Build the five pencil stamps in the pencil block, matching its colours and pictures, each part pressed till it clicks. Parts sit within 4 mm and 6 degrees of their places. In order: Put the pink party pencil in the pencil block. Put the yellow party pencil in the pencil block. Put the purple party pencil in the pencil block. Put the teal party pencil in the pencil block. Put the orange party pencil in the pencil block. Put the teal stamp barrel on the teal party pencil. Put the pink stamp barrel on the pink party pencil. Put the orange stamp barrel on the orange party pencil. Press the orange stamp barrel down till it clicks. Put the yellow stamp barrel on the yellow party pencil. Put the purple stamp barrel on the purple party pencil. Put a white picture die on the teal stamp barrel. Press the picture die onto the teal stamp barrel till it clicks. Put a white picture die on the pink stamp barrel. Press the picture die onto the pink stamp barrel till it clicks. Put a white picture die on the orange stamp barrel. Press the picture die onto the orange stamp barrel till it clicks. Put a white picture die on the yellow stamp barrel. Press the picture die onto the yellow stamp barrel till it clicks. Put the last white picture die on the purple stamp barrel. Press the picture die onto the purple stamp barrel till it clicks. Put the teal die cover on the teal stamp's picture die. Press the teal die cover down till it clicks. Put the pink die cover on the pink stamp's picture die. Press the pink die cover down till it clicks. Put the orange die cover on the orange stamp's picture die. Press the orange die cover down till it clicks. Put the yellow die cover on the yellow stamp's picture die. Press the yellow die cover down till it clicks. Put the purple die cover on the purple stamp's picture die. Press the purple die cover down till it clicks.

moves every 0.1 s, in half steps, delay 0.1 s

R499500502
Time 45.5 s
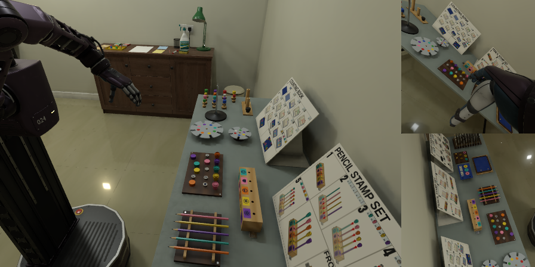C533 R439587426500600500600500494081t513490603i518589604m503590605r489590602l476588586e405518365

R499494502
R499482502e500482500
R499466502e502464501
R498454503e502454501
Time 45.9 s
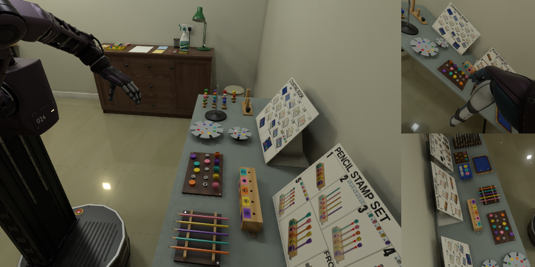C533 R439583426500600500600500494081t513490603i518589604m503590605r489590602l476588586e405514364

R498444503e497452498
R499446502e497454498
R499452502e498456499
R499458502e500458500
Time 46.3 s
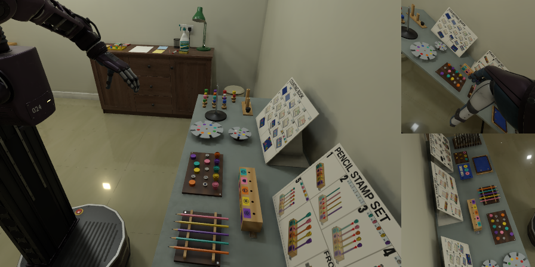C533 R439572426500600500600500494081t513490603i518589604m503590605r489590602l476588586e404504364

R501460503e501458503
R501462503e502458501
R499468502e505460503
R499482502e505474503
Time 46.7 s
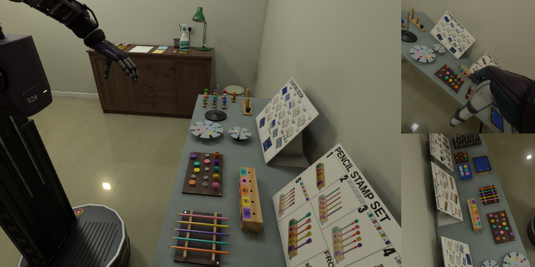C533 R439564426500600500600500494081t513490603i518589604m503590605r489590602l476588586e405495364

R499496502
hold
hold
hold
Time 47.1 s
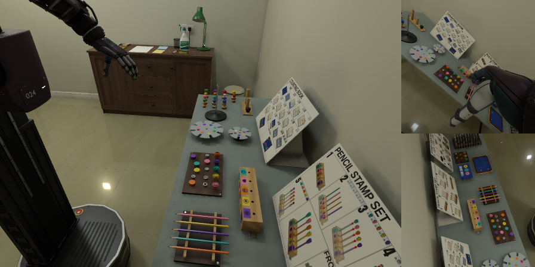C533 R439564426500600500600500494081t513490603i518589604m503590605r489590602l476588586e405494365

hold
B505499501
B516497504
B529495507
B541493509
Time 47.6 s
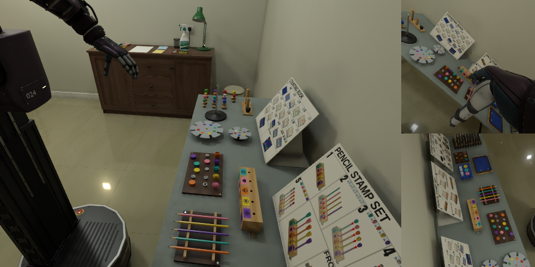C533 R441563426501600500600499494081t513490603i518589604m503590605r489590602l476588586e412494364

B551492512
B558491514
B560491514
B561490514
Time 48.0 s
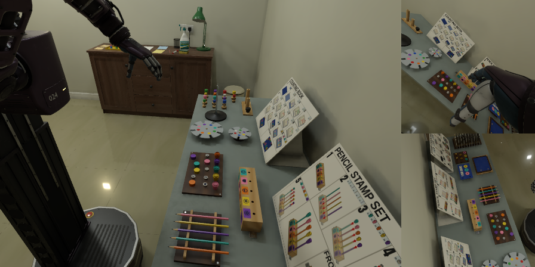C533 R465564425500600500600500498081t513490603i518589604m503590605r489590602l476588586e437494362

B557491513
B550492511
B541493509
B529495507
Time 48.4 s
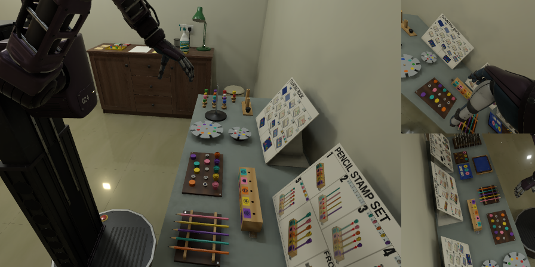C533 R488564424500600500600500502081t513490603i518589604m503590605r489590602l476588586e461494360

B516498504
hold
hold
hold
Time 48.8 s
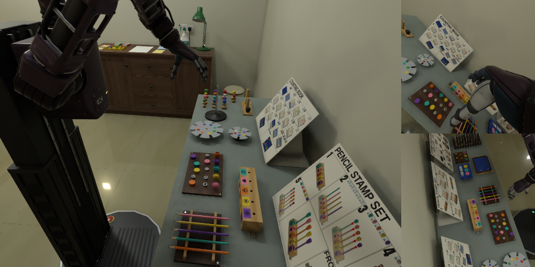C533 R493564424500600500600500503081t513490603i518589604m503590605r489590602l476588586e465494360

hold
hold
hold
hold
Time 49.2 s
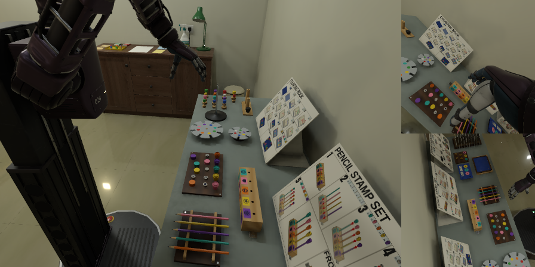C533 R493564424500600500600500503081t513490603i518589604m503590605r489590602l476588586e465494360

hold
Rm500499500
Ri498500500m500487500r500493501l500499501
Ri497500500m500460488r500468497l501483506
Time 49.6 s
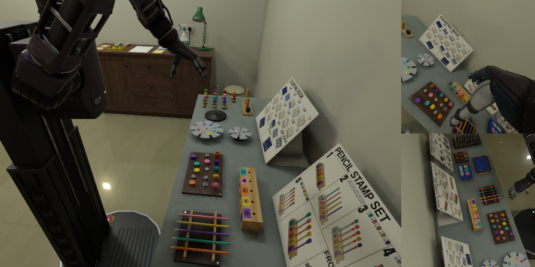C533 R493564424500600500600500503081t513490603i517589604m503587605r489589602l476588586e465494360

Ri496500500m501453471r501447476l505456499
Ri497500500m502463460r502453458l506447476
Ri498500500m502483468r502475461l504463460
Rr500495476
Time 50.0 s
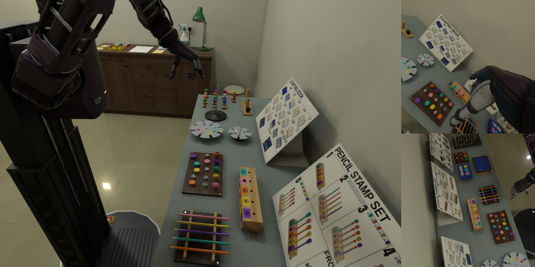C533 R493564424500600500600500503062t513490603i514589604m505539573r491535572l482537577e465494360

Rr500500490l500501485
Rr500500495l501501495
R501502498500498500500t500511501i500488501
R504506493499494502500
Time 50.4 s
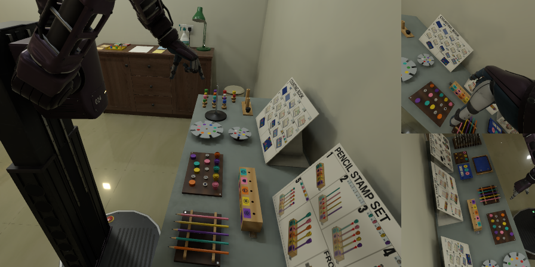C533 R493564424500600500600500503060t513490603i513589604m505536563r491534556l482533552e465494360

R510514485495486504500t500514501i500488501l500500499
R517524473494478506500t500512500i500488500
R524534463493470507500t500512500i500487500
R528544454492466509500t500512500i500489500
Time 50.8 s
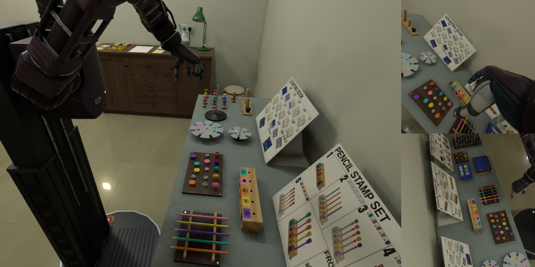C533 R496567420497600497599503515035t513506605i513571606m505536563r492534556l482533550e468500352

R529554452492464509500t500511500i500488500
R532562451492464509500t500509500i500488500
R534570451492462509500t500508500i500492500e515554450
R535574449492464509500t500509500i500494500
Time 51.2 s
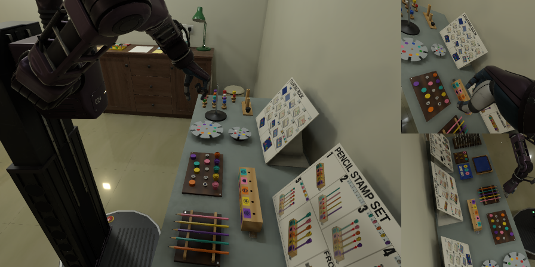C533 R503579409492599490591512539016t513518605i513557606m505536563r492534556l482533550e472511341

R534580448490464508500t500504499i500494499m500500499r500500499
R534582448490464508500t501515495i502483494m500500498r500500498l500500498
R534584448492464509500t500504499i500495499m500500499r500500499l500500499
R533586450492466509500t501513496i502489496m500500498r500501499l500500499e512574467
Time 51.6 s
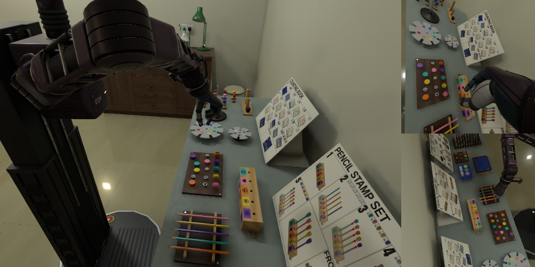C533 R510596397489597481577521561000t513529603i514545603m505536562r492533555l482533549e475523333

R530588450491464506500t500496501i499506502m500500501r500500501l500500501
R530588450491464506500t500495502i499509502e510576480
R529588452490464508500t499493503e510576488
R526590453492464509500e511568498
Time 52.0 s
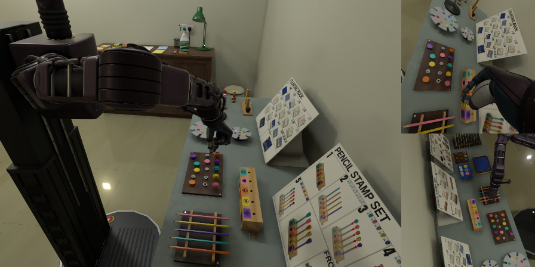C533 R517615386489595472557529577002t513528603i514549604m505536562r492533555l482533550e478540329

R525588454492462509500e511566505
R524586456491462506500e511564509
R519580460491464506500
R515578462490464508500
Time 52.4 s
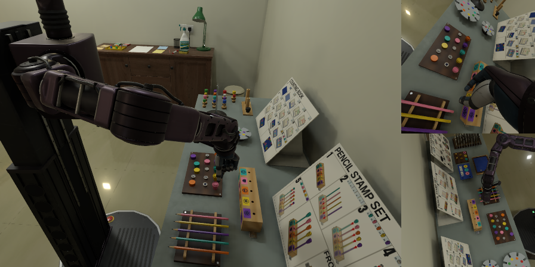C533 R522634376491593464533537587006t512526605i513553605m505536562r492533555l482533550e480553331

R513572465491466506500
R509568468492472505500
R505554474496480502500
R500540481497490501500
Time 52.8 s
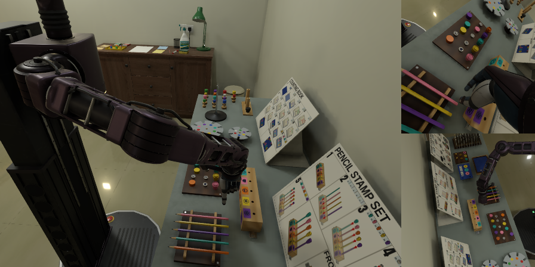C533 R525649368495590457512543589006t512526605i513553605m505536562r492533555l482533550e481564335

R501522491498496499500
R499508497
Re502496501
hold
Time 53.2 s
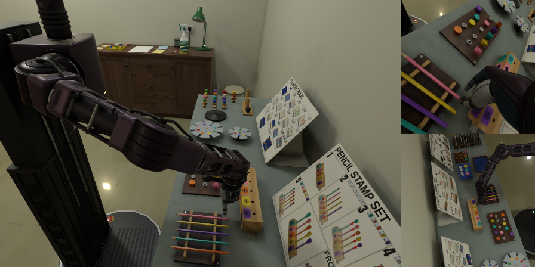C533 R525653366496590457509544590006t512526605i513553605m505536562r492533555l482533550e481566335

R499498502
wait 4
R496498502
hold
hold
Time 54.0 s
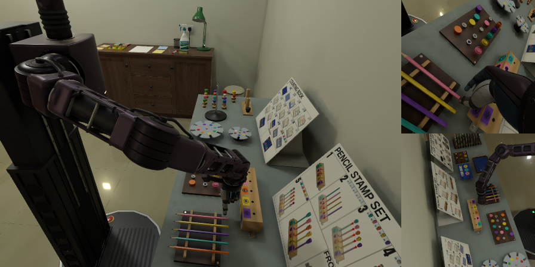C533 R525653366496590457509544590006t512526605i513553605m505536562r492533555l482533550e481566335

hold
R498502499
R498508496
R500516493
R499520490
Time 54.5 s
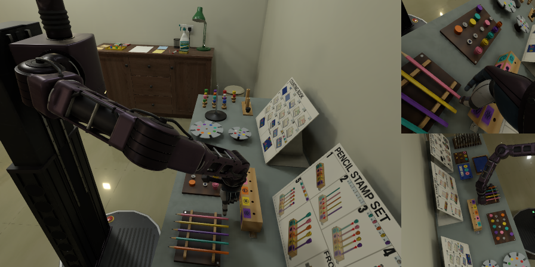C533 R525655365496590457509544590006t512526605i513553605m505536562r492533555l482533550e481567336

R498518492
R500514493
R498510496
R497506498
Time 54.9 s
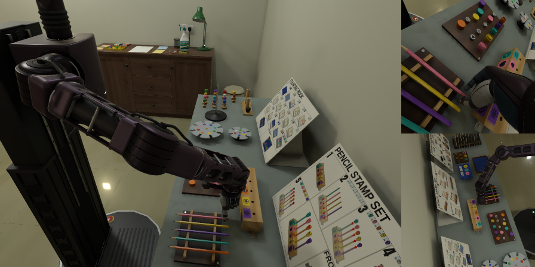C533 R525658364496590457509544590006t512526605i513553605m505536562r492533555l482533550e480570336

R498502499
hold
hold
hold
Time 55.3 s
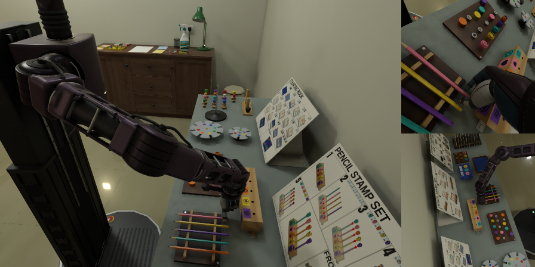C533 R525659363496590457509544590006t512526605i513553605m505536562r492533555l482533550e480570336

hold
Rt500507500i500497501
hold
Rt500507499i500495500
Rt500507499i500493499
Ri501493500
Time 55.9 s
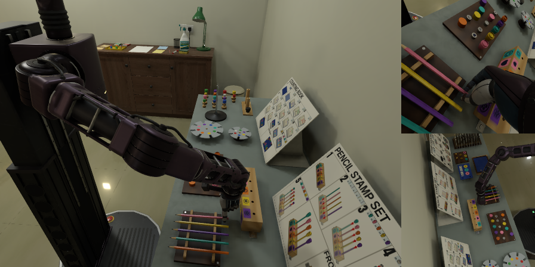C533 R525659363496590457509544590000t512532605i513549606m505536562r492533555l482533550e480570336

Rt501503499i501496499
Rt501505498i501494498m500500498r500501498l501500498
Ri501494497m500500497r500500497
R499496502t501509498i501492498
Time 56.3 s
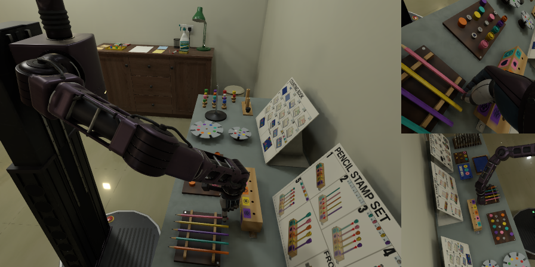C533 R525659363496590457509544590000t513532605i513548606m505536561r492534554l482533549e480570336

R498492503m500500497r500500498l500500498
R498480503499498497500
R497466505501498491500
R495452508504496483500m500501498r500501498l500501499e492452468
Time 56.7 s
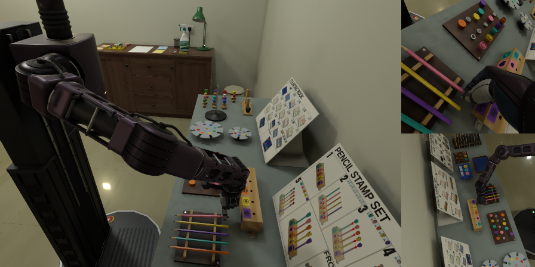C533 R525655364499590457510543590000t513533605i513548606m506536558r492534552l482533547e480567334

R492440509505494474500
R491434511505492470500
R492434516506492468500
R493436522507492467500e467478455
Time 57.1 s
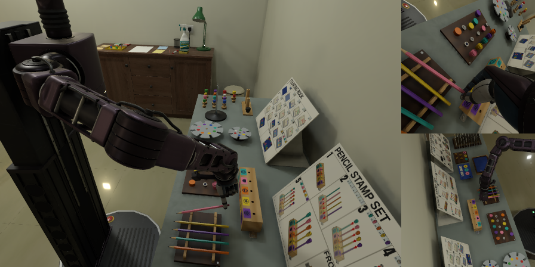C533 R525642366520590461513537592000t513533605i513548606m505537556r492535550l482534546e476556325

R495440526508490465500e463492454
R497444527507490464500
R499448531507490464500
R502452534507492464500
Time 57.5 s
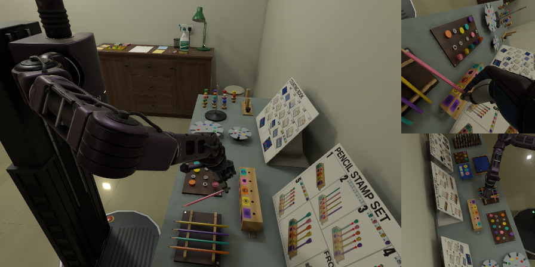C533 R525630372545583468515528595000t513533605i513548606m505537556r492535550l482534546e469554317

R503458535507492464500
R506460535507490464500
R508462539507490464500
R511468538507490464500
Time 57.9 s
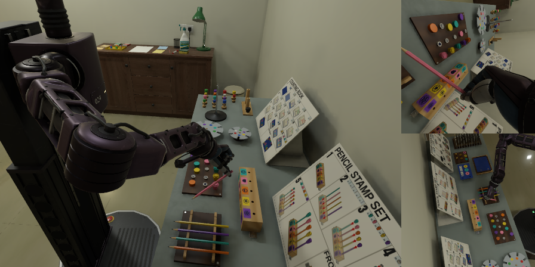C533 R527621379567570475515519597000t513533605i513548606m505537556r492535550l482534546e466559314

R513470539508490462500
R514474538508492462500
R517478537507492464500
R519480536505490463500
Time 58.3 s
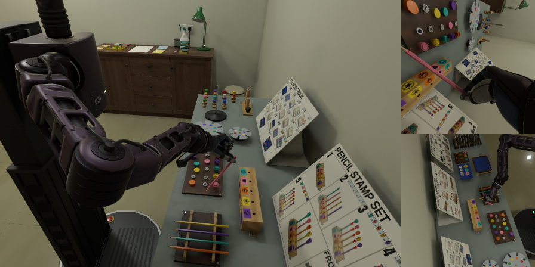C533 R531615387584551483513510599000t513533605i513548606m506537556r492535550l482534546e465568315

R523484534506490461500
R524486532508490462500e496548514
R526488529508490462500t500507498
R530490527507492464500
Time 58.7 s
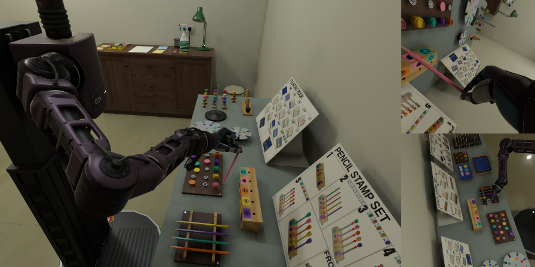C533 R537611394596528492508502600000t513533605i513548606m505537556r492535550l482534546e464577318

R535494523507492464500
R539496518506492466500
R539496513504492472500
R537498510503496481500
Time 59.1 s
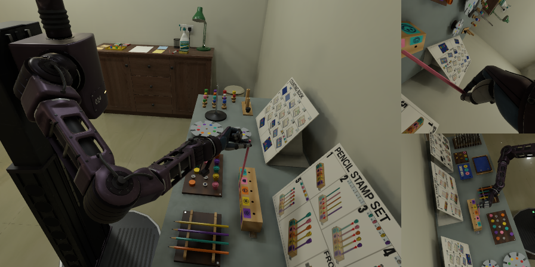C533 R545609398600505498502496600000t512533605i513548606m506537556r492535550l482534546e461590324

R532498506500498488500
R521498504
hold
R499498502501500498500
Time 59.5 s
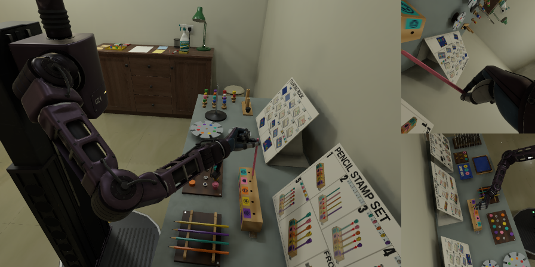C533 R550609398600500499501496600000t512533605i513548606m506537556r492535550l482534546e462595328

hold
hold
hold
R499506502502500504500
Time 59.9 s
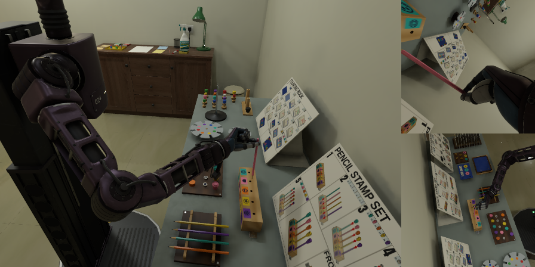C533 R550609398600500499501495600000t512533605i513548606m506537556r492535550l482534546e461595328

R500510500506500506500
R500510500
hold
R499502502
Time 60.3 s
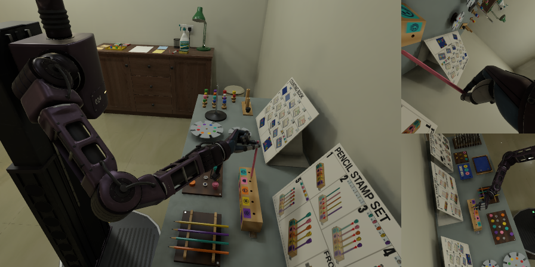C533 R550611398600503499501493600000t512533605i513548606m506537556r492535550l482534546e460597329

hold
hold
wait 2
R494498501
hold
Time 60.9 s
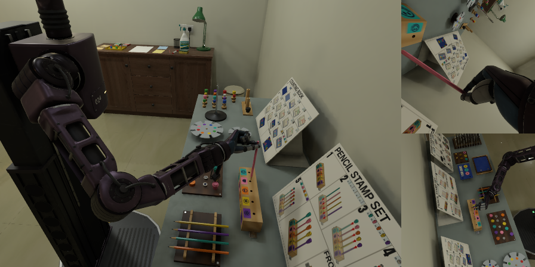C533 R550611398600503499501493600000t512533605i513548606m506537556r492535550l482534546e460597329

R494500501
R496504502e500500500
R498510503
R499514502t502508497
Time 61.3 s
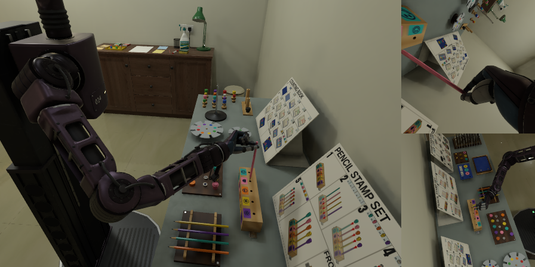C533 R550612398600503499501493600000t512533605i513548606m506537556r492535550l482534546e460597329

R499520502
R499526502
R500532504
R500536504
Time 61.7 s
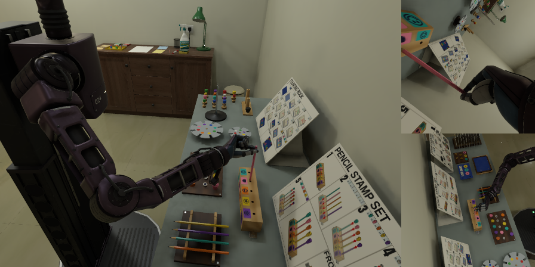C533 R550617398600503499501493600000t513533605i513548606m506537556r492535550l482534546e457602332

R499532502
R499522502
R499512502
hold
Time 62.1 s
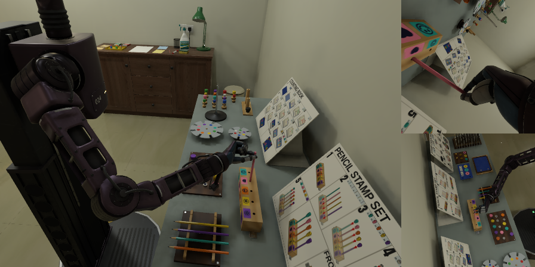C533 R550623398600503499501493600000t513533605i513548606m506537556r492535550l482534546e457603333

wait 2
Rt501504499i501496499
Rt499500500i500499500
Rt500498500i500502500
Rt500496500i499504500
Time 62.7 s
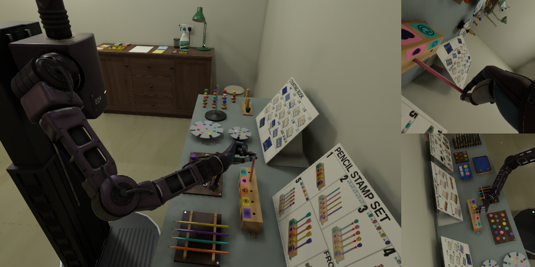C533 R550623398600503499501493600000t512532605i513549607m506537556r492535550l482534546e457603333

Rt500493500i499507499m500500502r500500501l500500501
Ri499505499r500499502l500499502
Rt500496499i500502499r500498503
Rt500499499m500500502l501499502
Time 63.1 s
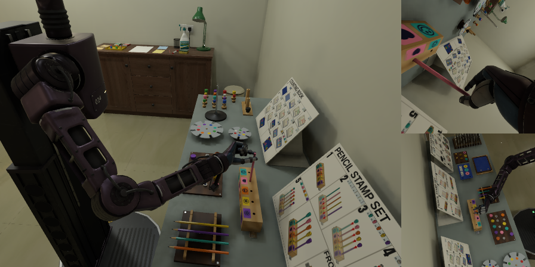C533 R550623398600503499501493600008t512525605i513554605m506537558r492533553l482533548e457603333

Ri500499500r500500502l501499502
Rm500500502l500500501
R494496501m500500502l500500501
R487494501r500500501l500500501
R477492502501500503500r500500501
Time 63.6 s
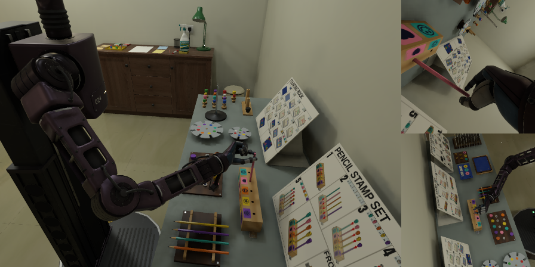C533 R549622398600503499501493600007t512526604i513553606m506537561r492533554l482533549e456604333

R466486502500502504500m500500501
R460482503498502511500
R457486503497504519500
R461494498493506529500m500499501
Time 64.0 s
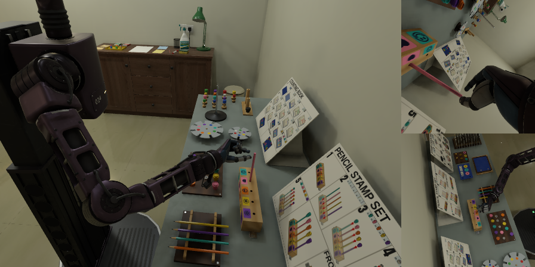C533 R543620398600508498503493600007t512526604i513553606m506537562r492533555l482533550e455600327

R465502492492508535500
R470506488490508537500
R474508485492508538500
R476508482492508538500
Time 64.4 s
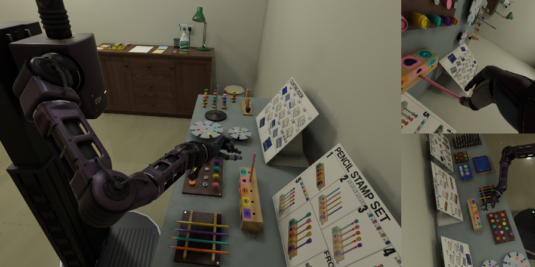C533 R535621396595531491509501600006t512526604i513553606m506536563r492533555l482533550e461586320

R478510479492510538500
R481512474492510538500
R484514473492508538500
R486518470492508538500
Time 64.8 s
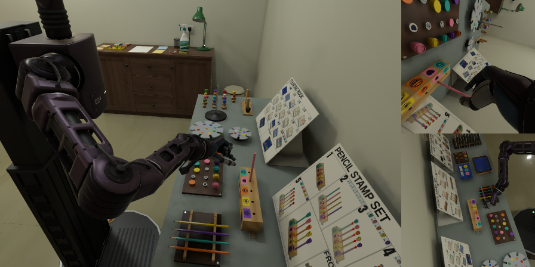C533 R531624390582555483514509599006t512526604i513553606m506536563r492533555l482533550e465575318

R487520468492508538500
R488520466492508538500
R491522466492510538500
R492524464492510538500
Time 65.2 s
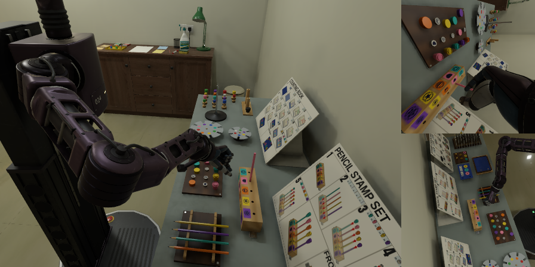C533 R528630382561575474516520597006t512526604i513553606m506536563r492533555l482533550e468566318

R494526465492508538500e518460509
R495526463490508537500e522464517
R496528462490510537500
R498532463492510538500
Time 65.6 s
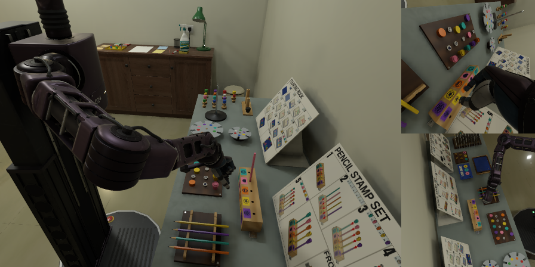C533 R526636374541585467515529594006t512526604i513553606m506536563r492533555l482533550e472559321

R498534466492510538500
R500534467492508538500
R499536468492508535500
R498538470494508532500
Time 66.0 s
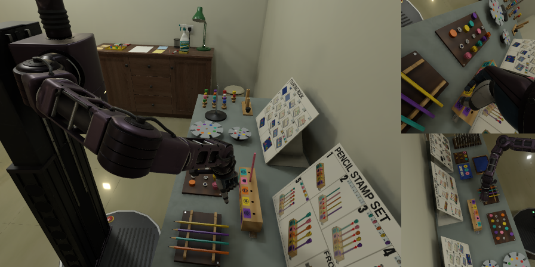C533 R526643366515591460512538592006t512526604i513553606m506536563r492533555l482533550e476561326

R499538473494508527500
R498534477495504518500
R496528483498502511500
R496518488
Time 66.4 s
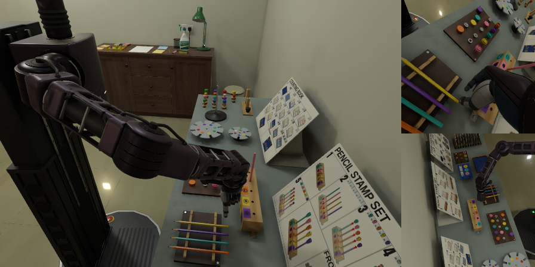C533 R525652360496590457509543590006t512526604i513553606m506536563r492533555l482533550e478567331

hold
hold
hold
hold
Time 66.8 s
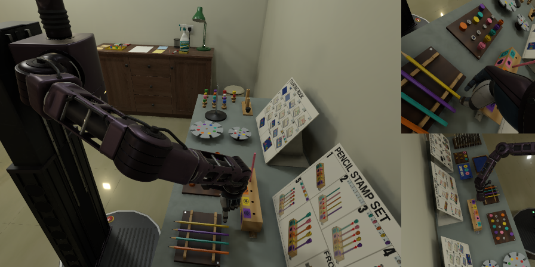C533 R525653359496590457509543590006t512526604i513553606m506536563r492533555l482533550e478568331

hold
R498504499
R499510497
R499516494
R498520492
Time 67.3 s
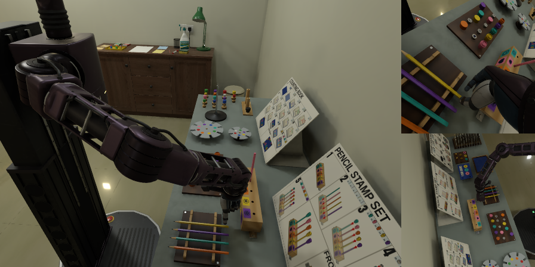C533 R525655358496590457509543590006t512526604i513553606m506536563r492533555l482533550e478570331

R498520492
R497516493
R499508494
R498504499e504498505
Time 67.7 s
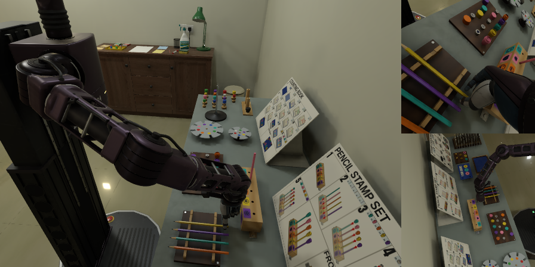C533 R525658356496590457509543590006t512526604i513553606m506536563r492533555l482533550e477572332

R497502501
hold
hold
hold
hold
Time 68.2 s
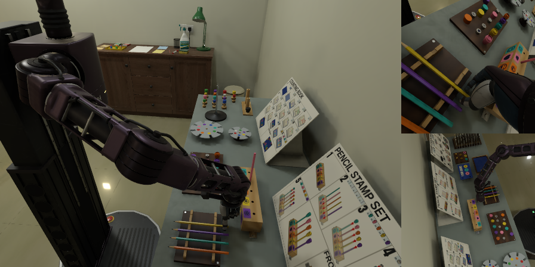C533 R525659356496590457509543590006t512526604i513553606m506536563r492533555l482533550e478571332

Rt501504500i501494500
hold
Ri501494500
Rt500504500i501494499
Ri501494499
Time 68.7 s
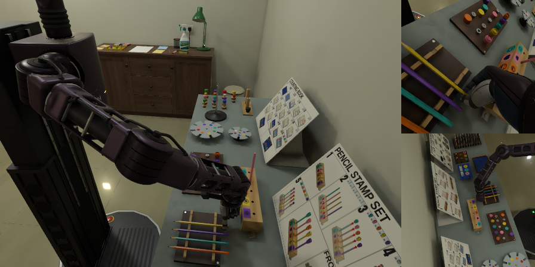C533 R525659356496590457509543590000t513529604i514547606m506536563r492533555l482533550e478571332

Rt500499500i500497499
Rt500504498i500495498m500500498r500501499l500500499
Rt500505498m500500497r500500498l500500498
R499496502t501507498r500500497
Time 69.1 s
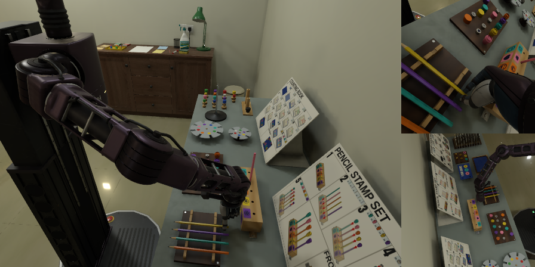C533 R525659356496590457509543590000t513529604i514545605m506536561r492534554l482533549e478571332

R499492502i501495499m500500497l501500498
R498480503499500497500r500500498l501500498
R497466505501498491500t500505499m500500498r500501498
R495452504502496482500
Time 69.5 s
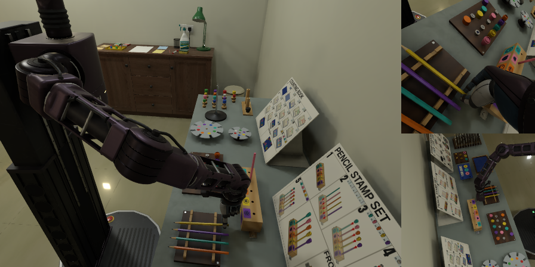C533 R525655357499590457509543590000t513530604i514546606m506536558r492534551l483533547e477569330

R492440505504494476500
R490432508505492470500m500501499l500501499
R491432511507492467500
R492436512508492465500
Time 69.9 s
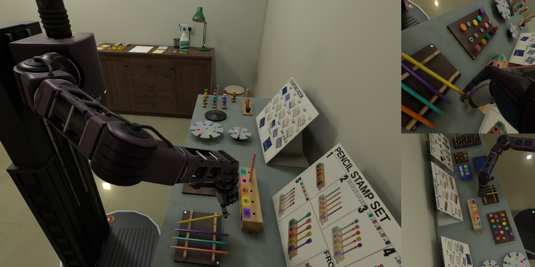C533 R524642358520590461513537592000t513530604i514545606m506537557r492534551l482534546e470559319

R496438514507490464500e462470459
R496442517507490464500
R498448518507490464500
R501452517508492465500
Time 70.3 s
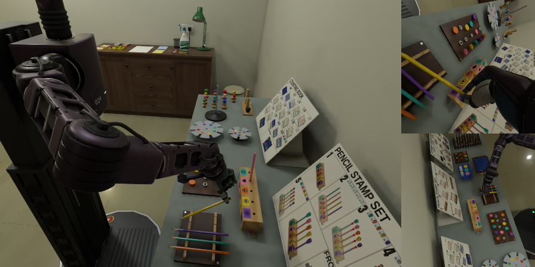C533 R525630361545583468516529595000t513530604i514545606m506537557r492534551l482534546e462555311

R501456517507492464500
R501460520507490464500
R506464520507490464500
R510468521507490464500
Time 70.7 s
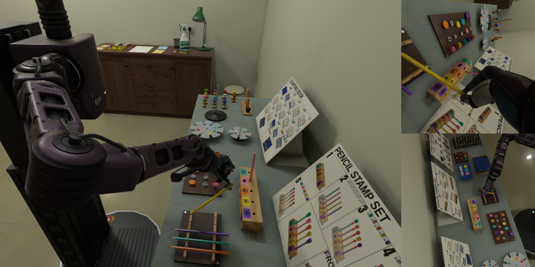C533 R526621365567570475516519597000t513530604i514545606m506537557r492534551l482534546e456559306

R510472521507490464500
R513474520507492464500
R516476520507492464500
R519480519507490464500
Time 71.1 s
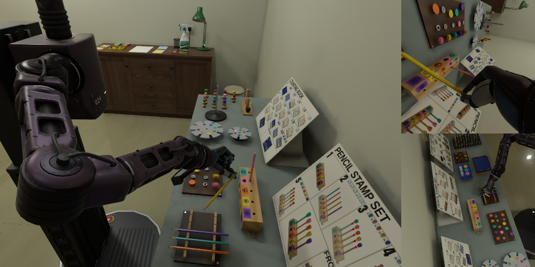C533 R530614369584551483513511599000t513530604i514545606m506537557r492534551l482534546e452565305

R520482517506490461500
R522484517506490461500
R525488516508490462500
R531490515508490462500
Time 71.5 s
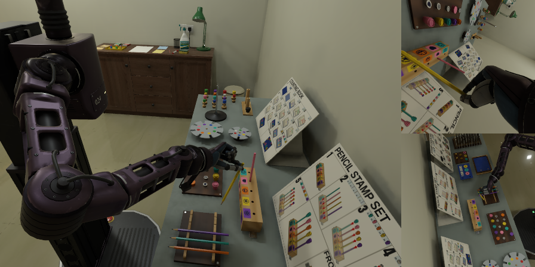C533 R535610373596528492508502600000t513530604i514545606m506537557r492534551l482534546e448577307

R535492513507492464500t502505499
R538494511505494467500
R542496506503494473500
R538500501503496481500
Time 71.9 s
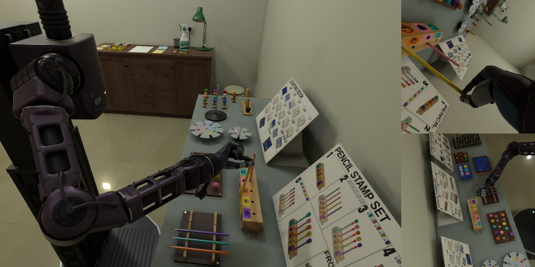C533 R543609375600506499502497600000t514530605i514545606m506537557r492534551l482534546e444597316

R532500499503500488500e493560555
R521498501e500532536
R509498501499500497500e502512516
hold
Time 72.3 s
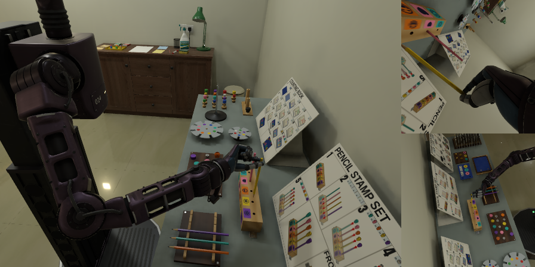C533 R548609374600500499501496600000t514530605i514545606m506537557r492534551l482534546e444605324

hold
hold
hold
hold
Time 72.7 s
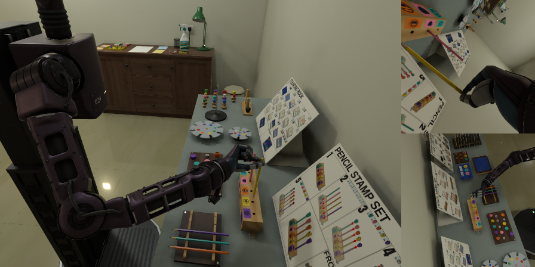C533 R548609374600500499501496600000t514530605i514545606m506537557r492534551l482534546e444605324

R498502506494500501500
R498508506489500502500
R500508504
R499504502
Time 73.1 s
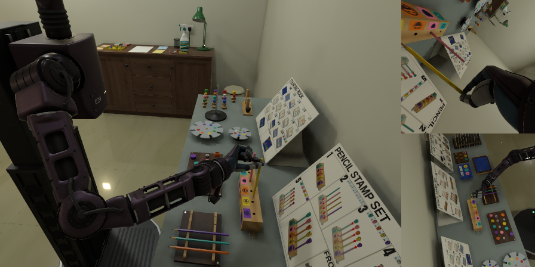C533 R548610375600501499501501600000t514530605i514545606m506537557r492534551l482534546e445602322

R499502502
hold
hold
hold
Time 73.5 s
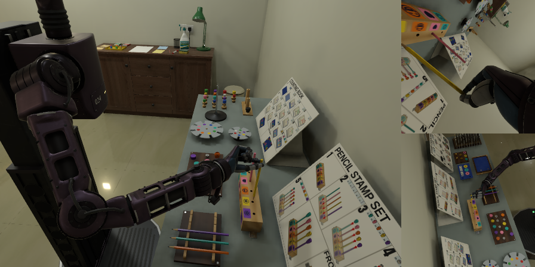C533 R548610375600501499501501600000t514530605i514545606m506537557r492534551l482534546e445603322

Rt500505498
hold
hold
R499506502
R497512501
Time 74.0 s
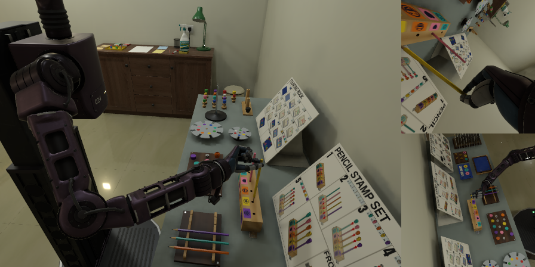C533 R548610375600501499501501600000t513530604i514545606m506537557r492534551l482534546e445603323

R497514501
R499514502
R499520502
R500526500
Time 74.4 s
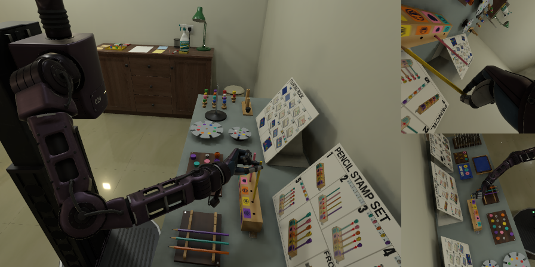C533 R548614375600501499501500600000t513530604i514545606m506537557r492534551l482534546e443607326

R499534502
R499538502
R499532502
R499524502
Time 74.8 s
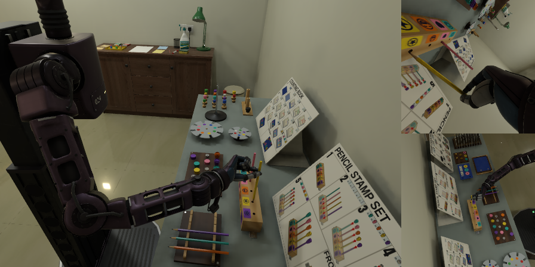C533 R548621375600501499501501600000t513530604i514545606m506537557r492534551l482534546e441612332

R499512502
hold
hold
hold
R501496503
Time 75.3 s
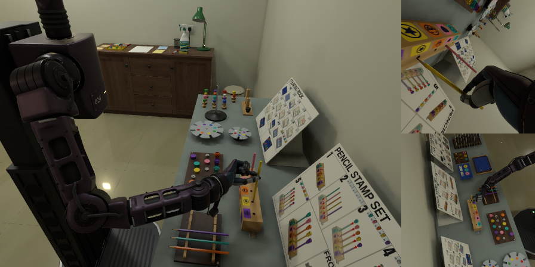C533 R548623374600501499501501600000t513530604i514545606m506537557r492534551l482534546e441613333

R501492503
R499488502
R499484502
R499486502498500499500
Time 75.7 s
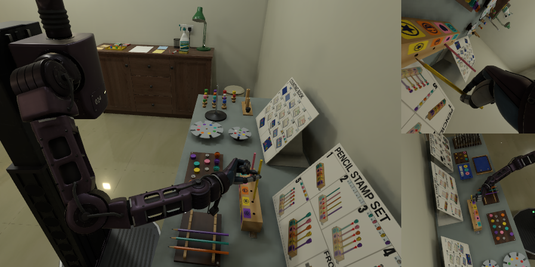C533 R548621375600501499501501600000t513530604i514545606m506537557r492534551l482534546e441612331

R499490502
hold
hold
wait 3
R498504503504500500500
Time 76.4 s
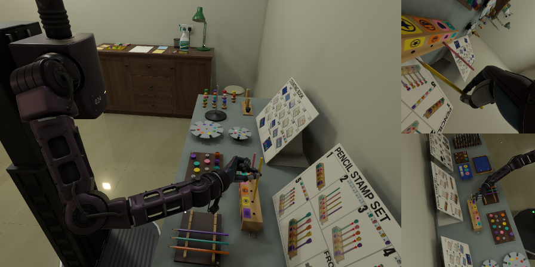C533 R548620374600501499501501600000t513530604i514545606m506537557r492534551l482534546e442611330

R500508504509500501500
R500508504
R499504502
hold
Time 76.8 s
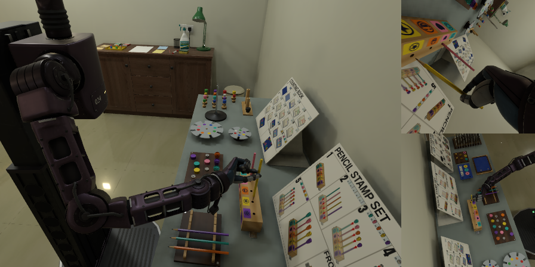C533 R548621375600501499501497600000t513530604i514545606m506537557r492534551l482534546e441613333

R499500502
hold
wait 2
R499502502
R499506502
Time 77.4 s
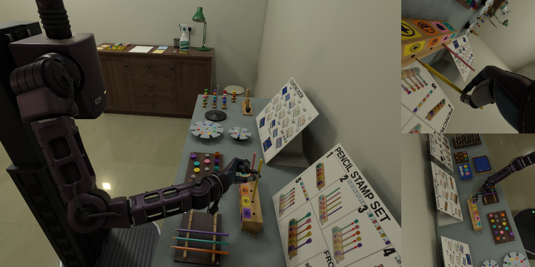C533 R548622375600501499501497600000t513530604i514545606m506537557r492534551l482534546e441614334

R498510503
R499514502
R499522502
R499528502
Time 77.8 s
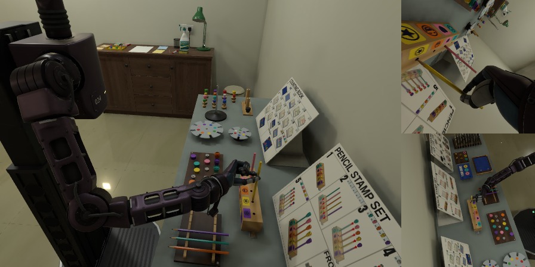C533 R548625375600501499501497600000t513530604i514545606m506537557r492534551l482534546e440615336

R499534502
R499536502
R500530500t502505499
R500522500
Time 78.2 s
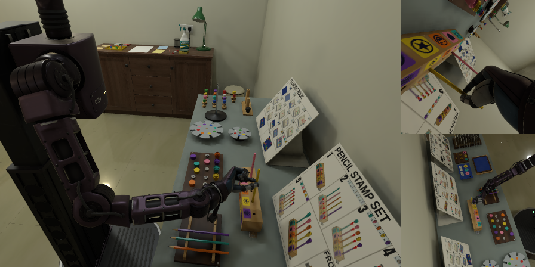C533 R548632375600501499501497600000t513530604i514545606m506537557r492534551l482534546e440618342

R499512502
hold
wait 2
Rt500502499i500497499
Rt500500499i500499500
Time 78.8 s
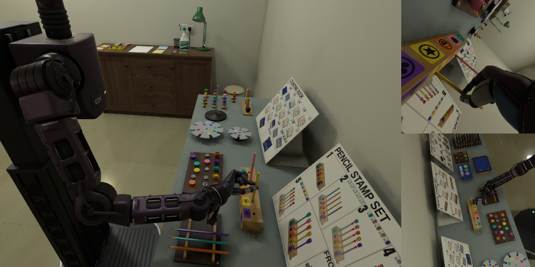C533 R548634375600501499501497600000t514530604i514545606m506537557r492534551l482534546e440619343

Rt500498500i500502500
Rt500496500i500504500
Rt500494500i499508499m500500501r500500501l500500501
Rt500495500i499510498m500499503r500500502
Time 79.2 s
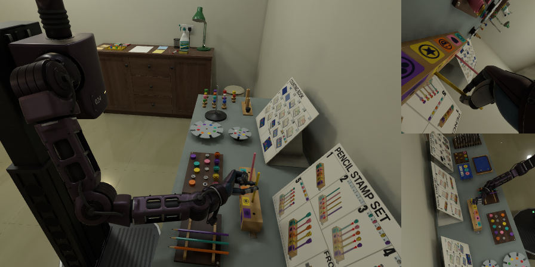C533 R548634375600501499501497600002t513527604i514546606m506537557r492534551l482534546e440619343

Rt500499500i499506498m500499504r500500503
Rt500502500i500502499m500500502l500500501
R494498501m500500502l500500501
R487494501i500499501m500500502r500500502l500500501
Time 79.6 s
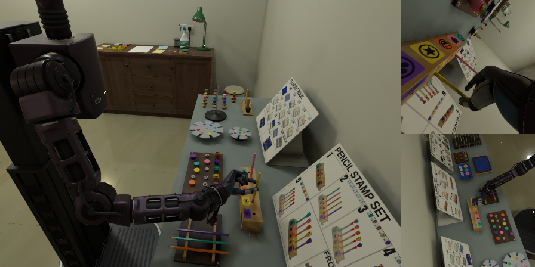C533 R548633375600501499501497600007t513525604i513553605m506537560r492534553l482534547e439619343

R477490502501500503500t499501500l500500501
R468486501498502506500l500500501
R461486501497504512500l500499502
R459486504495504518500
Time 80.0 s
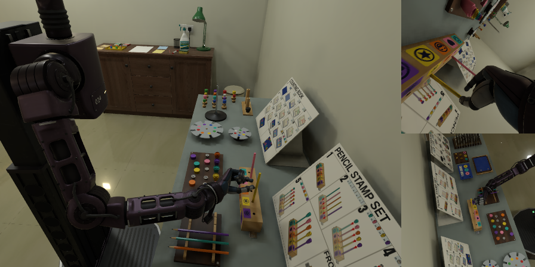C533 R543632375600505498502498600006t513526604i513553606m506536562r492534555l482534548e435617335

R465486510496504524500
R470492506497504527500
R473500497495506530500
R474504493493508533500
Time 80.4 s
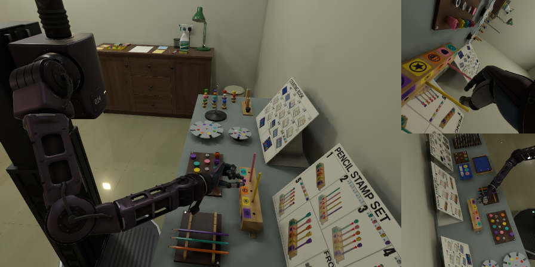C533 R536630375597521494506501600006t512526604i513553606m506536562r492534555l482533550e443596315

R474506488490510537500
R476506489491510540500
R479506489492508538500
R482508488492508538500
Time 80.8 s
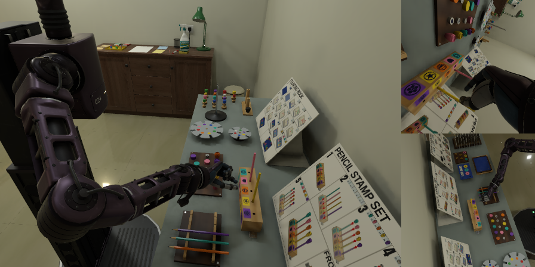C533 R531632373588545485512509599006t512526604i513553606m506536562r492534555l482533550e453578310

R484508487494508539500
R490508486494510539500
R490510486492510538500
R491512485492510538500
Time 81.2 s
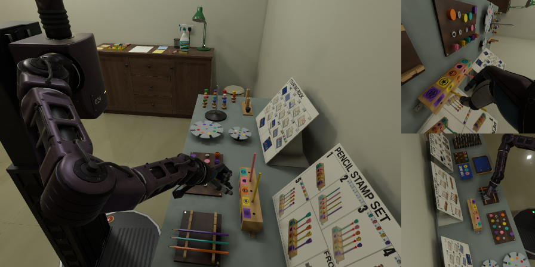C533 R527635368570568476515519597006t512526604i513553606m506536562r492534555l482533550e460566310

R493512481492510538500
R496514481492510538500
R498516482492510538500
R499516480492510538500e538462534
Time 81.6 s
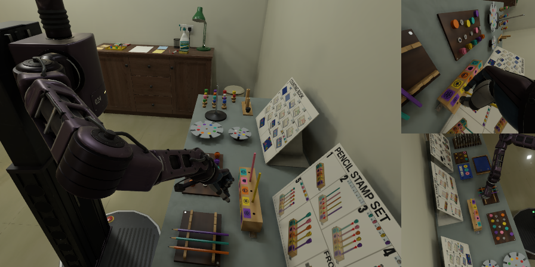C533 R526638364551580469515527595006t512526604i513553606m506536562r492534555l482533550e468555316

R499518480493510536500e528484527
R499520480495510537500e521506523
R500522481494510539500e521520526
R500526481493510536500e520530527
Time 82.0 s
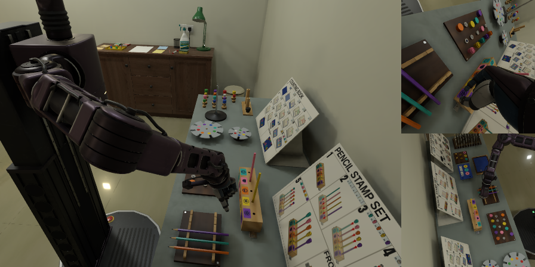C533 R525642359526589462514536592006t512526604i513553606m506536562r492534555l482533550e473555321

R499530483493510536500e519538529
R499530483495508530500
R499532483495506523500
R499528483497504515500
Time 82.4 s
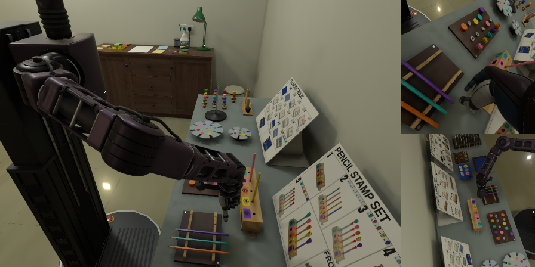C533 R525649355502591458510542590006t512526604i513553606m506536562r492534555l482533550e477562327

R498522489497502508500
R499510494
R498502499499500502500
R497498501500500500500
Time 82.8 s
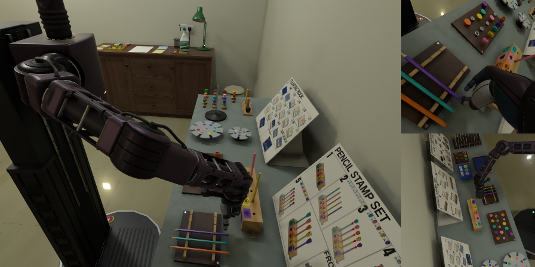C533 R525653352496590456509544589006t512526604i513553606m506536562r492534555l482533550e477565329

hold
hold
hold
R498504499
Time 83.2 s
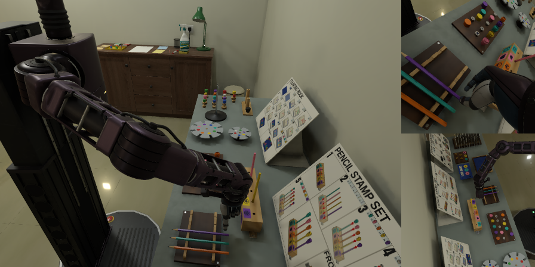C533 R524653352496590456509544590006t512526604i513553606m506536562r492534555l482533550e477565329

R498510496
R498516492
R498520489
R497520491
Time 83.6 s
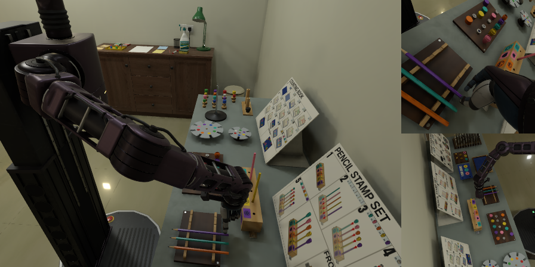C533 R524656351496590456508544590006t512526604i513553606m506536562r492534555l482533550e477568329

R497514493
R498510496
R499506497
hold
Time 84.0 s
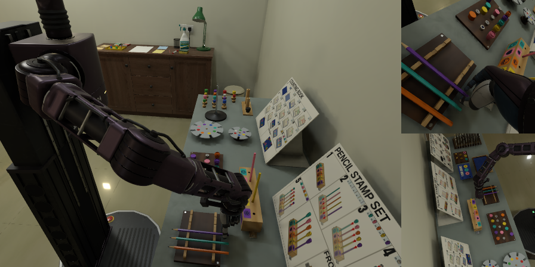C533 R524659349496590456509544590006t512526604i513553606m506536562r492534555l482533550e477570330

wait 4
Rt500504501i500494500
hold
Rt500504500i500494500
Rt500506499i501493499
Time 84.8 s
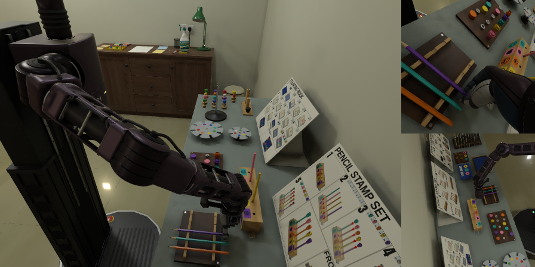C533 R524659349496590456509544590000t512529605i513548606m506536562r492534555l482533550e477570330

Rt500506499
Rt501505498i501495498
Rt501506498i501494498m500500498r500500498l501500498
Rm500500497
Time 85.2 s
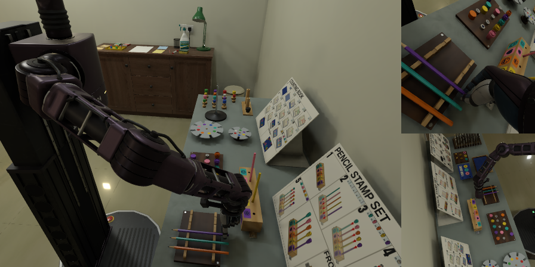C533 R524659349496590456509544590000t512531605i514546606m506536562r492534555l482533550e477570330

R498496503i501494498r500500498
R498492503m500500497r499500498l500500498
R498480503500500496500
R496466502501498491500m500500498r500500498
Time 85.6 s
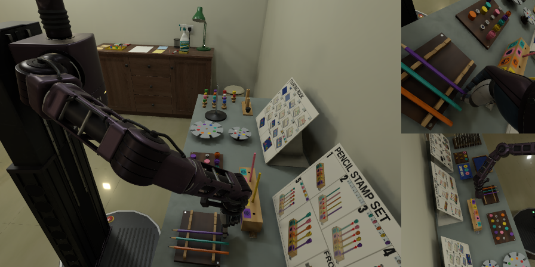C533 R524658349496590456509544590000t513531605i514546606m506536559r492534552l482533547e476569328

R495452504504496483500e483454463
R492440505505494474500
R491434506505492470500r500501499l500501499
R490432508507492467500
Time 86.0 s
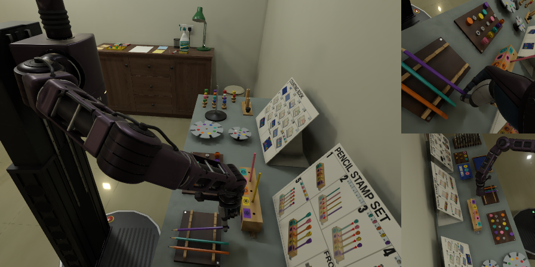C533 R524647350511590459512540591000t513531605i514546606m506536557r492534551l482533546e471558319

R492434509508490465500e448472447
R495438511507490464500e446484451
R497442512507492464500
R497448515507492464500
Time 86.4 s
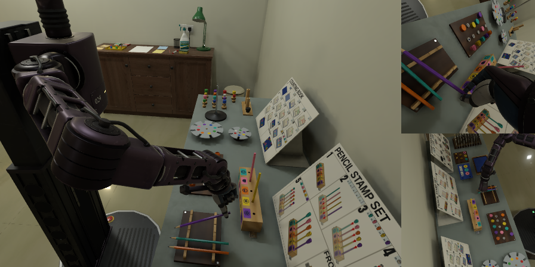C533 R524634352536586465515532594000t513531605i514546606m506536557r492535550l482534546e461554309

R497450515507490464500
R500456514507490464500
R505460515507492464500
R506464516507492464500
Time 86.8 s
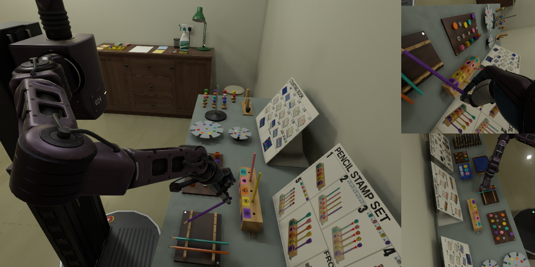C533 R525624355559575472516523596000t513531605i514546606m506536557r492535550l482534546e452555304

R506466516507490464500
R509470515507490464500
R514474516507490464500
R516476515507490464500
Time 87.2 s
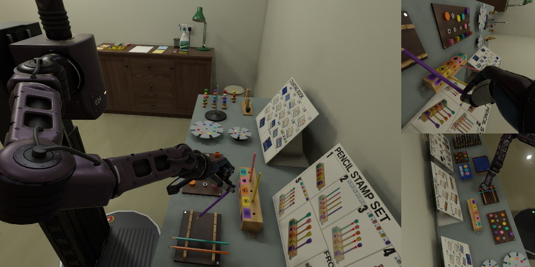C533 R527616358578559480515514598000t513531605i514546606m506536557r492535550l482534546e447561301

R517478514508490462500
R520482513508490462500
R523486512506490461500
R527486513506490461500
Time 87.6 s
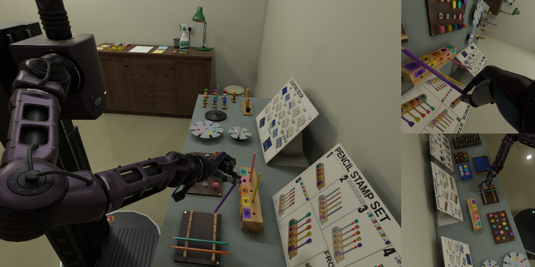C533 R532612361592537489510505599000t513531605i514546606m506536557r492535550l482534546e442572302

R530490512507492464500
R534492510507492464500
R538496503506494466500
R542498498504496472500
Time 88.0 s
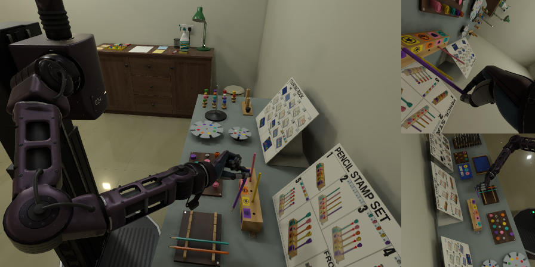C533 R538609363599513497503498600000t513531605i514546606m506536557r492535550l482534546e438593310

R539498499503498481500
R532498502502498489500
R521496501502500494500
hold
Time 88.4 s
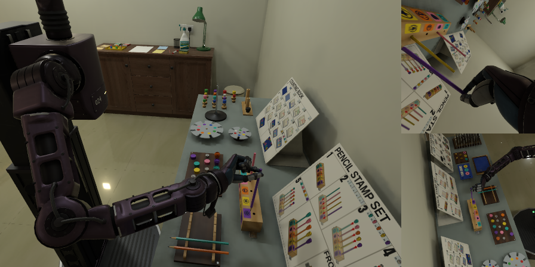C533 R546609363600501499501496600000t513531605i514546606m506536557r492535550l482534546e440602318

R501498503
hold
hold
hold
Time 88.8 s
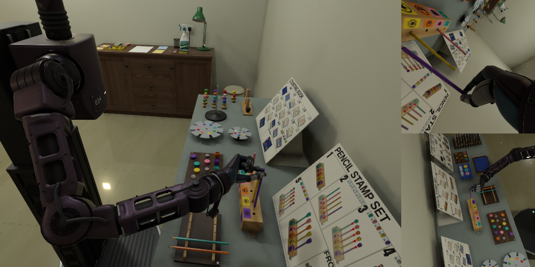C533 R547608363600500499501495600000t513531605i514546606m506536557r492535550l482534546e440603319

hold
R502506501498500499500e499510513
R503512499
R502512501
hold
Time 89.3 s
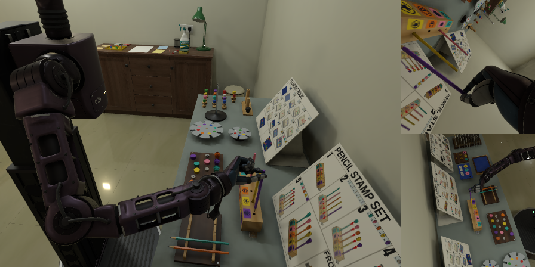C533 R547610362600500499501496600000t513531605i514546606m506536557r492535550l482534546e440605321

R499502502
R499500502
hold
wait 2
R500502504
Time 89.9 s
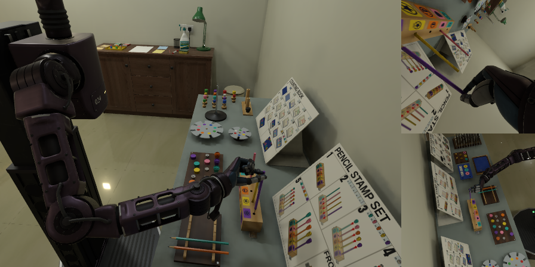C533 R547611362600500499501496600000t513531605i514546606m506536557r492535550l482534546e440605321

R500506504
R500510504
R499514502
R497522501
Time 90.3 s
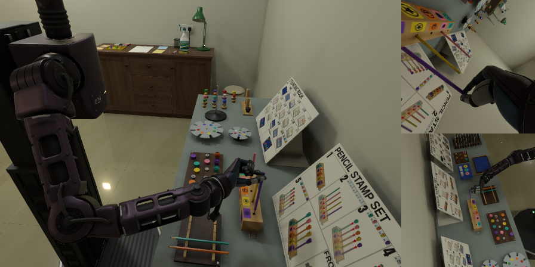C533 R547613363600500499501496600000t513531605i514546606m506536557r492535550l482534546e440606323

R497528501
R499532502
R499534502
R499532502
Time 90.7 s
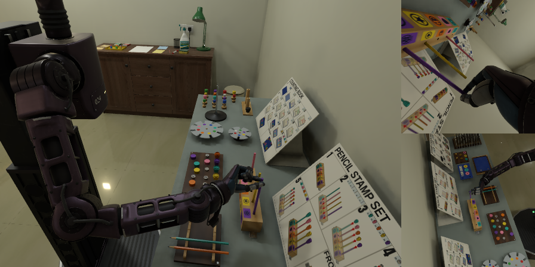C533 R547620363600500499501496600000t513531605i514546606m506536557r492535550l482534546e439610327

R499522502
R499512502
hold
hold
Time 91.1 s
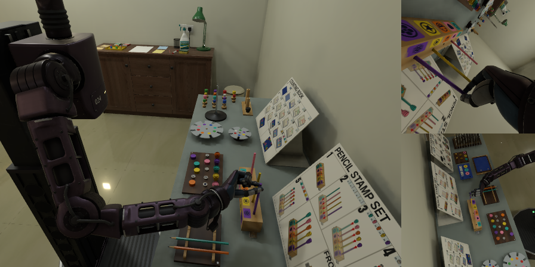C533 R547623363600500499501496600000t513531605i514546606m506536557r492535550l482534546e438612329

hold
Rt501503499i501497499
Rt501500500i500499500
Rt500498500i500502500
Rt500496500i499504500
Rt500495500i499507499m500500501r500500501l500500501
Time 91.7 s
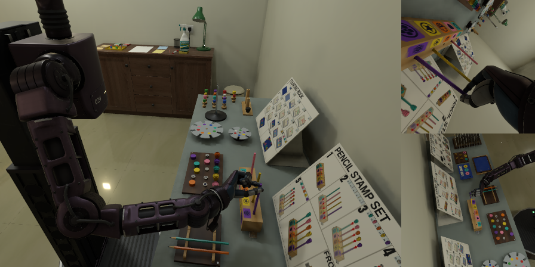C533 R547623363600500499501496600002t513528605i513548606m506536557r492535550l482534546e438612329

Rm500500502r500500502l500499502
Rt500499500i500503500m500499503l500499503
Ri500501500l500499503
R494496501m499500502r500500502
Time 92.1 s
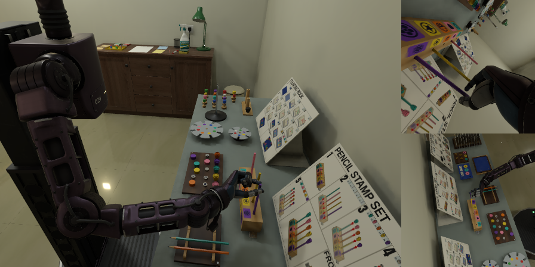C533 R547623363600500499501496600006t513526605i513553605m506536560r492535552l482533548e438612329

R487494501
R477490502499500502500m500501502l501500501
R466486504500500504500r500500501
R459486504497502512500r500499501
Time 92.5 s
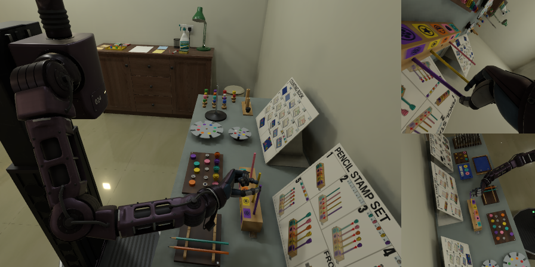C533 R543621363600502499501496600006t513526605i513553605m505536562r492535554l482532550e435610325

R458490506496504521500
R462492507494506527500
R468496505494508532500r500499501
R470502502493508536500
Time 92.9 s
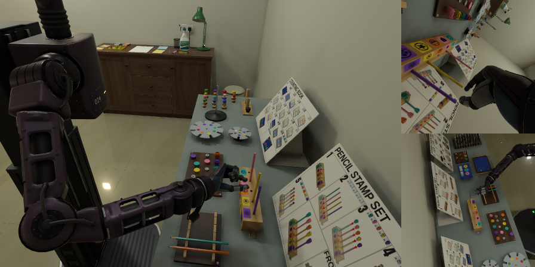C533 R535620364598519494506501600006t513526605i513553605m506537562r492534555l482532550e436593310

R472506496494510539500
R474512493491510540500
R477514492491508540500
R481516492492508538500
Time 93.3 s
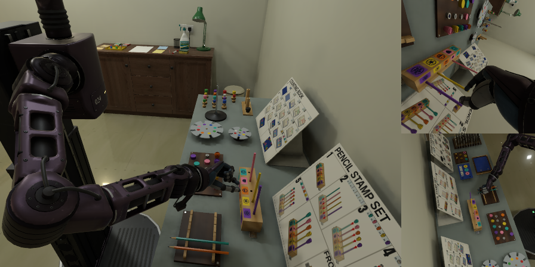C533 R530623362588544485512508599006t513526605i513553605m506537562r492533556l482532550e446572303

R484516492492508538500
R487518491494508539500
R489520491494510539500
R491522492492510538500
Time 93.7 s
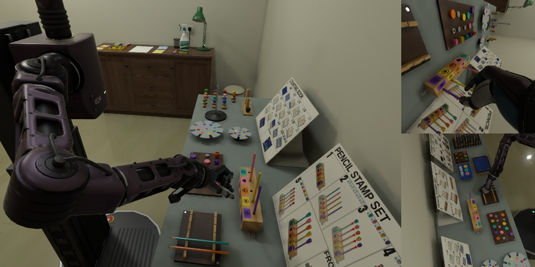C533 R526627359573565477515517597006t513526605i513553605m506537562r492533556l482532550e452561305

R494522491492510538500
R496524488492510538500e541458524
R497526486492510538500
R498528484492510538500e533486526
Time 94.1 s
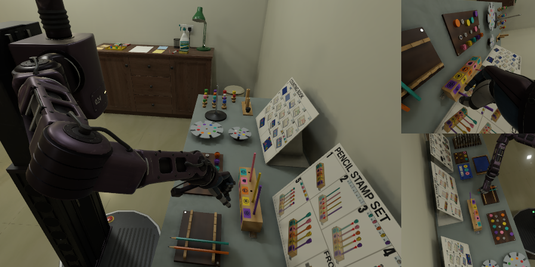C533 R525633356551580469516527595006t513526605i513553605m506537562r492533556l482532550e462552310

R500528486492510538500e523508520
R497532486494510539500e527518525
R500530486495510537500e533516531
R500534486493510536500e533522533
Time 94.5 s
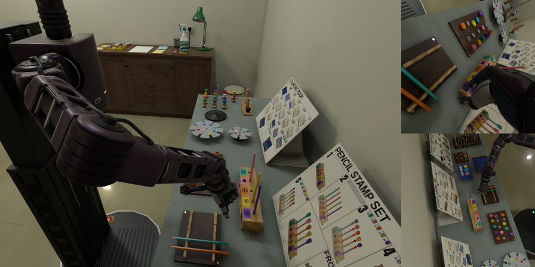C533 R524640352525589462514536592006t513526605i513553605m506537562r492533556l482532550e468555315

R501536484493508536500
R501536484494508534500
R499538483494508527500
R498536484495506518500
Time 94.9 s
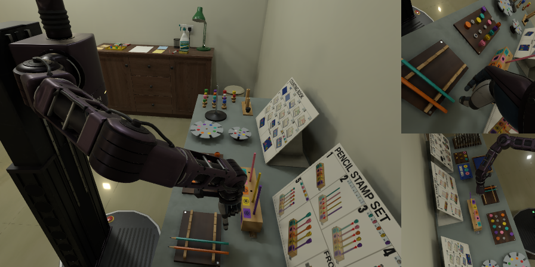C533 R524648348501590457510542590006t513526605i513553605m506537562r492533556l482532550e474561323

R499530487498502511500
R498518492500500504500
R498508496499500502500
hold
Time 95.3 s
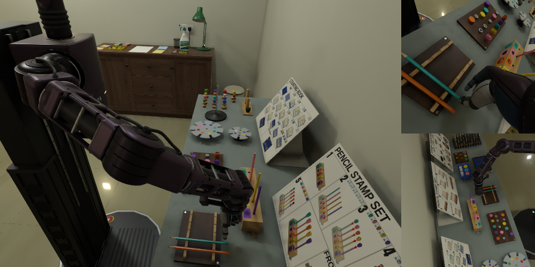C533 R524653345496590457508544590006t513526605i513553605m506537562r492533556l482532550e475565326

hold
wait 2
R498504499
R498510496
R498516492
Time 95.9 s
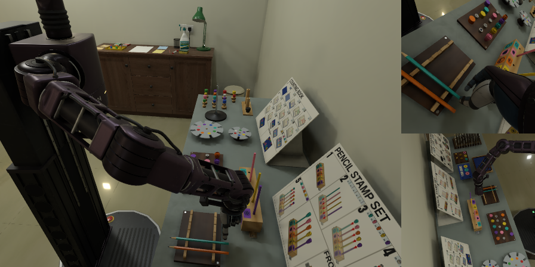C533 R524653345496590456508544590006t513526605i513553605m506537562r492533556l482532550e475566326

R499518490
R498518492
R497516493
R498512496
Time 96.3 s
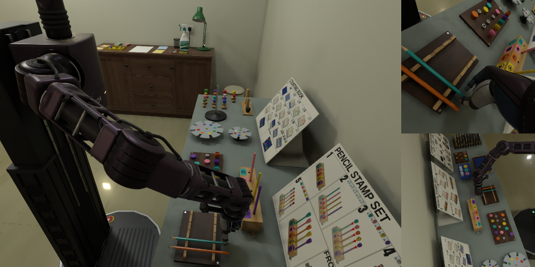C533 R524657343495590457508544590006t513526605i513553605m506537562r492533556l482532550e475569327

R498506499
hold
hold
hold
hold
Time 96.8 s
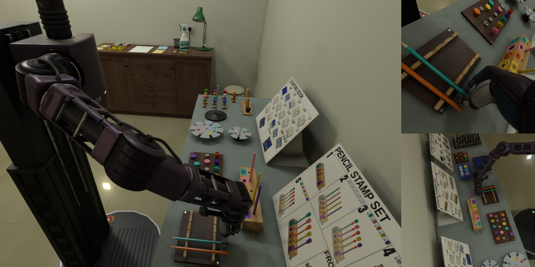C533 R524659342496590456508544590006t513526605i513553605m506537562r492533556l482532550e475570327

hold
Rt500506500i500496500
hold
Ri500496500
Rt500505500i501495500
Rt500505500
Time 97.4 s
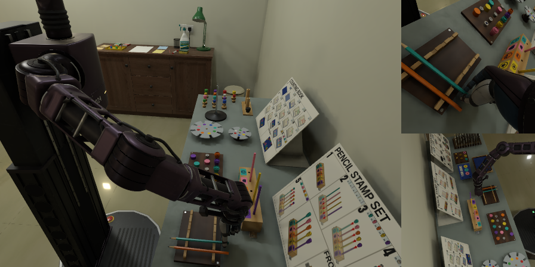C533 R524659342496590456508544590000t513531605i513549606m506537562r492533556l482532550e475570327

Rt500502500i500498500
Rt501506498i501495498m500500499r500501499l500501499
Rm500500497r500500498l500500498
R499496502t500508498i501492498r500500497
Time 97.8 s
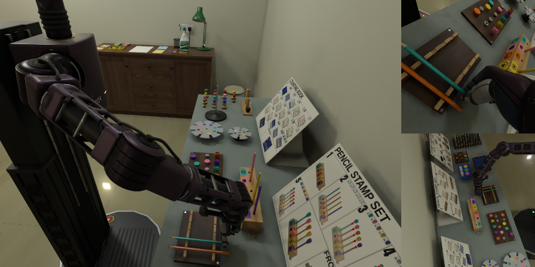C533 R524659342496590456508544590000t513533605i514548606m506537561r492534555l482533549e475570327

R499492502t500508498m500500497l500500498
R498480503500500496500m500500497r500500498
R496466507501498491500r500500498l500501498e491466477
R496452509502496482500
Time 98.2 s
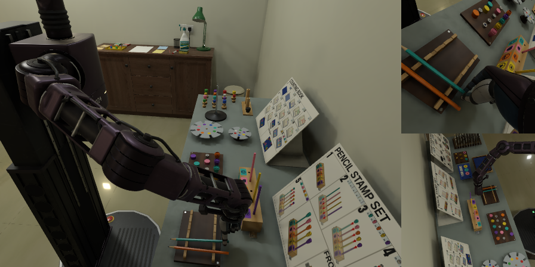C533 R524655343499590457509543590000t512533605i513548606m506537557r492534552l482533547e474566324

R493440515505494474500
R493434522505492470500r499501499
R492432531507492467500
R496436540508492465500
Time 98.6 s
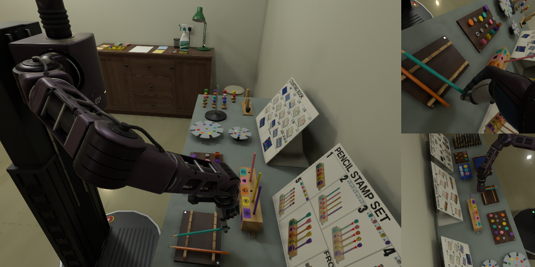C533 R523642347520590461513537592000t512533605i513548606m506537557r491534551l482534546e467556315

R497438546508490465500e464482467
R500442552507490464500e472496477
R502446559507490464500
R504454564507490464500
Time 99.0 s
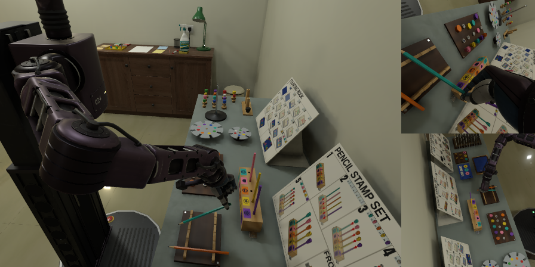C533 R524630358545583467515529595000t512533605i513548606m506537557r491534551l482534546e461554310

R506458568507490464500
R510460569507492464500
R511462571507492464500
R513466575507490464500
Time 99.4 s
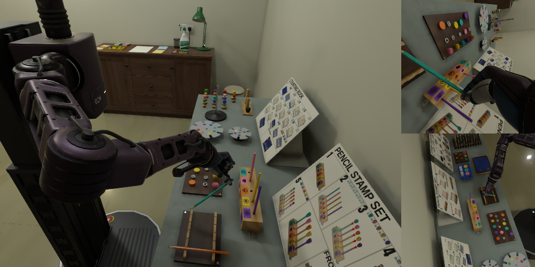C533 R527621372567570475516520597000t512533605i513548606m506537557r491534551l482534546e461559310

R516470575507490464500
R518474571508490462500
R520478572508490462500
R522480569508490462500
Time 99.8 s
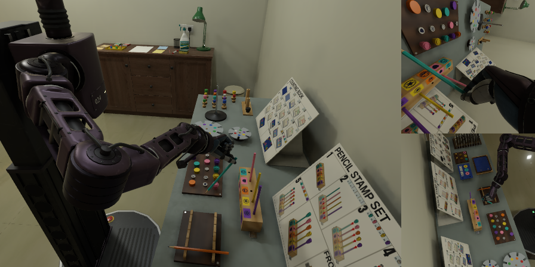C533 R531615387584551483513511599000t512533605i513548606m506537557r491534551l482534546e464569315

R525482568508490462500e517554537
R528486563506492461500t502507497e514554538
R530488557505492463500
R534490551507490464500
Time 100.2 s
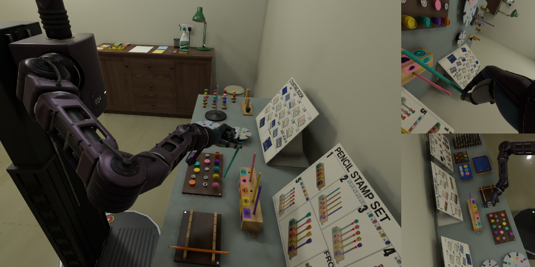C533 R538611401596528491509503600000t513533605i513548606m506537557r491534551l482534546e467580323

R536492544507490464500
R538496537506492466500
R541498529504494472500
R539498521503494481500
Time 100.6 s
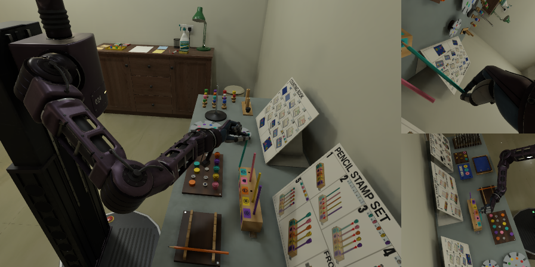C533 R546609409600506497503497600000t513533605i513548606m506537557r491534551l482534546e467592332

R532498513502496489500
R520500506502500494500
R509498504
R501498503
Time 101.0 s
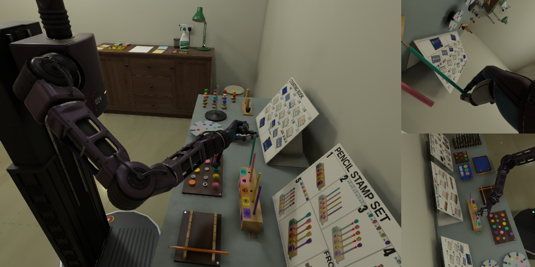C533 R552609410600500499501496600000t513533605i513548606m506537557r491534551l482534546e466596336

hold
hold
hold
R497500501494500501500
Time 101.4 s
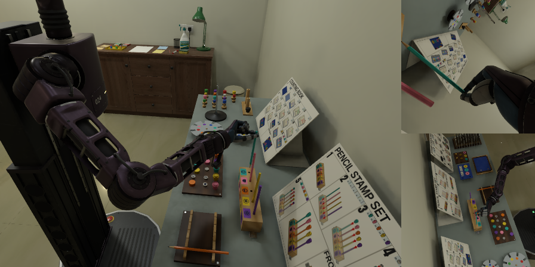C533 R552609410600500499501496600000t513533605i513548606m506537557r491534551l482534546e466596336

R497502501492500502500
R498504499492500502500
R498508499493500503500
R499506502
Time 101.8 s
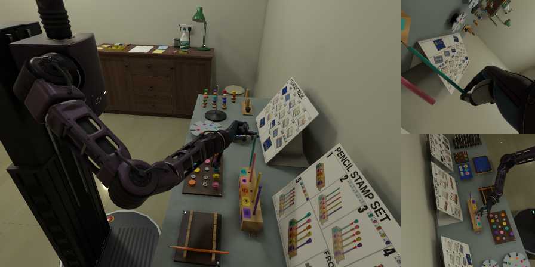C533 R551610410600502499501501600000t513533605i513548606m506537557r491534551l482534546e468594335

R499504502497500501500
Rt500507498i501492497
hold
hold
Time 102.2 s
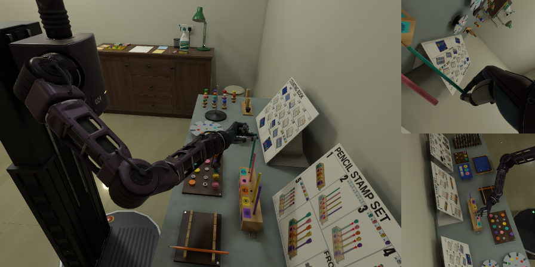C533 R551611410600502499501502600000t513532605i513547606m506537557r491534551l482534546e468593335

hold
hold
R498502506
R502504508
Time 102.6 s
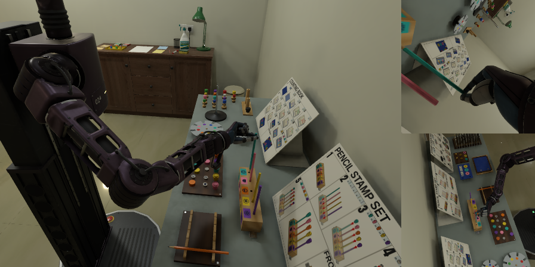C533 R552611410600502499501502600000t513532605i513547606m506537557r491534551l482534546e468594336

R500506507
R500506504
R499508502
R499512502
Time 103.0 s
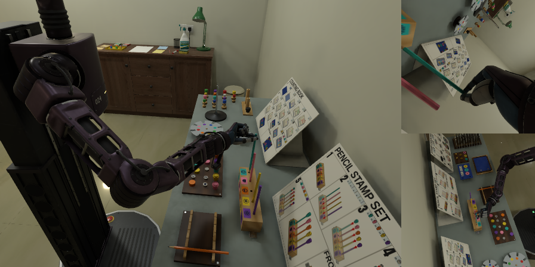C533 R552612411600502499501502600000t512532605i513547606m506537557r491534551l482534546e468595337

R497520501e495510504
R496530502
R497536501
R497536501
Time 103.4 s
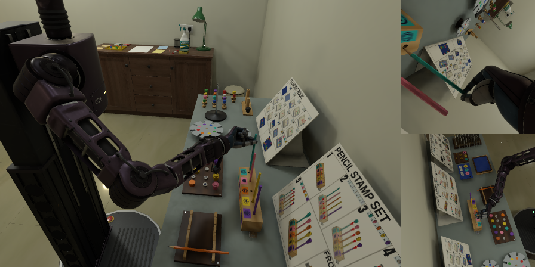C533 R552618411600502499501502600000t512532605i513547606m506537557r491534551l482534546e466599339

R498530499t503508498i501493498
R499522502
R499514502
hold
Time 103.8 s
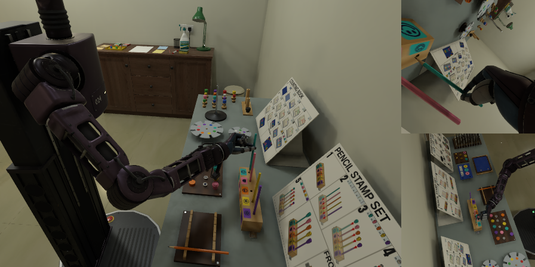C533 R552623410600502499501502600000t513533605i513548606m506537557r491534551l482534546e463603341

hold
hold
R499496502
R499494502
R499488502
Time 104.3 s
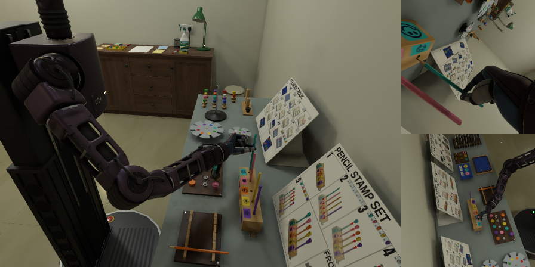C533 R552622411600502499501502600000t513533605i513548606m506537557r491534551l482534546e464603341

R497486501
R497486501
R499488502
hold
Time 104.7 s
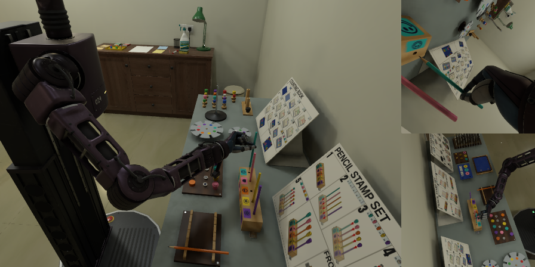C533 R552620410600502499501502600000t514533605i513548606m506537557r491534551l482534546e465601339

hold
hold
Rt500507498
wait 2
R497502501
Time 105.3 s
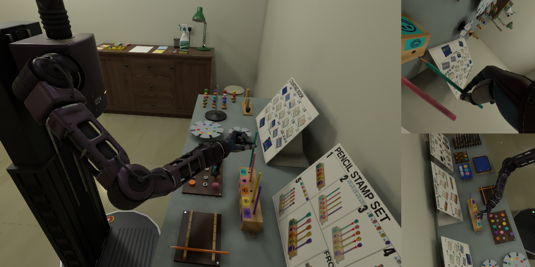C533 R552620410600502499501502600000t513533605i513548606m506537557r491534551l482534546e465601339

R497506501
R497506501
R499504502
hold
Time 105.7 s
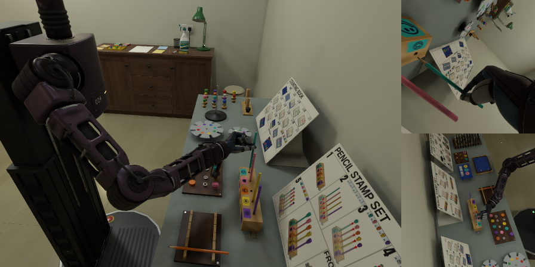C533 R551621410600502499501502600000t513533605i513548606m506537557r491534551l482534546e464602340

hold
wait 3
R498500503
R497502505
R497504505
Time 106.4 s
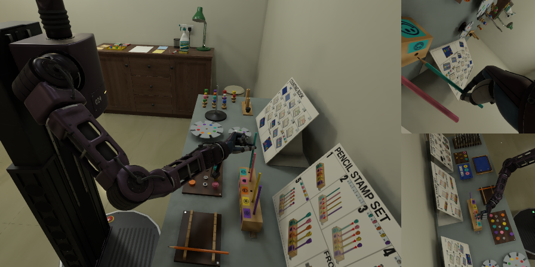C533 R551622411600502499501502600000t513533605i513548606m506537557r491534551l482534546e464602340

R498506503
R498510503
R498514503
R499520502
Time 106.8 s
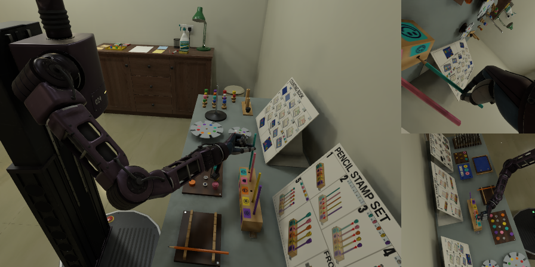C533 R551624411600502499501502600000t513533605i513548606m506537557r491534551l482534546e463604341

R500526500
R498534499
R497536501
R499532502
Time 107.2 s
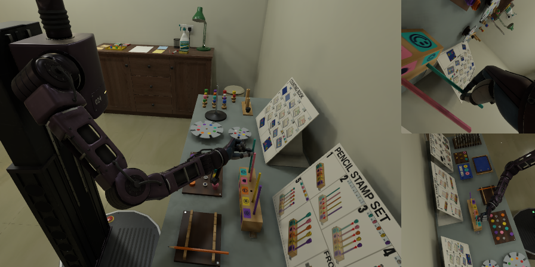C533 R551630410600502499501502600000t513533605i513548606m506537557r491534551l482534546e460608345

R499522502
R500510500
hold
R499500502
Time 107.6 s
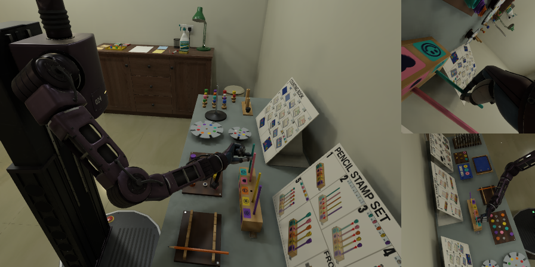C533 R551633410600502499501502600000t513533605i513548606m506537557r491534551l482534546e461607345

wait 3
Rt500503499i501496499
Rt499500500i500499500
Rt500498500i500502500
Rt500496500i499504500
Rt500493499i499507499m500500501r500500501l500500501
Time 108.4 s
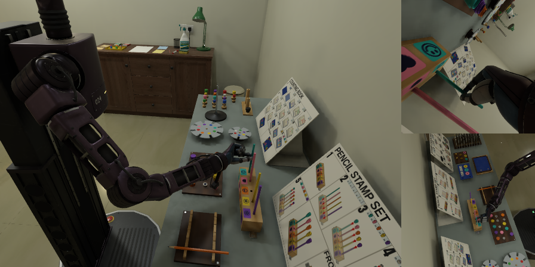C533 R551633410600502499501502600000t513531605i513549606m506537557r491534551l482534546e461607346

Ri499505499m500500502r500500502
Rt500497499i500502499l500500502
Rt500499500m500500502r500500502
R494498501i500499500r500500502
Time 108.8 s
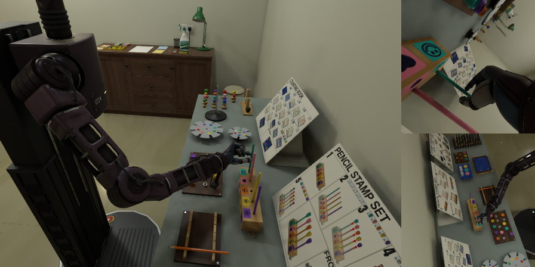C533 R551633410600502499501502600007t513525604i513554605m506537559r491534552l482534547e461607346

R487494501m499500502l500500501
R476490501499500502500t500501500r500500502l500500501
R466486502498502506500m500500502
R460482500500502512500m500500502
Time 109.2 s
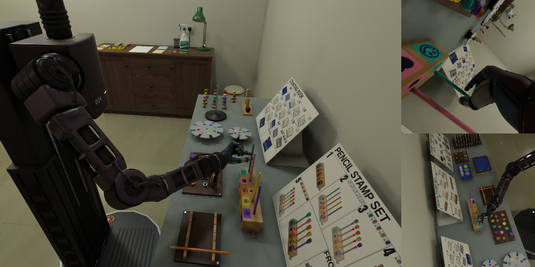C533 R547632410600504498502502600006t513526604i513553605m505536561r491534555l481534549e457610344

R459482497498504518500l501500501
R460490488494508527500
R463500481493510533500
R467502474493510536500l500499501
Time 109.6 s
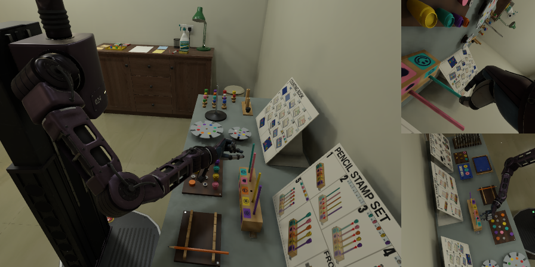C533 R540630408598518494505505600006t513526604i513553605m505536562r491534555l482534550e461600333

R471500467493510536500
R473502457494510539500
R475504450494510539500
R478502445495512537500
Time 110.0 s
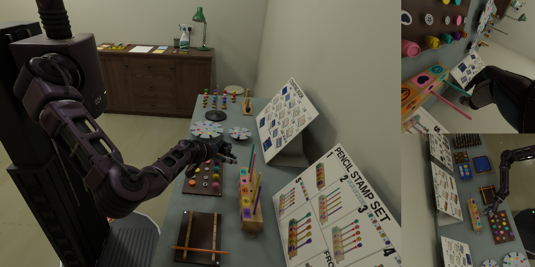C533 R533631400589543486510512599006t513526604i513553605m505536562r491534555l482533550e465587325

R481502440493512536500
R485506435492510538500
R486508434495510537500
R486508429495512537500
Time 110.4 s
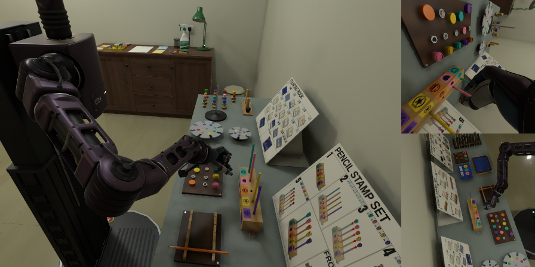C533 R529634385572566476513521597006t513526604i513553605m505536562r491534555l482533550e465576318

R487510427493512536500
R490512427492510538500
R492514428494510539500
R495516427495512537500e504456493
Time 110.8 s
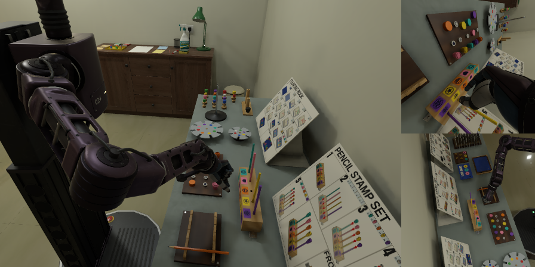C533 R526637368550581468514529595006t513526604i513553605m505536562r491534555l482533550e465565314

R495518430493512536500
R496520433493512536500
R495524437493510536500
R496526440493510536500
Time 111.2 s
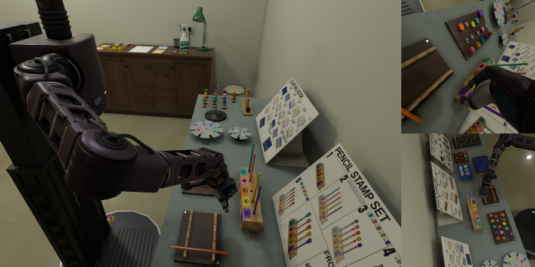C533 R525641355528588462513536592006t513526604i513553605m505536562r491534555l482533550e466561315

R497528446493510536500
R498532451495510533500
R498534456495508526500
R497532465495506518500
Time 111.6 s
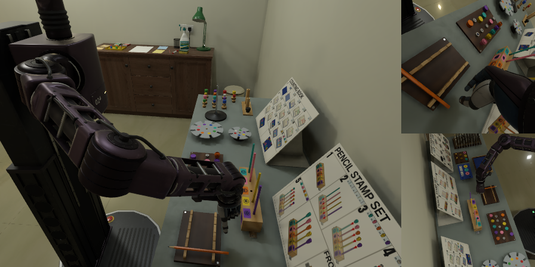C533 R524648343503591458510542590006t513526604i513553605m505536562r491534555l482533550e470566320

R496526476498504511500
R497516486500502504500
hold
hold
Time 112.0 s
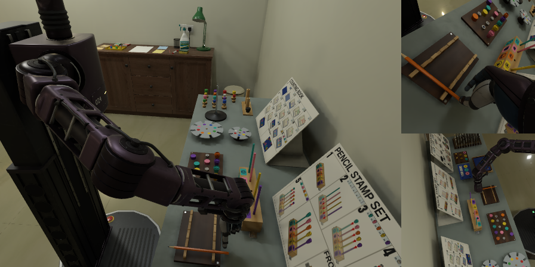C533 R523653338496590457509544590006t513526604i513553605m505536562r491534555l482533550e471569322

R499498502
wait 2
R498504499
R498510496
R498516492
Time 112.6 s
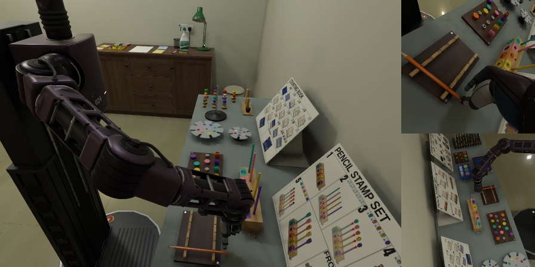C533 R523653338496590456509544589006t513526604i513553605m505536562r491534555l482533550e471570322

R499518490
R498520492
R497516493
R498510496
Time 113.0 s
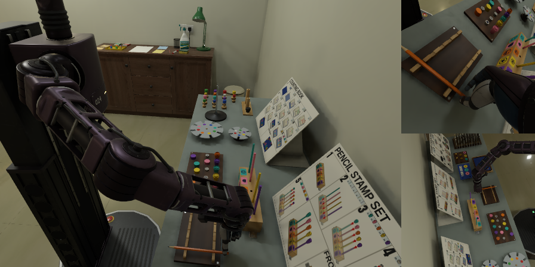C533 R523657336496590457509544589006t513526604i513553605m505536562r491534555l482533550e471573323

R499504497
hold
R499500502
hold
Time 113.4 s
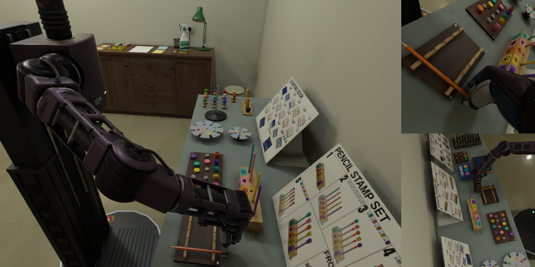C533 R523659335496590456509544589006t513526604i513553605m505536562r491534555l482533550e471573323

hold
R497498501
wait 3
Rt500505500i501495500
hold
hold
Rt500505500i500495500
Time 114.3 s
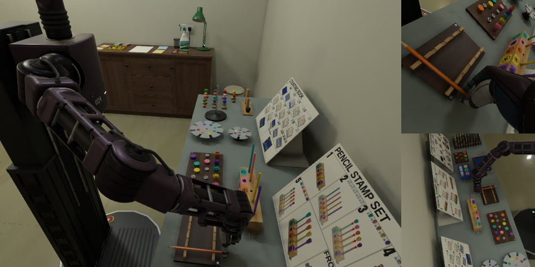C533 R523659335496590456509544589000t513530605i514549605m505536562r491534555l482533550e471573323

Ri500495500
Rt500501500i500498500
Rt500505498i501495498m500500499r500500499l501500499
Rm500500497r500500497l501500498
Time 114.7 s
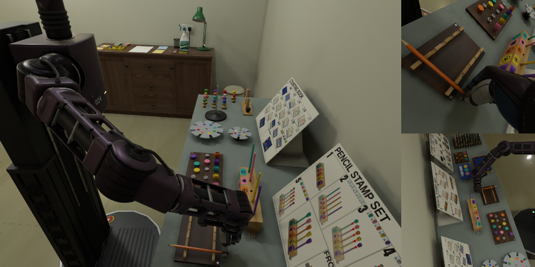C533 R523659335496590456509544589000t513531605i513547606m505536562r491534555l482533550e471573323

R499496502t500508498i501493498
R498492503m500500497l500500498
R497480505499498497500t501507498m500500497r500500498l500500498
R496466507501498491500e489470476
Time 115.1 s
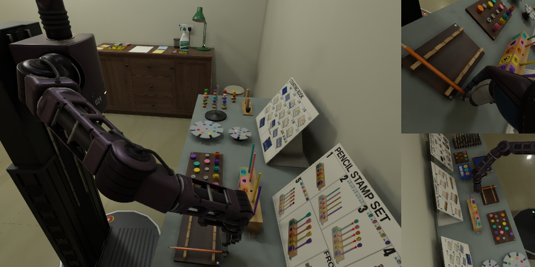C533 R523658335496590456509544589000t512532605i513547606m505537559r491534553l482533548e470572322

R496452507504496483500
R493440510505494474500m500500499r500501499l500501499
R494434517505492470500
R494430524507492467500
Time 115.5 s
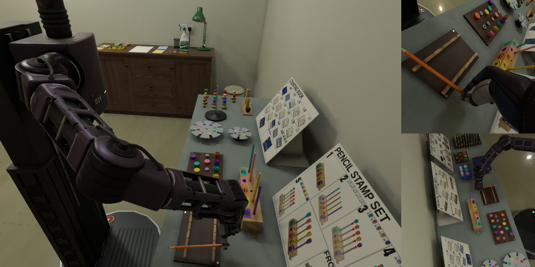C533 R523647337510590458512540591000t513532605i513547606m505537557r492534551l482533546e464563313

R494434532507490464500
R496438536507490464500
R497442541507490464500
R501446543508492465500
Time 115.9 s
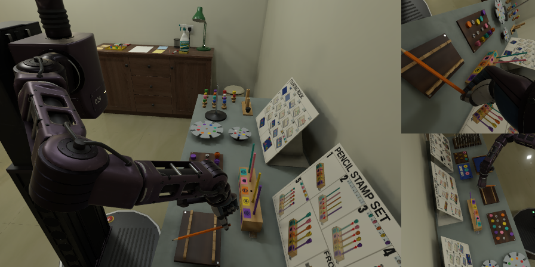C533 R523634343536586464515533593000t513532605i513547606m505537557r492535551l482534546e455558306

R502452549508492465500
R505458551508490465500
R506460554507490464500
R507462555507490464500
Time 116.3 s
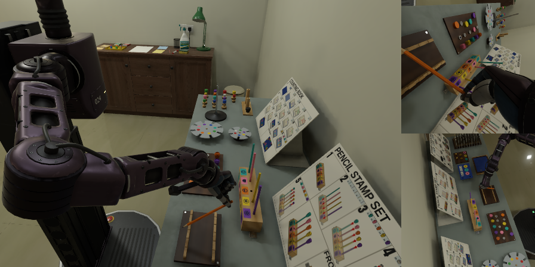C533 R525624354559576472516523596000t513532605i513547606m505537557r492535551l482534546e451559303

R511466557507490464500
R515470557508490462500
R516474556508492462500
R518478552507492464500
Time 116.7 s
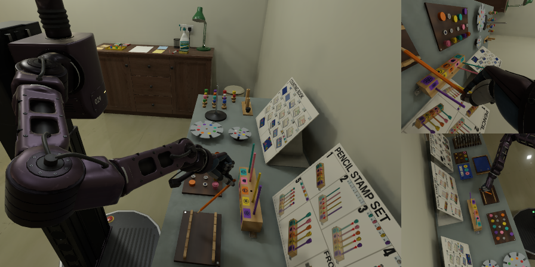C533 R528616365578559480514514598000t513532605i513547606m505537557r492535551l482534546e450566304

R521480552505490463500
R525482550505490463500
R526486548506490461500e504560524
R528488545508490462500
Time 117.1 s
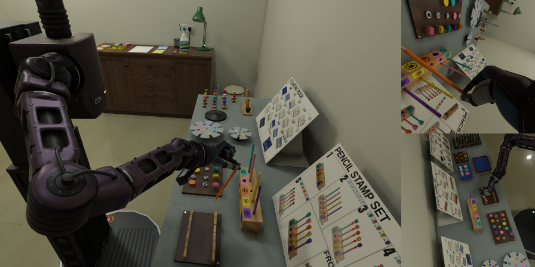C533 R533612376592537488510506599000t513532605i513547606m505537557r492535551l482534546e452577309

R532490540508490462500
R538490534507492464500
R539494528505492467500
R541496522504494472500
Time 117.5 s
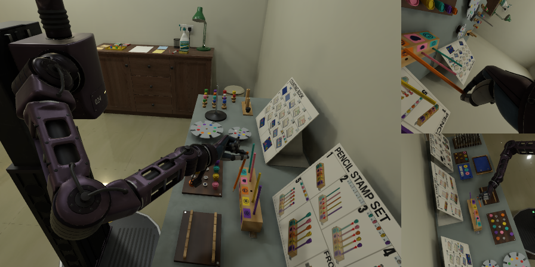C533 R541609384599513496504498600000t513532605i513547606m505537557r492535551l482534546e451593317

R539500513503496481500
R531500508500498488500
R520498506
hold
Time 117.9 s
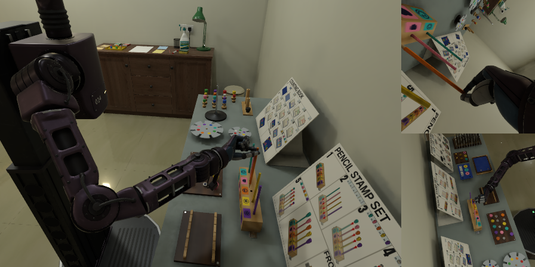C533 R549609387600501499501496600000t513532605i513547606m505537557r492535551l482534546e451602326

hold
hold
hold
R499498502
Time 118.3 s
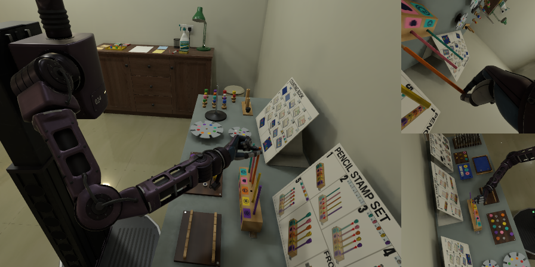C533 R549608387600500499501496600000t513532605i513547606m505537557r492535551l482534546e451602326

hold
hold
R501506503497500501500
R502512501496500502500
R501510503
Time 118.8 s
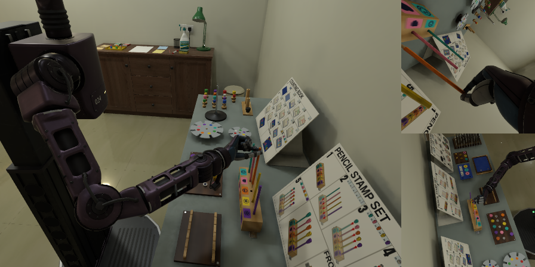C533 R549610387600501499501498600000t513532605i513547606m505537557r492535551l482534546e451602326

R499506502
hold
hold
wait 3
R499504502
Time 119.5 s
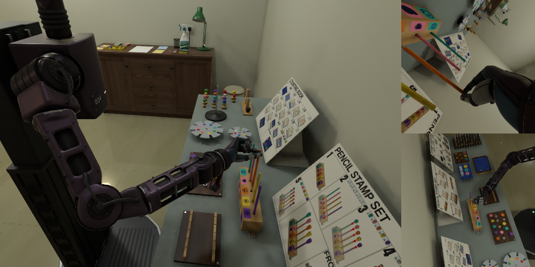C533 R549611387600501499501498600000t513532605i513547606m505537557r492535551l482534546e451602326

R497508501
R496512502
R498512503
R498520503t500506498i501492497r500500499
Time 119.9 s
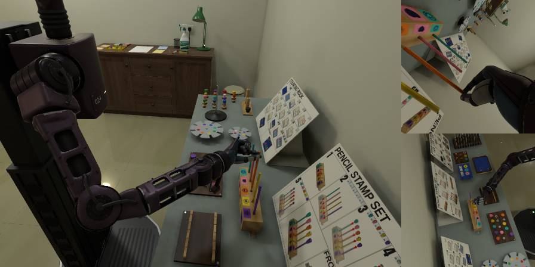C533 R549613387600501499501498600000t513532605i513547606m505537557r492535551l482534546e450605328

R499528502
R499532502
R499534502
R499532502
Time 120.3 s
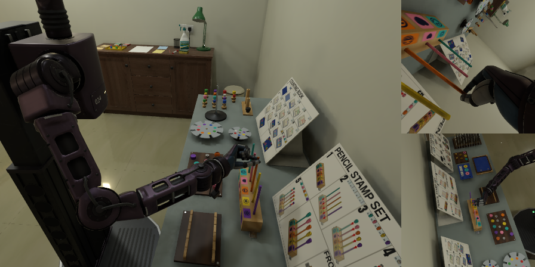C533 R549619386600501499501498600000t512531605i514546606m505537557r492535550l482534546e447610333

R499524502
R499512502
hold
hold
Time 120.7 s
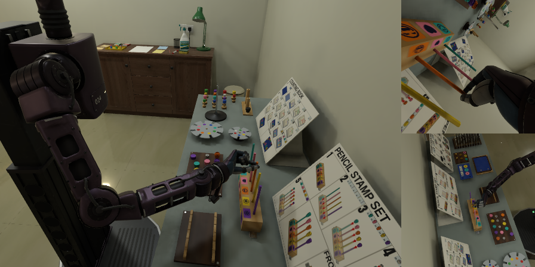C533 R549623386600501499501498600000t512531605i514546606m505537557r492535550l482534546e445613336

hold
Rt500503499i500497499
Rt499500500i500499500
Rt500498500i500502500
Rt500496500i499504500
Rt500495499i499506499m500500501r500500501l500500501
Rm500499503r500499502
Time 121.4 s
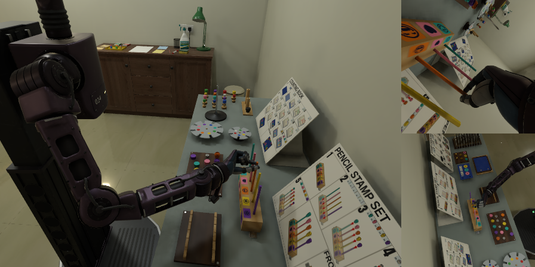C533 R549623386600501499501498600004t512527604i513550605m505537557r492535551l482534546e445613336

Rt501498500r500498503
Rm500499503l500500501
R494498501m500500502r500500502l500500501
R486494503l500500501
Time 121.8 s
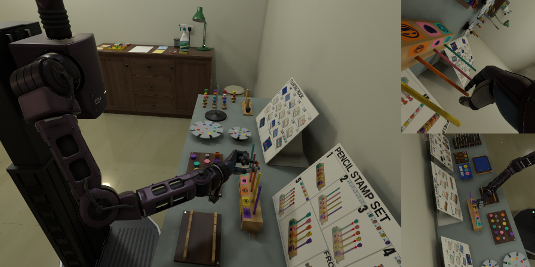C533 R549623386600501499501498600006t513525605i513553605m505536561r492533553l481534547e445613336

R476490504500502500500m500501501r500500501l500500501
R469484504502504504500m500501501r500500501l500500501
R466480504505508510500r500500501
R467480507509512515500m500500501r500501501l501499502
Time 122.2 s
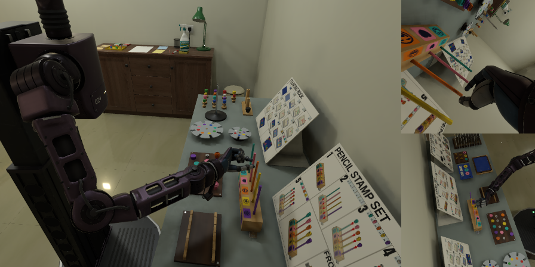C533 R543620387600505496504496600007t513525605i513553605m505537562r492533554l481534549e444609329

R471484508511516519500e522450455
R476488508514520523500
R478488507514522526500
R479490510513522528500
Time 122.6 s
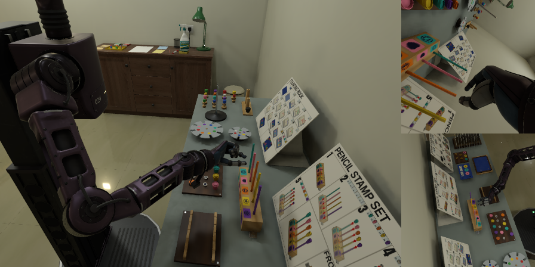C533 R538618388596522483519489597007t513525605i513553605m505536562r492534555l482533550e448600322

R482488510513522528500
R482488512515522529500
R482490512515522529500
R482492512515522529500
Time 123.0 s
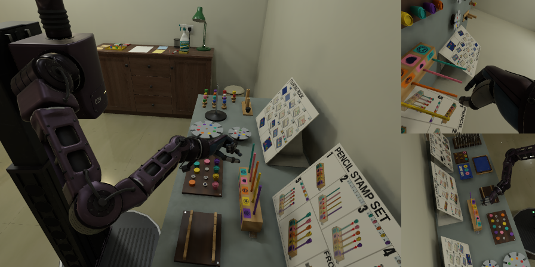C533 R534616389586543472538485591007t513525605i513553605m505536562r492534555l482533550e453598323

R484492514514522526500
R486492515514522526500
R486490515514522526500
R486492515514522526500
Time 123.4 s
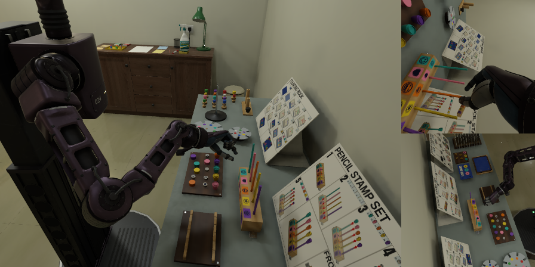C533 R530615392568564465556484581007t513525605i513553605m505536562r492534555l482533550e457599328

R486494515513524528500
R487494516515524529500
R488494523516520527500e547462516
R486494525516520527500e579392489
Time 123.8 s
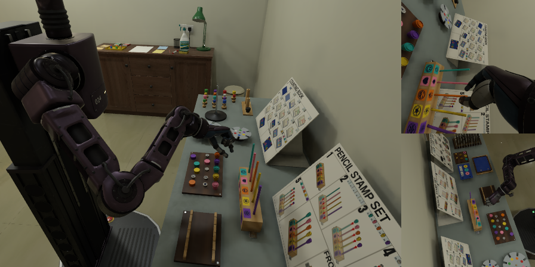C533 R527615395551578463569488571007t513525605i513553605m505536562r492534555l482533550e464597333

R489496517513522528500e585358486
R492498509513524528500e564380501
R490498512515524529500e543414511
R489498517515524529500e530444517
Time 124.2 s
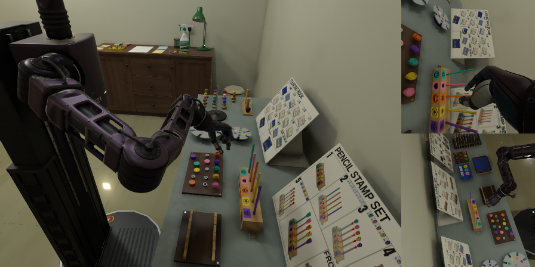C533 R524615398528589465582496557007t513525605i513553605m505536562r492534555l482533550e478573333

R490498520515524529500e523460520
R490500522515522529500e519470519
R490500522515522529500e516476520
R490502522515522529500e514478519
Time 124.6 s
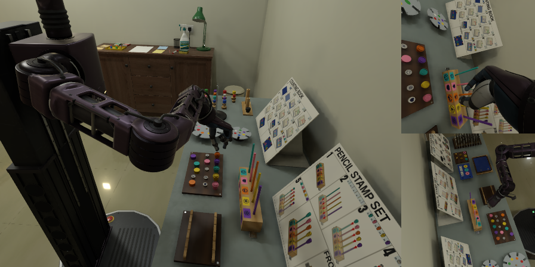C533 R522616402504596473590509543007t513525605i513553605m505536562r492534555l482533550e482566338

R490502522516522527500e512478518
R492504523514522526500e513478520
R492504523514520526500e511480519
R493504522514520523500e509482515
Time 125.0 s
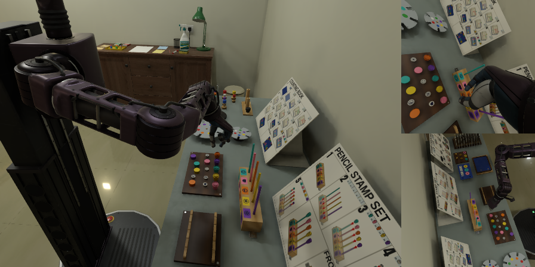C533 R519617406481597484593523530007t513525605i513553605m505536562r492534555l482533550e485562342

R494502517510516518500e507482512
R497500512507510512500e505486508
R497500508505506508500e502492504
Re502496504
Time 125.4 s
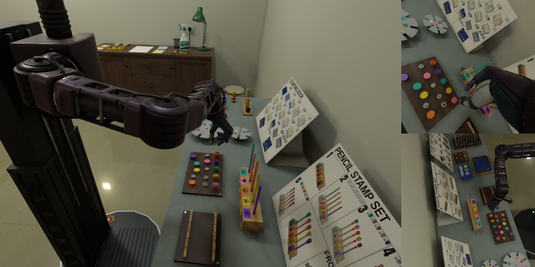C533 R518617409470595492592531524007t513525605i513553605m505536562r492534555l482533550e486559344

hold
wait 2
Ri500501501m500500501
Rt499492501i500510502m499501509
Rt499479502i503523502m498511528
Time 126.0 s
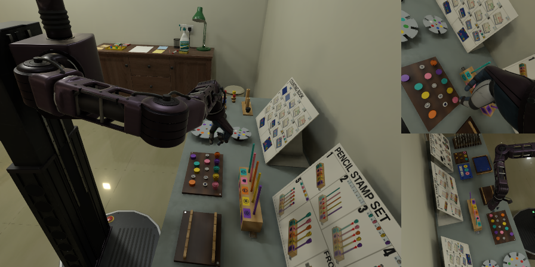C533 R518617409470595492592531523007t513525605i513554606m505536563r492534555l482533550e486559344

Rt500469500i505529500m498535540
Rt501471497i504524497m500546533
Ri505515497m501542516
Rm502525503
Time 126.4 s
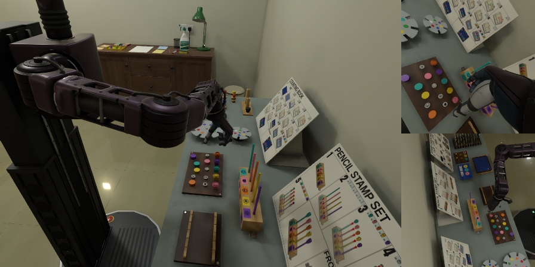C533 R518617409470595492592531524070t513495605i517584606m504572605r492534555l482533550e486559344

Rm501511499
hold
hold
Rm500501500
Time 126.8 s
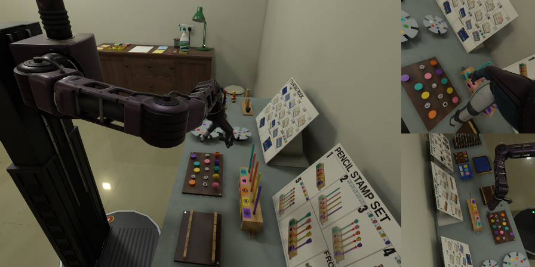C533 R518617409470595492592531524081t513490603i520589604m505589605r492534555l482533550e486559344

Rt499505501i500497501m500496500
R498500506500500496500t499517501i500488501m500487500
R500502512503500492500e502490504
R503514521503500488500t500513500i500489500m500488500e506490513
R505526529505500482500t500513500i500490499m500488500e505506515
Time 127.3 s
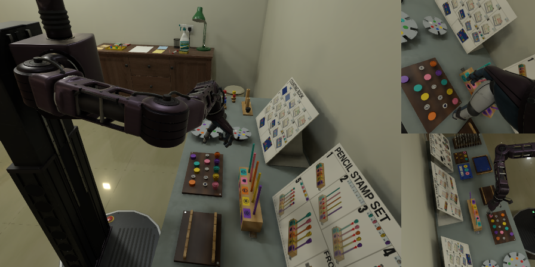C533 R519618411474596493593527524060t512504604i520577606m505578605r492534555l482533550e486558345

R505548537505500477500t500508500i500489500m500488500e503532521
R505568537506500476500t500508500i500489500m500489500e501550524
R504584534505500477500t500505500i500499500m501500500e497562527
R503592528506500480500t500501500i500498500m500498500e491574525
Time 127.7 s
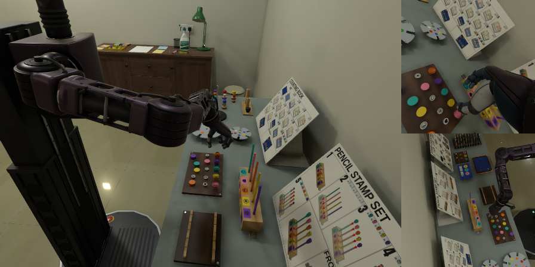C533 R521629418489599497596512525038t512514604i520565605m505564605r492534555l482533550e487567350

R501588520504500483500t500501500i500498500m500499500e484576518
R500580512503500488500t501503500i500495500m500496500r500500498l500500498e483564515
R498560506503500492500t501500500i500499500m501500500r500500501l500500499
R498540503t500505500i500498500m500498500r500500499
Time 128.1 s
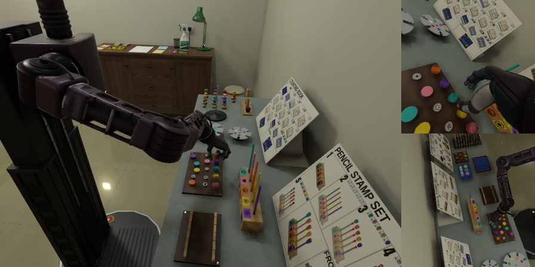C533 R522647421499600499597501525033t513517604i520563605m505563605r492534554l482533549e484579354

R499520502t500501500m500499500r500500501l500500501
Rt500505499i500497499m499497499r500500499l500500499
Rt500498500i500499500m500499500r500500501l500500501
hold
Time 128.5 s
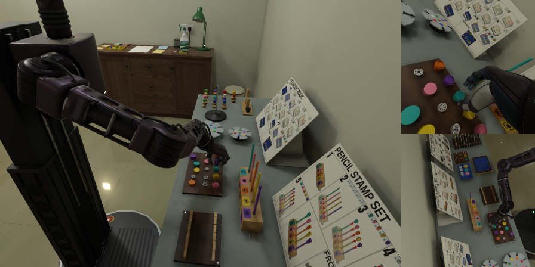C533 R522651421500600500597500525030t513519604i520561605m505561605r492534555l482533550e483581354

hold
R501504503
R501512503
R501520503
R498524503
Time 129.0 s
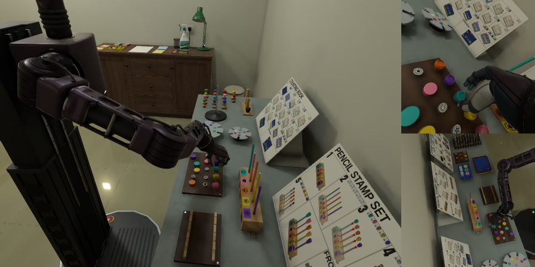C533 R522653422500600500597500525032t513517604i520561605m505561605r492534556l482533550e483583355

R498522503
R498514503
R499506502
hold
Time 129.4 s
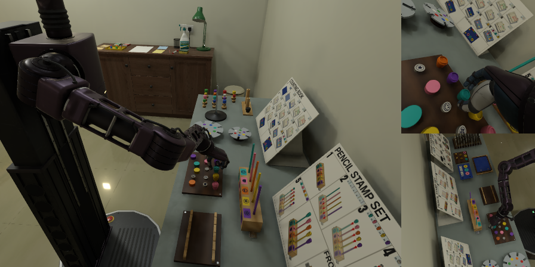C533 R522657422500600500597500525032t513517604i520561605m505561605r492534556l482533550e482585356

hold
R499500502
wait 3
Rt500505500i500495500m500495500
hold
Ri500495500m500495500
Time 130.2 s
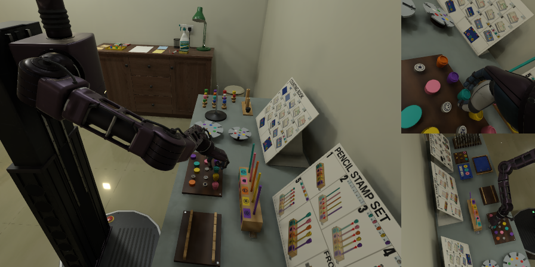C533 R522657422500600500597500525025t513520604i520558605m505558605r492534556l482533550e482585356

Rt500504500i500494500m500495500
Rt500504500i500495500m500495500
Rt500499500i500494500m499500500
Rt500502500i500499500m500499500
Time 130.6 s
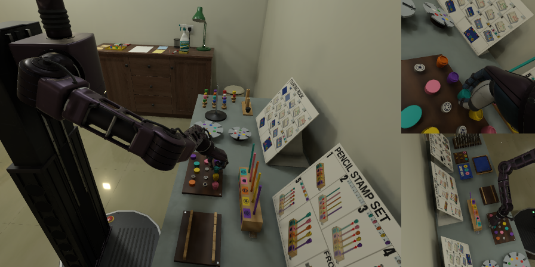C533 R522657422500600500597500525020t513521605i520553606m505555606r492534556l482533550e482585356

Rt500507498i500497499m500497499r500500499l500500499
Rt501514497i499496498m500494498r500500497l501500498
Rt501511497m500495498
R499496502i499495499m500494498l501500498
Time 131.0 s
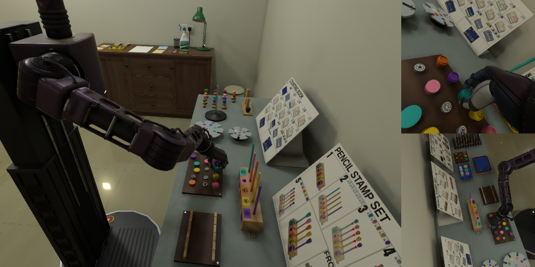C533 R522657422500600500597500525018t513523604i520553605m505555605r492534553l482533549e482585356

R497490501t501510498r500500498l501500498
R499478502r500500498
R500460500t501511497i499494498r500500498l500500498
R503436499r500500498l500500498e514460485
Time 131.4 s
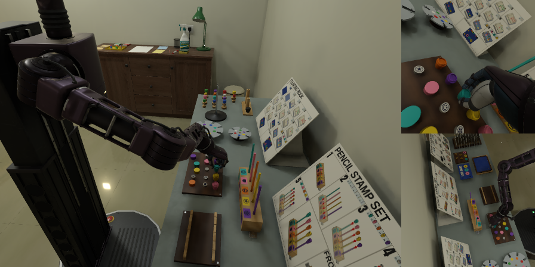C533 R522652422500600500597500525018t513523605i520552606m505554605r492534551l483533546e483583355

R507416497t501512497r500500498e518444483
R513400494m499494498r500500498l500500498e517438480
R519394493t501514496i499494498m499493497r500501498e514434478
R529396488i499493498l500501499e512432482
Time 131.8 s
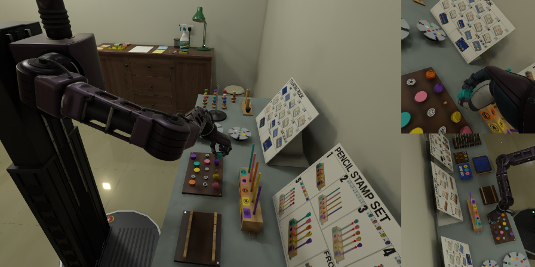C533 R525633420500600500597500525017t513523604i520552605m505554605r492534549l482533544e486570351

R541398484m500493497l500501499
R556408479r499501499
R570420476
R579438477
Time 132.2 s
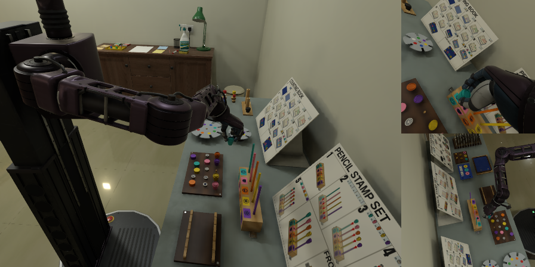C533 R537614416499600500597501525017t513523604i520552605m505554605r491535548l482534543e487558348

R579458482
R568474487
R549488491
R529494495
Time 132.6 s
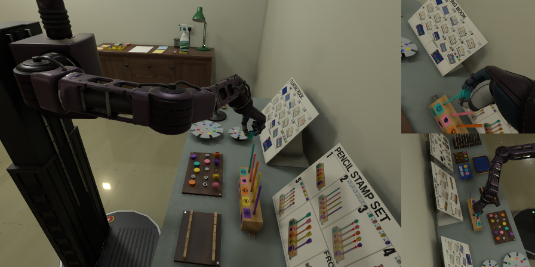C533 R552608412499600500597501525017t513523604i520552605m505554605r491535548l482534543e489556352

hold
hold
R498500503
hold
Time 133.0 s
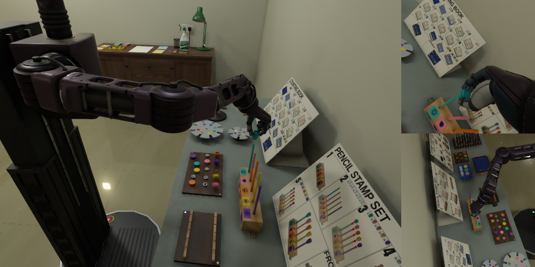C533 R553608412499600500597501525017t513523604i520552605m505554605r491535548l482534543e489556353

hold
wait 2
R499502502
R499508502497500501500
R498514503496500502500e504498512
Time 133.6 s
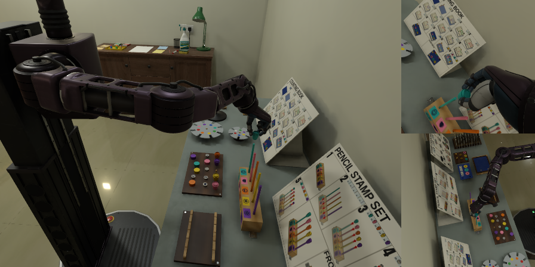C533 R553608412500600500597501525017t513523604i520552605m505554605r491535548l482534543e489556353

R500518504498500503500
R500516504498500503500
R499516502
R499514502
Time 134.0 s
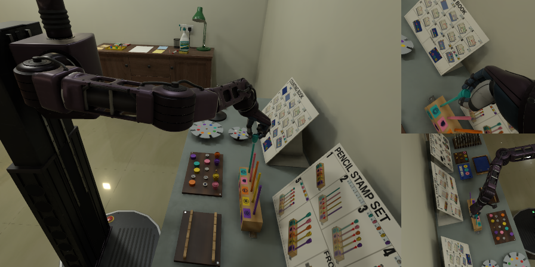C533 R553612413497600498597503525017t513523604i520552605m505554605r491535548l482534543e489557355

R499510502
R499506502
R497504501
R496502502
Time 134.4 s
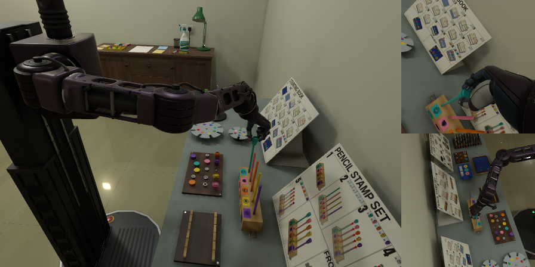C533 R553614412497600498597503525017t513523604i520552605m505554605r491535548l482534543e489558355

hold
hold
R499504502t502517495i498492497m500492497r500501499l500501500
R499506502t503526490i498487495m500488495r500501500
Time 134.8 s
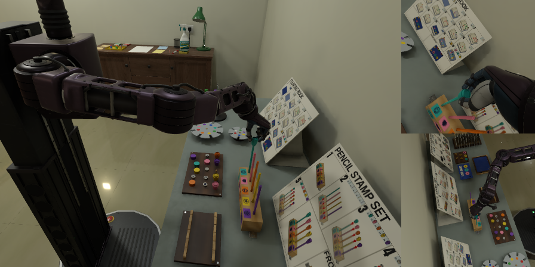C533 R553615412497600498597503525017t513523604i520552605m505554605r491535548l482534543e489559356

R499512502t503529488i498485494m500486494
R499516502r500501500
R497520501t503529488
R497518501r500500499
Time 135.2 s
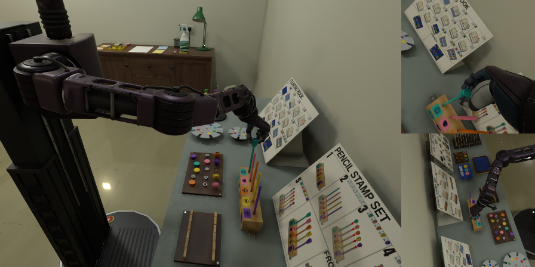C533 R553617412497600498597503525015t513524604i521551605m506554605r491536548l482535543e489560356

R497518501
R499518502
hold
hold
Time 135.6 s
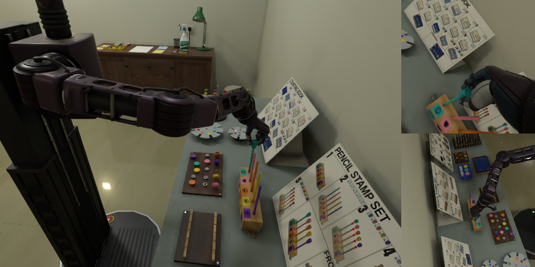C533 R553618412498600498597503525015t512524604i521550605m506553605r491536547l482535543e489561356

R497504501
R497498501
Rt505529488i496487495m499486494
hold
hold
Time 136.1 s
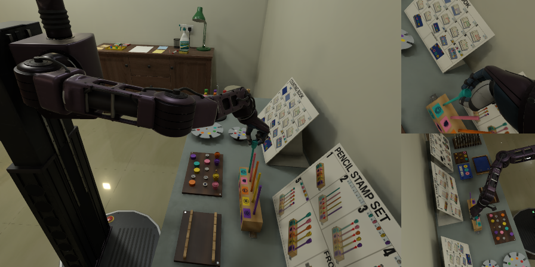C533 R553618412497600498597503525015t513524604i521551605m506553605r491536547l482535543e489561356

hold
hold
hold
Rt502517494i498492497m499492497
Rt500502500i500499500m500499500
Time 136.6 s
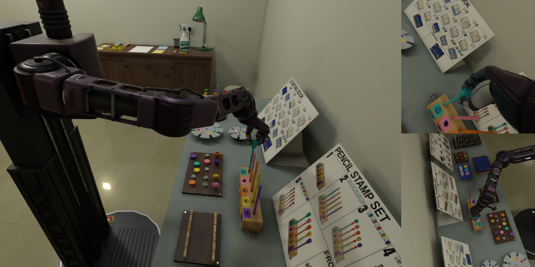C533 R553618412497600498597503525015t514524604i520551605m506553605r491536547l482535543e489561356

Rt500498500i500502500m500502500
Rt500496500i500504500m501504500
Rt500493500i500510500m500508500r500500501l500500501
Ri500510500m500509500r500499504
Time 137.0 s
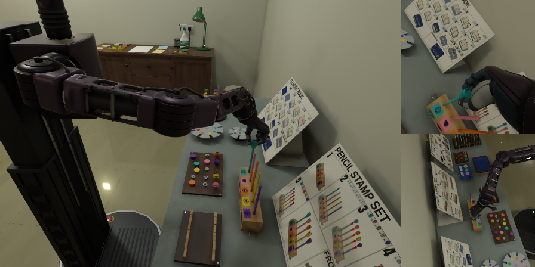C533 R553618412497600498597503525022t513521605i520554605m506556605r491536547l482535543e489561356

Rt500496500i500506500m500504500r500499503l500498505
Rt500499500r500498505l500499503
R499494502m500499500r500500503l501498503
R499486502r500501503l501499502
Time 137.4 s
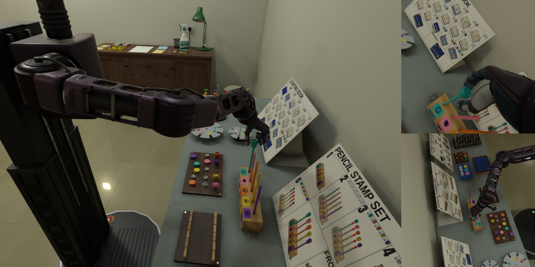C533 R553618412497600498597503525033t513516605i520562605m506562605r492534552l481533547e489561356

R494474501t499501500r500500502l501499502
R489462502
R477458502l500500501
R458466499r500500501e495472471
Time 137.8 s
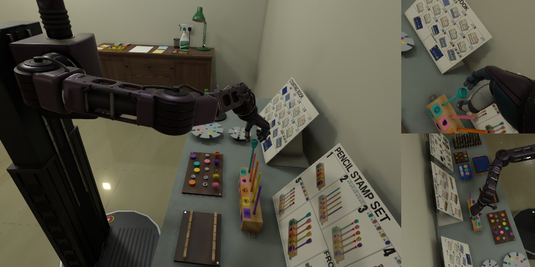C533 R552612412497600498597503525033t512517605i520562605m506562605r492534554l482532549e489557354

R438486493r500500501
R422512488500500500500
R417538482501500498500
R423558476
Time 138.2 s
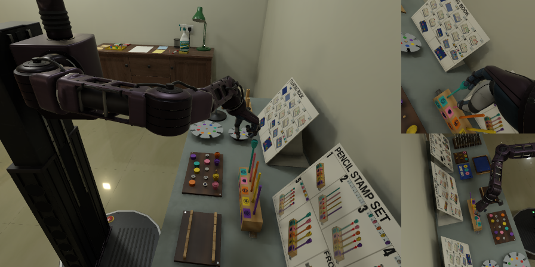C533 R539612410498600498597502525032t512517605i520562605m506562605r492534555l482532549e486557344

R433572471
R443580470502500501500
R454588472503500499500e477548473
R461594475501500498500
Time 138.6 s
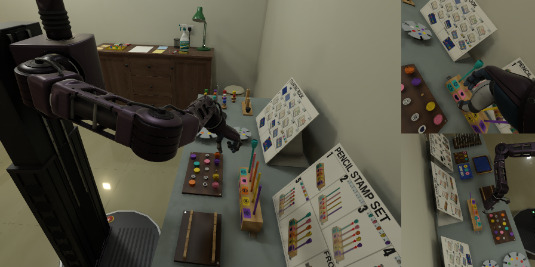C533 R526627404499600499597501525032t512517605i520562605m506562605r492534555l482532549e481567336

R469592478
R478584483
R486568489501500498500
R492550495
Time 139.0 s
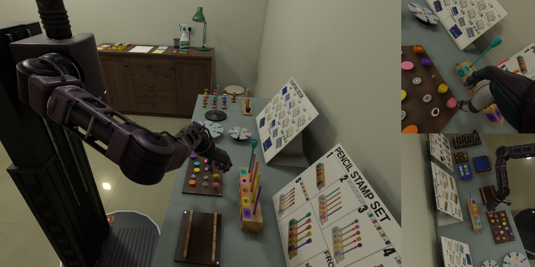C533 R520645399499600499597501525032t512517605i520562605m506562605r492534555l482532549e477577334

R497530498
hold
hold
R497498501
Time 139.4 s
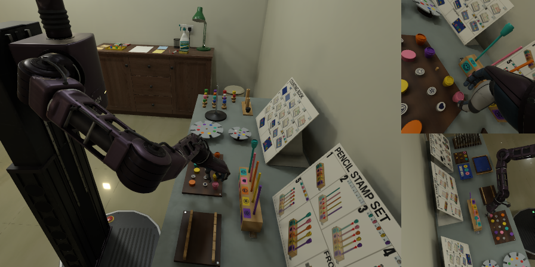C533 R520651399500600500597500525032t512517605i520562605m506562605r492534555l482532549e476580334

hold
hold
R499500502
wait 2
R498506503e504496505
R498512503e503502507
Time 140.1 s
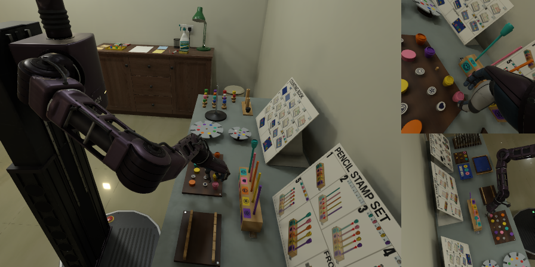C533 R520651399500600500597500525032t512517605i520562605m506562605r492534555l482532549e476579335

R501520503
R501526503
R498522503
R499514502
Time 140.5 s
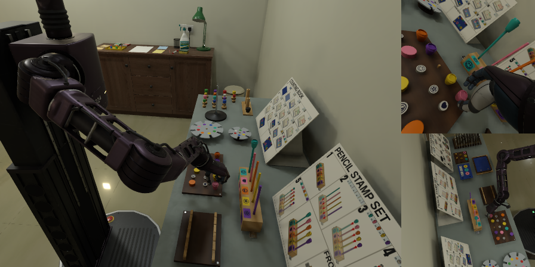C533 R520656399500600500597500525032t512517605i520562605m506562605r492534555l482532549e476582336

hold
hold
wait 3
Rt500505500i500495500m500495500
hold
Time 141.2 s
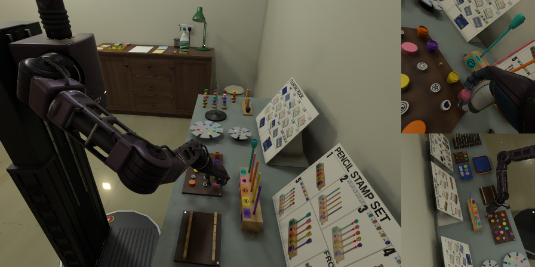C533 R520657399500600500597500525032t512517605i520562605m506562605r492534555l482532549e476583336

Rt500505500i500495500m500495500
Rt500505500i500495500m500495500
Rt500505500i500495500m500495500
Rt500500499i500495500m499500500
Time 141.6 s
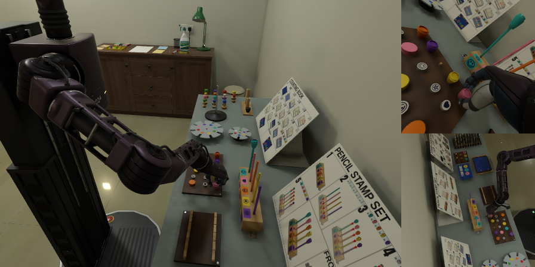C533 R520657399500600500597500525021t512522605i520555605m506556605r492534555l482532549e476583336

Rt500499500i500494500m500501500
Rt501506498i499498499m500497499
Rt501513497i499497498m500494498r500500498l500501499
Rt501512498i499499499m500495499l501500498
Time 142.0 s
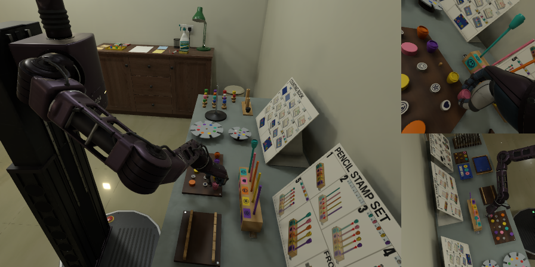C533 R520657399500600500597500525019t512522605i520552606m506555605r492534555l482532549e476583336

R499496502t501509498r500500498
R499492502t501509498i499496499r500500498l501500498
R499478502t501510497i499494498m499494497r500500498l501500498
R499460502r500500498
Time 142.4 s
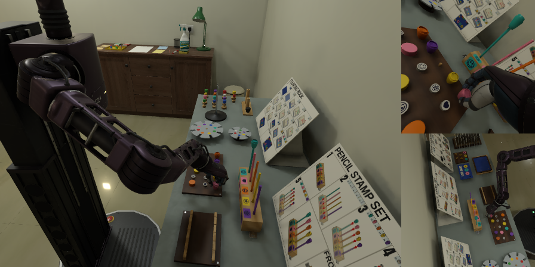C533 R520656399500600500597500525018t513524605i520554605m506556606r492534552l483533547e476582336

R502436501r500500498l500500498
R505416503t500511497i499496499m500495498r500500498l500500498e513446484
R512402503t500512497r500500498e517436489
R519394503t500513497i499495499m500494499r500500498l500501499e514434490
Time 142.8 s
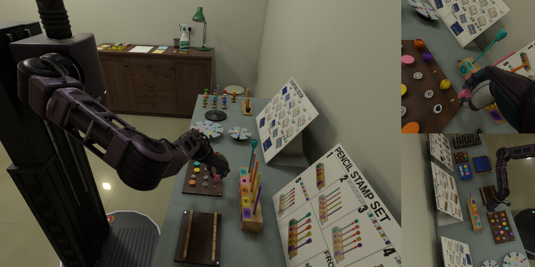C533 R521642399500600500597500525018t513524604i520553605m505555605r492534550l482533545e478572333

R531394503t501514496i499494498m500493498r500501498l500501499e513434494
R544400502
R557410501i499493498m500492497l500501499
R571422501r499501499
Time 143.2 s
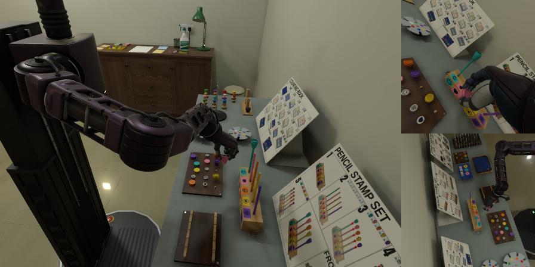C533 R529620399500600500597500525017t512524604i520553605m505555606r492535548l482534544e481559333

R579438499
R582456498
R570474498
R550486499
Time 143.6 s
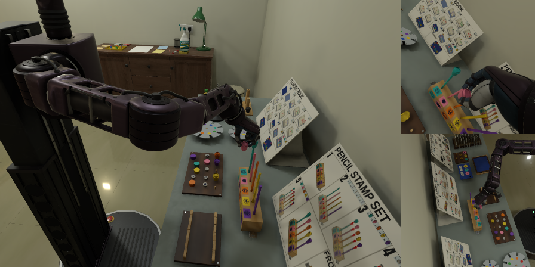C533 R545609399500600500597501525017t512524604i520553605m505555605r491536548l482534543e484554339

R529496500e508494517
hold
R500498500
hold
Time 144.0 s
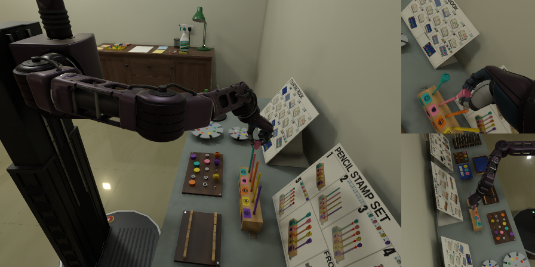C533 R551608398500600500597500525017t512524604i520553605m505555605r491536548l482534543e485553341

hold
Rt500513496l500501500
hold
hold
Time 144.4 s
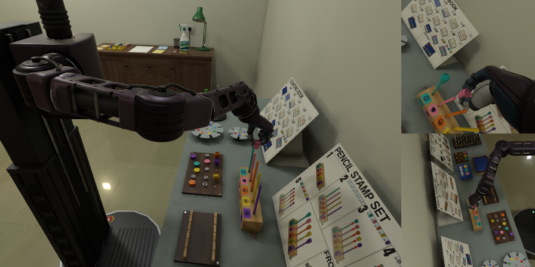C533 R551608398500600500597500525017t512524604i520553605m505555605r491536547l482535543e485553341

R498502503
R498508503
R498514503
R498518503
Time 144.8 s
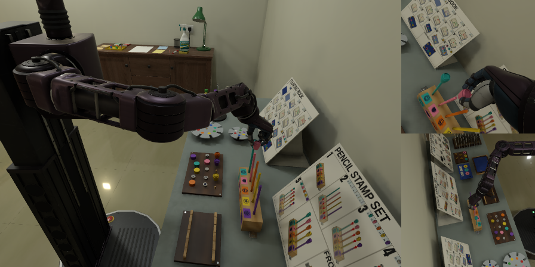C533 R551609398500600500597500525017t512524604i520553605m505555605r491536547l482535543e485554341

R498518503
R498516503
R499512502
R499510502
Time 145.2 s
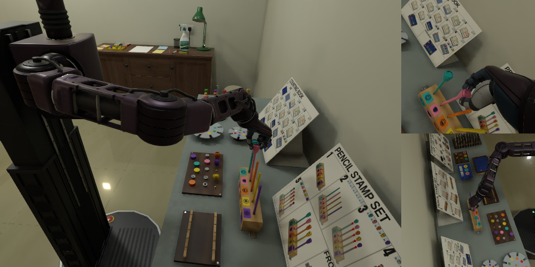C533 R551613399500600500597500525017t512524604i520553605m505555605r491536547l482535543e485556342

R498508503
R498506503
hold
hold
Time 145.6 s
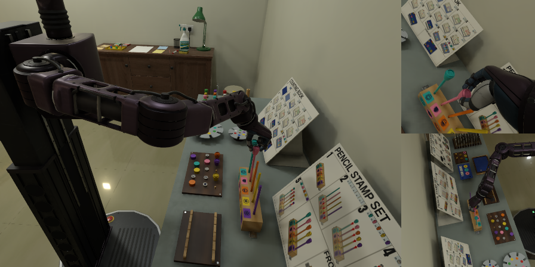C533 R551614399500600500597500525017t512524604i520553605m505555605r491536547l482535543e485557342

hold
R499502502t502521493i499491497m500488495
R499506502t503528488i498487495m500484492
R497512501
R496516502t503528488
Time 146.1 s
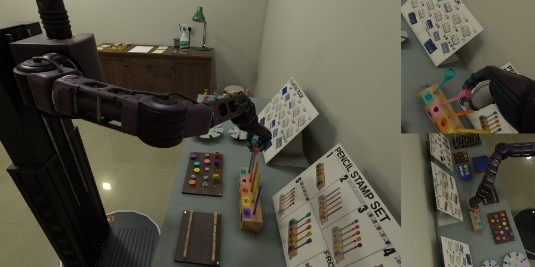C533 R551616399500600500597500525016t512525604i519552605m507555605r491536547l482535543e485558342

R497518501
R499518502
R499518502
R497518501
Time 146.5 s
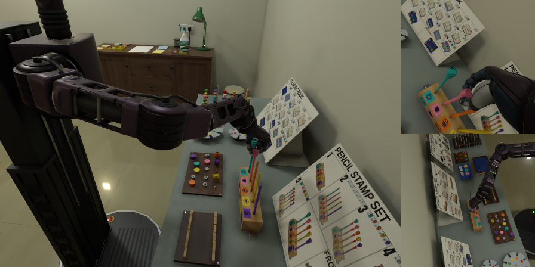C533 R551618399501600500597499525016t512525604i519551604m507554604r491536547l482535543e485560343

hold
hold
R500504500
R500500500
R499498502
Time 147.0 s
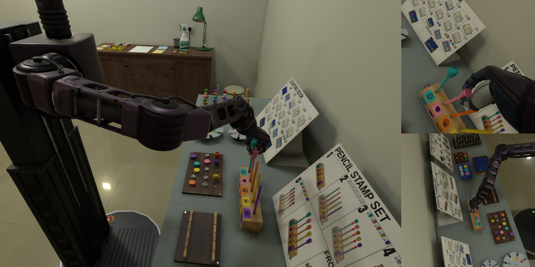C533 R551618399500600500597500525015t512525604i519551604m507554604r491536547l482535543e485560342

Rt504529488
R497500501
hold
hold
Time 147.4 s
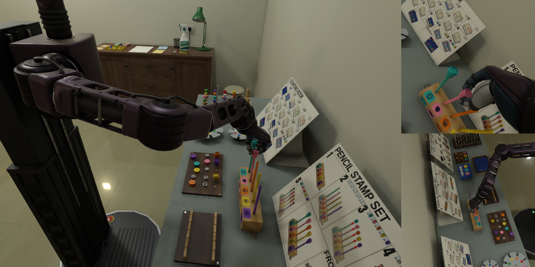C533 R551618399500600500597500525016t512525604i519551604m507554604r491536547l482535543e485560342

hold
R499500502t502516495i500494498m498492497
Rt499500500i500499500m500499500
Rt500498500i500502500m500502500
Rt500496500i500504500m501504500
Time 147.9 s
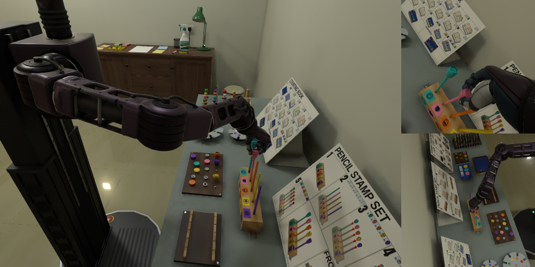C533 R551618399500600500597500525018t512523605i520552605m506555604r491536547l482535543e485560342

Rt501493499i500509500m500508500r500500501l500500501
Ri500509501m500508501r500499504l501498504
Rt501496500i500506501m499503501r500499503l500499503
Rt500499500r500499505l501498505
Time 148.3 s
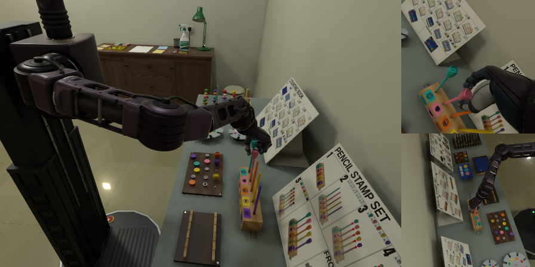C533 R551618399500600500597500525033t512516604i520561605m507563605r491535550l482534545e485560342

R499492502t500501500r500499504
R499484502t500501500
R493472503
R487462506r500500501l500500501
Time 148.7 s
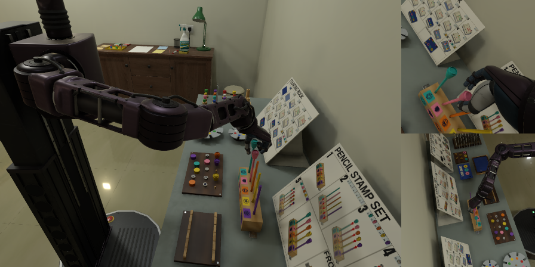C533 R551616399500600500597500525032t513517604i520562605m506561605r491534554l482533549e485558342

R475460513e500472493
R461466523
R447486537
R435506556
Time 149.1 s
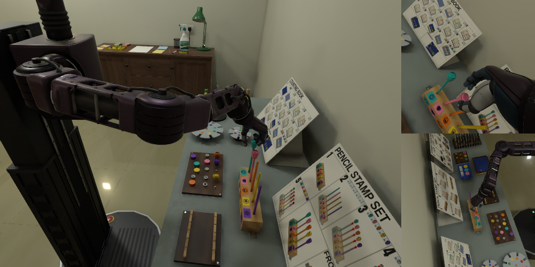C533 R545609402500600500597500525032t513517604i520562605m506561605r491534555l482533550e485554340

R437528569
R443544577
R453554579
R461558582e514538566
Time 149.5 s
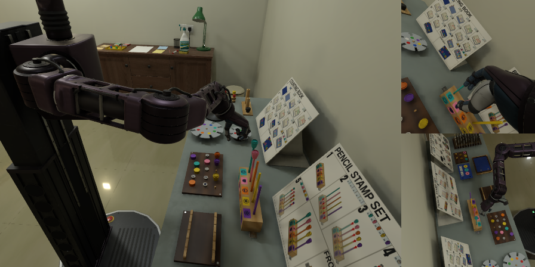C533 R533616416500600500597500525032t513517604i520562605m506561605r491534555l482533550e488560349

R468564579e511540571
R472568577e505546573
R477576573e500552574
R483578567
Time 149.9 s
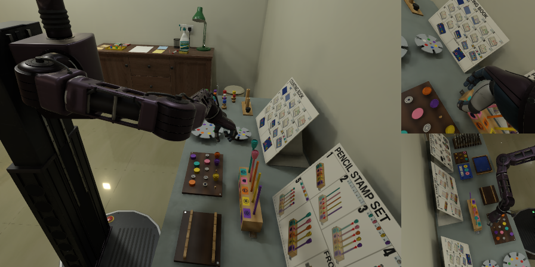C533 R527630432500600500597500525032t513517604i520562605m506561605r491534555l482533550e489569364

R485580557
R488574545
R492562531
R496546517
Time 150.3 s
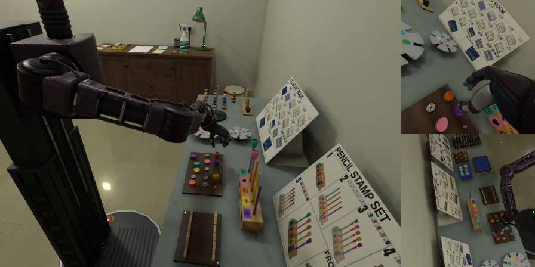C533 R524646443500600500597500525032t513517604i520562605m506561605r491534555l482533550e486580375

R497528508
hold
hold
hold
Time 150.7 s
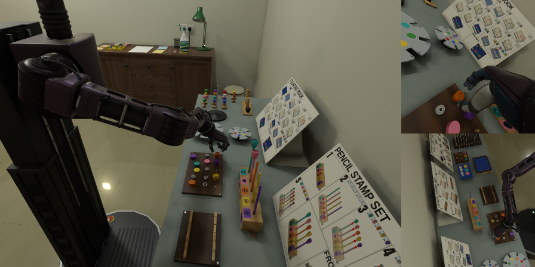C533 R524651444500600500597500525032t513517604i520562605m506561605r491534555l482533550e485582377

hold
R499500502
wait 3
R499504502
R498512503
R498520503
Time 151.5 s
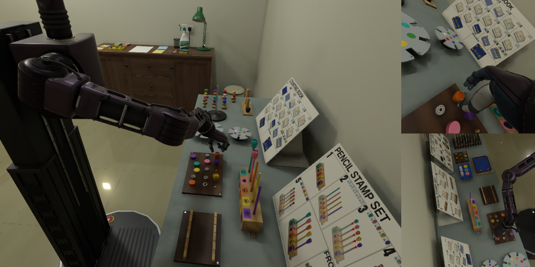C533 R524652444500600500597500525032t513517604i520562605m506561605r491534555l482533550e484583378

R498524503e495508511
R497520501
R499514502
hold
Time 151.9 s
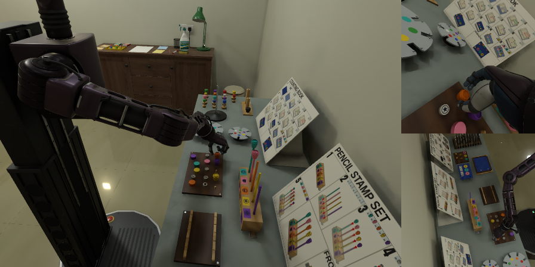C533 R524656445500600500597500525032t513517604i520562605m506561605r491534555l482533550e483585379

R499502502
hold
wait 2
Rt500504500i500494500m500495500
hold
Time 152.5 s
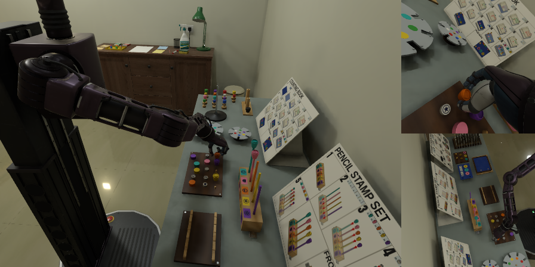C533 R524657445500600500597500525031t513517604i520561606m506561605r491534555l482533550e483585380

Rt500504500i500494500m500495500
Rt500504500i500494500m500495500
Rt500504500i500494500m500495500
Ri500494500m500494500
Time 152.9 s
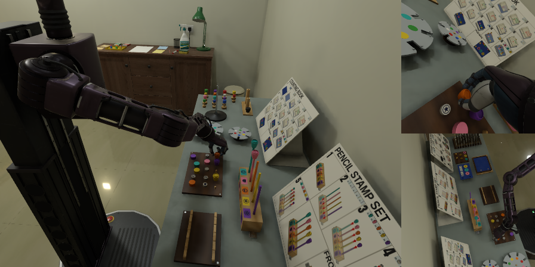C533 R524657445500600500597500525020t513521604i520553606m506555606r491534555l482533550e483585380

Rt500499500i500494500m499500500
Rt500505499i500497499m499497499
Rt501511497i499496498m499495497r500500498l500500498
Rt501514496i499496497m500493497l501500498
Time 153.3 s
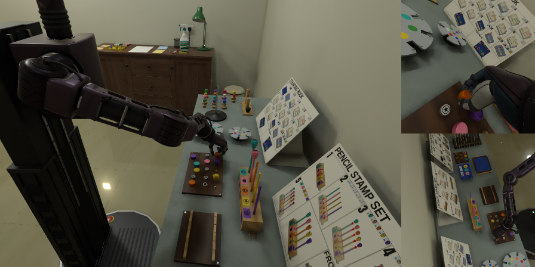C533 R524657445500600500597500525018t513522604i520550605m505554605r491534554l482533549e483585380

R497496501t501510498m500495498r500500498
R498490499t501510498i499495499m500494498r500500498l501501498
R499476497r500500498
R499460497t500511497r500500498l500500498
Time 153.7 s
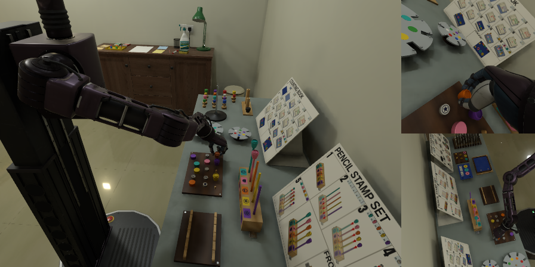C533 R524655445500600500597500525017t513522604i520550605m505553605r491534552l482533547e484584378

R500440488
R502420478t500512497i499495498r500500498l500500498e522450462
R507412464m500493498r500500498e523440450
R509410449t501514496i499494497m500493497l500501498e518440440
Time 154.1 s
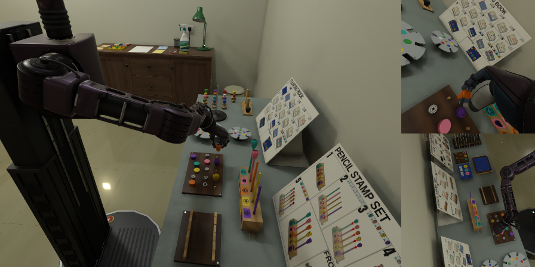C533 R525640440501600500597499525017t513522604i520550605m505554606r491534550l482533545e488575371

R514414435i499494498m500492497r500501498e511442428
R518420424e503444421
R520430418l500501499e496448421
R524436411r500501499
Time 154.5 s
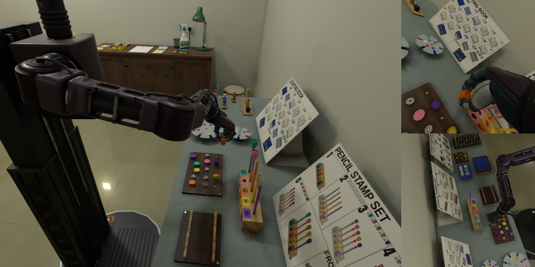C533 R529623425501600500597499525017t513522604i520550605m506553606r491535548l482534544e489563355

R529444407
R533452405
R539458406
R547462409
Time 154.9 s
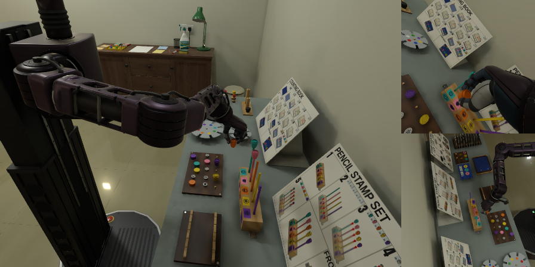C533 R536613405500600500597500525017t513522604i520550605m506553606r492536547l482535543e484556339

R553472418e483474463
R557478430e490482479
R551486450e497490493
R538492470e500496500
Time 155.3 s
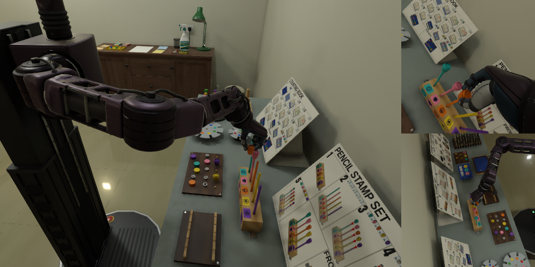C533 R548608390500600500597500525017t513522604i520550605m506553606r492536547l482535543e481553333

R524496485e502500504
Re502504504
hold
hold
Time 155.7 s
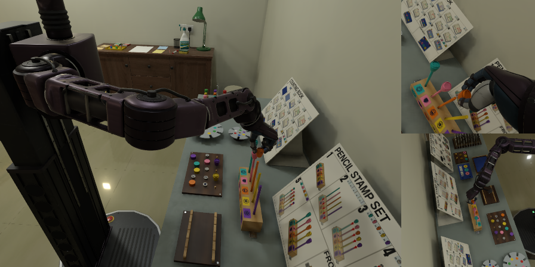C533 R551608387500600500597500525017t513522604i520550605m506553606r492536547l482535543e482553334

hold
hold
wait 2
R498502503497500501500
R500506504495500504500
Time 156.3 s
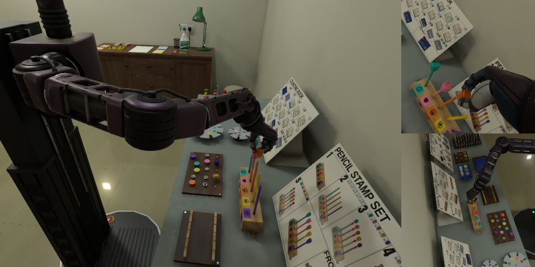C533 R551608388500600499597500525017t513522604i520550605m506553606r492536547l482535543e482553334

R503512507494500506500
R503518507493500507500
R503518507493500507500
R501516506495500504500
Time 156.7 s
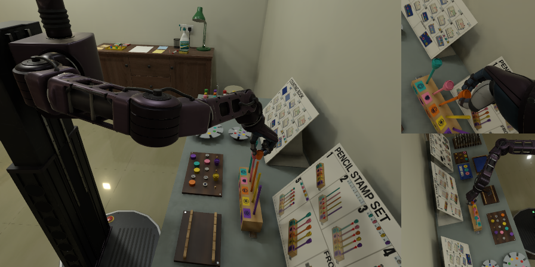C533 R552612388495600495597506525017t513522604i520550605m506553606r492536547l482535543e484554338

R498512503
R497512501
R497508501
R499504502
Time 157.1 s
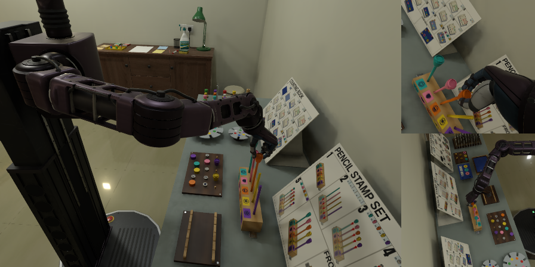C533 R552614388494600494597507525017t513522604i520550605m506553606r492536547l482535543e484555339

hold
R499500502t502514496r500501499
hold
hold
hold
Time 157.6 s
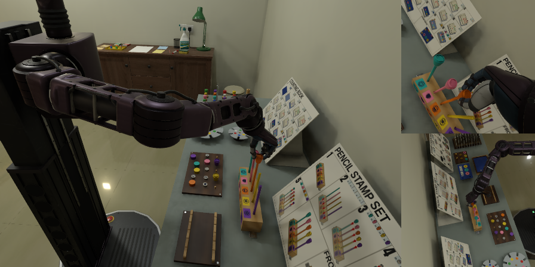C533 R552615388494600494597507525017t513523604i520550605m506553606r492536547l482535543e484555339

R498502503t502522493i498490496m499489495r500500501
R498506503t503529488i497486494m499485493
R497510501
R497516501t503529488r500500499
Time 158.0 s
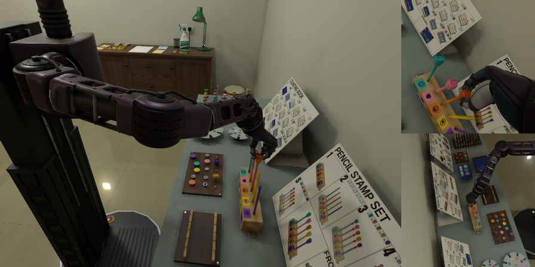C533 R552615388494600494597507525015t513523604i520550605m506553605r492536548l482535543e484556339

R497520501499500502500
R499520502
R497518501
R497516501
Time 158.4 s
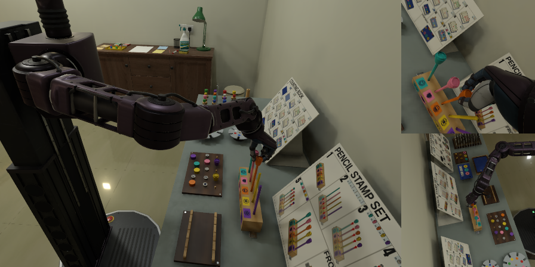C533 R552618388494600493597508525009t514527603i519546604m506552605r492536547l482535543e484558340

Rt501516493i499491497m499492497
R498498503
R498494503t499493505i501501502m500503505r500498509l501498507
R498494503t499495504i500499501m500502504
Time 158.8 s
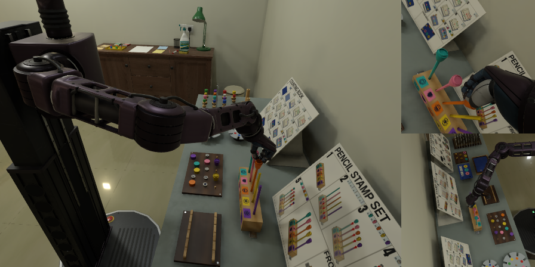C533 R552620388494600493597508525000t514539600i520544604m505541601r492536547l482535543e484558340

Rt499497503i500498501m500500503
Rt499502501
R499494502t501508497i499497499m500496498r500500499
R499488502t502517493i498493497m499492496r500500497l500500498
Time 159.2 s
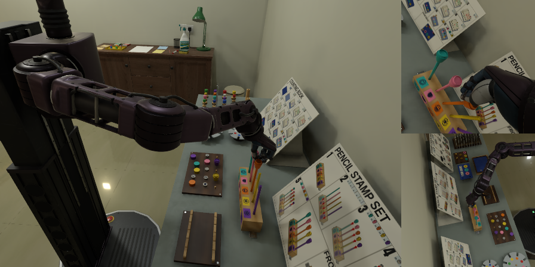C533 R552619388494600493597508525000t513534605i520543605m505543605r492534556l482533550e484558340

R496480502i498493497
R495472504t500505499i500497499m500497499l501500498
R492468502503500499500t500502500i500498500m501499500r500500498l501500498
R491466499506500502500r500500498
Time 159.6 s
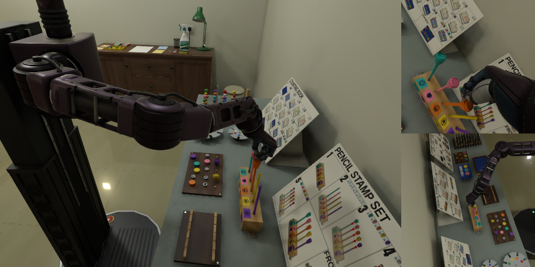C533 R552615389494600494597507525000t513537604i520543605m505541605r492534553l483533548e484556339

R491472496506500502500i499498499
R491478499504500500500i499497499r500501499l500501499
R493488500
Rm499498499
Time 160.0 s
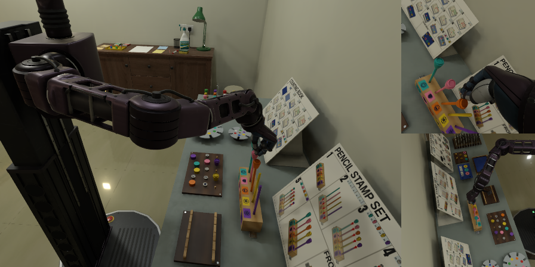C533 R550610388493600498597507525000t513536604i520543606m506542605r492535551l483534546e483554336

R498500503502500501500
Rr500500501l500500501
hold
R497498501
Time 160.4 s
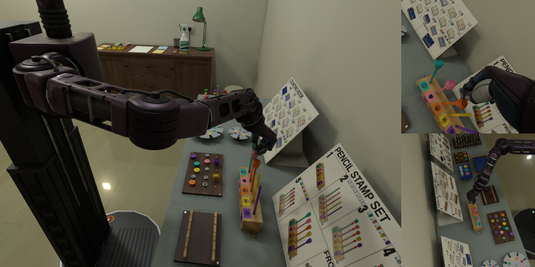C533 R550610388493600499597507525000t513536604i520542606m505542605r492535551l482534546e483554336

hold
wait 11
R498500496
R498502489
R495506482
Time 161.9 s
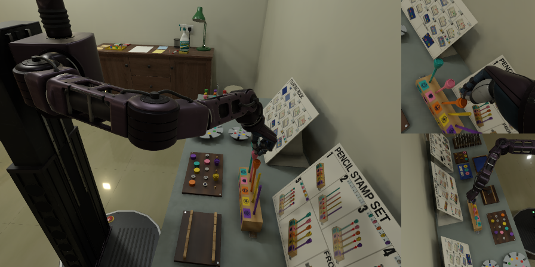C533 R550610387493600498597507525000t513536604i520542606m505542605r492535552l482534547e482554335

R494510480
R497516486
R499518494
R499520502
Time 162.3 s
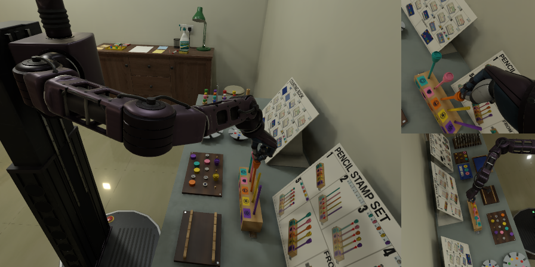C533 R550613384493600499597507525000t513536604i520542605m505542605r492535552l482534547e481556333

R497522501
R497526501
R498522499
hold
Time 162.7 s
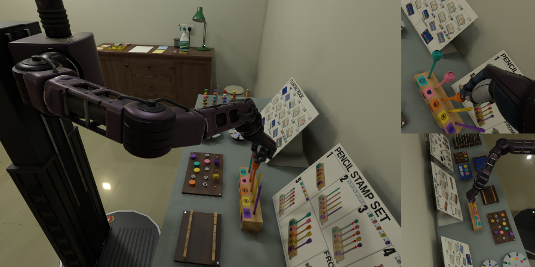C533 R550614384494600499597506525000t512535605i519540605m505541605r492535552l482534547e481557333

R497518498
R497504498
R497488498i500501500e499484497
R498486499
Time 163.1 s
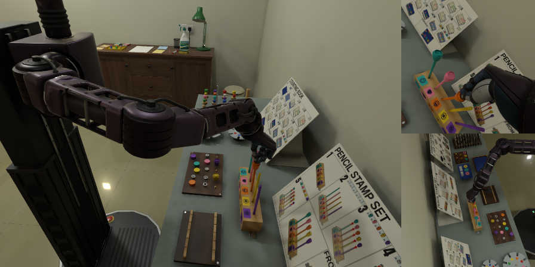C533 R550614383493600499597507525000t512535605i520542605m505541605r492535552l482534547e481556333

hold
Ri500498499
Rr500500499
Rl500500499
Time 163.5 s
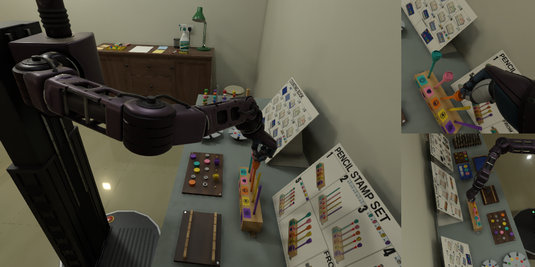C533 R550613383493600499597507525000t513536604i521542605m505541605r492535551l482534546e481555333

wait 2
R496490502t500498499i500503500m501504500r500500501l500500501
R492482505t500488500i500511501m501513501r500499502l500499502
R477478509499500497500t500482500i500517500m501518500r500499504l500498503
R459482516t500483501i500515500m500516500r500499504
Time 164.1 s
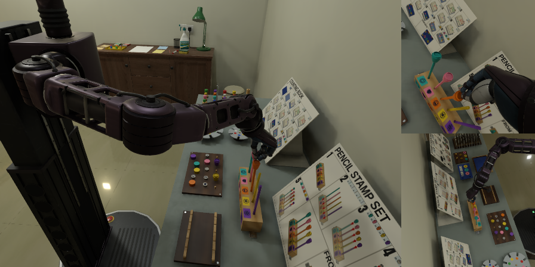C533 R549610384493600498597507525005t513531604i521548606m506548605r492534552l482533547e480554332

R438498526499500497500i499511499r500500502l500500501
R425518539501500498500i499505500r500500501l500501501
R425542549502500497500
R431562558m500501500
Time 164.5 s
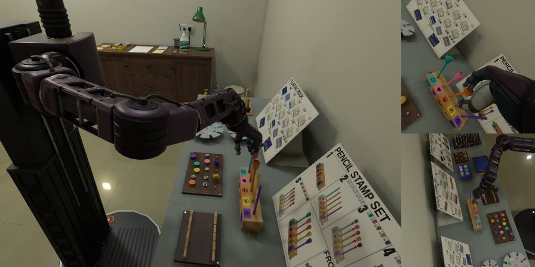C533 R536612390496600499597505525031t513517605i520561605m505561605r492534555l482533549e478556329

R441576562501500498500e511544526
R455584559499500497500e513550535
R464594555500500496500e512562544
R470600550
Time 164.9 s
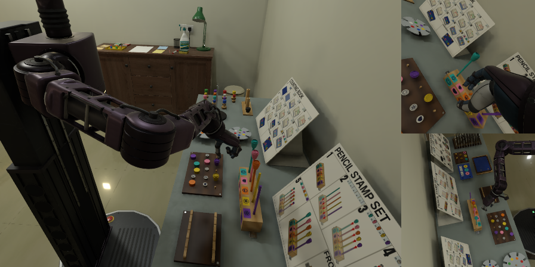C533 R525628402498600499597502525033t513517605i520562605m505562605r492534555l482533550e481567336

R479594539502500497500
R486586529
R491566518
R493544510
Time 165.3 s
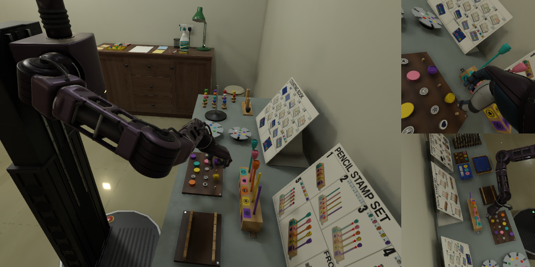C533 R521647409499600500597501525033t513517605i520562605m505562605r492534555l482533550e480580343

R497520505
hold
hold
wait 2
R499506502
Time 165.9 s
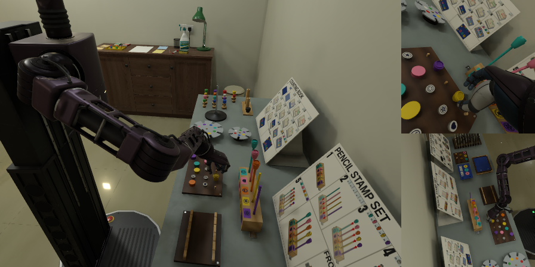C533 R521651410500600500597500525033t513517605i520562605m505562605r492534555l482533550e480581344

R499512502e501502506
R498520503e500506507
R498522503e497510508
R499522502
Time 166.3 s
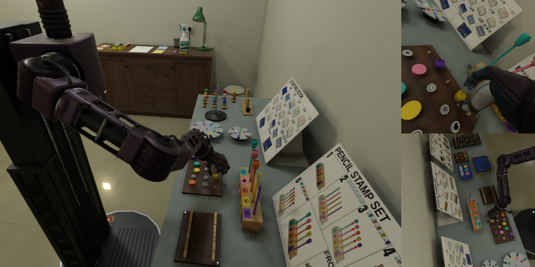C533 R521655410500600500597500525033t513517605i520562605m505562605r492534555l482533550e479583345

R499514502
R499508502
hold
hold
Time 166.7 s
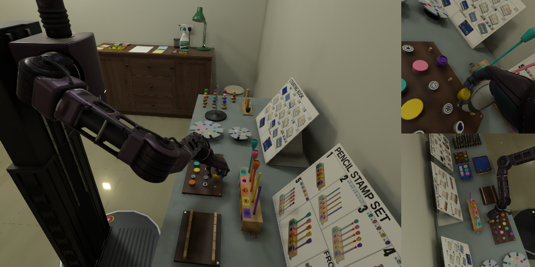C533 R521657410500600500597500525033t513517605i520562605m505562605r492534555l482533550e479584346

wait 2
Rt500507500i500495500m500495500
hold
Ri500495500m500495500
Rt500506500i500495500m500495500
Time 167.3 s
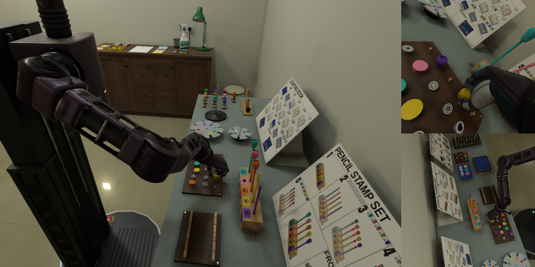C533 R521657410500600500597500525022t513522605i520557605m505557605r492534555l482533550e479584346

Rt500500499i500495500m500495500
Ri500497500m500499500
Rt500507498i500498499m500498499
Rt501514497i500497499m500497499r500500498l501500498
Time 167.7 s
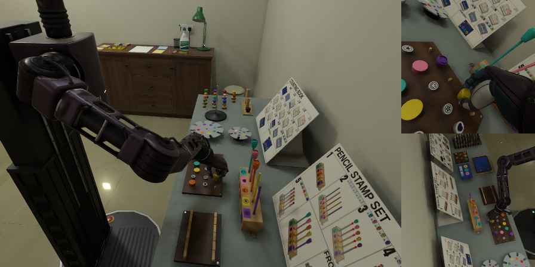C533 R521657410500600500597500525020t513522604i520554606m505555605r492534555l482533550e479584346

Rt501517496i499495498m500495498
Ri499494498m500494497r500500497
R497496501i499493498m499492497l500500498
R499490502r500500498
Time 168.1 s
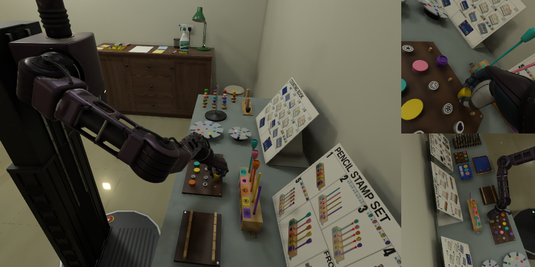C533 R521657410500600500597500525017t513525604i520555605m505556605r492534552l482533547e479584346

R500478500r500500498l500500498
R498462499
R500440496r499500498l501501498
R506420487e510448473
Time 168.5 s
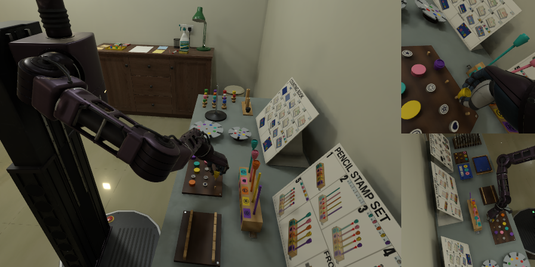C533 R521649409500600500597500525017t513525604i520555605m505555605r492533550l482533545e480580343

R508408477r500500498l500501498e508438465
R513404465e501434458
R518404454e493436452
R525410443t502513496r500501499l500501499e487436451
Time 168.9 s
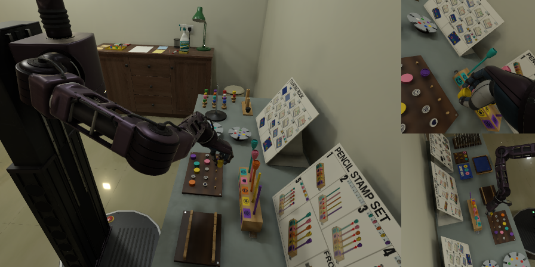C533 R524630402500600500597500525017t513525604i520555605m505555605r492533549l482534544e480567334

R531422437
R541428429
R550436427
R557448427t500513496i498493498r499501499
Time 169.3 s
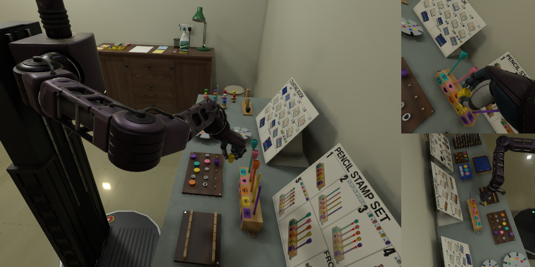C533 R533615387500600500597500525017t514525604i520555605m505555605r492534548l482535543e476556325

R564460434
R566472445
R559482460
R543492478
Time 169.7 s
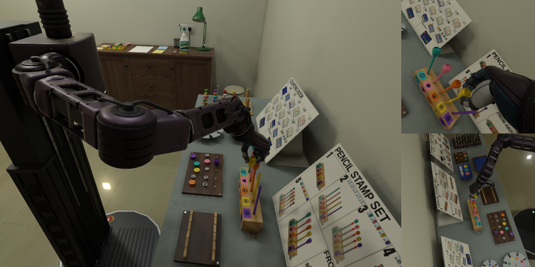C533 R546608375499600501597501525017t513525604i519555605m504555605r491535547l482535543e475553324

R525496490e508492510
R509498497
hold
hold
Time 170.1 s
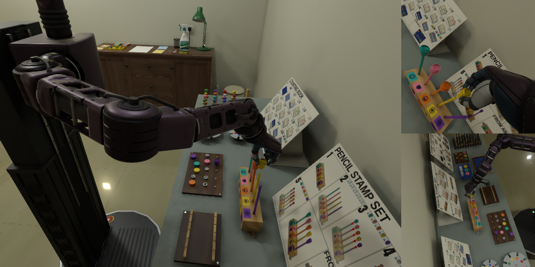C533 R550608373500600500597500525017t513525604i519555605m504555605r491535547l482535543e476552325

hold
hold
R498498503
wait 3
R499502502
R499508502501500498500
R499514502504500498500
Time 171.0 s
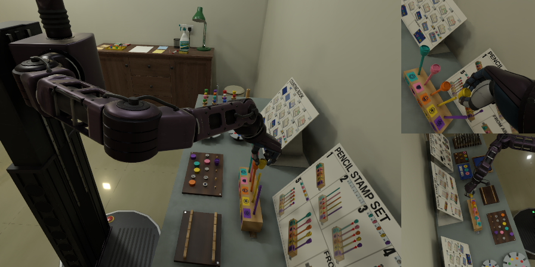C533 R550609374500600500597500525017t513525604i519555605m504555605r491535547l482535543e476553325

R499516502506500499500
R499516502
R499514502503500499500
R498512503
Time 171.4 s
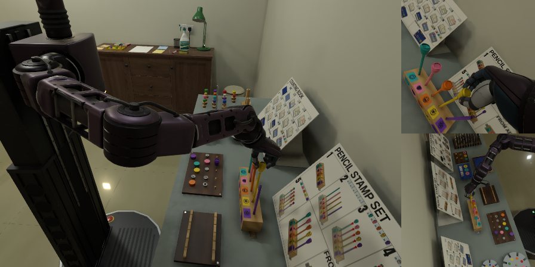C533 R550612374500600503597499525017t513525604i519555605m504555605r491535547l482535543e476555325

R496510502t499513496m501493497r500501500
R496508502
R497506501
R499502502
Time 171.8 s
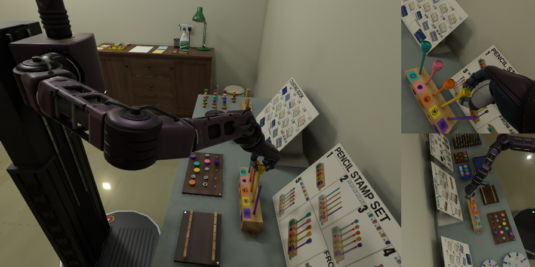C533 R550614374501600504597498525017t512525604i519555605m506555605r491536547l482535543e476556325

hold
hold
Rt502513496
hold
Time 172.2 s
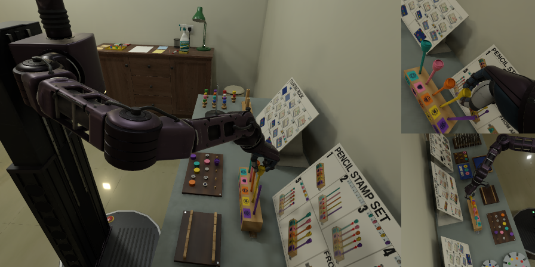C533 R550615374501600504597498525017t511525604i519555605m506555605r491536547l482535543e476556325

hold
R499502502t503521493i499489497m499489496
R499506502t504528489i498486495m499486494
R496510502t504528488i498486495m499486493
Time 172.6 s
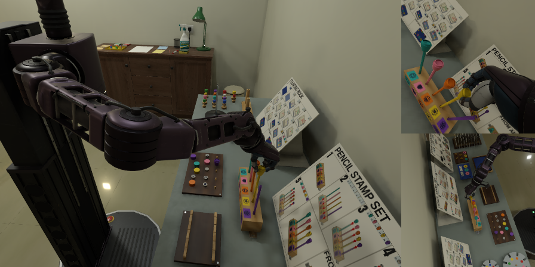C533 R550615374501600504597498525016t512525604i520554605m505555605r491536547l482535543e476557325

R496514502t505528488i498486495m499485493
R497518501
R499518502m500486494
R499518502
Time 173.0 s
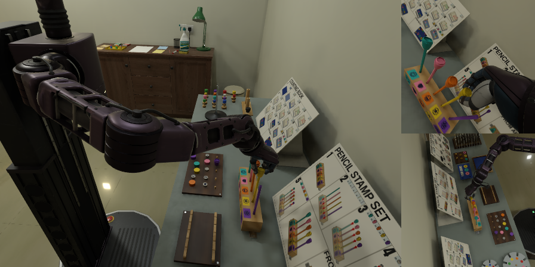C533 R550617374501600504597498525015t514526604i519554605m504554604r491536547l482535543e476558325

R499518502
hold
hold
R498504499t501527488
R498500499
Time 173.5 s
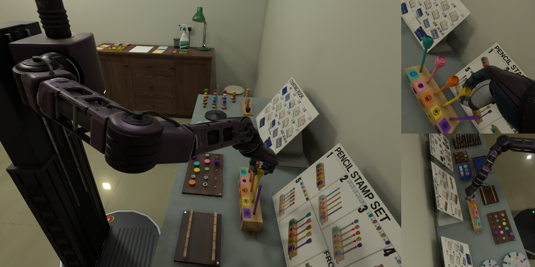C533 R550618374501600504597498525015t514526604i520554605m505554604r491536547l482535543e476558325

R500498500
hold
hold
hold
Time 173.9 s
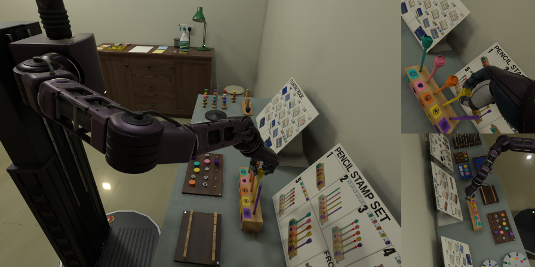C533 R550618374501600504597498525016t513526604i520554605m505554604r491536547l482535543e476558325

Rt501515496i499493498m500493498
Rt501500500i500499500m500499500
Rt500498500i500502500m500502500
Rt500497500i500504500m500504500
Rt500493499i500508500m500508500r500500501l500500501
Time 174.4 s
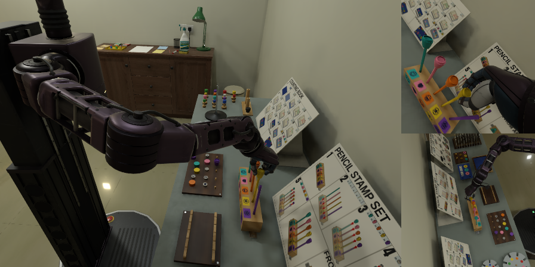C533 R550618374501600504597498525020t513523605i520555605m505556605r491536547l482535543e476558325

Rt500492499i500508500m500508500r500499504l501498502
Rt500495500i500504500m500503500r500499503l500498504
R496498502r500499505l500499503
R496492502r500500503l500499503
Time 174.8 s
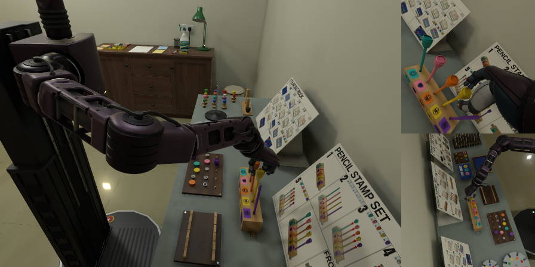C533 R550618374501600504597498525033t513516604i520562605m505562605r491535551l482533546e476558325

R497482501l501500504
R495470504r500500502
R486458507l500500501
R471458519l500500501
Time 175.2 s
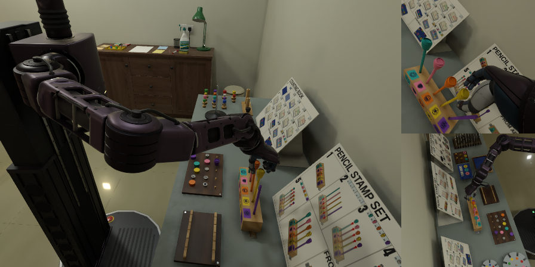C533 R549613374501600504597498525033t513516605i520562605m505562605r492535554l482533550e475556324

R452470533499500502500r500499501e492476487
R441490555497500501500e498490499
R436514573e510506514
R440534590
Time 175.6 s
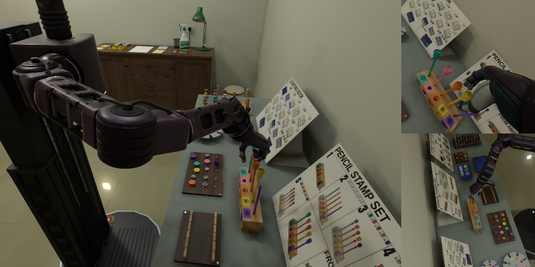C533 R540610382501600503597499525033t513516605i520562605m505562605r492534555l482533550e475554324

R449546593499500502500
R459550597
R466554597497500501500
R471558596e532540576
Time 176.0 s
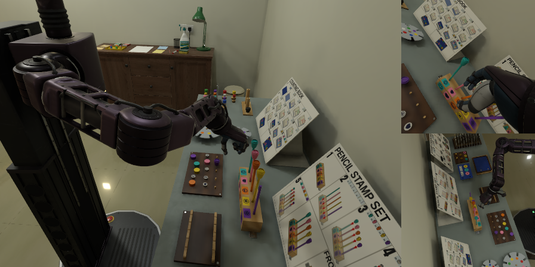C533 R530619401500600502597499525033t513516605i520562605m505562605r492534555l482533550e482562335

R474564595e528542582
R480570590
R483574585498500499500
R485578574
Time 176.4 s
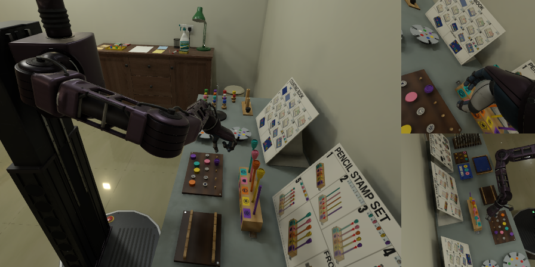C533 R525634421500600501597500524033t513516605i520562605m505562605r492534555l482533550e486572353

R488578559
R493566541
R496550524e494526534
R497530512e497512519
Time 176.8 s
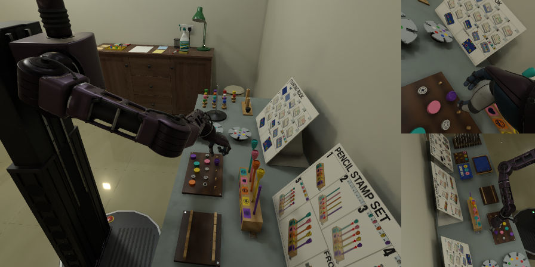C533 R524648432500600500597500524033t513516605i520562605m505562605r492534555l482533550e485581364

Re498506506
R497502501
hold
hold
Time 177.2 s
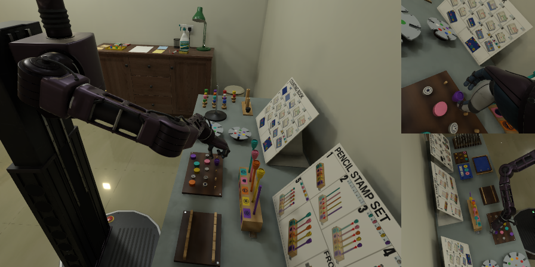C533 R523651433500600500597500525033t513516605i520562605m505562605r492534555l482533550e484582365

hold
R499504502
R498512503
R498520503
R496524502
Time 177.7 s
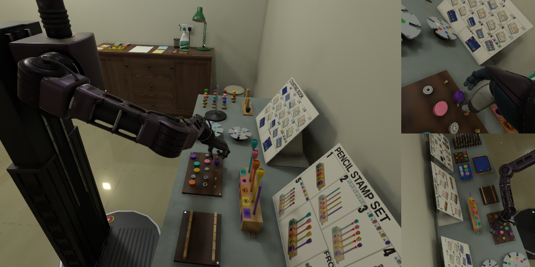C533 R523653433500600500597500524033t513516605i520562605m505562605r492534555l482533550e484584366

R497522501
R499514502
R499506502
hold
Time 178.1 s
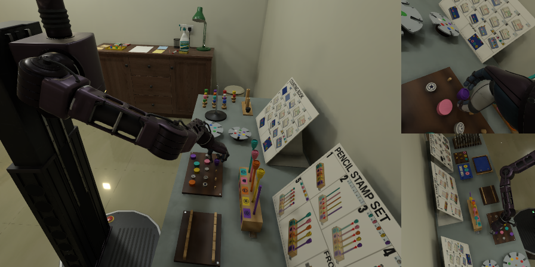C533 R523657433500600500597500525033t513516605i520562605m505562605r492534555l482533550e483586367

hold
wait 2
Rt500505500i500495500m500496500
hold
Rt500505500i500495500m500496500
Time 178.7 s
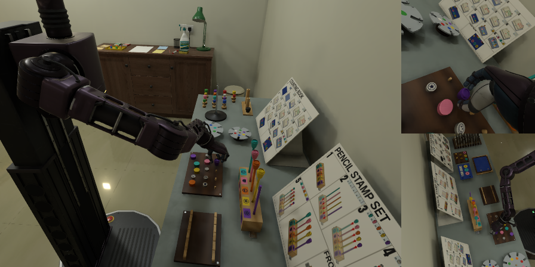C533 R523657433500600500597500525027t513520605i520559605m505559605r492534555l482533550e483586367

Rt500505500i500495500m500496500
Rt499504500i500495500m500496500
Rt499504500i500495500m500496500
Rt500499500i500501500m500496501
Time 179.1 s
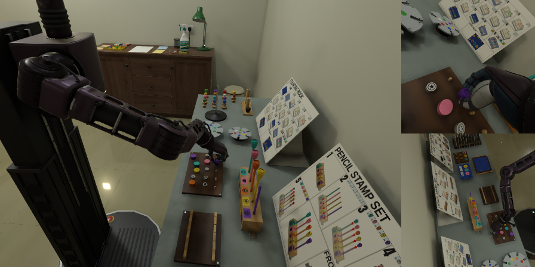C533 R523657433500600500597499525020t512522605i520555606m505555605r492534555l482533550e483586367

Rt501505499i499498500m500499500
Rt502511497i499496498m500497498r500500499l500500498
Rt501515496i499493498m500496497r500500497
R499498502t501511497i499495498m500497498l501500498
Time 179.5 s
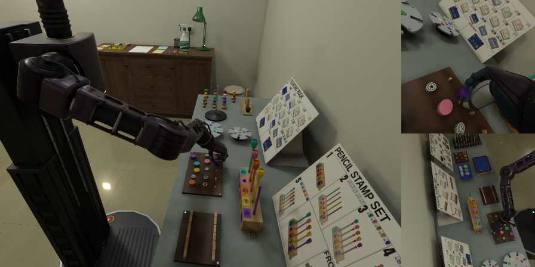C533 R523657433500600500597500525018t513524605i520554605m506555605r492534554l482533549e483586367

R499492502i499494499m500496499l501501498
R498478499r500500498
R499460494m499495499r500500498l500500498
R500440486e515460474
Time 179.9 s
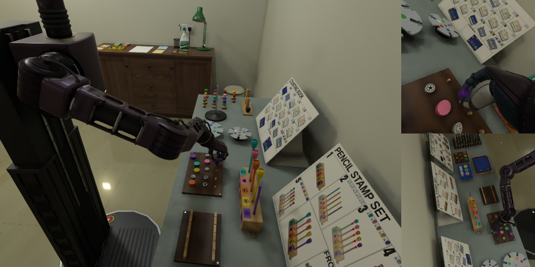C533 R523653432500600500597499524018t513524604i520555606m506555605r492534551l482534547e484584365

R501424477i499493498r500500498l500500498
R504416460499500502500t501511497m500495498r500500498
R505414444t501513497i499492498m500494498l500501498
R508418429t501514496m500494497r500501498e500440423
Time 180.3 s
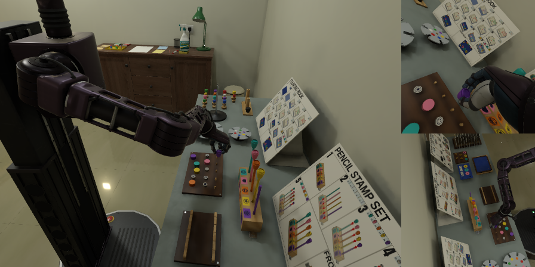C533 R524636424500600500597500525018t513524604i520554606m505554605r492534549l482534545e486573354

R510428418l500501498e492440421
R514434412
R516440405t502514496m500494498r500501499
R518448402
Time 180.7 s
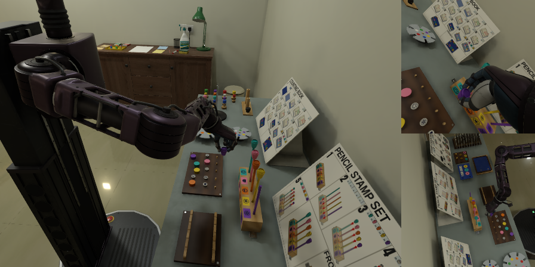C533 R527622406500600500597500525018t512524604i520554606m505554605r492535548l482535543e483562337

R519454400
R523460403e460464433
R528462401
R533468402
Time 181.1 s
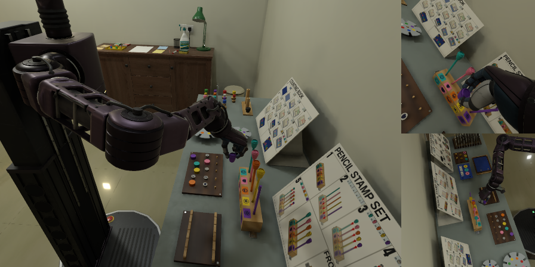C533 R532614385500600500597500525018t513524604i520554606m505554605r492535547l482535543e474555323

R540472402
R546476411
R551482426
R546488447498500499500
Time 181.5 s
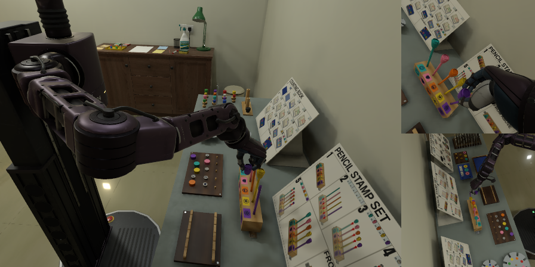C533 R542609366500600500597500525018t513524604i520554606m505554605r492535547l482535543e469553317

R536492466
R523496484
hold
hold
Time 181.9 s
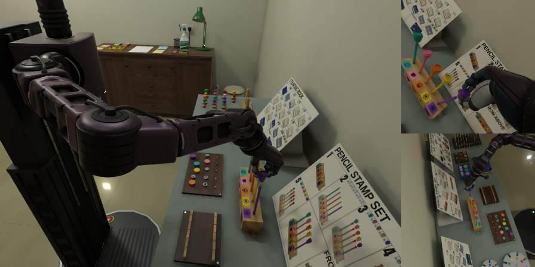C533 R547608361500600500597500525018t513524604i520554606m505554605r492535547l482535543e470553318

hold
hold
R499498502
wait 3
R497504501503500499500
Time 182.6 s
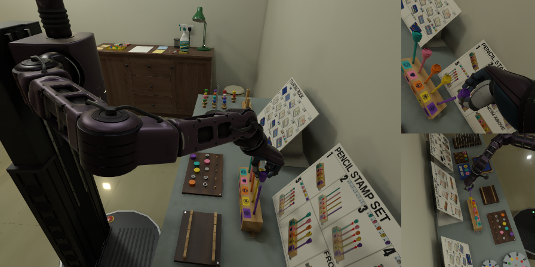C533 R547608361500600500597500525018t513524604i520554606m505554605r492535547l482535543e470553318

R498510499507500500500e496500495
R500516500512500500500
R500518500512500500500
R500520500507500500500
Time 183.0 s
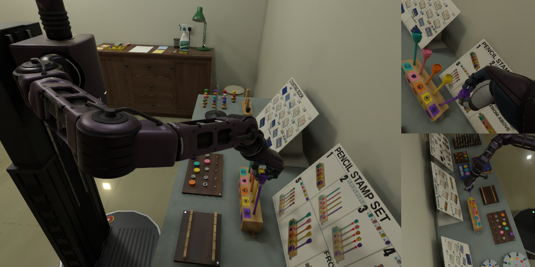C533 R548612360500600507597499525018t513524604i520554606m505554605r492535547l482535543e469554317

R500516500503500499500
R498510503
R498508503t501513496i499491497r500501500
hold
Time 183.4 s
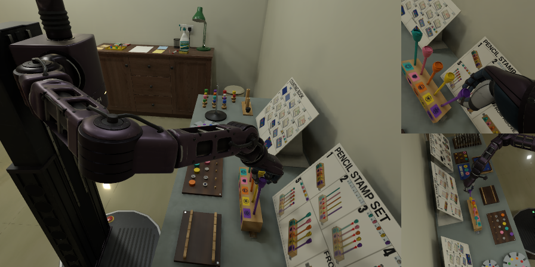C533 R548614360500600508597498525018t513524604i520554606m505554605r492535547l482535543e469556317

hold
hold
R496502502t502522493i498489496m500491496
R496506502t503529488i497485494m500487494
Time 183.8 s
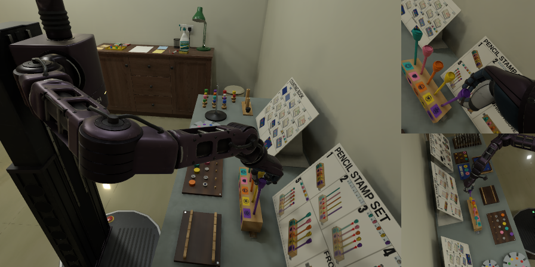C533 R548614360500600508597498525017t512524604i521553605m505554605r492536547l482535543e469556317

R499510502t504529488
R499516502
R499520502
R499518502500500500500
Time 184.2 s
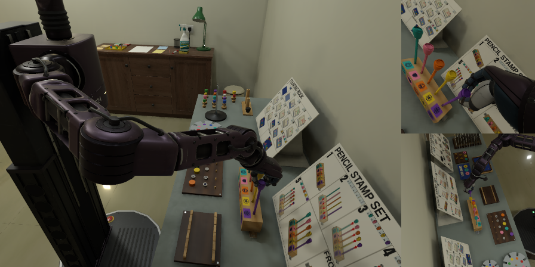C533 R548617361500600508597498525016t512525604i520553605m506554604r492536547l482535543e470557318

R497518501
R497518501
hold
R499508502
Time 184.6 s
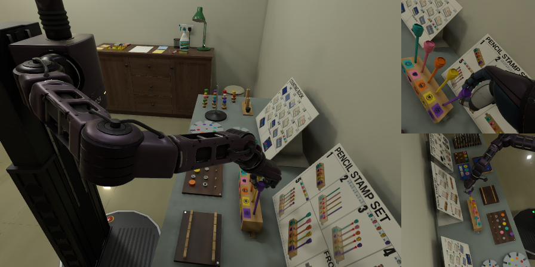C533 R548618361501600508597497525016t512525604i520552605m506553604r492536547l482535543e470558318

R499504502
R499500502
R499498502
hold
Rt505529488
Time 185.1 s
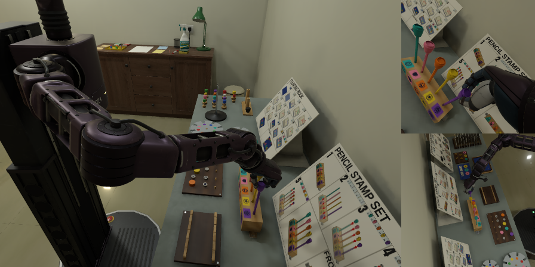C533 R548618361500600508597498525016t512524604i520552605m506554604r492536547l482535543e470558318

hold
hold
hold
Rt502520493i498490497m499491497
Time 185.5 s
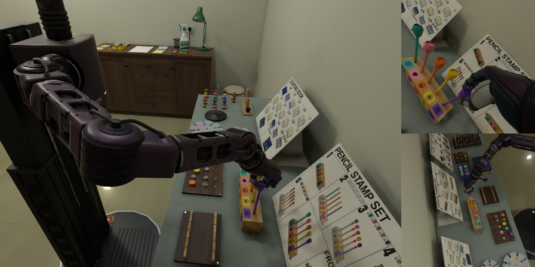C533 R548618361500600508597498525016t513524605i520553605m506553604r492536547l482535543e470558318

Rt500505499i500498499m500498499
Rt500498500i500501500m500501500
Rt500496500i500503500m501504500
Ri500504500
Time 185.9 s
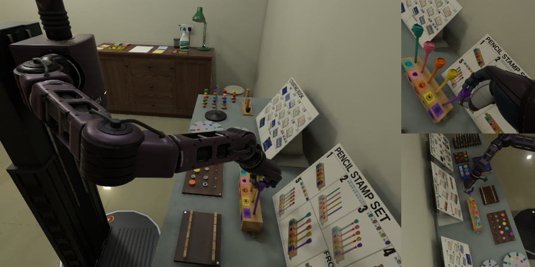C533 R548618361500600508597498525022t513521605i520555605m506556604r492536547l482535543e470557318

Ri500503500m500503500
Rt500498500m499500500r500500501l500500501
Rt500499500r500499504l501498502
R499496502t499500500m500500501r500499503l500498504
R499486502t500501500r500498505l500499503
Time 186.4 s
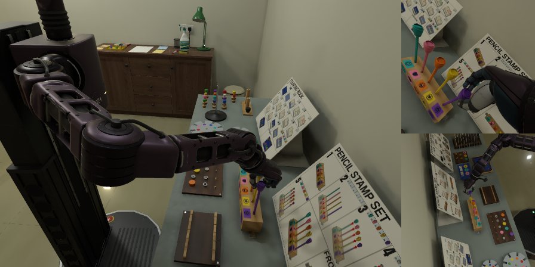C533 R548618361500600508597498525025t513519605i520557605m505557604r492535549l482534544e470558318

R496474502r500500503l500500502
R488462504500498500500r499500503l500501503
R478458512500494500500r500500502
R460464524498490499500l500500501
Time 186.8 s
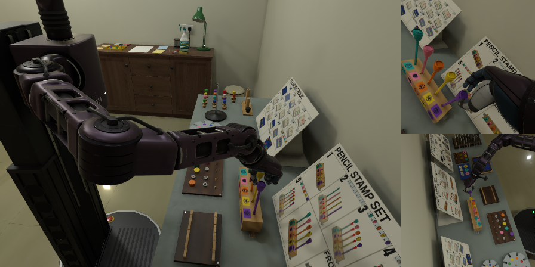C533 R547612361500600508597498526025t513520605i520557605m506558605r492535553l482533548e468555316

R445478541497484498500l500500501
R436500559496482500500r500500501e491494492
R433518574497480501500l501499501
R438532584497480501500
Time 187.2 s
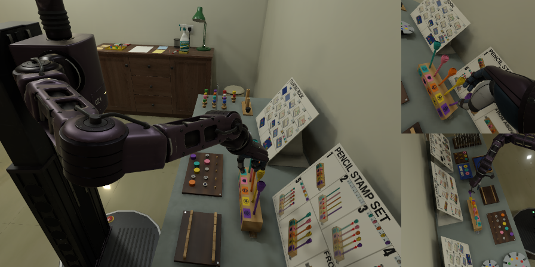C533 R536610370500600506593498536025t513520605i520557605m506558605r492534555l482533549e466554314

R444540590497480501500
R450542592497482501500
R456546590498482499500e533524538
R460552591498482499500
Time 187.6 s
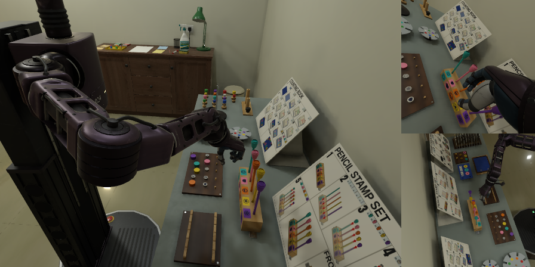C533 R524618388500600504587499549025t513520605i520557605m506558605r492534555l482532550e471559320

R465554591498482499500
R468560589497484501500
R471564586497484501500
R474570581498482499500
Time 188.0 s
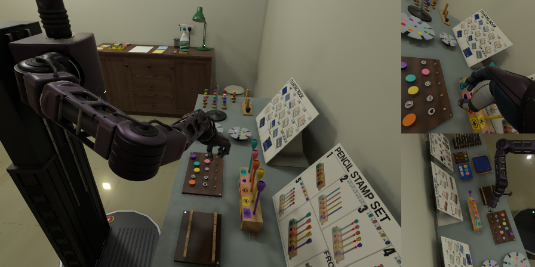C533 R518630407499600502580499559025t513520605i520558605m506558605r492534555l482532550e479568332

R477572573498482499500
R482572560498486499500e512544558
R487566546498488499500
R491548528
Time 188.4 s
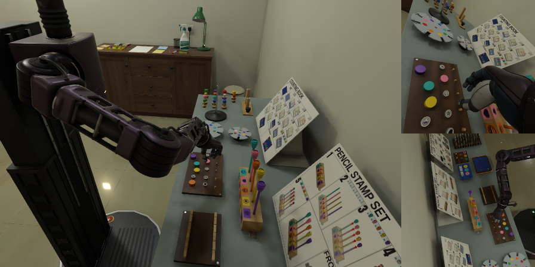C533 R514645421499600500573500568025t513520605i520558605m506558605r492534555l482532550e481578344

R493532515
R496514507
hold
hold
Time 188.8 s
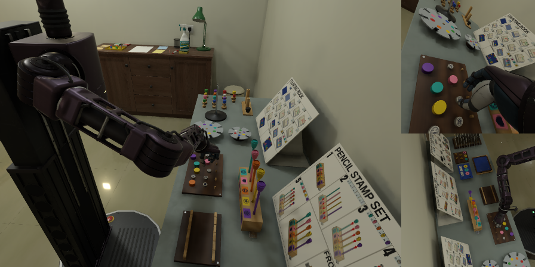C533 R513651423500600500572500570025t513520605i520558605m506558605r492534555l482532550e481581347

hold
hold
R503500499498504499500
R505500496498510499500
R506498494500520500500
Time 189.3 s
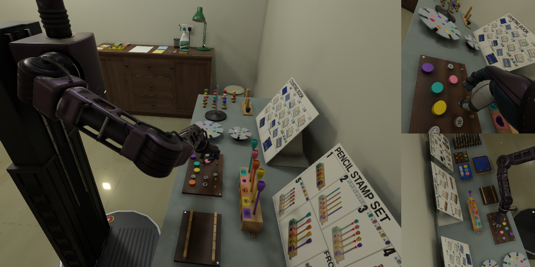C533 R513651423500600500573500568025t513520605i520558605m506558605r492534555l482532550e481582347

R508498491500528500500
R514498490501532498500
R514500490500534500500
R512500489500534500500
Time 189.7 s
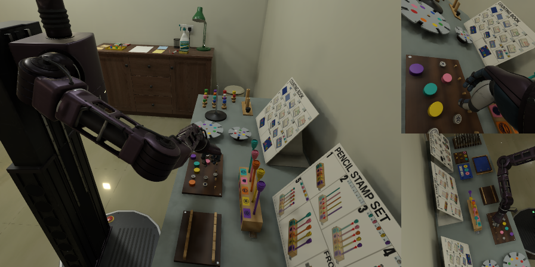C533 R516651421500600500585500552025t513520605i520558605m506558605r492534555l482532550e479585347

R511500490498534499500
R512500489498534499500e500508512
R512500489500534500500
R514498490500534500500
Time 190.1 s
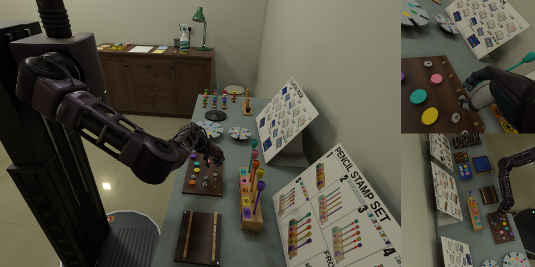C533 R518651418500600500596500529025t513520605i520558605m506558605r492534555l482532550e478587348

R510500492498530499500
R509500494498524499500
R505500496500516500500
R501498498500508500500
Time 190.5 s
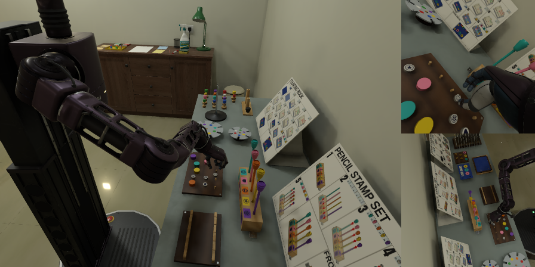C533 R521651416500600500600500509025t513520605i520558605m506558605r492534555l482532550e478589351

hold
hold
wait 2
R499504502
R499512502
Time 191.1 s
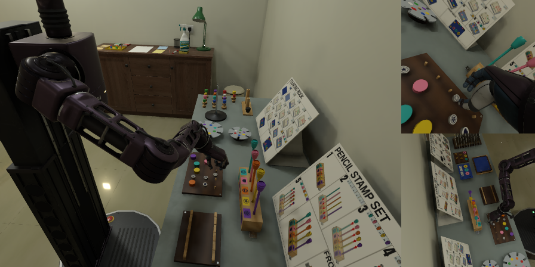C533 R521651416500600500600500508025t513520605i520558605m506558605r492534555l482532550e478590351

R498520503
R499526502
R499530502
R499530502
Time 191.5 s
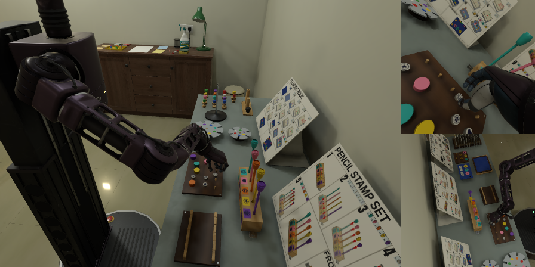C533 R521656416500600500600500508025t513520605i520558605m506558605r492534555l482532550e477592352

R499522502
R499514502
R497508501
Re503496502
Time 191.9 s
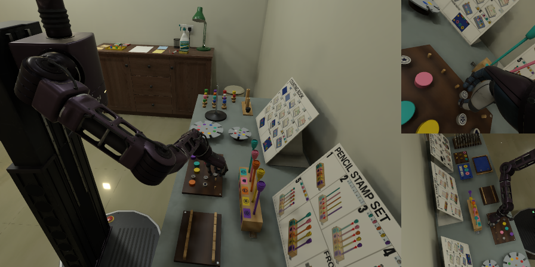C533 R521660416500600500600500508025t513520605i520558605m506558605r492534555l482532550e476594353

hold
hold
hold
Rt500506500i499495500m500495500
hold
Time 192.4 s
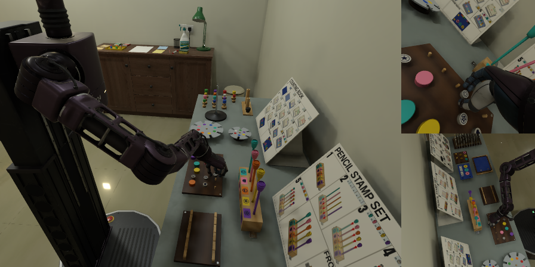C533 R521661416500600500600500508025t513520605i520557605m506558605r492534555l482532550e476593353

Rm500494500
Rt500505500i500495500m500494500
Rt500505500i500495500m500494500
Rt499500500i500495500m500499500
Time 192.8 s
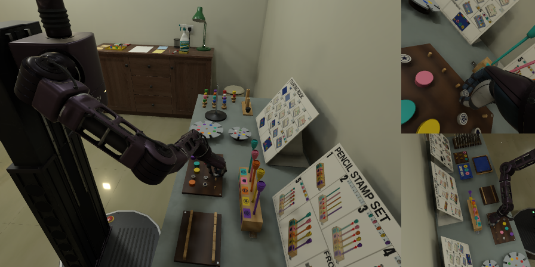C533 R521660416500600500600500508013t513526605i520552605m506551606r492534555l482532550e476593353

Rt500503499i500499500m500498499
Rt501509497i500498499m499496498r500500499
Rt502514495i499496498m499494497r500500497l500500498
Rt501511497
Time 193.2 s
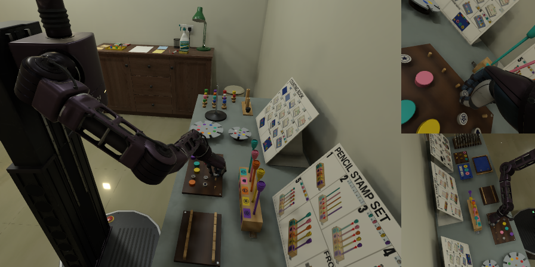C533 R521660416500600500600500508011t513527605i520550606m505550606r492534555l482532550e476593353

R499498502l501500498
R499492502r500500498l501501498
R499484502m500495498r500500498
R499466502
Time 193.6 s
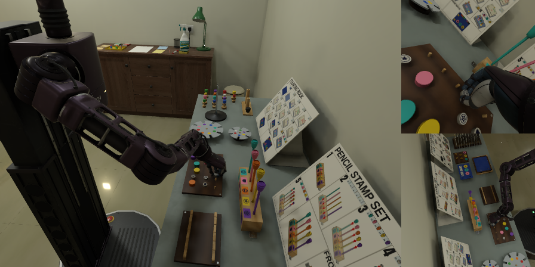C533 R521660416500600500600500508010t513528604i520550605m505550605r492534552l483533547e476593353

R502446501r500500498l500500498
R507422500500498500500
R510404499500496500500e523448479
R518394498500494500500t500510497r500500498l500500498e527434480
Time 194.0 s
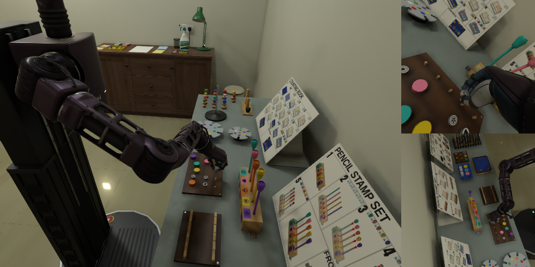C533 R522647416500600500600500509010t513528604i520550605m505550605r492534550l483533545e479586349

R529390495498492499500t500511497i499494498m500494498e531416482
R540392493500490500500t500513496l500501499e528414487
R551400490499488502500t500509497i499495498m500495498r499501499e519424489
R567412489499488502500
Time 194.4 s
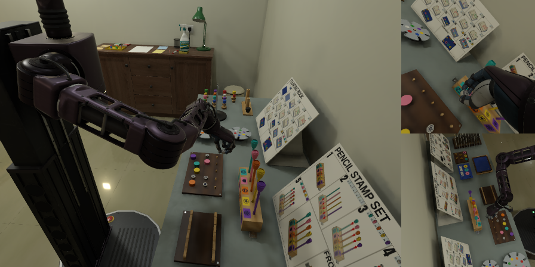C533 R529624414500600500599500515009t513528604i520550605m505550606r492534548l482534543e485569346

R579426489500488500500
R583444489500490500500r500501499l500501499
R582460491500492500500
R565478492501494498500t501512497m500494498
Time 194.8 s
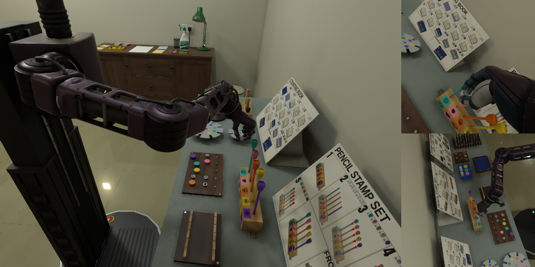C533 R548610411499600500597501523010t512527604i520550605m505550605r492536547l482535543e487562349

R541490496499496497500t501513496i499494498m500494497r500501500
R518496498
R504498500t501513496m500493497
R499500502
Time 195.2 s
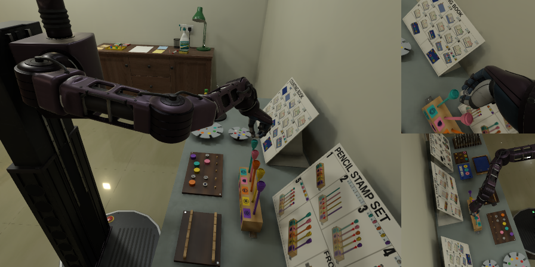C533 R554609410500600500597500525009t513528604i520550605m505550605r492536547l482535542e488561351

hold
hold
hold
hold
R497502505
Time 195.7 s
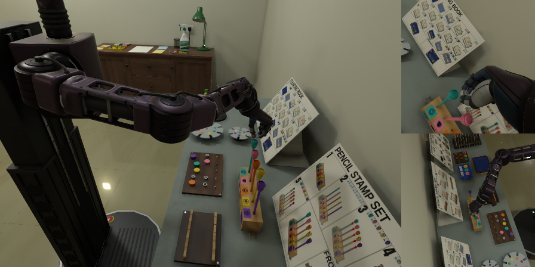C533 R554609410500600500597500525009t513528604i520550605m506550606r492536547l482535542e488561352

R497504508496500502500
R499508513493500503500
R499512516492500502500
R496514517492500502500
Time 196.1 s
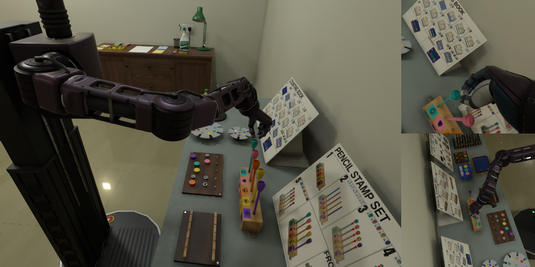C533 R554611412499600496597502525009t513528604i520550605m506550606r492536547l482535542e489562355

R498514511
R498512506497500501500
R498510503
R496508502
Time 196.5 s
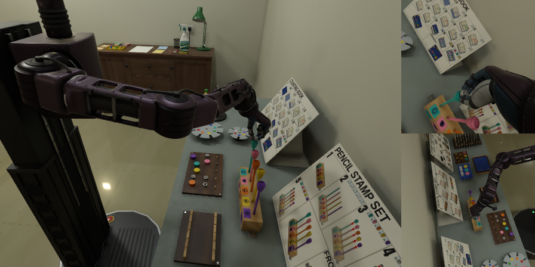C533 R554613413498600494597504525009t513528604i520550605m506550606r492536547l482535542e489563358

R497506501
hold
hold
hold
Rt501507498i499497499m500497499
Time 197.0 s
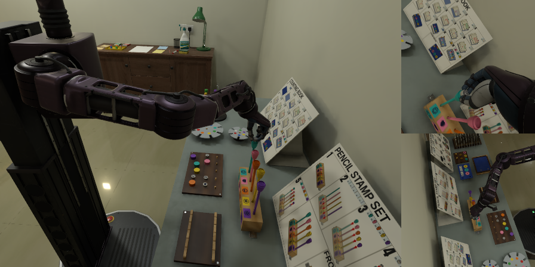C533 R554614413498600494597504525009t513528604i520550605m506550605r492536547l482535542e489563358

Rt500501500i500500501m500499500
Rt500498500i500502500m500502500
Rt500496500i500504500m500505500
Rt500495500i500506500m500508500r500500501l500499501
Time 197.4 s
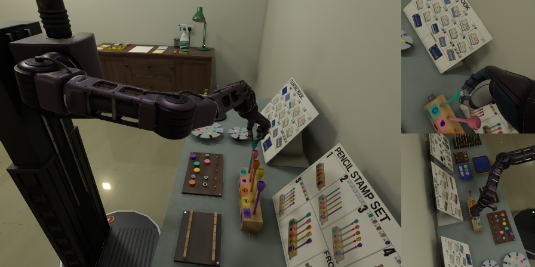C533 R554614413498600494597504525014t513525605i520552605m506551605r492536547l482535542e489563358

Ri500506500m500508500r500500503l500498504
Rt500498500i500503500r500499504l500499503
Rm500502500r500498506l501498503
R498496503499500502500m500499500l501499504
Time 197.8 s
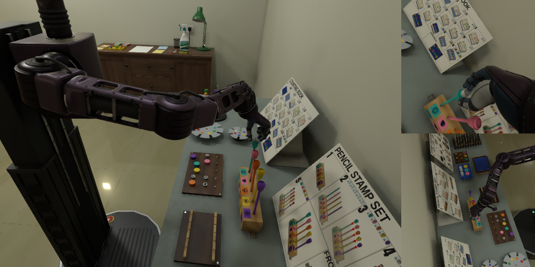C533 R554614413498600494597504525023t513522605i520557605m506559605r492535551l482533546e489563357

R498490503r500500502
R501486503501500506500m500498500r500500502
R506484502503500514500
R508486503502502518500l500500501
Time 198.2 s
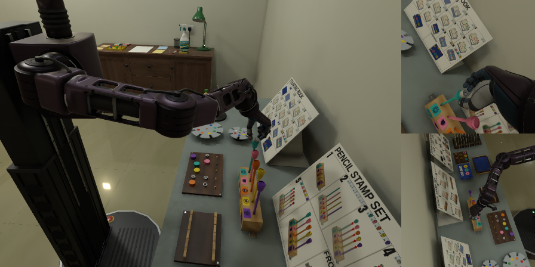C533 R554612413493600494596509525023t513522605i520557605m506557605r492534555l482532549e490562359

R507490504502502518500r500499501
R505494503501500513500
hold
hold
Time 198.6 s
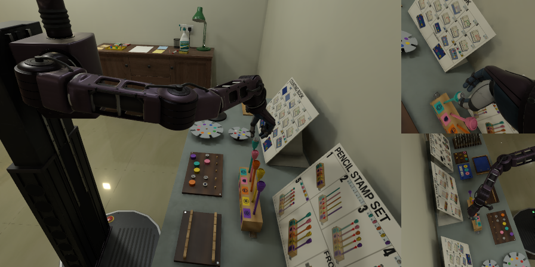C533 R555611414483598496595518525022t513522605i520557605m506557605r492534556l482532550e490561364

hold
Rt500505500i500495500m500495500
hold
Rt500505500i500495500m500495500
Rt500505500i500495500m500495500
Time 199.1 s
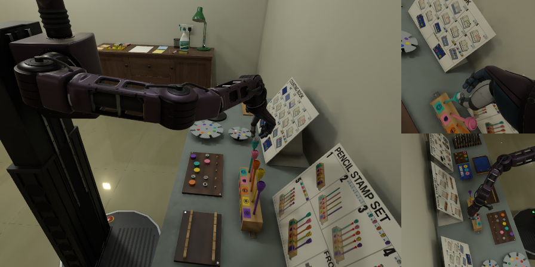C533 R555611413483598496595517525014t513526605i520553605m506552605r492534556l482532550e490561364

Rt500505500i500495500m500495500
Rt500505500i500495500m500495500
Rt500505500i500494500m500495500
Rt500505500i500494500m500495500
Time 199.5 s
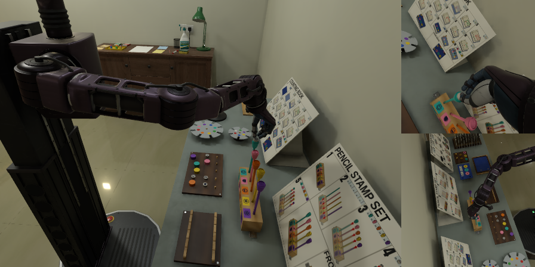C533 R555611413483598496595517524004t513531605i520548606m506547605r492534556l482532550e490561364

R496502502t500504500m500497500
R496506502t500506498i499497499m499497499r500500499l500501499
R499512502t500508497i499496498m499496498r500500497l500500498
R499518502
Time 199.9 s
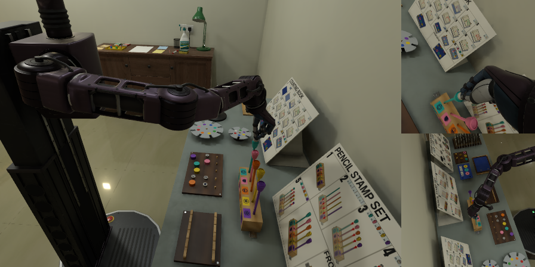C533 R555612413483598496595517524000t513535605i520543606m505543605r492534555l482533549e490561364

R499520502t500505499i500497499m500497499l500500498
R497522501t501506498i499497499m500498500r500500498l501501498
R498522499r500500498
Rl500501498
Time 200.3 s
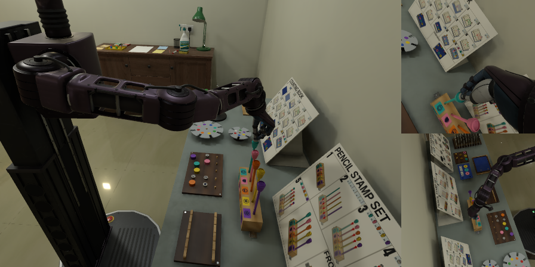C533 R555613414484599496595517525000t513535605i520542605m505540604r492534552l482533547e490562365

R500516500r500501498
R498500499
R498494499
R500496500
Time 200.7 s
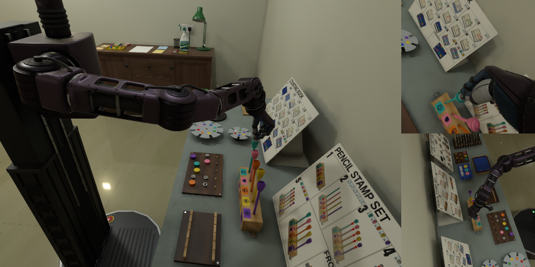C533 R555613414483598496595518525000t513536604i520542605m505540604r492534550l482534545e490562364

hold
hold
hold
R497498501r500501499
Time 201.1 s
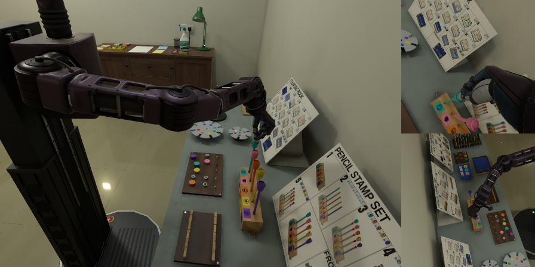C533 R555612414483598496595517524000t513536604i520542605m505541605r492534550l482534545e490562364

hold
hold
hold
hold
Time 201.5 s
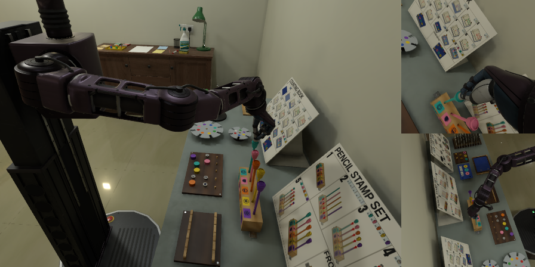C533 R555612413483598496595517524000t513536604i520542605m505541605r492535549l482534545e490562364

R501498503500500504500
R501498503497500508500t500505498i500498499m500499499r500500501
R501504503496500509500
R498510503497500508500t500505499r500499501l500500501
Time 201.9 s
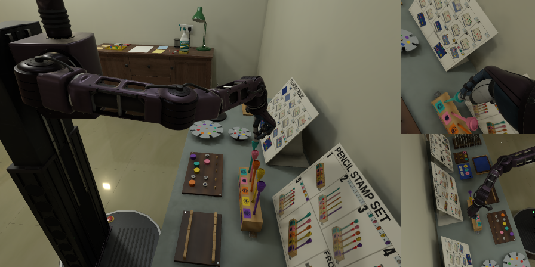C533 R555613414479598494594522524000t513536604i520543605m505541605r492535550l482534545e490561367

R497516501
R497520501t500507498i499497499m500498500
R498524499m500499500l501500499
R500526500
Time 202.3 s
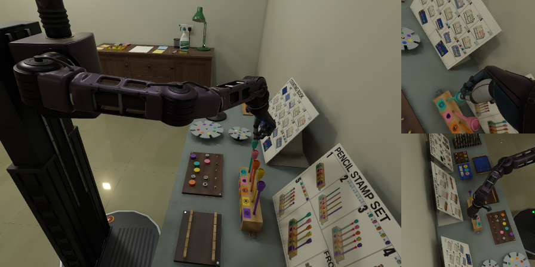C533 R555613414477597494594523524000t513535605i520542605m505540604r492535550l482534546e490562369

Rr500501499
R500522500
R498508499
R498496499
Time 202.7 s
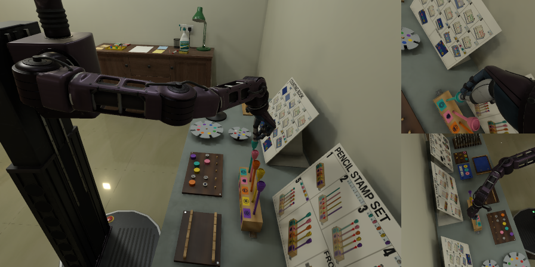C533 R555613414477597494594524524000t513535605i520542605m505539603r492535550l482534545e490562369

R500492500
hold
hold
hold
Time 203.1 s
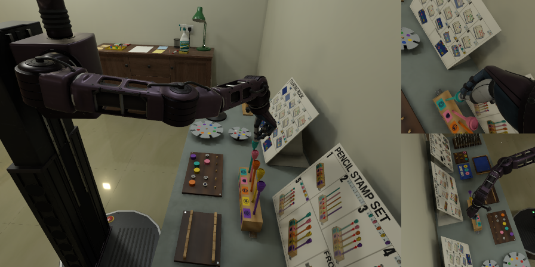C533 R555612414477597494594524524000t513536604i520542605m505541605r492535550l482534545e491561369

hold
hold
R496492502t500504499i499499500m500500499
R493484503t500496500i501505501m500507501r500499502l500500501
R480478501501500498500t500487500i501511501m500513501r500499504l501498503
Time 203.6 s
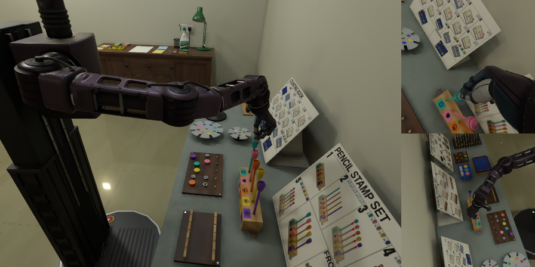C533 R555611414477597494594524524000t513536604i520543606m505542604r492535550l482534545e491561368

R462478499500500496500t500485500i501515501m500513501r499500504l500499505e497486450
R440488497502500494500i500512499m500511500e492488431
R421504494503500492500i499506499r500500502e486490419
R409524486504500491500i499502499e483498420
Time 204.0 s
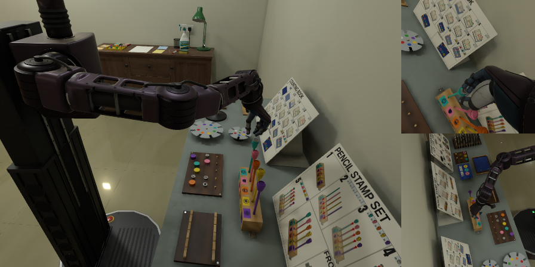C533 R546608413481598495595520524022t513522604i521557606m505556605r491535554l482533549e489558355

R404542483502500489500
R409558479504500491500r500499501
R419566478504500491500
R425574475503500492500
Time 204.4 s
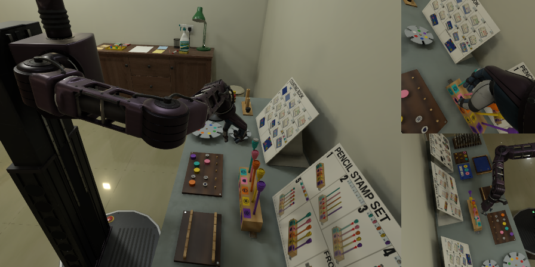C533 R528618409489599497596511524024t513521604i520558605m505558605r492534555l482533550e484564340

R433578475501500491500
R440588478502500489500
R451590480504500491500e468556477
R460588484503498492500e468554484
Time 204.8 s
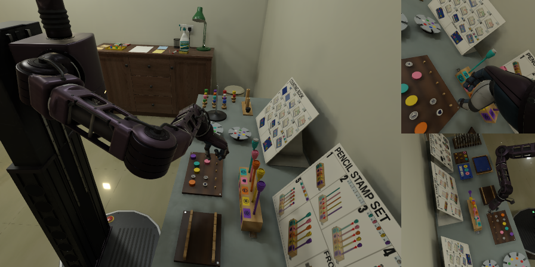C533 R515635404496600499597504525025t513521604i520558605m505558605r492534555l482533550e477576334

R472576489502500494500e469554489
R483558494
R492538497
R497518501
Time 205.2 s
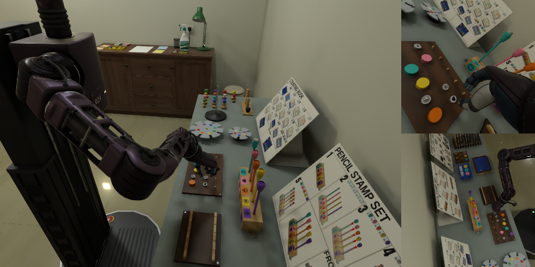C533 R510650401500600500597500525025t513521604i520558605m505558605r492534555l482533550e472584333

hold
hold
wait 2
R499504502
R498512503
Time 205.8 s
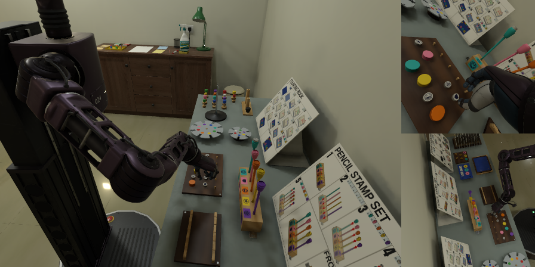C533 R510651401500600500597500525025t513521604i520558605m505558605r492534555l482533550e472585333

R500522504
R500530504
R498532503
R498528503
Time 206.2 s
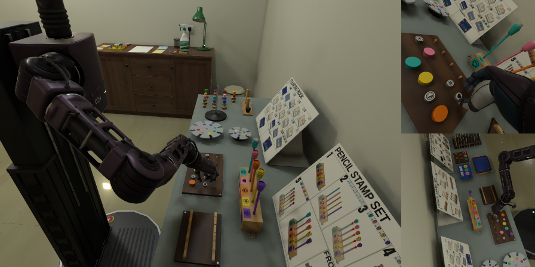C533 R510656402500600500597500525025t513521604i520558605m505558605r492534555l482533550e471588335

R498520503
R499512502
hold
hold
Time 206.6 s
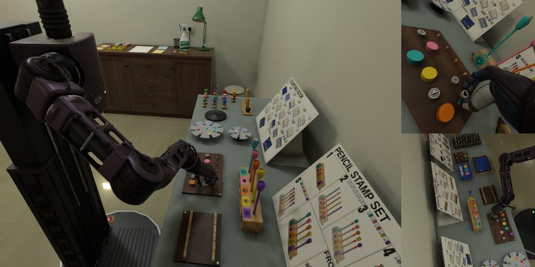C533 R510660402500600500597500525025t513521604i520558605m505558605r492534555l482533550e471590335

R499500502
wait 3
Rt500505500i500495500m500495500
hold
Ri500495500m500495500
Rt500504500i500495500m500495500
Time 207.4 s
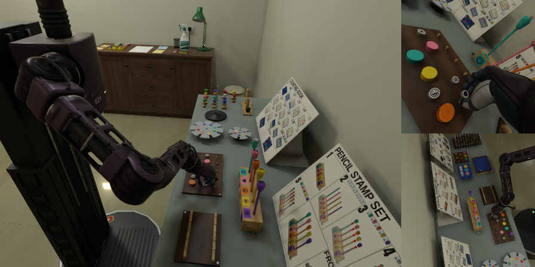C533 R510660402500600500597500525017t513525604i520554605m505554605r492534555l482533550e471590336

Rt499504500i500495500m500495500
Rt499504500i500495500m500495500
Rt500499500i500494500m500500499
Rt500504499i500498499m500498499
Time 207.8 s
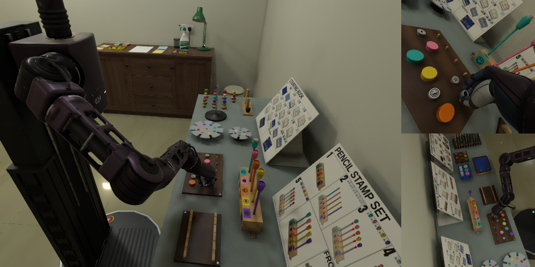C533 R510660402500600500597500525011t513526605i520550606m505550606r492534555l482533550e471590336

Rt501510497i499497498m500496498r500500499l500500499
Rt501514496i499497498m500494498r500500497l500500498
R499498502t501511497i499497499m500495498l501500498
R499492502i499496499l501500498
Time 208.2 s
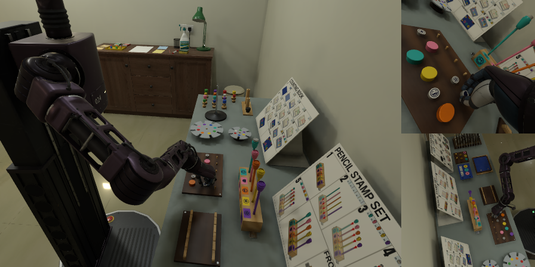C533 R510660402500600500597500525010t513528604i520549605m505550605r492534554l482533549e471590336

R499478502r500500498l501500498
R502462501r500500498e510476492
R504442500r500500498l500500498e513464487
R507422500t501510497i499495498m500494498r500500498l500500498e515454484
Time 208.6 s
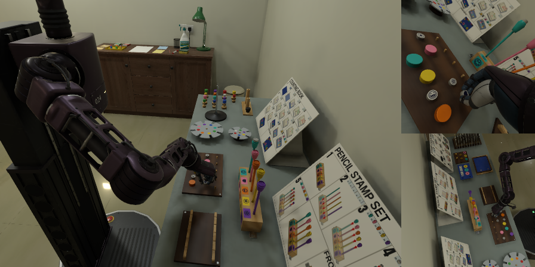C533 R511655402500600500597500525010t513528605i520549605m505550605r492533551l483533547e472585334

R516410498t501511496r500500498e516448482
R525402495t501512496i499494498m500493497r500500498l500500498e516442482
R536400492t501513496r500501498l500501498e516440486
R546404492m499493497e515440491
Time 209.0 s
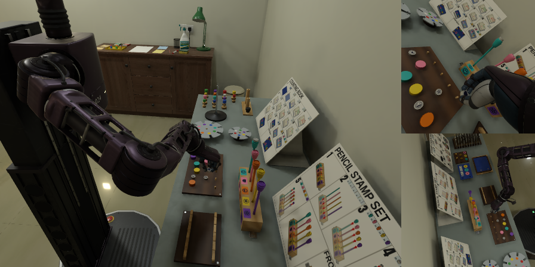C533 R515636401500600500597500524009t513528604i520549605m506550606r492533549l482533544e476574330

R556412491e515442495
R567420489e514444500
R578428486r499501499l500501500
R586438484
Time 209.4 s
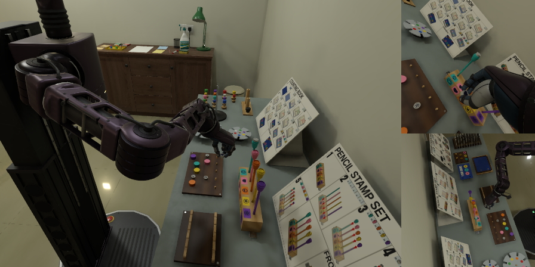C533 R528618398500600500597500525009t513528604i520549605m505550605r492534548l482534543e479562331

R585456486
R583468489
R568480491499500497500
R549488494
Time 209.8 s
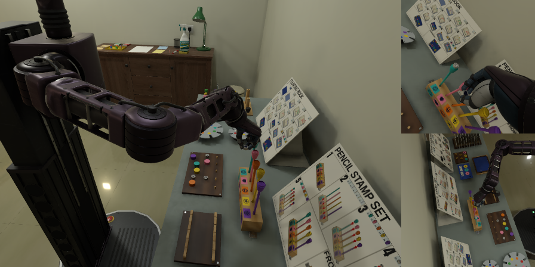C533 R546609395499600500597501525009t513528604i520549605m505550605r491535547l482535543e482559336

R525496497
R510498499
hold
hold
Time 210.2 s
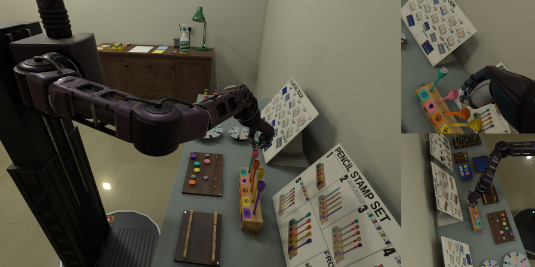C533 R551608394500600500597500525009t513528604i520549605m505550605r491535547l482535543e483559338

R496500502
hold
hold
hold
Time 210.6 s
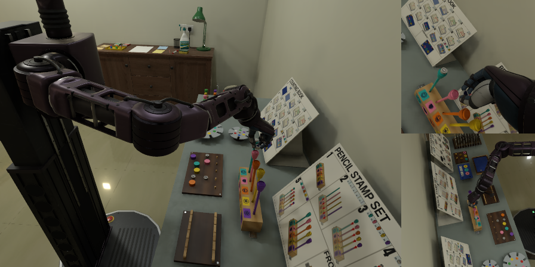C533 R551608394500600500597500525009t513528604i520549605m505550605r491535547l482535543e483559338

R497504505
R496508509501500498500
R496514514504500498500
R496518514504500498500
R495518511
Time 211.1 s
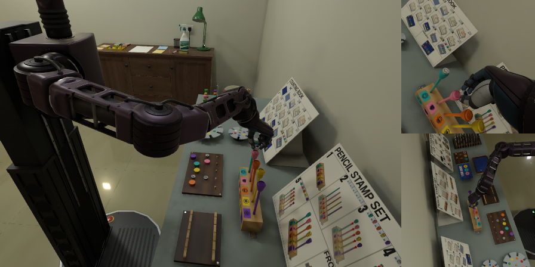C533 R551611396501600502597498525009t513528604i520549605m505550605r491535547l482535543e483561338

R496514507501500498500
R498510503t500512496r500501499
R499508502
hold
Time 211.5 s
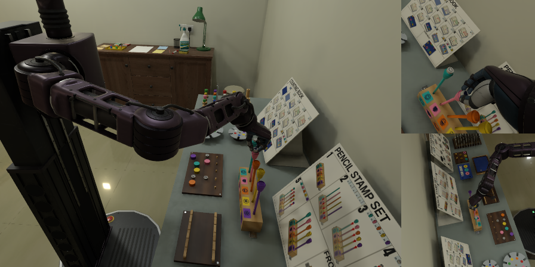C533 R550614397502600503597497525009t513528604i520549605m505550605r491535547l482535543e483563339

hold
hold
Rt500506498i499497499m500497499
Rt500501500i500499500m500499500
Rt500498500i500502500m500502500
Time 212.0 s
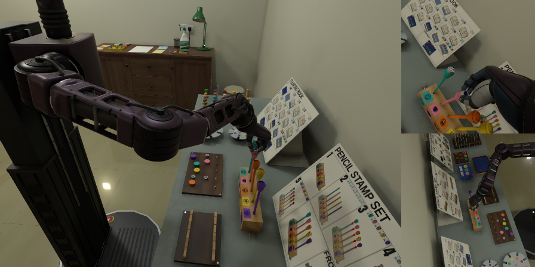C533 R550614397502600503597497525010t513527604i520549605m505550605r491536547l482535543e483563339

Rt500496500i500505500m500505500
Rt500495500i500508500m500507500r500500501l500500501
Rt500495500m500506500r500498505l500499503
Rt500498500i500503500m500503500r500499504
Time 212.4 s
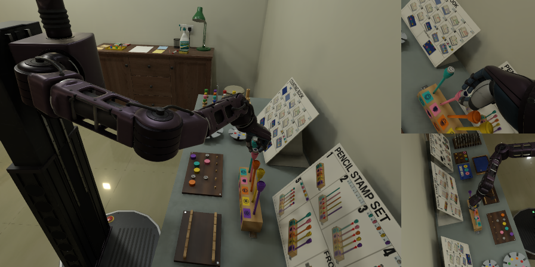C533 R550614397502600503597497525020t513523605i520555605m505555605r491536547l482535544e483563339

Rr500498504l501498504
R499494502r500500504l500500503
R499490502499500502500
R502488501496500509500l500500501e508480513
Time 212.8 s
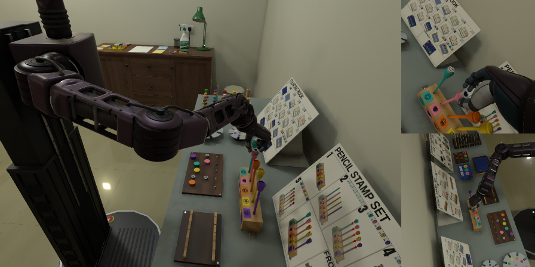C533 R551614397502600503597498525023t513522605i520557605m505557605r492534553l482533548e483562339

R508488503491500521500r500500502l501499502
R509488504491500525500
R507492504493500522500
R503492502496500514500
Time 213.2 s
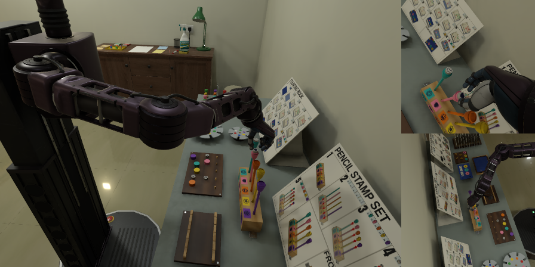C533 R552612397488599498596512524023t513522605i520557605m505557605r492534555l482533550e487558346

hold
R499498502
hold
hold
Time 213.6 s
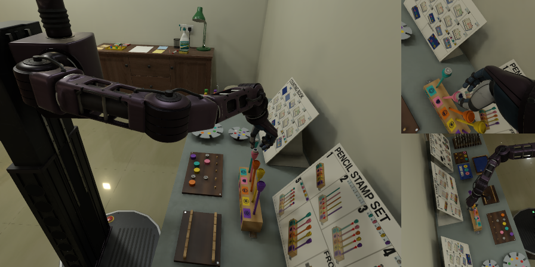C533 R552611397483599496596517524023t513522605i520557605m505557605r492534555l482533550e487558347

hold
Rt499505500i500495500m501495500
hold
Rt500505500i500494500m500495500
Rt500505500i500494500m500495500
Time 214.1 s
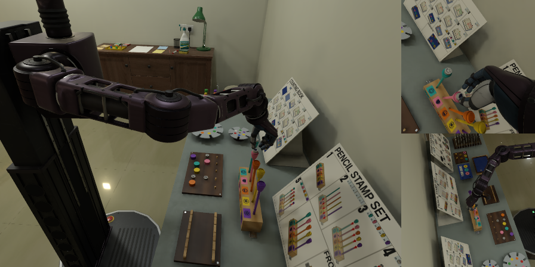C533 R552611397484599496596517524014t512526605i520552605m506553605r492534555l482533550e487558347

Rt500505500i500494500m500495500
Rt500505500i500494500m500495500
Rt500505500i500494500m500494500
Rt500505500i499495500m500494500
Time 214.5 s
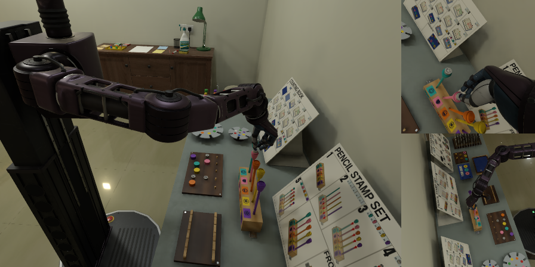C533 R552611397484599496596517524002t513532605i521545606m505547606r492534555l482533550e487558347

R498502503t500505500m500495500
R498506503t500504499i499496499m500498499
R496512502t500506498i499496499m499497499r500500498l500500498
R497518501t500504499i500498499m500498499
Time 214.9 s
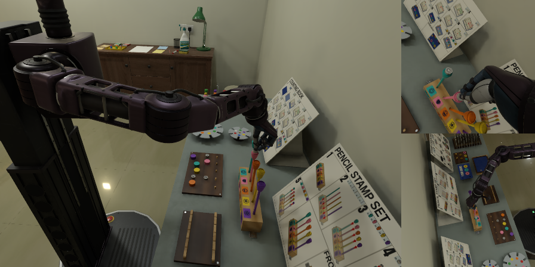C533 R552612397484599496596517524000t512535605i520542605m505542605r492534555l482533550e487559347

R497520501t501505498i499498499m500498499r500500498
R497524501497498501500t501508498i499497499m500498500r500500498l500501498
R500524500m500498500r500500498
R500524500499500502500r500500498l500500498
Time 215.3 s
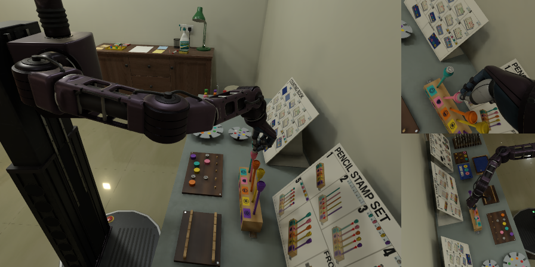C533 R552613397484599496595516525000t512534605i520541605m505540604r492534552l482533547e487559348

R500516500t501506498i500499499m500501500r500501498l500500499
R500502500t500505499r500501500
R502494501r500500501l500500501
Rt501506498m500499500r500500502
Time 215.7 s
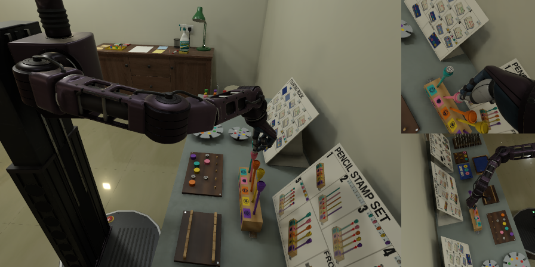C533 R552613397483598496595517525000t512534605i519540605m505541604r492535552l482533546e487559348

Rt501505498m500499500l501500502
Rr500500501
Rr500500501
Rt501506498m500498499
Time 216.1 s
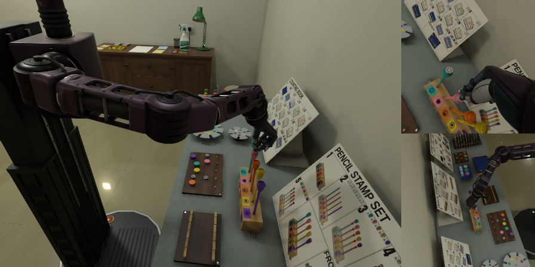C533 R552612397483599496595517525000t512534605i520540605m505541605r492534553l482533548e487559348

Rr500500499
Rt501507498l500500499
hold
R496498502t501505499m500499500
R496492502t501502499i500503501m500502500
R494484501t500494500i502510502m500509501r500500502l500500501
R481478504t500488499i501515501m500514500l500499502
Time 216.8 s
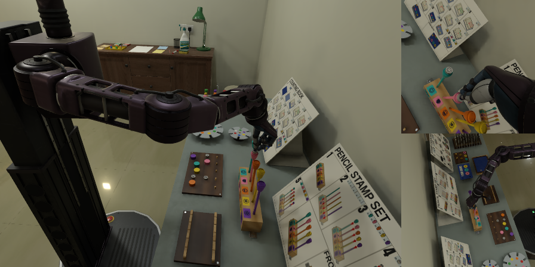C533 R552611397483599496595517524000t512534605i520542606m506544605r492534553l482533548e487558347

R461478508499500497500t500487500i500514500m500514500
R436488514502500494500i500512499r500500502e483488456
R414502518502500494500i500507499l500500501e479496451
R402520522502500494500e481508459
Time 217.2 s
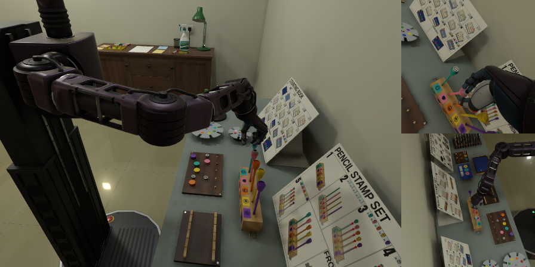C533 R540609399487599497596513524023t512521605i520557606m506557605r492534555l482532550e484556339

R397538526502500494500e484522470
R402552530502500494500e488532482
R405562529502500494500
R409570529502500494500
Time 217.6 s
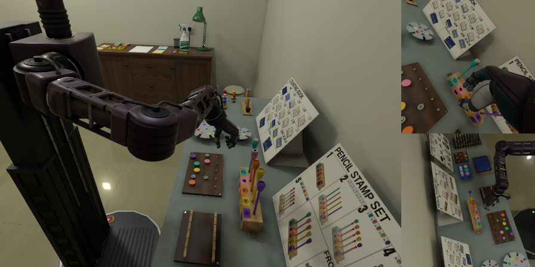C533 R520619404493600498597508524025t512521605i520558605m506558605r492534556l482533550e481562335

R418574528502500494500e493552507
R428582527502498494500e498542518
R436588525502498494500e496550521
R446590520502500494500e490562520
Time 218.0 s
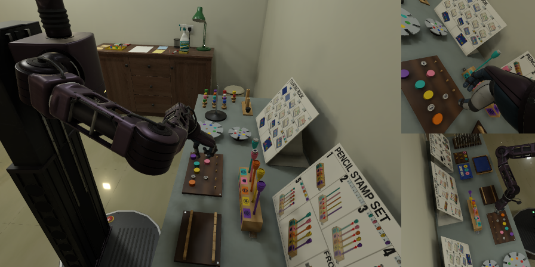C533 R505636410498600499597503525025t512521605i520558605m506558605r492534556l482533550e480573338

R460584514503500495500e484562518
R473564509502500497500
R484544506
R492526505
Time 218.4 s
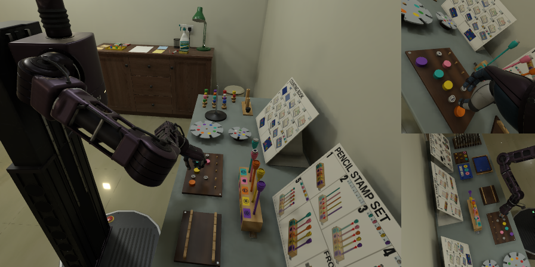C533 R499650412500600500597500525025t512521605i520558605m506558605r492534556l482533550e477583341

hold
hold
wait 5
R502500501
hold
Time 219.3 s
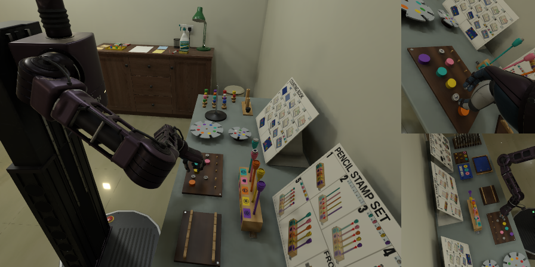C533 R499651412500600500597500525025t512521605i520558605m506558605r492534556l482533550e477584341

hold
hold
R498504503
R498512503
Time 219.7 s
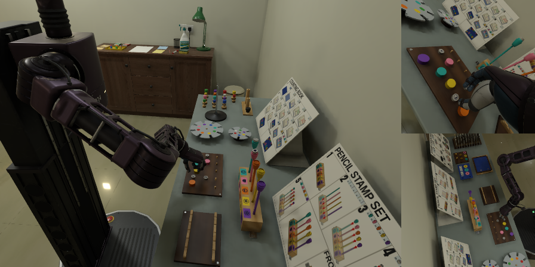C533 R499651412500600500597500525025t512521605i520558605m506558605r492534556l482533550e477584342

R498522503
R498530503
R498532503
R498528503
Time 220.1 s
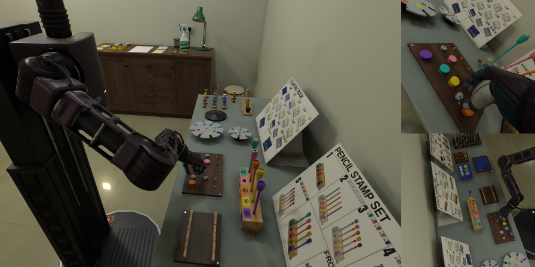C533 R499657412500600500597500525025t512521605i520558605m506558605r492534556l482533550e476588343

R498522503
R499512502
R499506502
hold
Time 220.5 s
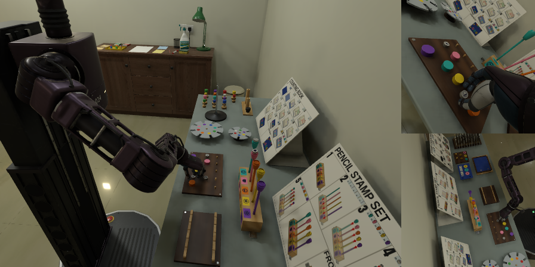C533 R499660412500600500597500525025t512521605i520558605m506558605r492534556l482533550e475590343

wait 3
Rt500506500i500495500m500495500
hold
Rt500506500i500494500m500495500
Rt500505500i500494500m500495500
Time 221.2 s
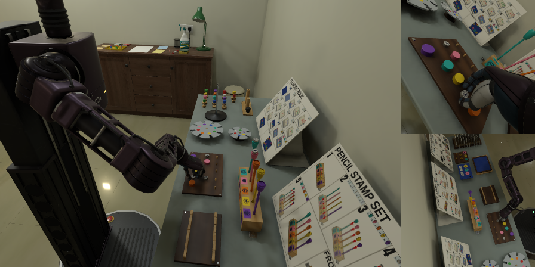C533 R499660412500600500597500525016t513525605i520554605m506554605r492534556l482533550e475590344

Rt500505500i500494500m500495500
Rt500501500i500494500m500495500
Rt500505498i499498499m500499499
Rt501511496i499497498m499497498r500500498l500501498
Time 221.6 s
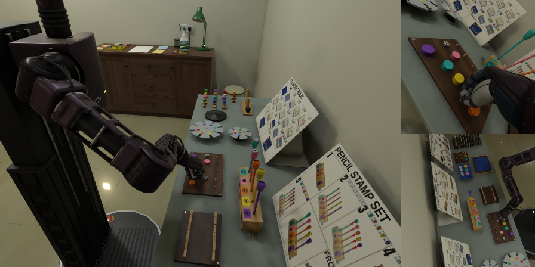C533 R499660412500600500597500525011t512526605i521549606m506550606r492534556l482533550e475590344

Rt502516494i498496497m499496497l501500498
Rt502514495m499494497r500500497
R499496502t501512496i498493498l501500498
R499492502r500500498e508490503
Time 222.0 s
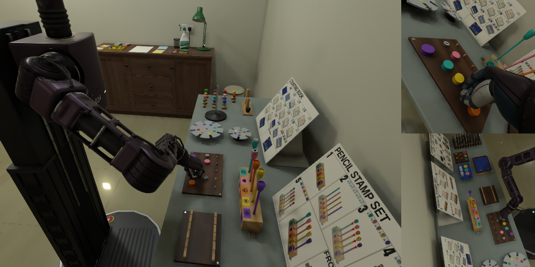C533 R499660412500600500597500525009t513529604i520551605m505551605r492534553l483533548e475590343

R499478502i499492498r500500498l500500498
R502462501
R508440495r500500498l500500498
R512422489
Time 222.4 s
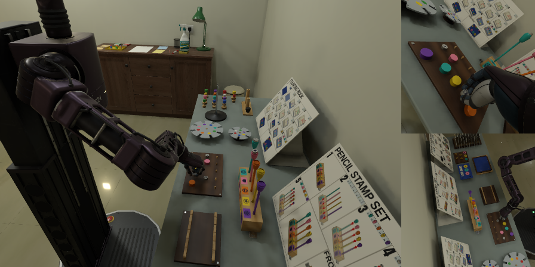C533 R499655412500600500597500525009t513529604i520550606m505551605r492534551l482533546e477585342

R521410483r500500498l500501498e515440474
R531406475e512430467
R542410468r500501498e505428463
R552414460
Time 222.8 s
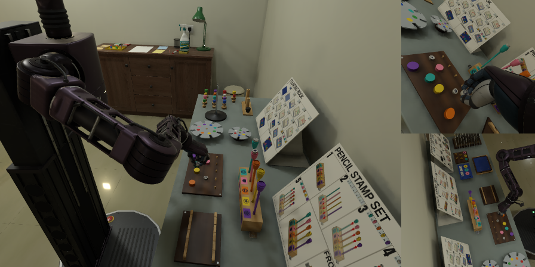C533 R505636408500600500597500525009t512529604i520550606m505551605r492534549l482534544e479571335

R560422455
R565430451
R571438449r499501499l500501499
R576446449
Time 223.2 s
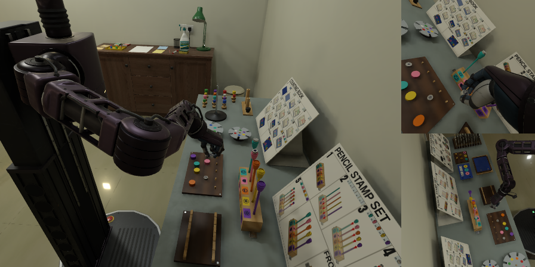C533 R518620397500600500597500525009t512529604i520550606m505551605r492535548l482534544e477560327

R583452449e492460483
R588460449e499464494
R586468456
R582476465
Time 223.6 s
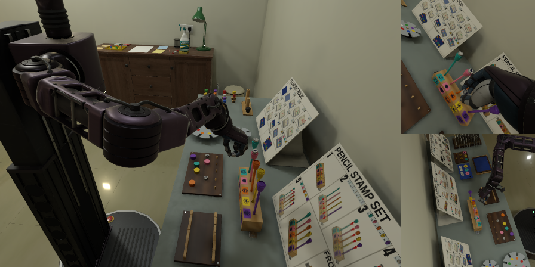C533 R536611386500600500597500525009t512529604i520550606m505551605r491536547l482535543e476553325

R568486475
R549494484
R526496493
R508498498
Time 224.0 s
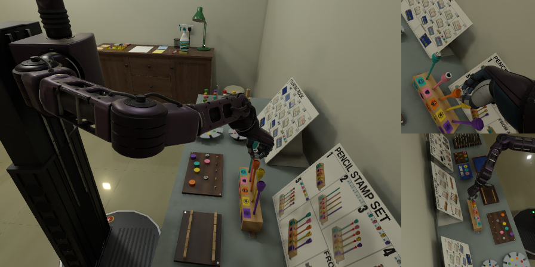C533 R549609381499600500597500525009t512529604i520550606m505551605r491536547l482535543e479552329

hold
hold
hold
Rt500511497i498492497
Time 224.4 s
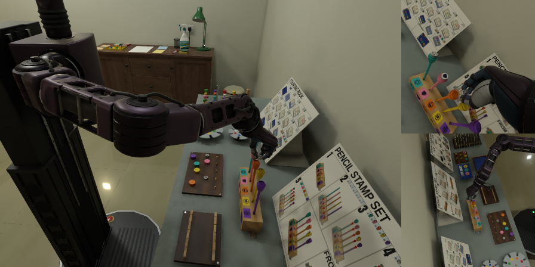C533 R549609381500600500597500525009t512529604i520550606m505551605r491536547l482535543e479553329

hold
hold
R499498502
hold
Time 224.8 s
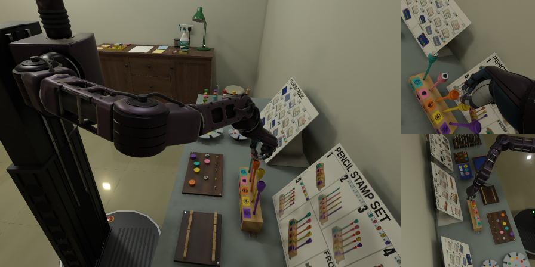C533 R549609381500600500597500525009t511528604i520550605m505551605r491536547l482535543e479553329

R497502505501500498500
R495508508505500496500
R493514510506500494500
R493518510509500494500
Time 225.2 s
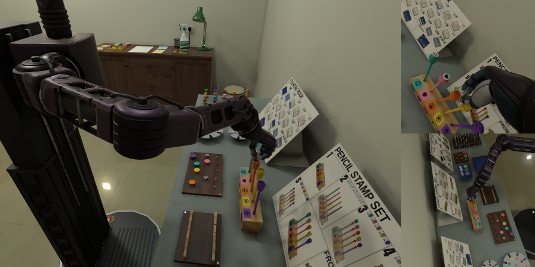C533 R549610382502600503597497525009t511528604i520550605m505551605r491536547l482535543e478554328

R495518508
R496514507504500498500t502512496
R497510505
R498508503
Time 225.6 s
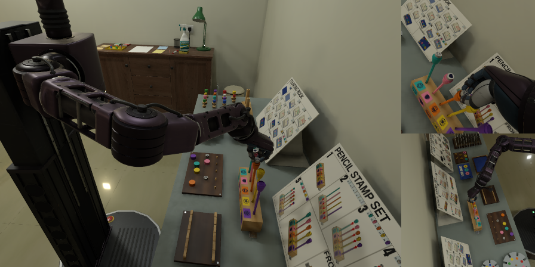C533 R549614383504600506597495525009t511529604i520550605m505551605r491536547l482535543e478557328

hold
hold
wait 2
Rt502509497i499495498m500496498
Rt501503499i500498499m500499499
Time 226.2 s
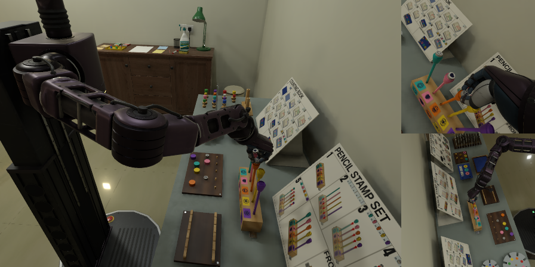C533 R549614383504600506597494525009t511528604i520550605m505551605r491536547l482535543e478557328

Rt500499500i500501500m500501500
Rt500497500i500503500m500503500
Rt500495500i500505500m500505500
Rt501494500i500506500m500507501r500500501l500500502
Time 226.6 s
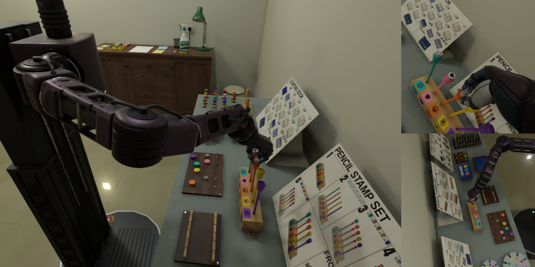C533 R549614383504600506597495525015t511525604i520552605m505553605r491536547l482535543e478557328

Rt501496500m500503501r500498505l500499503
Rt501499500i500502500r500499504l501498505
Rm501499500l500499503
R499494502r500500502l500500503
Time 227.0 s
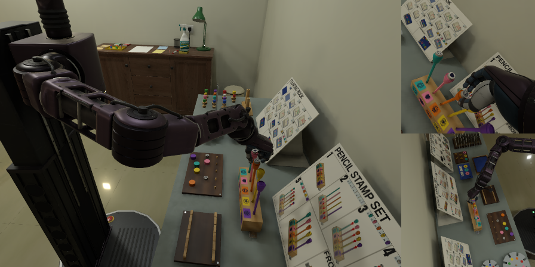C533 R549614383504600506597495525022t512522604i520557605m505557605r491534552l482533547e478557328

R499490502499500502500l500500501
R502486501495500508500r500500502l500500501
R503486502490500515500r500500502l501500501
R507490504489500521500
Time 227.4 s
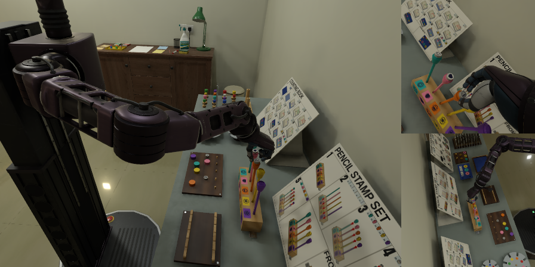C533 R549612383498600503597501525022t512522604i520557605m506556605r491534554l482533549e479555330

R508492505488500523500
R507494504490500520500r500500501l500500501
R505494503494500513500e514486526
R501496503496500507500
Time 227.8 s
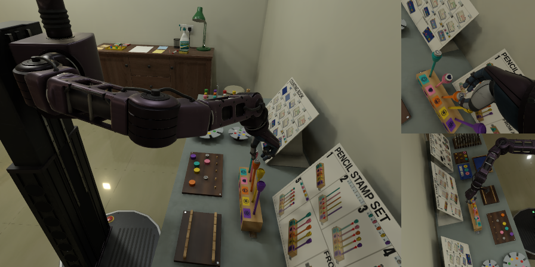C533 R550611384484599497596516524022t512522604i520557605m506556605r491534555l482533550e483552337

hold
hold
hold
Rt500505500i500496500m500495500
hold
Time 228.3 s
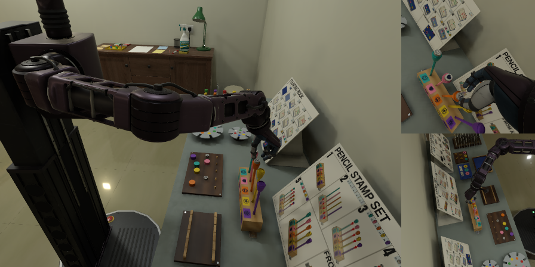C533 R550611384483598495595517524020t512523604i520556605m506556605r491534555l482533550e484552338

Rt500505500i500496500m500495500
Rt500504500i500496500m500495500
Rt500504500i500496500m500495500
Rt500504500i500496500m500495500
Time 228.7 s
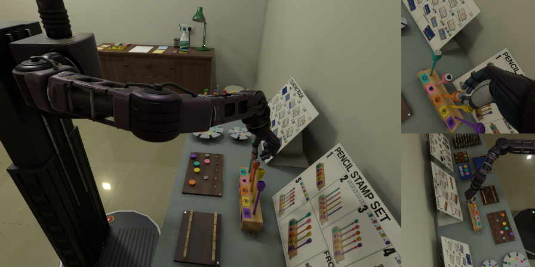C533 R550611384483598495595517524009t513529605i520551605m506549605r491534555l482533550e484552338

Rt500504500i500495500m500494500
Rt500505500i500495500m500494500
Rt500505500i500495500
Rt500505500i500495500
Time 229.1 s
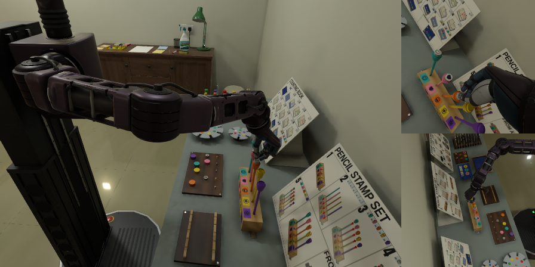C533 R550611384483598495596517524000t513534605i520545605m506543606r491534555l482533550e484552338

R499500502t500505498i499498499m499497498
R499506502t500507498i499497499m499496498r500500498l501500498
R496512502t500505498m500497498
R496518502r500500498
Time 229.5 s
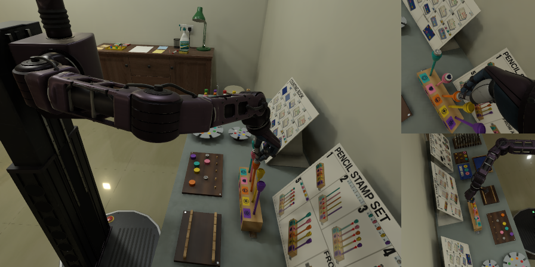C533 R551612384483599495596517524000t513536604i520543605m505542605r491534554l482533549e484552338

R496520502m500498499r500500498l500500498
R497522501t500507498i499497499m499498499r500500498
R499522502r500500498l500500498
R500522500t501507498r500501498
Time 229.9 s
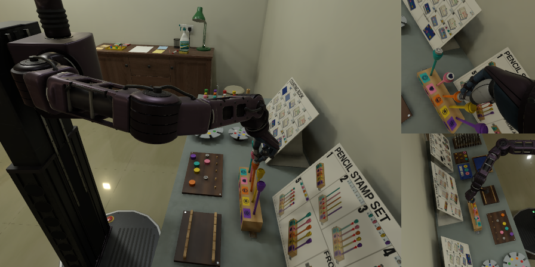C533 R550613384484599496596516524000t512535605i519542605m505540604r491534551l482533547e484553338

R500514500l500501499
R498500499l500501499
R500494500r500500499
R499492502
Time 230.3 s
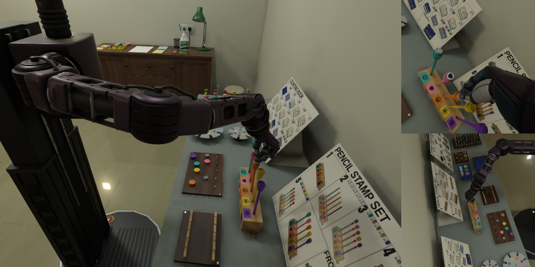C533 R551613383483598495595517524000t513536604i519542605m505541605r492535550l482534545e484553338

hold
hold
hold
hold
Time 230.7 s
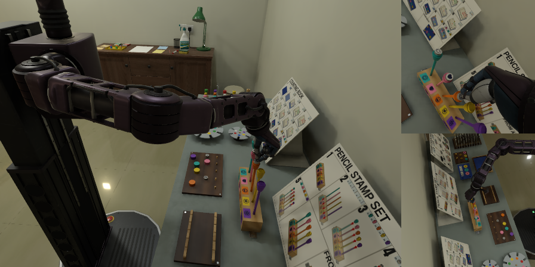C533 R550612384483599495596517524000t513536604i519542605m505541605r492535550l482534545e484553338

R496492502i500498499
R492482505t500501499i500502500m501502500r500500501l501499501
R478476512501500498500t500492500i501511501m501510501r500500503l500500501
R459478523502498497500t500485500i501512500m500513500l501498503
R441490540502500494500i500513500m500514500
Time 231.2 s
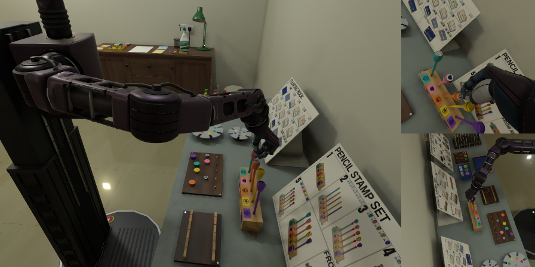C533 R548609385484599496596516524002t513533604i520548606m505547605r492535551l482534546e482550335

R429506559502500494500t500490500r500500502l501499503
R427522576502500494500e507504512
R433534588502500494500r500500502l500500501e516510530
R442542593502500494500l500500501
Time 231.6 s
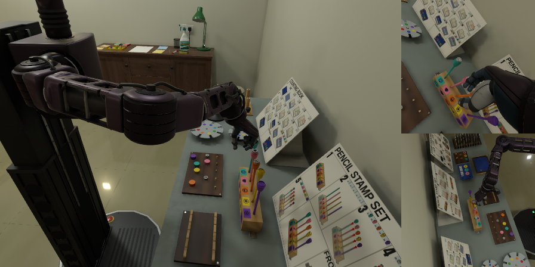C533 R534611398489599497596511525024t513521604i520558605m505558605r492535554l483533549e483551337

R447546592500500496500
R452550595500500496500r500499501
R457556596502500494500
R461560594502500494500e515548579
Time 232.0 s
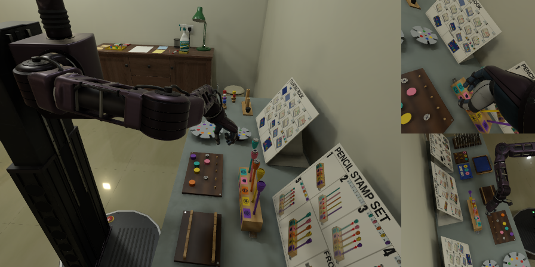C533 R524621417493600498597507525025t513520604i520558605m505558605r492534555l482532550e488559351

R463564590502500494500e509550582
R466570585502500494500e501556579
R469576580502500494500e492564578
R477578569502500494500e486560570
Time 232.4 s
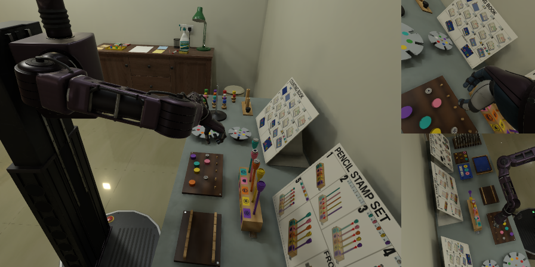C533 R517636436497600499597503524025t513520604i520558605m505558605r492534555l482532550e489571368

R482574553503500495500e483552556
R487560535
R492540519
R497520508499500497500
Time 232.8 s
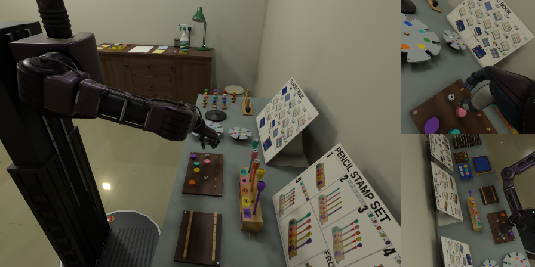C533 R514649446499600500597501524025t513520604i520558605m505558605r492534555l482532550e485580377

hold
hold
hold
hold
R500504500
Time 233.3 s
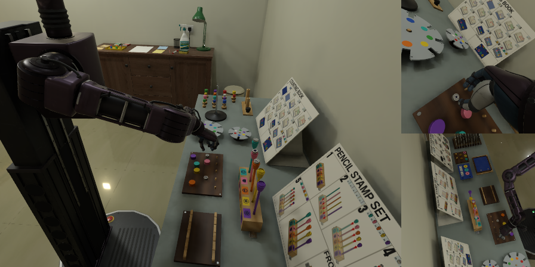C533 R513651446500600500597500524025t513520604i520558605m505558605r492534555l482532550e485581378

R499512502
R498522503
R498530503
R499532502
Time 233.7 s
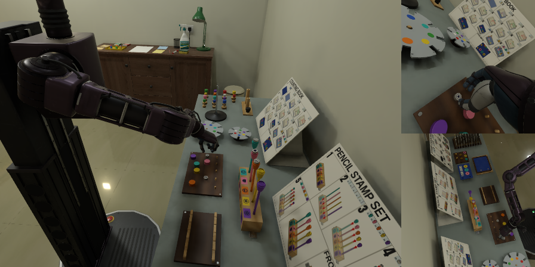C533 R514655446500600500597500525025t513520604i520558605m505558605r492534555l482532550e484583379

R499528502
R499520502
R499512502
hold
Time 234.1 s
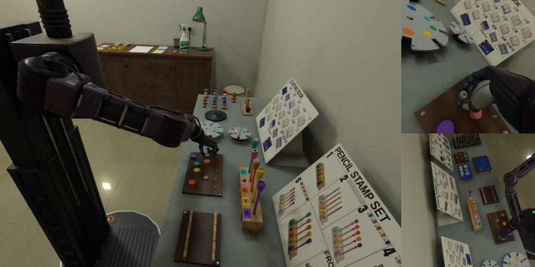C533 R514660447500600500597500525025t513520604i520558605m505558605r492534555l482532550e482586380

hold
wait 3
Rt500505500i500495500m500495500
hold
Ri500495500
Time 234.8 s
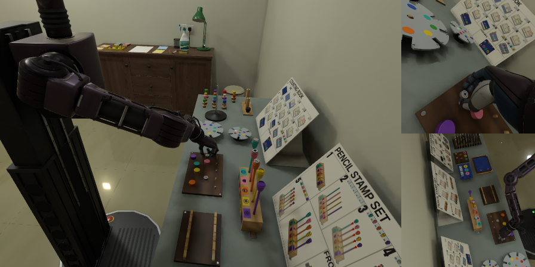C533 R514660447500600500597500525019t513523604i520555605m505555605r492534555l482532550e482586380

Rt500504500i500495500m500495500
Rt500504500i500495500m500495500
Ri500495500m500495500
Rt499500500i500497500m500499500
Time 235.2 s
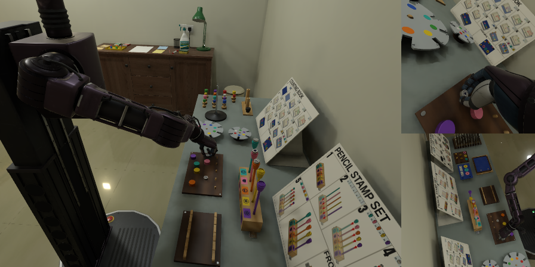C533 R514660447500600500597500524012t513526605i520550606m505550606r492534555l482532550e482586380

Rt500505499i499498499m500498499
Rt501511497i499496498m500497498r500500498l500500498
Rt502514495i499495497m500495497
R497498501r500500497l501500498
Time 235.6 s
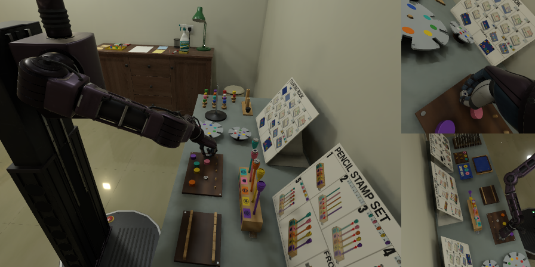C533 R514660447500600500597500524010t513528604i520550605m505550605r492534554l482532549e482586380

R497492501t501513496i499493498m499494498l501501498
R498480499t501512497r500500498
R500464496i498492498r500500498l500500498e515472488
R503444488r500500498l500500498
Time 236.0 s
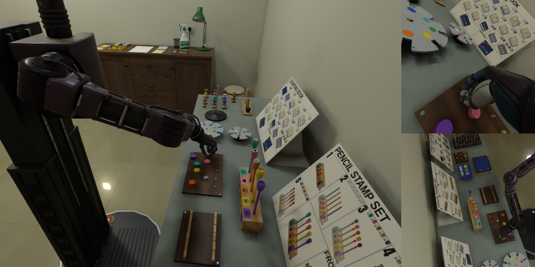C533 R514656446500600500597500524009t513528604i520550605m505550605r492534552l483533547e484584379

R507428478
R510420463t502512496r500500498l500500498
R515416448e520440437
R518420435e515436429
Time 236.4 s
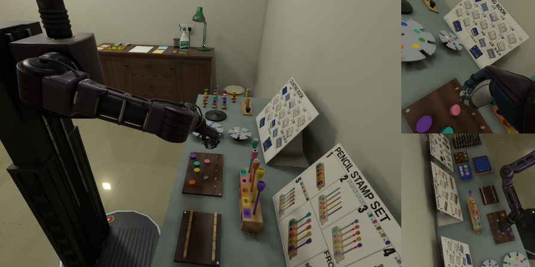C533 R516640439501600500597499524009t513528604i520550605m504549605r492534549l482533544e488573368

R522428426t501512496r500501498l500501499e507440423
R526436419e498446418
R529440414
R529446411
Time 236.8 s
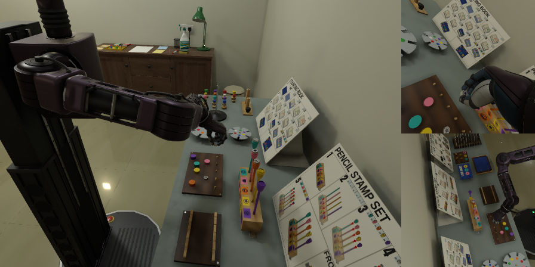C533 R522626422501600500597499525009t513528604i520550605m504549605r492534548l482534543e488562351

R532452411
R534458410r499501499l500501499e472460422
R537460407e469462427
R538464408e469466437
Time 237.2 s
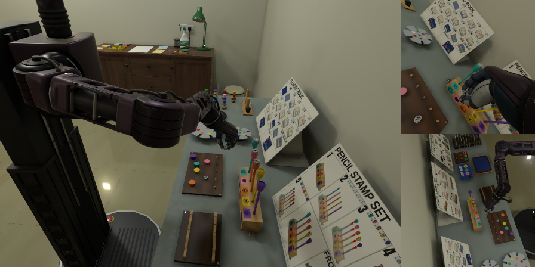C533 R529617402500600500597500525009t513528604i520550605m504549605r491535547l482535543e482554335

R542468410
R548468412
R554474413
R557478423
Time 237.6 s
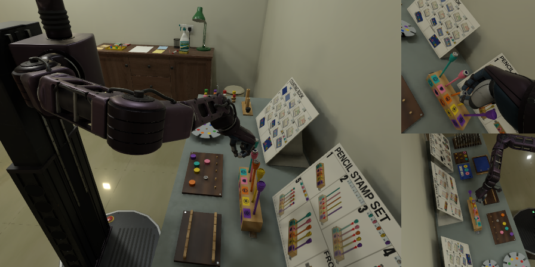C533 R539611383500600500597500525009t513528604i520550605m504549605r491535547l482535542e476550325

R557484434
R549488453
R537492472
R523496486t500512496r500501500e506494509
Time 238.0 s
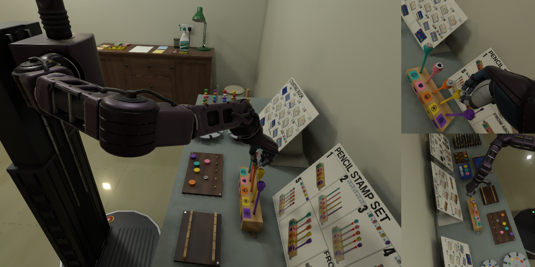C533 R550608372500600500597500525009t513528604i520550605m504549605r491535547l482535542e476549325

hold
R500498500
hold
hold
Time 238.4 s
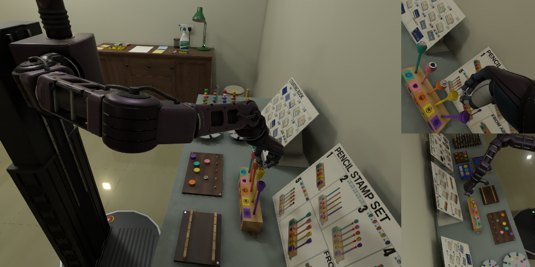C533 R551608371500600500597500525009t512528604i520550605m504549605r491536547l482535542e476548325

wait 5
R496498502
hold
hold
R498498503
hold
hold
R497502505
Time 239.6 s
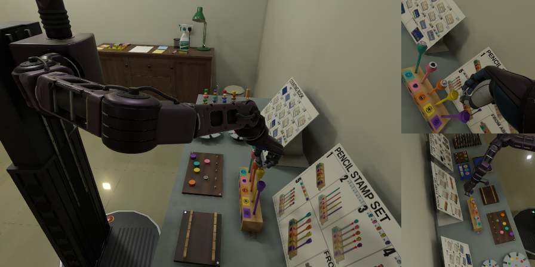C533 R551608371500600500597500524009t512528604i520550605m504549605r491536547l482535542e476548325

R497508508502500501500
R497514512502500504500
R496518514
R496518509501500503500
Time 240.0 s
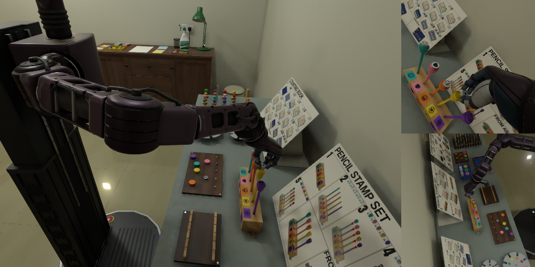C533 R551611373498600501597501524009t512528604i520550605m504549605r491536547l482535542e477550327

R496516507
R498510503
R498506503
hold
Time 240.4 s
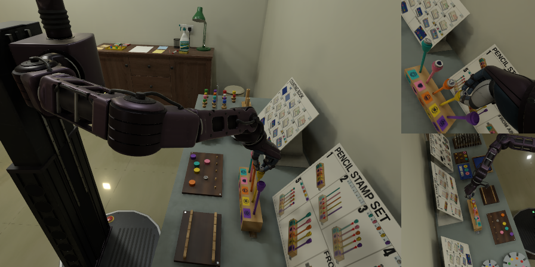C533 R550614374498600501597502524009t512528604i520550605m504549605r491536547l482535542e478551327

hold
hold
Rt500506498i500496499m500497499
Rt500499500i500499500m500499500
Rt500498500i500502500m500502500
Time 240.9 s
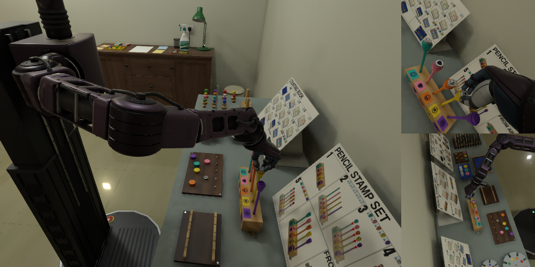C533 R550614374498600501597502525010t512527604i520550606m504549605r491536547l482535542e478551327

Rt500496500i500505500m500505500
Rt500495500i500507500m500507500r500500501l500500501
Rm500506500r500500503l500498504
Rt501498500m501503500r500499503l500499503
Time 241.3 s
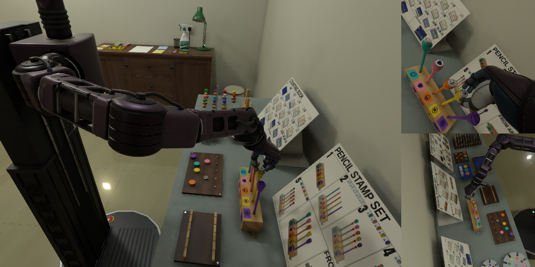C533 R550614374498600501597502524022t512522605i520556606m504556605r491536548l481534544e478551327

Ri500501500r500498505l501499505
R499496502r500499503
R499492502499500502500r500500503l501499503
R503488502497500508500r500500502l500499502
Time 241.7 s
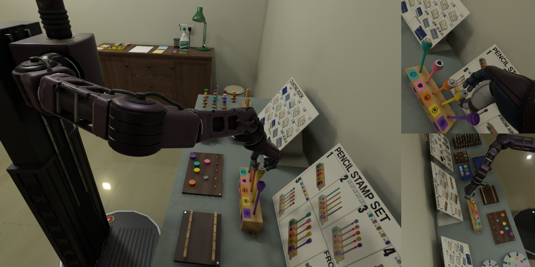C533 R550613374497600501597503524023t513521605i520557606m505557605r491535553l482533548e478551327

R507486504493498515500l500500501
R508486503492500519500r500500501l500500501
R507490504494500517500r500500501
R504494505495500511500
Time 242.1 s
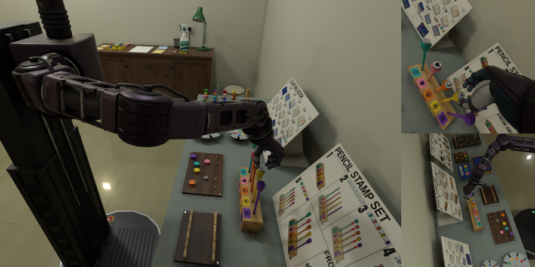C533 R552611374484599496596516524023t513521605i520557606m505557605r491534554l482533550e481549333

hold
Rr500499501
R497498501
hold
hold
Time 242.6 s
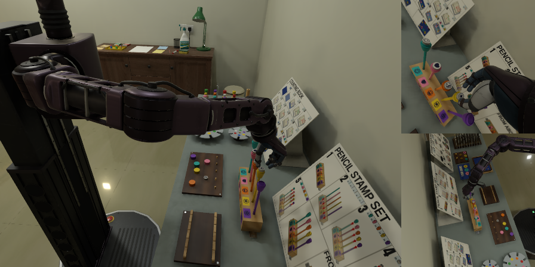C533 R552611374483599496595517524023t513521605i520557606m505557605r491534556l482533550e482549334

Rt500505500i500494500m500495500
hold
Rt500505500i500493500m500495500
Rt500505500i500493500m500495500
Rt500504500i500493500m500495500
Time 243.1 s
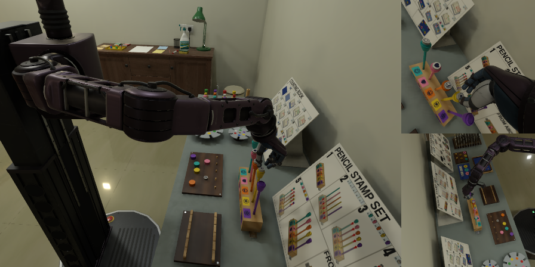C533 R552611374483599496595517524012t513526605i520551606m505552605r491534556l482533550e482549334

Rt500505500i500493500m500495500
Rt500505500i500494499m500495500
Rt500505500m500495500
Rt500505500m500495500
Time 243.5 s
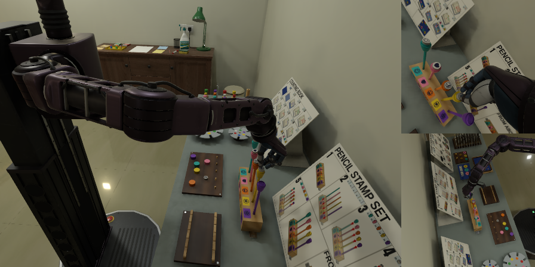C533 R552611374483599496595517524000t513532605i520543606m505546606r491534556l482533550e482549334

R499504502t500502499m500499499
R499508502t500506498i499497499m500497498r500500498l500500499
R498516503t500507498l501500498
R496518502t500506498r500500497
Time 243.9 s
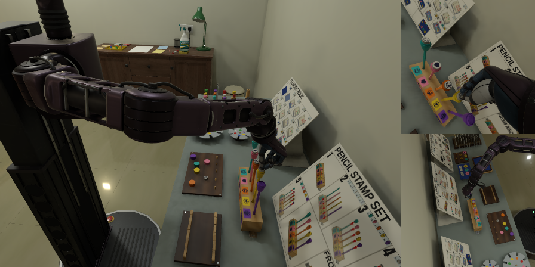C533 R552612374483599496595517524000t513535604i520542605m506543605r491534555l482533549e482550334

R497520501l501500498
R498524499r500500498l500500498
R498524499r500500498
R498520499
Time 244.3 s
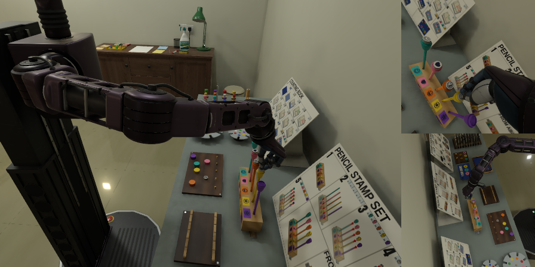C533 R552613374484599496596516524000t513535604i520541605m506541604r492533552l482533547e482551335

R498508499r500501498l500501499
R498496499
R498494499l500501499
Rr500501499
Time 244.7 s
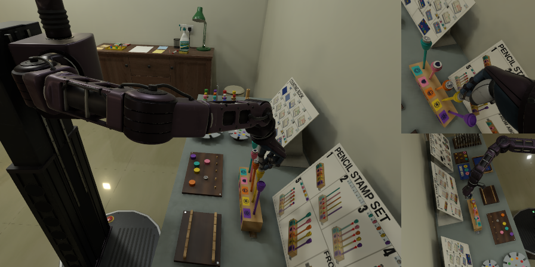C533 R552613374483598496595517524000t513535604i520541605m506542604r492534550l482534546e482551334

hold
hold
hold
hold
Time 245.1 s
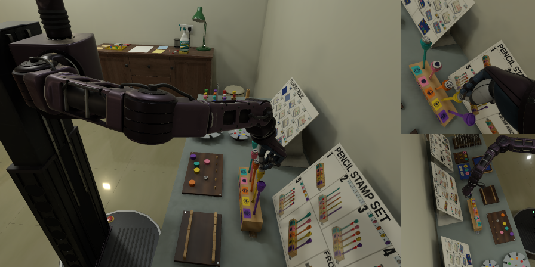C533 R552612374483599496595517524000t513535604i520541605m506542604r492535550l482534545e482550334

R496490502t500504499i499499500m500499500
R492482505t500496500i501506501m500506501r500500502l500500501e496486495
R477476509501500498500t500488501i500513501m500513501l501498503e491480485
R459478516502500497500t500486500i500515499m500514500r500499506e482478472
R437492528502500494500i500513500m500511500l501499503e478482467
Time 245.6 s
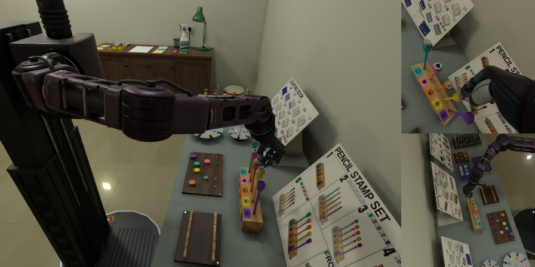C533 R549609375484599496596516524007t513529605i520548607m506550605r492535551l482533547e480547331

R421508542502500494500t500494500i500507499r500499503
R415526554502500494500r500500501l500500501
R418542561502500494500l500500501
R426556566502500494500
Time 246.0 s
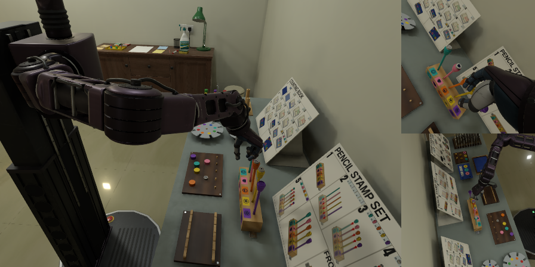C533 R533612384490599497596511524025t513521605i520557605m506558605r492534555l482532549e477547327

R434562569502500494500
R439568568502500494500
R445574567503500492500
R451582564503500492500e517566544
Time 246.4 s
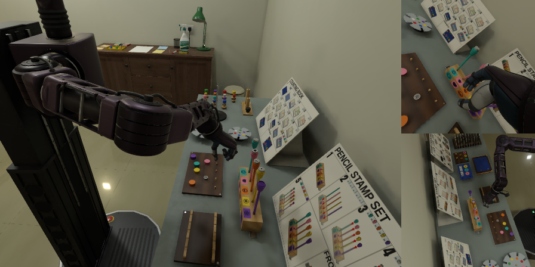C533 R520626398494600498597506525025t513520605i520558605m506558605r492534555l482532550e481559333

R459586557502500494500e513566546
R467586548502500494500e506566542
R474580536
R483560522502500497500
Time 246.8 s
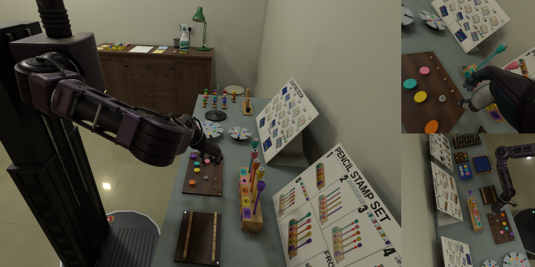C533 R512645409499600499597501524025t513520605i520558605m506558605r492534555l482532550e483572342

R491542511
R497520505
hold
hold
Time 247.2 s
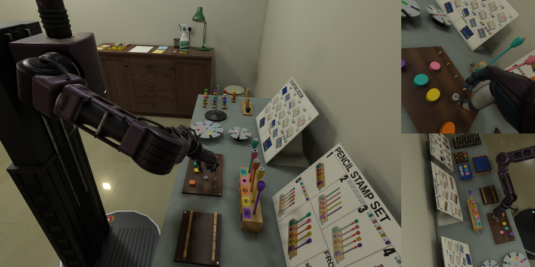C533 R511651411500600500597500525025t513520605i520558605m506558605r492534555l482532550e482577344

hold
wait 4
R500500500
hold
hold
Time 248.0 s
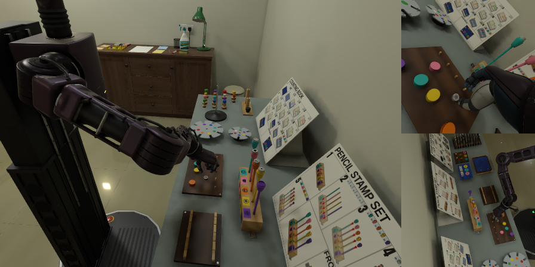C533 R511651411500600500597500524025t513520605i520558605m506558605r492534555l482532550e482577344

hold
R498504503
R498512503
R498522503
R498530503
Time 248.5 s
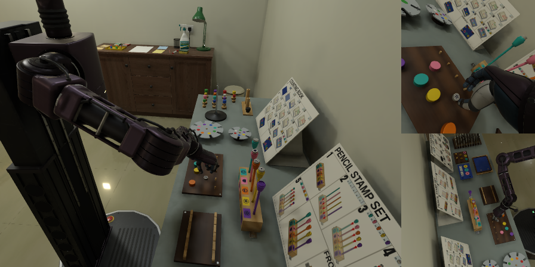C533 R511653411500600500597500525025t513520605i520558605m506558605r492534555l482532550e481579345

R500530504
R498528503
R498520503
R499512502e501502506
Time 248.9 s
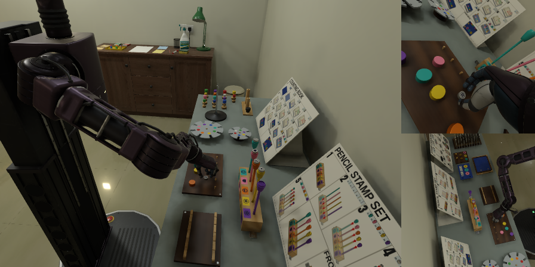C533 R511659411500600500597500525025t513520605i520558605m506558605r492534555l482532550e480583346

R499506502
hold
hold
hold
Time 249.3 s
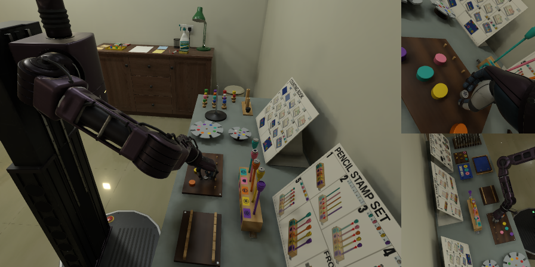C533 R511660411500600500597500525025t513520605i520558605m506558605r492534555l482532550e480582347

hold
Rt500506500i500495500m500495500
hold
Rt500506500i500494500m500495500
Rt500505500i500494500m500495500
Rt500505500i500494500m500495500
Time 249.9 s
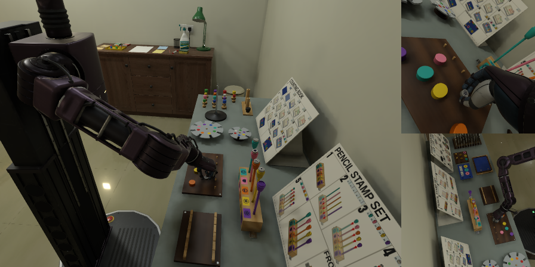C533 R511660411500600500597500525013t513526605i520552606m506552605r492534555l482532550e480582347

Rt500500499i500494500m500495500
Rt500505498i499498499m499498499
Rt501510497i499497498m499497498r500500498l500501499
Rt502516495i498496497m499496497l500500498
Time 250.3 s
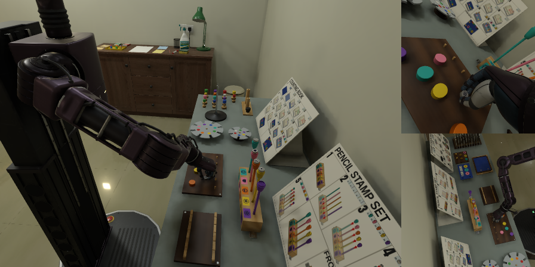C533 R511660411500600500597500525011t512527604i520549606m505550605r492534555l482532550e480582347

Ri499494498r500500497l501500498
R499496502m500494498l501500498
R499490502t501512496r500500498l501501498
R500476500m500494497r500500498l500500498
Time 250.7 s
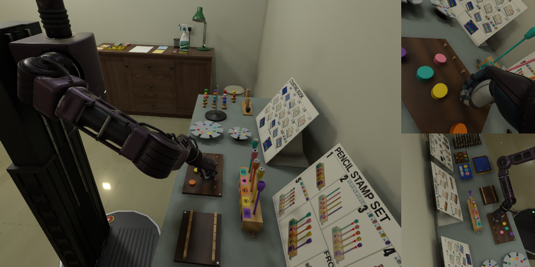C533 R511660411500600500597500524009t513529604i521550606m505551606r492534552l483533547e480582346

R499458497r500500498l500500498
R504436491
R508418481i498493497r500500498l500500498e507442467
R515408467e504428457
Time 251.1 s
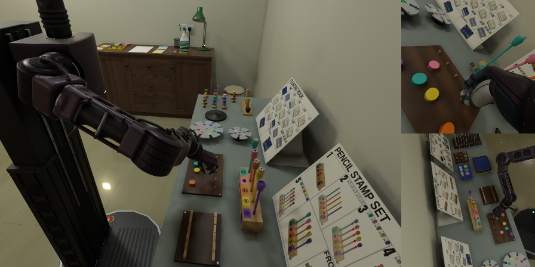C533 R512647409500600500597500524009t513529604i521550606m505551605r492534550l482533545e482574342

R519406453e494426446
R525412440r500501498l500501499e484426440
R530418431e475430439
R536426423
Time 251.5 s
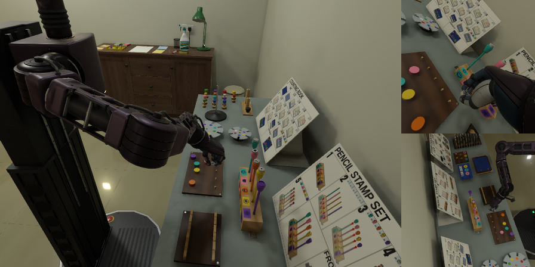C533 R518629396500600500597500525009t513528604i520549605m505551605r492534548l482534543e479559329

R541434419
R545440415r499501499l500501499
R551448414
R555454414
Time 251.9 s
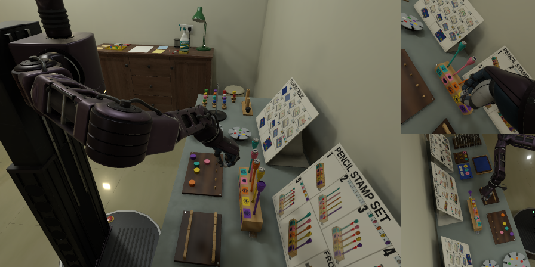C533 R527616378500600501597500525009t513528604i520549605m505551605r491535547l482535543e470549318

R562462416e480470483
R568468425498500499500
R569474438
R561484454
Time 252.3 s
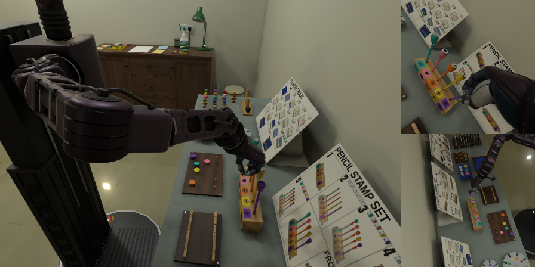C533 R541609362500600500597500525009t513528604i520549605m505551605r491535547l482535542e468545316

R546492470
R525496487
R509496497
hold
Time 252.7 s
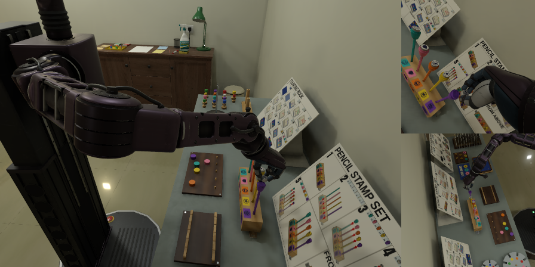C533 R548608358500600500597500525009t513528604i520549605m505551605r491535547l482535542e470545318

hold
hold
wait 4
R497504505
R495508508503500499500
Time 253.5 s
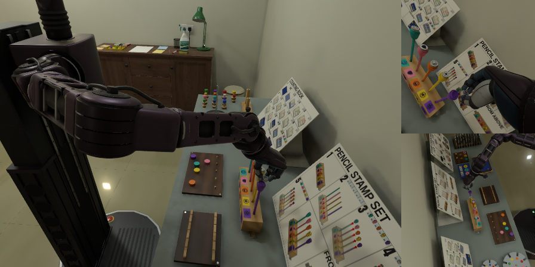C533 R548609358500600500597500525009t513528604i520549605m505551605r491535547l482535542e470545319

R495514511506500499500
R494518513508500498500
R493518510
R496516507
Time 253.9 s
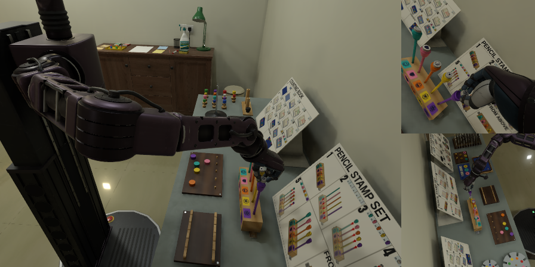C533 R547612360501600504597498524009t513528604i520549605m505551605r491535547l482535542e470548318

R498512503
R499508502
hold
hold
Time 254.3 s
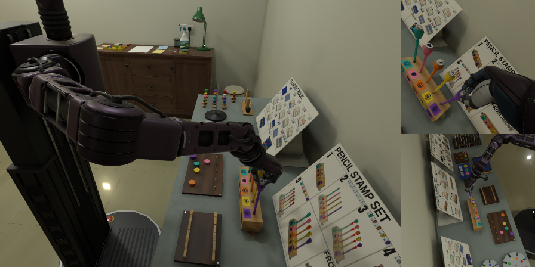C533 R547614360501600504597498525009t513528604i520549605m505551605r491535547l482535542e471549319

hold
Rt500506498i499497499m500497499
Rt500501500i500499500m500499500
Rt500498500i500502500m500502500
Rt500496500i500504500m500505500
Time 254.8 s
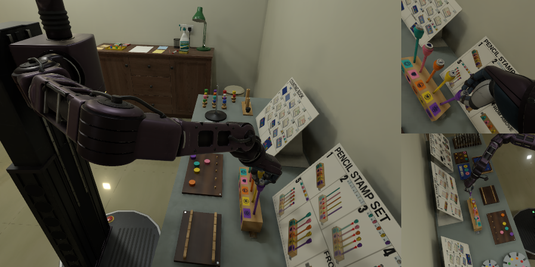C533 R547614360501600504597498525011t512527604i520550605m505551605r491535547l482535542e471549319

Ri500505500m500505500
Rt500497500
Ri500503500r500498502l500499503
Ri500502500r500499505l500499502
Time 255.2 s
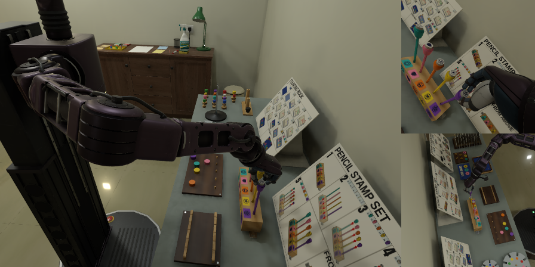C533 R547614360501600504597498525019t512523604i520555605m505556605r491535547l482535542e471549319

R498494503t500499500m500501501l500499505
R498490503499500502500r500500503l500499503
R503486502495500508500r500500502
R508486503490500520500r500500502l501500501
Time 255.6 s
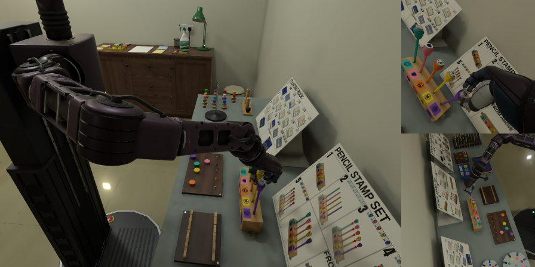C533 R547613360500600504597499524021t512523604i520556605m505557605r491534552l481533547e471548319

R509488504489500524500l501500501
R508492505489498521500r500500502l501500501e527484536
R505494503493498515500l500500501
Rl500500501
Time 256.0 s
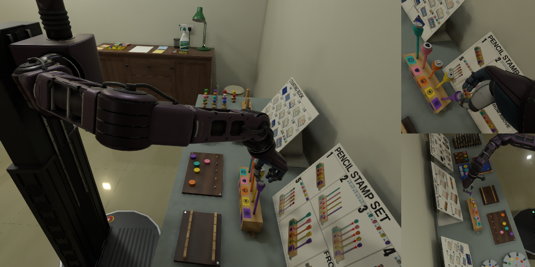C533 R549611360485599496596516525022t512522604i520556605m505557606r491534554l482533548e477545326

Rr500500501l500500501
Rl500500501
R498498503
hold
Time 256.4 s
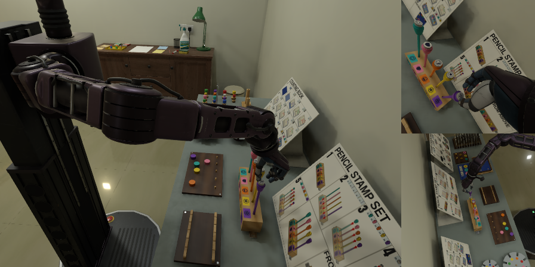C533 R549611360483598496595517525022t512522604i520556605m505557606r491534555l482533549e477545327

hold
hold
Rt500505500i500495500m500494500
hold
Ri500495500m500494500
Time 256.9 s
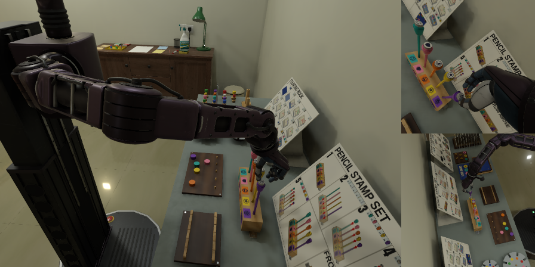C533 R549611361483598496595517525017t512524604i520554605m505554606r491534555l482533549e477545327

Rt500504500i500495500m500494500
Rt500504500i500495500m500494500
Rt500504500i500495500m500494499
Rt500504500i499494500m500494499
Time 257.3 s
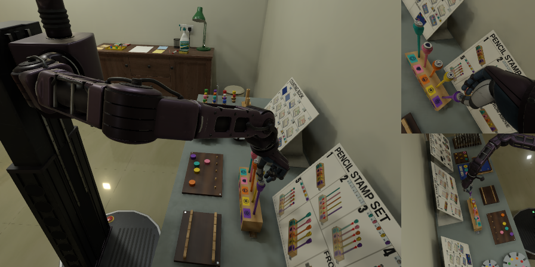C533 R549611360483598496595517525006t512529604i520548606m505547606r491534555l482533550e477545327

Rt500504500i499494500
Rt500504500
R499502502t500504500
R499508502t500502499i500497499m500499500
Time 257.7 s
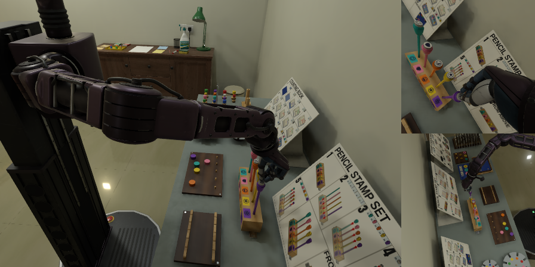C533 R549611360483598496595517525000t513533605i520543606m505542605r491534555l482533549e477545327

R498516503t501506498i499496499m500497499r500500498l501500499
R496520502t501505498i500497499l501500498
R496520502t501507498i499497499r500500498
R497524501r500500498l500500498
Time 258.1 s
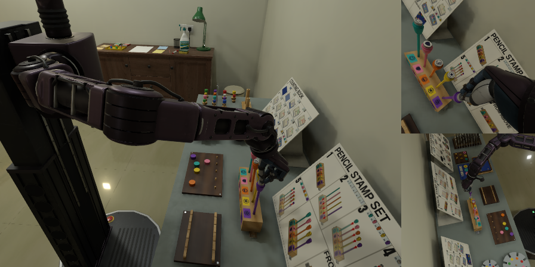C533 R549613361484599496595517525000t512533604i520540605m505540604r491534554l482533548e477547327

Rr500500498l500500498
Rr500500498
R498508499
R498496499r500501498l500501499
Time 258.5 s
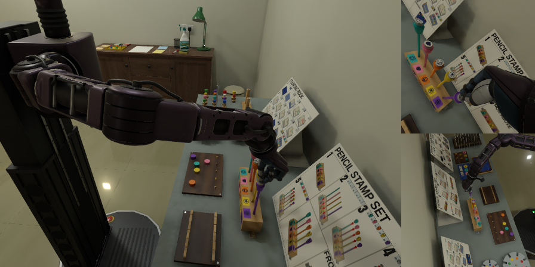C533 R549613361484599496595517525000t512533605i519540605m505540604r492534551l482533546e477547327

R498494499
hold
Rm499498499
hold
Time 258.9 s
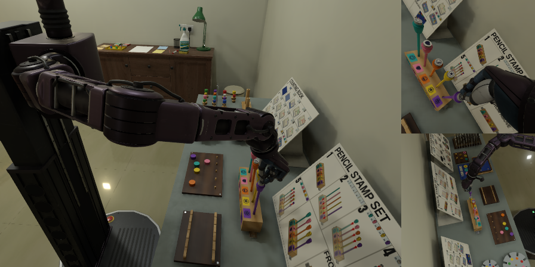C533 R549613360483598496595517525000t513534604i520541605m506541605r492535550l482534545e477546327

hold
R499498502m500498499
Ri500498499
R496490502t500500499i501506501m501504500r500500501l501500501
R492482505t500490500i502513501m500513501r500499503l501499502
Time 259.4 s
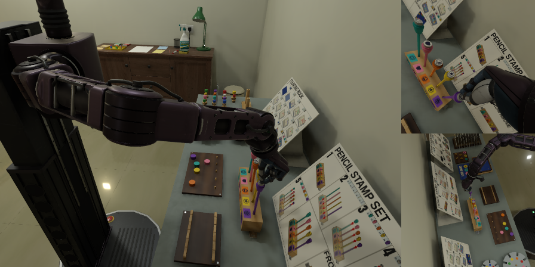C533 R549612360483598496595517525000t513534604i520540605m505541605r492535550l482534545e477546326

R478476512499500497500t500483501i501521501m501520501r500499504l500499502
R461478523500500496500t500483500i500518499m500518500r500500503
R442486538500500496500t500489500i499512499r500500502l500500501
R428500556500500496500r500500502l500500501e481482481
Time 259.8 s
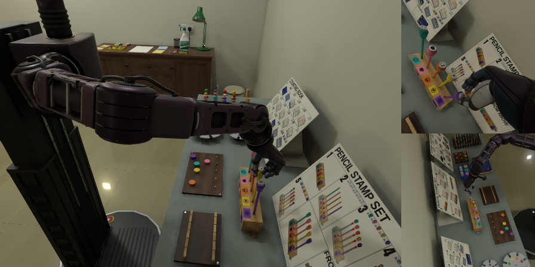C533 R544608364485599496596515525028t512519605i521559606m506560605r492534554l482533547e473542322

R423516571502500494500l500500501e493490493
R426526581l500500501
R432532587502500497500l500500501
R439538591502500497500
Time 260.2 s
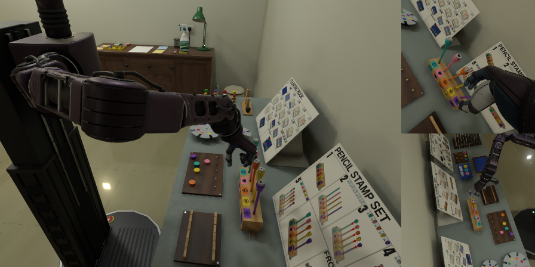C533 R529612378489599497596511525034t512516604i520562605m505563605r492534555l482533549e474542323

R442542593502500494500l501500501
R447544592502500494500e537534553
R448548595e541540562
R452550593502500497500
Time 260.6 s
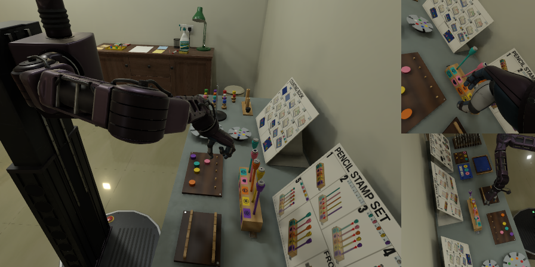C533 R517621397493600498597507525034t512516604i520562605m505563605r492534555l482533550e482550334

R453554591502500494500e533552574
R454560589502500494500e529556581
R459564585502500494500
R463568579502500494500
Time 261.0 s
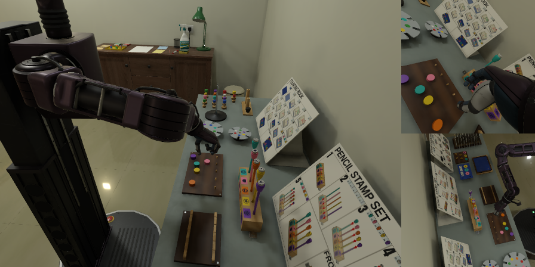C533 R508633416497600499597504525034t512516604i520562605m505563605r492534555l482533550e488562351

R468572568
R475568553502500497500e495558559
R484556535502500497500
R491538521
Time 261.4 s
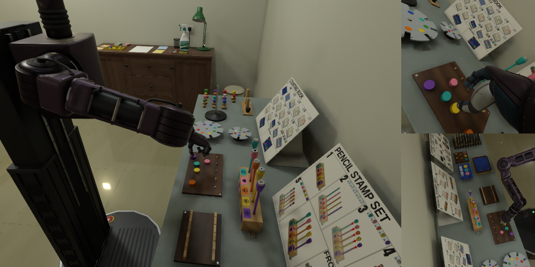C533 R502647429499600500597501525034t512516604i520562605m505563605r492534555l482533550e487574363

R495520508
hold
hold
hold
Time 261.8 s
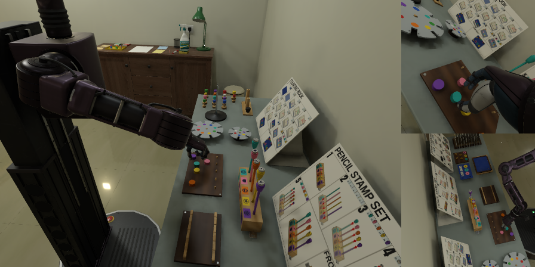C533 R502651431500600500597500525034t512516604i520562605m505563605r492534555l482533550e487577364

hold
R501508503
R501518503
R500530504
R498536503
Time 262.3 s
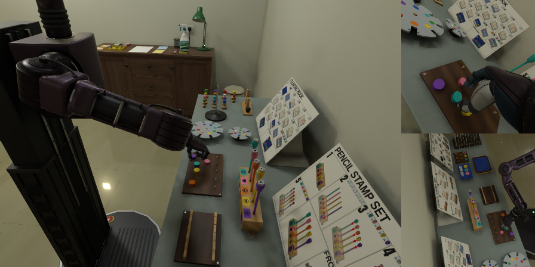C533 R502654431500600500597500525034t512516604i520562605m505563605r492534555l482533550e486579365

R498532503
R499520502
R499510502
hold
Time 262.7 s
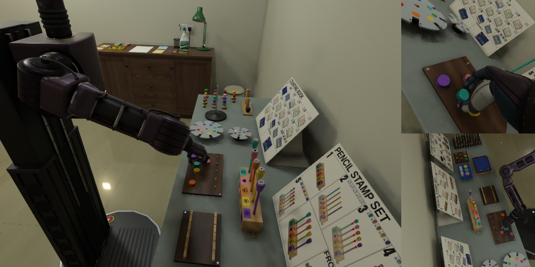C533 R502659431500600500597500525034t512516604i520562605m505563605r492534555l482533550e484582366

hold
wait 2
Rt500505500i500495500m500496500
hold
Rt500505500i500495500m500496500
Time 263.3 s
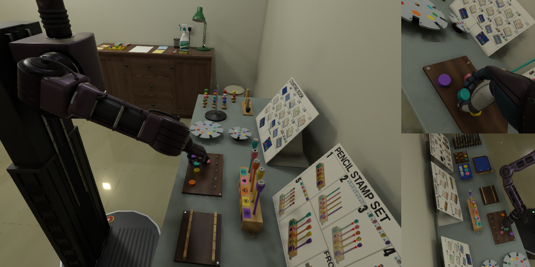C533 R502660431500600500597500525028t513519604i520559605m505560605r492534555l482533550e484583366

Rt500504500i500494500m500496500
Rt500504500i500495500m500496500
Rt500504500i500494500m500496500
Rt500499500i500499500m500496500
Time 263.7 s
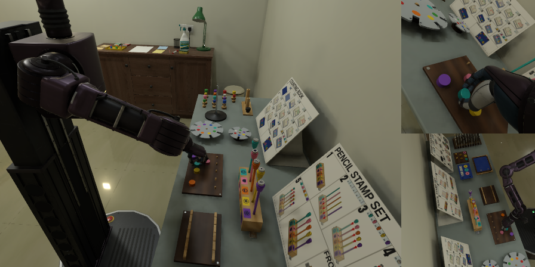C533 R502660431500600500597500525020t512522605i520554606m505556605r492534555l482533550e484582366

Rt500502499i500498499m500499500
Rt501508498i499496499m500498499r500500499
Rt501515496i499494498m500497498r500500497l500500498
R499496502t502515496i499493498m499495498
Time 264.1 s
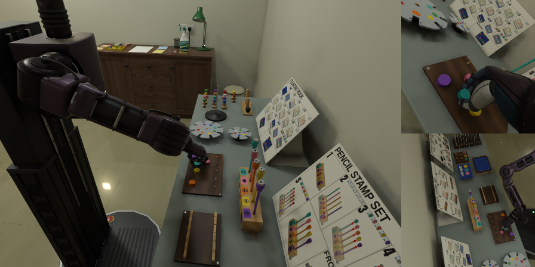C533 R502660431500600500597500525019t512523604i520553606m506555605r492534555l482533549e484582366

R499492502i499492498m499494498
R500478500r500500498l501500498e507482500
R500462500m500494498r500500498e512470496
R507442497r500500498l501500498e515458488
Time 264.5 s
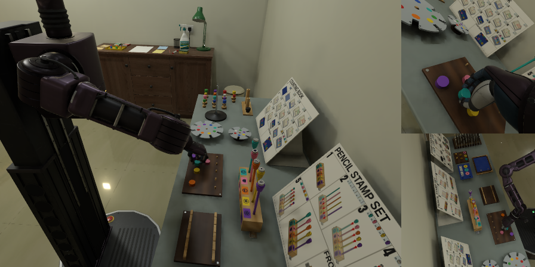C533 R502655431500600500597500525017t513524604i520553606m505555605r492534552l483533547e486579365

R513424494e516448482
R521412490t501511498i498493498m500496499r500500498l500500498e516436475
R533406483t501512497m500495498r500500498e513428468
R543408478t501513496i498492497r500500498e508428465
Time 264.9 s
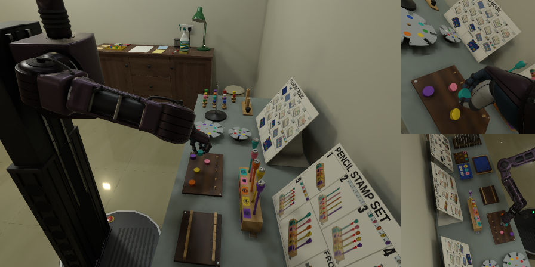C533 R507638429500600500597500525018t512524604i520553606m505555605r492534550l483533545e489566360

R552412474r500501498l500501499e504430464
R562418471t501509498i499494498m500497499
R571426467l500501499
R579432466r499501499
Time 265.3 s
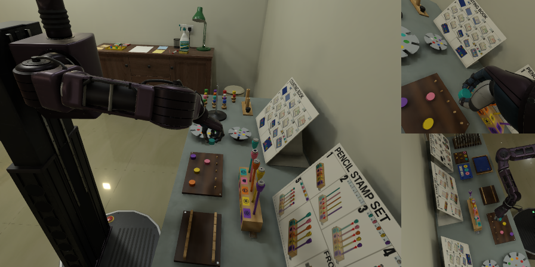C533 R520621422500600500597500525018t512523604i520553605m505555605r492534548l482534544e489553353

R582442465l500501499e494458480
R585450464e496466488
R592456464e498474496
R591466471t502511497m500496498r500501499
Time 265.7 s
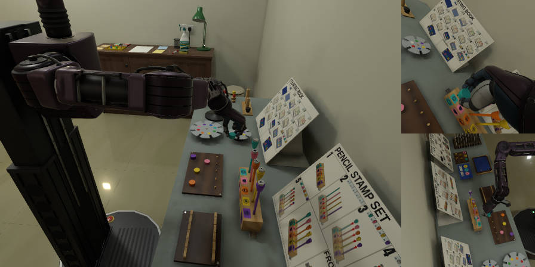C533 R538610414499600500597501525018t512523604i520553605m505555605r491535547l482535543e488546349

R583476475t502512496i499493498m500495498
R569484482t502514496
R547492490
R525496497i499492498
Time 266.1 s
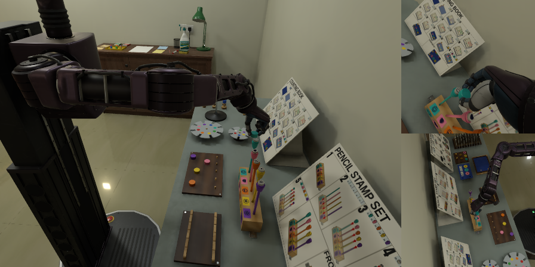C533 R553606410499600500597501525018t512524604i520553605m505555605r491536547l482535543e489547353

R510498499t502511497i499493498m500496499
Rt502509498i499494498m500497499
hold
hold
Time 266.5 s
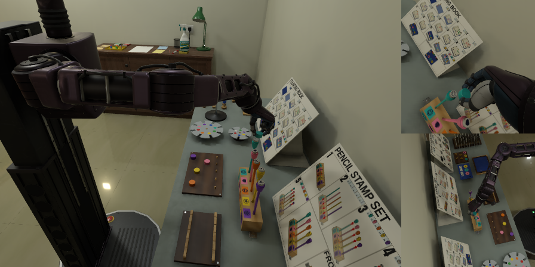C533 R555606410500600500597500525018t512523604i520553605m505555605r491536547l482535543e489547354

Rt501509498
hold
hold
R497502505498500499500
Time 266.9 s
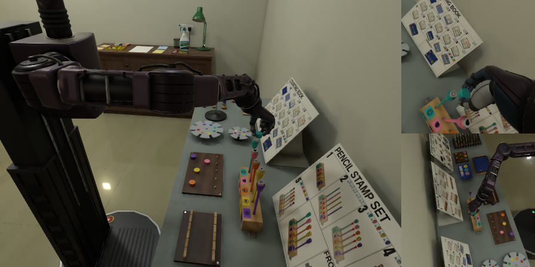C533 R555606410500600500597500525018t512523604i520553605m505555605r491536547l482535543e489547353

R496504509
R495510516496500500500
R495514518493500500500
R496514517493500500500
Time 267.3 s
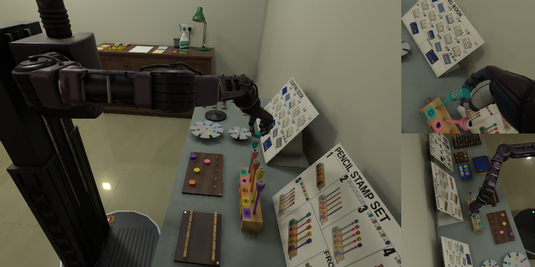C533 R554608412500600497597501525018t512523604i520553605m505555605r491536547l482535543e490548356

R496514514
R497514508497500501500
R497514505
R496512502
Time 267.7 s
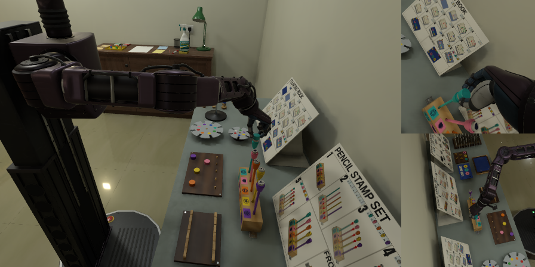C533 R554612414499600495597502525018t512523604i520553605m505555605r491536547l482535543e490549359

R497512501
R498510499
R499506502
hold
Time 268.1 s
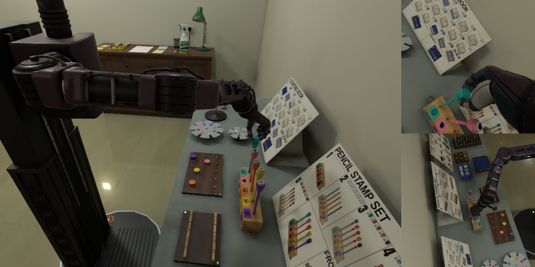C533 R554614413500600495597502525018t512523604i520553605m505555605r491536547l482535543e490551359

hold
hold
Rt501505499i499497499m500498499
Rt501500500i500499500m500499500
Rt500498500i500502500m500502500
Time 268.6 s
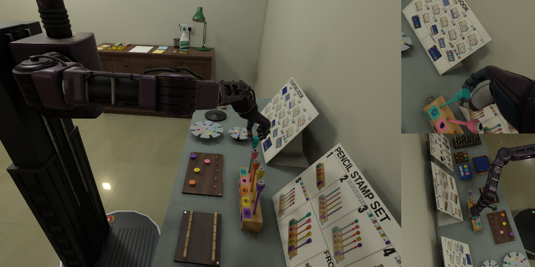C533 R554614413500600495597502525019t512523604i520553605m505555605r491536547l482535543e490551359

Rt500496500i500504500m500505500
Rt500495500i500508500m500507500r500500501l500500501
Rm500505500r500498505l501497503
Rt500498500m500502501r500499504l501498504
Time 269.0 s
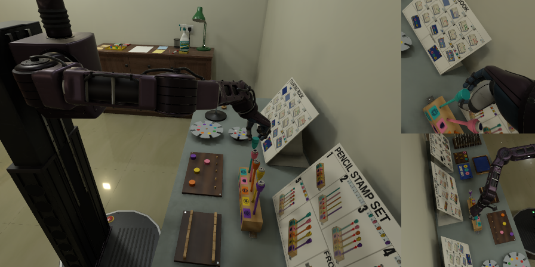C533 R554614413500600495597502525030t512518605i520560606m505561605r491535548l482535544e490551359

Ri500501500r500498504l500499503
R497498501r500500504l500499502
R497494501l500500503
R499488502502500501500
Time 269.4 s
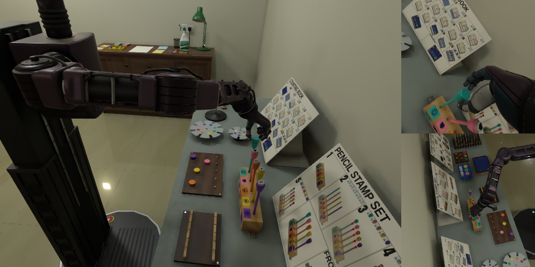C533 R554614413500600495597502525032t512517604i520561606m505561606r492534553l482532547e490551359

R502484501504500505500r500500502l500500502
R503484502505500508500e500490504
R503488502503500509500l500500501
R501492503503500507500
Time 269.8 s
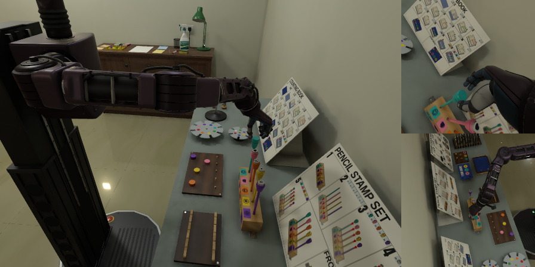C533 R555611413495600498597506525031t512517604i520561606m505561606r492534555l482533549e490549359

R499496502
hold
hold
hold
Rt500505500i500494500m500494500
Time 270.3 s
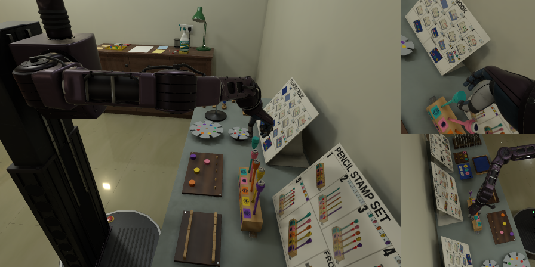C533 R555611413493600498597507525031t512517604i520561606m505561606r492534555l482533550e490549359

hold
Rt500505500i500494500m500494500
Rt500505500i500494500m500494500
Rt500504500i500494500m500494500
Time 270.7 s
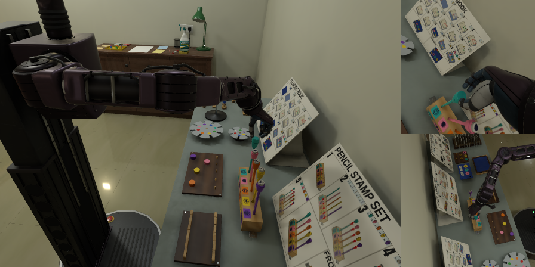C533 R555611413493600498597507525019t512523605i520554606m505554606r492534555l482533550e490549359

Rt500504500i500494500m500494500
Rt500504500i500494500m500494500
Rt500505500i500494500m500494500
Rt500505500i500493500m500494500
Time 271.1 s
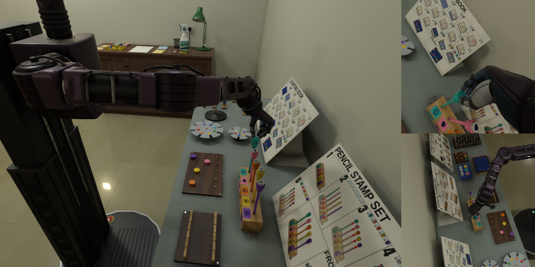C533 R555611413493600498597507525007t512528605i520547606m505547606r492534555l482533550e490549359

Rt500505500m500495499
Rt500505500
Rt500505500
R497502501t500505500
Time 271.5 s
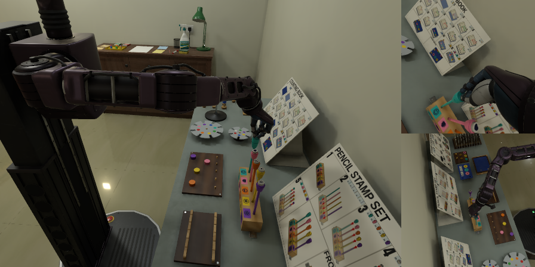C533 R555611413493600498597507525000t513533605i520542606m505542605r492534555l482533550e490549359

R497506501t500504498i499497499m500497499
R499512502t501506498r500500498l501500498
R499518502t500503498m500498499
R496522502t501506498i499497499m500498499r500500497
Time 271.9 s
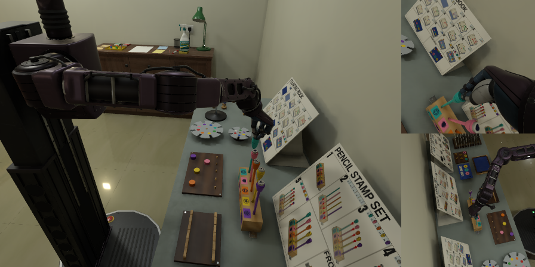C533 R555612413494600499597506525000t513534604i520541605m505541604r492534554l482533548e490550360

R496526502l500500498
R497526501r500500498
R498526499r500500498l500500498
R499518497
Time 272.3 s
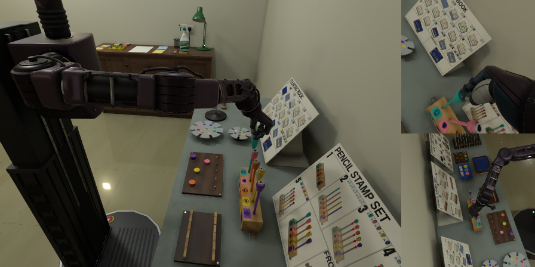C533 R555612414494600499597506525000t513534604i520541605m505540604r492534552l482533546e490551360

R499508497
R501502498
R504500500r500501499l500501499
R504500500
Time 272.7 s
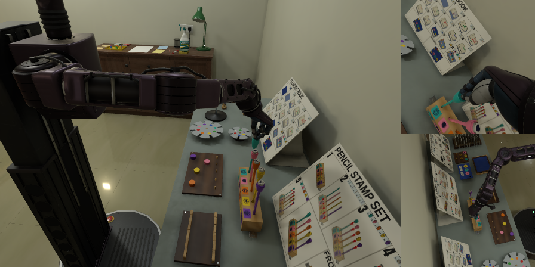C533 R555612413493600498597507525000t513535604i520541605m505541604r492534551l482533546e490551360

hold
hold
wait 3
R496500500
R494500498
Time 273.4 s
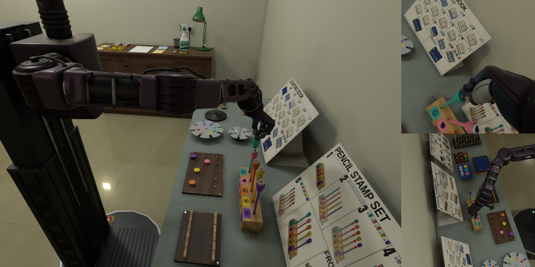C533 R556612413493600498597507525000t513535604i520541605m505541604r492535550l482534545e490551360

R492500495
R489500491
R488500490
R489500491
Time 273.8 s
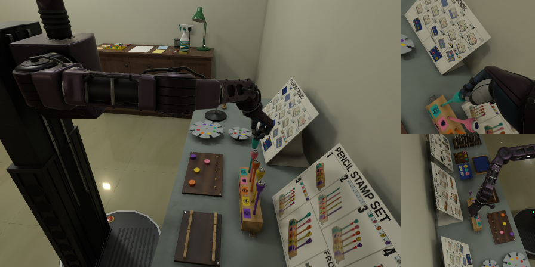C533 R554612411493600499597507525000t513535604i520541605m505541605r492535550l482534545e490550357

R491500492
R492502495
hold
hold
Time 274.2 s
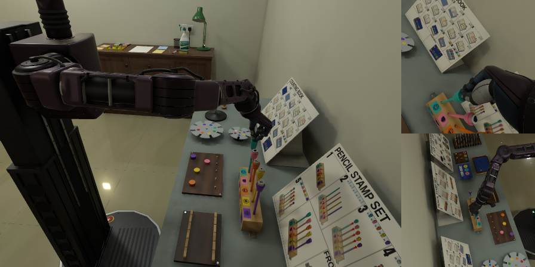C533 R553612410494600499597507525000t513535604i520541605m505541605r492535550l482534545e490550355

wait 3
R499500502t500504499i500499500
Rl500500501
hold
Rr500500501
hold
R499498502t501506498i499498499
Rr500500499
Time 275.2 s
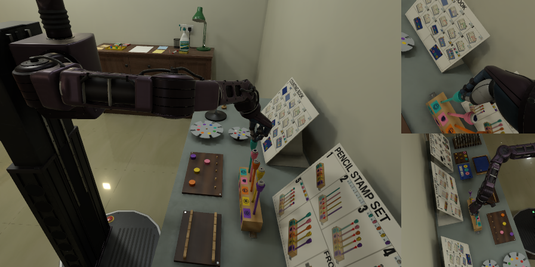C533 R553612410493600498597507525000t512534604i520540605m505541605r492535551l482534546e490550355

Rl501500499
R496496502
hold
R499494502
R499494502
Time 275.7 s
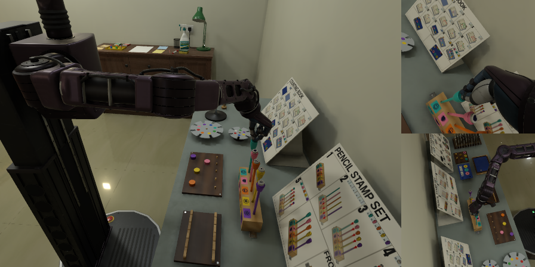C533 R553611410493600498597507525000t512534604i519539605m505541605r492535550l482534545e489550355

R498490503
R496488502e498486499
R497490501t501505499i499500500
Ri499500500l500500501
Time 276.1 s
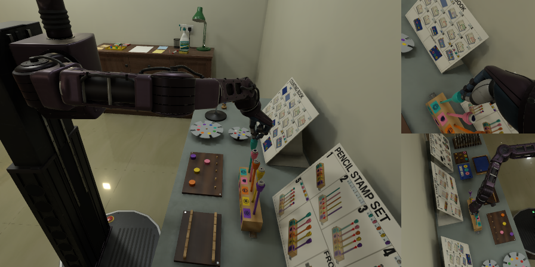C533 R553610410493600498597507525000t512534604i519539605m505541605r492535550l482534545e489548355

Ri500500499r500500501
Rt501504499m500499500
Ri501500500r500500502l500500501
Rt500503499l500500501
Rr500500502l500500502
R496498502i500501500m500500499
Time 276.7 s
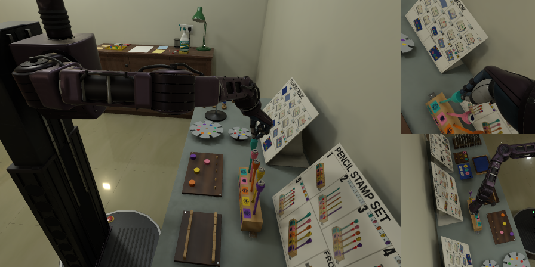C533 R553609410493600498597507525000t512534605i520540605m505541605r492535552l482534547e489548355

R491494503t500497499i502507501m500505500
R480490506t500488500i501516501m500515501r500500502l500500501
R458492513t501483500i501519501m501519501r500499503l500500501
R438500522499500497500i500516500m500517500l500500501
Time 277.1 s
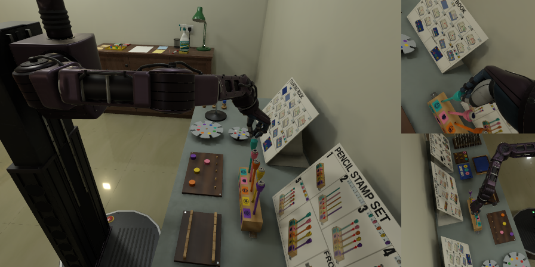C533 R549608411493600499597507525015t512525605i521551606m505553606r492534554l482534548e489546353

R421516534500500496500t500491500i499511499
R412532541l501499501
R414550549501500498500m500501500e504520512
R423564553501500498500e509534530
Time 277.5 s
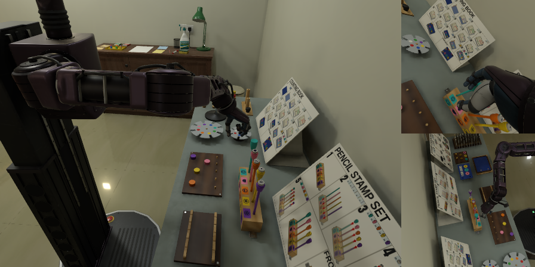C533 R532615419496600499597504525034t512516605i520562605m505563605r492534556l482533550e489548352

R432574554499500497500
R440582552499500497500
R447590549502500497500
R455594544502500497500e497570548
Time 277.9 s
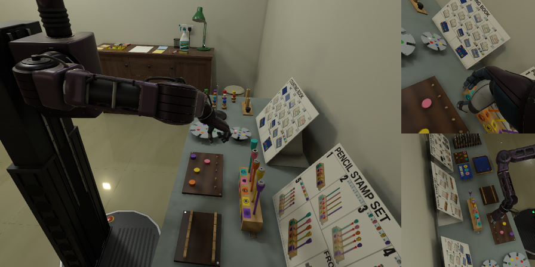C533 R518634430499600500597501524034t512516605i520562605m505563605r492534556l483533550e490560361

R463592535
R475582527499500497500
R485562516
R492540509
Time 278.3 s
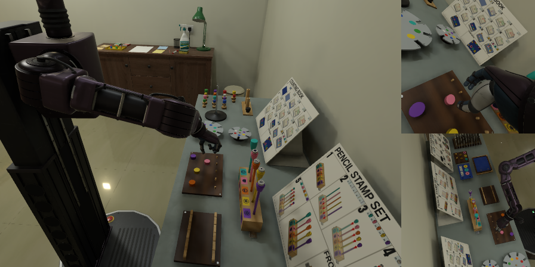C533 R514649435500600500597500524034t512516605i520562605m505563605r492534556l483533550e488573369

R496520502
hold
hold
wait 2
R497508501
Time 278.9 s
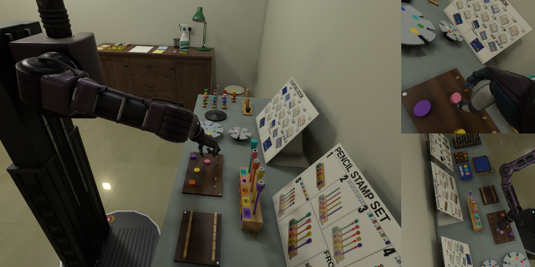C533 R513651435500600500597500524034t512516605i520562605m505563605r492534556l483533550e487575369

R496518502
R496530502
R496536502e487534501
R496530502e487534499
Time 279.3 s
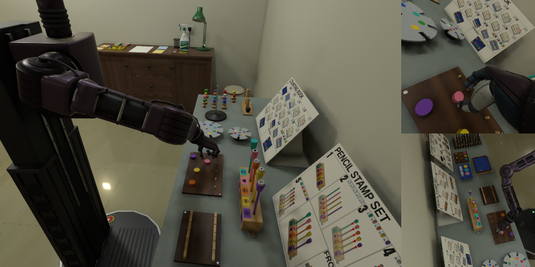C533 R513656435500600500597500524034t512516605i520562605m505563605r492534556l483533550e486580370

R499520502
R499508502
hold
hold
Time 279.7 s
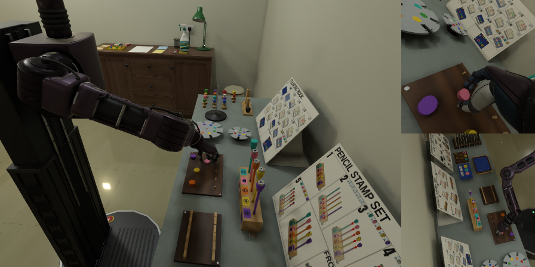C533 R513660435500600500597500525034t512516605i520562605m505563605r492534556l483533550e485583370

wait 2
Rt500506500i500495500m500495500
hold
Rt500506500i500495500m500495500
Rt500505500i500494500m500495500
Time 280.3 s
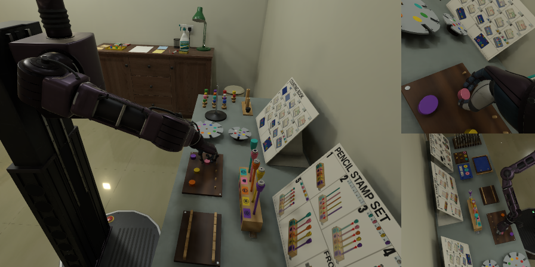C533 R513660435500600500597500524024t512521605i520558605m505558605r492534556l483533550e485583370

Rt500505500i500495500m500495500
Rt500502500i500494500m500495500
Rt500503499i500498499m500498499
Rt501509497i499497498m500497498r500500499l500500499
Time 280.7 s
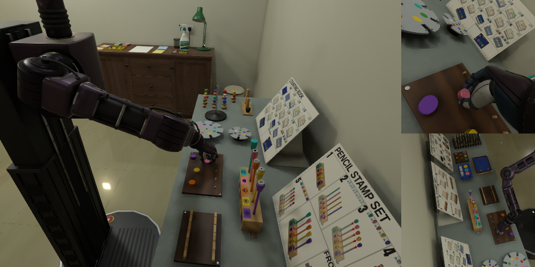C533 R513660435500600500597500524020t512522605i520553606m505555606r492534556l483533550e485583370

Rt502515495i499496498m500495497r500500497l500500498
Rt502515496i499494499
R499496502i499493499m499493498l501500498
R499492502t501512497i499493498r500500498l501500498
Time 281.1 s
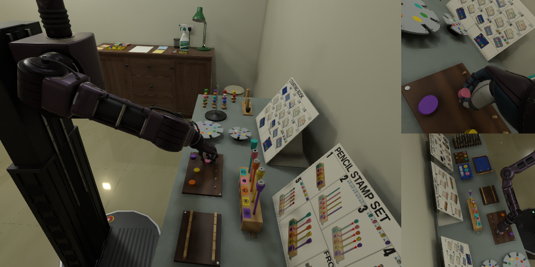C533 R513659435500600500597500524018t513525604i520554606m505556605r492533553l482533548e485582370

R500480500r500500498
R499462497r500500498l500500498
R503442492
R507422485t501513496r500500498l500500498e517448470
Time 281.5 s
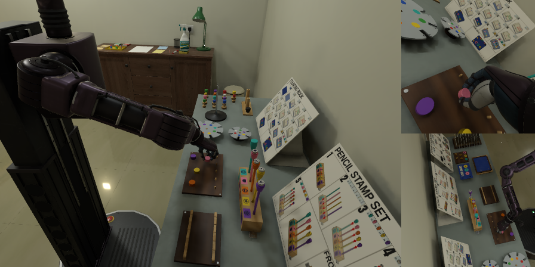C533 R513652435500600500597500524018t513524604i520554605m505555605r492533551l483533545e486578368

R512410477e518434464
R517408466e514430457
R525408454t500513496r500501498l500501499e507430445
R532412447e500434441
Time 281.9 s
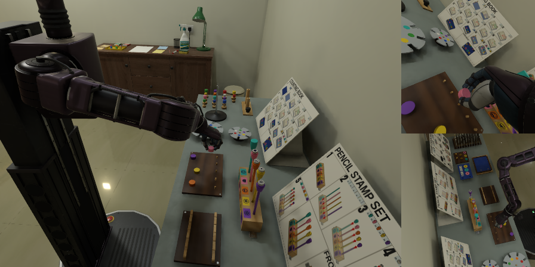C533 R517633428500600500597500524017t513524604i520554605m505555605r492533549l483533544e489564358

R537420438e494436436
R542426435e487442435
R547434431r499501499l500501499e485448438
R553442429
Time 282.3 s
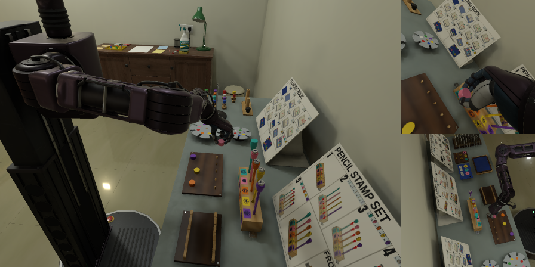C533 R526618413500600500597500525017t512524604i520554605m504555605r492534548l482534543e487552345

R559450431
R565456433
R570464440
R571472449
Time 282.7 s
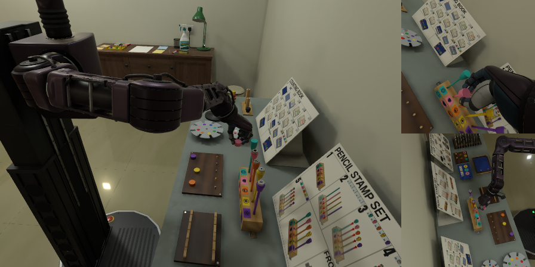C533 R540608399500600500597500525017t512524604i520554605m504555605r491535547l482535543e483547337

R559482464e501490503
R542490479
R524496492
R509498497
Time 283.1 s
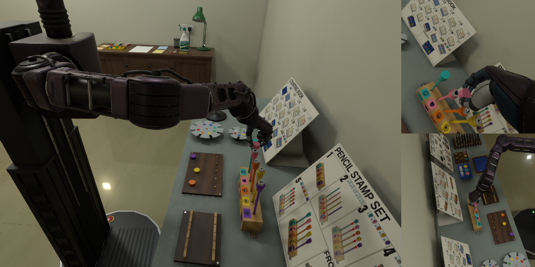C533 R550606393500600500597500525017t512524604i520554605m504555605r491535547l482535543e484546338

R500498500
hold
hold
hold
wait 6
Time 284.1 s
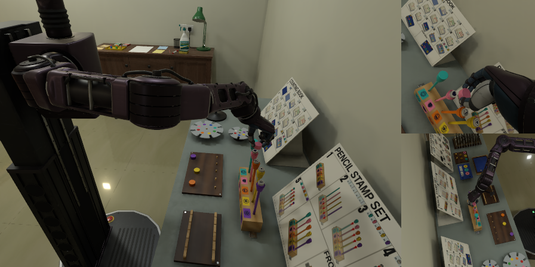C533 R550606393500600500597500524017t512524604i520554605m504555605r491535547l482535543e484546338

R496502507501500498500
R493508510502500497500
R494514513504500493500
R495518516503500492500
R494518513502500494500
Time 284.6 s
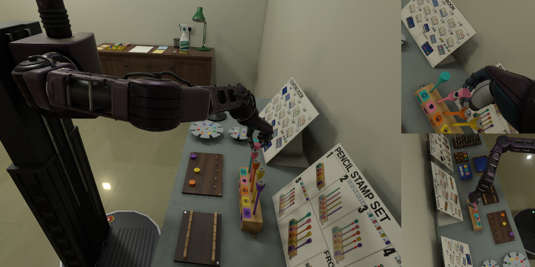C533 R550608395503600502597496524017t512524604i520554605m504555605r491535547l482535543e484548338

R496516509
R497516505501500498500
R498516503
R499512502
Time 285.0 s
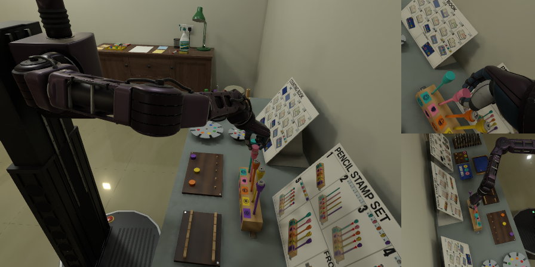C533 R549612397505600503597494525017t512524604i520554605m504555605r491535547l482535543e484551338

R499508502
R498504503
hold
hold
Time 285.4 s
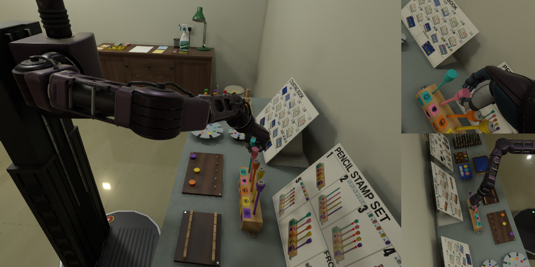C533 R550614397505600503597494524017t512524604i520554605m504555605r491535547l482535543e484551339

hold
Rt501506498i499497499m500496498r500501500
Rt500499500i500499500m500499500r500500499
Rt500498500i500502500m500502500r500499500
Rt500497500i500505500m500505500r500499500
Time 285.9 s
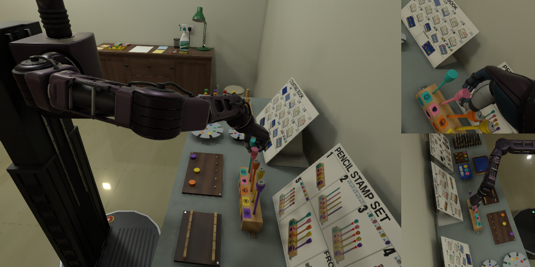C533 R550614397505600503597494524020t512522604i520554605m504556605r492535547l482535543e484551339

Rt500495500i500507500m500506500r500500501l500499501
Rt501495500m500505500r500501504l500499502
Rt501497500m501502500r500499504l500499505
Rr500499503l500499505
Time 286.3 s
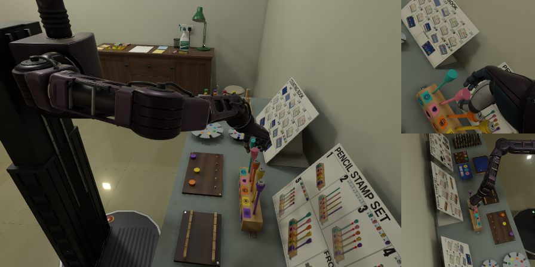C533 R550614397505600503597494524031t512517604i520561605m505561605r492534551l482534546e484551339

R499496502r500499505l500499503
R499492502
R501488503498500506500l501500501
R502484501496500514500
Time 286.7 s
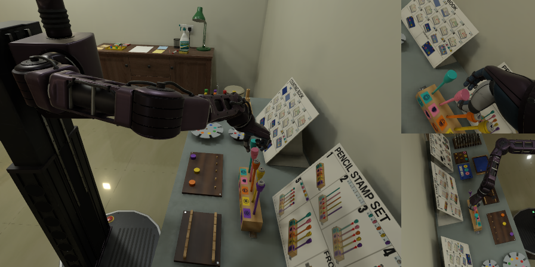C533 R550613397504600502597496524031t512517604i520561605m505561605r492534555l482533548e484551339

R503486502495500516500l501500501
R505490503494500513500l500500502
R502494504496500509500e509490520
Rl500500501
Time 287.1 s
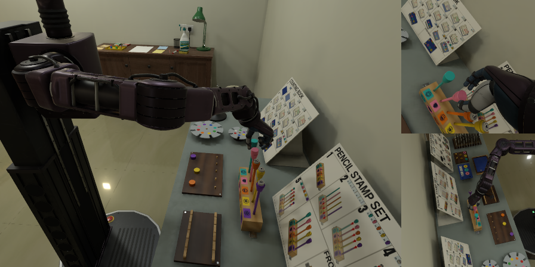C533 R551611397494600499597506524031t512517604i520561605m505561605r492534555l482533550e486548343

R497496501499500502500
R497498501
hold
hold
hold
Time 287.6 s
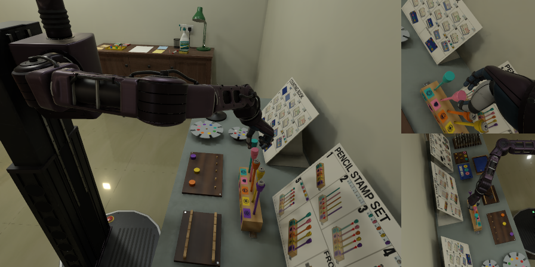C533 R551611397493600498597507524031t512517604i520561605m505561605r492534555l482533550e486547344

Rt500505500i500495500m500495500
hold
Ri500495500m500495500
Rt500504500i500495500m500495500
Rt500503500i500495500m500495500
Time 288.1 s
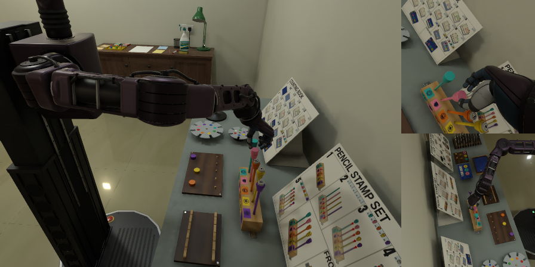C533 R551611397493600498597507524022t513522604i520556605m505556605r492534555l482533550e486547344

Rt500504500i500495500m500495500
Rt500504500i500495500m500495500
Rt500504500i500495500m500495500
Rt500504500i500495500m500495500
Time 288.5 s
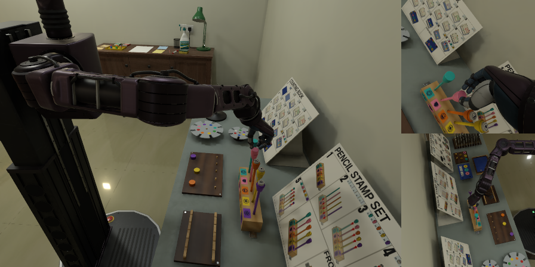C533 R551611397493600498597507524011t513526604i520550605m505550605r492534555l482533550e486547344

Rt500504500i500495500m500494500
Rt500504500i500494500m500494500
Rt500504500
Rt500504500
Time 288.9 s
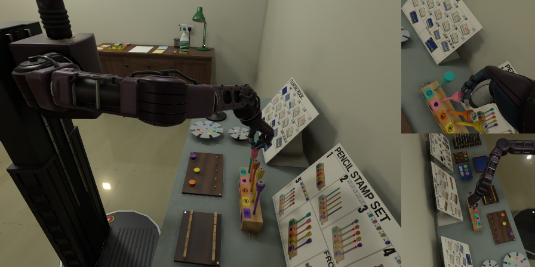C533 R551611397493600498597507524000t513531604i520544606m505543606r492534555l482533550e486547344

Rt500504500
R497502501t500504500
R497506501t500504499i499497499m500498499
R499512502t500506498i499496499m499497498r500500498l500500498
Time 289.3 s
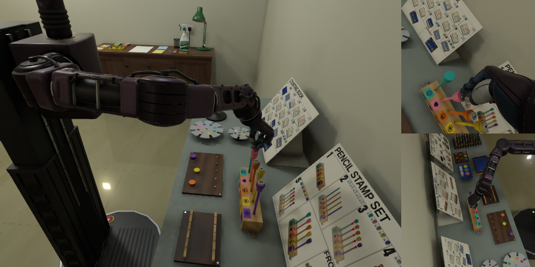C533 R550611396493600498597507524000t513534605i520542606m506542606r492534555l482533550e486548343

R498518503t500504499i499497499
R498522503t500504498m500498499r500500497
R497526501t501506498i500499499m500498499l500501498
R498526499r500500498
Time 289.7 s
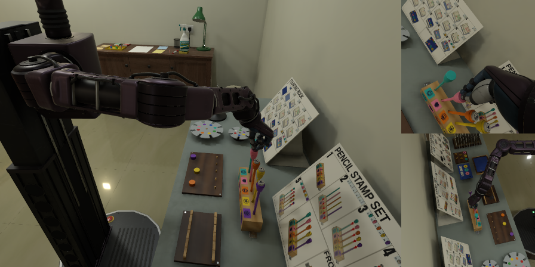C533 R550612397494600499597506525000t512534605i519539605m505540604r492534553l482533548e486549344

Rr500501498l501501498
R498518499
R498508499
R501502503
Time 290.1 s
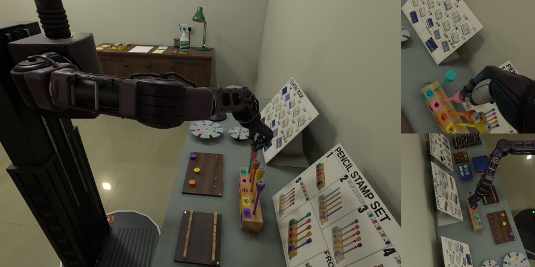C533 R550612397494600499597506524000t512533605i519538604m505540604r492534551l482534546e486549344

R506500509r500501499l500500499
R510500514
R511500517
R511502517
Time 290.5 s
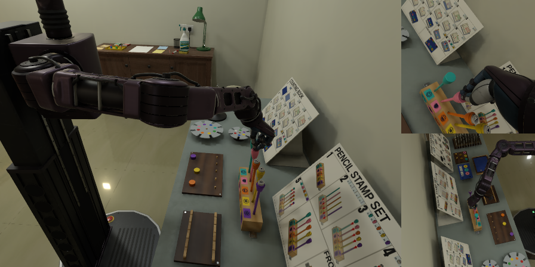C533 R552612398493600498597507524000t512533605i519539604m505540604r492535550l482534545e487549346

R511502517
R508502510
R503502507
hold
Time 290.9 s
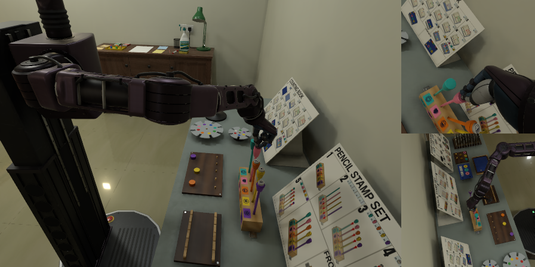C533 R554612401493600498597507524000t512534605i520539604m505540604r492535550l482534545e488550349

hold
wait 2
R497500498
R493500496
R491500492
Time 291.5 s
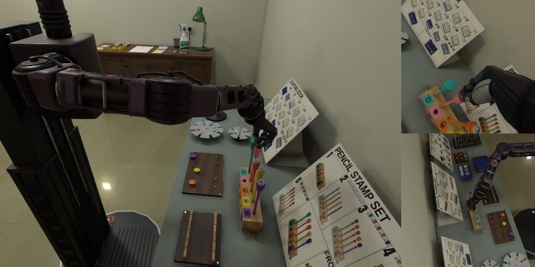C533 R554612400493600498597507524000t512534604i520539604m505541604r492535550l482534545e488550349

R489500491
R488500492
R492500495
R494500498
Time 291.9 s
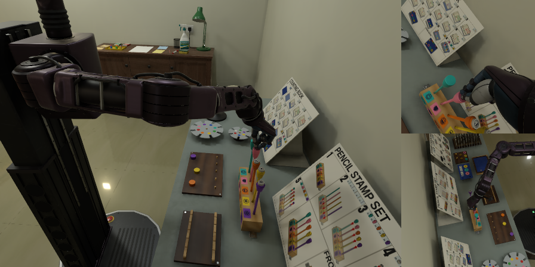C533 R552612398493600498597507524000t512534604i520539604m505541604r492535550l482534545e487549346

hold
hold
hold
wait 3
R499498502e501490503
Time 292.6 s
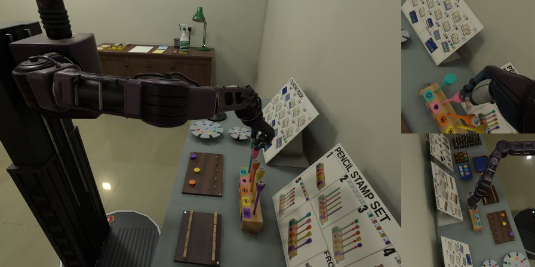C533 R552612398493600498597507524000t512534604i520539605m505541605r492535550l482534545e487549346

Re501490503
hold
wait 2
R499496502
hold
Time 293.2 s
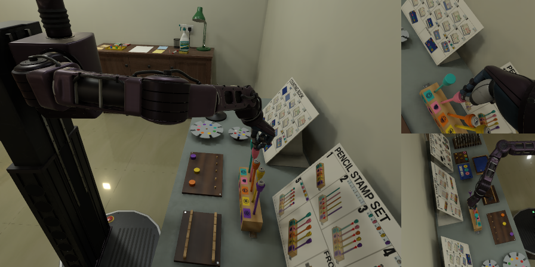C533 R552612398493600498597507524000t512534604i520539605m505541605r492535550l482534545e487548346

hold
R496496502
R496492502t501504499i499500500m500499500
R499488502l500500501
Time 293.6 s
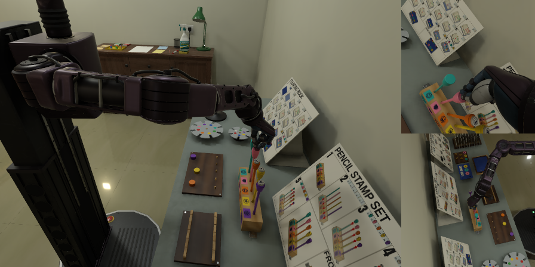C533 R552611398493600498597507524000t512534604i520540605m505541605r492535550l482534545e487548346

R499488502r500500501
R499490502
hold
Rr500499500
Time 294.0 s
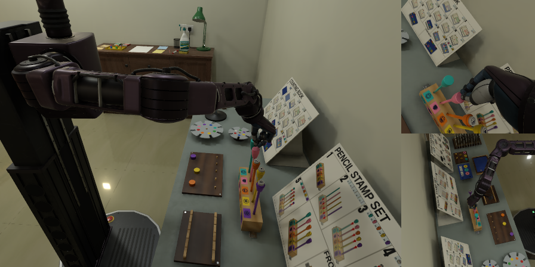C533 R552609398493600498597507524000t512534605i519541605m505541605r492534551l482534546e487547346

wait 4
R492496502m500499499r500500501
R483490504t501498500i502508502m500505500l500500501
R463490505499500497500t500488500i502513502m500515501r500500502l501499502
R443494506t500483500i502519500m500519500l500499503
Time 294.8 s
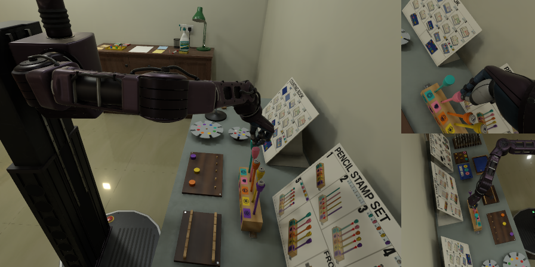C533 R549608398494600498597506524001t513532605i520545606m505546605r492534552l482534547e486545343

R422506509t500484500i500517500m500517500r500500502
R407518511501500498500i499513499
R403534511i499507499r500500502l500500501
R405546510501500498500e489522476
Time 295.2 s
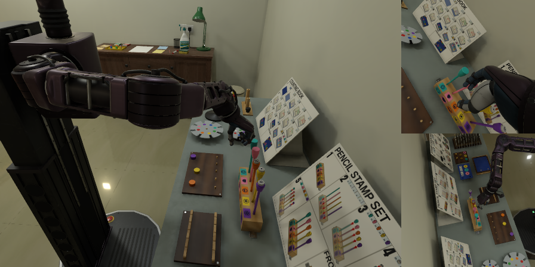C533 R531612400496600499597504524033t513516605i520562606m505563605r492534554l482533549e483546336

R410556511501500498500e494530484
R412562510501500498500r500500501
R420568510499500497500
R422578509499500497500
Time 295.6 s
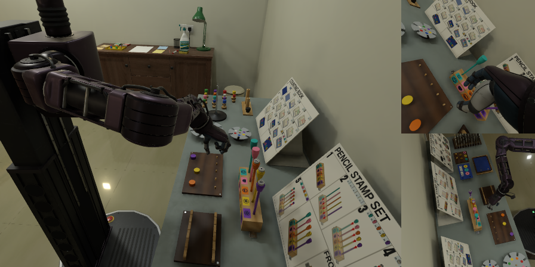C533 R513624402498600499597502524035t513516605i520563606m505563605r492534555l482533550e481555334

R432584509e497564505
R442584508501498498500e493568507
R453582506e490566508
R465576503501500498500e489558510
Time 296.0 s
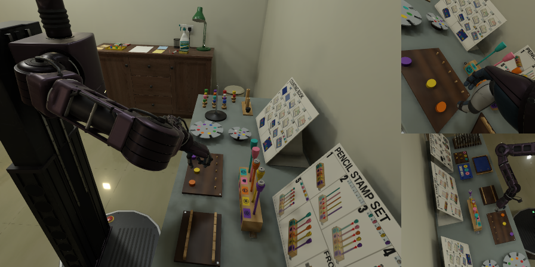C533 R501642403499600500597501525035t513516605i520563606m505563605r492534555l482533550e480569335

R479556503e493538510
R489538502
R494518501
hold
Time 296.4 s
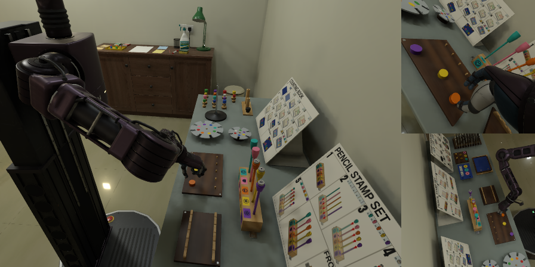C533 R498651403500600500597500525035t513516605i520563606m505563605r492534555l482533550e479576337

R499500502
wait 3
R498508503
R497518505
R497530505
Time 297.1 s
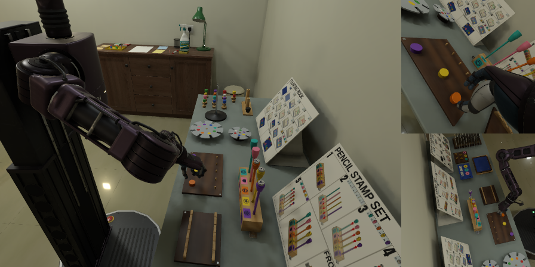C533 R498652403500600500597500525035t513516605i520563606m505563605r492534555l482533550e479577337

R498536503
R496532502
R499520502
R499508502
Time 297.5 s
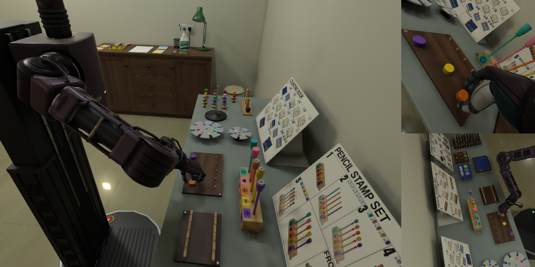C533 R498659404500600500597500525035t513516605i520563606m505563605r492534555l482533550e477581339

hold
hold
R499500502
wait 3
Rt500505500i500494500m500495500
hold
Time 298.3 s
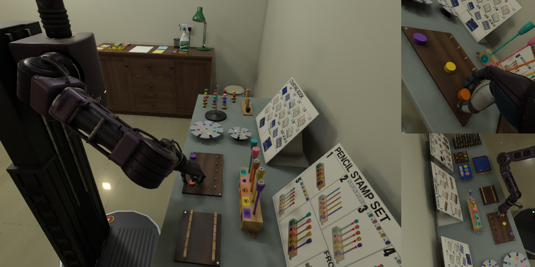C533 R498660404500600500597500525035t513516605i520563606m505563605r492534555l482533550e477582339

Rt500505500i500494500m500495500
Rt500505500i500493500m500495500
Rt500504500i500494500m500495500
Rt500504500i500493500m500495500
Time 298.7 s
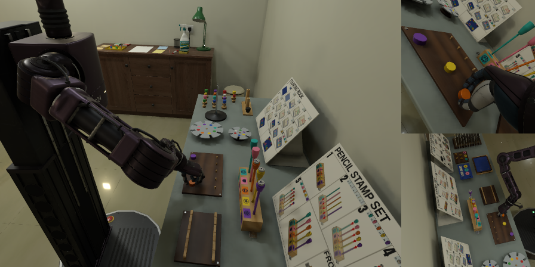C533 R498660404500600500597500525021t513522605i520555606m505556605r492534555l482533550e477582339

Rt500501500i500497499m500499500
Rt500507498i500496498m500498499
Rt501513497i499495498m500496498r500500497l501500498
Rt501516495i499494498m500494497
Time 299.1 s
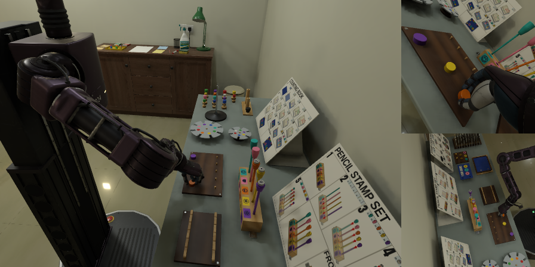C533 R498660404500600500597500525019t513522605i520552605m505555605r492534555l482533550e477582339

R499496502t502514496
R499492502i499492498m500492497r500500498l500500498
R499480502r500500498
R502462501r500500498l500500498e509472494
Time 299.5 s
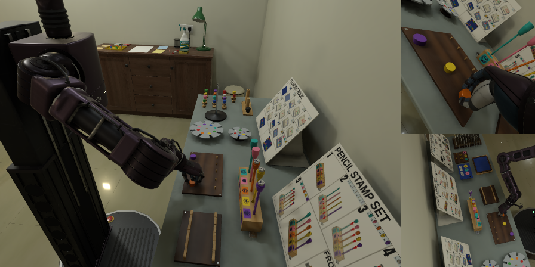C533 R498659404500600500597500525017t513524604i521551605m505555605r492534552l482533547e477581338

R507442497e512456489
R513424492t501514496r499500498l501501498e510444480
R522412488e507434471
R531404482e502428471
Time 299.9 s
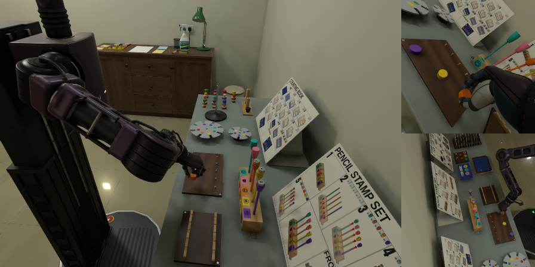C533 R500645403500600500597500525016t513523604i521551606m506554605r492534550l483534545e479570334

R541408477i498494498r500501498l500500499e496428469
R552412472e492424468
R562418466
R569424464m499493498r500501499l500501499
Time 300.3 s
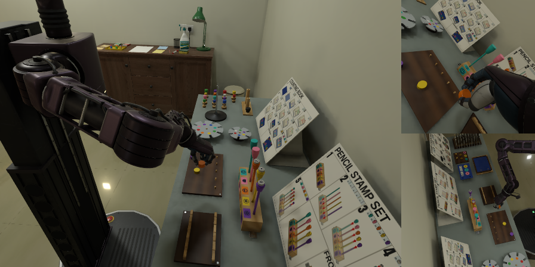C533 R510627397500600500597500525017t513523604i520551606m506554605r492535548l482534544e478554328

R573434464
R580440461
R585448460
R589456462e501470506
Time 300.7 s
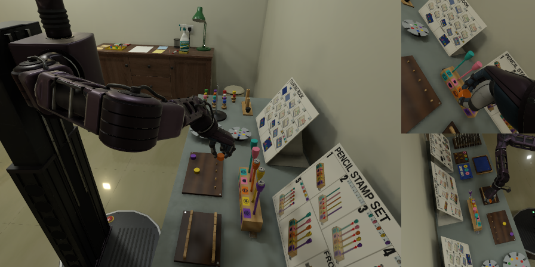C533 R526613388500600500597500525017t513524604i520551606m505554605r492535547l482535543e476545325

R588466467e507474514
R584474473
R569484482
R548490488
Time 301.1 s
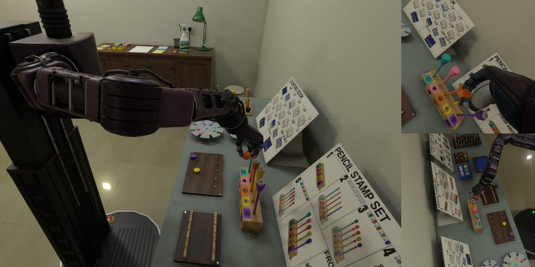C533 R544607382499600500597501525017t513524604i520551606m505554605r492536547l482535543e478542329

R525496495
R508498498
hold
hold
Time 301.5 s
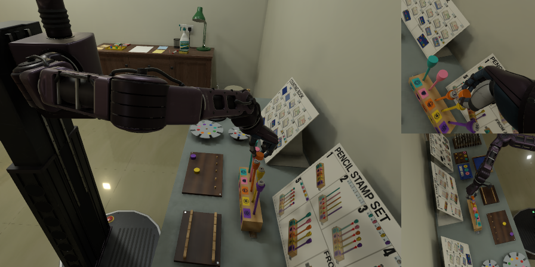C533 R549606380500600500597500525017t513524604i520551606m505554605r492536547l482535543e479542330

R499500502
hold
hold
Rt500514496m500493497r500501499
hold
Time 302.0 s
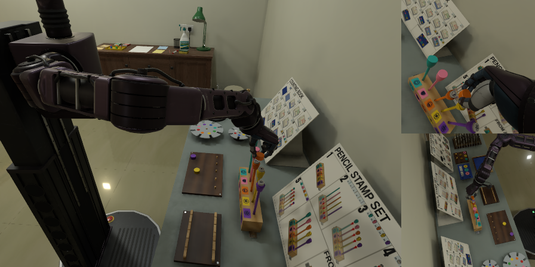C533 R549606380500600500597500525017t513524604i520551606m505554605r492536547l482535543e479543330

hold
R497502505502500497500
R495506508506500494500
R494512513510500492500
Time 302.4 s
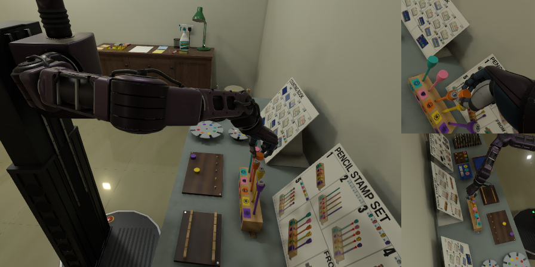C533 R549607381502600502597498525016t513524604i520551606m505554605r492536547l482535543e479543330

R492518516513500492500
R493518515512500493500
R495516511508500495500
R498516506
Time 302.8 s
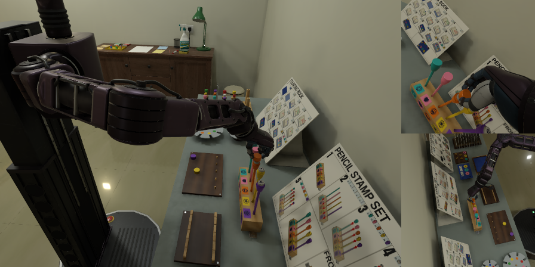C533 R548611384506599510597491524016t513524604i520551606m505554605r492536547l482535543e478548328

R498516503
R499512502
R499508502
hold
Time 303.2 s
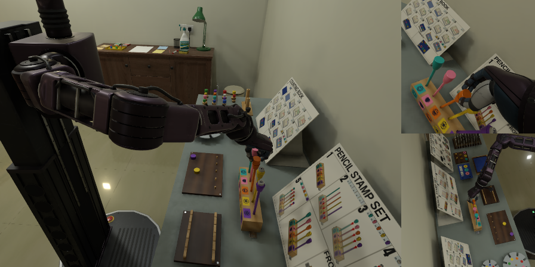C533 R549614384507599510597491524016t513524604i520551606m505554605r492536547l482535543e478549328

hold
hold
Rt500507498i499497499m500496498
Rt499500500i500499500m500499500
Rt500498500i500502500m500502500
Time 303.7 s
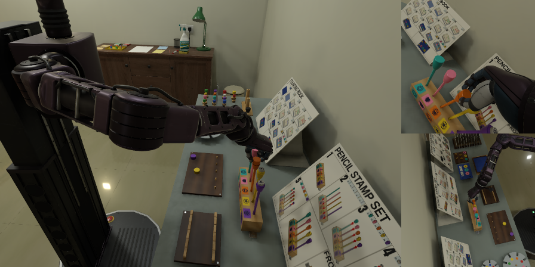C533 R549614384507599510597491524018t512523604i520551606m505555605r492536547l482535543e478550328

Rt500496500i500504500m500504500
Rt501494500i500511500m500507500r500499501l500500501
Rr500497503l501498502
Rt500498500i500506500m500503500r500499504l500498504
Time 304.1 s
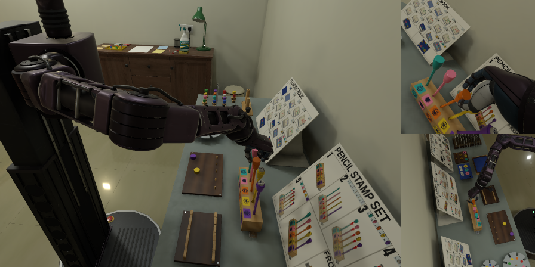C533 R549614384507599510597491524032t513517605i520561606m505561605r492534548l482534544e478550328

Rr500499503l500499503
R498496503m501500500r500500506l500500502
R498490503497500501500l500501503
R501486503493500507500e509478515
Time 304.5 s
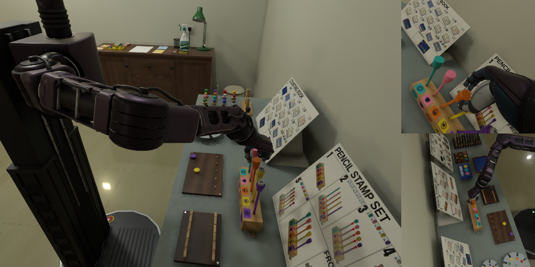C533 R549613384506599510597491524032t512517604i520562606m505561605r492534554l482533547e478549328

R504486500487500516500l500500502e513468525
R504486500485500516500l501499502e515474529
R503490502486498515500e515482529
R502494501491498511500
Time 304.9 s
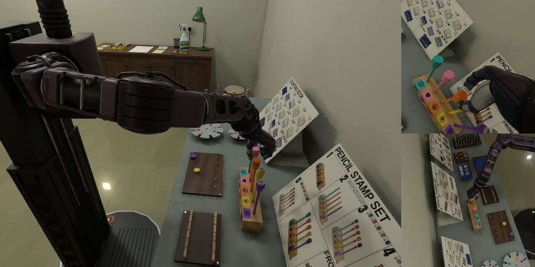C533 R549611384496600500597504525032t512517604i520562606m506562605r492534555l482533550e481544334

R499496502
hold
hold
hold
Rt500505500i500494500m500495500
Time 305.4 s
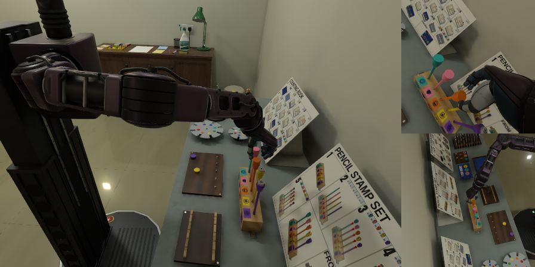C533 R549611383493600499597507525032t512517604i520562606m506562605r492534555l483533550e482543335

hold
Rt500505500i500493500m500494500
Rt500504500i500493500m500494500
Rt500504500i500493500m500494500
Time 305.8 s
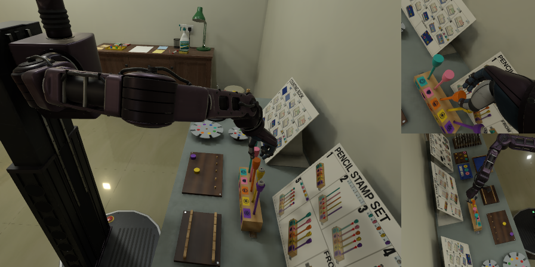C533 R549611384493600499597507525020t513523604i520554606m506555606r492534555l483533550e482543335

Rt500504500i500493500m500494500
Rt500504500i500493500m500494500
Rt500504500i500493500m500494500
Rt500505500i500494499m500494500
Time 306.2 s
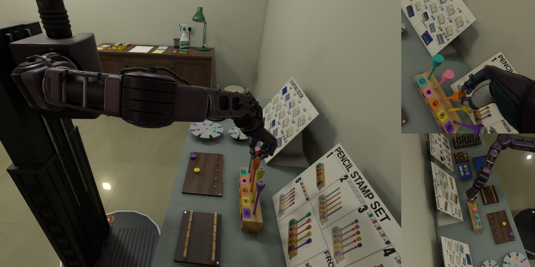C533 R549611384493600499597507525007t513527605i520546606m506548606r492534555l483533550e482543335

Rt500505500m500494500
Rt500505500
Rt500505500
R499500502t500505500
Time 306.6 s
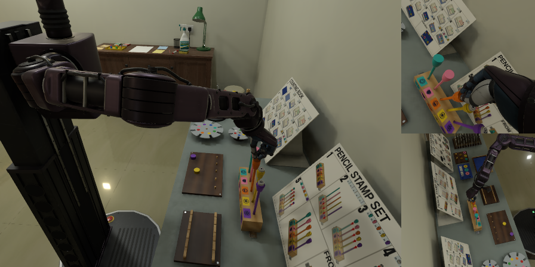C533 R549611384493600499597507525000t513532605i520542605m506542606r492534555l483533550e482543335

R499506502t500502499i499499500m500498499
R496512502t500506498i499496499m499497498r500500498l500500498
R496518502t500506498i499496499
R497522501t500505499i500498500r500500497l500500498
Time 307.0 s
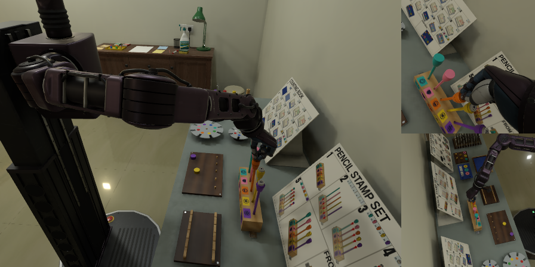C533 R549612384494600499597506525000t512534605i519540605m505541605r492534554l482533549e482544335

R498524499t501507498i500499499m500498499l500500498
R498526499r500500498l500500498
Rt501506498r500500498
R498518499l500501499
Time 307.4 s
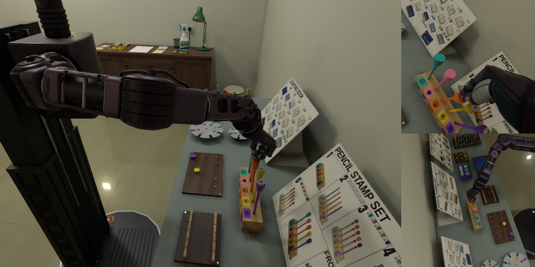C533 R549612384495600499597505525000t512533605i519538604m505540604r492534552l482533547e482545336

R498508499r500501498l500501499
R502502501
R506500509
R509500515
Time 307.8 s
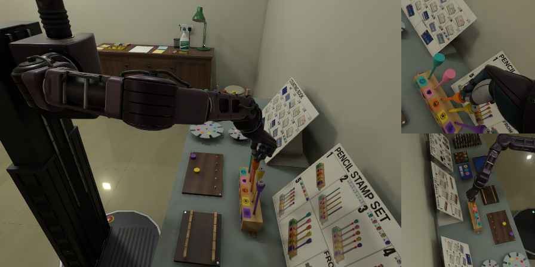C533 R550612384494600499597507525000t512533605i519538604m505540604r492535550l482534546e483545336

R511500519
R511500519
R512502518
R510502514
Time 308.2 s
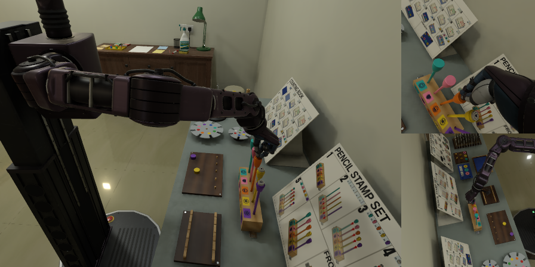C533 R553612388493600499597507525000t512533605i519539604m505540605r492535550l482534546e485546340

hold
hold
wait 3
R496502500
R494500498
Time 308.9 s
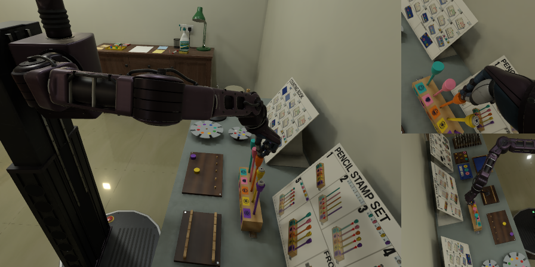C533 R553612389493600499597507525000t512534605i520539604m505541605r492535550l482534546e485546341

R490500493
R488500492
R488500492
R491500496
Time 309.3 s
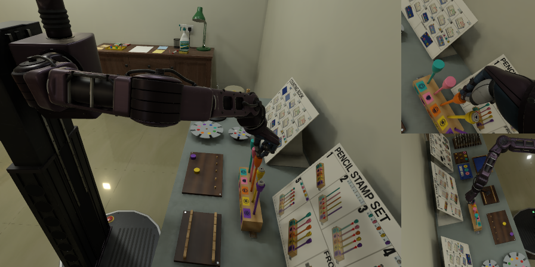C533 R552612387494600499597507525000t512534605i520539604m505541605r492535550l482534546e484545339

hold
hold
hold
hold
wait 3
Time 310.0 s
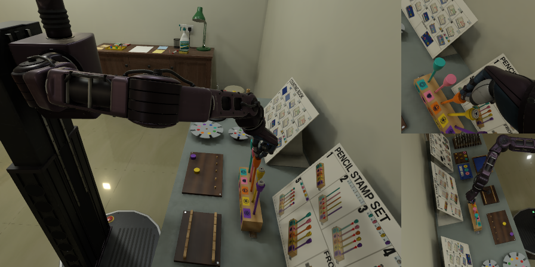C533 R551612386493600499597507525000t512534605i520539604m505541605r492535550l482534546e484545338

hold
R499498502
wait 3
R497496501
hold
R498496503
R498496503
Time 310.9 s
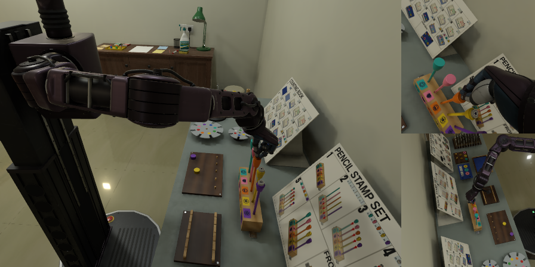C533 R551611386493600499597507525000t512534605i520539605m505541605r492535550l482534546e484545338

R499494502t501505499i499500500m500499500
R497490501r499500501
R497486501e501484503
Rt501504499m500499499l500500501e501488503
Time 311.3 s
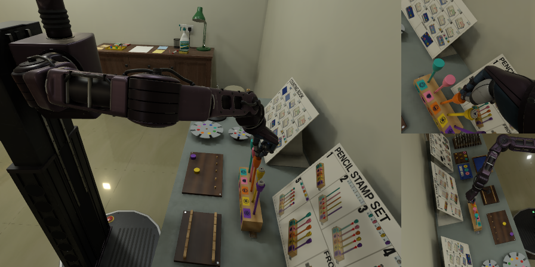C533 R551610386493600499597507525000t512534605i519540605m505541605r492535550l482534546e483543338

R498494503i501500500r500500502
Rl500499502
R499498502i500499500
hold
hold
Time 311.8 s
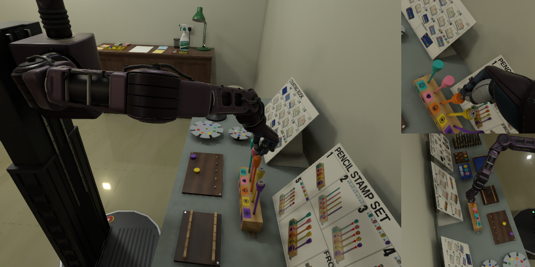C533 R551609386493600499597507525000t512534605i520541605m506542605r491535552l482533548e483543338

hold
R492494505t500502499i500501500m499500500
R482490505t500495500i501508501m500508501r500500501l501500501
R461490513t500486500i501516501m501516501r500499503
R443494522499500497500t500482500i501517500m500518500l500500501
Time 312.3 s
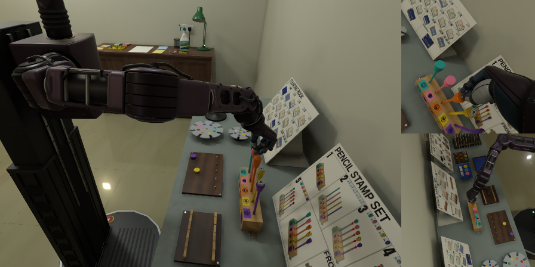C533 R547608387494600499597506525005t512530605i520548606m505548606r492534553l482533548e482541336

R423508534i500514500m500514500r500500502l500500502
R412522543499500497500i499509499r500500501
R410536551
R414544556501500498500e510522514
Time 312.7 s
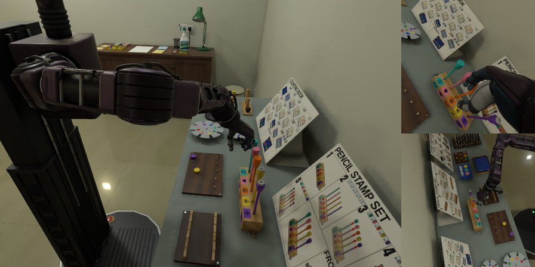C533 R531612396496600498597504525033t512516605i520562605m505562606r492534555l482533550e481542334

R419554559501500498500
R428560560501500498500
R432568561501500498500
R436572559501500498500
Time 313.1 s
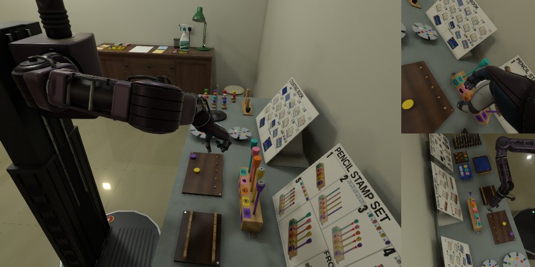C533 R515624408498600499597502525034t512516605i520563605m505562606r492534556l482533550e485552341

R441580555501500498500e515572555
R450584548499500497500e510570551
R461582539500500496500e503568547
R470576531
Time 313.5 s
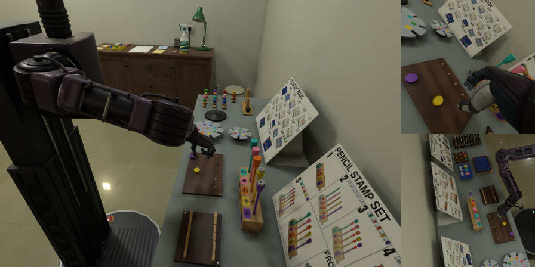C533 R505642418500600500597500525034t512516605i520563605m505562606r492534556l482533550e487566351

R481558521
R490538512
R495520504
hold
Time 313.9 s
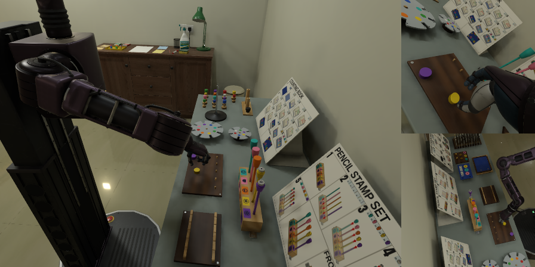C533 R503651420500600500597500525034t512516605i520563605m505562606r492534556l482533550e486574355

hold
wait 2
R498508503
R497518505
R497530505
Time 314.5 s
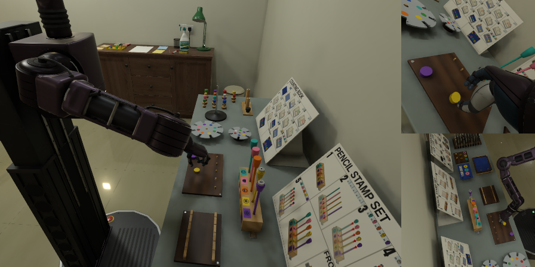C533 R502652421500600500597500525034t512516605i520563605m505562606r492534556l482533550e486576356

R497536505
R496530502e496516509
R497520501
R499510502
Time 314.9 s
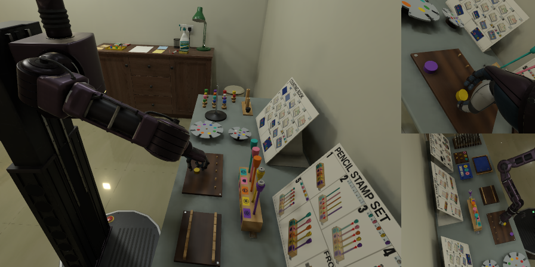C533 R502659421500600500597500525034t512516605i520563605m505562606r492534556l482533550e485579357

hold
hold
R499498502
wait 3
Rt500506500i500496500m500494499
hold
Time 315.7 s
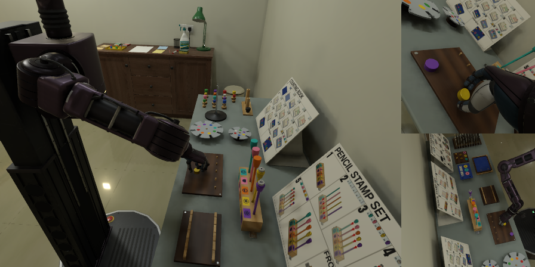C533 R502660421500600500597500525034t512516605i520563605m505562606r492534556l482533550e484580357

Rt500506500i500496500m500494500
Rt500505500i500496500m500495500
Rt500504500i500496500m500495500
Rt500499500i500496500m500499500
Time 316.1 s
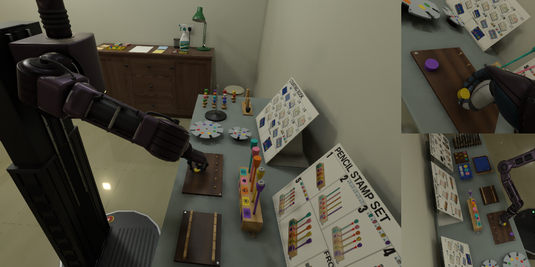C533 R502660421500600500597500525022t513522605i520558605m505556606r492534556l482533550e484580357

Ri500496500
Ri500495500m500501499
Ri500495500
Rt500505499i500499499m500498499
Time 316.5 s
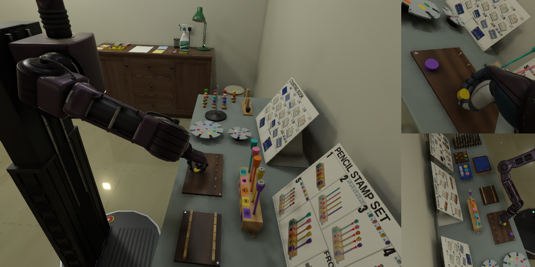C533 R502660421500600500597500525022t512520605i520554606m505555605r492534556l482533550e484580357

Rt501510498i499499499m500495499r500500499l500500499
Rm500496499r500500497l501500498
R499498502i499497499
R499492502t501508498i500496499m500496499l501500498
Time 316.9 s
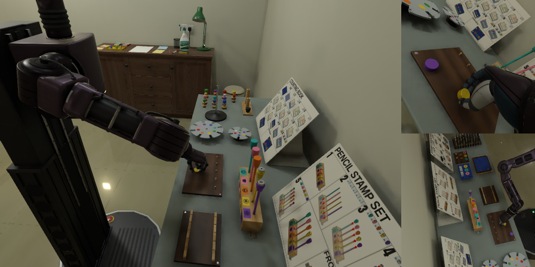C533 R502660421500600500597500525019t513523604i520554605m505555605r492534554l482533549e484580357

R500478500t501509498i500495499m500495499r500500498l501500498
R501462498r500500498
R505444492m499495498r500500498l500500498
R510426485r500500498l500500498e512442474
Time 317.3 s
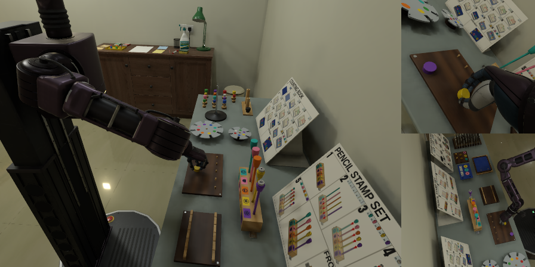C533 R502654421500600500597500525018t513523604i520553605m506554605r492534552l483533547e486575355

R516414475e511426464
R526412464t501511497m500495498r500500498l500500498
R533414452t501512497i499495498m500494498r500501498l500501498
R539420444t501513496i499494498
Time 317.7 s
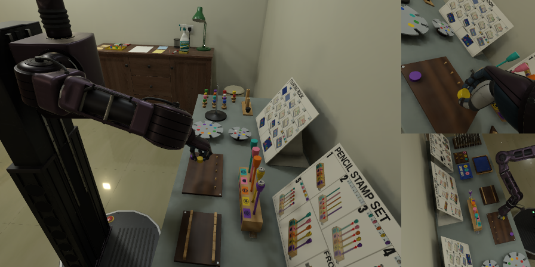C533 R507636414500600500597500525018t513523604i520553605m505554605r492534550l482533545e486560345

R545428438t501511497i499495498m500495498e479430436
R551432433t500509498i499496499r500501499l500501499
R555438430t500508498
R557446430t500509498
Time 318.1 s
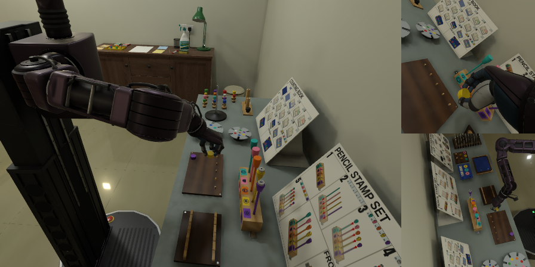C533 R517621400500600500597500525018t513523604i520553605m505554605r492535548l482534543e481548332

R561452428r499501499l500501500
R567456426e472464465
R569460430t501510498e480464480
R574464434t501512497i499495499m500494498
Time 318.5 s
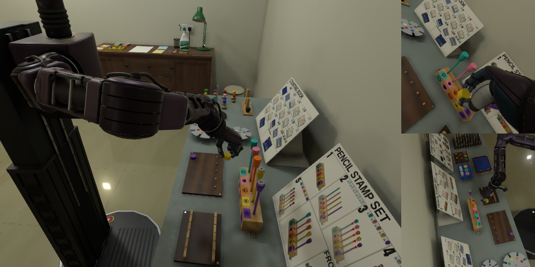C533 R530612385500600500597500525018t512523604i520553605m505554605r491536547l482535543e475540325

R577472440t501513496i499494498
R573478450
R561486465m500493497
R545492479
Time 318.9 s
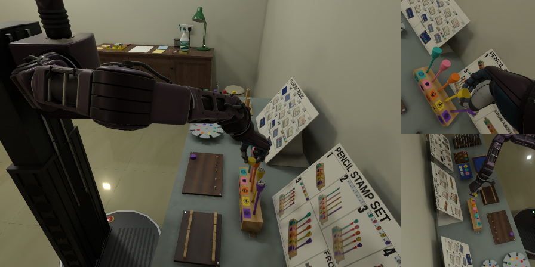C533 R546606373500600500597500525018t513523604i520553605m505554605r491536547l482535543e476539326

R524496492
Rt500510498i499495499m500494498
Rt500508498i499496499m500495498
R497500501
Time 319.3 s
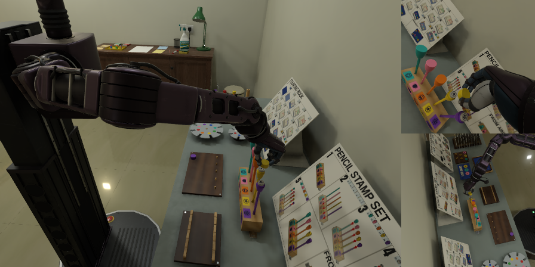C533 R551606371500600500597500525018t512523604i520553605m505554605r491536547l482535543e477539328

hold
Ri500497499
hold
hold
R497502505
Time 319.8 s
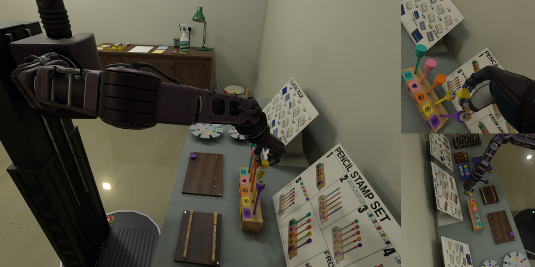C533 R551606371500600500597500525018t512522604i520553605m505553605r491536547l482535543e477539328

R498506511
R497514515
R498516518
R497516515
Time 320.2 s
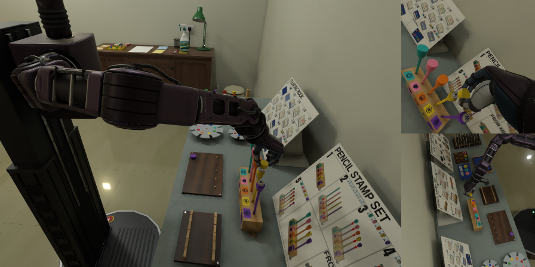C533 R551608372500600500597500525018t512522604i520553605m505553605r491536547l482535543e478541329

R496516509
R497516505
R498514503
R499512502e502500504
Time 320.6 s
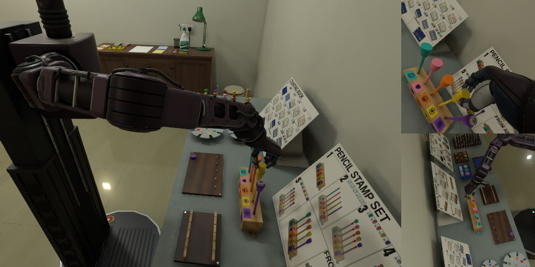C533 R551612374500600500597500525018t512522604i520553605m505553605r491536547l482535543e479543330

R499508502
hold
R496500502
hold
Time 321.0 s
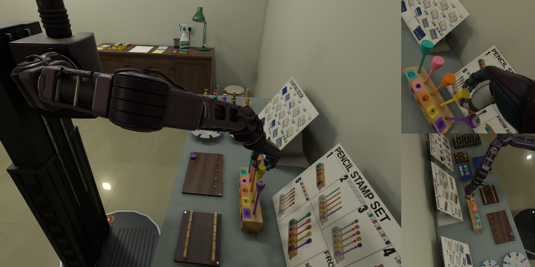C533 R551614374500600500597500525018t512522604i520553605m505553605r491536547l482535543e479542330

hold
hold
Rt500505499i499498499m500498499
Rt499500500i500499500m500499500
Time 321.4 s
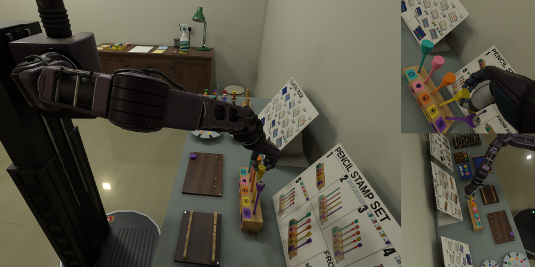C533 R551614374500600500597500525018t512522604i520553605m505554605r491536547l482535543e479542330

Rt500498500i500502500m500502500
Rt500496500i500504500m500504500
Rt500496500i500505500m500505500
Ri500505500m500504500
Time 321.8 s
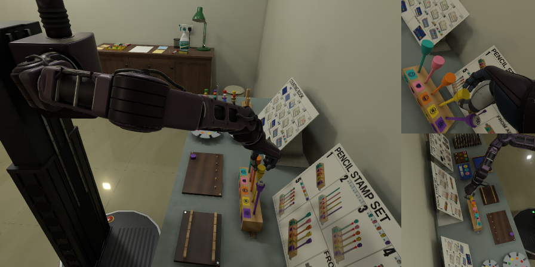C533 R551614374500600500597500525026t512519604i520556605m505557605r491536547l482535543e479542330

Ri500504500m500503500r500499504l500500502
Rt501500500m500502500r500499503l500498504
R499496502r500498506l501498505
R499488502499500502500l500499503
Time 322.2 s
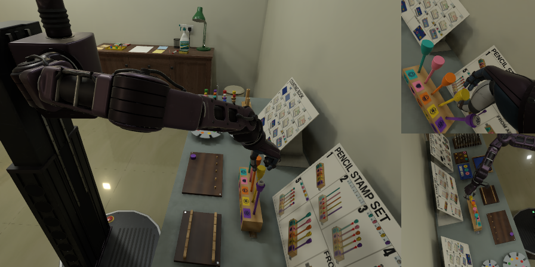C533 R551613374500600500597500525030t512517604i520560605m505560605r491535551l482534546e479542330

R501484503498500506500r500500503l500500502
R503482502498500511500r500500502l500500501
R503486502498500511500
Rr500500502l501500501
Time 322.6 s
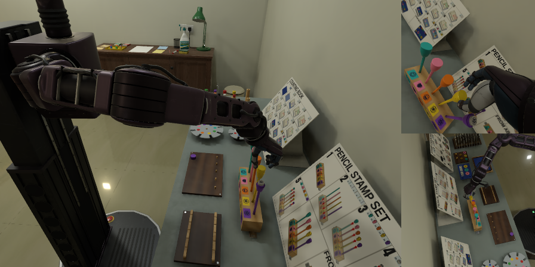C533 R551611374494600499597506525030t513518604i520560605m505561605r491534554l481533548e480541332

hold
hold
Rt500505500i500496500m500496500l500499501
hold
Rt500505500m500496500
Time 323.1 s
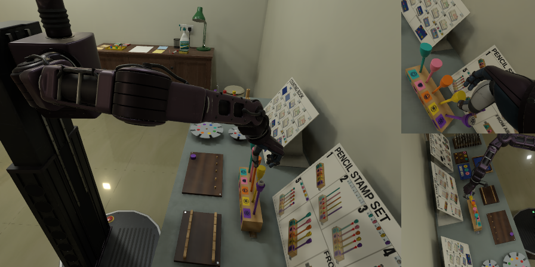C533 R551610374493600499597507525027t513520604i520559605m505559605r491534556l482533550e480541332

Rt500504500i500497500m500496500
Rt500504500i500497500m500496500
Rt500504500i500497500m500496500
Rt500504500i500497500m500496500
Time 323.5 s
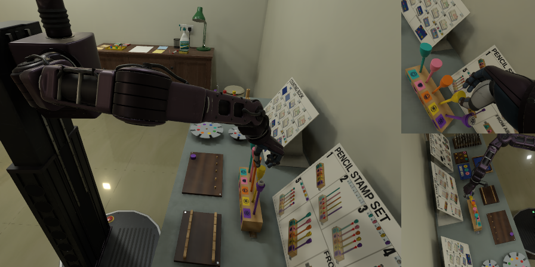C533 R551610374493600499597507525017t513525604i520555605m505554605r491534556l482533550e480541332

Rt500504500i500497500m500496500
Rt500504500i500497500m500496500
Rt500504500i500496500m500496500
Rt500504500m500496500
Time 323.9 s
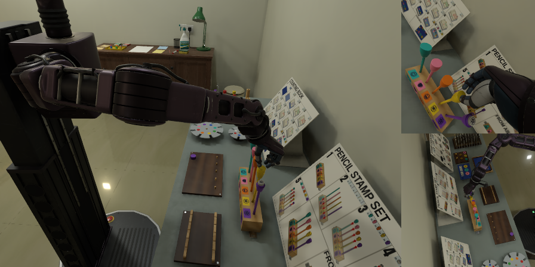C533 R551610374493600499597507525008t513529604i520551605m505549605r491534556l482533550e480541332

Rt500504500i500496500m500495500
Rt500504500i500496500m500495500
Rt500504500i500496500m500495500
R496500502t500504500i500496500m500497500
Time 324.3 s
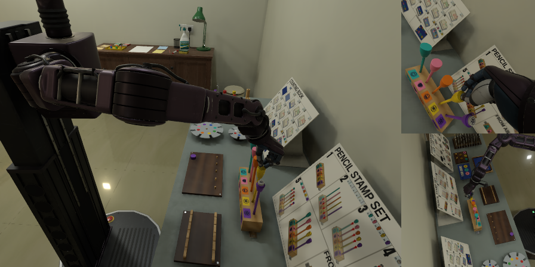C533 R551610374493600499597507525000t513534605i520546605m505543605r491534556l482533550e480541332

R498506503i500496500
R499512502t500504499i499499500m500498499
R499518502t500507497i499498499m500496498r500500498l501501498
R497522501i499498499
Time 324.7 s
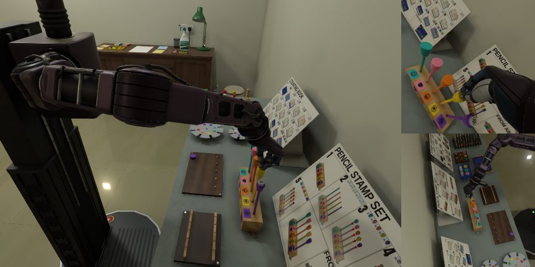C533 R551612374494600499597506525000t513535605i520544605m505542605r491534556l482533550e480542333

R496526500t500508498r500500497
R498526499t500507498l500500498
R498526499r500500498l500500498
R498520499
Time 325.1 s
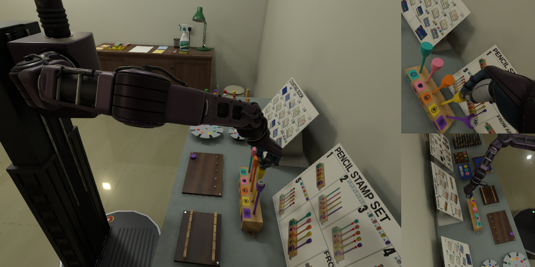C533 R551612374495600499597505525000t513536605i520544605m505541605r491534553l482533547e481542333

R498508499r500500498l500501498
R500502500
R502502508r500501498
R501502513
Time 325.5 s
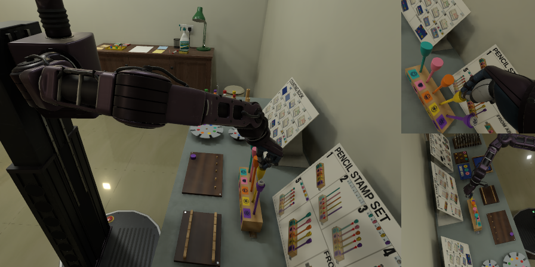C533 R551612374494600499597506525000t513536605i520544605m506541605r491534551l482534545e481542333

R502502516
R501502513
hold
hold
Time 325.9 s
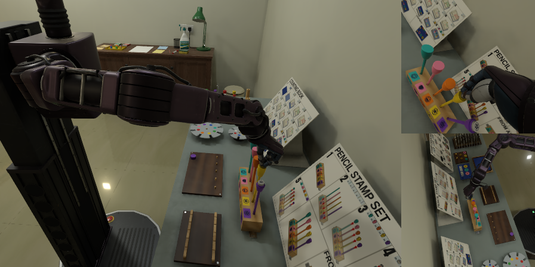C533 R552612377494600499597507525000t513536605i520544605m506541605r491535550l482534545e481542334

R499500502
hold
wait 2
R496500500
R492500497e498490499
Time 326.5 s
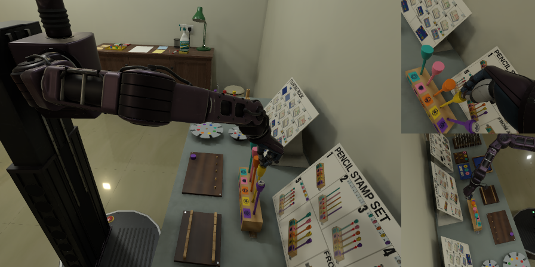C533 R552612377493600499597507525000t513536605i520544605m506541605r491535550l482534545e481542334

R488500492e494492491
R485500490e493494488
R487500491e493496488
R490500493e495502490
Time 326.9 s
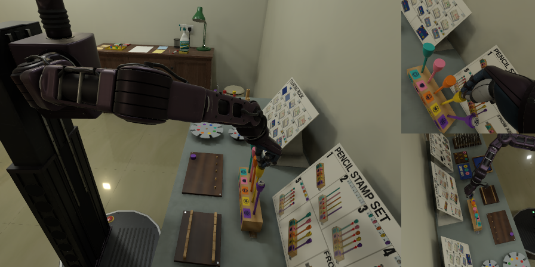C533 R550612375494600499597506525000t513536605i520544605m506541605r491535550l482534545e480540332

Re497504493
hold
hold
hold
hold
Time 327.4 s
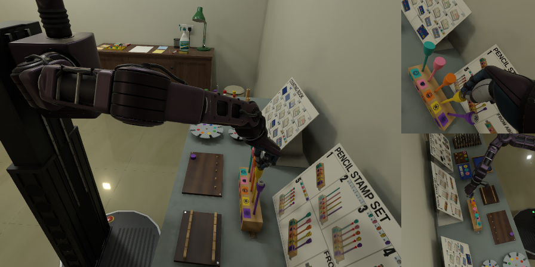C533 R549612374494600499597507525000t513536605i520544605m505542605r491535550l482534545e480541332

hold
Rt500505498m499498499
Rl501499501
Rr500500501
Rm500498499
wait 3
R497498501
hold
hold
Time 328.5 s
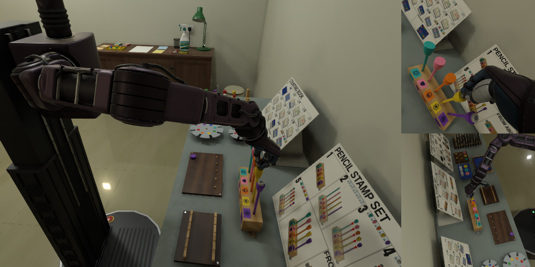C533 R549612374493600499597507525000t513536604i520544605m505542605r492535551l482534546e480541331

R498498503
hold
R498496503
R499494502
R499494502
R499492502
R498488503
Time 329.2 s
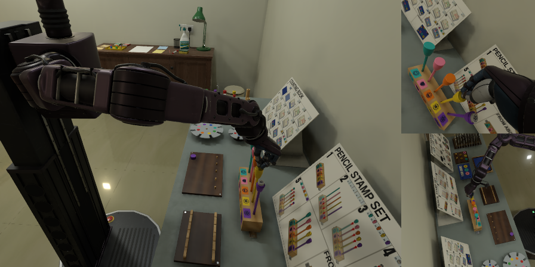C533 R549611374493600499597507525000t513536604i520544605m505542605r492535551l482534546e479540331

R496488502
hold
hold
R499498502
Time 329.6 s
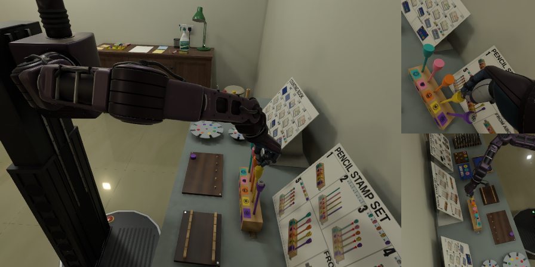C533 R549609374493600499597507525000t513536604i520544605m505542605r492535551l482534546e479539331

hold
R495496504t500501499i500501500m500501500l500500501
R487492506t500491501i501510501m501511501r500500502
R471490515t499482500i500513500m500517500r500499504l500500503
R454490527t499481500i500515500m500517500r500499504e485500479
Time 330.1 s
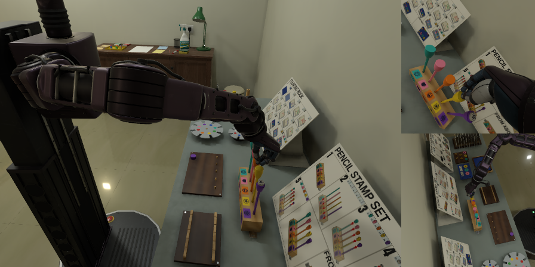C533 R546608376494600499597507525015t513526605i520553605m505553606r492534553l482533548e478538330

R436498544499500497500i500512500m500512500e489502483
R424510558l500500501
R422520573501500498500m500503500
R426526581501500498500
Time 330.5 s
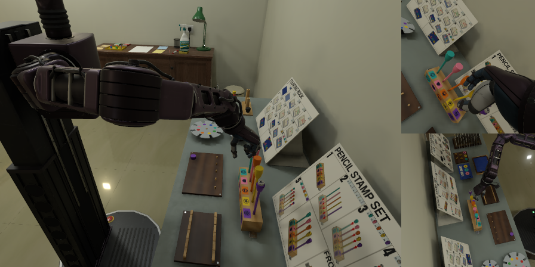C533 R533610386495600499597505525033t512517604i520562606m505562606r492534555l482533549e477539329

R433534585
R437536586501500498500
R441540588e535530561
R443542587501500498500e534534569
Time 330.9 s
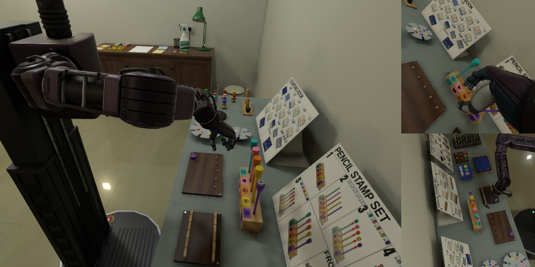C533 R519617404497600499597503524034t512516604i520563606m505563605r492534555l482533549e484545338

R448546588
R448550588501500498500
R451552587e522550583
R453556584499500497500e516550586
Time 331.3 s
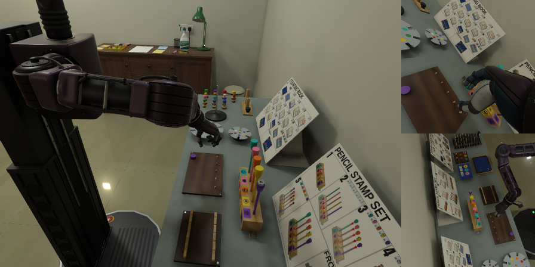C533 R509628422498600500597502524034t512516604i520563606m505563605r492534555l482533549e489555355

R457562582e507560585
R459568578501500498500e498566580
R466568566e490566570
R472568554502498497500e486558558
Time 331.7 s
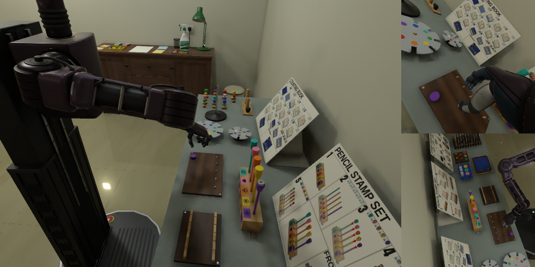C533 R501642438499600500597501524034t512516604i520563606m505563605r492534555l482533549e489568372

R482556536
R488542523
R493522510
hold
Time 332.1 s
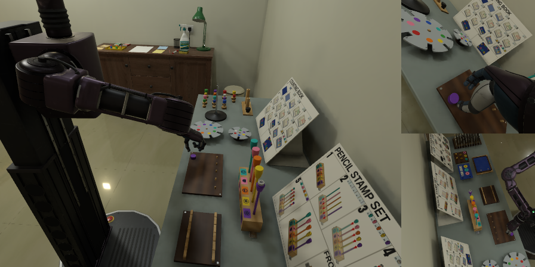C533 R498651443500600500597500525034t512516604i520563606m505563605r492534555l482533549e487575378

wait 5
R500500500
hold
R500500500
hold
hold
R497508501
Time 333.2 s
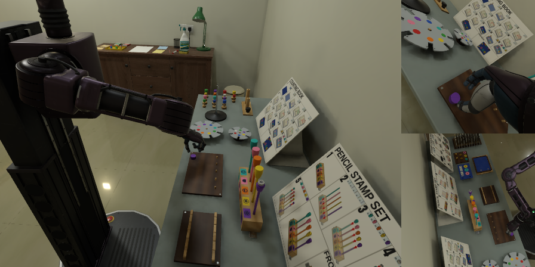C533 R499651443500600500597500525034t512516604i520563606m505563605r492534555l482533549e487575378

R496520502
R494532506
R494536506
R496532502
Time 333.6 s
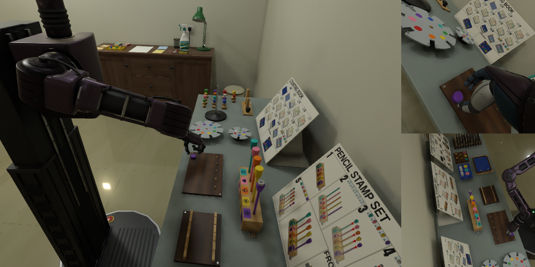C533 R498656444500600500597500525034t512516604i520563606m505563605r492534555l482533549e485580379

R497520501e496510509
R497510501
hold
hold
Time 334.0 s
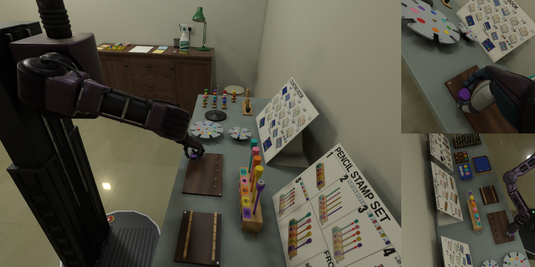C533 R498660444500600500597500525034t512516604i520563606m505563605r492534555l482533549e485581380

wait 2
Rt500505500i500494500m500495500l500499501
hold
Rt500505500i500494500m500495500
Rt500504500i500494500m500494500
Rt500504500i500494500m500495500
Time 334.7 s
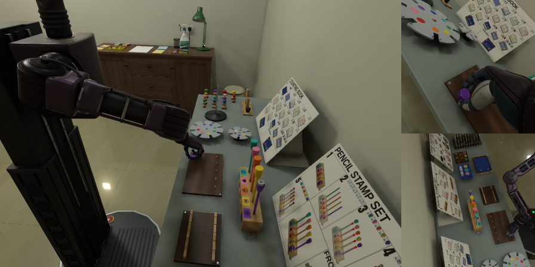C533 R498660444500600500597500525024t512521604i520557606m505558605r492534555l482532550e485581380

Ri500494500m500494500
Rt500501500i499498499m500499499
Rt501507498i499497498m500497498r500500499l501500499
Rt501512497i499495498m500496498r500500498l501500498
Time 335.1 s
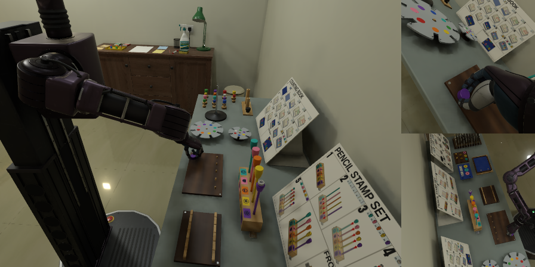C533 R498660444500600500597500525020t512521605i520553606m505554606r492534555l482532550e485581380

Rt502515496i499494498m500494498
R499498502t501513496i499493498r500500497l501500498
R499492502i499492498m500493498l501500498
R500478500t501513497r500500498
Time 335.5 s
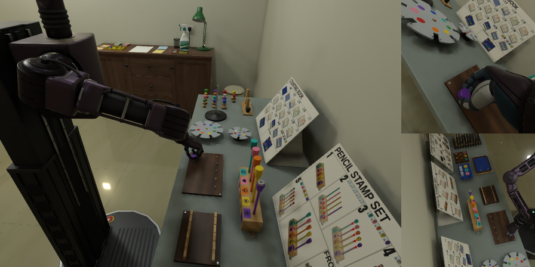C533 R498660444500600500597500525018t513523604i520553605m505554605r492533553l483532548e485581380

R502462494r500500498l500500498
R505442484
R510426473r500500498l500500498e520444465
R516420458e520434451
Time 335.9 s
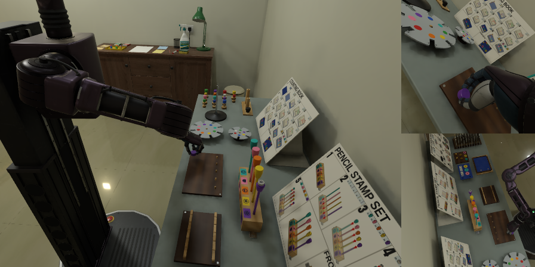C533 R499650441500600501597500525017t512523604i521552605m506553605r492533551l482533546e488573375

R521420445t502514496r500501498l500501498e516430439
R528424430
R531430422
R534438417
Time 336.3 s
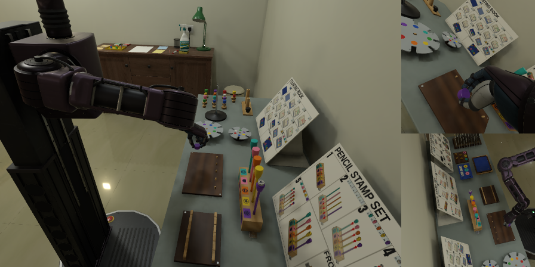C533 R504634429500600501597499525017t512523604i521552605m506553605r492534549l482533544e490559359

R538444412i498493498m499494497r500501499l500501499e483440413
R539452411
R540454412
R543458408
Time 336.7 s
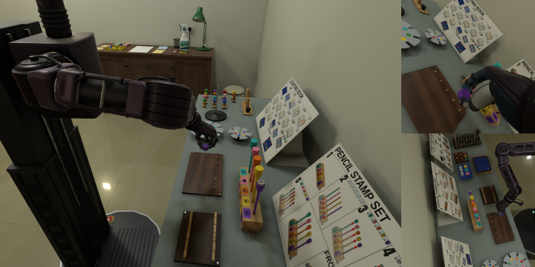C533 R512623410500600501597500525017t513523604i520553606m505553605r492535548l482534543e485548340

R543462408r499501499l500501500e459462428
R545464408497502501500
R548466407
R550468408
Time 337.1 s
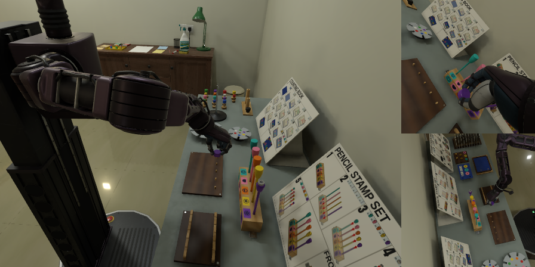C533 R522615390500600500597500525017t513523604i520553606m505553605r491536547l482535543e476541326

R553470408e457494448
R558472411e466498461
R560478415e476496475
R563480422e489492491
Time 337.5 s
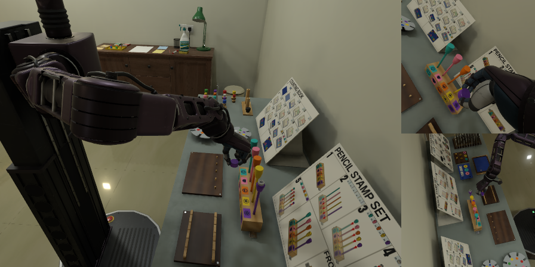C533 R533609371500600500597500524017t513523604i520553606m505553605r491536547l482535543e469540318

R563484436499500497500e498508496
R555488452e503518499
R538494470e508514505
R524498485
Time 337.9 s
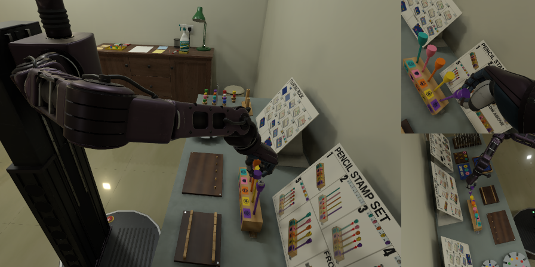C533 R546606358500600500597500524017t513523604i520553606m505553605r491536547l482535543e469542318

R509498497
hold
hold
hold
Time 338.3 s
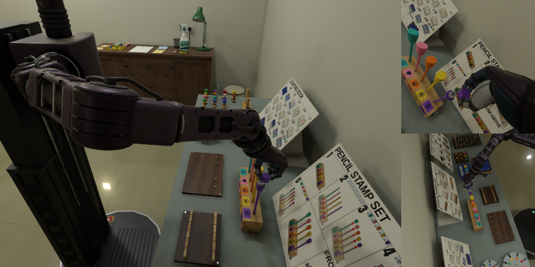C533 R548606357501600500597499524017t513523604i520553606m505553605r491536547l482535543e470542318

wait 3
Rt500514496m500495498
hold
R495498504
hold
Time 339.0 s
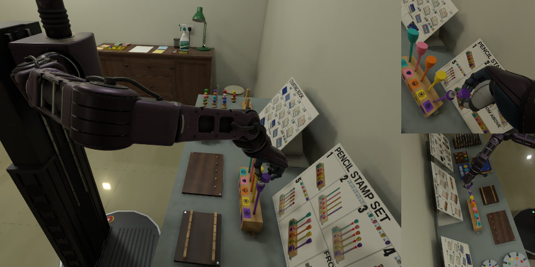C533 R548606357501600500597499524017t511523604i520553606m505554605r491536547l482535543e470542318

hold
hold
R498502503
R496506507504500498500
R495510511508500495500
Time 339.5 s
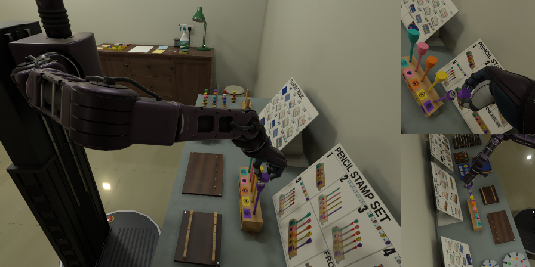C533 R548607357501600500597499524017t511523604i520553606m505554605r491536547l482535543e470542318

R494514513508500495500
R494516513506500494500
R492516512506500494500t503513496
R495514508
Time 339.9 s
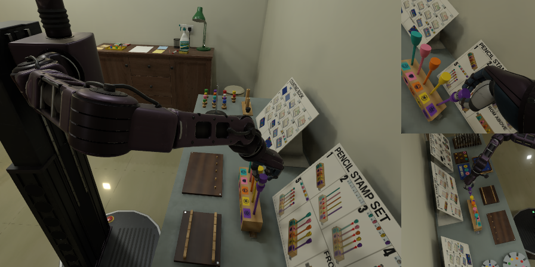C533 R547610360504600505597495524017t511523604i520553606m505554605r491536547l482535543e469545317

R497512505
R498512503
R499512502
R499508502
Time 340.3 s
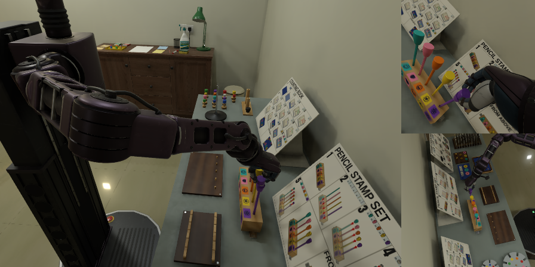C533 R547613360505600506597494524017t512523604i520553606m505554605r491536547l482535543e469547317

R498504503
R498502503
hold
R499502502
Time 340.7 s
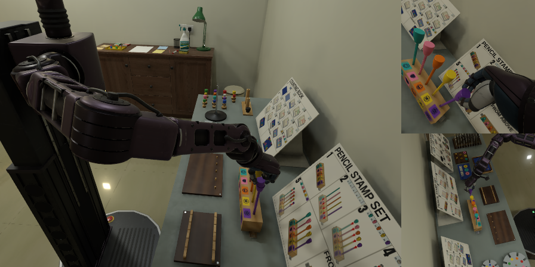C533 R547614360505600507597493524017t513523604i520553606m505553605r491536547l482535543e470547317

hold
hold
R497496501
R497492501
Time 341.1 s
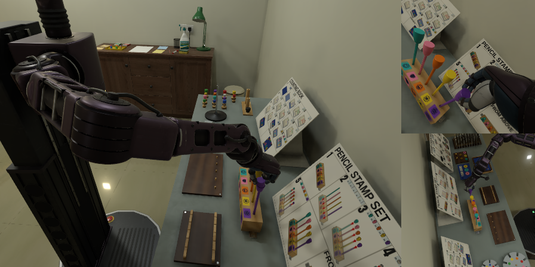C533 R547614360505600506597493524017t513523604i520553606m505553605r491536547l482535543e469547317

R500482500499500502500
R501474498496500502500
R504470493493500503500
R505472492491500506500e505480508
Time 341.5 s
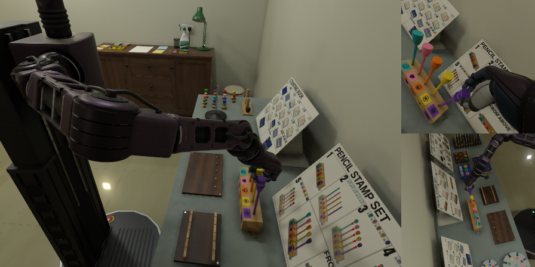C533 R547610359504600505597495524017t513523604i520553606m505554605r491536547l482535543e469545317

R507478493493500507500e508478513
R506486494495500504500
R502492497
R498496499497500501500
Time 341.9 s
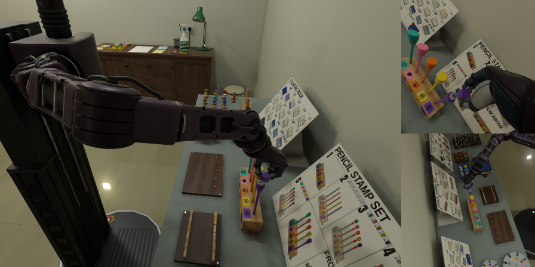C533 R549606357500600501597500525017t513523604i520553606m505554605r491536547l482535543e471542319

hold
hold
Rt500513496m500495499
hold
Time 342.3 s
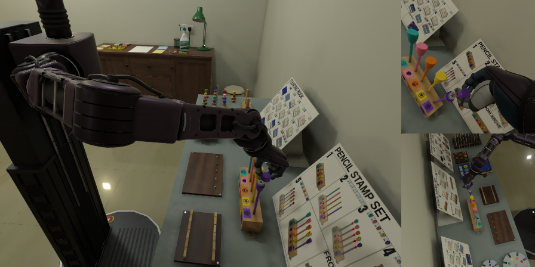C533 R549606357500600500597500525017t513523604i520553606m505554605r491536547l482535543e471541319

hold
R497504505503500499500
R493508507507500497500
R491514511508500495500
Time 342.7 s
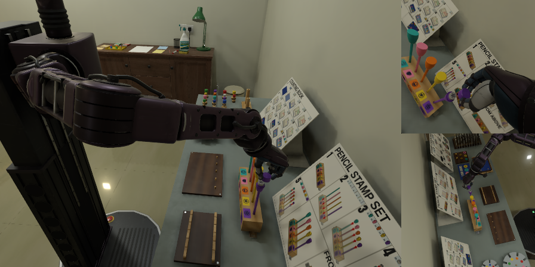C533 R548607358500600501597500525017t511524604i520553606m505554606r491536547l482535543e470542319

R490518512509500494500
R492518512508500495500t503513497m500494498
R495516508506500499500
R497516505503500499500
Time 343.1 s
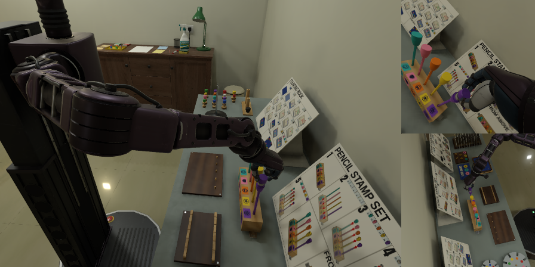C533 R547610360503600507597495525017t511524604i520553606m505554606r491536547l482535543e470545318

R498514503
R498512503
R498508503
hold
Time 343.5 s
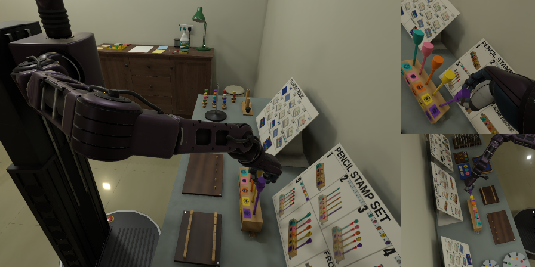C533 R547614360503600508597495524017t512524604i520553606m505554606r491536547l482535543e470547318

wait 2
Rt501507498i499496499m500497499
Rt500501500i500499500m500499500
Rt500498500i500502500m500502500
Rt500496500i500504500m500505500
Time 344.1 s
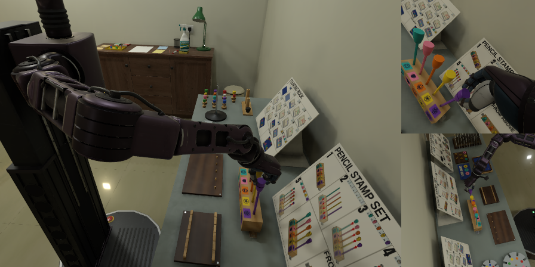C533 R547614360504600508597495524020t512522605i521554606m505555606r491536547l482535543e470547318

Rt500494500i500509500m500508500r500500501l500500501
Rt501494500i500508499m500506499r501497503l501498504
Rt501498500i500504499r500498505l500499503
Rr500499503l501498505
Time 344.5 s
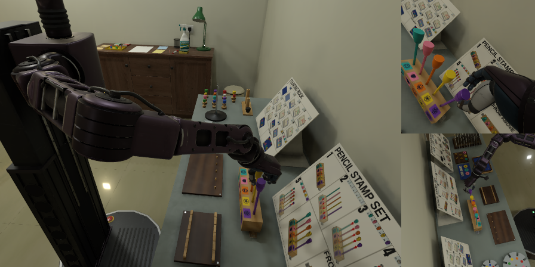C533 R547614360504600507597495524033t512516604i520562605m505562605r492534550l482534546e470547318

Rm500499500r500500502l500500503
R499492502m500499500r500500502
R499488502495500504500l500500501
R501484503491500511500r500500502l500500501
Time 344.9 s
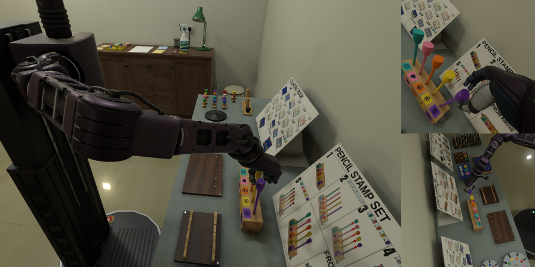C533 R547612360502600505597497524031t513517604i520561605m505561605r492534553l482534549e470546318

R504486505489500514500r500500502
R504490505487498513500
R501494503490498508500r500500502
R499496502495500504500
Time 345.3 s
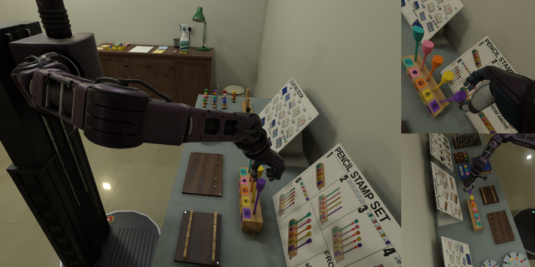C533 R548611360494600498597506525031t513517604i520561605m505561605r492534555l482534549e473543322

hold
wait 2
Rt500505500i500496500m500495500l501499501
hold
hold
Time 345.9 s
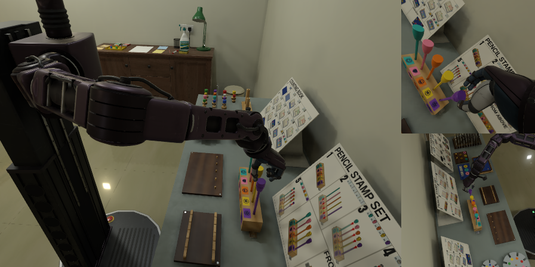C533 R548611360493600498597507525027t513519604i520560605m505559605r492534556l482533550e474543323

Rt500504500i500496500m500495500
Rt500504500m500495500
Ri500496500m500495500
Rt500504500i499496500m500495500
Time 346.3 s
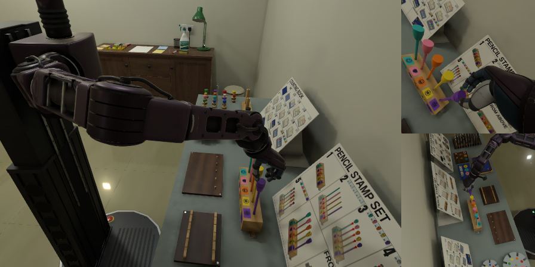C533 R548611360493600498597507525017t513524604i520555605m505553605r492533556l482533550e474543323

Rt500504500i500496500m500495500
Rt500504500i500496500m500495500
Rt500504500i500496500m500495500
Rt500504500i500496500m500495500
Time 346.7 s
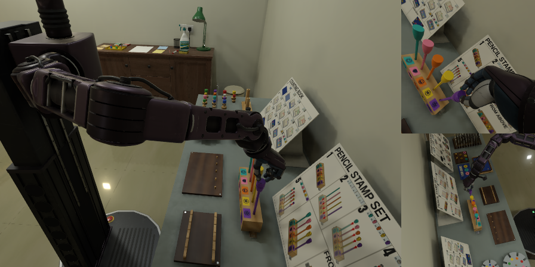C533 R548611360493600498597507525008t513529604i520551605m505547605r492533556l482533550e474543323

Rt500504500i500496500m500495500
Rt500504500i500496500
Rt500505500i500496500
R498502503i500495500
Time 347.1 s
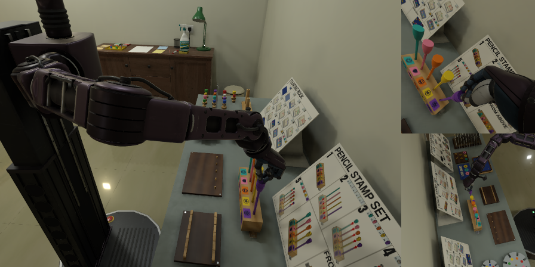C533 R548611360493600498597507525000t513533605i520546605m505542605r492533556l482533550e474543323

R498506503t500503499i499499500m500498499
R497512501t500506498i499497499m500497498r500500498l500500498
R497518501t500507497
R497524501t500507498r500500497
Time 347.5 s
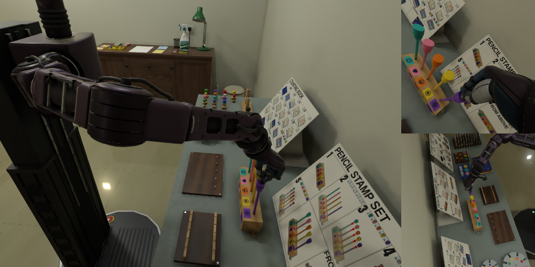C533 R548612360494600498597506525000t513535605i519543605m505541605r492533555l482533549e474544323

R497526501l500500498
R498528499r500500498
Rr500500498l501500498
R498522496
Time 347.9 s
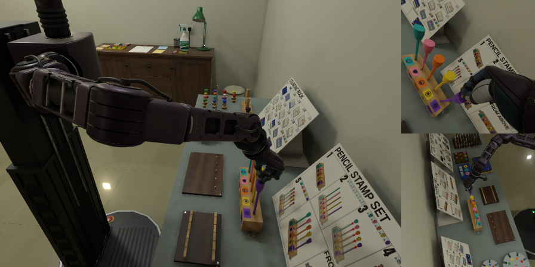C533 R548612361495600499597505525000t513535605i520542605m505541604r492533552l482533547e474545323

R498510496
R503504499e499492502
R506502506r500501499l500501499
R507502514
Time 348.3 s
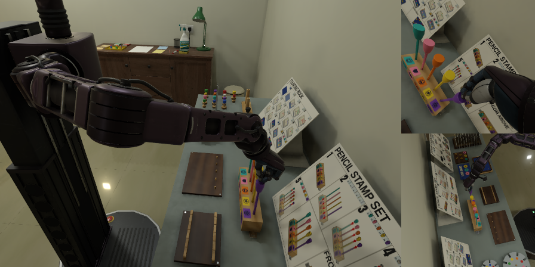C533 R548612361494600498597507525000t513535605i520542605m505541605r492533551l483533546e474543324

R509504515
R509504515r500501499
R509504515
R507504512
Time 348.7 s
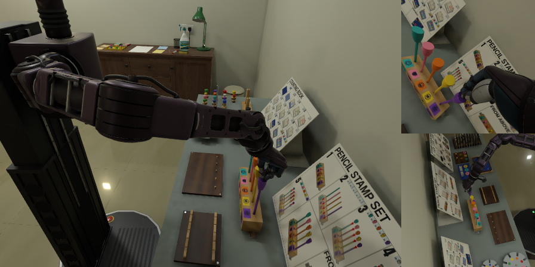C533 R550612363493600498597507525000t513536605i520543605m505541605r492534550l482534545e477544326

hold
hold
R499502502
hold
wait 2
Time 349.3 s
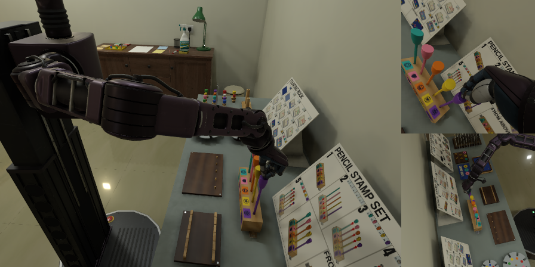C533 R551612365493600498597507525000t513536604i520543605m505541605r492535550l482534545e477544327

R496502500
R493502496
R490502493
R487502491
R488502492
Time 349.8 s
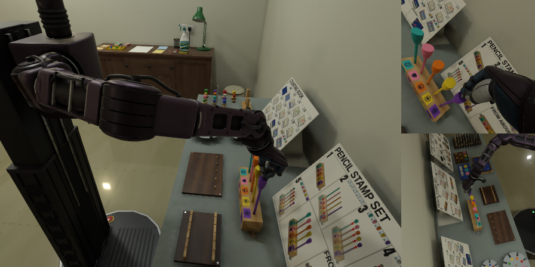C533 R550612364494600498597507525000t513536604i520543605m506541605r492535550l482534545e476544325

R492502495
R494502498
hold
hold
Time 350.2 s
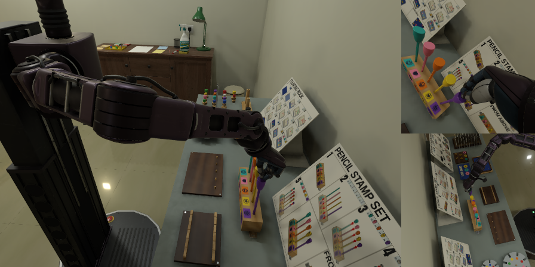C533 R549612363494600498597507525000t513536604i520543605m506542605r492535550l482534545e475544324

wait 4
R497500501t500504498
hold
Rr500500501
Rt500504499i500499500l500500501
hold
R499498502
hold
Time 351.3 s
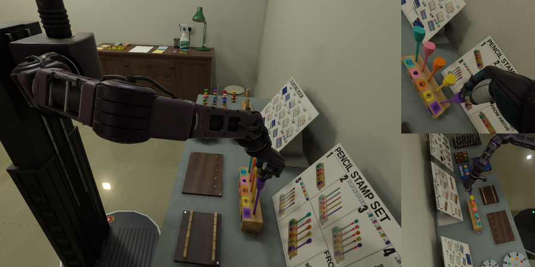C533 R549612362493600498597507525000t513535604i520543605m506541605r492535551l482534546e475543324

R499498502
R498496503
R496494502
R497488501
R499486502i499499499
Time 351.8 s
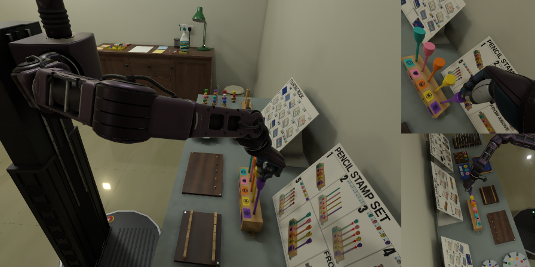C533 R549611362493600498597507525000t513535604i520543605m506541605r492535551l482534546e475543324

R498490503
hold
hold
R499490502m500498500
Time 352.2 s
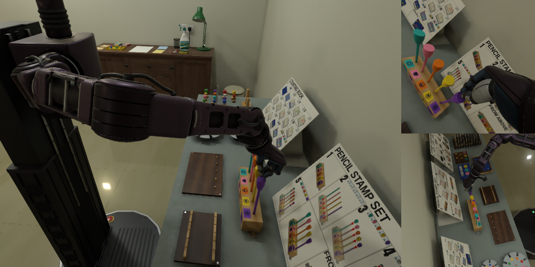C533 R549610363493600498597507525000t513535604i520543605m506542605r492535551l482534546e475542324

R497480501t500497500i501505501m500506501r500500501l500500501
R494468498t499483501i501515501m500517501r500500502l500499502
R487458494501500498500t500476501i502523501m501527501l500499503
R475450486502500497500t500476500i500522500m500520500e472476473
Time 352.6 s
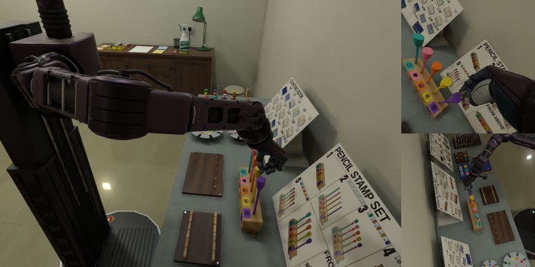C533 R548604362494600498597506525020t513523605i521556606m506556606r492535553l482533548e473540322

R466448478502500494500t500485499m499515499r499500502e460474462
R461454475502500494500m499506499l500500501e457480460
R462464478502500494500e457488463
R470474483500500496500r500500501
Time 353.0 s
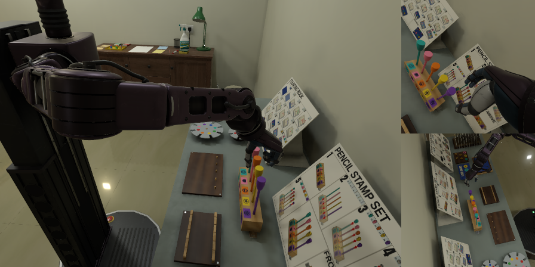C533 R541594357499600500597501525049t513509605i520570606m505570605r491535554l482533550e464536314

R480484490499500497500
R489492495
Rr500499501
hold
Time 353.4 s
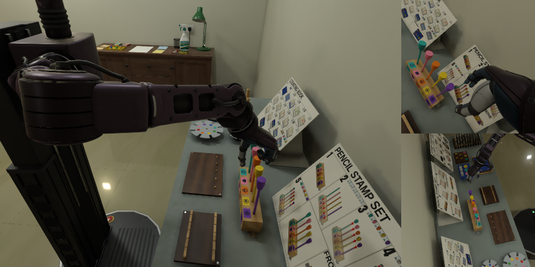C533 R538592355500600500597500525050t512508604i520570606m505570605r491534555l482533550e461535312

hold
hold
hold
hold
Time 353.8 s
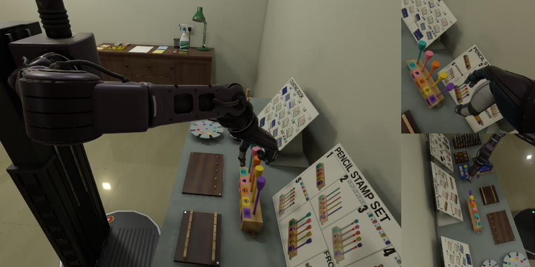C533 R538592355500600500597500525050t512508604i520570606m505570605r491534556l482533550e461535312

hold
hold
hold
hold
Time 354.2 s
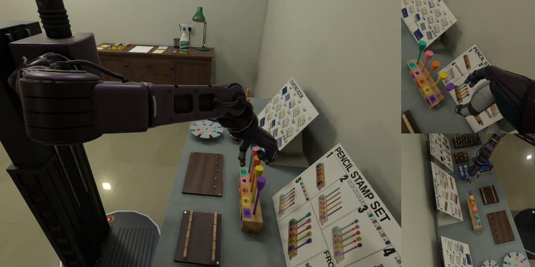C533 R538592355500600500597500525050t512508604i520570606m505570605r491534556l482533550e461535312

done
